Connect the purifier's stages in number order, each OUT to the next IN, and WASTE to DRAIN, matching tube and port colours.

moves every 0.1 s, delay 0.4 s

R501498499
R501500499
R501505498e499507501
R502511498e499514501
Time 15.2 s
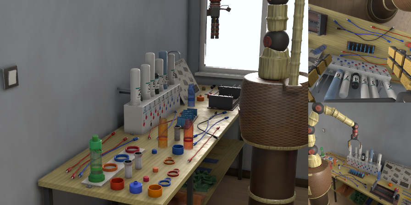C516 R591591930500600500490500401132e639478849

R502517498e499520501
R501521499e498522502
R501526499e497523503
R501523499e498522503
R501520499e499521501
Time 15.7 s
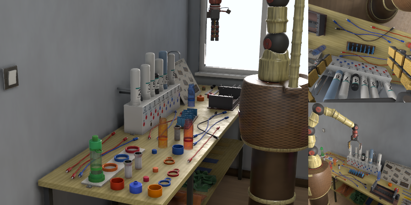C516 R591595930500600500490500401132e639481849

R501518498e499521501
R501518498e499521501
R501518499e499521501
R501519499e499521501
R501519499e499521501
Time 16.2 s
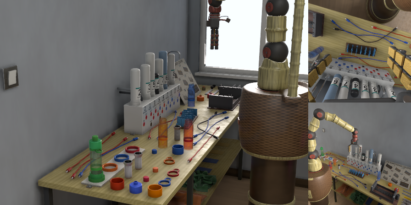C516 R591608930500600500490500401132e638492850

R501518499e499521501
R501518499e499521501
R502518498e499521501
R502519498e499521501
R501518499e499521501
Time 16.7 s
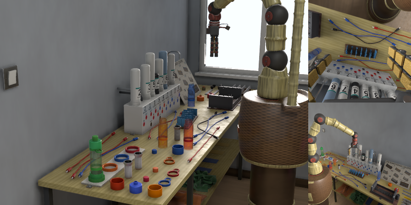C516 R590619930500600500490500401132e638503849

R501515499e500521500
R501508499e500516499
hold
hold
hold
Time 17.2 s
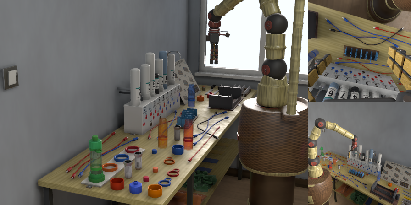C516 R591630930500600500490500401132e639514849

hold
hold
R499503498500503500472
R496509498500507500500
R490518498500513500500
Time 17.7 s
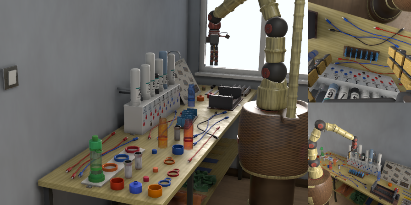C516 R591631930500600500490500401132e639518849

R485525498501519500500
R481534497501524500500
R478538497500528501500
R477540496500530501500
R477541496501531501500
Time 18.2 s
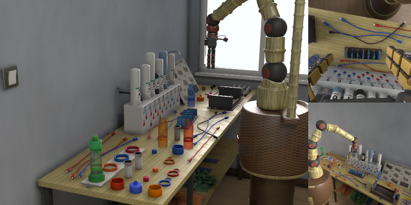C516 R587637930500600500476500403123e637519851

R477541496501531501500
R478541497500531501500
R477541497500530501500
R477542497501530501500
R477541496501531500500
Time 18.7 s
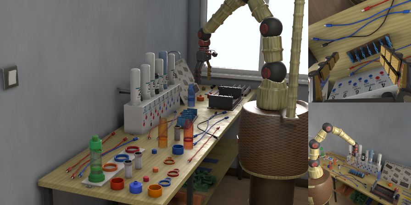C516 R575658929500600500430500429104e626526861

R477540496501531501500
R477541497501530501500
R478540497501530501500
R480536497500527501500
R483529497500522501500
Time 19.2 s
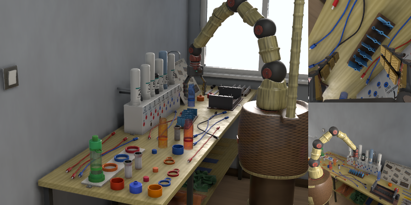C516 R562681928501600500402501478104e612538871

R488520498501515501500
R493512498501509501500
R498505499501504501500
hold
R501498499500500501500
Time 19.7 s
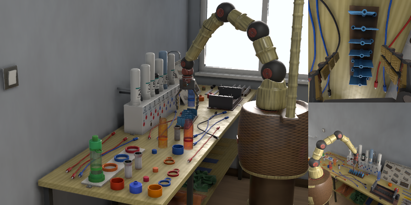C516 R551700928501600499403501526104e599551879

hold
hold
hold
hold
R501497499
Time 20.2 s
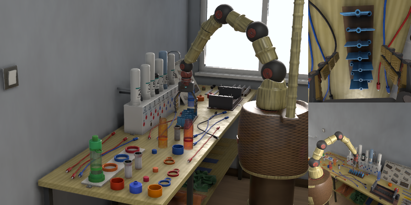C516 R550703928500600500405500531104e597554879

R502496499
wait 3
R500503499
R500508500
R501518500500501500500
R501525500
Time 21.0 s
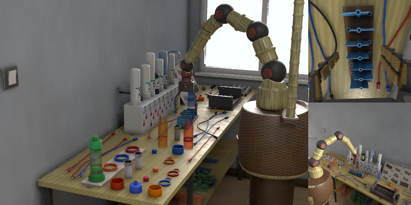C516 R550702928500600500405500531104e598553879

R501530499500500500500
R501529499
R501521498
R501512499
R501504499
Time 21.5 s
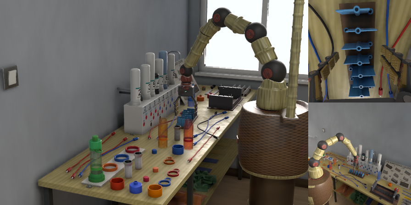C516 R550711928500600500405500532104e595558882

hold
hold
hold
hold
R501499499
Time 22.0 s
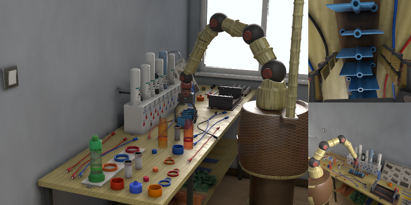C516 R550720928500600500405500532104e592566885

R501501499
R501502499
R501502499
R501501499
R501501499
R501498499
hold
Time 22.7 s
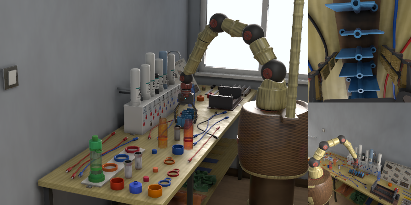C516 R550721928500600500405500532104e591566886

hold
hold
hold
hold
R500495499
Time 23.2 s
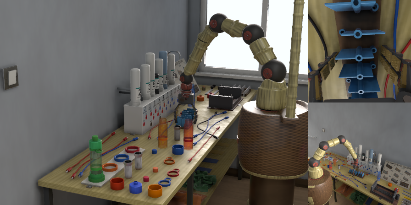C516 R550722928500600500405500532104e591567886

R500492499500500500481
R501492499
hold
hold
hold
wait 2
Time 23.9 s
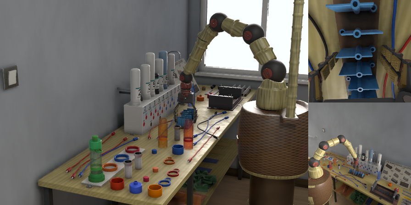C516 R550720928500600500405500532104e592565885

R501498499500500500492
hold
hold
hold
hold
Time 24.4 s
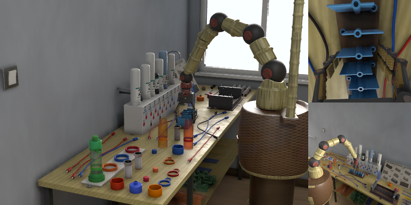C516 R550720928500600500405500532090e592565885

R498499500
R495499501500501500504
R491499502500502500500
R489499503500503500500
R488499504501503500500
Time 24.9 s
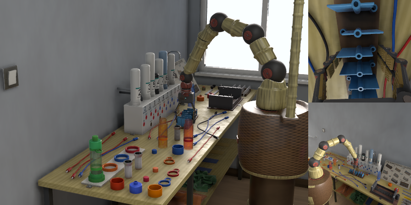C516 R550720928500600500405500532089e592565885

R489499503501503500500
R491499503500503500500
R494499502500502500512
R497499500
hold
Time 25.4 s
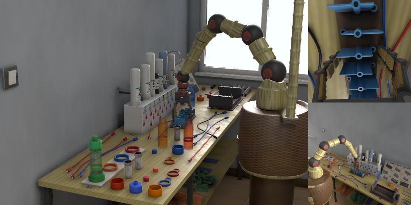C516 R545720930500600500407500536089e590567885

hold
hold
hold
R501493499
R501487499
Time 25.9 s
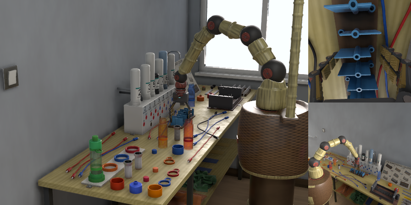C516 R542720931500600499408500538101e588569886

R501477499
R501470499
R500465500
R501467499
R501474499
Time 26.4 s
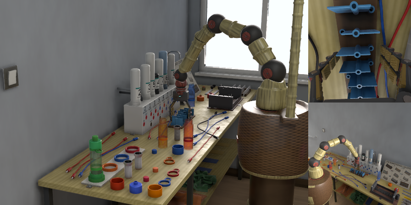C516 R542717931500600499408500538101e589567885

R501484499
R501493499
R500496499
hold
hold
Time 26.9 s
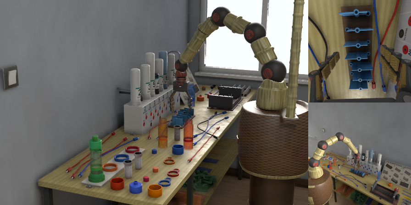C516 R542702931500600500408500538101e593557881

R502491500501500500460
R503483503501500500460
R507473510502499501460
R514469518503499502500
R525472531503499502500
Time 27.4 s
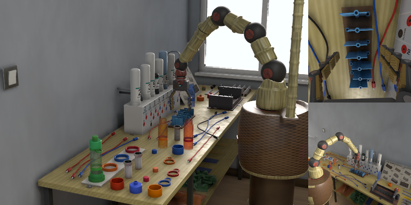C516 R542701931500600500408500538101e594557880

R535483542503499501460
R540496549503499501460
R541504549504499501460
R545508546504499501460
R549507542504498501466
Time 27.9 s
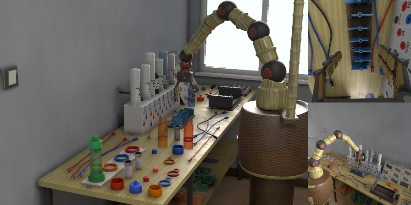C516 R550689941498600504407496537088e601549880

R554504535504498502500
R559502527504499502500
R560503517504499501500
R557507508503499501500
R543518502503499501500
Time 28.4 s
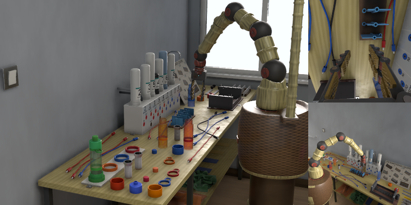C516 R574692966495599509406492534043e613551891

R528526501
R514527500
R505518500
R501508499
hold
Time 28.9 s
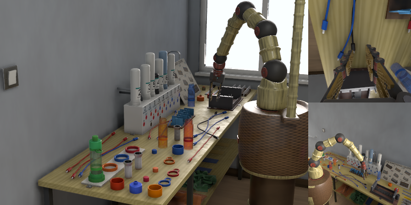C516 R601698972491599515406487531031e628551896

hold
hold
hold
R502503504500501500494
R504508509
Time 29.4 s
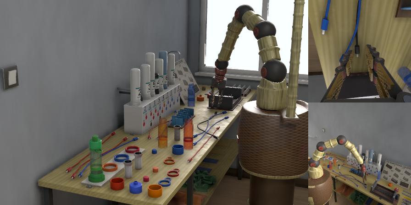C516 R603705972492599515406488531031e629556899

R506516514500501500500
R507521516500501500500
R505523511500501500500
R503521504
R500512496
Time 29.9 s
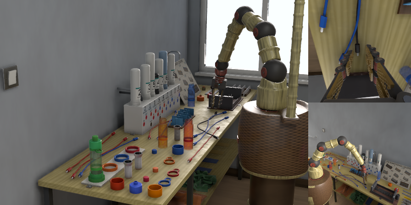C516 R604708975492599515406488532031e629558901

R498504490
R497498487
R497498485
R496498487
R497499489
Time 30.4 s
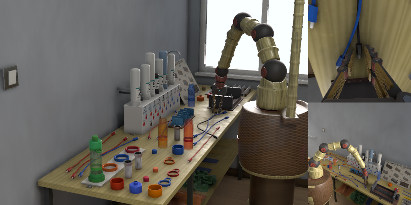C516 R605718979493599514407488533025e628567908

R499498494
R500498497
hold
hold
R502498500
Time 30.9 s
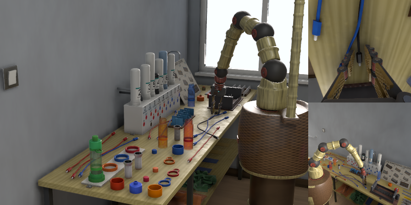C516 R603718972493599515406488533025e627565905

R502497501500499500500
hold
hold
hold
R501499499
R501500499
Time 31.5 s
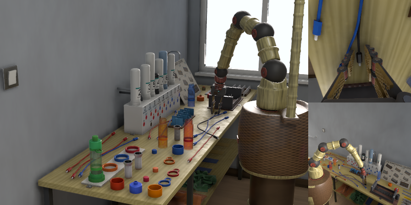C516 R603718973493599515406488533025e627564905

R501501499
R501501499
R501501499
R501498499
hold
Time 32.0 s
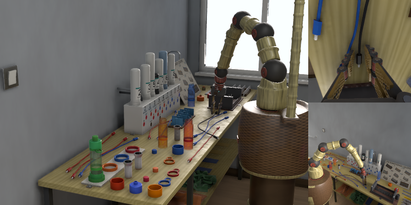C516 R604718973493599515406488533025e627565905

hold
hold
hold
hold
R500499499
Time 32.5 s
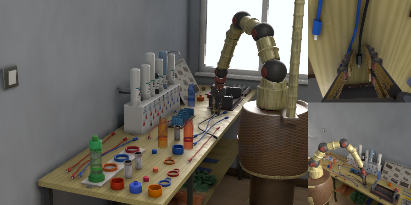C516 R604719973493599515406488533025e627565905

R500500499500500500475
R501500499
hold
hold
hold
hold
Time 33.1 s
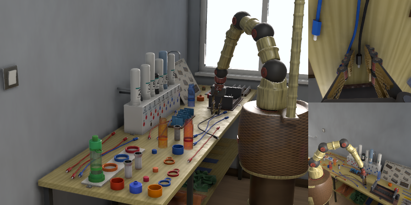C516 R603719973493599515406488533025e627565906

hold
hold
hold
hold
hold
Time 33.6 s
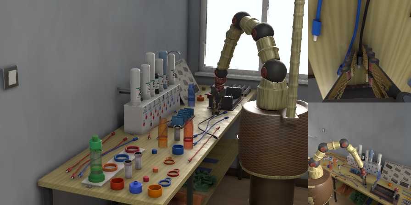C516 R604719973493599514406488533015e627565906

hold
hold
hold
R501498499500500501517
hold
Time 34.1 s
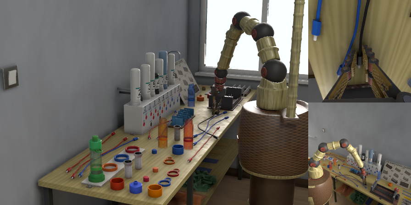C516 R604719973493599514406488533014e627565906

R501498499500500500500
hold
hold
hold
R501499499
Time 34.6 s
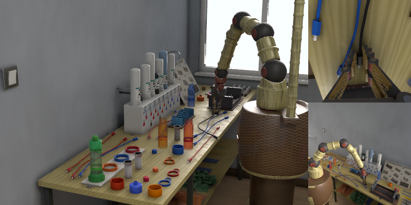C516 R604719973492599514406488533014e627565906

hold
R501496499
R501490499
R501484499
R501483499
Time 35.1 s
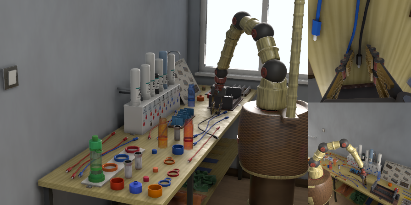C516 R604719973492599514406488533031e627565906

R501487499
hold
hold
hold
hold
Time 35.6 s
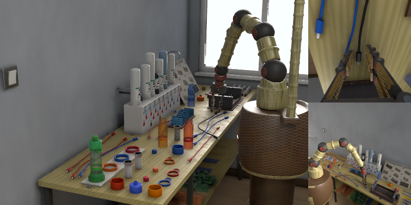C516 R604714973492599514406488533031e627562904

R501498499500502500494
R501499500500504500500
R501502501501505500500
R501505502501506500500
R501507501
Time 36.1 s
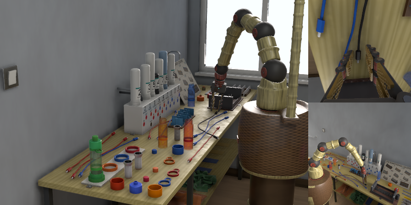C516 R604713973492599514406488533031e628561903

R500506500500502500500
R501503499
hold
hold
hold
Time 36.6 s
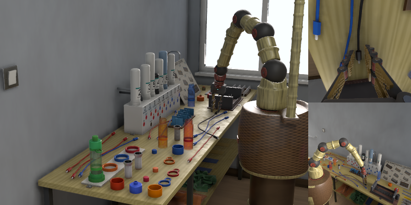C516 R604715974494599515409488540025e627563904

hold
R500499500
R500501500
R501501499
R501501499
R501501499
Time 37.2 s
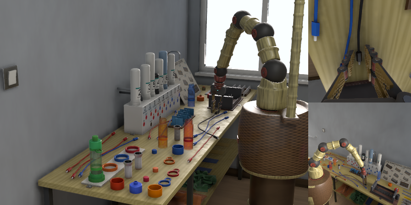C516 R604717974494599515409488541025e627564905

R501501499
R501501499
R501501499
R501502498
R501498499
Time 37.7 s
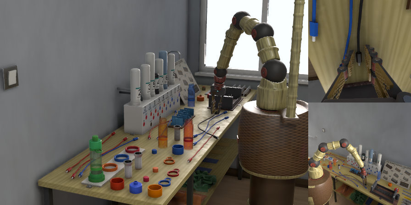C516 R604718974494599515409488541025e626565906

hold
hold
hold
hold
hold
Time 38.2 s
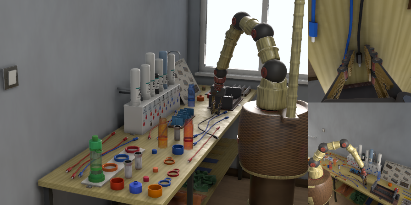C516 R604719974494599515409488541025e626566906

R500499498
R500500498500500500475
hold
R501500499
hold
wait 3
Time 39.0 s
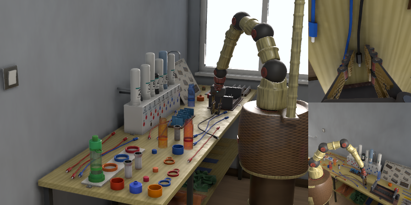C516 R604719974494599515409488541025e626566906

hold
hold
hold
hold
hold
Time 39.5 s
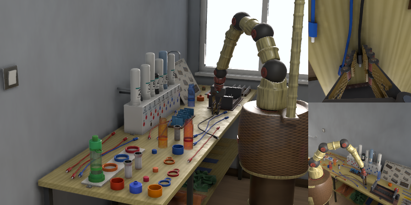C516 R604719974494599515409488541014e626566906

R499494499
R497488499500498501500
R491482500500495500500
R486478500500492500500
R485474496500492500500
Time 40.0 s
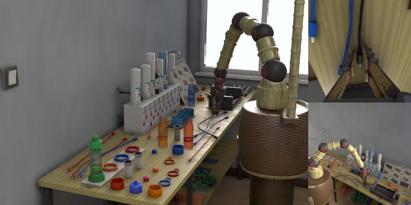C516 R604719974494599515409488541014e626566906

R487471490500493500500
R491466486500493500500
R492462483500493499500
R488458484500492499500
R483454483499490499500
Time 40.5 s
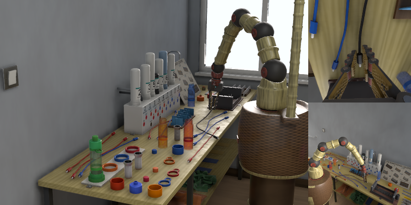C516 R598709973492599514406488531014e625561902

R481450481499488499500
R480445478499488500500
R483443472499488500500
R485441469499489499500
R487440467499490499500
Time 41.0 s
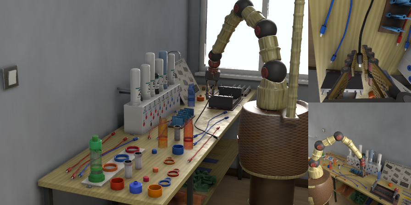C516 R590688965492599514402490515014e625547890

R488440467499490499500
R488440467499490499500
R489442466499491499500
R490443468499491499500
R492447469499491499500
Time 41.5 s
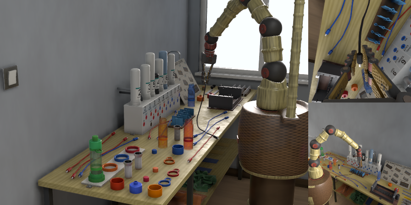C516 R581659950490599512401491495014e628531870

R494451472499492499500
R495455474499493499500
R496457476500494500500
R497458476500494500500
R499459476499494499500
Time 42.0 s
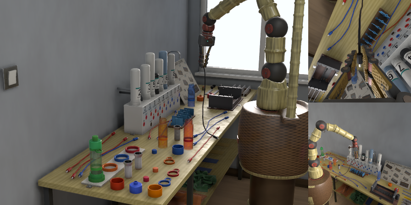C516 R576630933490599510403493479014e636520849

R501461477499494499500
R503465480500495499500
R504468482500496500500
R506472483500496500500
R507474485499496499500
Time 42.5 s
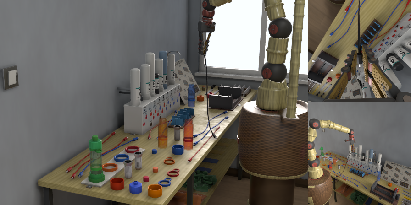C516 R574609920490599509406494468014e643515837

R507474487500496499500
R506473491500496500500
R505473499500494500500
R505475509500493499500
R503477518500492499500
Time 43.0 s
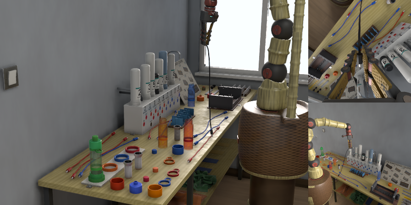C516 R576594911490599509409495460014e650513828

R501480524500492499500
R501481527500491499500
R501480529501491499500
R501481535501489500500
R500483542501487500500
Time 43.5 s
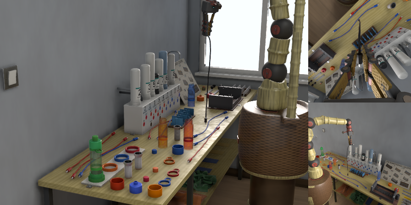C516 R578581915490599508414495449014e650513828

R499488551501485499500
R498493558501483499500
R498498562502482500500
R499500562502481500500
R500500554502483500500
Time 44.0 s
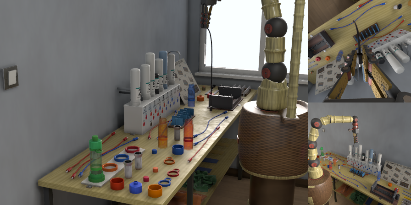C516 R578572934490599506426496432014e642514841

R500499546502485500500
R500499538502487500500
R500500533502489500500
R501502531501489500500
R502504530501488500500
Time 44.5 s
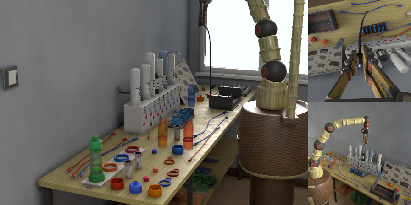C516 R577572966489599504451498413014e630524869

R502506527501489500500
R502506522501491500500
R502503511501494500500
hold
hold
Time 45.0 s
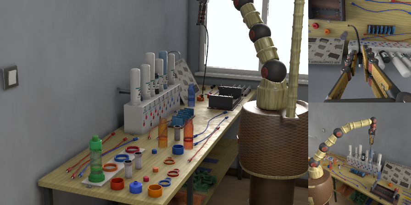C516 R577573984489599503472499404014e624538890

hold
hold
hold
R502500500
R502500499
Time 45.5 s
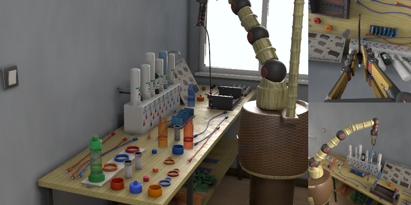C516 R577574989489599503479500402014e623544897

R502500497
hold
hold
hold
hold
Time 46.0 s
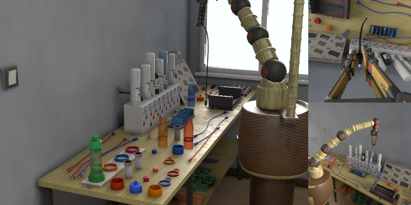C516 R577575989489599503479500402014e623545897

hold
hold
hold
hold
hold
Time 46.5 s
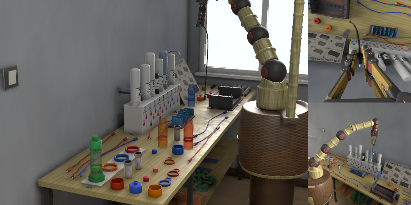C516 R577575989489599503479500402014e623544897

hold
hold
hold
hold
hold
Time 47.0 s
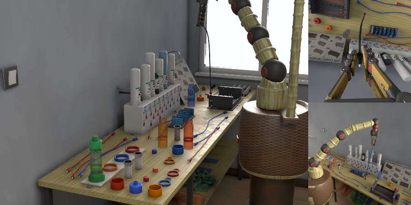C516 R577575989489599503479500402014e623544897

hold
hold
hold
hold
hold
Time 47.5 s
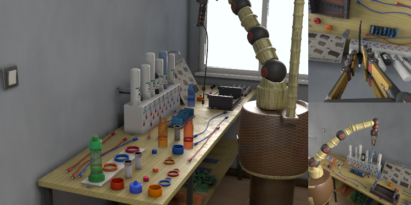C516 R577575989489599503479500402014e623544897

hold
hold
hold
hold
hold
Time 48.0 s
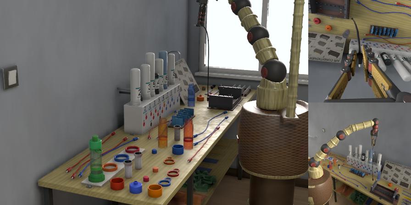C516 R577575989489599503479500402014e623544897

hold
hold
hold
hold
hold
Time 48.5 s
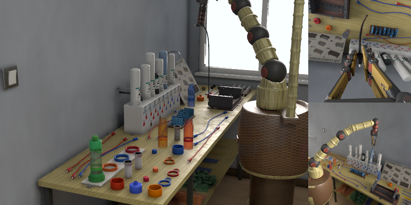C516 R577575989489599503479500402014e623544897

hold
hold
hold
hold
hold
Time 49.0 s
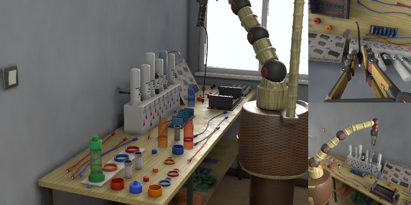C516 R577575989489599503479500402014e623544897

hold
hold
hold
hold
hold
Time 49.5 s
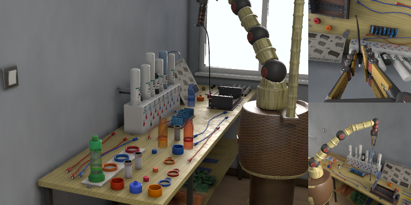C516 R577575989489599503479500402014e623544897

hold
hold
hold
hold
hold
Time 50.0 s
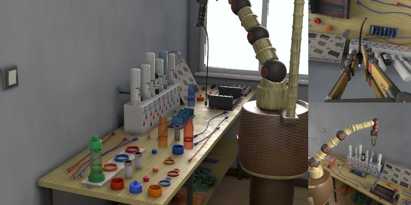C516 R577575989489599503479500402014e623544897

hold
hold
hold
hold
hold
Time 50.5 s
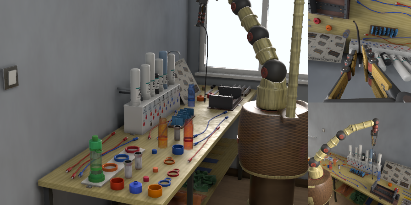C516 R577575989489599503479500402014e623544897

hold
hold
hold
hold
hold
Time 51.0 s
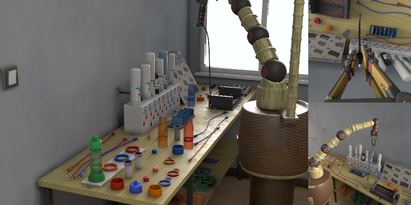C516 R577575989489599503479500402014e623544897

hold
hold
hold
hold
R501499498
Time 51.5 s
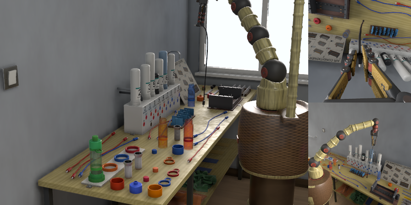C516 R577575989489599503479500402014e623544897

R498503497
R495510495499501500500
R490523493
R487535490500501500500
R485543486
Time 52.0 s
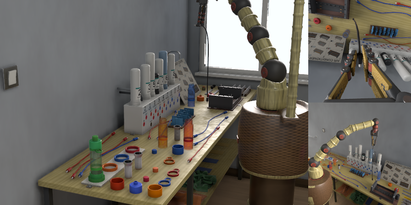C516 R577575989489599503479500402014e623544897

R485545482501501500500
R485545479
R485544476500502500500
R485542473
R486540470
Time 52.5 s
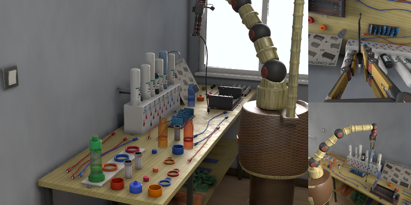C516 R570593985489599502477499403014e622540891

R487538466500501501500
R488536464
R488534461500501500500
R488532460500501500500
R489531458500501500500
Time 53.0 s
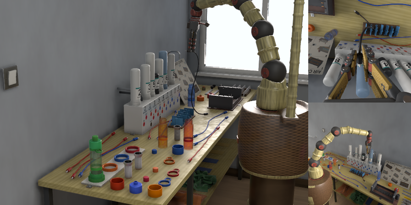C516 R561617972489599502475500403014e621535881

R490529457500501500500
R491527455
R492525454499501501500
R492525453
R492524453500501500500
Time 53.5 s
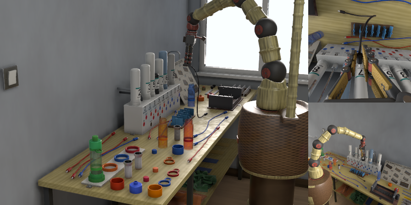C516 R554636952489599503473500404014e620532871

R492524452500501500500
R491524452
R492525453499501500500
R492524453
R492525453
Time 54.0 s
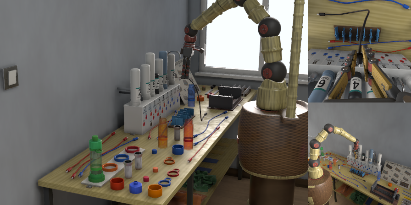C516 R548650928489599504471501404014e619530861

R491525453500501501500
R490526454
R490527455499501501500
R488528457499501500500
R486530459499501500500
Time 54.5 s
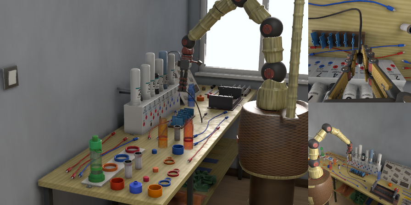C516 R543665903490599504469500405014e615530853

R482533463500502501500
R479536470
R476536483499502501500
R473535498499502501500
R471532517499503501500
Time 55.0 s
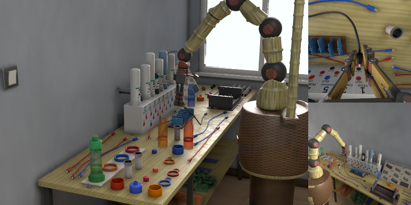C516 R535681881490599504467500406014e607534847

R471528530500503501500
R472524536500502501500
R474523534501502501500
R477520528501502501500
R482517520
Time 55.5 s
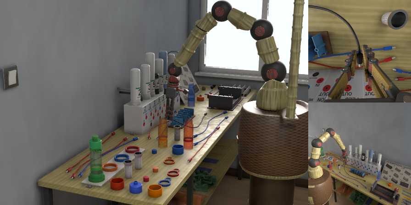C516 R521700879490599504463500407014e589548850

R487513513
R491509507
R495504504
hold
hold
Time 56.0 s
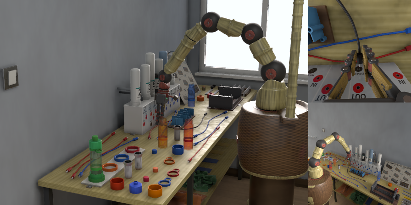C516 R509712893490599504460500408014e578563859

R501497499
hold
hold
R501497499
R500496499
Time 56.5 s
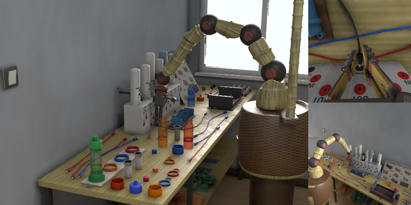C516 R507714895490599504460500408014e576566861

hold
hold
hold
R501498499
hold
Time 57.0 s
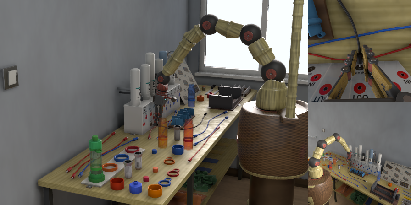C516 R506713895490599504460500408014e576566861

R501499501500499500500
R501500502500498500500
R499499502500498500500
R497498501
R495498501
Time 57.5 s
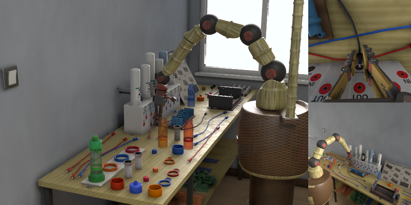C516 R506713895490599504460500408014e576566861

R496499501
hold
hold
hold
hold
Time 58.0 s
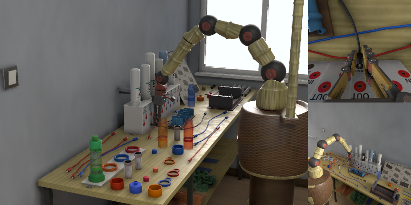C516 R505714896490599504462500407014e575567862

R495498502
R493498503
R491497504
R488497504
R486496505
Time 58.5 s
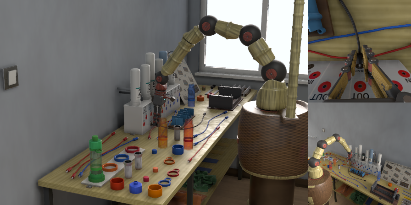C516 R505714896490599504462500407014e575568862

R487495505
R484495506
R482494507
R481494508
R480493509501500504500
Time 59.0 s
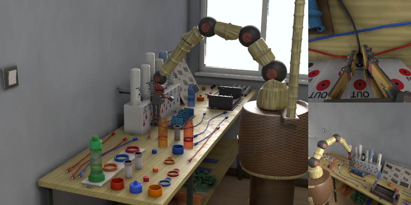C516 R504714897492600503462500407014e573569862

R480492509
R482492508502500504500
R481492509502500504500
R480491509
hold
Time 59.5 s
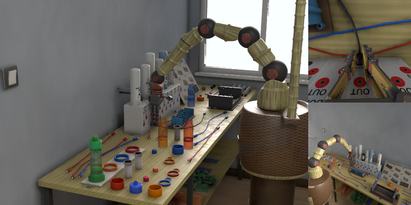C516 R502713897495600501462499407014e571572863

hold
R487493506
R493495504
R497497502
R500497501
R500497501
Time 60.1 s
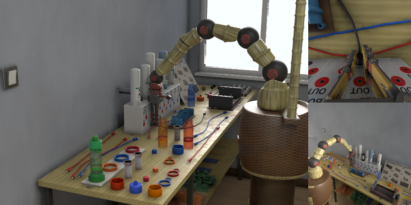C516 R502713897497600501463500407014e570573864

hold
hold
R502497499500500500500
hold
hold
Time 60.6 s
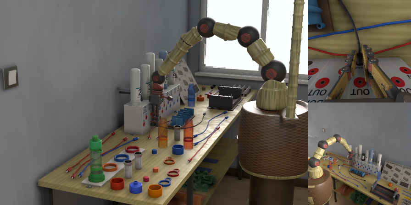C516 R502714897494600502463500407014e572570863

hold
hold
hold
hold
hold
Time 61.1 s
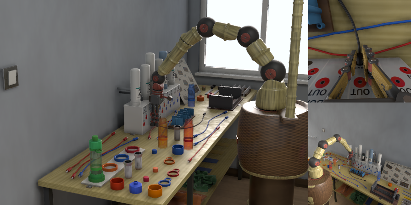C516 R502714897494600502463500407014e573570863

R502497499500500500510
R502497499500500500508
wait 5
R500499499
hold
hold
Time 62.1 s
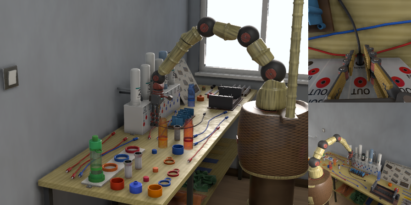C516 R503713897494600502463499407022e573569863

R501497499
R501492500501501501500
R502484501501501501509
R508475505501503501500
R517471510500507501500
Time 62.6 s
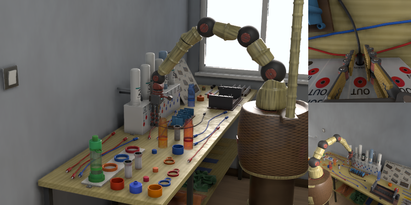C516 R502713897494600502463499407022e573570863

R530474519499513501500
R539478528498517501500
R546481535498521501500
R548482538499523502500
R551484537499523502500
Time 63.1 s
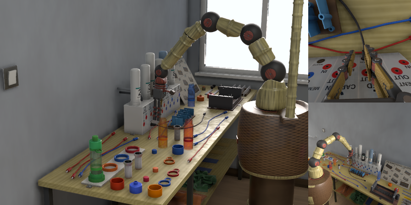C516 R507703901492600503456500410028e578563862

R553485535499523501500
R555490532500523501500
R556495531500523501500
R556502531500524502500
R553507535500524502500
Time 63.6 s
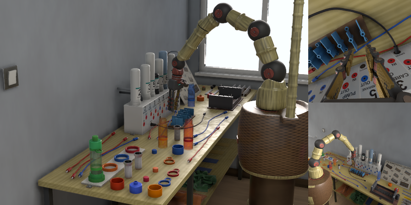C516 R533695919489599504425494434031e594552869

R548510540500524501500
R543512545500523501500
R539513549501523501500
R536513551502523501500
R531512546502521501500
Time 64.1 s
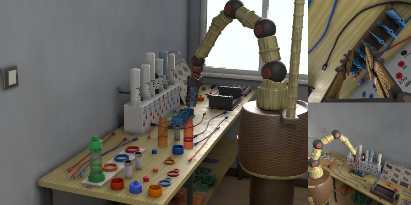C516 R562695937488599508405490472031e610547877

R526511538501517501500
R517508526501511501500
R510506515502506500500
R504502506502503500500
hold
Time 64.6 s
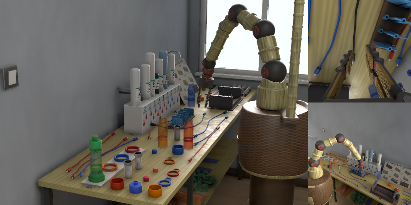C516 R581703961489599512401487512031e618554891

hold
hold
R501504500500501500500
R500510501
R499518501499503499500
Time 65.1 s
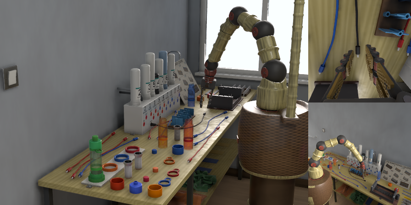C516 R585705968489598515403487520031e620558896

R498523502499504499500
R499522501
R501517499
R502510498
R502506498
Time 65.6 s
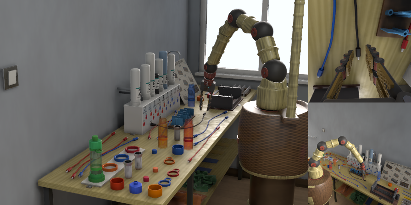C516 R584711968491599514404488524031e619561898

R501502499
hold
hold
R501501499500500500469
hold
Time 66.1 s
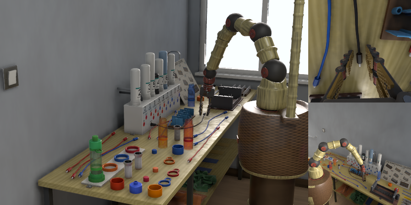C516 R584719969491599514404488525031e617567902

hold
hold
hold
hold
hold
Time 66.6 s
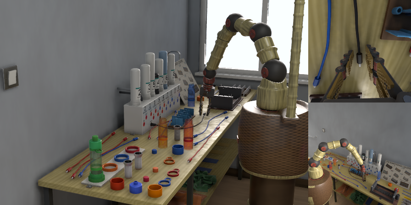C516 R584719969492599513404488525031e616568902

hold
hold
hold
hold
hold
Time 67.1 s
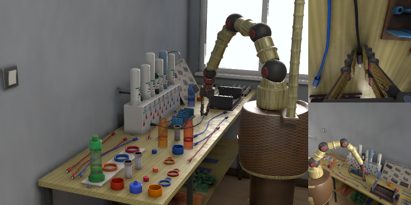C516 R584719969492599514404488525015e616568902

hold
hold
R500493498
R499486496500499500500
R496476489500495500500
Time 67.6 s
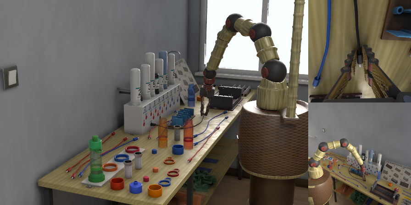C516 R584719969491599514404488525014e616568902

R493471479500490499500
R486469468500484499500
R482471458500480498500
R480472454499478498500
R479472453499477498500
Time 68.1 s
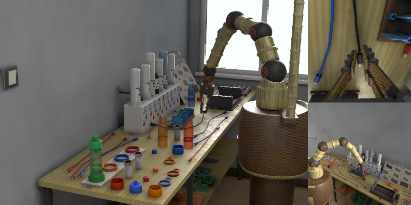C516 R583713966491599514403488520014e617564899

R478472454499476498500
R476473455500475498500
R473475458500472498500
R470479462500470498500
R467488473500469498500
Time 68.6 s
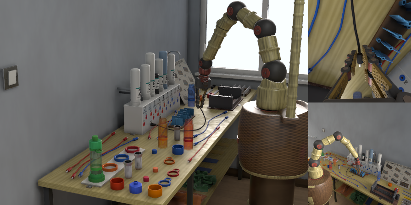C516 R572699944490599511402492483014e615550884

R464496485500469498500
R459504495500469499500
R455508501501471500500
R451510502501477500500
R452511501502483500500
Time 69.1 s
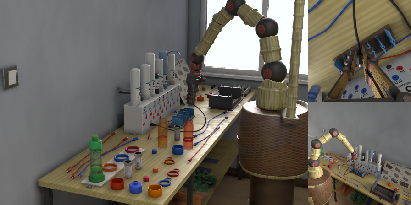C516 R556689926490599507424497435014e611542870

R459515501502490500500
R470518500501495501500
R482521501501497501500
R489522501
R494523501
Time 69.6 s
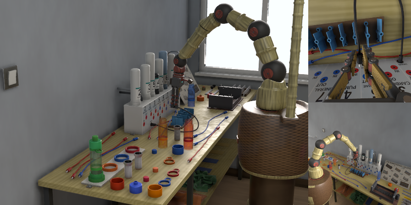C516 R531695927491599504457499409014e596553874

R497523501
R499520500
R499514500
R500507499
hold
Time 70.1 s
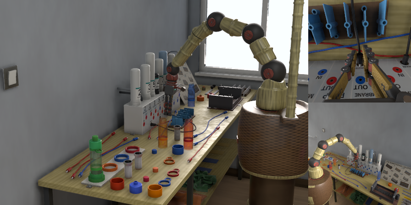C516 R523708928490599504461500408014e587564877

hold
hold
R499498500500498500500
R497498501500497500500
R496499501
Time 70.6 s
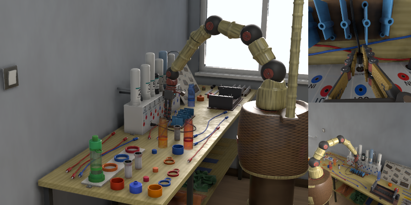C516 R522713928490599504461500408014e585569879

R496499501
R495498501
R495497502
hold
R496498501
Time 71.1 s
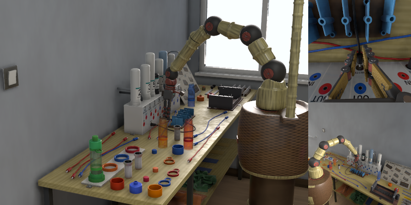C516 R521714929490599504463500407014e584570879

R498498500501500501500
hold
hold
hold
R495498501
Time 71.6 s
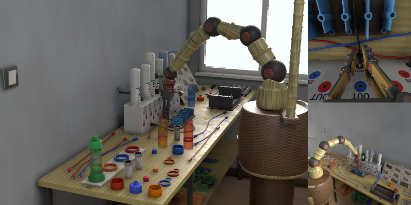C516 R519714929491599504463500407014e583571880

R493497502
R490497503
R488497504
R486496505
R487496505
R484495506
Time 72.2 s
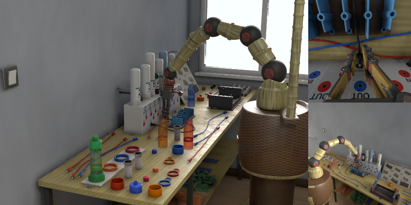C516 R519714930491600504463500407014e583571880

R483494507
R482494508
R481493508
R480492509502500504500
hold
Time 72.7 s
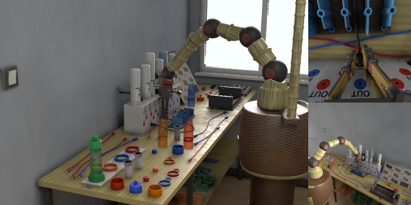C516 R518713930493600503463500407014e581574881

R481492508502499504500
R481492508
R481491508503500504500
hold
hold
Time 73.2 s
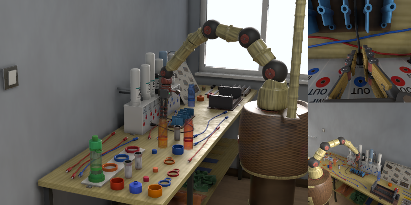C516 R517713931495600501463499407014e580575881

R489494506
R496496504
R501498502
R504498501
R504498500
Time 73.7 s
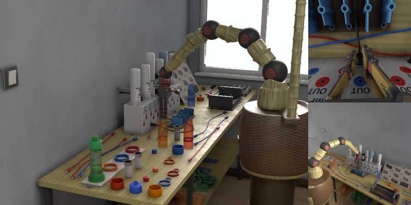C516 R517713931496600501463499407014e579576881

hold
hold
R502497499500500500500
hold
R503497499
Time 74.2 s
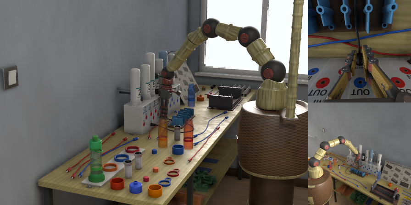C516 R517714931492600503463500407014e581573881

hold
R503497499501500500510
R503497499501500500508
hold
hold
hold
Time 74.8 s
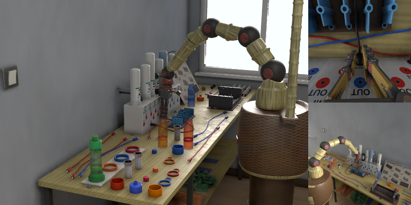C516 R517714931492600503464500407014e582572880

hold
hold
hold
hold
hold
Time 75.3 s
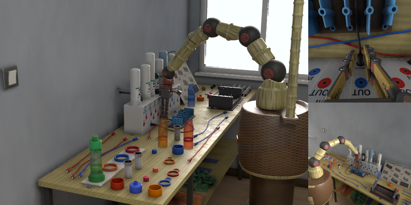C516 R518713931492600503463500407022e582572880

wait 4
R503492499
R504486498500499500509
R503480493500495501500
R501480485501490500500
R497484475501483500500
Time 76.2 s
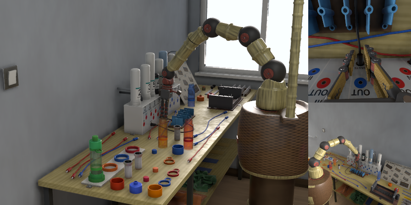C516 R517713931492600503464500407022e582572880

R492490467502476499500
R490494462502472500500
R489495459502470500500
R491495458502469500500
R492496457501468501500
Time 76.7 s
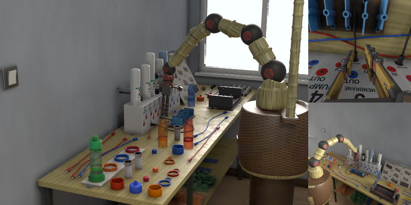C516 R517706925491600503477501403031e584565876

R494498457501468501500
R496499457501469501500
R496500457501469501500
R494501457501468502500
R490501459501468502500
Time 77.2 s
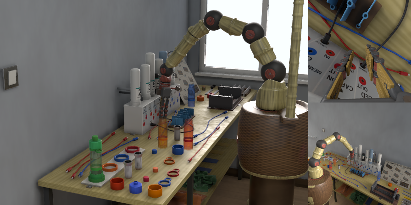C516 R511704904490599502532505405031e582560865

R486500461501469502500
R481499463500469502500
R478499465500469502500
R478499470500473502500
R482499475499478501500
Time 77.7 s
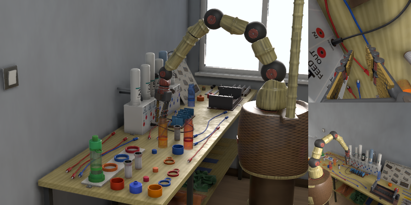C516 R508705883488599499575509434031e580558854

R488498483499484501500
R494499490499490501500
hold
hold
hold
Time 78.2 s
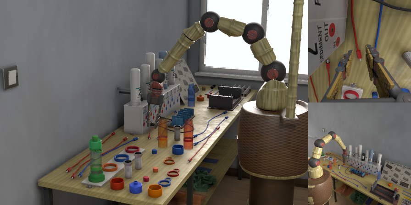C516 R496705865487599493598512485031e575562847

hold
hold
hold
R501499501
hold
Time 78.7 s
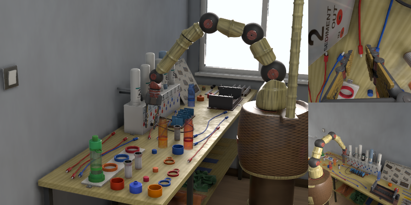C516 R494705862487599491599512494031e574563847

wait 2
R500503499500499500500
R499509499
R499518499500498500500
R499524499501497500500
R500523499
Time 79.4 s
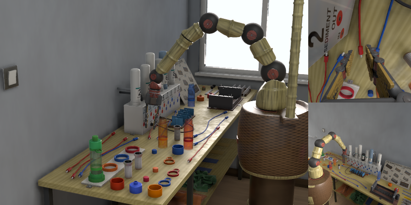C516 R494706862487599491599512494031e574563847

R501517499
R502510500
R503507500
R502503500
R502503500499500500469
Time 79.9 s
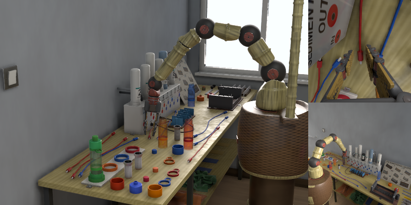C516 R493717862488599492599512498031e569570847

hold
hold
hold
hold
hold
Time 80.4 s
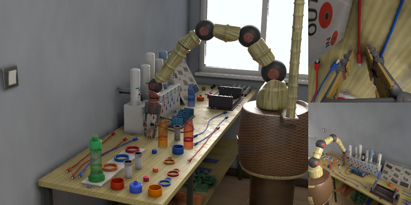C516 R493719862488599491599512497031e568572848

hold
hold
hold
hold
hold
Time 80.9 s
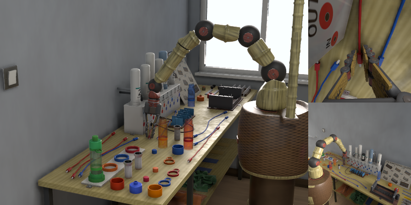C516 R493719862488599491599512497015e568572848

hold
hold
hold
R502496498
R500492496500501500500
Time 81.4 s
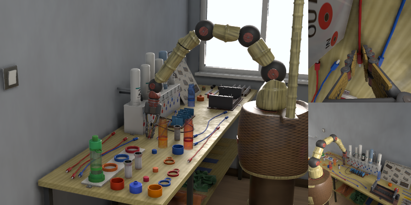C516 R493719862487599491599513497014e568572848

R494487488501503500500
R490485480501505500500
R487484475500506500500
R486483474500506500500
R486477475500505500500
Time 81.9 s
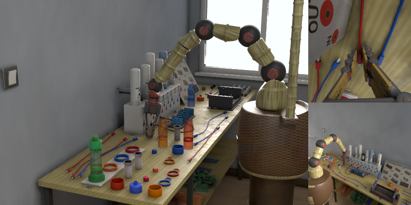C516 R492718861487599491599513496014e568571847

R487471474499505499500
R485465471499505499500
R481462466499506500500
R477460461500507500500
R475459457500508500500
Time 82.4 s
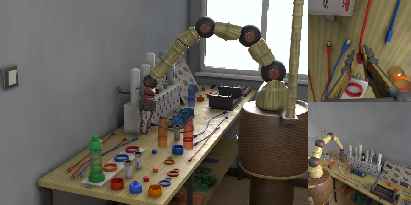C516 R485708848487599493598512486013e568567839

R476457456500507499500
R477454458499507499500
R478449462499507500500
R480447466499507500500
R484448473499507500500
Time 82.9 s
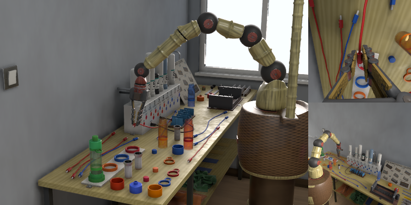C516 R473688828487599495596511474013e569561828

R486452480499507500500
R489454485499508500500
R490456488500508499500
R492457491500509499500
R494458494499509500500
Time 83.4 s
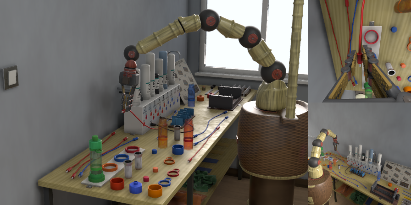C516 R462662810487599496592510462013e569556818

R497458501499510500500
R501461507500511500500
R503464513500512500500
R504468516500512500500
R505469519499512500500
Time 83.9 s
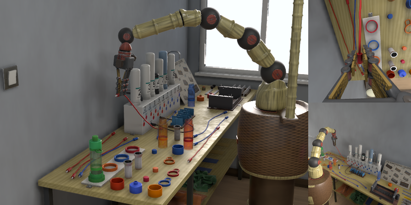C516 R457640804488599497585509448013e569554815

R507471521499512499500
R508472523500513499500
R508473524500513500500
R509473524500512500500
R510473525500512500500
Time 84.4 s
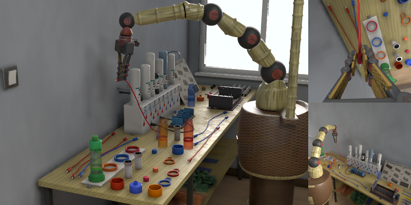C516 R458623811487599499571508430013e572549817

R510474525500512500500
R509474525500513500500
R509474525500513499500
R509473525500512499500
R509474525500512500500
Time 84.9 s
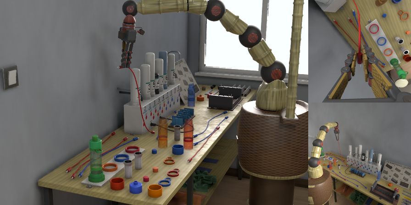C516 R462611822488599501555507417013e576544822

R509473525500512500500
R511474525500512500500
R511475525500512500500
R512474526500512500500
R515472528499511500500
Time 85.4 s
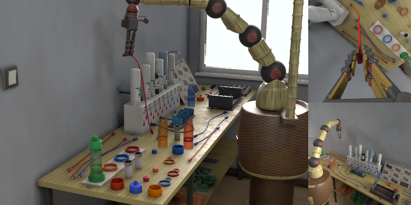C516 R467596836489599503533507406013e579541827

R519470530499510500500
R523468533500510500500
R526469534500510500500
R528473535500509499500
R530476536500508499500
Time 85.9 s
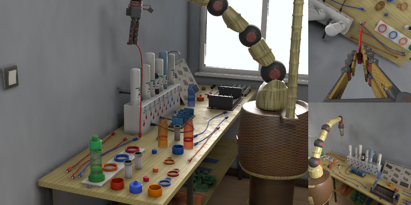C516 R473583850489599504512506401013e581539832

R533478537499507500500
R537479539499507500500
R542479542500506500500
R545481543500506500500
R547483544500505499500
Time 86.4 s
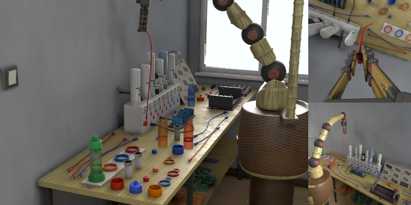C516 R487569868490599505496505400013e589533838

R548486544500505499500
R549489545500505499500
R550492545500504499500
R551495544500504499500
R551500545500503500500
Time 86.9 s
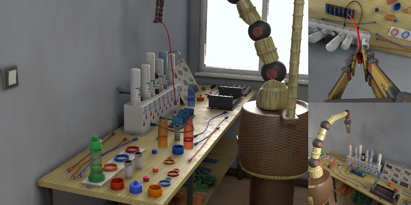C516 R510559890490599505485503401013e605525844

R549503546500503500500
R547506547
R544509548500501499500
R541513548500501499500
R538515547500501499500
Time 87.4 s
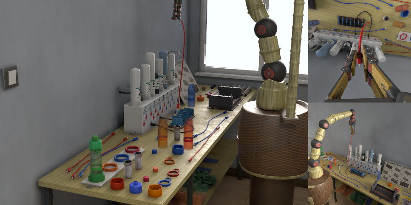C516 R537558914490599504478502402013e620520848

R534513541
R530510535
R525508529
R521509526500500500500
R517511525
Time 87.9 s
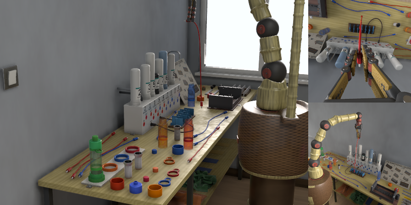C516 R559564939490599503476500403013e627520856

R515512525500499500500
R512511522
R510510517500499500500
R507505509
hold
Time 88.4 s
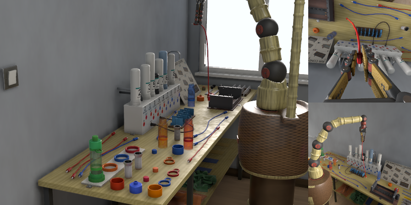C516 R570570955490599502476500403013e629523864

hold
hold
hold
hold
hold
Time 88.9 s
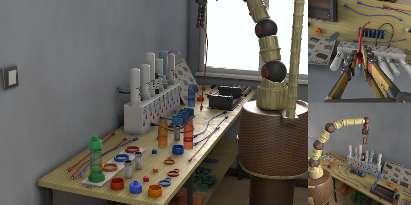C516 R574574961490599502478500403013e629525869

hold
hold
hold
hold
hold
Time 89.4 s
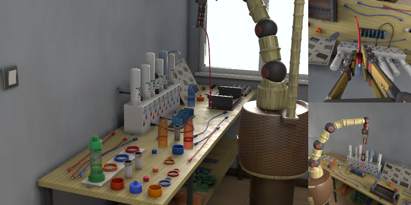C516 R573574961490599502478500403013e629525870

hold
hold
hold
hold
hold
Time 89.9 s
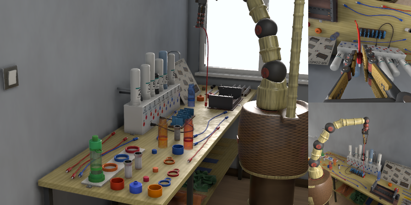C516 R573574961490599502478500403013e629525869

hold
hold
hold
hold
hold
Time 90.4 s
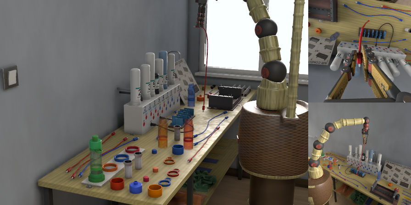C516 R573574961490599502478500403013e629525869

hold
hold
hold
hold
hold
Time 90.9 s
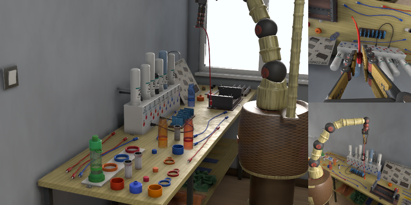C516 R573574961490599502478500403013e629525869

hold
hold
hold
hold
hold
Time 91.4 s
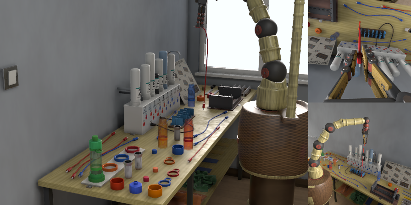C516 R573574961490599502478500403013e629525869

hold
R500499498
R495502498
R488507496501500499500
R477515491501501499500
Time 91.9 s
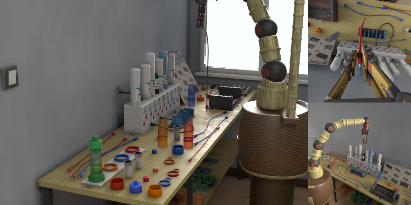C516 R573574961490599502478500403013e629525869

R468521485500502500500
R463527479500502500500
R463531476500502501500
R465534472500502501500
R469535470500503501500
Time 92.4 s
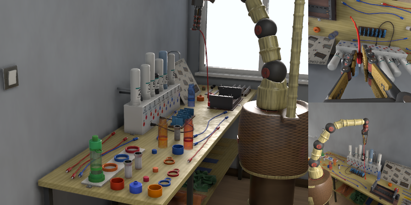C516 R566579959491600503477501403013e626526869

R473537468
R476538466500502501500
R479539464500502501500
R482540463500503501500
R486540462
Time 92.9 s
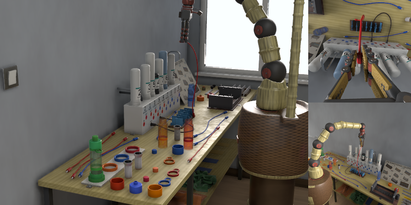C516 R546598947492600503472501404013e620527865

R489540461500502500500
R491541460500502500500
R492541460500502500500
R493541460499502501500
R493540460499502501500
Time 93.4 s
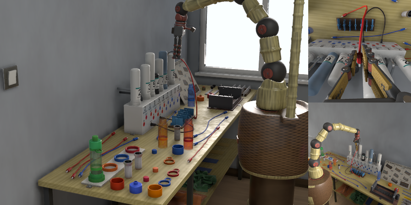C516 R536620928491600504468501405013e617527858

R493540460500502501500
R492540460500502500500
R491540460500502500500
R489541461
R487541462499501501500
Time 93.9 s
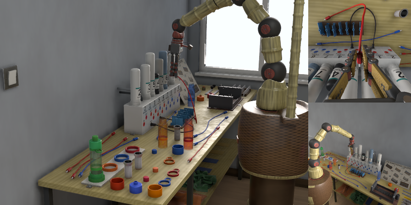C516 R530643908492600504464501407013e614528852

R485540462499502501500
R482539463
R479539465
R474538467
R470537470
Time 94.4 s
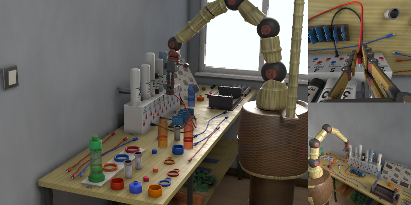C516 R523666887492600504461501408013e605533848

R470535476
R473533483
R479528492
R484523499
R487521505
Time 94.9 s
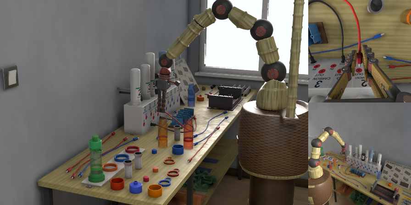C516 R509687870492600504460501408013e589545844

R490520508
R492517509
R494512508
R497505505
hold
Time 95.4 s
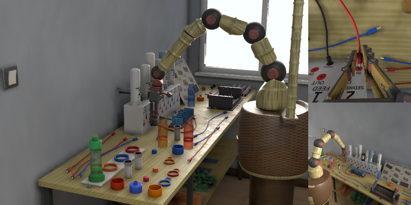C516 R499702868492600504461501408013e576557845

hold
R502498499
hold
hold
R500496499500499500500
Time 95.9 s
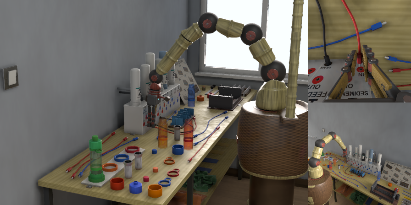C516 R497707871491600504461500408013e573563847

R499494498500498500500
R499494499
R499497500
R497499502
R496499502
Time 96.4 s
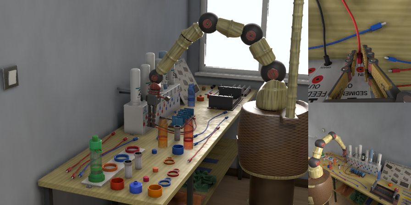C516 R497706871491600504461500408013e573562847

R495498502
R496498502
R495498502
hold
hold
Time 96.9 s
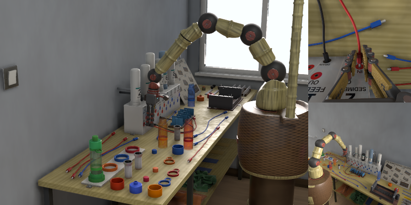C516 R495705871492600504462500407013e572563847

R498499501
hold
R495498502
R493498503
R490497504
R488497505
R487496506
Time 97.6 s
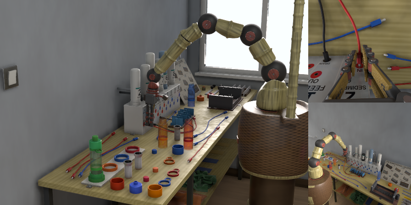C516 R494705872492600504462501407013e571564847

R486495506
R484495507
R482495508
R481494509501500504500
R481493509501500504500
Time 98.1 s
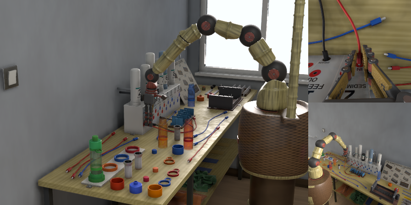C516 R493705872494600503462501407013e570566848

R480492509
R480492509502500505500
R480491509502500504500
R480491509
R480492508502500506500
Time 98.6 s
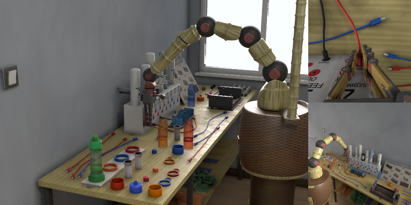C516 R492705872498600501462500407013e568568849

R482492508
hold
hold
R489494504
R495496502
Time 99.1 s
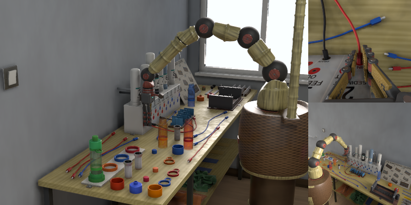C516 R492705873500600501462501407013e567570849

R499497500
R502498498
R503498498
hold
hold
R502498498500499501510
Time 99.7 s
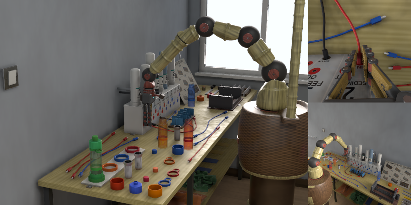C516 R492705873497600502462501408013e568567848

R502498498500499501508
hold
hold
hold
hold
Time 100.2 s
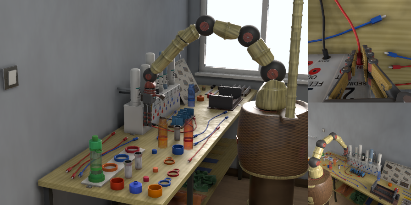C516 R492705873496600503462501407013e569566848

hold
hold
R502492501
R505485501500501500497
R511480504500504500500
R521480509499508499500
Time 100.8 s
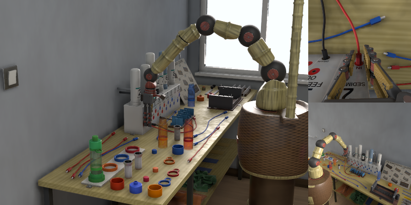C516 R492705872495600503463501407021e570565848

R534484517499513499500
R546490524499518499500
R553495528499520499500
R555496530499522499500
R556499530500522499500
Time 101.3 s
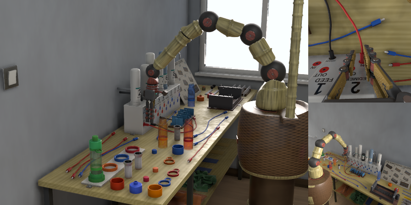C516 R496699874495600503457500410018e574560848

R555501531500523499500
R555503531499523499500
R554504532499522499500
R553505534499522498500
R550506537499523498500
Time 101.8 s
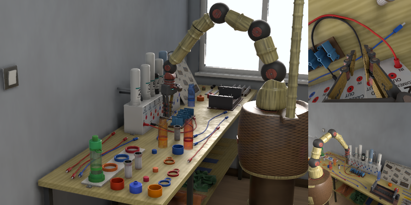C516 R523696888497600502428499431018e589550855

R546510541499523499500
R539511544500523499500
R528513543500520499500
R517513539500517499500
R509511527501511499500
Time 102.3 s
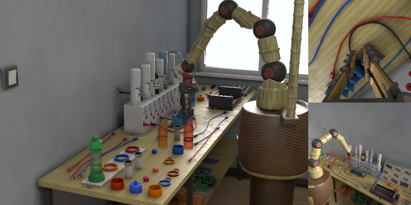C516 R552700906498600500406499467018e601547866

R504508515501506500500
R502504505
R501500501501501500500
hold
hold
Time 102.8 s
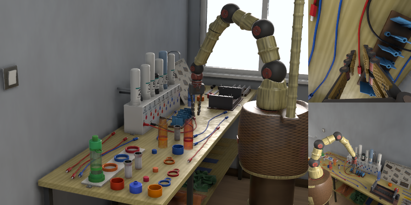C516 R565706925499600499400499498018e606553880

hold
hold
hold
hold
hold
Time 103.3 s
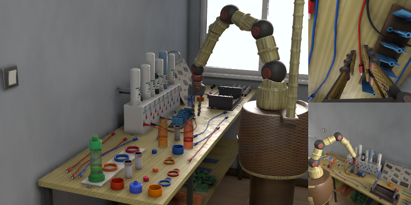C516 R566708928499600499400499502018e605554881

R500503499
R500508499500501500500
R501516499500503499500
R501521500501503499500
R501520500
R500514499
R501509498
R502506498
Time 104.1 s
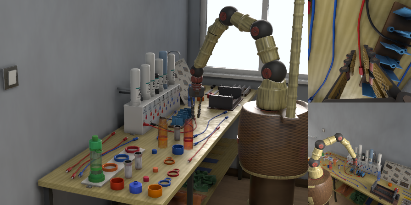C516 R565712928500600499400500503018e604557882

R501502500
hold
hold
R501501499500500500482
hold
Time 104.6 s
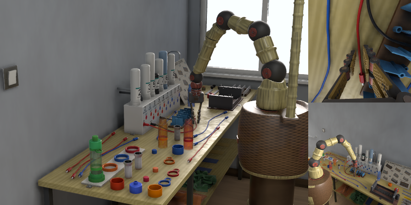C516 R565720928500600500400500505018e601563885

hold
hold
hold
R502501499
hold
hold
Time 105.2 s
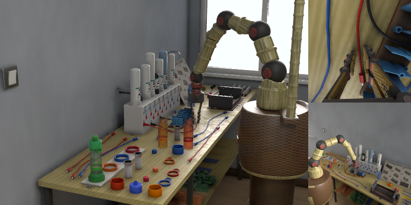C516 R565720928500600500400500504016e601563885

hold
hold
hold
hold
hold
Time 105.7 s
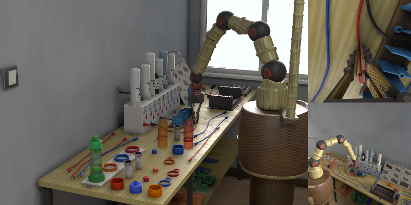C516 R565720928500600500400500504005e601563885

hold
R503497496500503500500
R504494492500507500500
R504494485500513500500
R505497480500518500500
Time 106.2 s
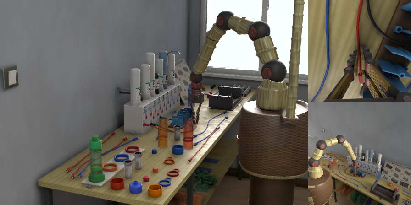C516 R565720928500600500400500504004e601563885

R505503482500516500500
R503505489500510500500
R502503495
hold
hold
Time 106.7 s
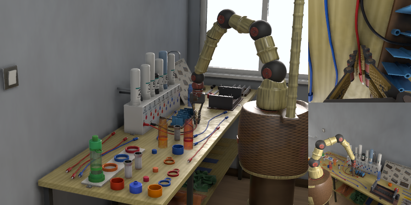C516 R567720922500600500403500525004e601561882

hold
R501498499500500500500
hold
hold
hold
R501498499500500500516
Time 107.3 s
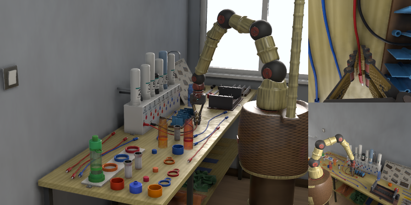C516 R567720920500600500405500531004e601561882

hold
hold
hold
hold
hold
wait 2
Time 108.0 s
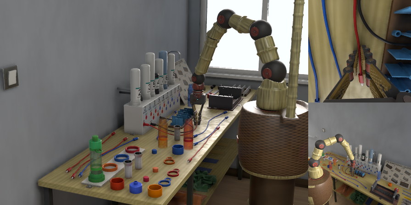C516 R567720920500600500405500531008e601560882

hold
hold
R502496498
R503491498500500500511
R505487500501499500500
R507485503502498501500
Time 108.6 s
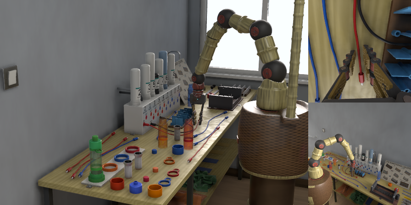C516 R567720920500600500405500531020e601560882

R507487510503496503500
R506490517504494504500
R505484522506493504500
R505477524507493505500
R504478518505494504500
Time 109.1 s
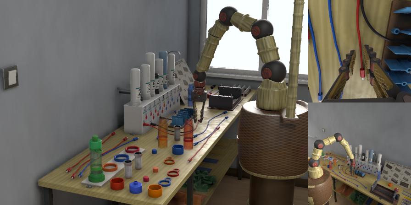C516 R569715921499600502404498529020e604557880

R503486510503496502500
hold
hold
hold
R501498499
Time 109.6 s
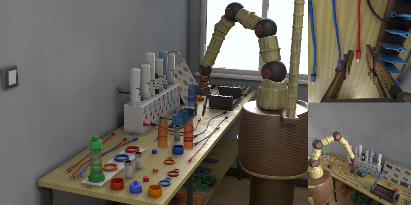C516 R572707932491599510402489517031e611551879

hold
hold
R502498499
R503498499500500501500
hold
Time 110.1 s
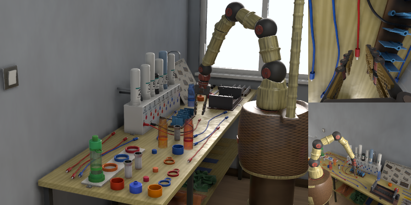C516 R572707932491599511402489516031e612551879

hold
hold
R500503501500502500500
R500509502500504500500
R500517504500506500500
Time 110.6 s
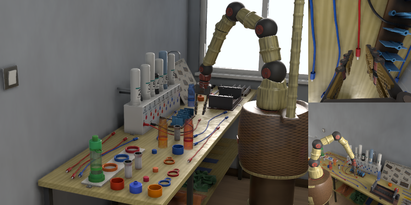C516 R572706932490599511402488516031e612550879

R500522505501507500500
R501521503501505500500
R501516500
R501509499
R502506498
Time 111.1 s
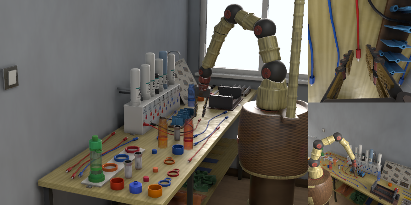C516 R572712934491599511403488523031e611554881

R502503498
hold
hold
R500502499500500500469
hold
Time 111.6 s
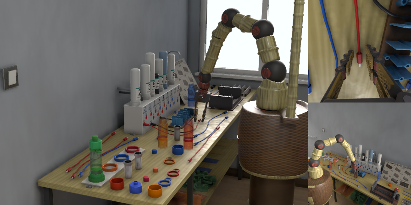C516 R572719935491599513404488526031e608560885

hold
hold
hold
hold
R500500498
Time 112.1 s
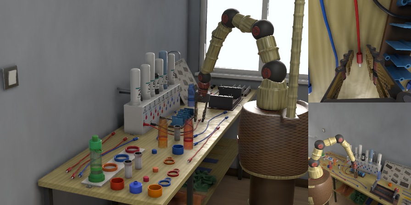C516 R572719935492599512404489525030e607560885

hold
hold
R501500498500500501500
hold
hold
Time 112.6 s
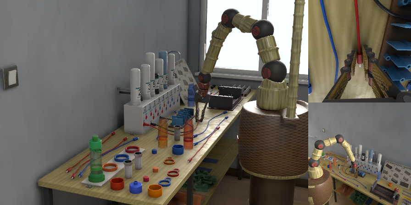C516 R572719935492599512404489525015e607560885

hold
hold
R500494499
R499486499
R494472499500497500500
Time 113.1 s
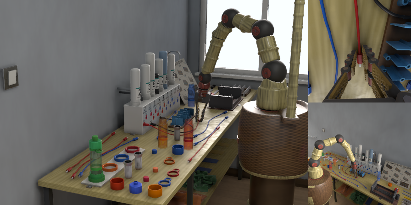C516 R572720935491599513404488525014e608560885

R489461497500495499500
R481453498500493499500
R476451498499490498500
R472451496499488498500
R470452493499486498500
R468457486500482498500
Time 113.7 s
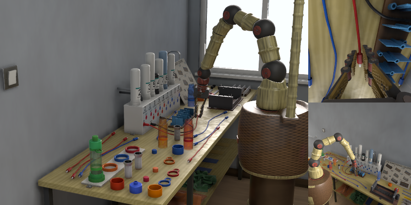C516 R570712934491599512403488523014e609554881

R466463479500478498500
R465473471500473498500
R465482465500470498500
R466490461500469498500
R467496460500469499500
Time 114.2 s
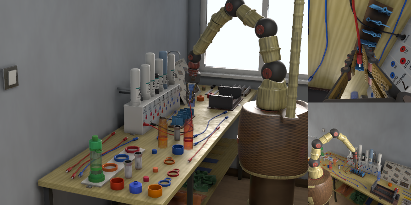C516 R554686931492599510400492498014e610543870

R468501460500469499500
R468506461500469499500
R466512465500471499500
R465517471501473500500
R468524480501479500500
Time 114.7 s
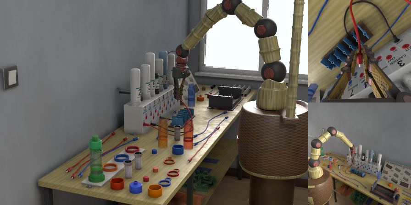C516 R537678916492599507412496453014e603540861

R473527489501486500500
R478527494500491501500
R482522496500494501500
R488517495501496501500
R493511495
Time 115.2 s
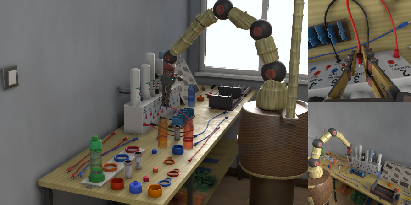C516 R517686898492600504451500413014e591547857

R498505496
hold
hold
hold
hold
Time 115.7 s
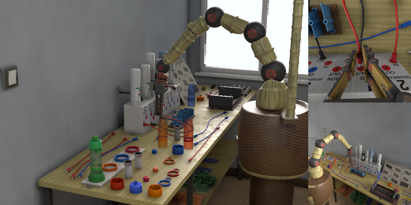C516 R508697895492600504461501408014e582556858

hold
R500499500
hold
hold
hold
R500497499500498500500
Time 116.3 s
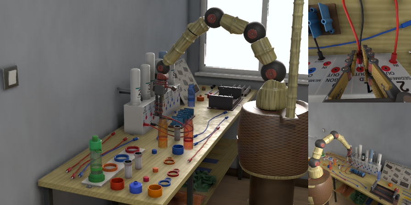C516 R507698895491600504461500408014e582557858

R498497500500496500500
R496497501
R495498501
R495498501
R495498501
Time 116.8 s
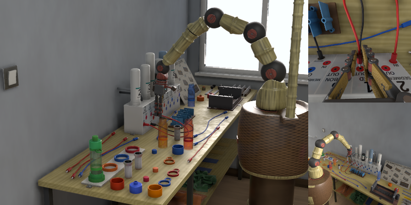C516 R507698895491600504462500407014e581557858

R496498501
hold
hold
R496498501
R493498502
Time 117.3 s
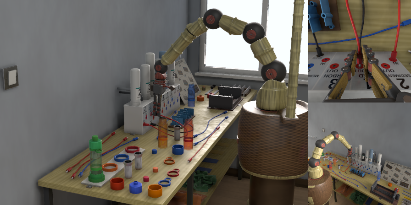C516 R505697896492600503464500407014e580558859

R491497503
R489497504
R486496505
R487496505
R485495506
R483495507
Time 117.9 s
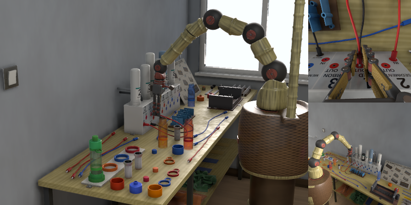C516 R504698896493600503464500407014e579560859

R482494508
R481494508501500504500
R481493508
R482493508502500504500
R483492508502500504500
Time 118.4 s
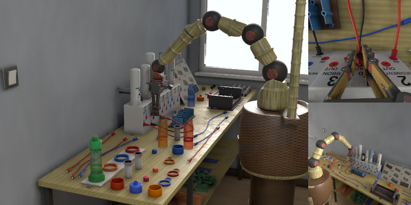C516 R503697897495600502464500407014e577562860

R482492508
R481492508502500504500
hold
hold
R489494506
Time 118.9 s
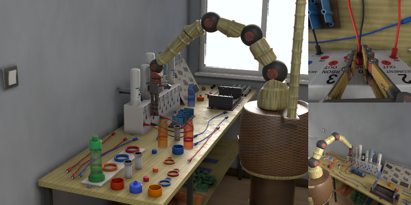C516 R502697897498600501464500407014e575564861

R496496503
R501497501
R504498500501500504500
R504498500
hold
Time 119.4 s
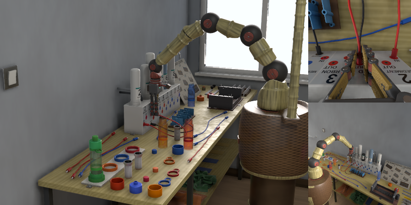C516 R502697897499600501464500407014e575564861

hold
R504497500501500500510
R504497500501500500508
hold
hold
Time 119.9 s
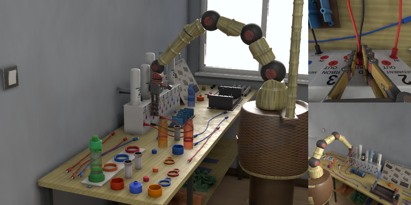C516 R502698897494600502464500407014e578561860

R502498499
hold
hold
hold
hold
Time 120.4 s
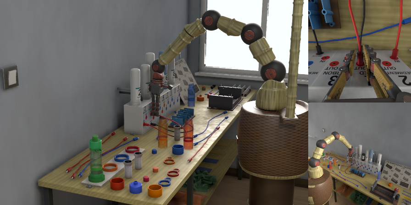C516 R503697898494600502464500407022e578560860

hold
hold
R501492499
R501486497500501500509
R501482491500505501500
R502485482499510501500
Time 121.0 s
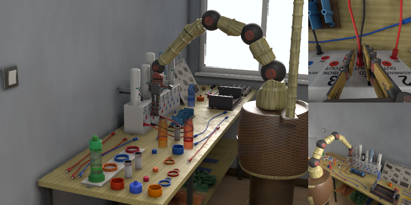C516 R503698897494600502464500407022e578560860

R502491470499516501500
R502499461499522501500
R500506453499526501500
R496508451499529502500
R488507452499530503500
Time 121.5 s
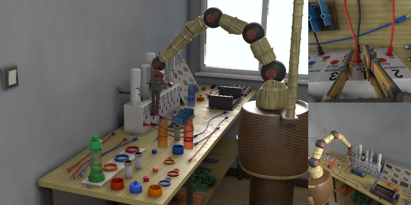C516 R503692894494600502457499410022e580556857

R481507456499531503500
R471508461499531503500
R462509467499531503500
R457509472499531503500
R455509475500531504500
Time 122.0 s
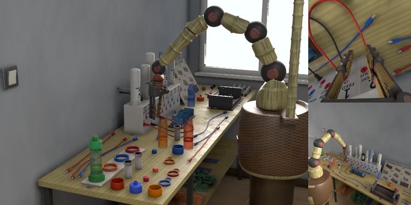C516 R500695871492600504421496439031e579554845

R454509479500531504500
R454509482500530504500
R458509486501526503500
R465507489501522503500
R477505494501515502500
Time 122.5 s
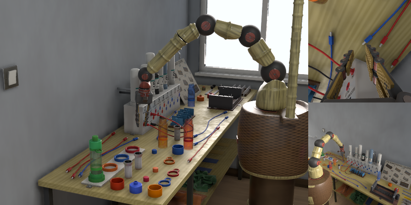C516 R480700854491599509401492492031e567566835

R488502497500509502500
R496500499
hold
hold
hold
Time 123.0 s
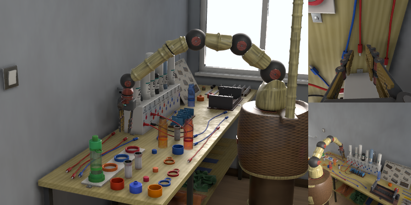C516 R459705847493599514407489534031e554583830

hold
hold
R501498502
hold
R502498502
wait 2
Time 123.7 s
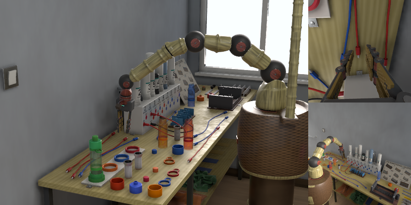C516 R457706846492599514408488537031e554584829

R501498501
R501501501
R501505502
R501513502
R501522503
R502525503
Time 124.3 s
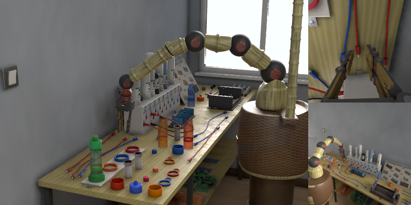C516 R458706847492599514408488537031e554584830

R501521502
R501513501
R502508500
R503504500
R503504500500501500469
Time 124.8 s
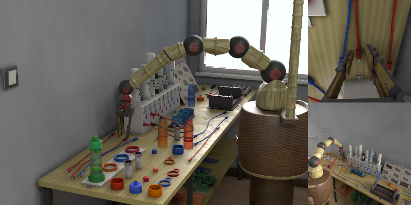C516 R458715848493599514408488537031e552591830

hold
R502504501500500500500
hold
hold
hold
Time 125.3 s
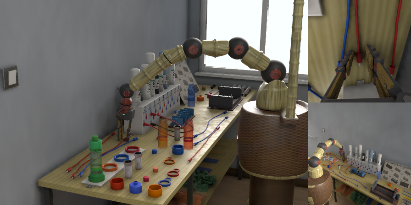C516 R457719848492599514408488538031e551594830

R500503501
hold
hold
hold
hold
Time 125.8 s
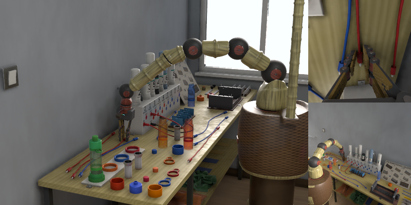C516 R458719847493599514408488538015e551594830

hold
hold
hold
R501496501
R501490501
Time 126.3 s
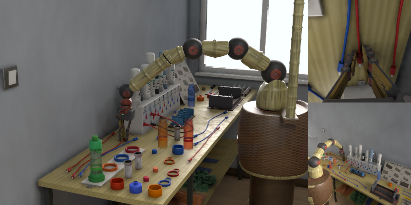C516 R458719847493599514408488538014e551594830

R503478500500501500500
R505468498500502500500
R505462497499503500500
R506463497
R504461497500502499500
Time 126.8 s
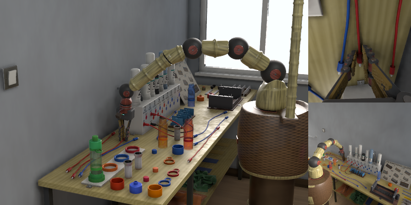C516 R457718848492599514408488538014e551593830

R504457497500503499500
R504449497500504499500
R506441496500504499500
R507435495499504499500
R508432495499505499500
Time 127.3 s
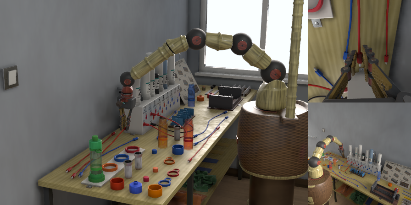C516 R459701846493599514410488541014e556580829

R508431495499506499500
R508431495500505498500
R508432496500504498500
R508434498500504499500
R508441500499503499500
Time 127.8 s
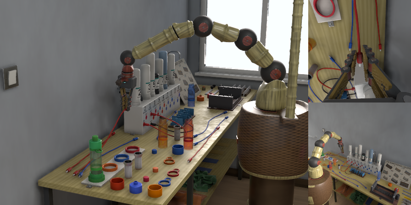C516 R462670843495599513413489548014e564563827

R507448500499502499500
R506453501500502499500
R506456501500502499500
R507458502
R508459504
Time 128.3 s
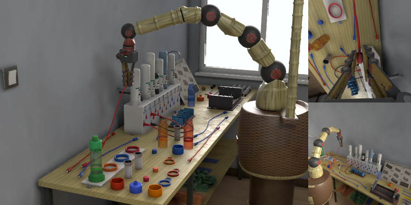C516 R466637840497599513417490555014e572550826

R508464505
R507470506499500499500
R506477507499499499500
R505480509500498499500
R506482509500498500500
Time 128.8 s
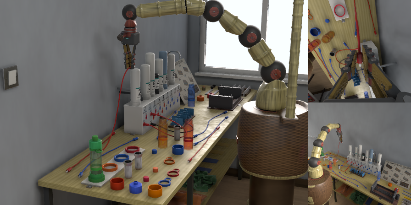C516 R469616840498599513418491556014e576545826

R507483509500498500500
R507483509500498500500
R506483509500497500500
R506484509
R506485510500498499500
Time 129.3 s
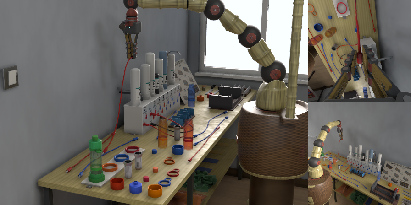C516 R471602844499599512417492555014e577543828

R507484511500497499500
R507484511500496500500
R507484511500497500500
R508485511500497500500
R507485511500496500500
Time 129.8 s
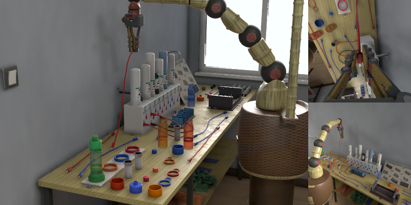C516 R474594848499599512414493551014e579542830

R508485511500496500500
R509484511500495500500
R511483512499494499500
R516478514499490499500
R521474517500486500500
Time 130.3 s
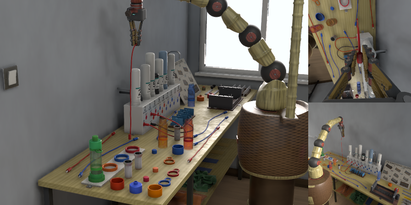C516 R477586854498599512411493545014e580540832

R525471519500484500500
R528473520500482499500
R527477522500481499500
R527481524500480499500
R530481528500477499500
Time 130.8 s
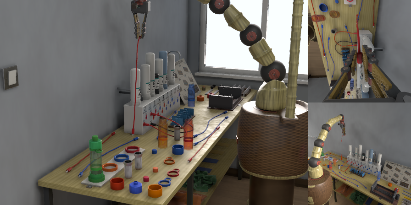C516 R483577860497599511405494531014e586536835

R534480531500474499500
R539479534500471499500
R542480536500469499500
R543482538501468498500
R542486539501467498500
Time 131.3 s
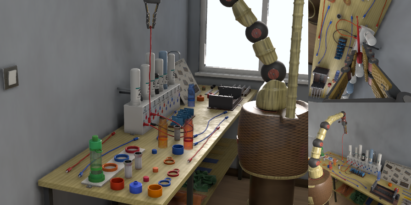C516 R498566872494599509400494494014e599528838

R541491541501467498500
R541495544501467499500
R541500546501467499500
R540504547501467499500
R538508548501468499500
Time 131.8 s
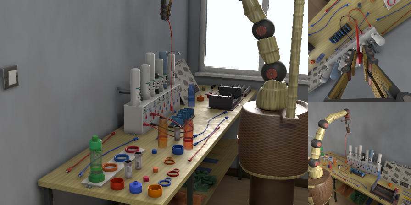C516 R519556891491599505419496441014e614521843

R537511549502468499500
R534514549502469499500
R532515547502471499500
R529514542502474499500
R525512536502477500500
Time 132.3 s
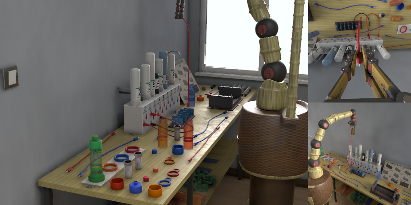C516 R540558915489599500466497406014e623520850

R521510530501481500500
R518510526501484500500
R516511525501485500500
R514513524501486500500
R512513522501489500500
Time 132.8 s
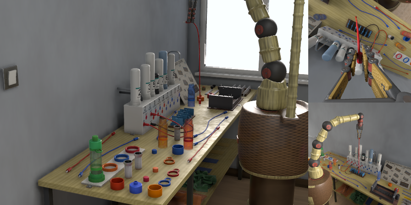C516 R556566940490599497516499401014e625523861

R510511518501491500500
R506505509
R503500501501498500500
hold
hold
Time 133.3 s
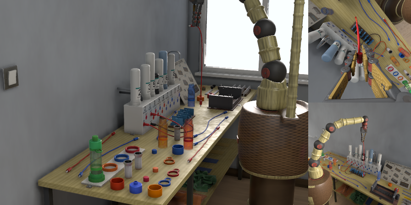C516 R564573953491599495541500409014e625527870

hold
hold
R501499498
hold
hold
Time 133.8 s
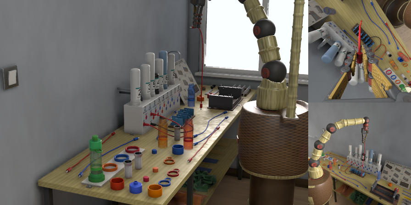C516 R566575956491600496546501411014e625527871

hold
R502498498
hold
hold
hold
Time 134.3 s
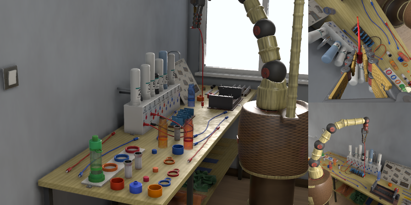C516 R566575956491600496546500411014e625527871

hold
hold
hold
hold
hold
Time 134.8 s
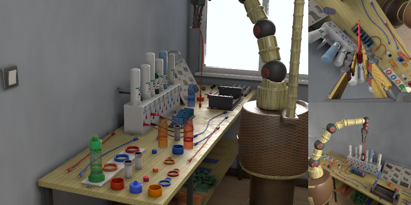C516 R566575956491600496546500411014e625527871

hold
hold
hold
hold
hold
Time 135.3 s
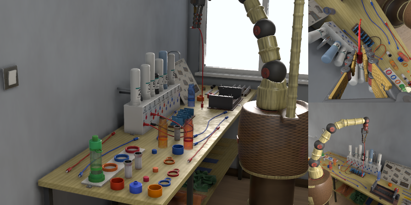C516 R566575956491600496546500411014e625527871

hold
hold
hold
hold
hold
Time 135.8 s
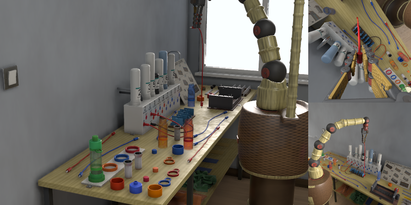C516 R566575956491600496546500411014e625527871

hold
hold
hold
hold
hold
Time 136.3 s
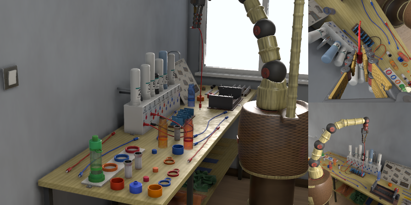C516 R566575956491600496546500411014e625527871

hold
hold
hold
hold
hold
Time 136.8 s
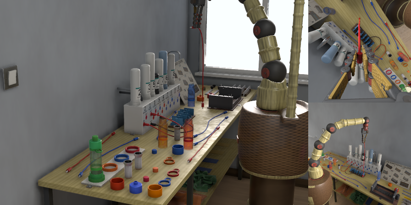C516 R566575956491600496546500411014e625527871

R500504496
R499512492
R497525484
R496535477500501500500
R494545470
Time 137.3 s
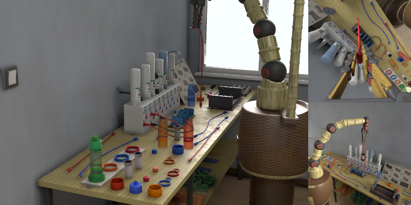C516 R566575956491600496546500411014e625527871

R493550465500502500500
R490551460500504500500
R489549458500505500500
R488546456500505500500
R486544454500505500500
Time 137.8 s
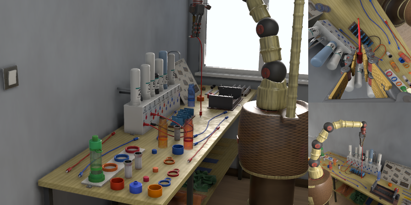C516 R563591947491600496545500411014e627524863

R485542452500506501500
R484541451499507501500
R484539450499508501500
R483537450500508500500
R482536449500509500500
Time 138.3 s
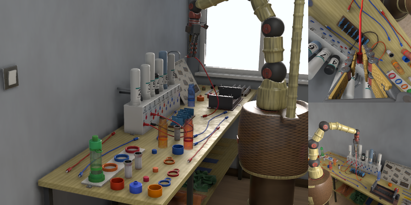C516 R556618926492600497537500407014e628522852

R481535448500509501500
R480536448499509501500
R480537449499510501500
R478539452499511501500
R475540455499512501500
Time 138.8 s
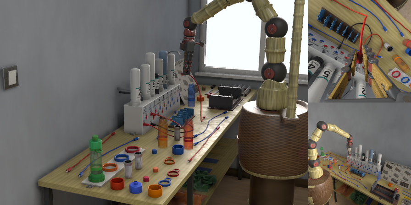C516 R547637903492600498525500403014e625523845

R472542460499514501500
R469543468500515501500
R468541483500516501500
R467537498500517501500
R467534513499517501500
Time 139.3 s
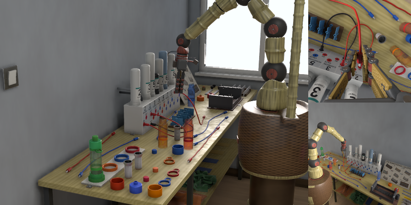C516 R533661874491600500504500400014e615528841

R467532521500516501500
R471527522500512502500
R477521517500508502500
R481517513500505501500
R482516511501503501500
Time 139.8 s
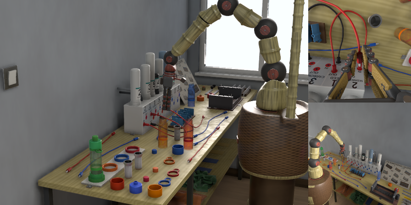C516 R516682868492600502475500403014e593541842

R485514509501502501500
R489510507
R494504504
hold
hold
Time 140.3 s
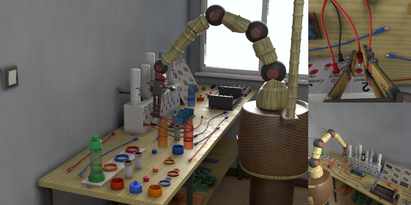C516 R503695876492600503461500408014e581554848

hold
hold
R499498502500499500500
R497497503500497500500
R496497504
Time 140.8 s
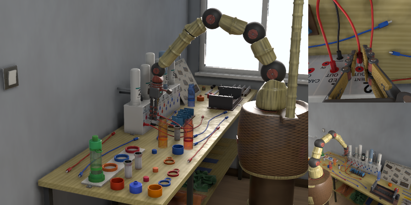C516 R500698878491600504460500408014e578557849

R496498503
R496498502
R496498501
R496498501
hold
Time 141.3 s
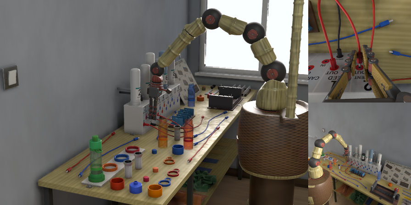C516 R499698879491600504463500407014e577558850

hold
hold
R494498503
R491498504
R490497504
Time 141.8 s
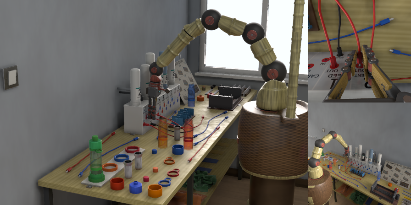C516 R498697880492600503463500407014e576559851

R488496505
R489496505
R486496506
R484495507
R483495508501500503500
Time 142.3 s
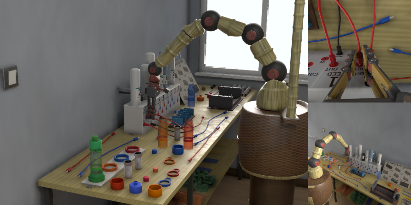C516 R496697880493600503463500407014e575560851

R482494508
R481494509501500504500
R481493509
R483493508501500504500
R482492508501500504500
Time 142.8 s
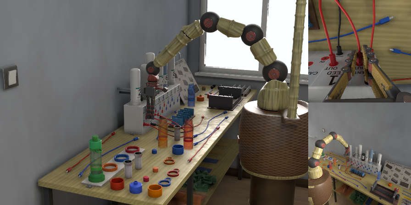C516 R496697880496600502463500407014e573562852

R481492508
R481492508502500505500
hold
hold
R489494505
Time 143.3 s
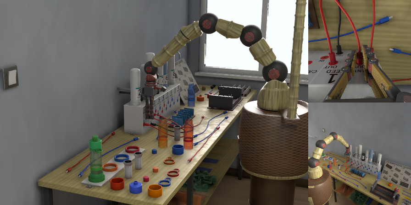C516 R495697881498600500463499407014e571564853

R496496502
R501498500
R505498498
R505498498
hold
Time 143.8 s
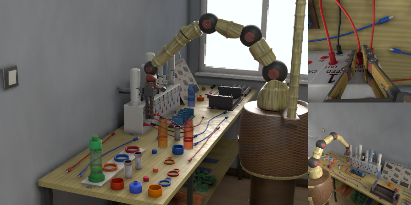C516 R495697881497600501463500407014e571564853

hold
R503497499
hold
hold
hold
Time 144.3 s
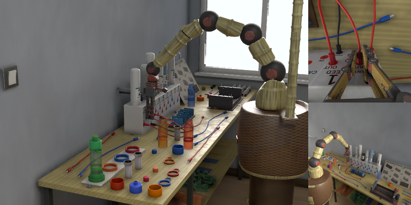C516 R495698881494600502463500407014e574561852

R503497499500500500510
R503497499500500500508
hold
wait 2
R501498499
hold
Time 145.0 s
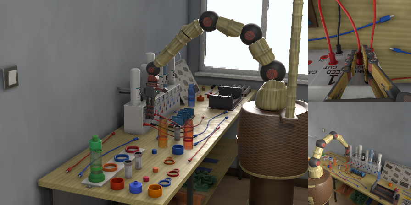C516 R495698881494600502463500407014e575560852

hold
hold
hold
hold
hold
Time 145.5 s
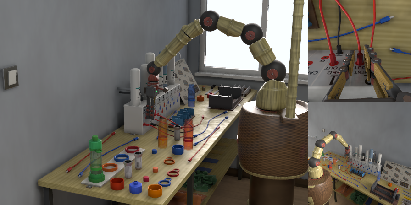C516 R495697881494600502463500407022e575560851

hold
hold
R500498500
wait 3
R502492499
R505486500500501500509
R510481506500504500500
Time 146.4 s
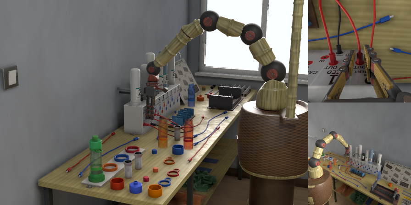C516 R495697881494600502463500407022e575560851

R518483514499508500500
R528489525499513501500
R538497534499518501500
R545502540499521501500
R547502542499522501500
R549504542499523501500
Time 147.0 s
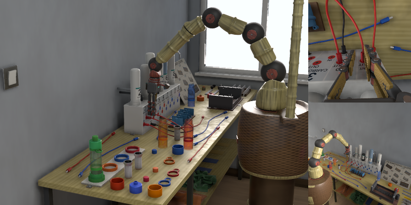C516 R499691883494600502458499409022e579556852

R550504541499523502500
R550504540500523502500
R550505539500523501500
R549506539500523501500
R550507540500523501500
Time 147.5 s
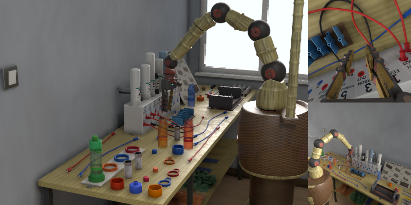C516 R519692901492600502431496428031e591550862

R549507540501522501500
R549508540501522501500
R549510539501523502500
R548511539501523502500
R542511535501520501500
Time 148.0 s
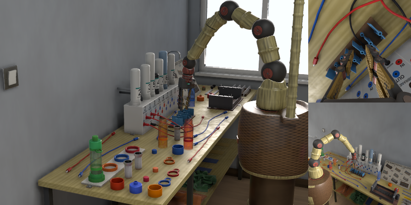C516 R549696925489599504406491467031e604549873

R535510529501517500500
R523509519502511500500
R513507510501506500500
R505503503
hold
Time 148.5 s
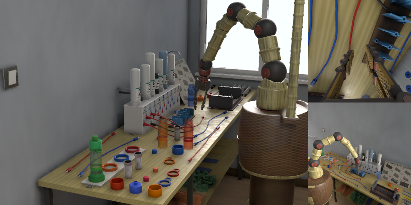C516 R574702946488599509401488507031e615552885

hold
R501498499501500500500
hold
hold
R500503499
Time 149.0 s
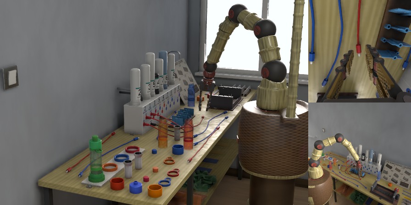C516 R581706951489599511402487518031e618554889

R499509498500499500500
R498518497500498499500
R497523497500498499500
R499522497
R501516498
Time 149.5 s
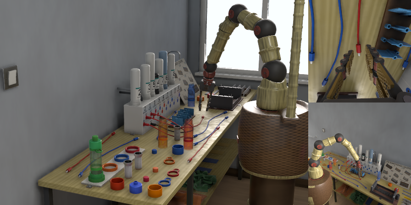C516 R581706952489599512402487518031e618554889

R501510499
R501506499
R501502499
R501501498500499501469
hold
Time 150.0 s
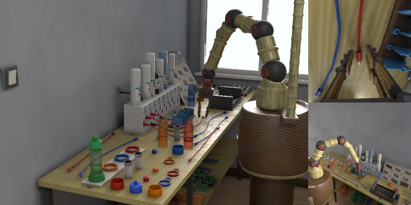C516 R580717951490599511402489516031e614562893

R501501499500500500500
hold
hold
hold
hold
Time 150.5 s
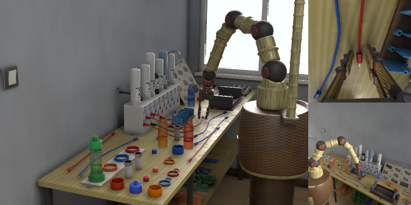C516 R580719951490599511402488515030e614563894

R501499498
hold
hold
hold
hold
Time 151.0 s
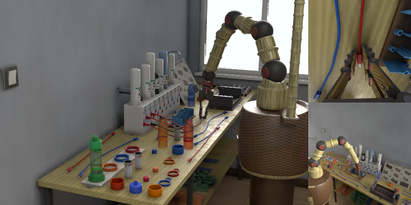C516 R580719951490599511402489515015e614563894

R500492498
R500484497500498500500
R498472496500493501500
R495464492500487501500
R491460488500481502500
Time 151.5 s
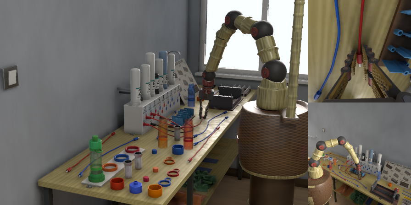C516 R580719951490599511402488515014e614563894

R485462483500476502500
R473468475499473502500
R461474469498472502500
R452481465498473503500
R448487462498475503500
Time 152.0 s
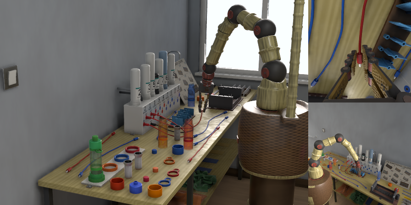C516 R577706948487599510401487498014e617554887

R447493461498476503500
R446495462497477503500
R447497462497478503500
R447498462497479503500
R449501464497479503500
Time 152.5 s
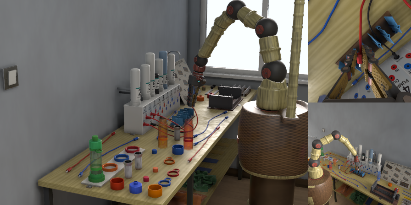C516 R556694932481598500414483453014e612548877

R454503468497479503500
R465508475498481503500
R475513482498484502500
R483518489499489501500
R488521494499493501500
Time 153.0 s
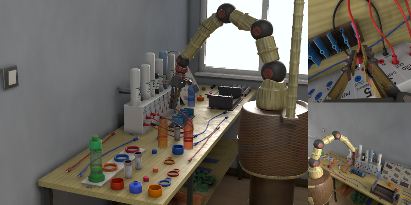C516 R527693913479597488440478423014e598553872

R492520497
R495515498500499501500
R498506499
hold
R502498499
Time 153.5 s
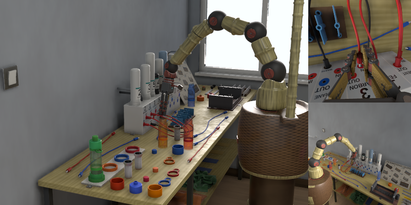C516 R514701906482596480462474411014e587563873

hold
R501499499
hold
R499498499
R496498498500499500500
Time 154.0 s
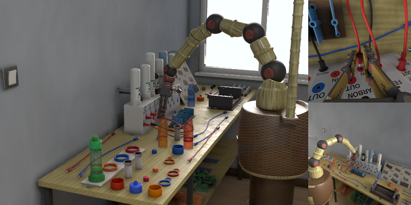C516 R512705905481596480463474411014e585566874

R494498498500498500500
R494499500
R495498502
R496498502
R496498501
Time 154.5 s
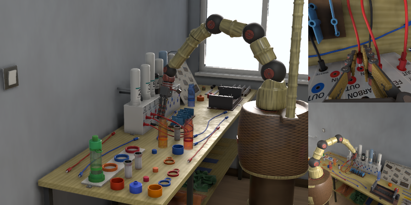C516 R511706905481596480463474411014e585567874

R497499500
hold
hold
R496499501
R494498502
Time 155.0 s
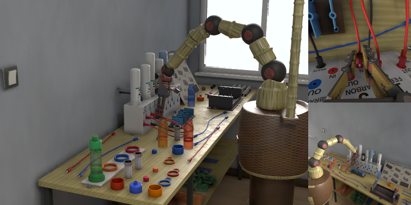C516 R509706906482596479464474410014e583568874

R491497503
R489497504
R487496505
R488496505
R486495506
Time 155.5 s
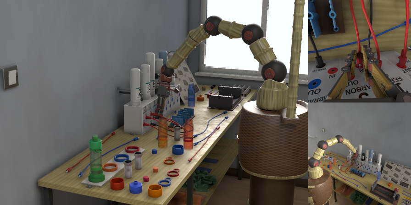C516 R509706906482596479465474410014e583569875

R484495507
R483494508502501503500
R482494508502501503500
R482493508502501503500
R481493509502501503500
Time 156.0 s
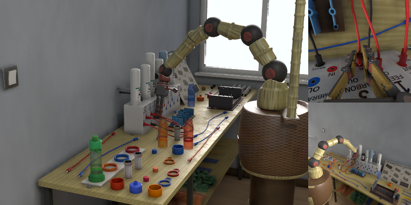C516 R507706907485596477464473410014e581571876

hold
R483492508502501503500
hold
hold
R483492508
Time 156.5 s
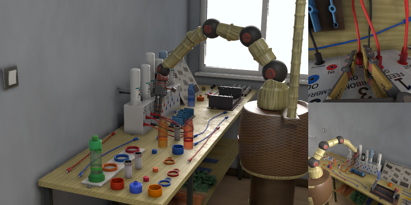C516 R506705907488596476464474410014e579573876

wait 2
R490495506
R497497503
R502498502
R505499500
R506499500
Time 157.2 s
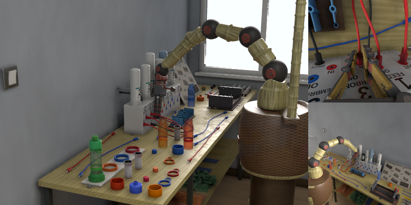C516 R506705907490596476464474411014e578574876

hold
hold
R502497499500500500500
hold
R503497499
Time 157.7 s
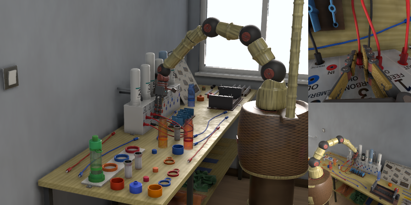C516 R506706907485596478465474410014e581571875

hold
R503497499500500500510
R503497499500500500508
hold
hold
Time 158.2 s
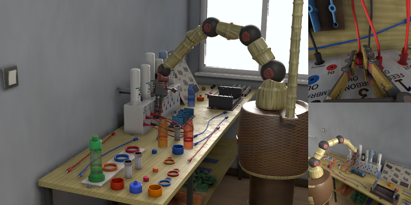C516 R506706907485596477465474410014e581571875

hold
hold
hold
hold
hold
hold
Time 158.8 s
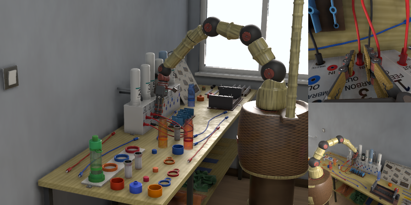C516 R507705907485596477465474410022e581570875

hold
hold
hold
R501498498501501500500
hold
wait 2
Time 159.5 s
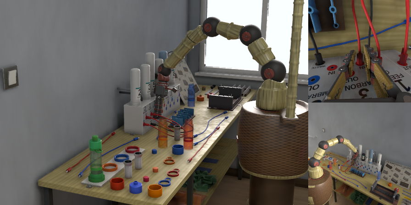C516 R507705907485596477465474410022e581571875

R502493500
R504485501
R503472501
R503461498500500500509
R505457493500502500500
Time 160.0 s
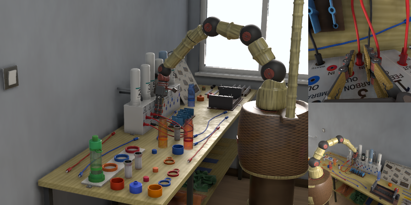C516 R507705907485597478464474410022e581570875

R507459487500506500500
R509467480500509499500
R508474474501512499500
R499479464501516500500
R488480455501519500500
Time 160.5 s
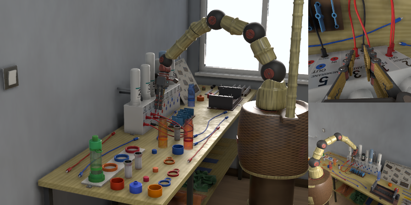C516 R509689906484596479462474411022e586561872

R478482450501521500500
R472484448501522500500
R468487449501523500500
R464490452501524500500
R459496458501525500500
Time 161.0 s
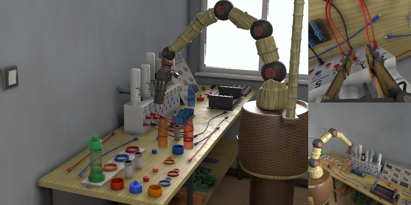C516 R507677888480597486439476425031e593547859

R454504465500527500500
R449514477500528500500
R448523489501528500500
R450529501501526500500
R453532510501524500500
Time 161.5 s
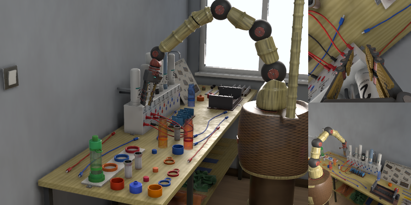C516 R487673864477597498412478457031e587545843

R456534516500522501500
R458534517500521501500
R463531516501519501500
R469528513501516501500
R481521509501511501500
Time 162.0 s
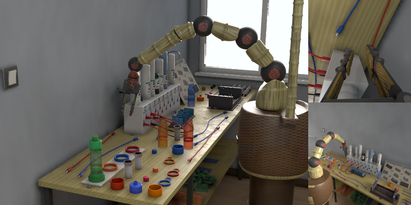C516 R459687862482598510402481502031e565565838

R491514506500506501500
R498505504
hold
hold
hold
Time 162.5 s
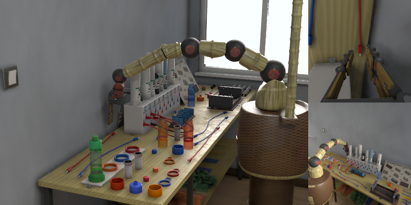C516 R443703868486598515406482529031e550594840

hold
hold
hold
R502498501
hold
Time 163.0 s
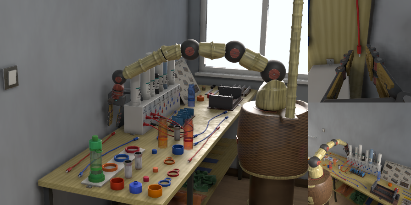C516 R442703868485598515406481530031e549596841

hold
hold
R500503502
R498510503
R497522505500501500500
R496529506
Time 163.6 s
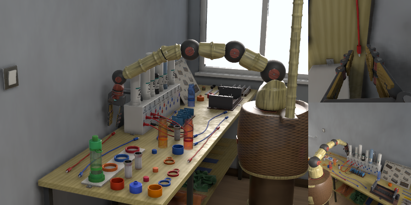C516 R442704869485598515406481530031e549597841

R498527504
R500519501
R502511500
R503507500
R503504500
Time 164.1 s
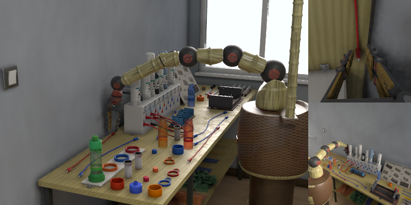C516 R440714871486598515407482531031e547606842

hold
hold
R502504500500500500469
hold
hold
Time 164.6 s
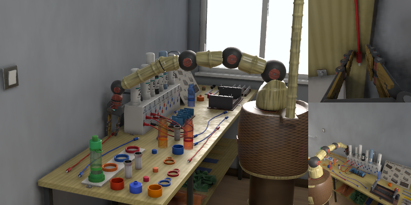C516 R440718871485598515407481530031e546611842

hold
hold
hold
R501503501
hold
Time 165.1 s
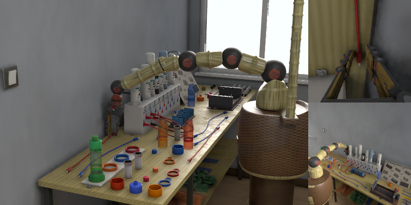C516 R440718871486598515407482530030e546612842

hold
hold
hold
hold
hold
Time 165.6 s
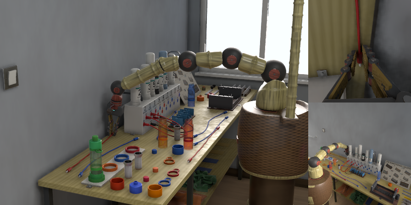C516 R440719871486598515407482530014e546612842

hold
R502496501
R503490500
R505478498
R508468496
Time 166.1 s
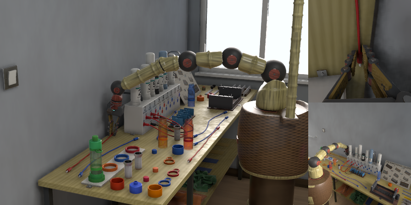C516 R440719871486598515407481531013e546612842

R510464495
R511464494500499499500
R510463494
R509459494
R511452492499500499500
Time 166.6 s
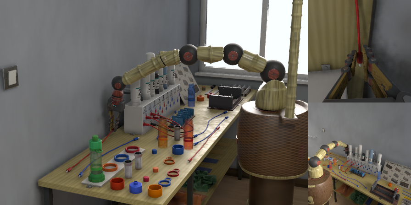C516 R441710870485598515407481530013e548603841

R514444491499499498500
R516437490
R517435489500499498500
R517434489500499498500
R517434489499499498500
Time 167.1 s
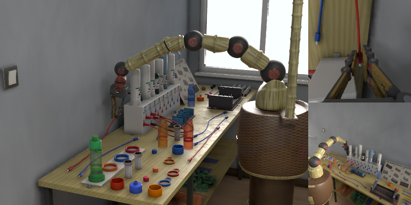C516 R447689866485598515406481529013e553585839

R517434490499499498500
R518435491499498498500
R517440492500498498500
R516445493500498498500
R515452494500498498500
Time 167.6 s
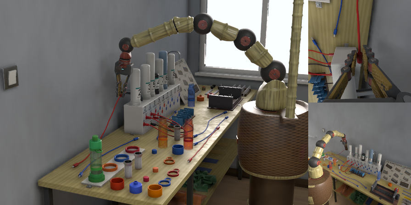C516 R455655860487598514405483527013e564562835

R513456495
R513458496499498499500
R513459496499498499500
R513462498500498499500
R513467499500498499500
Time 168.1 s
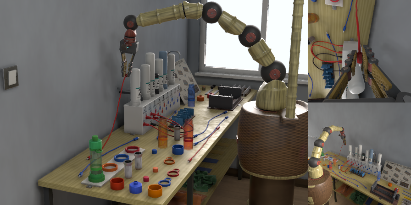C516 R463627855489598513404486524013e574548833

R512473500500497499500
R510477502500497499500
R509480502500498499500
R510482502499498499500
R510483503499497500500
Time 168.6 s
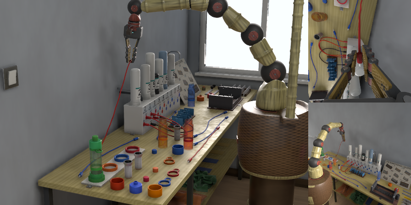C516 R469608853489599512403487520013e581541832

R510483504500497500500
R510483503500497499500
R510483502500497499500
R510483503500497500500
R511484503500497500500
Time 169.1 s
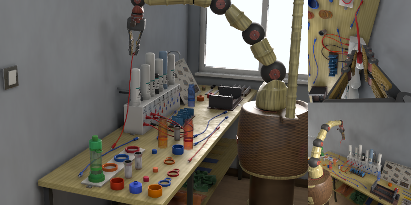C516 R474599854489599511402488515013e585537832

R511484504500497499500
R511483504500497499500
R511484505500497500500
R512485505500497500500
R513484506500497499500
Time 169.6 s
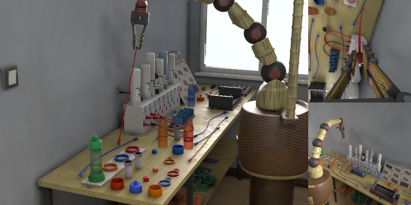C516 R479591855490599511401489510013e589534832

R514482507500496499500
R520480510500495499500
R527478514500494499500
R532476518499493500500
R533477520499493499500
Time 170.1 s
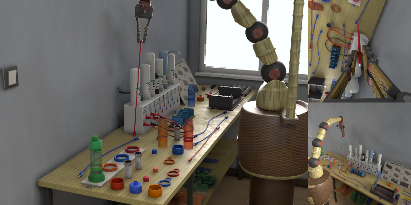C516 R484583857490599511401490504013e593531833

R532479523500493499500
R531482526501492498500
R533482532500491498500
R536482537500491498500
R539483542500490499500
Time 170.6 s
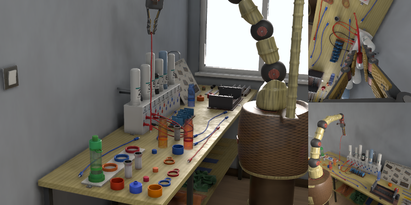C516 R499572865490599509401490492013e605524834

R541484545501489499500
R541485548501489498500
R539487550501489498500
R536490553501489498500
R535493556501488498500
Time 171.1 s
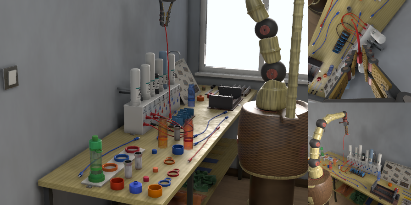C516 R517564884490599507404492475013e617520838

R533496558501488498500
R532499559502489498500
R530501560502489499500
R529503559502489499500
R529506559502489498500
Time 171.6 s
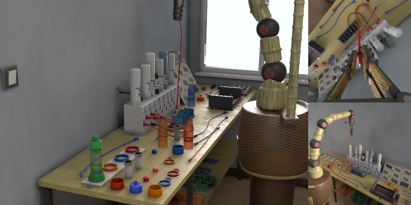C516 R537559911491599505411494454013e623519845

R528509558502489498500
R527511557501489499500
R526512555501489499500
R523511549502490499500
R520509542502492499500
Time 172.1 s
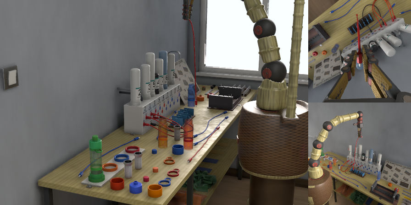C516 R553561943491600505422497437013e622523860

R517507534502494499500
R515507529501494499500
R513508526501494500500
R513511526501495500500
R512510523501496500500
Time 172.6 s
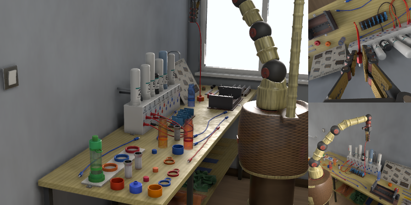C516 R565568970492600505435498424013e620533879

R511508519501497499500
R506504509501498500500
hold
hold
R502497497
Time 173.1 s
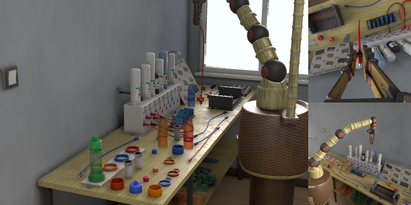C516 R572573984492600505442499418013e620542892

hold
hold
hold
hold
hold
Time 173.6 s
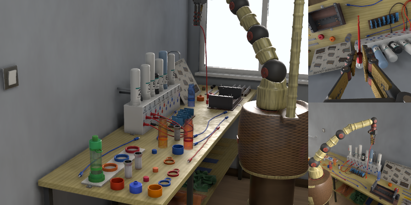C516 R572574986492600506443500418013e620543894

hold
hold
hold
hold
hold
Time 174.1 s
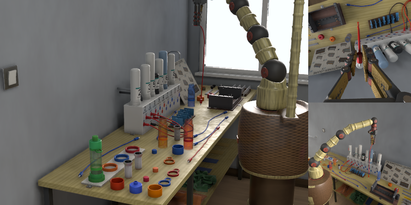C516 R572574986492600506443500418013e620544894

hold
hold
hold
hold
hold
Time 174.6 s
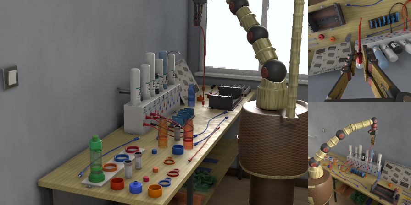C516 R572574986492600506443500418013e620544894

hold
hold
hold
hold
hold
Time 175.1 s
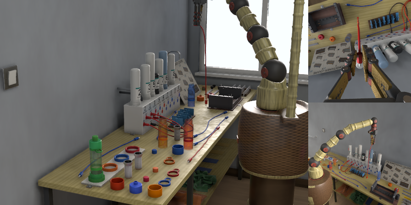C516 R572574986492600506443500418013e620544894

hold
hold
hold
hold
hold
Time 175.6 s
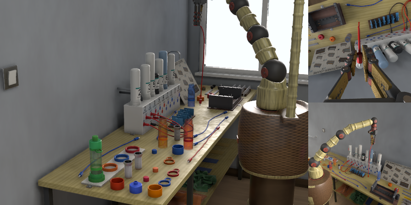C516 R572574986492600506443500418013e620544894

hold
hold
hold
hold
R502502493500497500500
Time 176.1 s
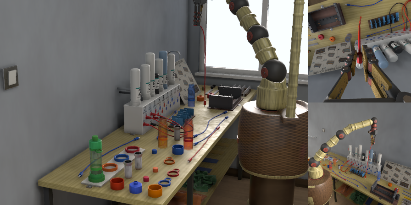C516 R572574986492600506443500418013e620544894

R501507486500494500500
R500514475500490500500
R498522466500487500500
R495531459500486500500
R492537457500487500500
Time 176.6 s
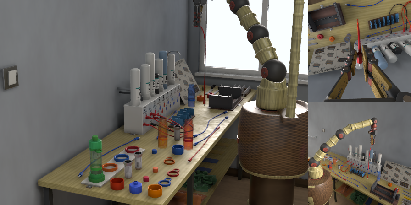C516 R572575985492600505445500416013e620543893

R489541458500490500500
R487542460500493500500
R485543462499496500500
R484543463499498500500
R483544464
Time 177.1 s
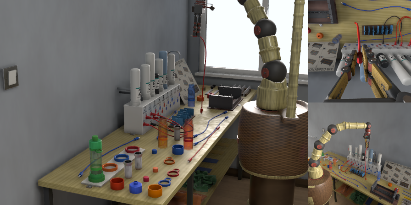C516 R569591967491600504465500406013e625530875

R482544465500502501500
R481545466500504501500
R481545467500505500500
R480545469500506500500
R479545469500506501500
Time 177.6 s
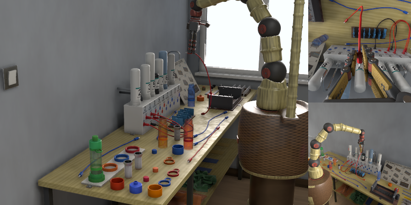C516 R559616948491600503470500405013e625526863

R479546469500506501500
R479546469500507501500
R479546469500507501500
R479546468500507501500
R479545469500506501500
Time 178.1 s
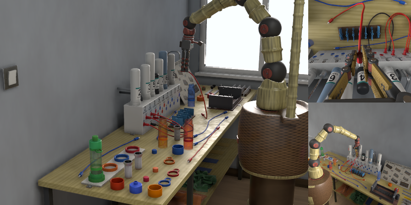C516 R547641932492600504460500408013e620529860

R479545470500506500500
R477545471500505501500
R474543473
R474535480500498501500
R475526488500495501500
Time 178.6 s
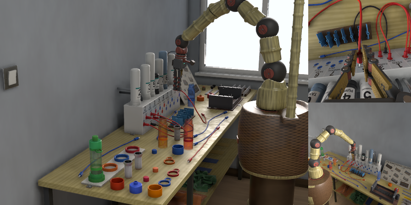C516 R535667916493600505449501414013e609536860

R477519497499492501500
R479517503500490501500
R484517508500492501500
R490518510500495501500
R495516509
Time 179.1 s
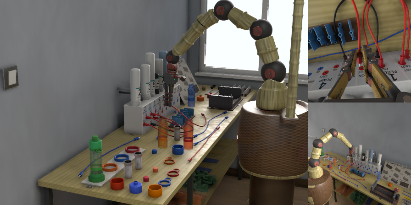C516 R521687906493600505450501413013e594547861

R498512507
R500505503
R501500500
hold
hold
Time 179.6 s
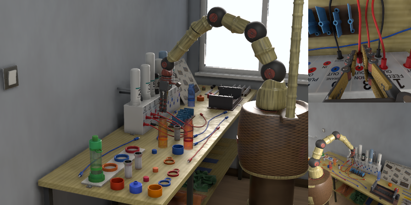C516 R515696911491600503459500409013e586557866

hold
hold
R500498499
R500498498
hold
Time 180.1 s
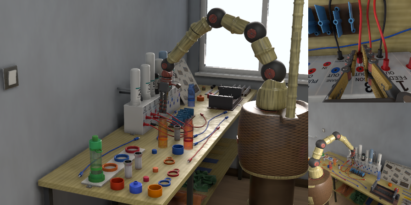C516 R515698911491600504459500409013e586558867

hold
hold
hold
R499497500500499500500
R497497501500498500500
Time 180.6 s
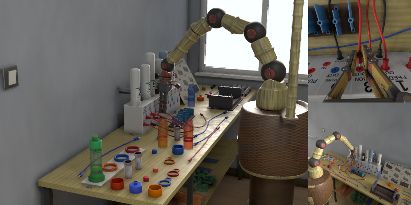C516 R514698911491600504459500409013e585558867

R496497502
R495499502
R495498502
R495498501
hold
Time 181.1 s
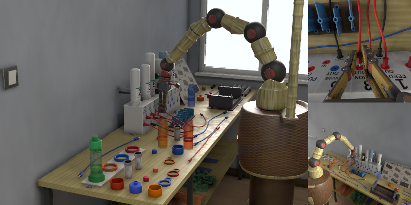C516 R513697912491600503461500408013e585558867

hold
R497498500
R495498501
R492498502
R490497503
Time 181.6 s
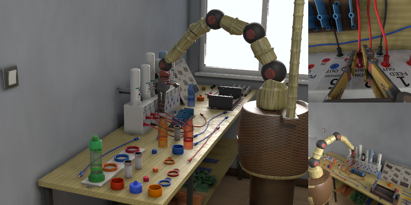C516 R512697913492600503461500408013e584560868

R488497504
R488497505
R487496505
R485495506
R483495507
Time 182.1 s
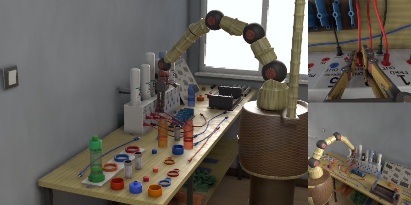C516 R511697913493600503461500408013e582561868

R482494508
R481494508502500504500
R482493508502500503500
R483493507
R482492508502500504500
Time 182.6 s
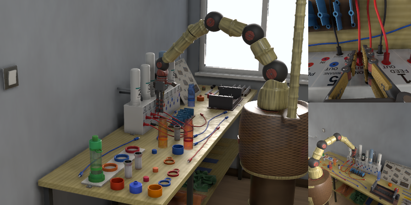C516 R510697913495600501461500408013e581563869

hold
hold
R489494505
R497496503
R501498501
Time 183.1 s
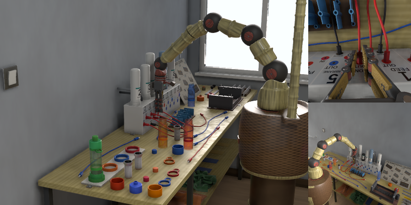C516 R509697914498600500461499408013e579565870

R505498500
R505498500
hold
hold
R503497499500500500500
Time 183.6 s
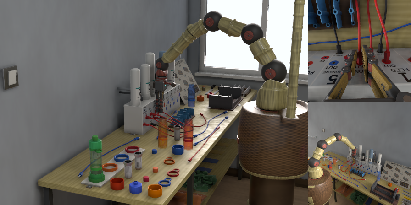C516 R509697914494600502461500408013e581563869

hold
hold
hold
R503497499500501500510
R503497499500501500508
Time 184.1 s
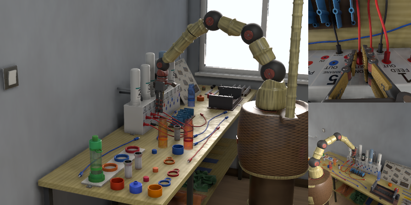C516 R509697914493600502462499408013e582561869

hold
hold
R503497499501500500500
hold
hold
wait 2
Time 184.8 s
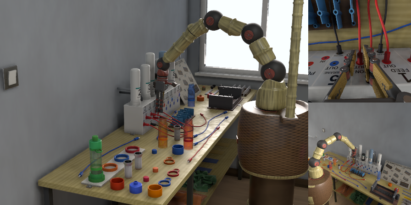C516 R510697914493600502461499408021e583561869

hold
R502493500
R504487501500501500510
R510481505500503500500
R517481510500506500500
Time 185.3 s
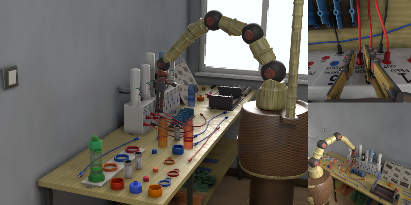C516 R510697914493600502461500408021e582561868

R528486518499511501500
R538492526498516501500
R546496532498519501500
R548496535499520501500
R549495535499521502500
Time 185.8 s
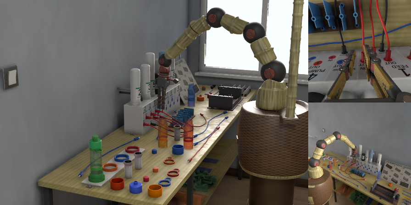C516 R513691916493600503457500410021e586557868

R550495533499521502500
R550497534500521502500
R549501534500521501500
R548506534499521501500
R547513533499521502500
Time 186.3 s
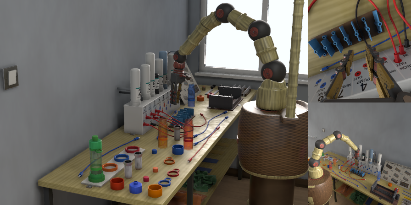C516 R537689933491600502430495429031e600551876

R546520533500521502500
R544523531501520501500
R538522527501517501500
R530520521501514501500
R519516513501509501500
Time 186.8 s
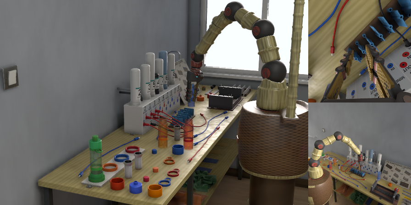C516 R563692951488599504408490461031e613551885

R510511506501505500500
R504505502
hold
R501498499
hold
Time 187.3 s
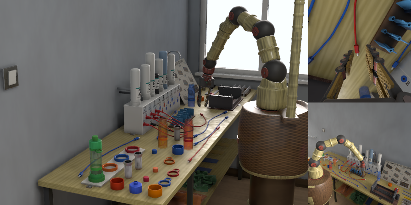C516 R581703964487599508401488489031e619558895

R501499499
R500503499500498500500
R499509498500496501500
R499518498500494501500
R499524498500494500500
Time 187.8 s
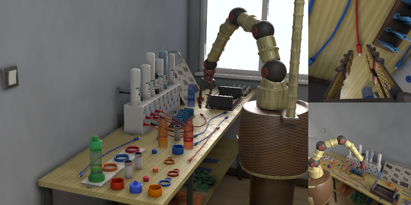C516 R582705965487599509401488490031e620559896

R499523498500496500500
R500517498
R501511498
R502507498
hold
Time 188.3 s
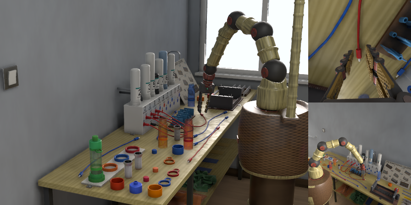C516 R581714965487599507402488482031e618564899

R501501499
hold
R500501498500500500469
hold
hold
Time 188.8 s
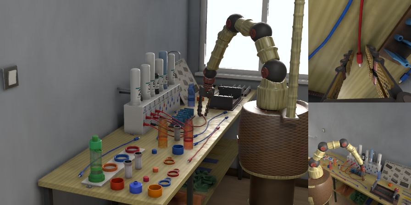C516 R581719965486599507402488482031e617568901

hold
R500501499500500501500
hold
hold
hold
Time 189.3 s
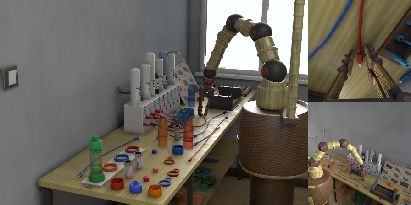C516 R581719965487599507402489482022e617568901

hold
hold
hold
hold
R501493498
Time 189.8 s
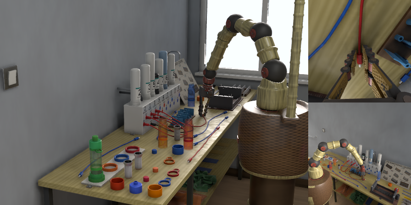C516 R581719965487599507402488482014e617569901

R501486495500499500500
R501478486501497500500
R501475474500495499500
R500476459500493499500
R499479448500490498500
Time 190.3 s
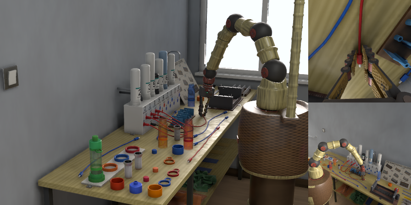C516 R581718964486599507402488482014e617568901

R497482445501487497500
R492481450500484497500
R483482461500480498500
R473483474500476498500
R463485489500472498500
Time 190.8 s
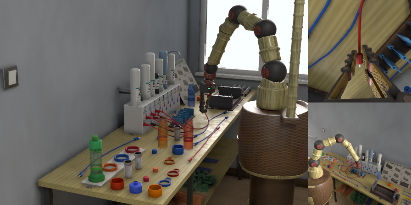C516 R580707945488599507405490469014e618555889

R456487500500470498500
R449488507501469499500
R445489510502471500500
R444490508502478500500
R446493505502485500500
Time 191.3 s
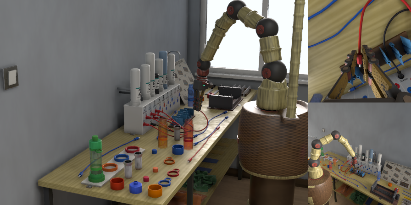C516 R567699931490599504426495433014e613548877

R452499503502492500500
R462506501502497500500
R474513500502499501500
R483517501
R491517501
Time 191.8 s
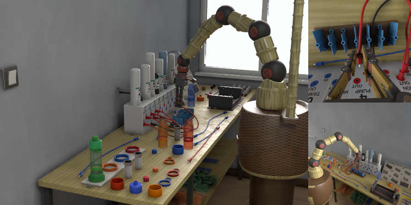C516 R540696936491600502458498409014e599555879

R496514500
R499507499
hold
hold
hold
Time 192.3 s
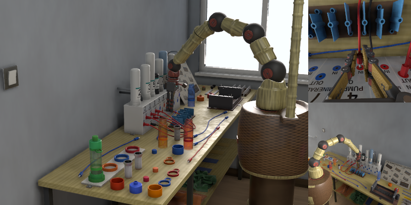C516 R526704937491600504461500408014e590565881

hold
R499498500500499500500
R498498500500498500500
R496498500500498500500
R495499501
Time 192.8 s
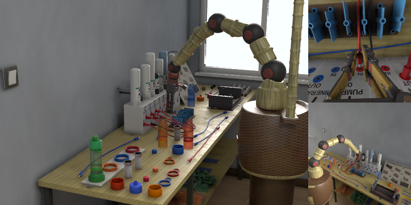C516 R526705937491599504461500408014e589566881

R495498502
R496498501
R497497500
hold
hold
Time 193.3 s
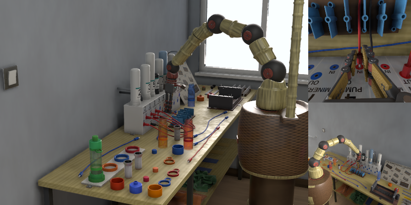C516 R524706938491600504463500407014e588567882

R497498501
R494497502
R492497503
R489497503
R487496504
R487496505
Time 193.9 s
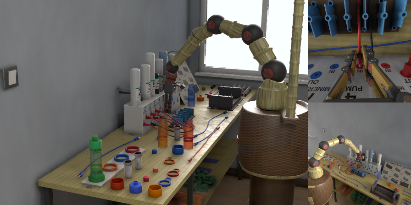C516 R523706938492600504463500407014e587568882

R486495506
R484495507
R483494507
R482494508
R481493508502500504500
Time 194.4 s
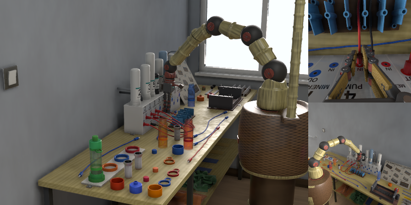C516 R522705939494600503463500407014e586570883

R481492508502500504500
R483492508502500503500
R482491508
R482491508503500504500
hold
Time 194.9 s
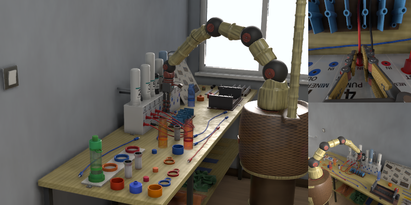C516 R521705939495600501463499407014e584573884

hold
R490494506
R497496503
R502498502
R505499500
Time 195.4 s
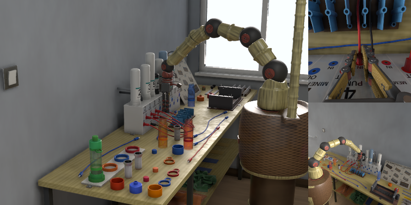C516 R520705939498600500463499407014e583574884

R505499500
hold
hold
R502497499500500500500
hold
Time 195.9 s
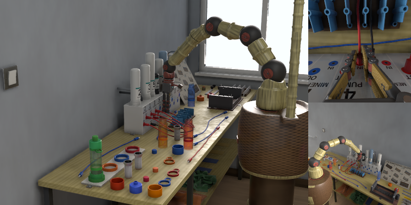C516 R520706939494600503463500407014e585571883

R503497499
hold
R503497499501501500510
R503497499500501500508
R503497499500500500500
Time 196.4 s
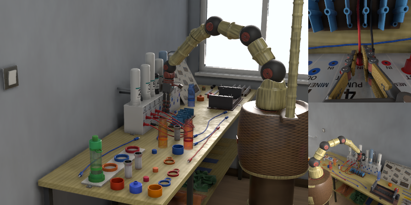C516 R521706939493600502464500407014e586570883

hold
hold
hold
hold
hold
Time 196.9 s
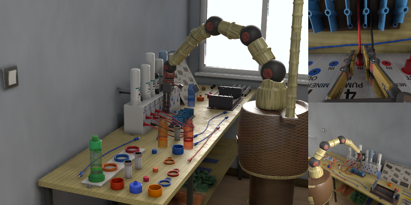C516 R521705939493600502464500407021e586570883

hold
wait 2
R503492500501501500500
R504484500501501500509
R504472496500499500500
R504463490500497500500
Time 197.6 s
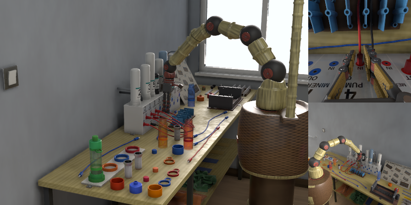C516 R521705939493600503464500407022e586570883

R506460477500494500500
R509463463501490500500
R511466452501487500500
R512466446501485499500
R512467445501485499500
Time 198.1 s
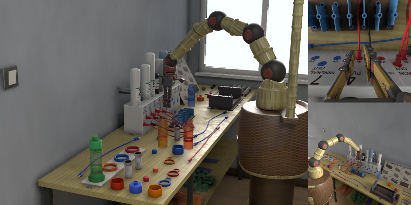C516 R522693937493600503466501406022e589563880

R512468444500484499500
R510470443500484500500
R508473441500484500500
R506478438500484500500
R503482436500483499500
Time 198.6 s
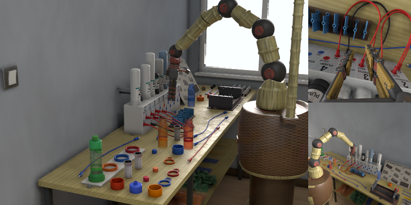C516 R527678913492600505487503401031e599544862

R500486435501483499500
R497490435500483500500
R495494435500484500500
R494498435500484500500
R492502435500484501500
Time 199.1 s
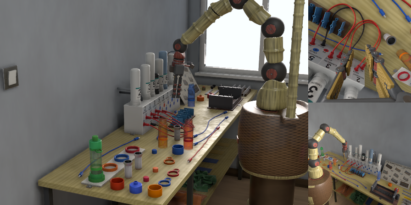C516 R530665879491599504519506402031e610532844

R492505436499484501500
R495509436499483501500
R500512436500483501500
R505516437500483501500
R509518439499483501500
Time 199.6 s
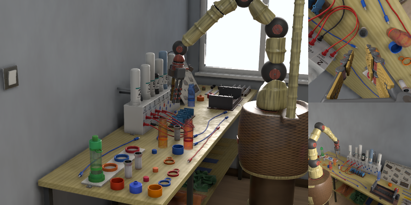C516 R526664845489599504547509412031e613529830

R515523442499483501500
R520527446499483501500
R526531449499484501500
R529532452499484501500
R530535455499484501500
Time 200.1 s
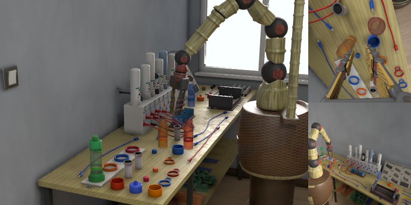C516 R527672812487599502571510430031e611531819

R528538458499485501500
R522540468499489501500
R516540479499493501500
R509531490499496500500
R504520497
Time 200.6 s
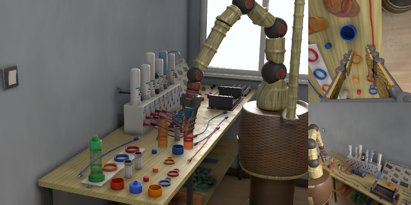C516 R540689786485599498588512453031e608536808

R501508500
hold
hold
hold
hold
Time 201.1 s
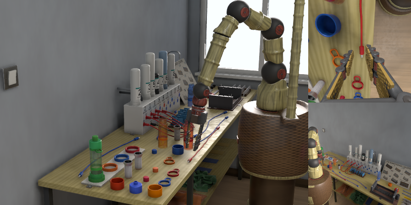C516 R545706778485599497592512462031e601545799

hold
R501499501
R501499502
hold
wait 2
R501503500
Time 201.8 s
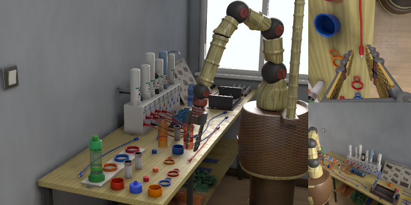C516 R545706777485599497591512462031e600546799

R501509500
R501518499499500500500
R500523499
R500522500
R501516500
R502510501
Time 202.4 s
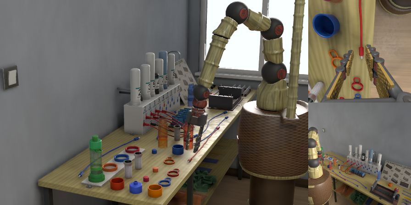C516 R545708777485599497591512462031e599547798

R503506501
R501502501
R501502501500500500469
hold
hold
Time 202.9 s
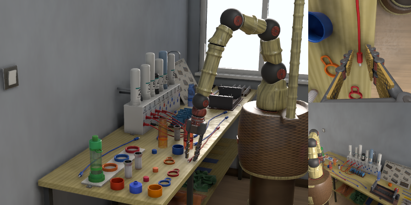C516 R544719777485599496591512461031e593555796

hold
hold
hold
hold
hold
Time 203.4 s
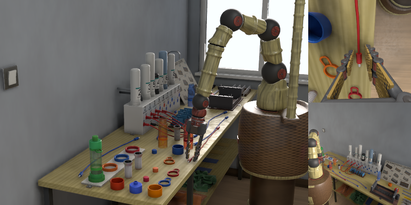C516 R545719777486599496592511461025e592555795

hold
hold
hold
hold
R500494502
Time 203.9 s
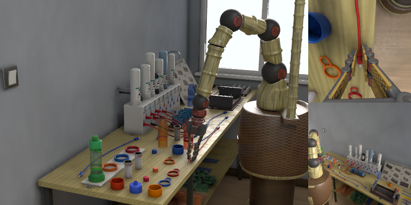C516 R545719777486599496591512461013e592555795

R501488504500500501500
R503478507499501501500
R505471511499502500500
R506468514500503499500
R506467515
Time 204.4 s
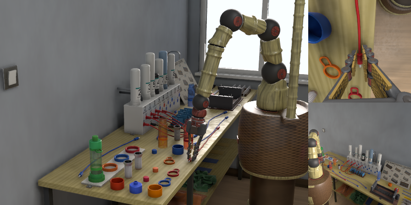C516 R545719777486599496591512461012e592555796

R506465516500502499500
R506461517500503499500
R507453520500504499500
R508446523500504499500
R510441526501504499500
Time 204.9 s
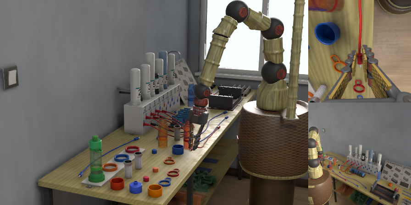C516 R547705783485599496590512458012e601544802

R511439529501505499500
R510438530500505499500
R510438530500505499500
R510437530501505498500
R511437530501505498500
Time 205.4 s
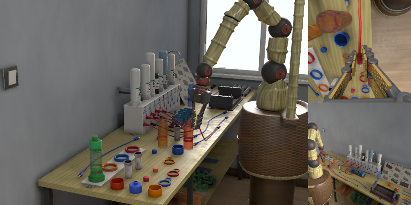C516 R551680793486599496587511453012e621528813

R510437531500505498500
R511438531500505499500
R511439531501505499500
R512441531501505499500
R511447528501504498500
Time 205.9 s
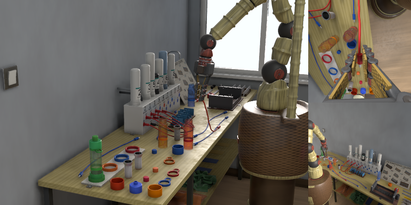C516 R557648808486599496583509445012e650518823

R510454525500503498500
R509459523500503499500
R509460522500503499500
R511461522501503499500
R512463522501503499500
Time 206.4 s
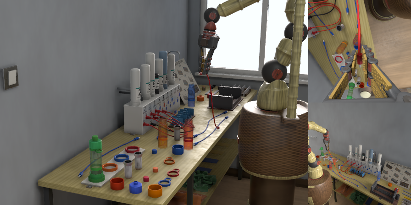C516 R563618823487599496579508439012e670517823

R512470521
R511475519500502499500
R510481516
R510484515
R510487515500501500500
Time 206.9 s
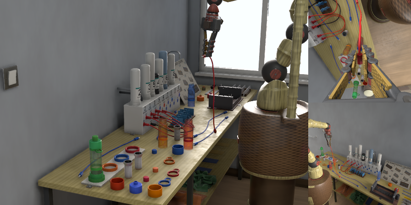C516 R569598834488599496576507435012e678517819

R511488516500502500500
R511489517
R510489520501502499500
R509489529500504499500
R508489537500506499500
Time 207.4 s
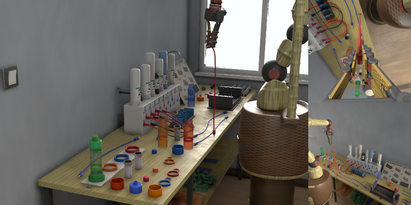C516 R574589842488599496574506433012e681517815

R506490541500507499500
R505490543501508499500
R505490545501508500500
R504490547501509500500
R503490551500510499500
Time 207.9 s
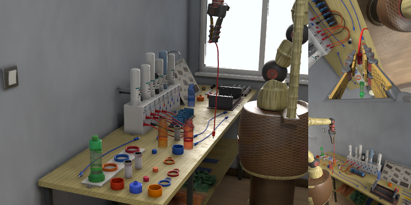C516 R579583855489599496570505429012e678517811

R502490557500512499500
R500491564500513499500
R499492568501514499500
R499492569501514499500
R499493568501515500500
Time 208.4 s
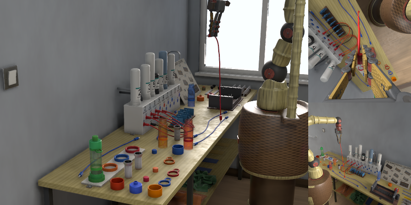C516 R581578879489599497558504419012e666514813

R499494568500515500500
R498495568500515500500
R497496568501515500500
R497497567501515499500
R498498566501515500500
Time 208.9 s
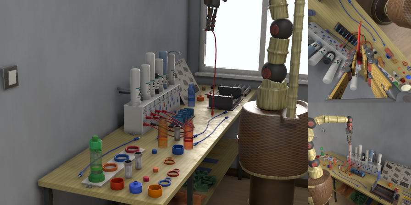C516 R580574914490599498536502407012e648513831

R498500565501514500500
R498502557501513500500
R498503548501511500500
R498502539501509500500
R499500534501508500500
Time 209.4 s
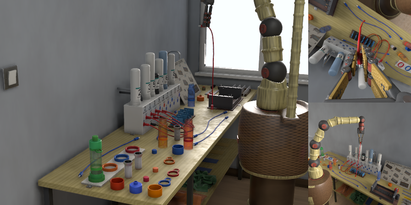C516 R580572950490600499510500401012e635520860

R499500532500508500500
R499501531500507500500
R499503528500506500500
R500504522500506500500
R501502511
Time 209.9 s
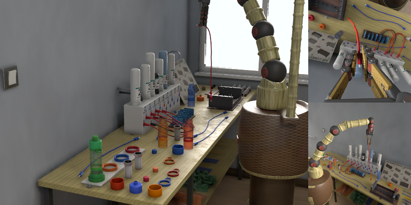C516 R579574976491600501491500400012e627533883

R501499501
hold
hold
hold
hold
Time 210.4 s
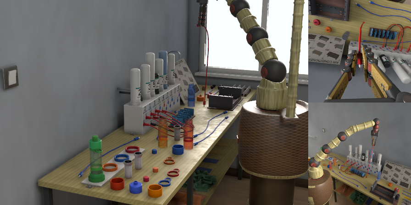C516 R578576990491600501481499402012e622548900

R501501499
R502501496
R502500495
hold
hold
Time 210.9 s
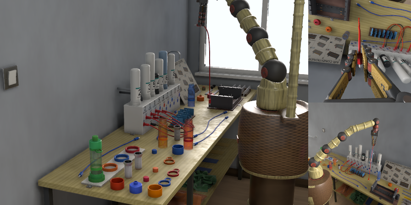C516 R578575990491600501481499402012e621548900

hold
hold
hold
hold
hold
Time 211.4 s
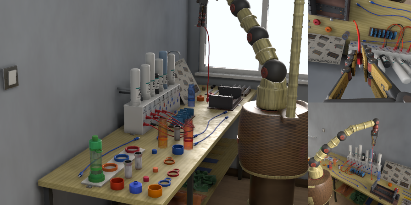C516 R578576989491600501481499402012e622547899

hold
hold
hold
hold
hold
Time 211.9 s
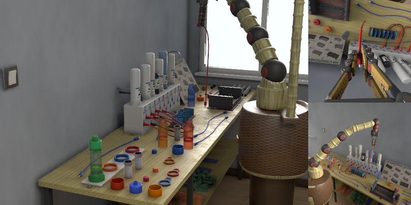C516 R578576989491600501481499402012e622547899

hold
hold
hold
hold
hold
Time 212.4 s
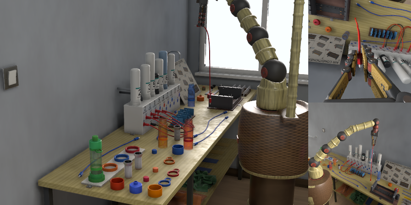C516 R578576989491600501481499402012e622547899

hold
hold
hold
hold
hold
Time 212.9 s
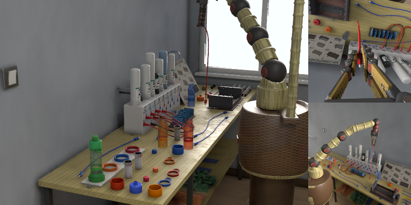C516 R578576989491600501481499402012e622547899

hold
hold
hold
hold
hold
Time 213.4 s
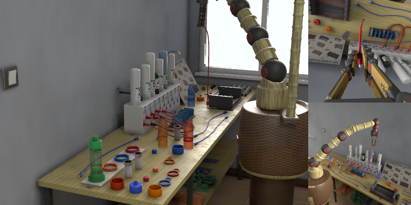C516 R578576989491600501481499402012e622547899

hold
hold
hold
hold
hold
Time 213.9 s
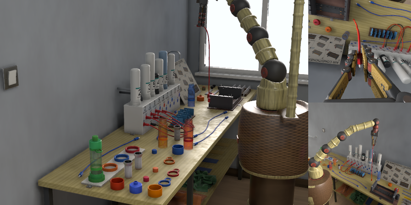C516 R578576989491600501481499402012e622547899

hold
hold
hold
hold
hold
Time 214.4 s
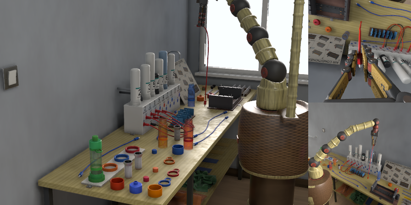C516 R578576989491600501481499402012e622547899

hold
hold
hold
hold
hold
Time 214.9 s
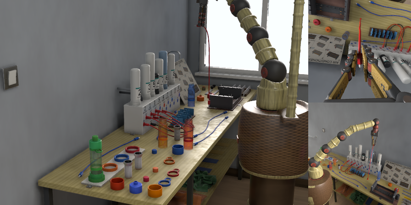C516 R578576989491600501481499402012e622547899

hold
hold
hold
hold
hold
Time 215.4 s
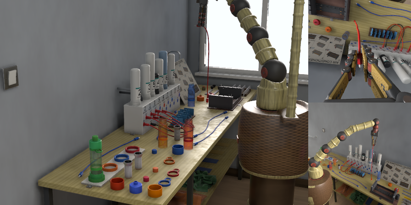C516 R578576989491600501481499402012e622547899

hold
hold
hold
hold
hold
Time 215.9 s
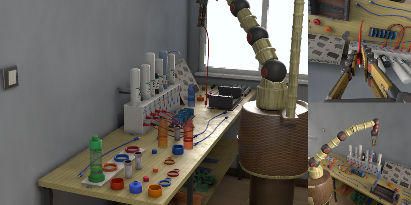C516 R578576989491600501481499402012e622547899

hold
hold
hold
R501503493500501501500
R499508487500502501500
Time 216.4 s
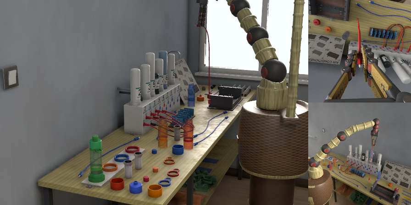C516 R578576989491600501481499402012e622547899

R497516476499504500500
R495524466499506500500
R493533460498507501500
R491537456498508501500
R490540456497508501500
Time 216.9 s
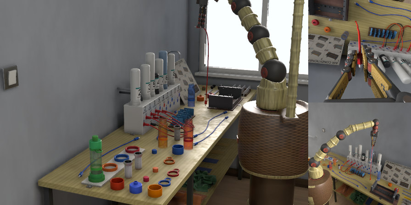C516 R578578987490600501479499402012e623543895

R489541457497507501500
R489542458497506501500
R489542458497506501500
R488542458497506502500
R487543460497505502500
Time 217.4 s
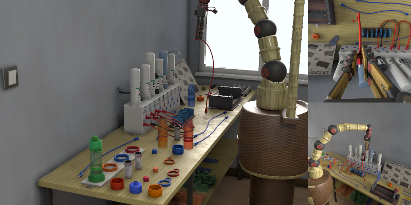C516 R573596967489599499467495406012e627529875

R486544461497504502500
R485545463497503502500
R484546464497502502500
R484547466497502501500
R482547468497502502500
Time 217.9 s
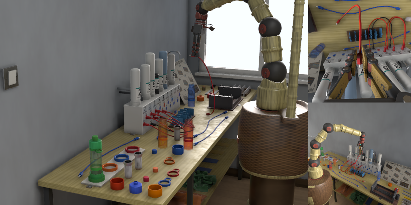C516 R565620946487599495457490410012e628526864

R480547470497501502500
R477548473497500502500
R473548476498499502500
R469548482498498503500
R466547487498497503500
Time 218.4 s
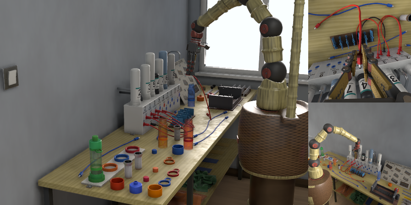C516 R557644930485598491453485413012e623529862

R463545495497496502500
R460542501498495502500
R462540504498495502500
R468537504499496502500
R477531503499497502500
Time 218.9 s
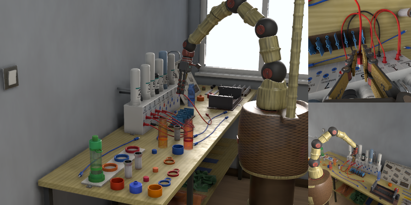C516 R540673918482597486455479413012e609540869

R485525502
R491523502500499502500
R494523501
R496520501
R497514501
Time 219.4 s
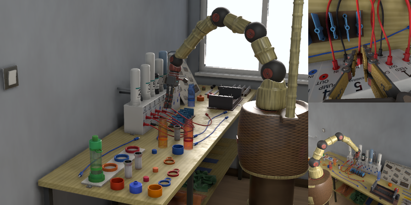C516 R522694920482596480462475411012e592559879

R499506500
hold
hold
hold
hold
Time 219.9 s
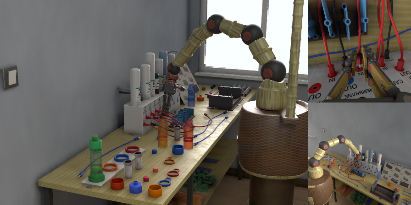C516 R518706921481596480463474411012e588568883

hold
R501497499
R501496499
hold
hold
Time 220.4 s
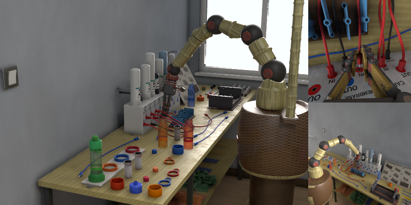C516 R518707921481596480463474411012e587568883

hold
R500497500
R500496501
R498497502
R497498502
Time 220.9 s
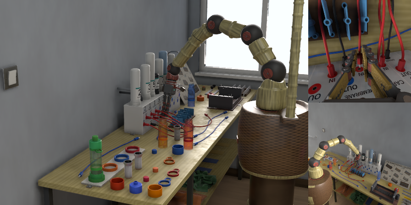C516 R518706921481596480463474411012e588568883

R495498501
R495498501
R495498501
hold
R497498500
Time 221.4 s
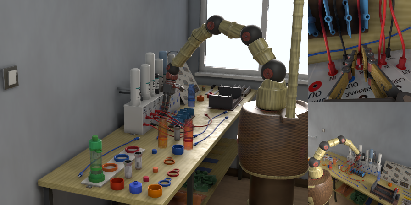C516 R517706922481596480464474411012e587569883

hold
R497498500
R495498501
R492497502
R490497503
R488496504
R488496504
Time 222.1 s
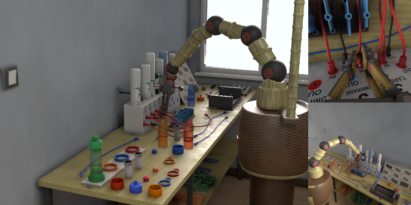C516 R516706922481596480463474411012e586570884

R486496506
R484495506
R483495507
R483494508502501503500
R482493508
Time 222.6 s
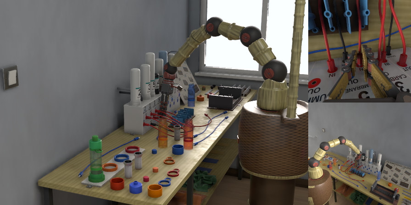C516 R515705923483596479463474411012e585572884

R482493508502500503500
R482493508
R482492508502501504500
R482492508502501503500
R482492508
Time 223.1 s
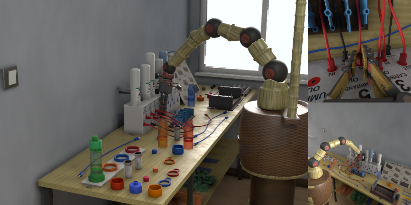C516 R514705923486596477463473411012e583574885

hold
hold
R483492508
R484492508
R491495506
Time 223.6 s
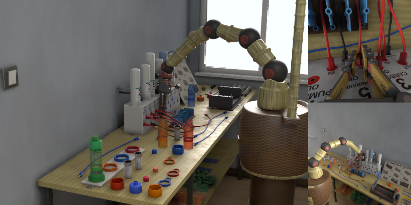C516 R514705923488596476463473411012e582575886

R498497503
R503498501
R506499500
hold
R506498500
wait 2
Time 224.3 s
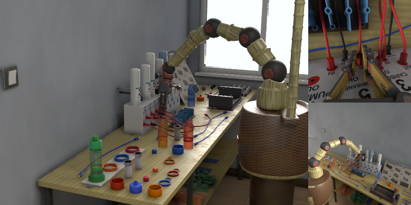C516 R514706923485596477464473411012e584573885

R502497499500500500500
hold
R503497499
hold
R503497499500500500510
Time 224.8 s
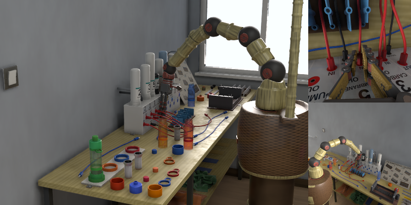C516 R514706923484596478464473410012e585571885

R503497499500500500509
hold
hold
hold
hold
R500499499
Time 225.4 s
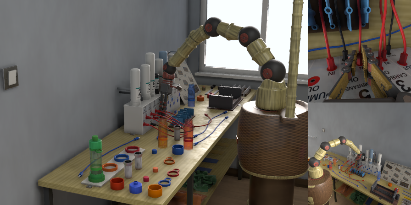C516 R514706923483596477465473410012e585572885

hold
hold
hold
hold
R503492500501501500500
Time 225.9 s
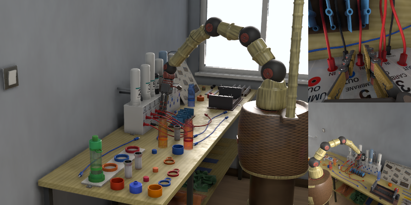C516 R514706923484596477465473410021e585572885

R506485501501502500510
R511478503501504500500
R519476506501506499500
R533482513502510499500
R546491520502515499500
R555497524503518499500
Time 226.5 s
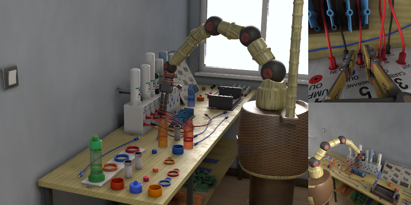C516 R515703924483596479463474411021e586569884

R558497527503520499500
R559498527503521498500
R559498528503521497500
R558500530503521497500
R558503532503521497500
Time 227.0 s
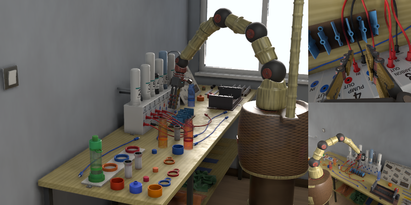C516 R534696932480597486445477420031e599558884

R556508533503521497500
R554512533503520497500
R548513531502518497500
R540513527502516497500
R527510520502511497500
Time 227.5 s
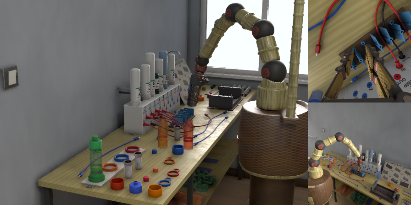C516 R565697947480598498418482446031e615552888

R516506511501507498500
R507502504
hold
R501498500
hold
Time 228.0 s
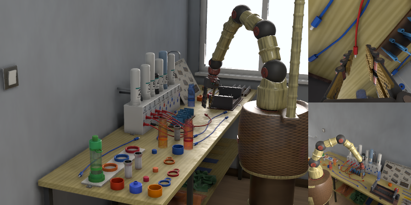C516 R588704962485599506405487473031e624556896

hold
hold
R499503499500501500500
R497509498500502500500
R496519498500503500500
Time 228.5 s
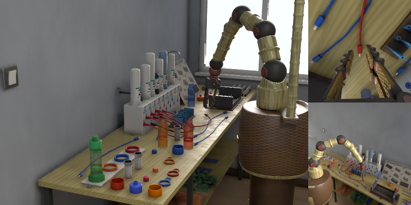C516 R590705964486599507404488476031e624556897

R495525499500504500500
R497524498
R499518499
R501511498
R502507498
R501502498
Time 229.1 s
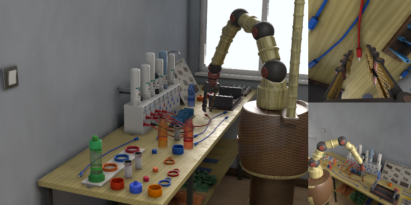C516 R588713964487599507403488480031e621562900

hold
hold
R501502499500500501469
hold
hold
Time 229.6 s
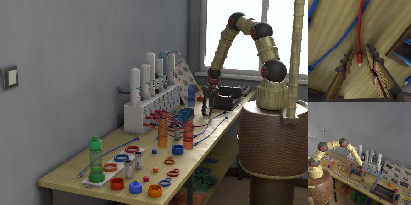C516 R588719963487599507403488480031e620566902

R500501498500500500500
hold
hold
hold
hold
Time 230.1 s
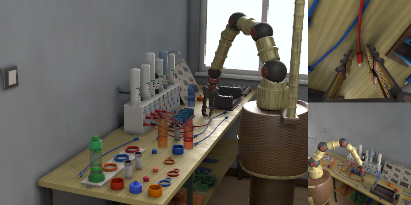C516 R588719963487599507403488481031e620566902

hold
hold
hold
hold
hold
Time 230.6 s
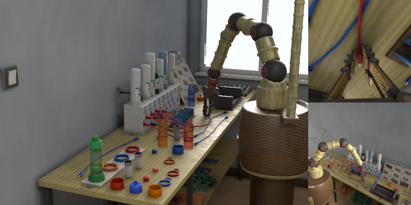C516 R588719963487599507403489481015e620566902

hold
R500493499
R499484498
R492469498500497500500
R483459497500494499500
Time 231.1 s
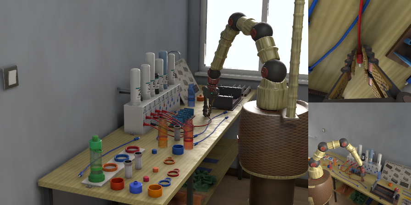C516 R588719963487599507403488481014e620566902

R473451497500491498500
R467449495500489498500
R463448494501487498500
R462449492501486498500
R460452487501483498500
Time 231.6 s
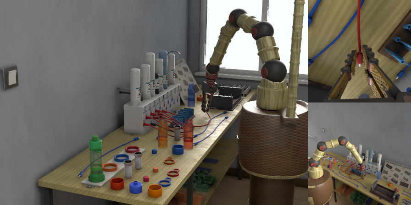C516 R584709963487599507403489477014e620560897

R459457482500479498500
R458469477501476498500
R460483475501474498500
R463503477501474499500
R466520482501476499500
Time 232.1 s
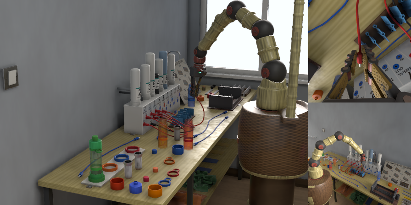C516 R564683959490599506412494453014e614548886

R469535488501478500500
R472541492502481500500
R477537494502486500500
R481527494502490501500
R486516494501494501500
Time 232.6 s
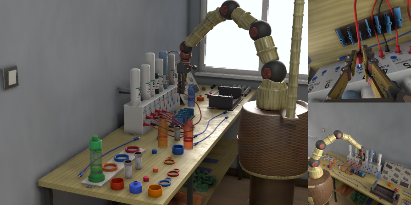C516 R543679948492600504441498419014e604549881

R489508495
R494502497
hold
hold
hold
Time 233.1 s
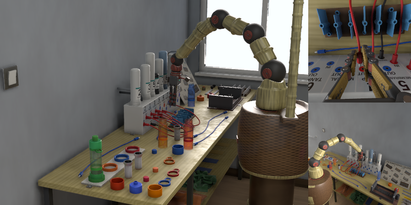C516 R530696946492600504462500407014e593561884

R501498499
hold
R499498499
R498498499
R497498499
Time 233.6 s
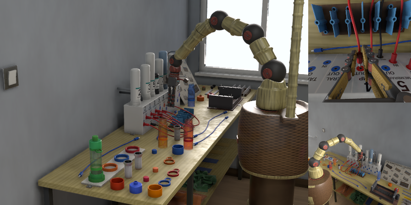C516 R529697945491600504463500407014e592563885

R496498500
R495498501
R495499501
R496499501
hold
hold
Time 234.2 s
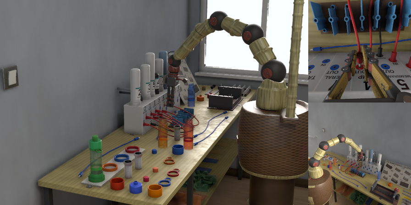C516 R527697946491600504462500407014e591563885

R496498501
R494497502
R491497503
R489497504
R488496504
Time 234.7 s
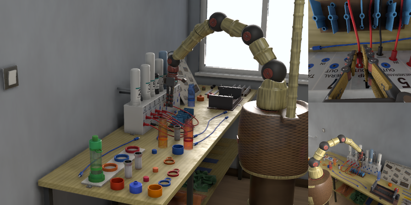C516 R526697946492600503462500407014e590565885

R487496504
R485496505
R484495506
R483494507502499503500
R482494507
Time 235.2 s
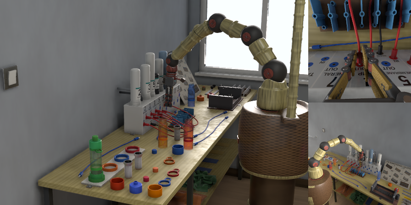C516 R525697946494600502462500407014e589567886

R482493507502500503500
R482493507
R482492507502500503500
R481492507
R482492507503500504500
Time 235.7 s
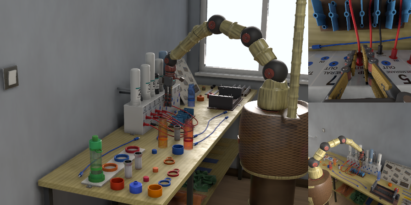C516 R524697947496600501463500407014e587569887

hold
hold
R490495505
R497497503
R501498501
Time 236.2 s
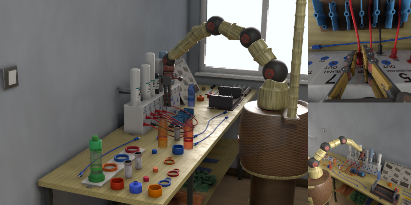C516 R524697947499600500463500407014e585571887

R505499500
R505499499
hold
hold
R503497499500500500500
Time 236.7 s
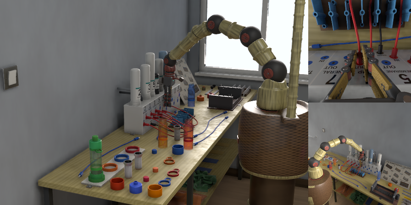C516 R524697947496600502463500407014e587568886

hold
hold
hold
R503497499500501500510
R504497499500501500508
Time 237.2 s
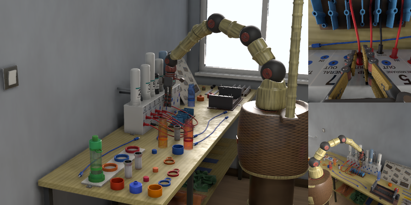C516 R524698947494600502464500407014e589566886

hold
hold
hold
R502497499
hold
hold
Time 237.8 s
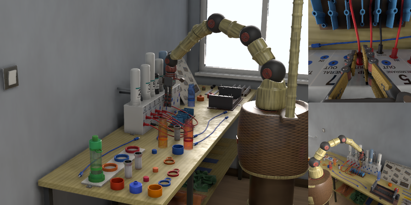C516 R524698947494600502464500407016e589566886

hold
hold
hold
hold
R503492498
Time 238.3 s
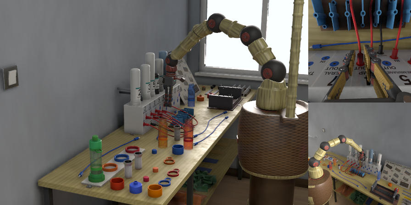C516 R524697947494600502463500407022e589566886

R505486496500499499509
R509481488500495500500
R514483477499491500500
R521489462499484501500
R525497450498478501500
R528504442497475500500
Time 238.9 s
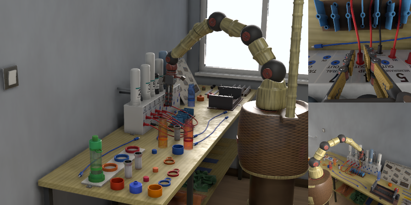C516 R526694946495600502464500407022e590564885

R528507440496473500500
R527510439496473500500
R526511439496473500500
R526512439496473499500
R526512439496473499500
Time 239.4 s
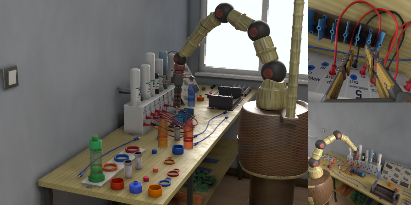C516 R537692922493600497499497400031e597552875

R527512439496473499500
R528511441497473499500
R526510447497476499500
R523509455497480499500
R516507469497486499500
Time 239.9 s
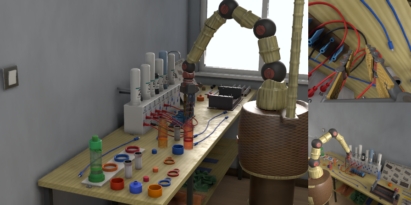C516 R550699890497599489547492412031e600546863

R509505482498492499500
R504502493499497500500
hold
hold
hold
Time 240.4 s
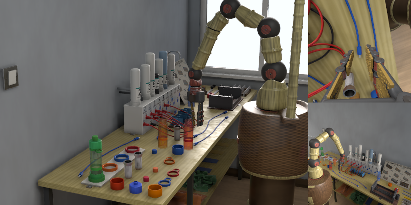C516 R560705867503599485575488435031e601544853

hold
R500504499
R500510499
R499520499500499500500
R498526498
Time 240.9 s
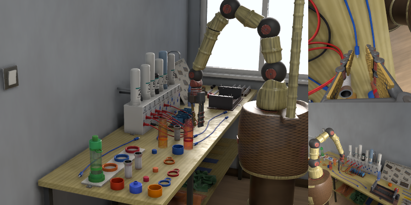C516 R561705866503599485576488436031e600545853

R501525498
R501517499
R502511499
R502507499
R501503500
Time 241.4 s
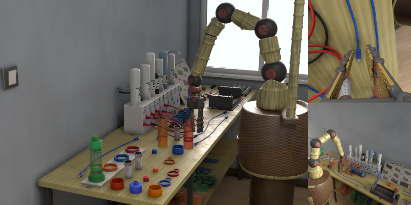C516 R560715866504599485576487437031e595551855

R502503499499500500469
hold
hold
hold
hold
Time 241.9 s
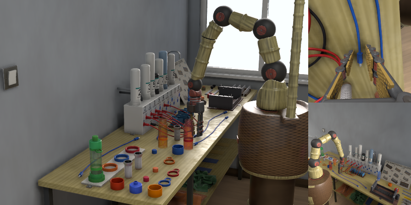C516 R560719866503599485576488436030e592555857

hold
hold
hold
hold
hold
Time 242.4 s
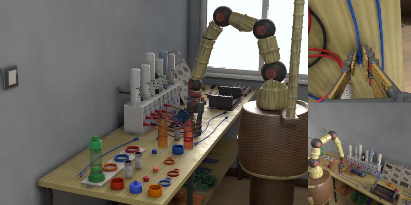C516 R559720866503599485576488437015e592555857

hold
hold
R503494498
R501486500500501499500
R492473507501504500500
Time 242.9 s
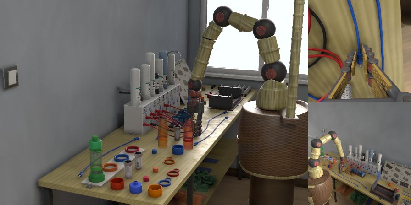C516 R559720866503599485576488437014e592555857

R484463514501507501500
R475457521501511501500
R470455527501514501500
R467455530501515501500
R467456530501515501500
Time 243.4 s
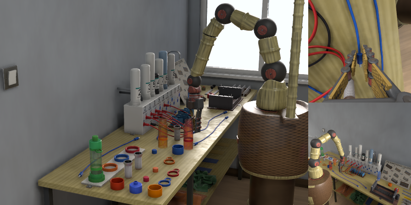C516 R558712868503599485574488433013e595552856

R468456530502517501500
R471455531502519501500
R477457533502523501500
R485461534502527501500
R497470531503530501500
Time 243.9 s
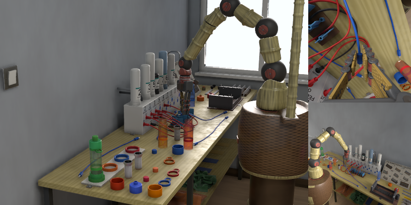C516 R541689883497599487554491417013e601542856

R508478528503531500500
R514490525502531500500
R514499525502530500500
R505510526502525499500
R493518527502520499500
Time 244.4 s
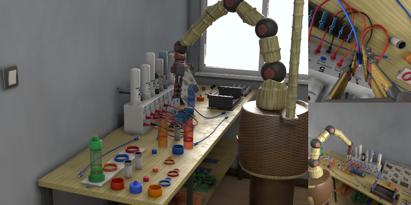C516 R534670900491599493510494401013e605536857

R480528529502513499500
R473534529502508500500
R473535525503505500500
R476532520503504501500
R483527513
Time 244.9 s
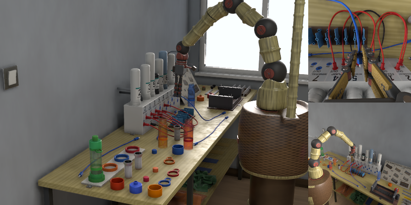C516 R536675915491600500465497406013e605539862

R489523508
R493518504501500501500
R496514501
R499507499
hold
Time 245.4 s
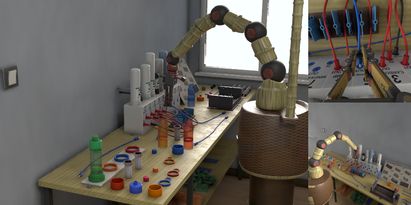C516 R523693927492600503457499409013e591555873

hold
hold
hold
R499497499
R498496499
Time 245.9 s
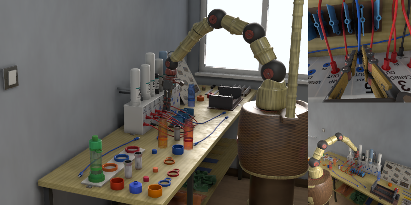C516 R521698928491600504457500410013e588560876

R496496500
R495497501
R495498501
R495498501
R496498500
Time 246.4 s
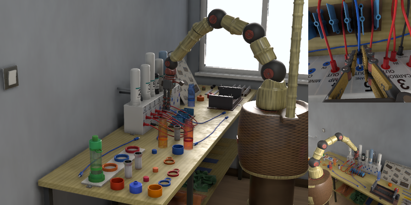C516 R521697928491600504457500410013e588560875

hold
hold
R496498500
R494497501
R491497503
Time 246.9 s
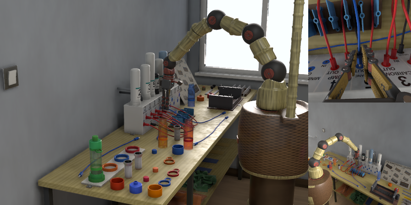C516 R519697929492600503457500410013e587561876

R489497503
R487497504
R487497504
R485496506
R484495507
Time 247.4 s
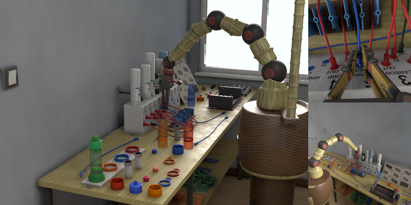C516 R518697929493600503457500410013e586562876

R483495507502500503500
R482494507
R481493508502500503500
hold
R481492509
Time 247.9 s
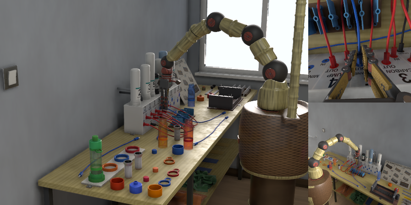C516 R517697930495600502457499410013e584565878

R480492509503499504500
hold
R480492509503500505500
hold
hold
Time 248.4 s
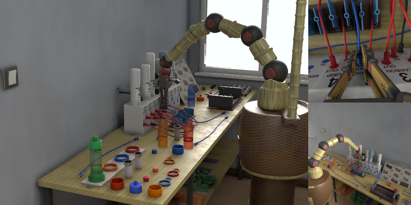C516 R517697930498600500457499410013e583566878

R480491509
R480490509503500506500
R479490510
R479491510
R478492510
hold
R479493511
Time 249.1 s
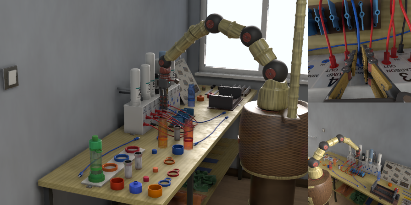C516 R517697930499600499457499410012e582567878

R479492512
hold
R479491510
R478491509
R478492508
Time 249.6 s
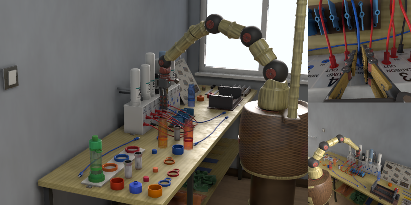C516 R517697930500600499457499410012e582567879

hold
R478491510
R479491510
hold
hold
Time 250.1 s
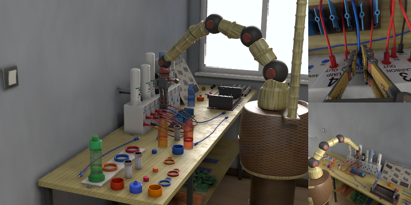C516 R517697930500600499457499410012e582567879

R488495507
R497498504
R503499502
R507500500
R507500500
hold
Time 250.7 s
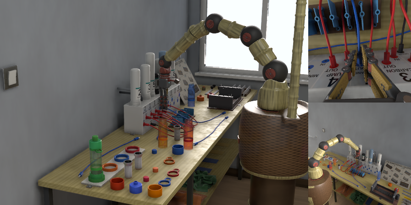C516 R517697930498600500458499409012e582567878

hold
R511499498
R516499496
R520499494
R520498494
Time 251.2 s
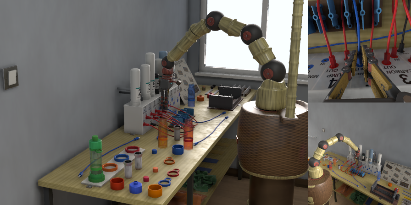C516 R517698930493600502458499409012e586562877

R509498496
hold
hold
hold
R502497499
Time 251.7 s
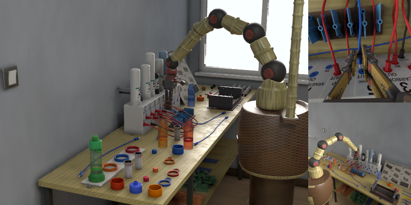C516 R524697928494600502457500410012e589560876

hold
R502497499
R502497499
R502497499
hold
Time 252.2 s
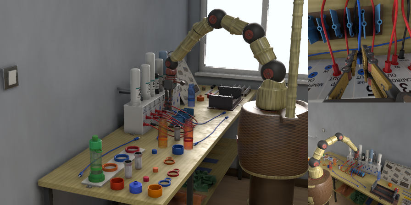C516 R524698928494600502457500410012e588560876

hold
R496496499499498496500
R491495499497496494500
R491496500498497495500
R495498500
R497498500
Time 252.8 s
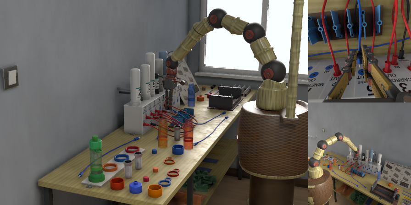C516 R524698928494600502457500410012e589559876

R496497500
R495498501
R495499501
R496499501
hold
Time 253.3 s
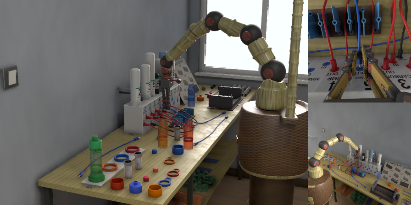C516 R521697928501600499461500408012e585563877

hold
hold
R497497500
R495497501
R492497502
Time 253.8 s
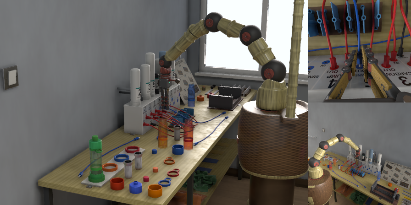C516 R519697929501600499460500408012e583565878

R490496503
R488496504
R487496504
R486496505
R484495506
R483494507
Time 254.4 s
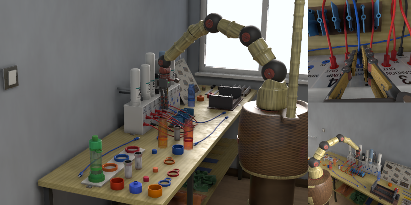C516 R518697930502600499460500408012e582566878

R482494508502500503500
R481493508
R481492508502500504500
R481492509502499504500
R481491509
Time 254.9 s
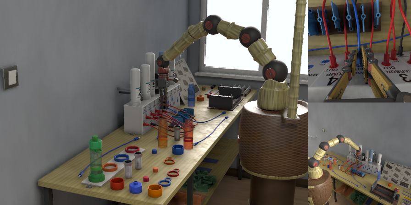C516 R518697930504600497460499408012e581569879

R481491509503500504500
R480491509503500504500
R480491509502500503500
hold
R481491509502500503500
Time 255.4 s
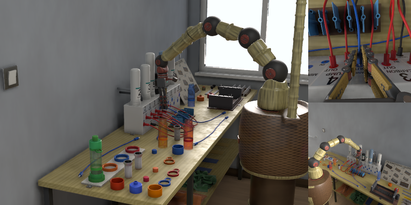C516 R517697930507600495461498408012e579571880

R497502501500500500500
hold
hold
hold
hold
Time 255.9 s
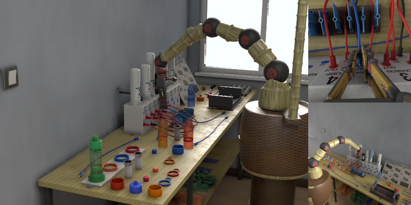C516 R517697930508599495461498408012e578573881

R497500502
R494498503
R492497504
R489497505
R498502502
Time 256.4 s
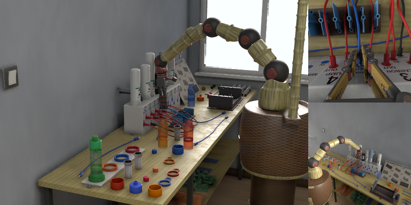C516 R517697930508599495460498408012e578573881

hold
R498502502
hold
R498502502500500500500
R494505505499500499500
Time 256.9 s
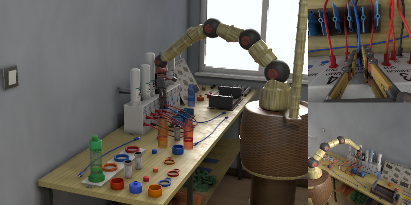C516 R517697930508599495460498408012e577574881

hold
R506505514502503499500
B503501502
R517497516507511488500 B502501502
R496498493501500499500 B499500500
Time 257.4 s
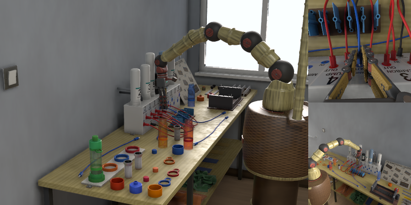C516 R517697930508599493462497408012e576583886

B494497497
R487498487501500499500 B492496497
B492496496
R501498500500500500500 B500500500
R501498500500500500500 B500500500
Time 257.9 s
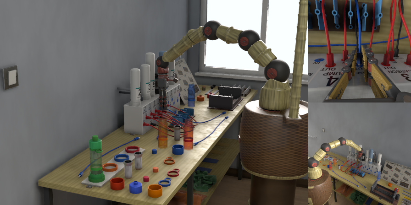C516 R516699931503599485469486406012e577578885

hold
hold
hold
R502499499
R505499498
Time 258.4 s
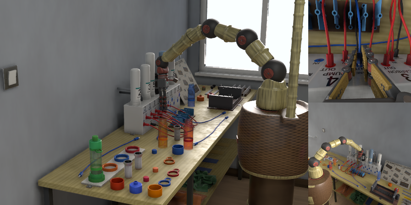C516 R516699931503599484469486406012e580573884

R507499498
R508499497
hold
hold
R502497499500500500500
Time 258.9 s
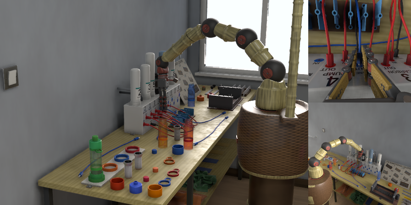C516 R516699931503599484469486406012e580573884

hold
hold
R503497499
R501498499
hold
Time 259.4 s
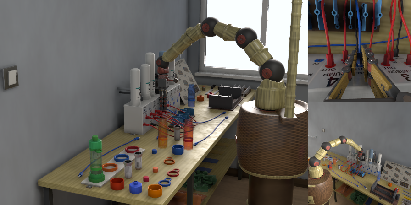C516 R516699931502599485469486406012e581571884

hold
hold
hold
hold
hold
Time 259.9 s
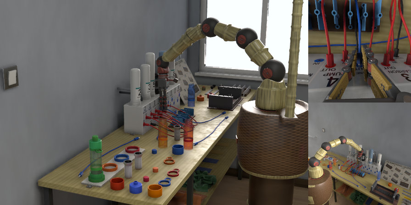C516 R516699931502599485469486406012e581572884

hold
R501498499500500500512
hold
hold
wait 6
R505498498502501501500
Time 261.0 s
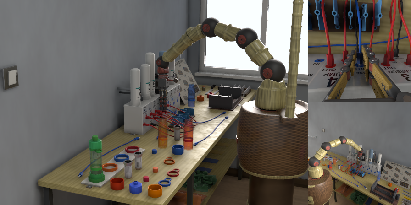C516 R517699931503599485469486406019e581572884

R508497496504501503500
R507496496506502504500
R505495496507504505500
R502496497508504505500
R501496497508504505500
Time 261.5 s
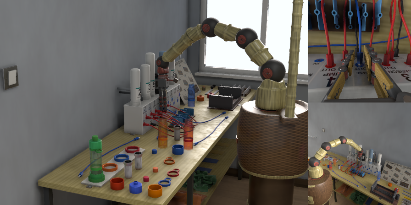C516 R517699931502599485469487406024e581571884

R501496497507504504500
R502496498506503503500
R501497499504502502500
R501498499
hold
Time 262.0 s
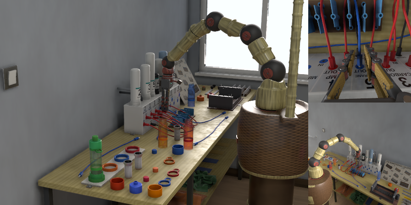C516 R519698930493600498464496407024e586563878

hold
hold
hold
hold
R501499499
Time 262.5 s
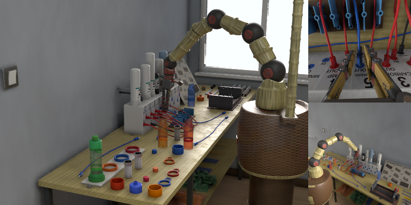C516 R519697929490599505461501408024e587560876

hold
hold
hold
R500498499
R499498500500500500476
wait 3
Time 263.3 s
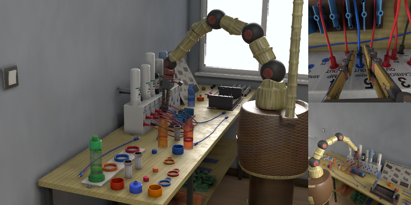C516 R519698929491599504461500408024e587560876

hold
hold
hold
hold
hold
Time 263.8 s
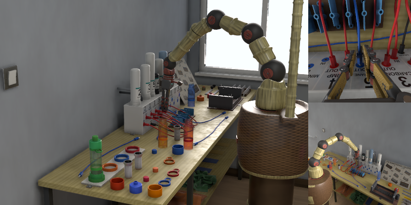C516 R518698930491599504461500408016e586561876

hold
hold
hold
R499497499
R497497500
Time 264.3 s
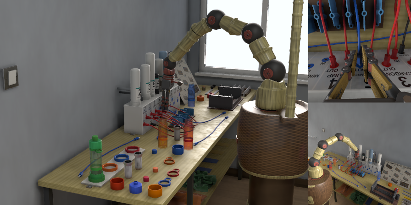C516 R518698930491599505461501408013e586561876

R494497501
R492497503
R489497504
R486497505
R484497506
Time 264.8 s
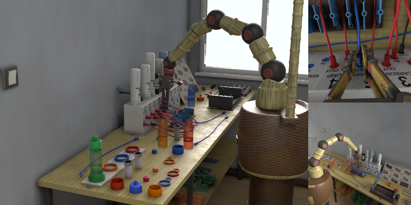C516 R518698930491600504460500408012e586561876

R482496507
R481495508
R481494508502500503500
R481493508
R481493508502500504500
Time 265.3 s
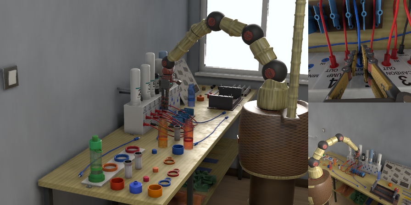C516 R518697930494600503460500408012e584564877

R482493508502500504500
R482492508502500503500
R481492508502500503500
R481493508502500504500
R481493509
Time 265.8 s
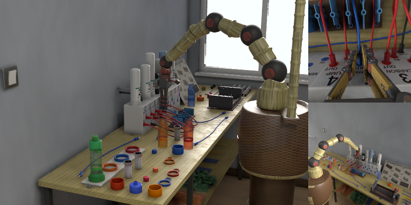C516 R517697930497600501460500408012e583565878

hold
hold
R488495506
R494497503
R499498502
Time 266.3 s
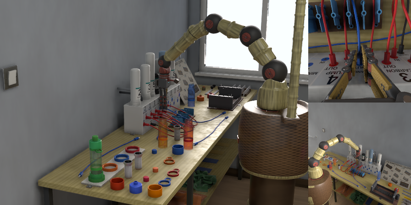C516 R517697930500600500461500408012e581567878

R502499500502501503500
hold
hold
R503498500
R504498499
R505498499
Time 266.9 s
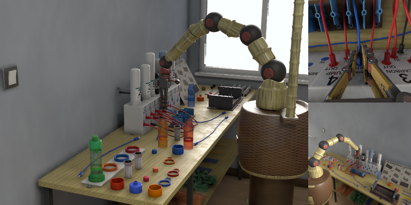C516 R517697930497600501461500408012e583564878

R506498498
hold
hold
R502497499500500500500
hold
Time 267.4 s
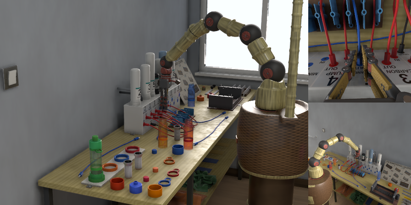C516 R517697930496600502461500408012e584563877

hold
hold
R501498499
hold
hold
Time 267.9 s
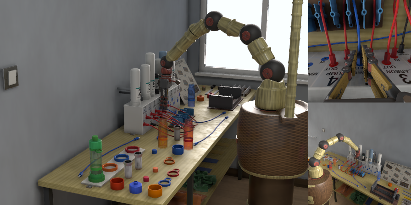C516 R517697930495600502461500408012e585563877

hold
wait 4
R501498499500500500510
R501498499500500500509
hold
hold
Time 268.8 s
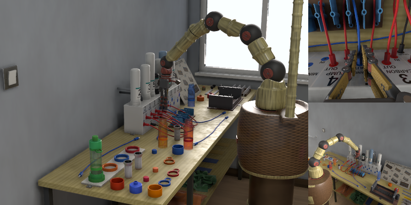C516 R517697930495600502461500408012e584563877

hold
hold
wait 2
R505492498501501500500
R510485498501501500510
R515478499500503500500
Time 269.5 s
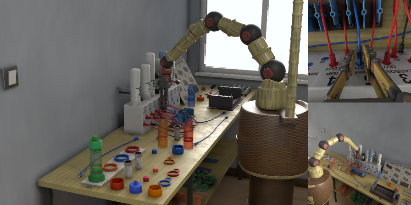C516 R517697930495600502461500408021e584563877

R521479502500507501500
R531488509500514501500
R542500514499519501500
R552508518498524501500
R558511520499527502500
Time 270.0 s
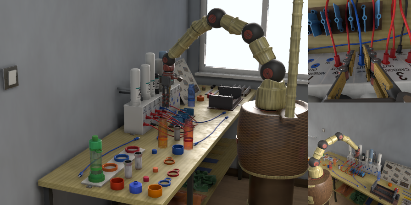C516 R521692930495600502458500409023e587559876

R560510521500529502500
R560510522500529502500
R559509525500529502500
R558509527500529502500
R556508530500529501500
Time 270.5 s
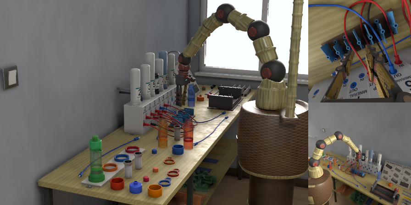C516 R546694939493600503425497434031e600553879

R555507532500529501500
R554506535501529502500
R554505535502528502500
R554504535502528501500
R554505533502528501500
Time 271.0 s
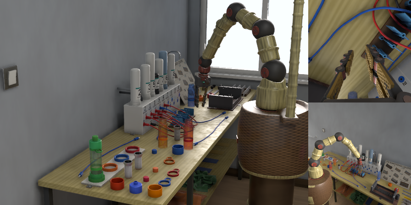C516 R577700953491599506402493482031e615552888

R550505527502526501500
R544504521502522501500
R531502513501515500500
R518502507501508499500
R507500503501503499500
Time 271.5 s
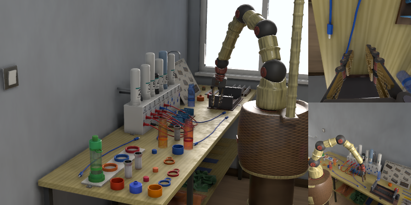C516 R606704971492599512406488533031e629555897

R502499501
hold
hold
R500502498500503500500
R498508497500507500500
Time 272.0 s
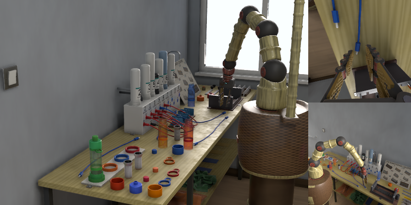C516 R618706976494599515415488550031e636557900

R496517496500511500500
R495524495500513500500
R497524495500509500500
R499518497
R501512498
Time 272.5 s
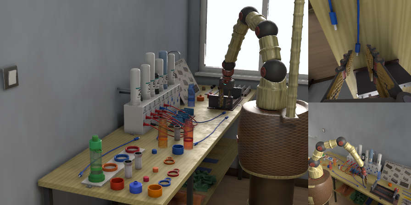C516 R617708976496599515418488556031e635558901

R501508498
hold
hold
R501503499500500500469
hold
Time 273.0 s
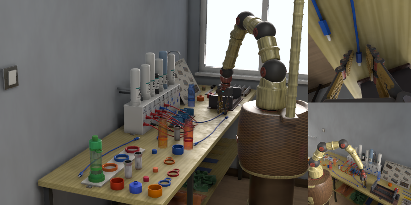C516 R616719974497599515424488564031e632565905

hold
hold
R500502499
hold
hold
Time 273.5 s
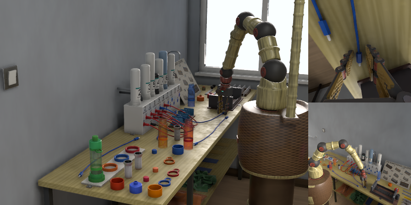C516 R616719974498599515424489564031e632566906

hold
hold
hold
hold
R500500499500500501500
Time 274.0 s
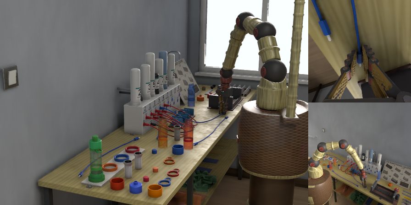C516 R616719974498599515424489565015e632566906

hold
hold
R500494499
R500487498500498500500
R499480497500494500500
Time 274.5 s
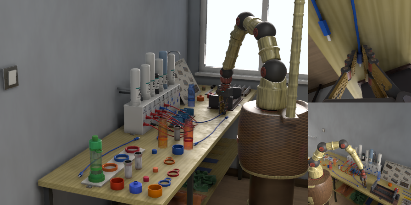C516 R616719974497599515425488565014e632566906

R497479495500488500500
R494482492500480500500
R492486490499474500500
R490487489499470500500
R489487488500468500500
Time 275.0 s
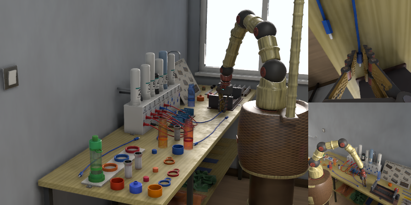C516 R615714974496599515421488560014e632563904

R490486487500468500500
R490486487500467500500
R490486488499467500500
R489486487499467500500
R489484486500467500500
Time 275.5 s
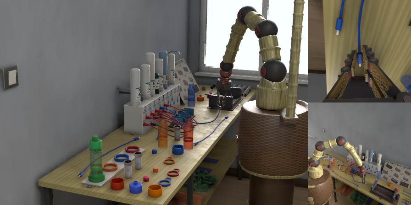C516 R610708969490599512402489513014e633557899

R490481484500467500500
R492477480500467499500
R492472477500467499500
R493465471500469500500
R495458466500471500500
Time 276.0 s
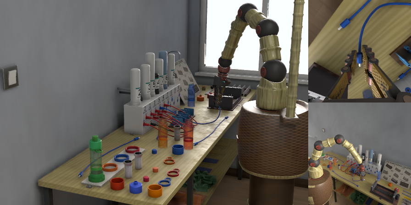C516 R604700962486599504411489455014e632553895

R498451462500477499500
R501447459500483499500
R504445458500490499500
R504446460500496500500
R499452466500499499500
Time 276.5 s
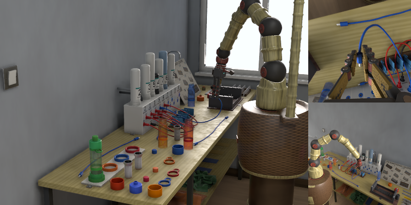C516 R599683948487599498449491414014e632542882

R493462474500500499500
R482478487500500499500
R473492500500501499500
R464509514501501499500
R457520524
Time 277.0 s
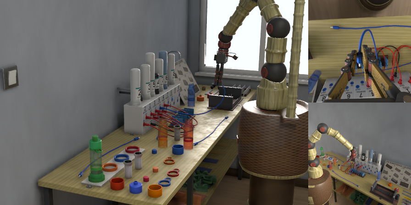C516 R599657928489599499461494408014e639526856

R456529530502500501500
R456533534
R458536535503500501500
R459536535
R459536535
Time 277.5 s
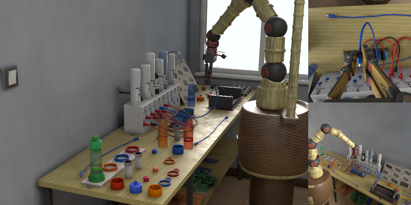C516 R581660933491600499460495408014e632528860

R458537535502500501500
R459537535503500501500
R462535534
R469531527
R478527520502501501500
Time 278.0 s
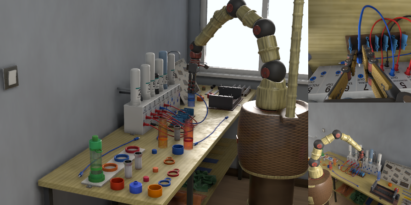C516 R559679952491600501461497408014e613545881

R486524513
R491522509502500501500
R494519506
R497514503
R499507501
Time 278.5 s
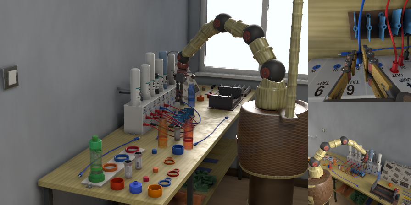C516 R542697967492600503460499408014e599567895

hold
hold
hold
hold
R500498500
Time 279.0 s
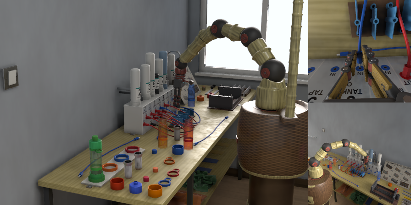C516 R539706970491600504461500408014e596575898

R498497500
R496497501500499500500
R495498501
R495499501
R496498501
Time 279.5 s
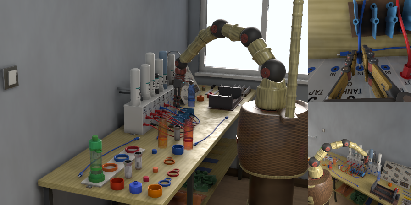C516 R539705970491600504461500408014e596575899

R497497501
hold
hold
R497497501
R494497502
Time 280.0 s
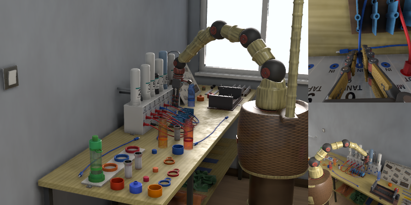C516 R537705971492600503461500408014e595577899

R492497503
R490497504
R488496505
R488496504
R486496505
R485495506
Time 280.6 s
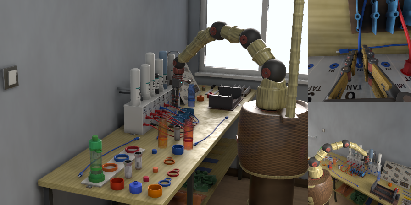C516 R536705971492600503461500408014e594579900

R484495507502500503500
R483494507502500503500
R483493508
R482493508503500503500
R482492508503500503500
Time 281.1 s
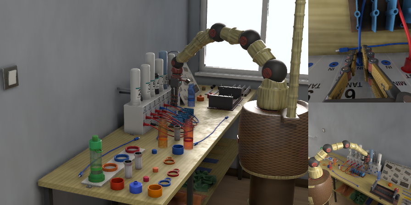C516 R535705972494600502461499408014e592582901

R481492508503500503500
hold
hold
hold
R481490508
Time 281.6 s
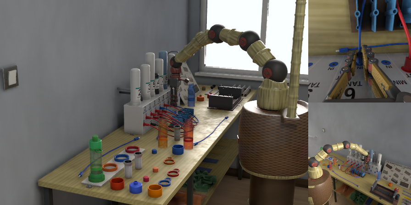C516 R535705972497600500461499408014e591584901

R480489509
hold
R480491509
R480491508
R481492508
R481491509
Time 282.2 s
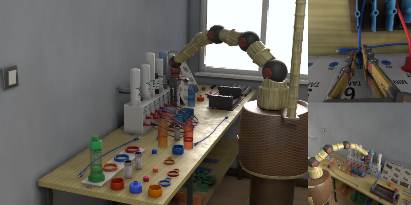C516 R535705972499600500461499408014e590584901

R481491510
R480490510
R479489509
R479490507
R478491507
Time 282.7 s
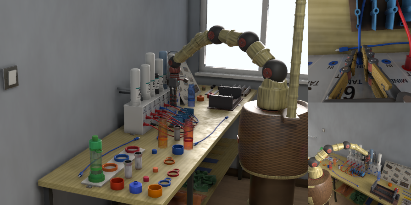C516 R534705972499600500461499408014e590585901

R479490508
hold
R479490509
hold
hold
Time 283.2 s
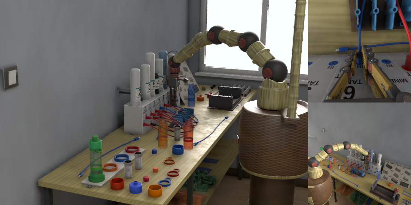C516 R534705972499600500461499408014e589585901

R489493506
R498496503
R504498501
R507499499
R507498499
R507498499
R507498499500501500500
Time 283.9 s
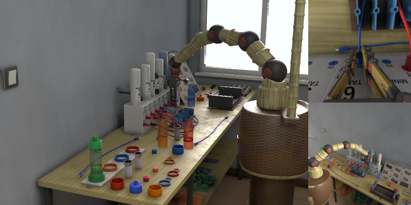C516 R534705972497600501462500408014e591583901

hold
R503497498500500500500 B500500500
hold
hold
hold
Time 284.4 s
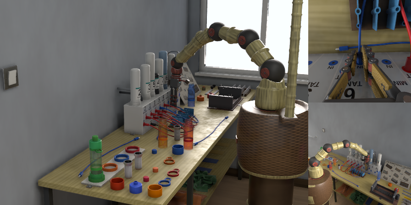C516 R534706972494600503462500407014e593580900

R501498498
hold
hold
hold
R501498499
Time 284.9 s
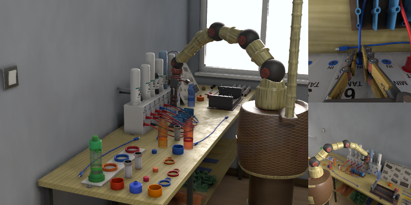C516 R534706972493600502462500407014e593580900

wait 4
R500498498500500500510
R500498498500500500508
hold
hold
R501498499
hold
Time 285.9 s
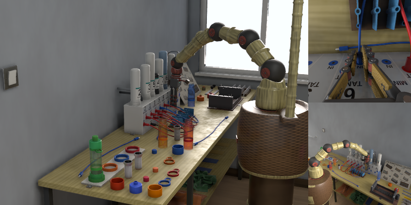C516 R534706972494600503462500408014e592580900

hold
hold
hold
R507492498500501500500
R515485497500503499509
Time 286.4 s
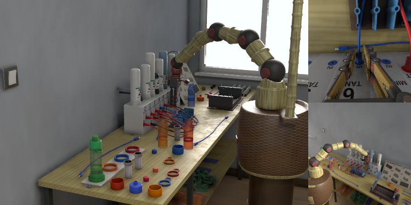C516 R534706972494600502462500407022e592580900

R522480495500506500500
R527480490500511500500
R535486487499519501500
R543493485499526501500
R550498483498530501500
R551497483499532502500
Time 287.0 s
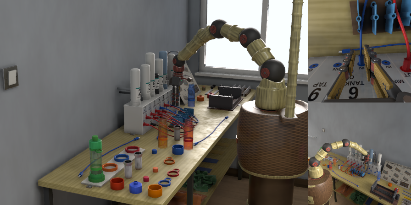C516 R539701971494600503458500409022e596574899

R552498483499532502500
R552499484499532502500
R552501485499532502500
R552503486499533501500
R553505485500533501500
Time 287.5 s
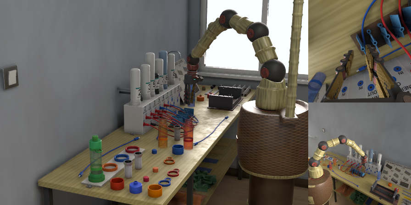C516 R561698963493600504421497438031e608560893

R552505484500532502500
R552506482501532502500
R550506482501532501500
R545506484501528501500
R538505487501524501500
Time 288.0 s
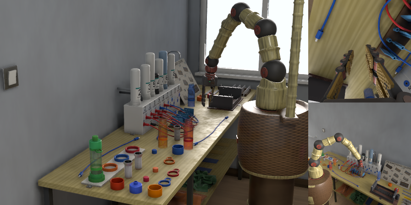C516 R589700955492599508400493494031e622551889

R526504491501517500500
R515503494500510499500
R507500497
R503499499500501500500
R501498499
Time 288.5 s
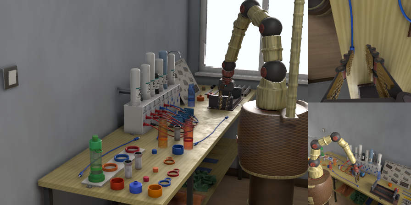C516 R613704947494599514412488546031e633547885

hold
hold
R500503501500499500500
R499510502
R498519504500498500500
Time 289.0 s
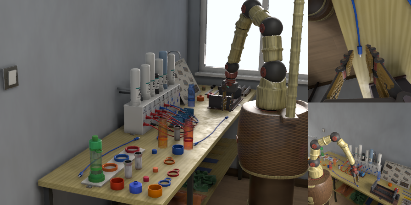C516 R617705945495599514417488554031e635547885

R498526504
R499524502
R500518499
R501511498
R502507497
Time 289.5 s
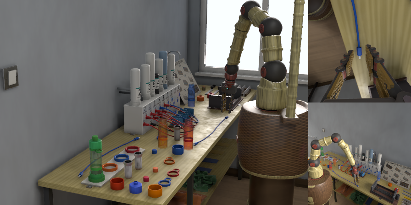C516 R617710947495599514416488552031e634550888

R501503499
R501501499501499500469
hold
R501501499500500501500
hold
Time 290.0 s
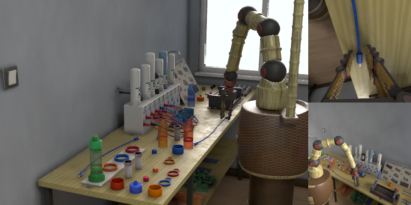C516 R616719947495599514415489552031e632557893

hold
R500501499501500500500
hold
hold
hold
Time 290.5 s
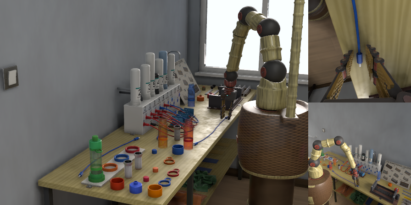C516 R616719947495599514415488552029e632557894

R501499499
hold
hold
hold
hold
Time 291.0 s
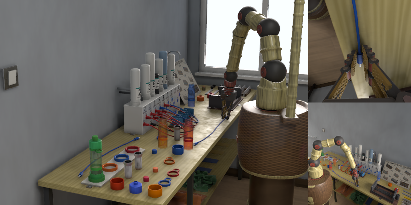C516 R616720947495599514415488551015e632558894

R500492499
R499484500500498500500
R492471502500494500500
R484460504499488499500
R474451507499481498500
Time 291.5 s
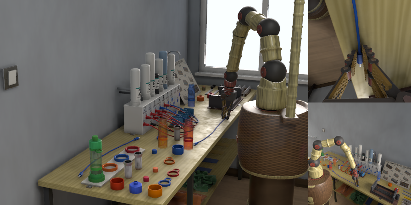C516 R616720947495599515415488551014e632558894

R468448509499476498500
R465447512499474498500
R464447515499473498500
R466450520499471497500
R468453528500469497500
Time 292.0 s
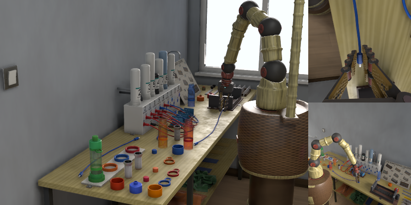C516 R611707949494599514409489540014e631548886

R472461538500467498500
R476469546500467498500
R480480550501468498500
R480489549502469498500
R475501535502471498500
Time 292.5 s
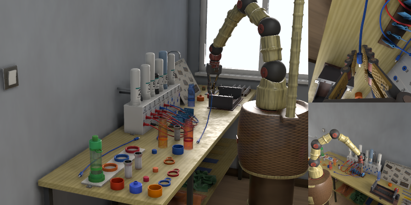C516 R591678959494599509401495486014e627541881

R468509520503474499500
R461519501504477499500
R456525488504479499500
R454530480503482499500
R456531479502485500500
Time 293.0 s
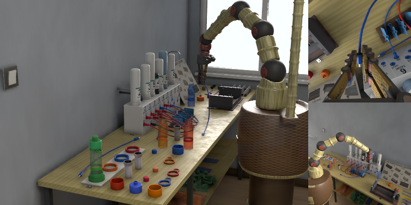C516 R579670984494600505425499434014e620551895

R464528483501489500500
R473523489501493501500
R480520493501496501500
R483519495501497501500
R486516497
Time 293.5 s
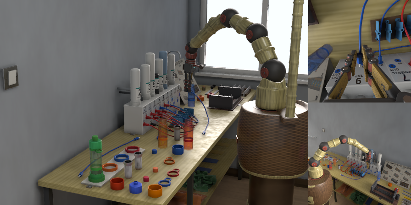C516 R556684980495600508453504412014e607562897

R490512498
R495505499
R499500499500500500500
hold
hold
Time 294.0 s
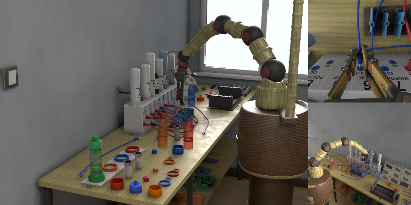C516 R544696977494599509461505408014e599570898

R500497500
R499496501
R497497502
R496498501
R495498501
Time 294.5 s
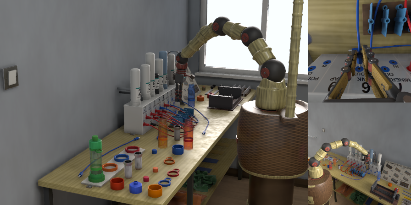C516 R543698977494599509461505408014e598572899

R495497501
hold
R498498500
hold
hold
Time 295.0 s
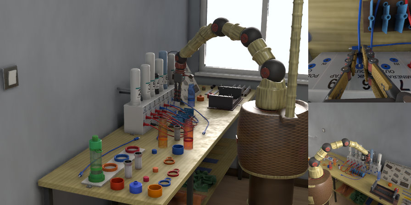C516 R541697978494599508461506408014e597573899

R497497501
R494497502
R492497503
R490497503
R489497504
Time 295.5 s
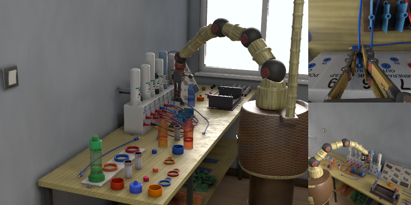C516 R540697978494599508461505408014e596574900

R488496504
R486496505
R485495506
R484495507
R483494507502500503500
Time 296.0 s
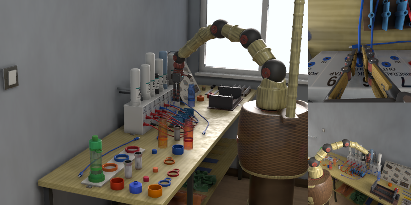C516 R539697979496600507461505408014e595576901

R483494507502500503500
R483493507502500503500
R483493507502500503500
R483493506502499502500
R483493506
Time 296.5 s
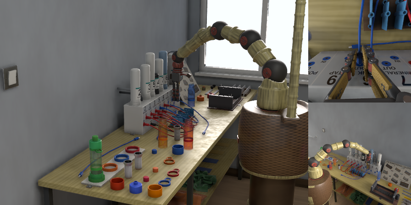C516 R539697979498600506461504408014e593579902

R483493506503500504500
hold
hold
R491495504
R499497502
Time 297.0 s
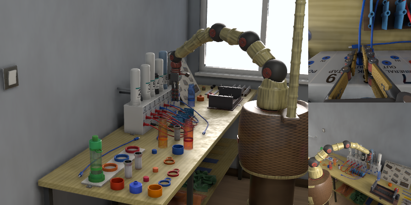C516 R538697980501600504462504408014e592582902

R503499500
R506499499
R506499499
hold
hold
R503497498500500500500 B500500500
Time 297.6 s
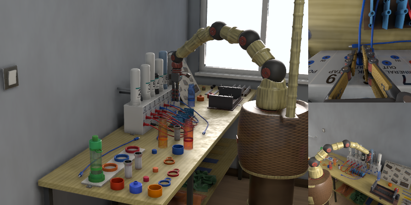C516 R538697980498600506462505408014e594578901

hold
hold
hold
R503497499500500500510
R503497499500500500508
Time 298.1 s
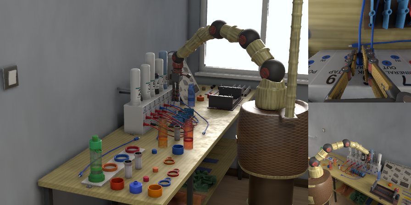C516 R538697980496600507462505408014e595577901

hold
hold
hold
hold
R500498499
hold
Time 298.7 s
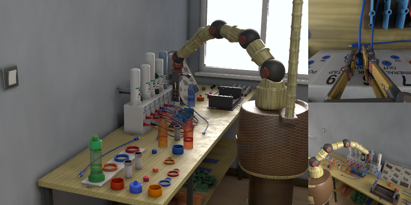C516 R538697980496600507462505408018e595576901

hold
hold
R505493499
R509488498500500500509
R512484492500497500500
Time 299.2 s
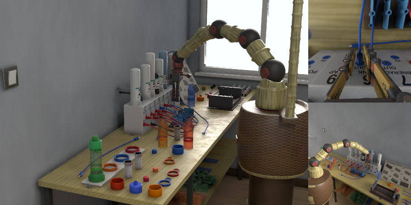C516 R538697980496600507462505408022e595577901

R514484483499492500500
R519492471499485500500
R524502461498480501500
R526508452497476501500
R526508447496473500500
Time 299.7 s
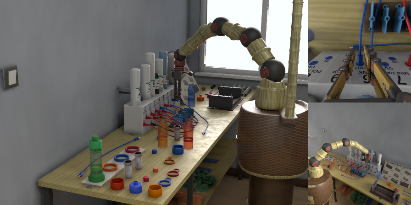C516 R542693978496600506465505407024e597572899

R523507443496472500500
R520506440496472500500
R517504439496472500500
R516503439496472499500
R514503439496472499500
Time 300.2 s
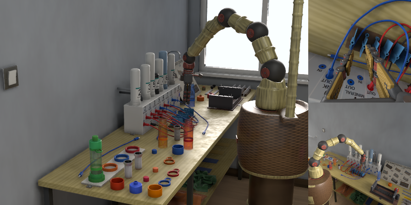C516 R554696955494600500505501400031e604559891

R514504439496472498500
R515504440496472498500
R517505440497472498500
R519506441497472498500
R521507443497473498500
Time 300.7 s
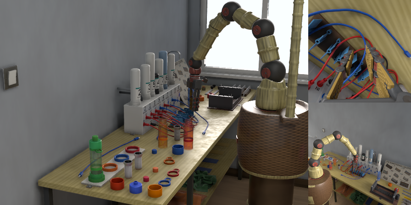C516 R561699923496600492554496416031e607550878

R521507451497476498500
R519507460497480498500
R513505473498486499500
R508504484499492499500
R504501493
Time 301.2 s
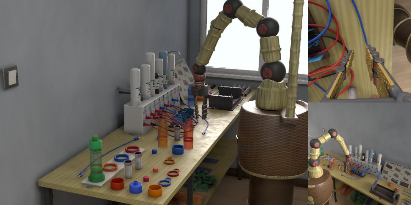C516 R570703892505599488588490453031e606545865

R501499498499499500500
hold
hold
hold
hold
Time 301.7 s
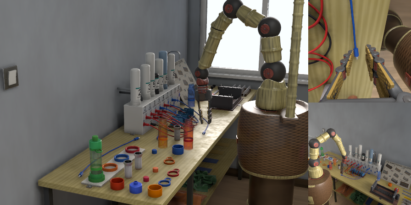C516 R575706881509599488594487470031e605545860

R501499499
hold
R500499499
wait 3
R500503498500499500500
R499509496500498500500
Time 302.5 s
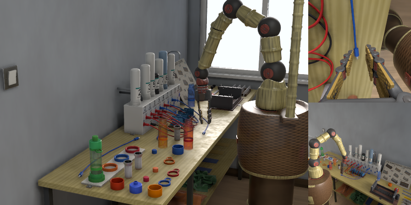C516 R574706882509599487595487470031e605545861

R497518494501497500500
R496525494501497501500
R498523495500498501500
R501517497
R501511499
R502507499
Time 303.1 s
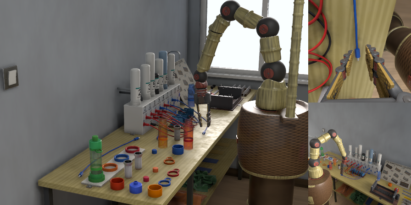C516 R573712880510599488595487473031e602548861

R501503499
hold
hold
R502501499500500499469
hold
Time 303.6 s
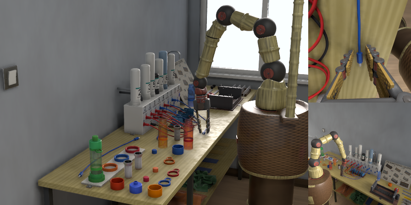C516 R572719880509599488596488474031e597554864

hold
hold
hold
R503501498
hold
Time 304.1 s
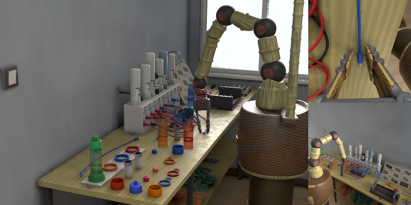C516 R572719880509599488596488474030e597555864

hold
hold
hold
hold
hold
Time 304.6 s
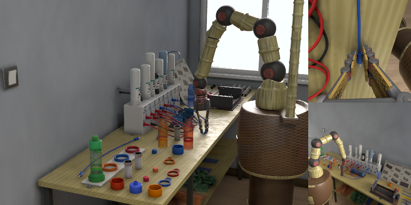C516 R572720880509599488596488474015e597555864

hold
hold
R502493499
R501486502500501500500
R496478512500506500500
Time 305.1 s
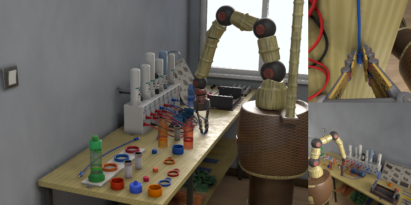C516 R572720880509599488596488474014e597555864

R491474523500511499500
R484473538499518498500
R480476548499524497500
R477478554499528497500
R476479554499531497500
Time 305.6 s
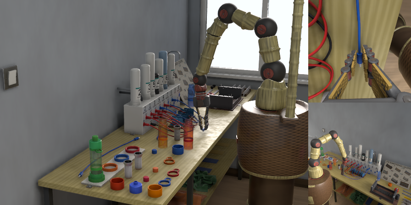C516 R572714883509599487594488469014e599552864

R476480552499532498500
R477482549499533499500
R478485546499533499500
R478486545499533499500
R477488544499533500500
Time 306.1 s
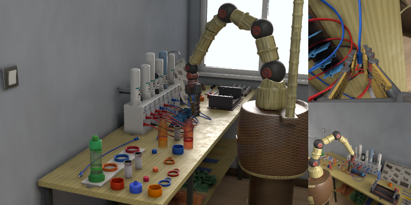C516 R560702909506598480568482429014e601552874

R476489543499533500500
R475492539498533500500
R475496536499532501500
R476504529499528501500
R478511522500524501500
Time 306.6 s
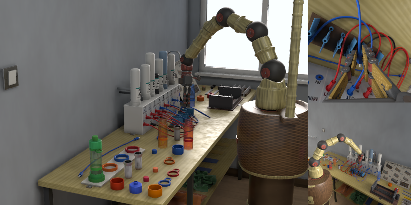C516 R548695935495597477515478404014e601559887

R484518514500517501500
R489521509500510501500
R495519505
R498515503501502501500
R499508501
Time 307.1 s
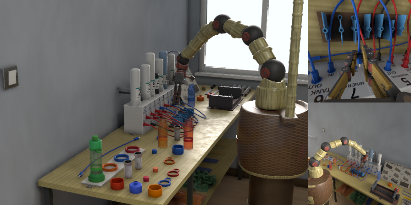C516 R536697952483596479466474409014e598569896

hold
hold
hold
R499497499500499500500
R497497500500498500500
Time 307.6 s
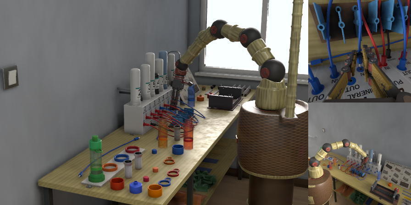C516 R533706954481596480460474412014e596576900

R495497501
R495498501
R495498501
R496498501
hold
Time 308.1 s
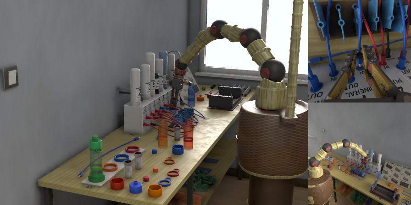C516 R532705955481596480462474411014e595577900

hold
R497498500
R495497501
R493497502
R490497503
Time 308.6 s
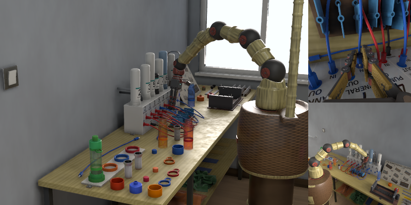C516 R530705955482596480462474411014e594579900

R488497504
R489497503
R487496504
R485496505
R484495506
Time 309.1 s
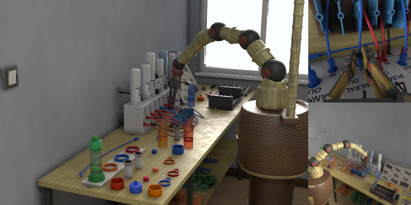C516 R529705956483596479462474411014e593580901

R483495506502500503500
R483494507
R485494506502501502500
R484493506502501502500
hold
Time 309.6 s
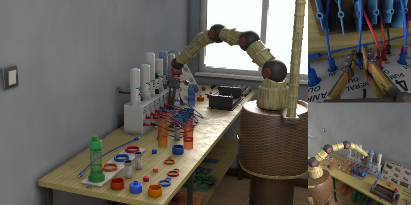C516 R528705956485596478462473412014e591583902

R483493507503500503500
hold
R483493507503501504500
hold
hold
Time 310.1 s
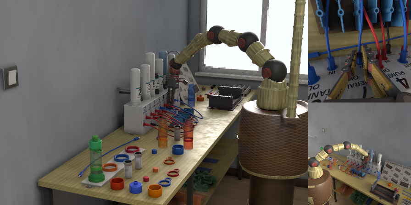C516 R528705957487596476462473412013e590585902

R491495504
R499497502
R504499500
R507499499
R507499499
hold
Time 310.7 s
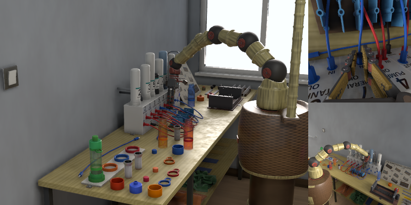C516 R527705957487596477462474411013e590585902

hold
R503497499500500500500 B500500500
hold
hold
hold
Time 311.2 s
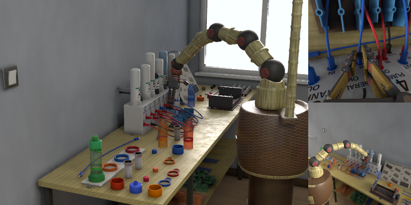C516 R528705957483596479463474411013e592581901

R503497499500500500510
R503497499500500500508
hold
hold
hold
hold
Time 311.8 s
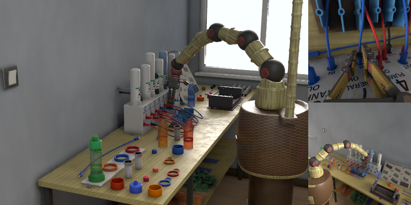C516 R528705957483596478463473411013e592581901

hold
hold
hold
hold
hold
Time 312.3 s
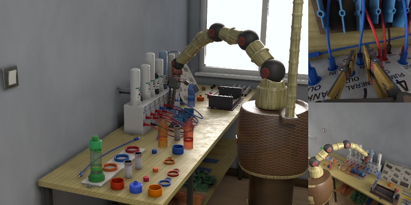C516 R528705957483596478463474411021e592581901

R503492499501501499500
R505485499
R504471499
R503462497500501500510
R501459491500504500500
R501464480500508499500
R500470466501513499500
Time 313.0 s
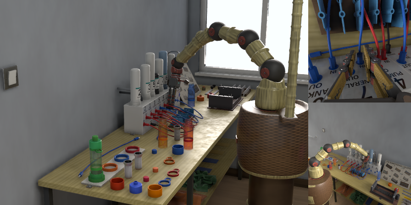C516 R529703957484597479462475411021e593579900

R499475454501518499500
R497483445502522500500
R494491440502524499500
R491500437501525499500
R488505438501525499500
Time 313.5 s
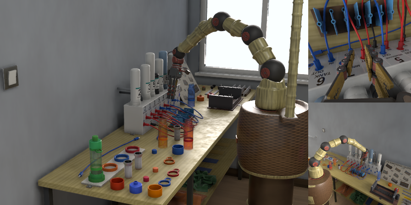C516 R529685949482597482452476416031e597562891

R487508439501525499500
R486509439501525499500
R485511440500524499500
R484513440500524498500
R482514441500525498500
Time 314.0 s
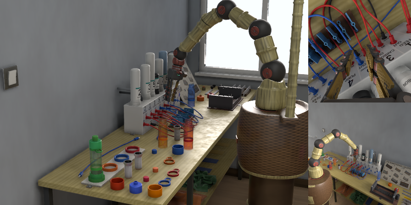C516 R524683918478597495420479444031e598546870

R480514442501526499500
R477514444500526499500
R472514446500526499500
R466515451500527499500
R460516456500527499500
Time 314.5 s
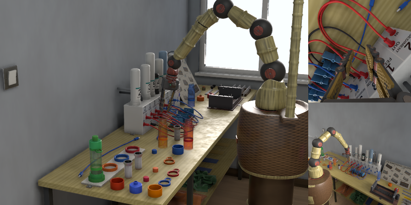C516 R515690887482598506403483484031e590544852

R453515464499527499500
R449514472499525499500
R452513479499522500500
R460511484499518500500
R474507490499513500500
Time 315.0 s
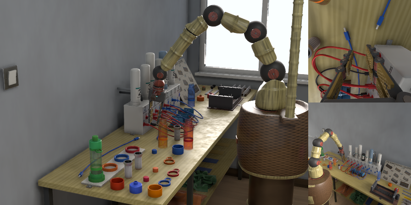C516 R498699860490598514406486531031e575554837

R485503494500507501500
R495500498500503501500
hold
hold
hold
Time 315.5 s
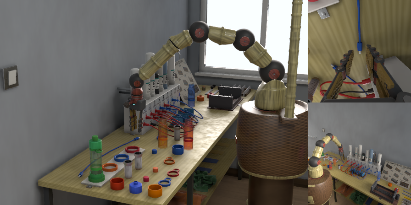C516 R474706849499599515423489563031e559573830

hold
hold
R501498502
R501498503
hold
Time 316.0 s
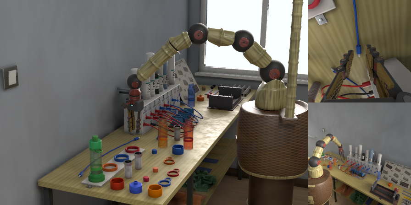C516 R473706848498599515425489565031e558575830

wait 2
R501503501500500501500
R500509501
R501518502500499501500
R500524502500498501500
R501523501
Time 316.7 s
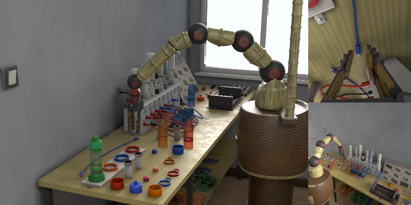C516 R472706849498599515425489565031e558575830

R501516501
R502509500
R502506500
R502503500500500501469
hold
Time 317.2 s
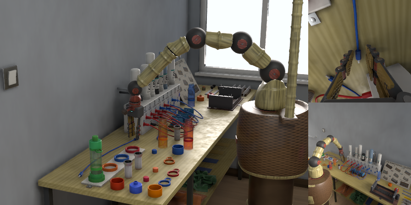C516 R472716849497599515424488563031e555581831

R501503501500500500500
hold
hold
hold
hold
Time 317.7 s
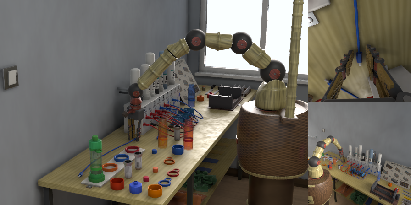C516 R472719849496599515424487564031e554583831

hold
hold
hold
hold
hold
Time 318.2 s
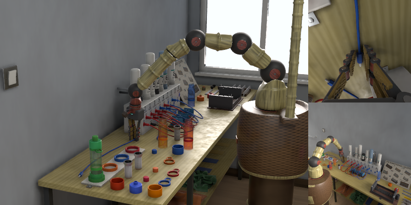C516 R472719849497599515424488563015e554583831

hold
hold
R501496502
R501489501
R502477500
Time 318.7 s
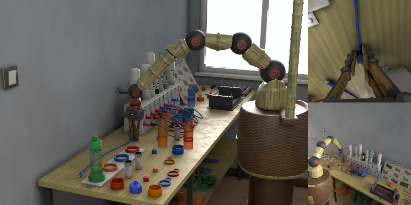C516 R472719849497599515424488564014e554583831

R503467499
R504463499
R503463499499499499500
R502462499
R501458499
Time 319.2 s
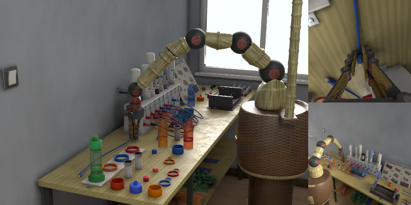C516 R472716849496599515424487563014e556580831

R503449499
R504441499500500499500
R504434498499500499500
R504432498
R504431498499499498500
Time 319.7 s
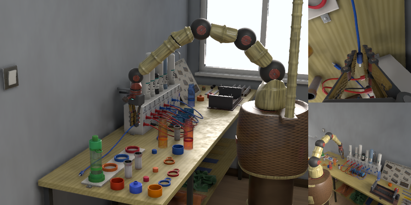C516 R473696848496599515423488563014e562567830

R503431498
R503432499
R503434501500499499500
R503440502499498499500
R503448502499498499500
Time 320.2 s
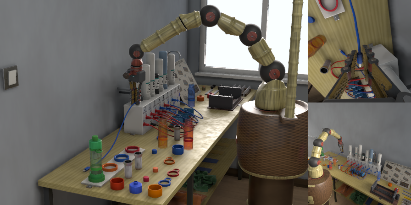C516 R475663847497599514423489562014e573551829

R503454502
R502456502500499499500
R503458503500498499500
R502459505500498499500
R503464506500498499500
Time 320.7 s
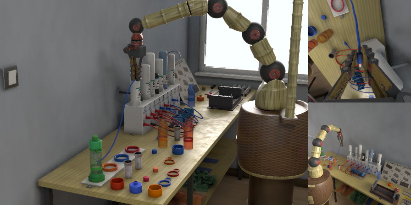C516 R476631846498599513421491560014e580541828

R503470507499498499500
R502477507499498500500
R501481507500497500500
R501483507
R502483507500498500500
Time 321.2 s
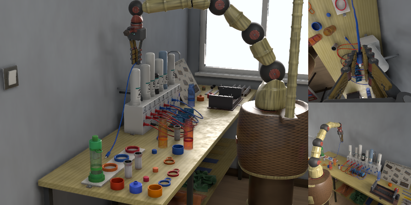C516 R477610848499599513419492558014e583538829

R502484507500497500500
R502484508500497500500
R501484509500497500500
R501484509500497500500
R502485509500497500500
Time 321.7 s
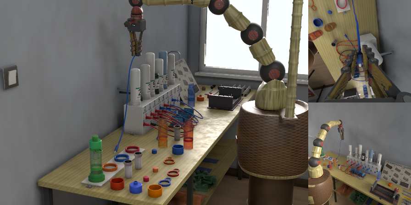C516 R477600851499599512416492554014e583537830

R502485509500497500500
R503485509500497499500
R502484510500497500500
R503485510500497500500
R504485510500497500500
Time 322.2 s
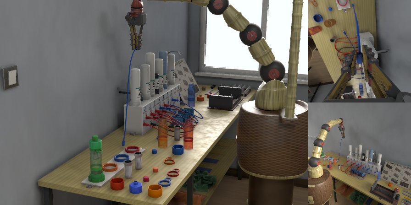C516 R477592855498599512413492549014e582538832

R505484510500497500500
R506482512500496500500
R512479517499494499500
R518475521499493499500
R522472523500493500500
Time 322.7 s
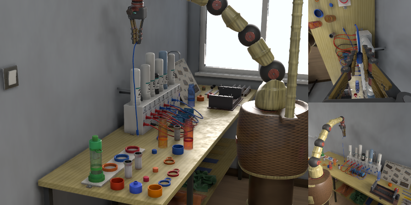C516 R478585860498599512411493544014e581538834

R525472523500492500500
R529474520500490499500
R532475516500488499500
R537476510500486499500
R543476505500484499500
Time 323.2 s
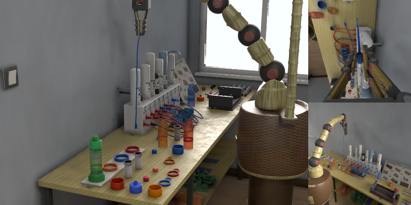C516 R484574869497599511406494534014e584536838

R548477501500482498500
R550479501500481498500
R553484503500479498500
R555490506500478498500
R554498509500477499500
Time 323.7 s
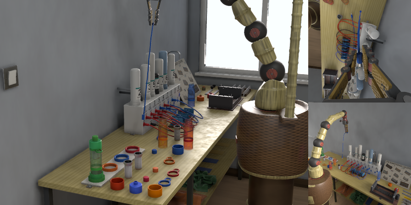C516 R502562876496599510401495511014e600525839

R551505512501478499500
R547512511501479498500
R542514509501481498500
R538515505500482498500
R535513502500483498500
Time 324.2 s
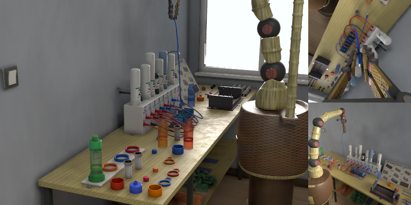C516 R530556878493599508404496473014e627515834

R531513503501486499500
R526514507501488499500
R521516514500490499500
R516517519500492499500
R512516521501494499500
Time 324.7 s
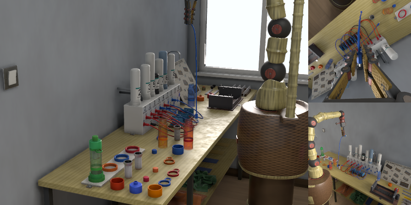C516 R551564881493600507419498441014e646512827

R510513518501496500500
R507506510501498500500
R504501503
hold
hold
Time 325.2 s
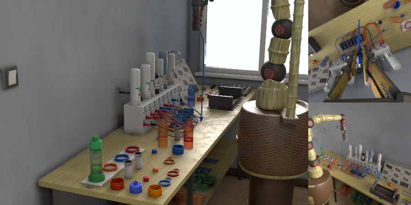C516 R561573888493600506431499428014e651512825

hold
hold
R502498499
R502498498
hold
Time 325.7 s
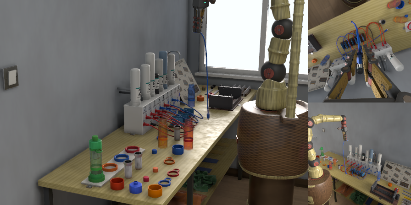C516 R563575891493599507432500427014e651512825

hold
hold
hold
hold
hold
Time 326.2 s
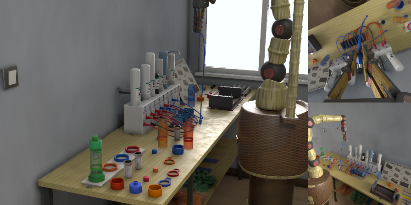C516 R563575891493599507432500427014e651512825

hold
hold
hold
hold
hold
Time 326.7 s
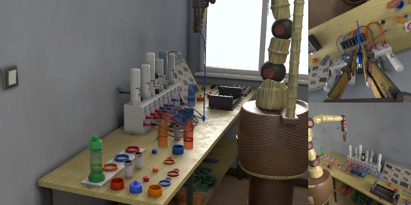C516 R563575891493600507432500427014e651512825

hold
hold
hold
hold
hold
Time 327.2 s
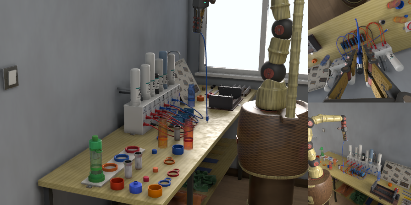C516 R563575891493600507432500427014e651512825

hold
hold
hold
hold
hold
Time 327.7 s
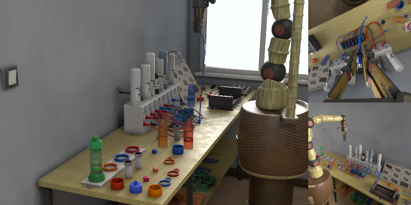C516 R563575891493600507432500427014e651512825

hold
hold
hold
hold
hold
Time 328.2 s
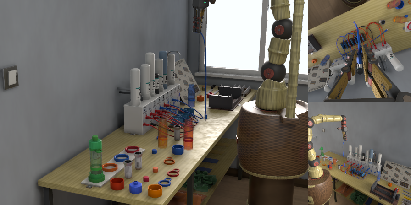C516 R563575891493600507432500427014e651512825

hold
hold
R502503505
R502508512
R502517524
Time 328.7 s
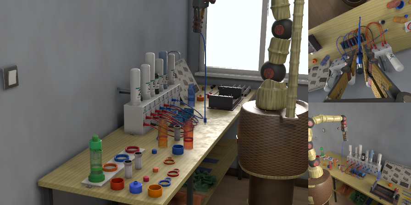C516 R563575891493600507432500427014e651512825

R501523535
R502530544499501501500
R502534549
R503536551
R503535551
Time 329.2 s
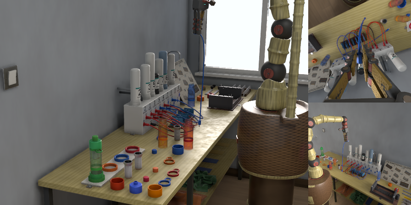C516 R563579896493600507432500427014e648513827

R503535550501501500500
R502535550
R502534550501499501500
R502534550501498501500
R503534550501497501500
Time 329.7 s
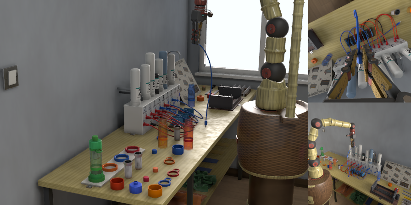C516 R564597922492600505431498427014e637516841

R503533550501496501500
R503532551501495501500
R503531552501493501500
R503531552501489500500
R504530552501486500500
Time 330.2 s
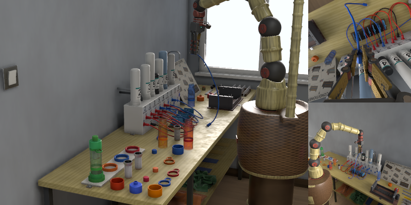C516 R564614946492600504432497427014e627524862

R504530553501483501500
R504530552501481501500
R502537546501483501500
R499544538501486501500
R494551527501491501500
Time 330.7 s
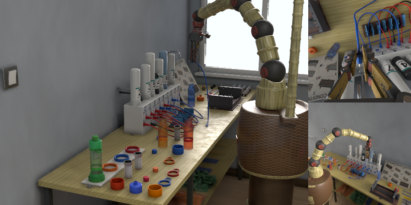C516 R567634977491600501446496416014e620540886

R492555518501496501500
R490558509501500500500
R489559503501503500500
R488559499501505501500
R487557498500505501500
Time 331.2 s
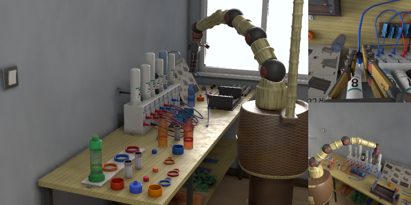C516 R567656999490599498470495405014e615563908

R487549497500504501500
R487540496501503500500
R487530495501502500500
R488524494
R490517495500501501500
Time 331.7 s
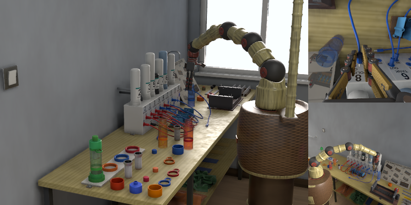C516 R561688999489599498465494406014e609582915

R492512496
R495505497
hold
hold
hold
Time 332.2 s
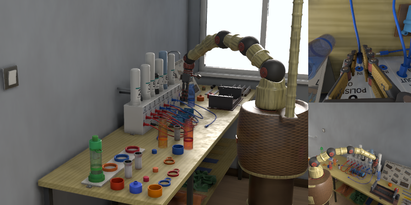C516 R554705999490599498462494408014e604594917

hold
hold
R501498498
R501497498
hold
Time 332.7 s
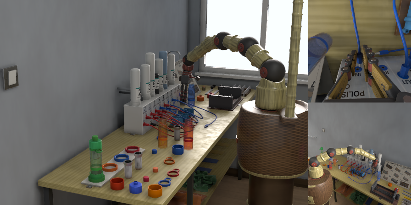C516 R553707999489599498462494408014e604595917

R501497498
hold
hold
R502496502
R503494505501499500500
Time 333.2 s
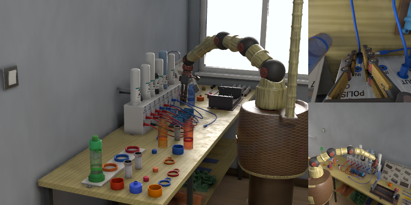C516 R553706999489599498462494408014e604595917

R503494504
R501496501
R498497500
R495497500
R495498500
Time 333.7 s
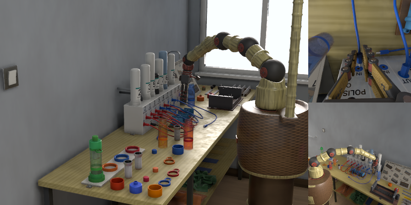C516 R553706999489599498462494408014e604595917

R496499501
R497498500
hold
hold
hold
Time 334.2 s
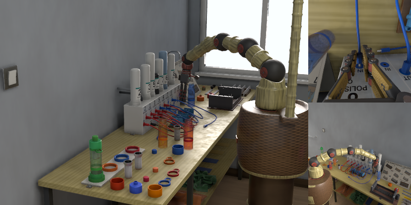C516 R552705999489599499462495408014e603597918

R497498500
R494498501
R492498502
R490497502
R488497503
R488497503
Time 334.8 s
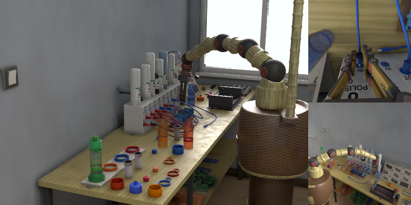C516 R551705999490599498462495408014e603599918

R486496504
R485496505
R484495505502500503500
R484495505502500503500
R483494505502500503500
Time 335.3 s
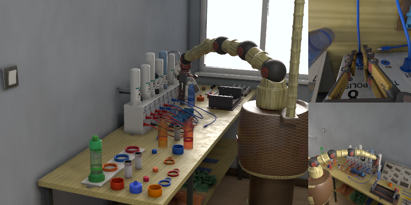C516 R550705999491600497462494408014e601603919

R482494506502500503500
R482493505502500503500
R482493505502499503500
hold
R481493505503500504500
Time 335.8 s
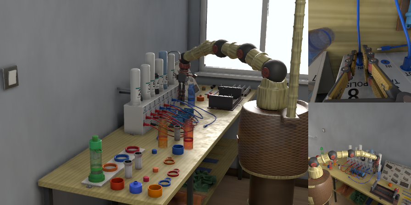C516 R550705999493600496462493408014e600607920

hold
hold
R483492505
R483491505
R482490505
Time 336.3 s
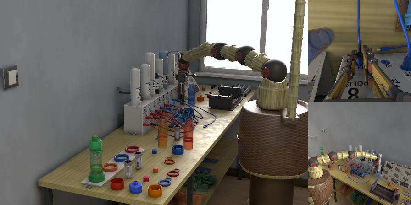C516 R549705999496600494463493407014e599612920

R481491506
hold
R480492506
R480493507
R480492508
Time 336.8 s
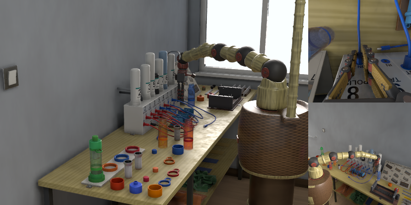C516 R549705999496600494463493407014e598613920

hold
R480491507
R480491506
R479491505
R479492504
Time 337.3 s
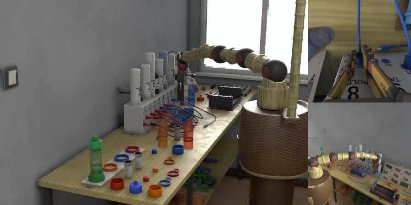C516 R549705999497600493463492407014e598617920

R479491505
R480491506
hold
hold
R489494504
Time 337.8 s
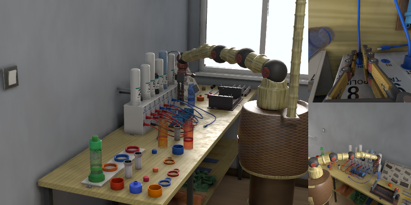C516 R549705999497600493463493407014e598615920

R497497502
R502499500
R505500498
R505500498
hold
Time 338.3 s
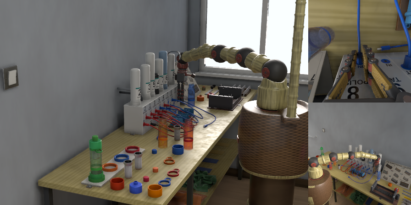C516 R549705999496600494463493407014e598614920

R505499498
hold
R502497498 B500500500
hold
hold
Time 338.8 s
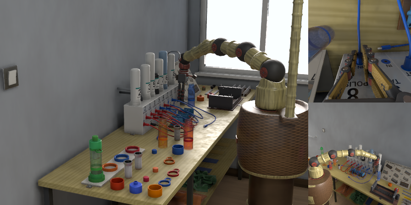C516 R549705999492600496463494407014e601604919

hold
R501497498
hold
hold
hold
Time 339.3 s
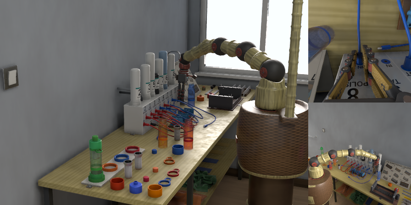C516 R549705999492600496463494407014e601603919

R502497498500500500510
R502498498500500500508
hold
hold
R501497498
hold
R501498498
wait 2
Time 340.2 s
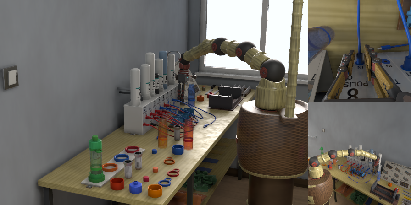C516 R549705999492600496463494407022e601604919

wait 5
R502497498
hold
hold
hold
R506493497
R511487495500499500509
R516479488500496501500
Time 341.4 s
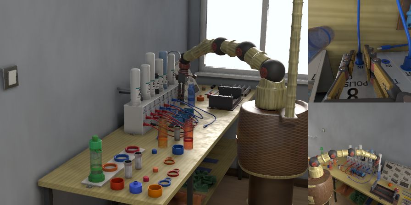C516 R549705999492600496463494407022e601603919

R519478477500491501500
R524482464500485501500
R528489453499481500500
R530493447498478500500
R530495443498475500500
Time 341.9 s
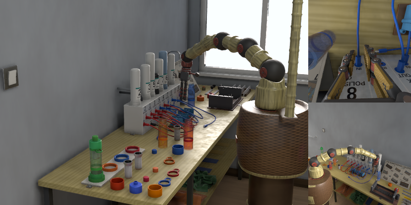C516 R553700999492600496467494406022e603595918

R527498440498474500500
R522501438498474500500
R516504436498474500500
R512507435498474499500
R509509435497475499500
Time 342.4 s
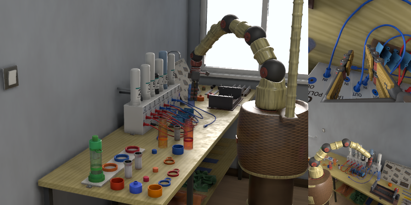C516 R568696976493599493505493400031e610569906

R507509436497475499500
R508509436498475500500
R510508437498476500500
R513507443498478500500
R514505452498481499500
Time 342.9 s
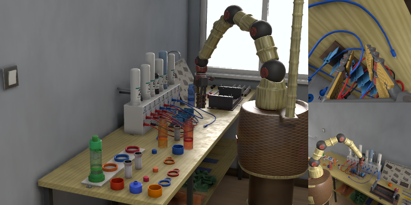C516 R574701942498599488549490413031e612556891

R512503466498486499500
R507502479499492500500
R503500491499497500500
R502499497499499500500
hold
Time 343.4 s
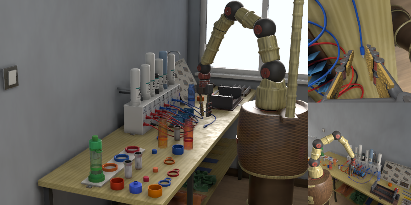C516 R579705913504599486579488440031e610549879

hold
hold
hold
R500498499
R500499500
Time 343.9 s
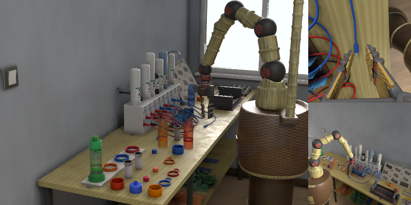C516 R580706910505599485582488444031e610549877

R500499500
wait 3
R501503499
R501509501
R501518502
R502524503
R502523501
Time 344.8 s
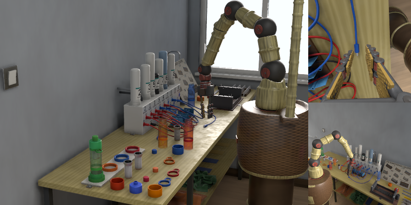C516 R580706910504599485582488444031e610549877

R501516500501499500500
R501510498
R501506498
R501503499
hold
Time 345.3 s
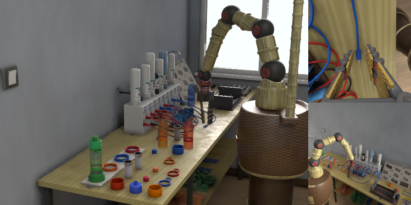C516 R580716911505599485582487444031e607556882

hold
R502501498499500500469
hold
hold
hold
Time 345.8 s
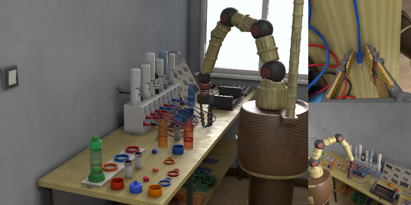C516 R580719911505599486582488445031e606558883

hold
hold
hold
hold
hold
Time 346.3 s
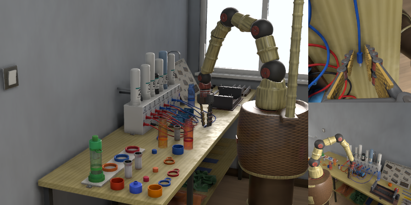C516 R580719911504599486583488445023e606558883

hold
hold
hold
R501493499
R500485500500502500500
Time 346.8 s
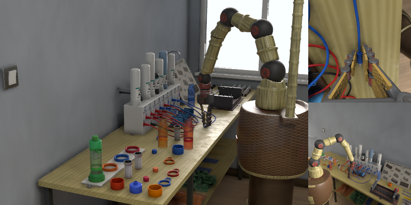C516 R580720911504599485582488445014e606559883

R495472506501507501500
R490462511501512501500
R482454519501520501500
R476451525502527501500
R471455531502531502500
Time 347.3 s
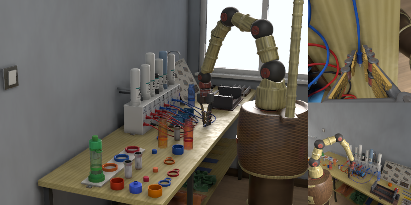C516 R580717911504599485582488444014e606557882

R469462534502532502500
R466474537502532501500
R463483539503532501500
R462494541504533501500
R462501542504533501500
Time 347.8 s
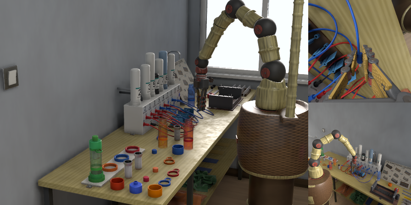C516 R570695922497599488554492416014e611546877

R465508542504531501500
R468513540504529501500
R474515532504523501500
R480515523503516500500
R486511513502509500500
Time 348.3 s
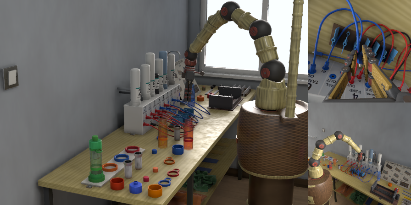C516 R551688944491600496497496400014e605551884

R490508506501504501500
R494503502501501501500
hold
hold
hold
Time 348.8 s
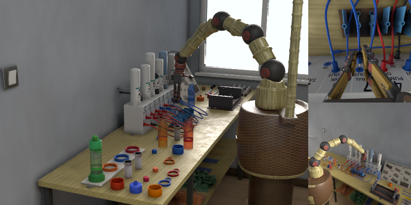C516 R537696960492600503462500408014e596565892

R499499499
R497499500
R495499501
R495498501
R495498501
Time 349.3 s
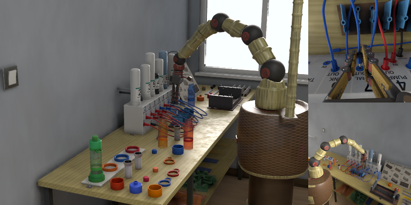C516 R536697961491600504461500408014e595566893

R495498501
R496499500
hold
R497499500
hold
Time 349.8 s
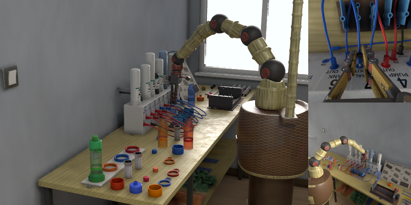C516 R533697962492600504460500408014e594568893

hold
R495498501
R492498502
R490497504
R488496505
R488496504
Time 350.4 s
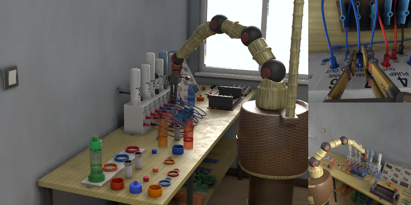C516 R533697962492600504460500408014e593569893

R486496505
R485495506
R484495507502500503500
R483494507502500503500
R483494508502500503500
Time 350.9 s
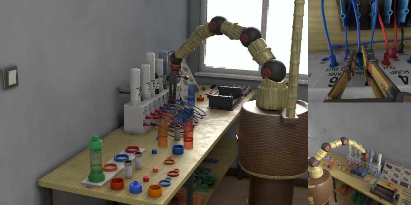C516 R532697963494600502460500408014e591571894

R483493508502499503500
R482493508502499503500
R482493507502500503500
R482493507
R483493507503500504500
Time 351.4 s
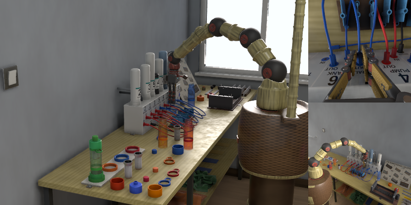C516 R531697963496600501460499408014e590574895

hold
hold
hold
R491495504
R498497502
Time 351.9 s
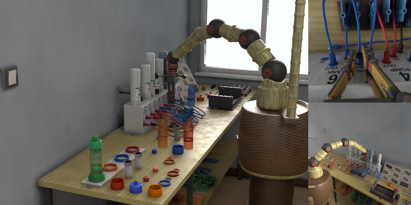C516 R531697964499600499461499408014e589576896

R502498501
R505499500
R505499499
hold
hold
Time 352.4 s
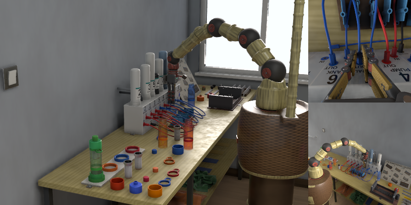C516 R531697964497600501461499408014e589574895

R505498499500500500510
R505498499500500500508
hold
hold
hold
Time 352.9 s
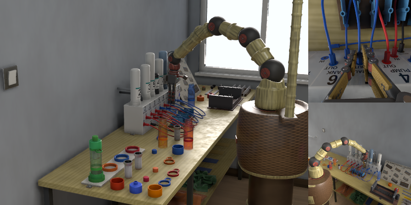C516 R531697964495600502461499408014e591571895

hold
hold
hold
hold
R501498499
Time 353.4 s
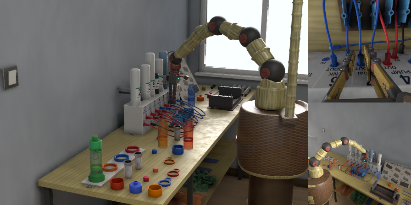C516 R532697964494600501461499408022e592571895

hold
hold
R502491498
R502484495500499500509
R502479487500495500500
R502481475500489500500
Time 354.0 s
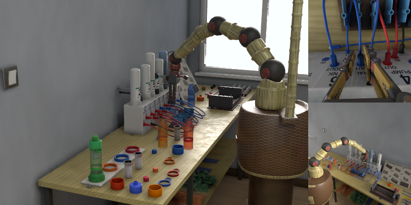C516 R532697964495600502461499408022e592571895

R501487459499481500500
R500493445498475501500
R497497437498471501500
R495498434498469500500
R492499433497468500500
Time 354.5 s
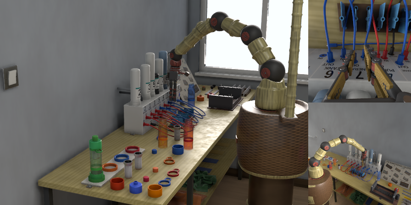C516 R532690956494600501472499404026e593564891

R489500434497469500500
R486501434497469500500
R485500435497468499500
R484502435497468499500
R483504435497469499500
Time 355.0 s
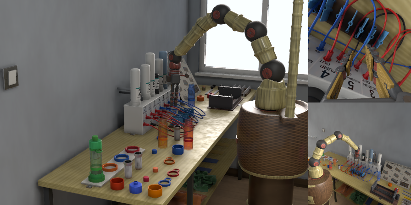C516 R529690923495600495526496403031e593554876

R482506436497469499500
R481508437497468499500
R479513438497468499500
R479517441497469498500
R480520448498473499500
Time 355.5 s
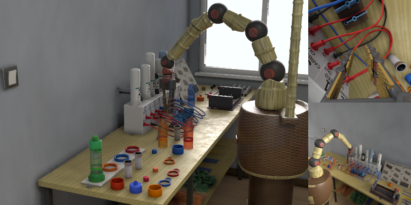C516 R519692889501599490574492433031e586551861

R483520457498477499500
R490518473499485500500
R495513487499493501500
R499506497499498501500
R501501500
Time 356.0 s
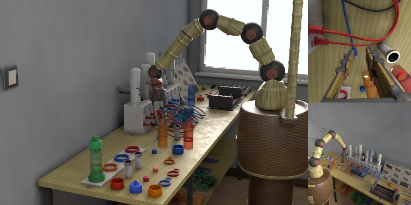C516 R508701859510599490598488482031e574558847

R501499501
hold
hold
hold
R501498501
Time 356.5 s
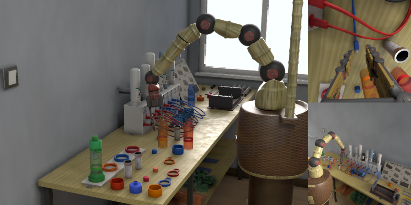C516 R505706854512599490599488493031e569563843

R501498502
hold
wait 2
R501503502
R500509505500499500500
R500518508
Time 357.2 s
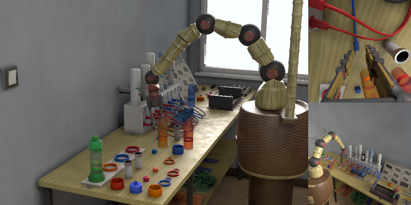C516 R505706854511599490599488492031e569564843

R499523509500498500500
R501523506
R501517502
R502511500
R502508499
R502504500
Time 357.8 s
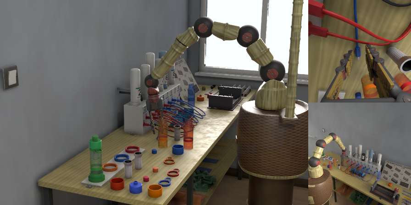C516 R505712857512599490599487493031e566569845

hold
R503503500500500500469
hold
hold
hold
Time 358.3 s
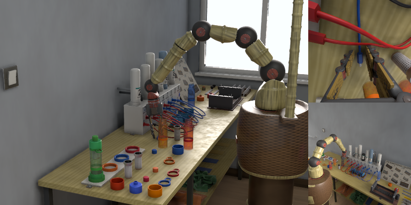C516 R504719858511599490599488494031e564573846

hold
hold
hold
hold
hold
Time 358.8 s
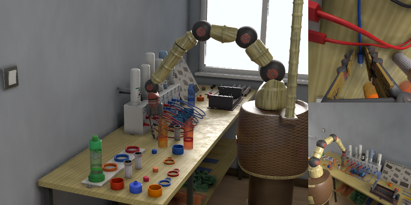C516 R504719858510599490599489495023e564573846

hold
hold
hold
hold
hold
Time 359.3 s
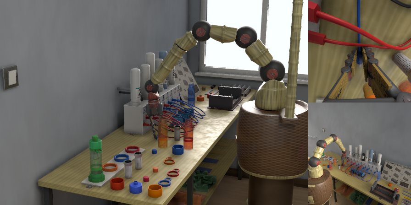C516 R504719858511599490599489494013e564573846

R503497498
R501492496500501499500
R492488489500502500500
R485486482500503500500
R482486477500504500500
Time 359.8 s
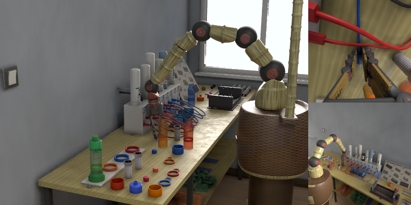C516 R504719858511599490599489494012e564573846

R482483476500504500500
R483477476500503501500
R485470477
R483464474499502501500
R481461469499502501500
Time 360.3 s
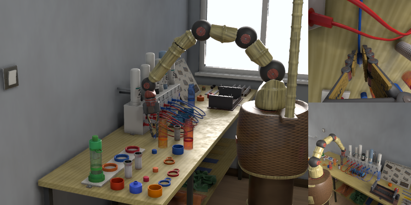C516 R499715851511599490599488490012e563572842

R477459464500502501500
R474457461500502501500
R475455461
R477452462
R480447464
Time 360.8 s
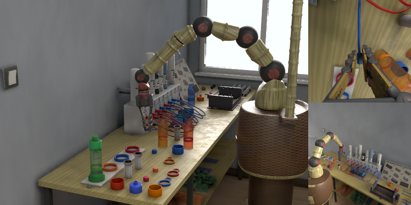C516 R489699837509599489598489486012e564565834

R483444467500500501500
R486443473500501501500
R489445479499503501500
R491449484499504501500
R492452488500504501500
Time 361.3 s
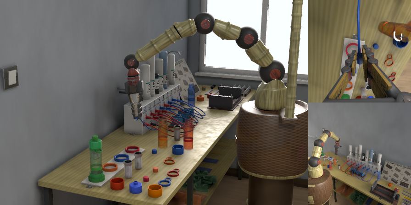C516 R476675817508599490598490484012e565560823

R493453491500504500500
R494453493500506500500
R496455498500508501500
R498457504500509501500
R500459510500511500500
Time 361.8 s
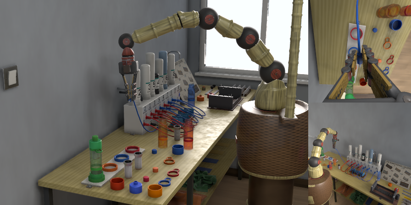C516 R469648805506599490598492479012e568554818

R501463514500512500500
R501466517500513500500
R502467519500514501500
R503468521500514501500
R505469522500514500500
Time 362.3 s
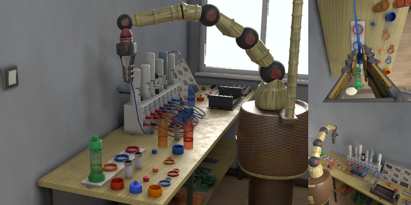C516 R467625805503599489593493465012e570550818

R505470524500515500500
R504470524501515501500
R505471524501515501500
R506470525500515500500
R508471525500516500500
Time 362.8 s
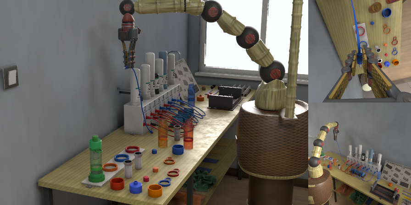C516 R468608815500599488582493443012e573545822

R509472526501517500500
R513472527501519500500
R516471528501521501500
R520472529500523501500
R523474530500524500500
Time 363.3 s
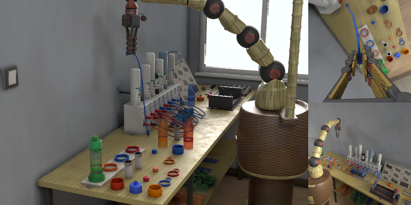C516 R470593827496599489562494422012e576542827

R525475531501525500500
R527475533501525499500
R530474535501525500500
R534474537501525500500
R538474539501524500500
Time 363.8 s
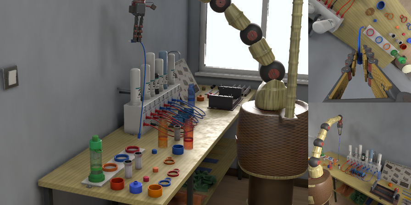C516 R478579842492599492527495404012e586534832

R541475541501523499500
R543477542501521499500
R544480542501518499500
R546485543501515499500
R547491543501512499500
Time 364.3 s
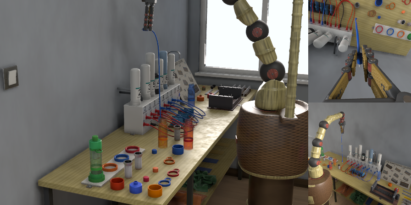C516 R495567860489599498482496402012e601525836

R548497542502507499500
R547502540502503499500
R546506538501500499500
R544509537501498498500
R539510533501496498500
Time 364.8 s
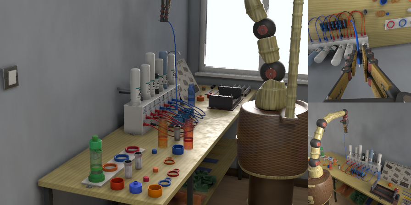C516 R519558882490599502452497412012e617518839

R534510529501495499500
R530510524501495499500
R527511519502495499500
R524515515501494499500
R522517513501494500500
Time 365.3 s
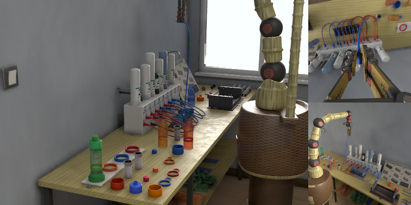C516 R542562902491600503451498413012e630515839

R520516512501494500500
R517514509501495500500
R510508504
R504502500500499499500
hold
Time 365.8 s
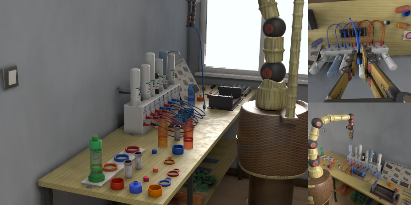C516 R556570912491600503460499408012e636514839

hold
hold
hold
R502497498
R503497497
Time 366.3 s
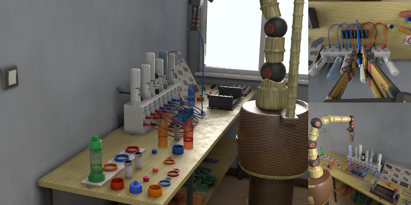C516 R560575915491600503465500406012e638514838

hold
hold
hold
hold
hold
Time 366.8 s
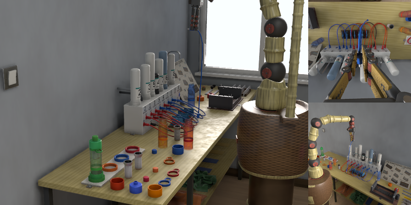C516 R560574915491600503465500406012e638514838

hold
hold
hold
hold
hold
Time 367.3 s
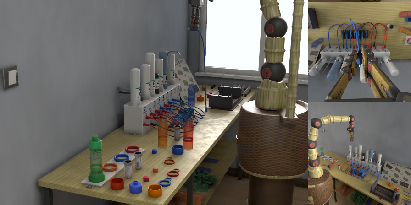C516 R560574915491600503465500406012e638514838

hold
hold
hold
hold
hold
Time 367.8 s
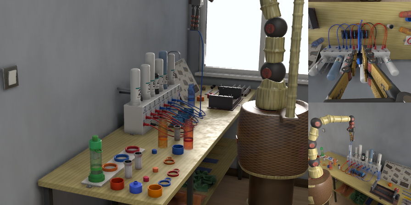C516 R560574915491600503465500406012e638514838

hold
hold
hold
hold
hold
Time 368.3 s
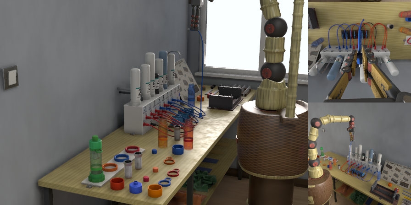C516 R560574915491600503465500406012e638514838

hold
hold
hold
hold
hold
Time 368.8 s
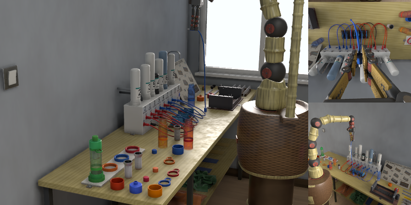C516 R560574915491600503465500406012e638514838

hold
hold
hold
hold
hold
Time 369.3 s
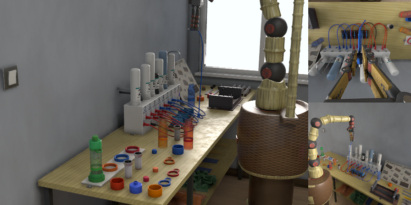C516 R560574915491600503465500406012e638514838

hold
hold
hold
hold
hold
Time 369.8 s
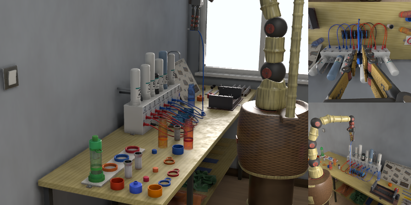C516 R560574915491600503465500406012e638514838

hold
hold
hold
hold
hold
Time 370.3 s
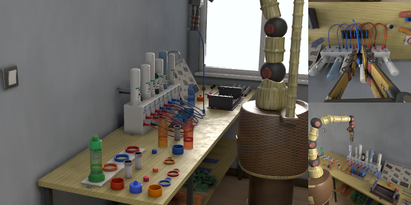C516 R560574915491600503465500406012e638514838

hold
hold
hold
hold
hold
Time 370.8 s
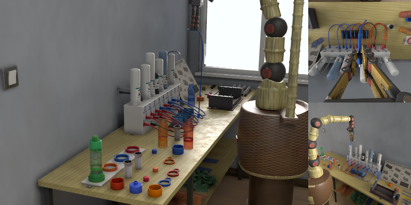C516 R560574915491600503465500406012e638514838

hold
hold
hold
hold
hold
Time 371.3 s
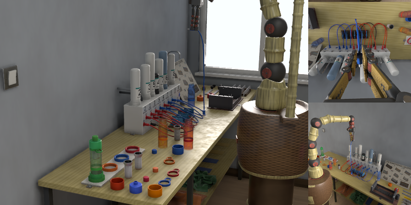C516 R560574915491600503465500406012e638514838

hold
hold
hold
hold
hold
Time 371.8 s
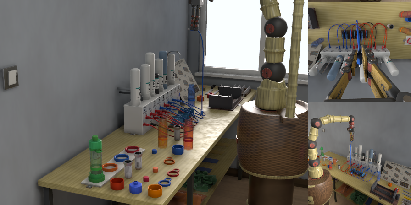C516 R560574915491600503465500406012e638514838

hold
hold
hold
hold
hold
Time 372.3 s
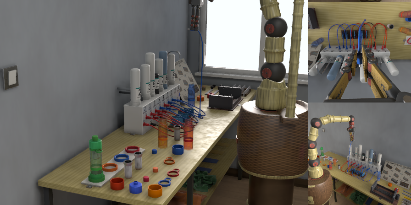C516 R560574915491600503465500406012e638514838

hold
hold
hold
hold
hold
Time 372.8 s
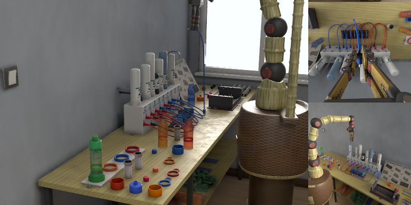C516 R560574915491600503465500406012e638514838

hold
hold
hold
hold
hold
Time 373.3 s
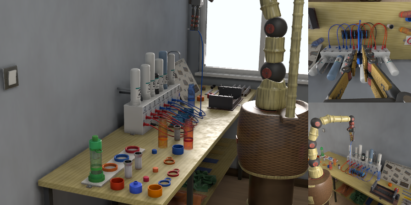C516 R560574915491600503465500406012e638514838

hold
hold
hold
hold
hold
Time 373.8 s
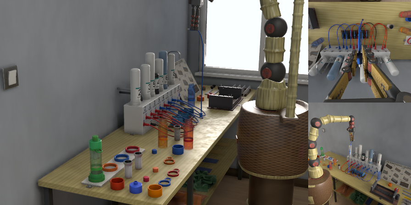C516 R560574915491600503465500406012e638514838

hold
hold
hold
hold
hold
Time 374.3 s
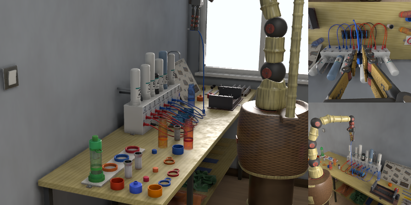C516 R560574915491600503465500406012e638514838

hold
hold
hold
hold
R503503503
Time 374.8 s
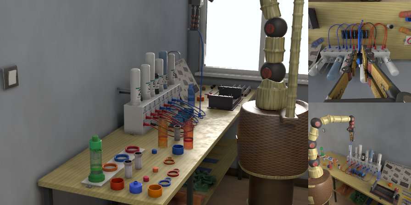C516 R560574915491600503465500406012e638514838

R506510508
R511521518500501500500
R514530527501502500500
R518538534501502500500
R520542538501502500500
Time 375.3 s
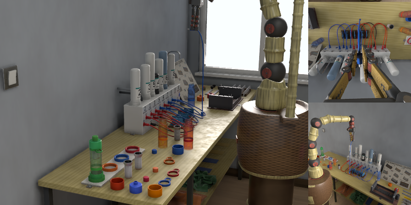C516 R560575915491600503465500406012e638514838

R521543539501502500500
R520543539502502500500
R520544539502502500500
R520544539502502499500
R519544539502503499500
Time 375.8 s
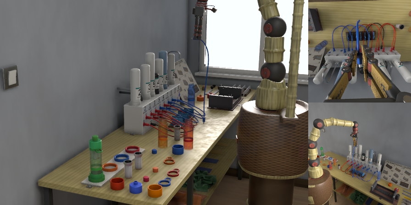C516 R568592930491600503462500407012e636517845

R516544540502503500500
R510544541502504500500
R504544542502506500500
R495544542502508500500
R488543542502509500500
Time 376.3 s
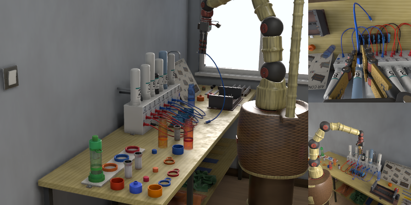C516 R578616952492600505458501409012e632522860

R483542541502509500500
R481543539502508500500
R480545537
R480546535502500500500
R482549532502495500500
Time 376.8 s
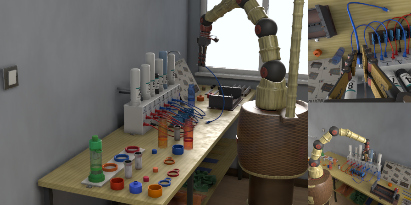C516 R578640975493600507448502415012e625536881

R483551529502492500500
R484551525502490501500
R484547523502490501500
R486538517502492501500
R488530512502494501500
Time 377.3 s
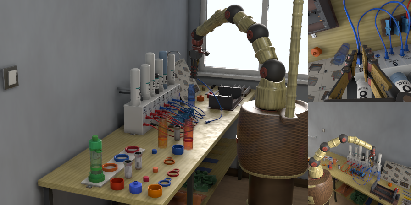C516 R569665995495600508444504417012e614558902

R488524508
R488521506501498500500
R489517504
R492513503
R496506501
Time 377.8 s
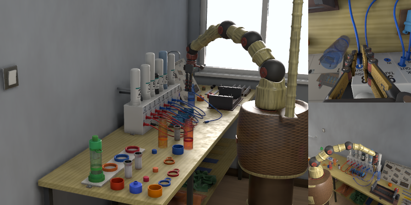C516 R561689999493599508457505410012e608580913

hold
R501497498
hold
hold
hold
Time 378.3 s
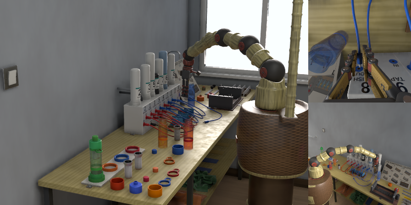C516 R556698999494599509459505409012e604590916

hold
R500498499
hold
hold
hold
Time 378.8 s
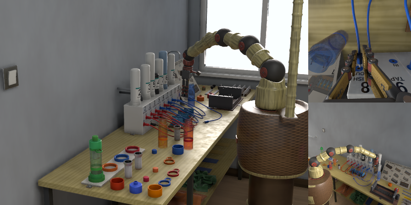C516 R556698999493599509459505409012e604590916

R502497500500499500500
R502496502500498500500
hold
R501497500
R499497499
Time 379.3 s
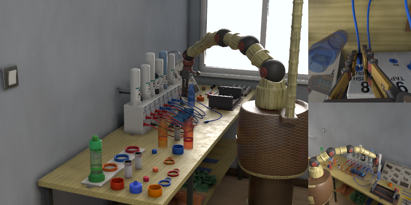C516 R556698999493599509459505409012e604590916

R498497500
R496497500
R496498500
hold
hold
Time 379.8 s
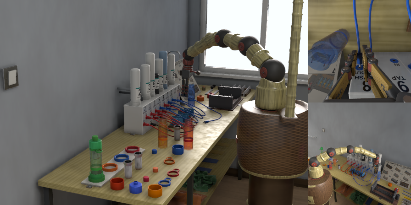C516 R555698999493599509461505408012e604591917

R497498500
R495498501
R493498501
R490497502
R488497503
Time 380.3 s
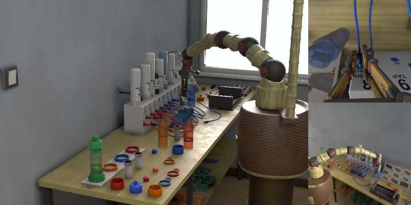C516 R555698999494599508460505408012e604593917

R488497503
R487497504
R485496505
R484495505
R484495505
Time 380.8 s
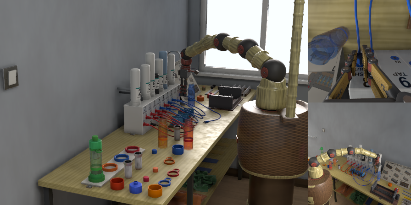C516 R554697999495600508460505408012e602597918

R483494505502499503500
R482494505
R482493505
R484493504503500502500
R483493504
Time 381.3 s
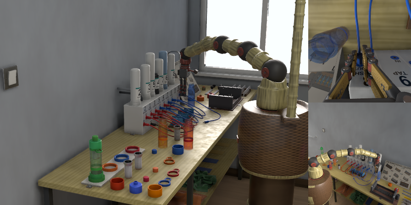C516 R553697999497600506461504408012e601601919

hold
R483493504502499503500
hold
hold
R490495502
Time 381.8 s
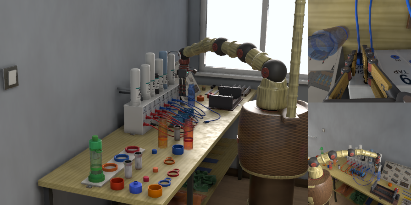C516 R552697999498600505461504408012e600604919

R497497500
R502498499503500504500
R505499497
R505499497
hold
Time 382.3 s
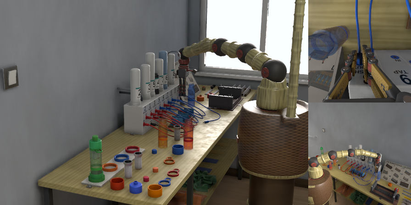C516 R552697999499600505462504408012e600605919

hold
R504498497499500500510
R505498497500500500508
hold
hold
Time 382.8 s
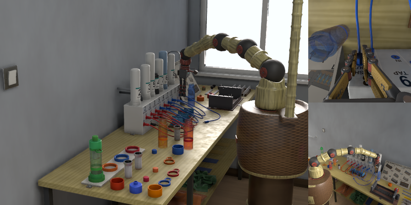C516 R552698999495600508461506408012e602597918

hold
hold
hold
hold
hold
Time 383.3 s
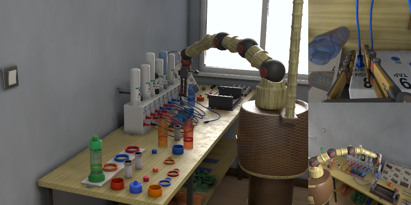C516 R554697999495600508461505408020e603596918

hold
hold
R503492497
R505485495500499500510
R508481486500497500500
R510484474499494500500
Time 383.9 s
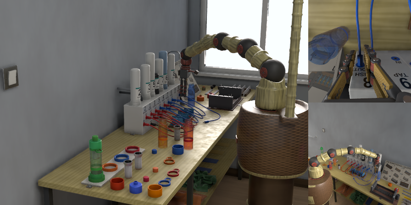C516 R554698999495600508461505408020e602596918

R510492459499489501500
R511501447499485501500
R513506438498482501500
R513504436498481501500
R513500435498481500500
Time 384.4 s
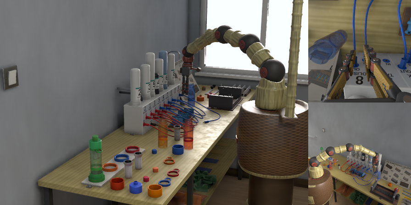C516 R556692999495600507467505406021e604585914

R513497435497482500500
R513494435497482500500
R513494436497482500500
R513493442498483500500
R511494451498485500500
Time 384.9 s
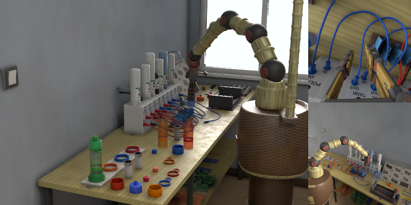C516 R562694973491600503500503400030e609563899

R508495466498490500500
R505498480498494500500
R503499491
hold
hold
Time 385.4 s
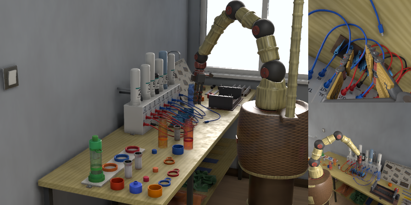C516 R568692943491600499529501404030e613549884

hold
hold
B499497500
B496489500
B493478500
R502499502 B490468500
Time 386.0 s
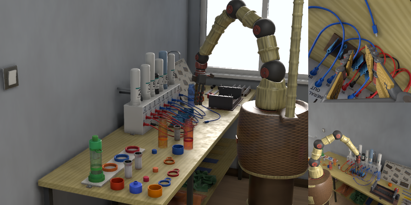C516 R568692939491600497532500405030e614547882

B488463500
B488463500
B490467500
B493476501
B496487501
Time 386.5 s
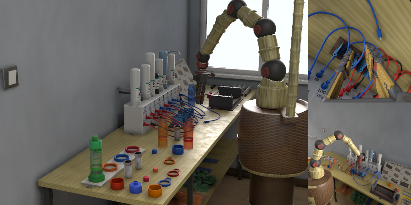C516 R572692947491600497532500405030e617547890

hold
hold
hold
hold
R504501495499498500500
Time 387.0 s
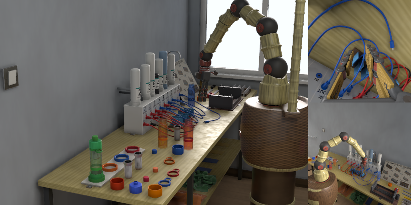C516 R577692962491599496532499405030e622547904

R506504486499496500500
R509509472498493499500
R512514460496489498500
R514519451495487497500
R515521450495486497500
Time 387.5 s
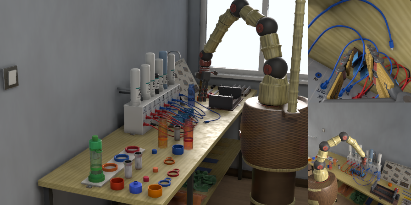C516 R578693961491600496533499406030e623547904

R513518457495488498500
R509512469496491498500
R505506483498495499500
R502502492499497500500
hold
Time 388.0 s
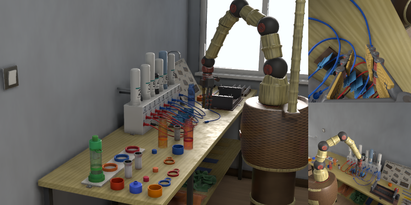C516 R583701940496599488550492414030e621547900

hold
hold
R501504499
R501510498
R501519498500501499500
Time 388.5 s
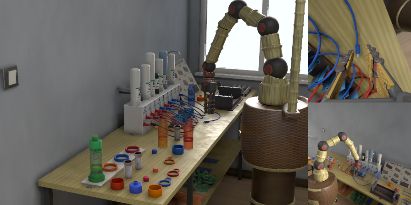C516 R585706931499599484558488420030e619549899

R501524498
R501523498
R501517498
R502511498
R502507498
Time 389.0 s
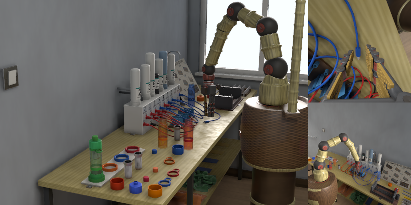C516 R585712931500599484558487419030e617552901

hold
R502502498500500500469
hold
hold
hold
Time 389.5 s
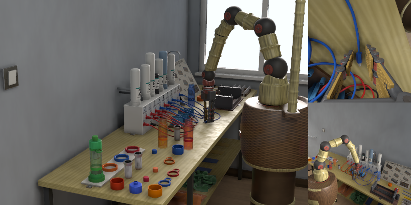C516 R585719931499599485558488419030e614558904

hold
hold
hold
hold
hold
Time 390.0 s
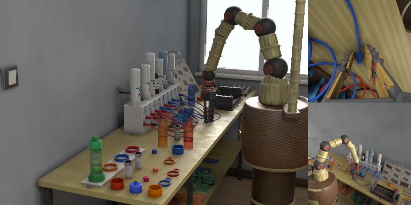C516 R585719931499599485558488419026e614558904

hold
hold
hold
hold
hold
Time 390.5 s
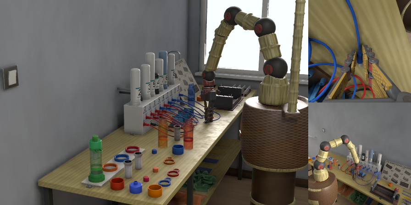C516 R585720931499599485558488419014e614558905

R501493498
R500486500500502500500
R493474507499506499500
R486468514498512498500
R475465527496519498500
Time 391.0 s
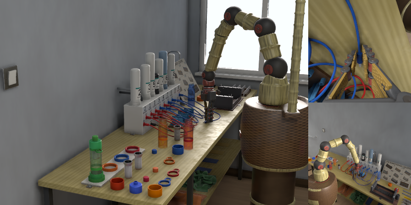C516 R585719931500599485558488419014e614558905

R467466536495525498500
R463470545494528498500
R463476548494529499500
R464481551494529500500
R465484552495529501500
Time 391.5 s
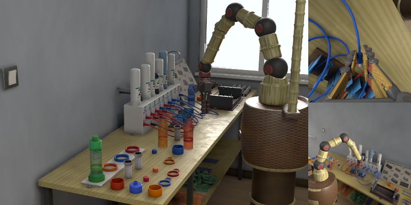C516 R577705939498598481538483409014e616553903

R468488554495527501500
R472494554495525502500
R480504548496520502500
R487512538497514502500
R490518524498508502500
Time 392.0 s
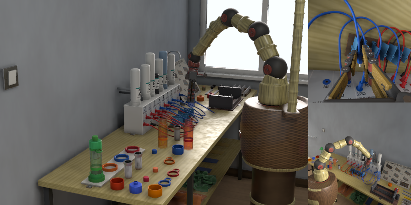C516 R558695966488595473488472405014e612561916

R492521512500505502500
R493520502
R495515498
R497507498
R500502498500500500500
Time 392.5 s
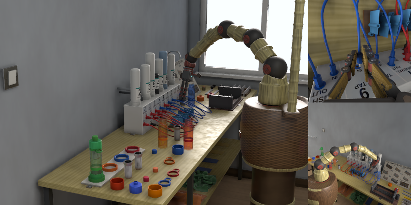C516 R549700988478593470464464414014e610580930

R502498499
hold
hold
hold
R498497499
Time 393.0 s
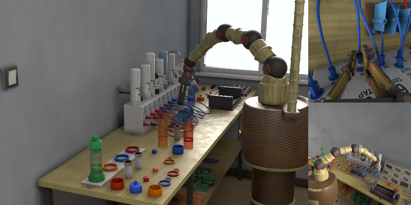C516 R547706988477593471463464414014e608585931

R496496500
R495497501
R495498502
R495498502
R496497501
R497498500
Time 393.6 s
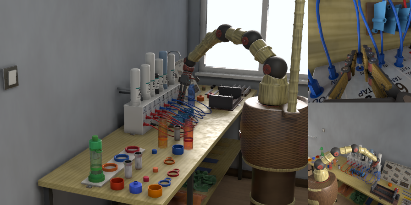C516 R546705988477593471463464414014e608585932

R497498500
R498498500
hold
R498498500
R495498501
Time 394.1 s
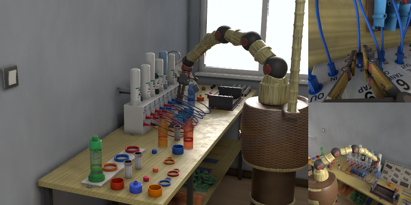C516 R544705989478593471463464414014e607588932

R493497502
R491497503
R489497504
R489497504
R487496505
R485496505
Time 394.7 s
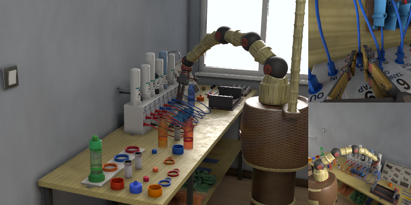C516 R544705989478593470463464414014e606589932

R484495506
R484495506502501503500
R483494506502501503500
R484494506502501502500
R485494505
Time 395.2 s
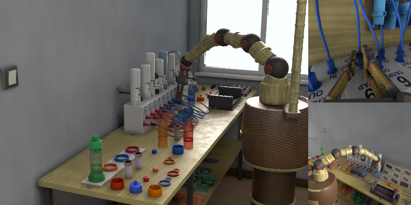C516 R543705990480593469463463415014e605593933

R484493506502501503500
R483493506502501503500
hold
hold
R491495503
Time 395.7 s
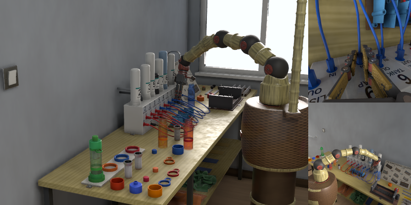C516 R542705990482593467463463415014e603595934

R499498501
R503499500
R506500499
R506500498
R506499498
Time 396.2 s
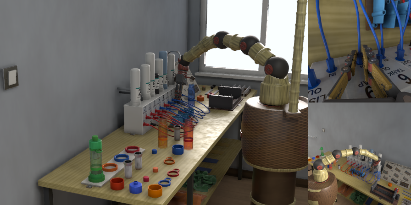C516 R542705990483593467463463415014e603596934

R506499498
hold
R502497498500500500500 B500500500
hold
hold
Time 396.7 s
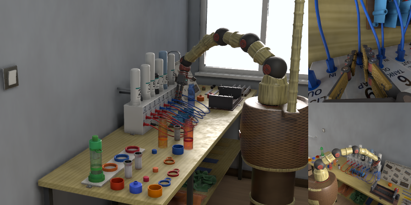C516 R542706990479593469464463414014e605591933

hold
R501498498
hold
hold
hold
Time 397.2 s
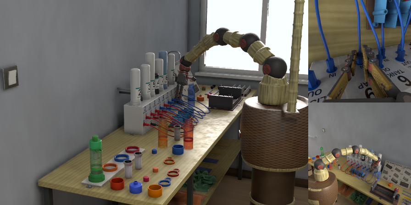C516 R542706990479593469464463414014e605591933

R501498498500500500510
R501498498500500500508
hold
hold
hold
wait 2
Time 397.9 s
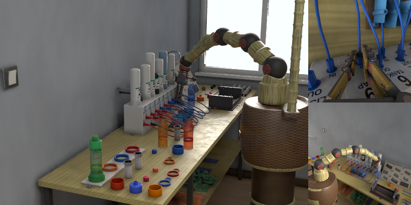C516 R542706990479593469464463414015e605591933

hold
R505492499500501499500
R508485499
R509471498
R509461496501500500538
R514458494502500499500
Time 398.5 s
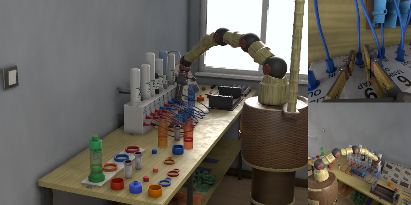C516 R542706990479593469464463414022e605591933

R521462490503500499500
R524468484504500498500
R523471479505500498500
R520467469506499497500
R517461461508499497500
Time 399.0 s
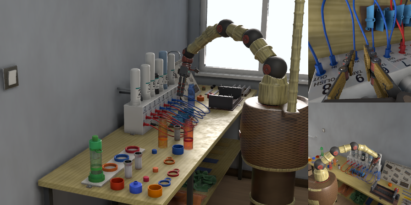C516 R548690988480594471463466414022e609578929

R513456455508500497500
R511456453508500496500
R510456455508500496500
R509457455507500496530
R510458457507500497500
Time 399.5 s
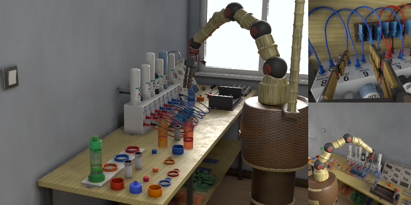C516 R558673973484597483462478410057e617553913

R510460459507500497500
R511467466506500497500
R511475475504500498500
R510485485502500499500
R508492492501500499500
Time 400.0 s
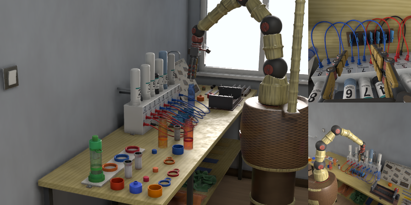C516 R563651949489599498460494408060e627531885

R505496496
hold
hold
hold
hold
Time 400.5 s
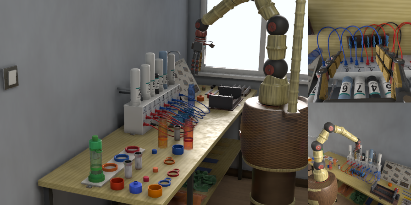C516 R567642939492600504460501408088e636523871

hold
hold
hold
hold
hold
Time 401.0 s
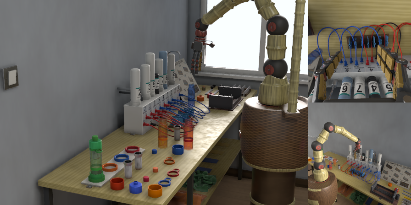C516 R567642939492600504460500408090e636523871

hold
hold
hold
hold
hold
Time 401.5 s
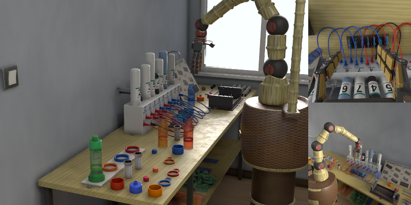C516 R567642939492600504460500408090e636523871

done
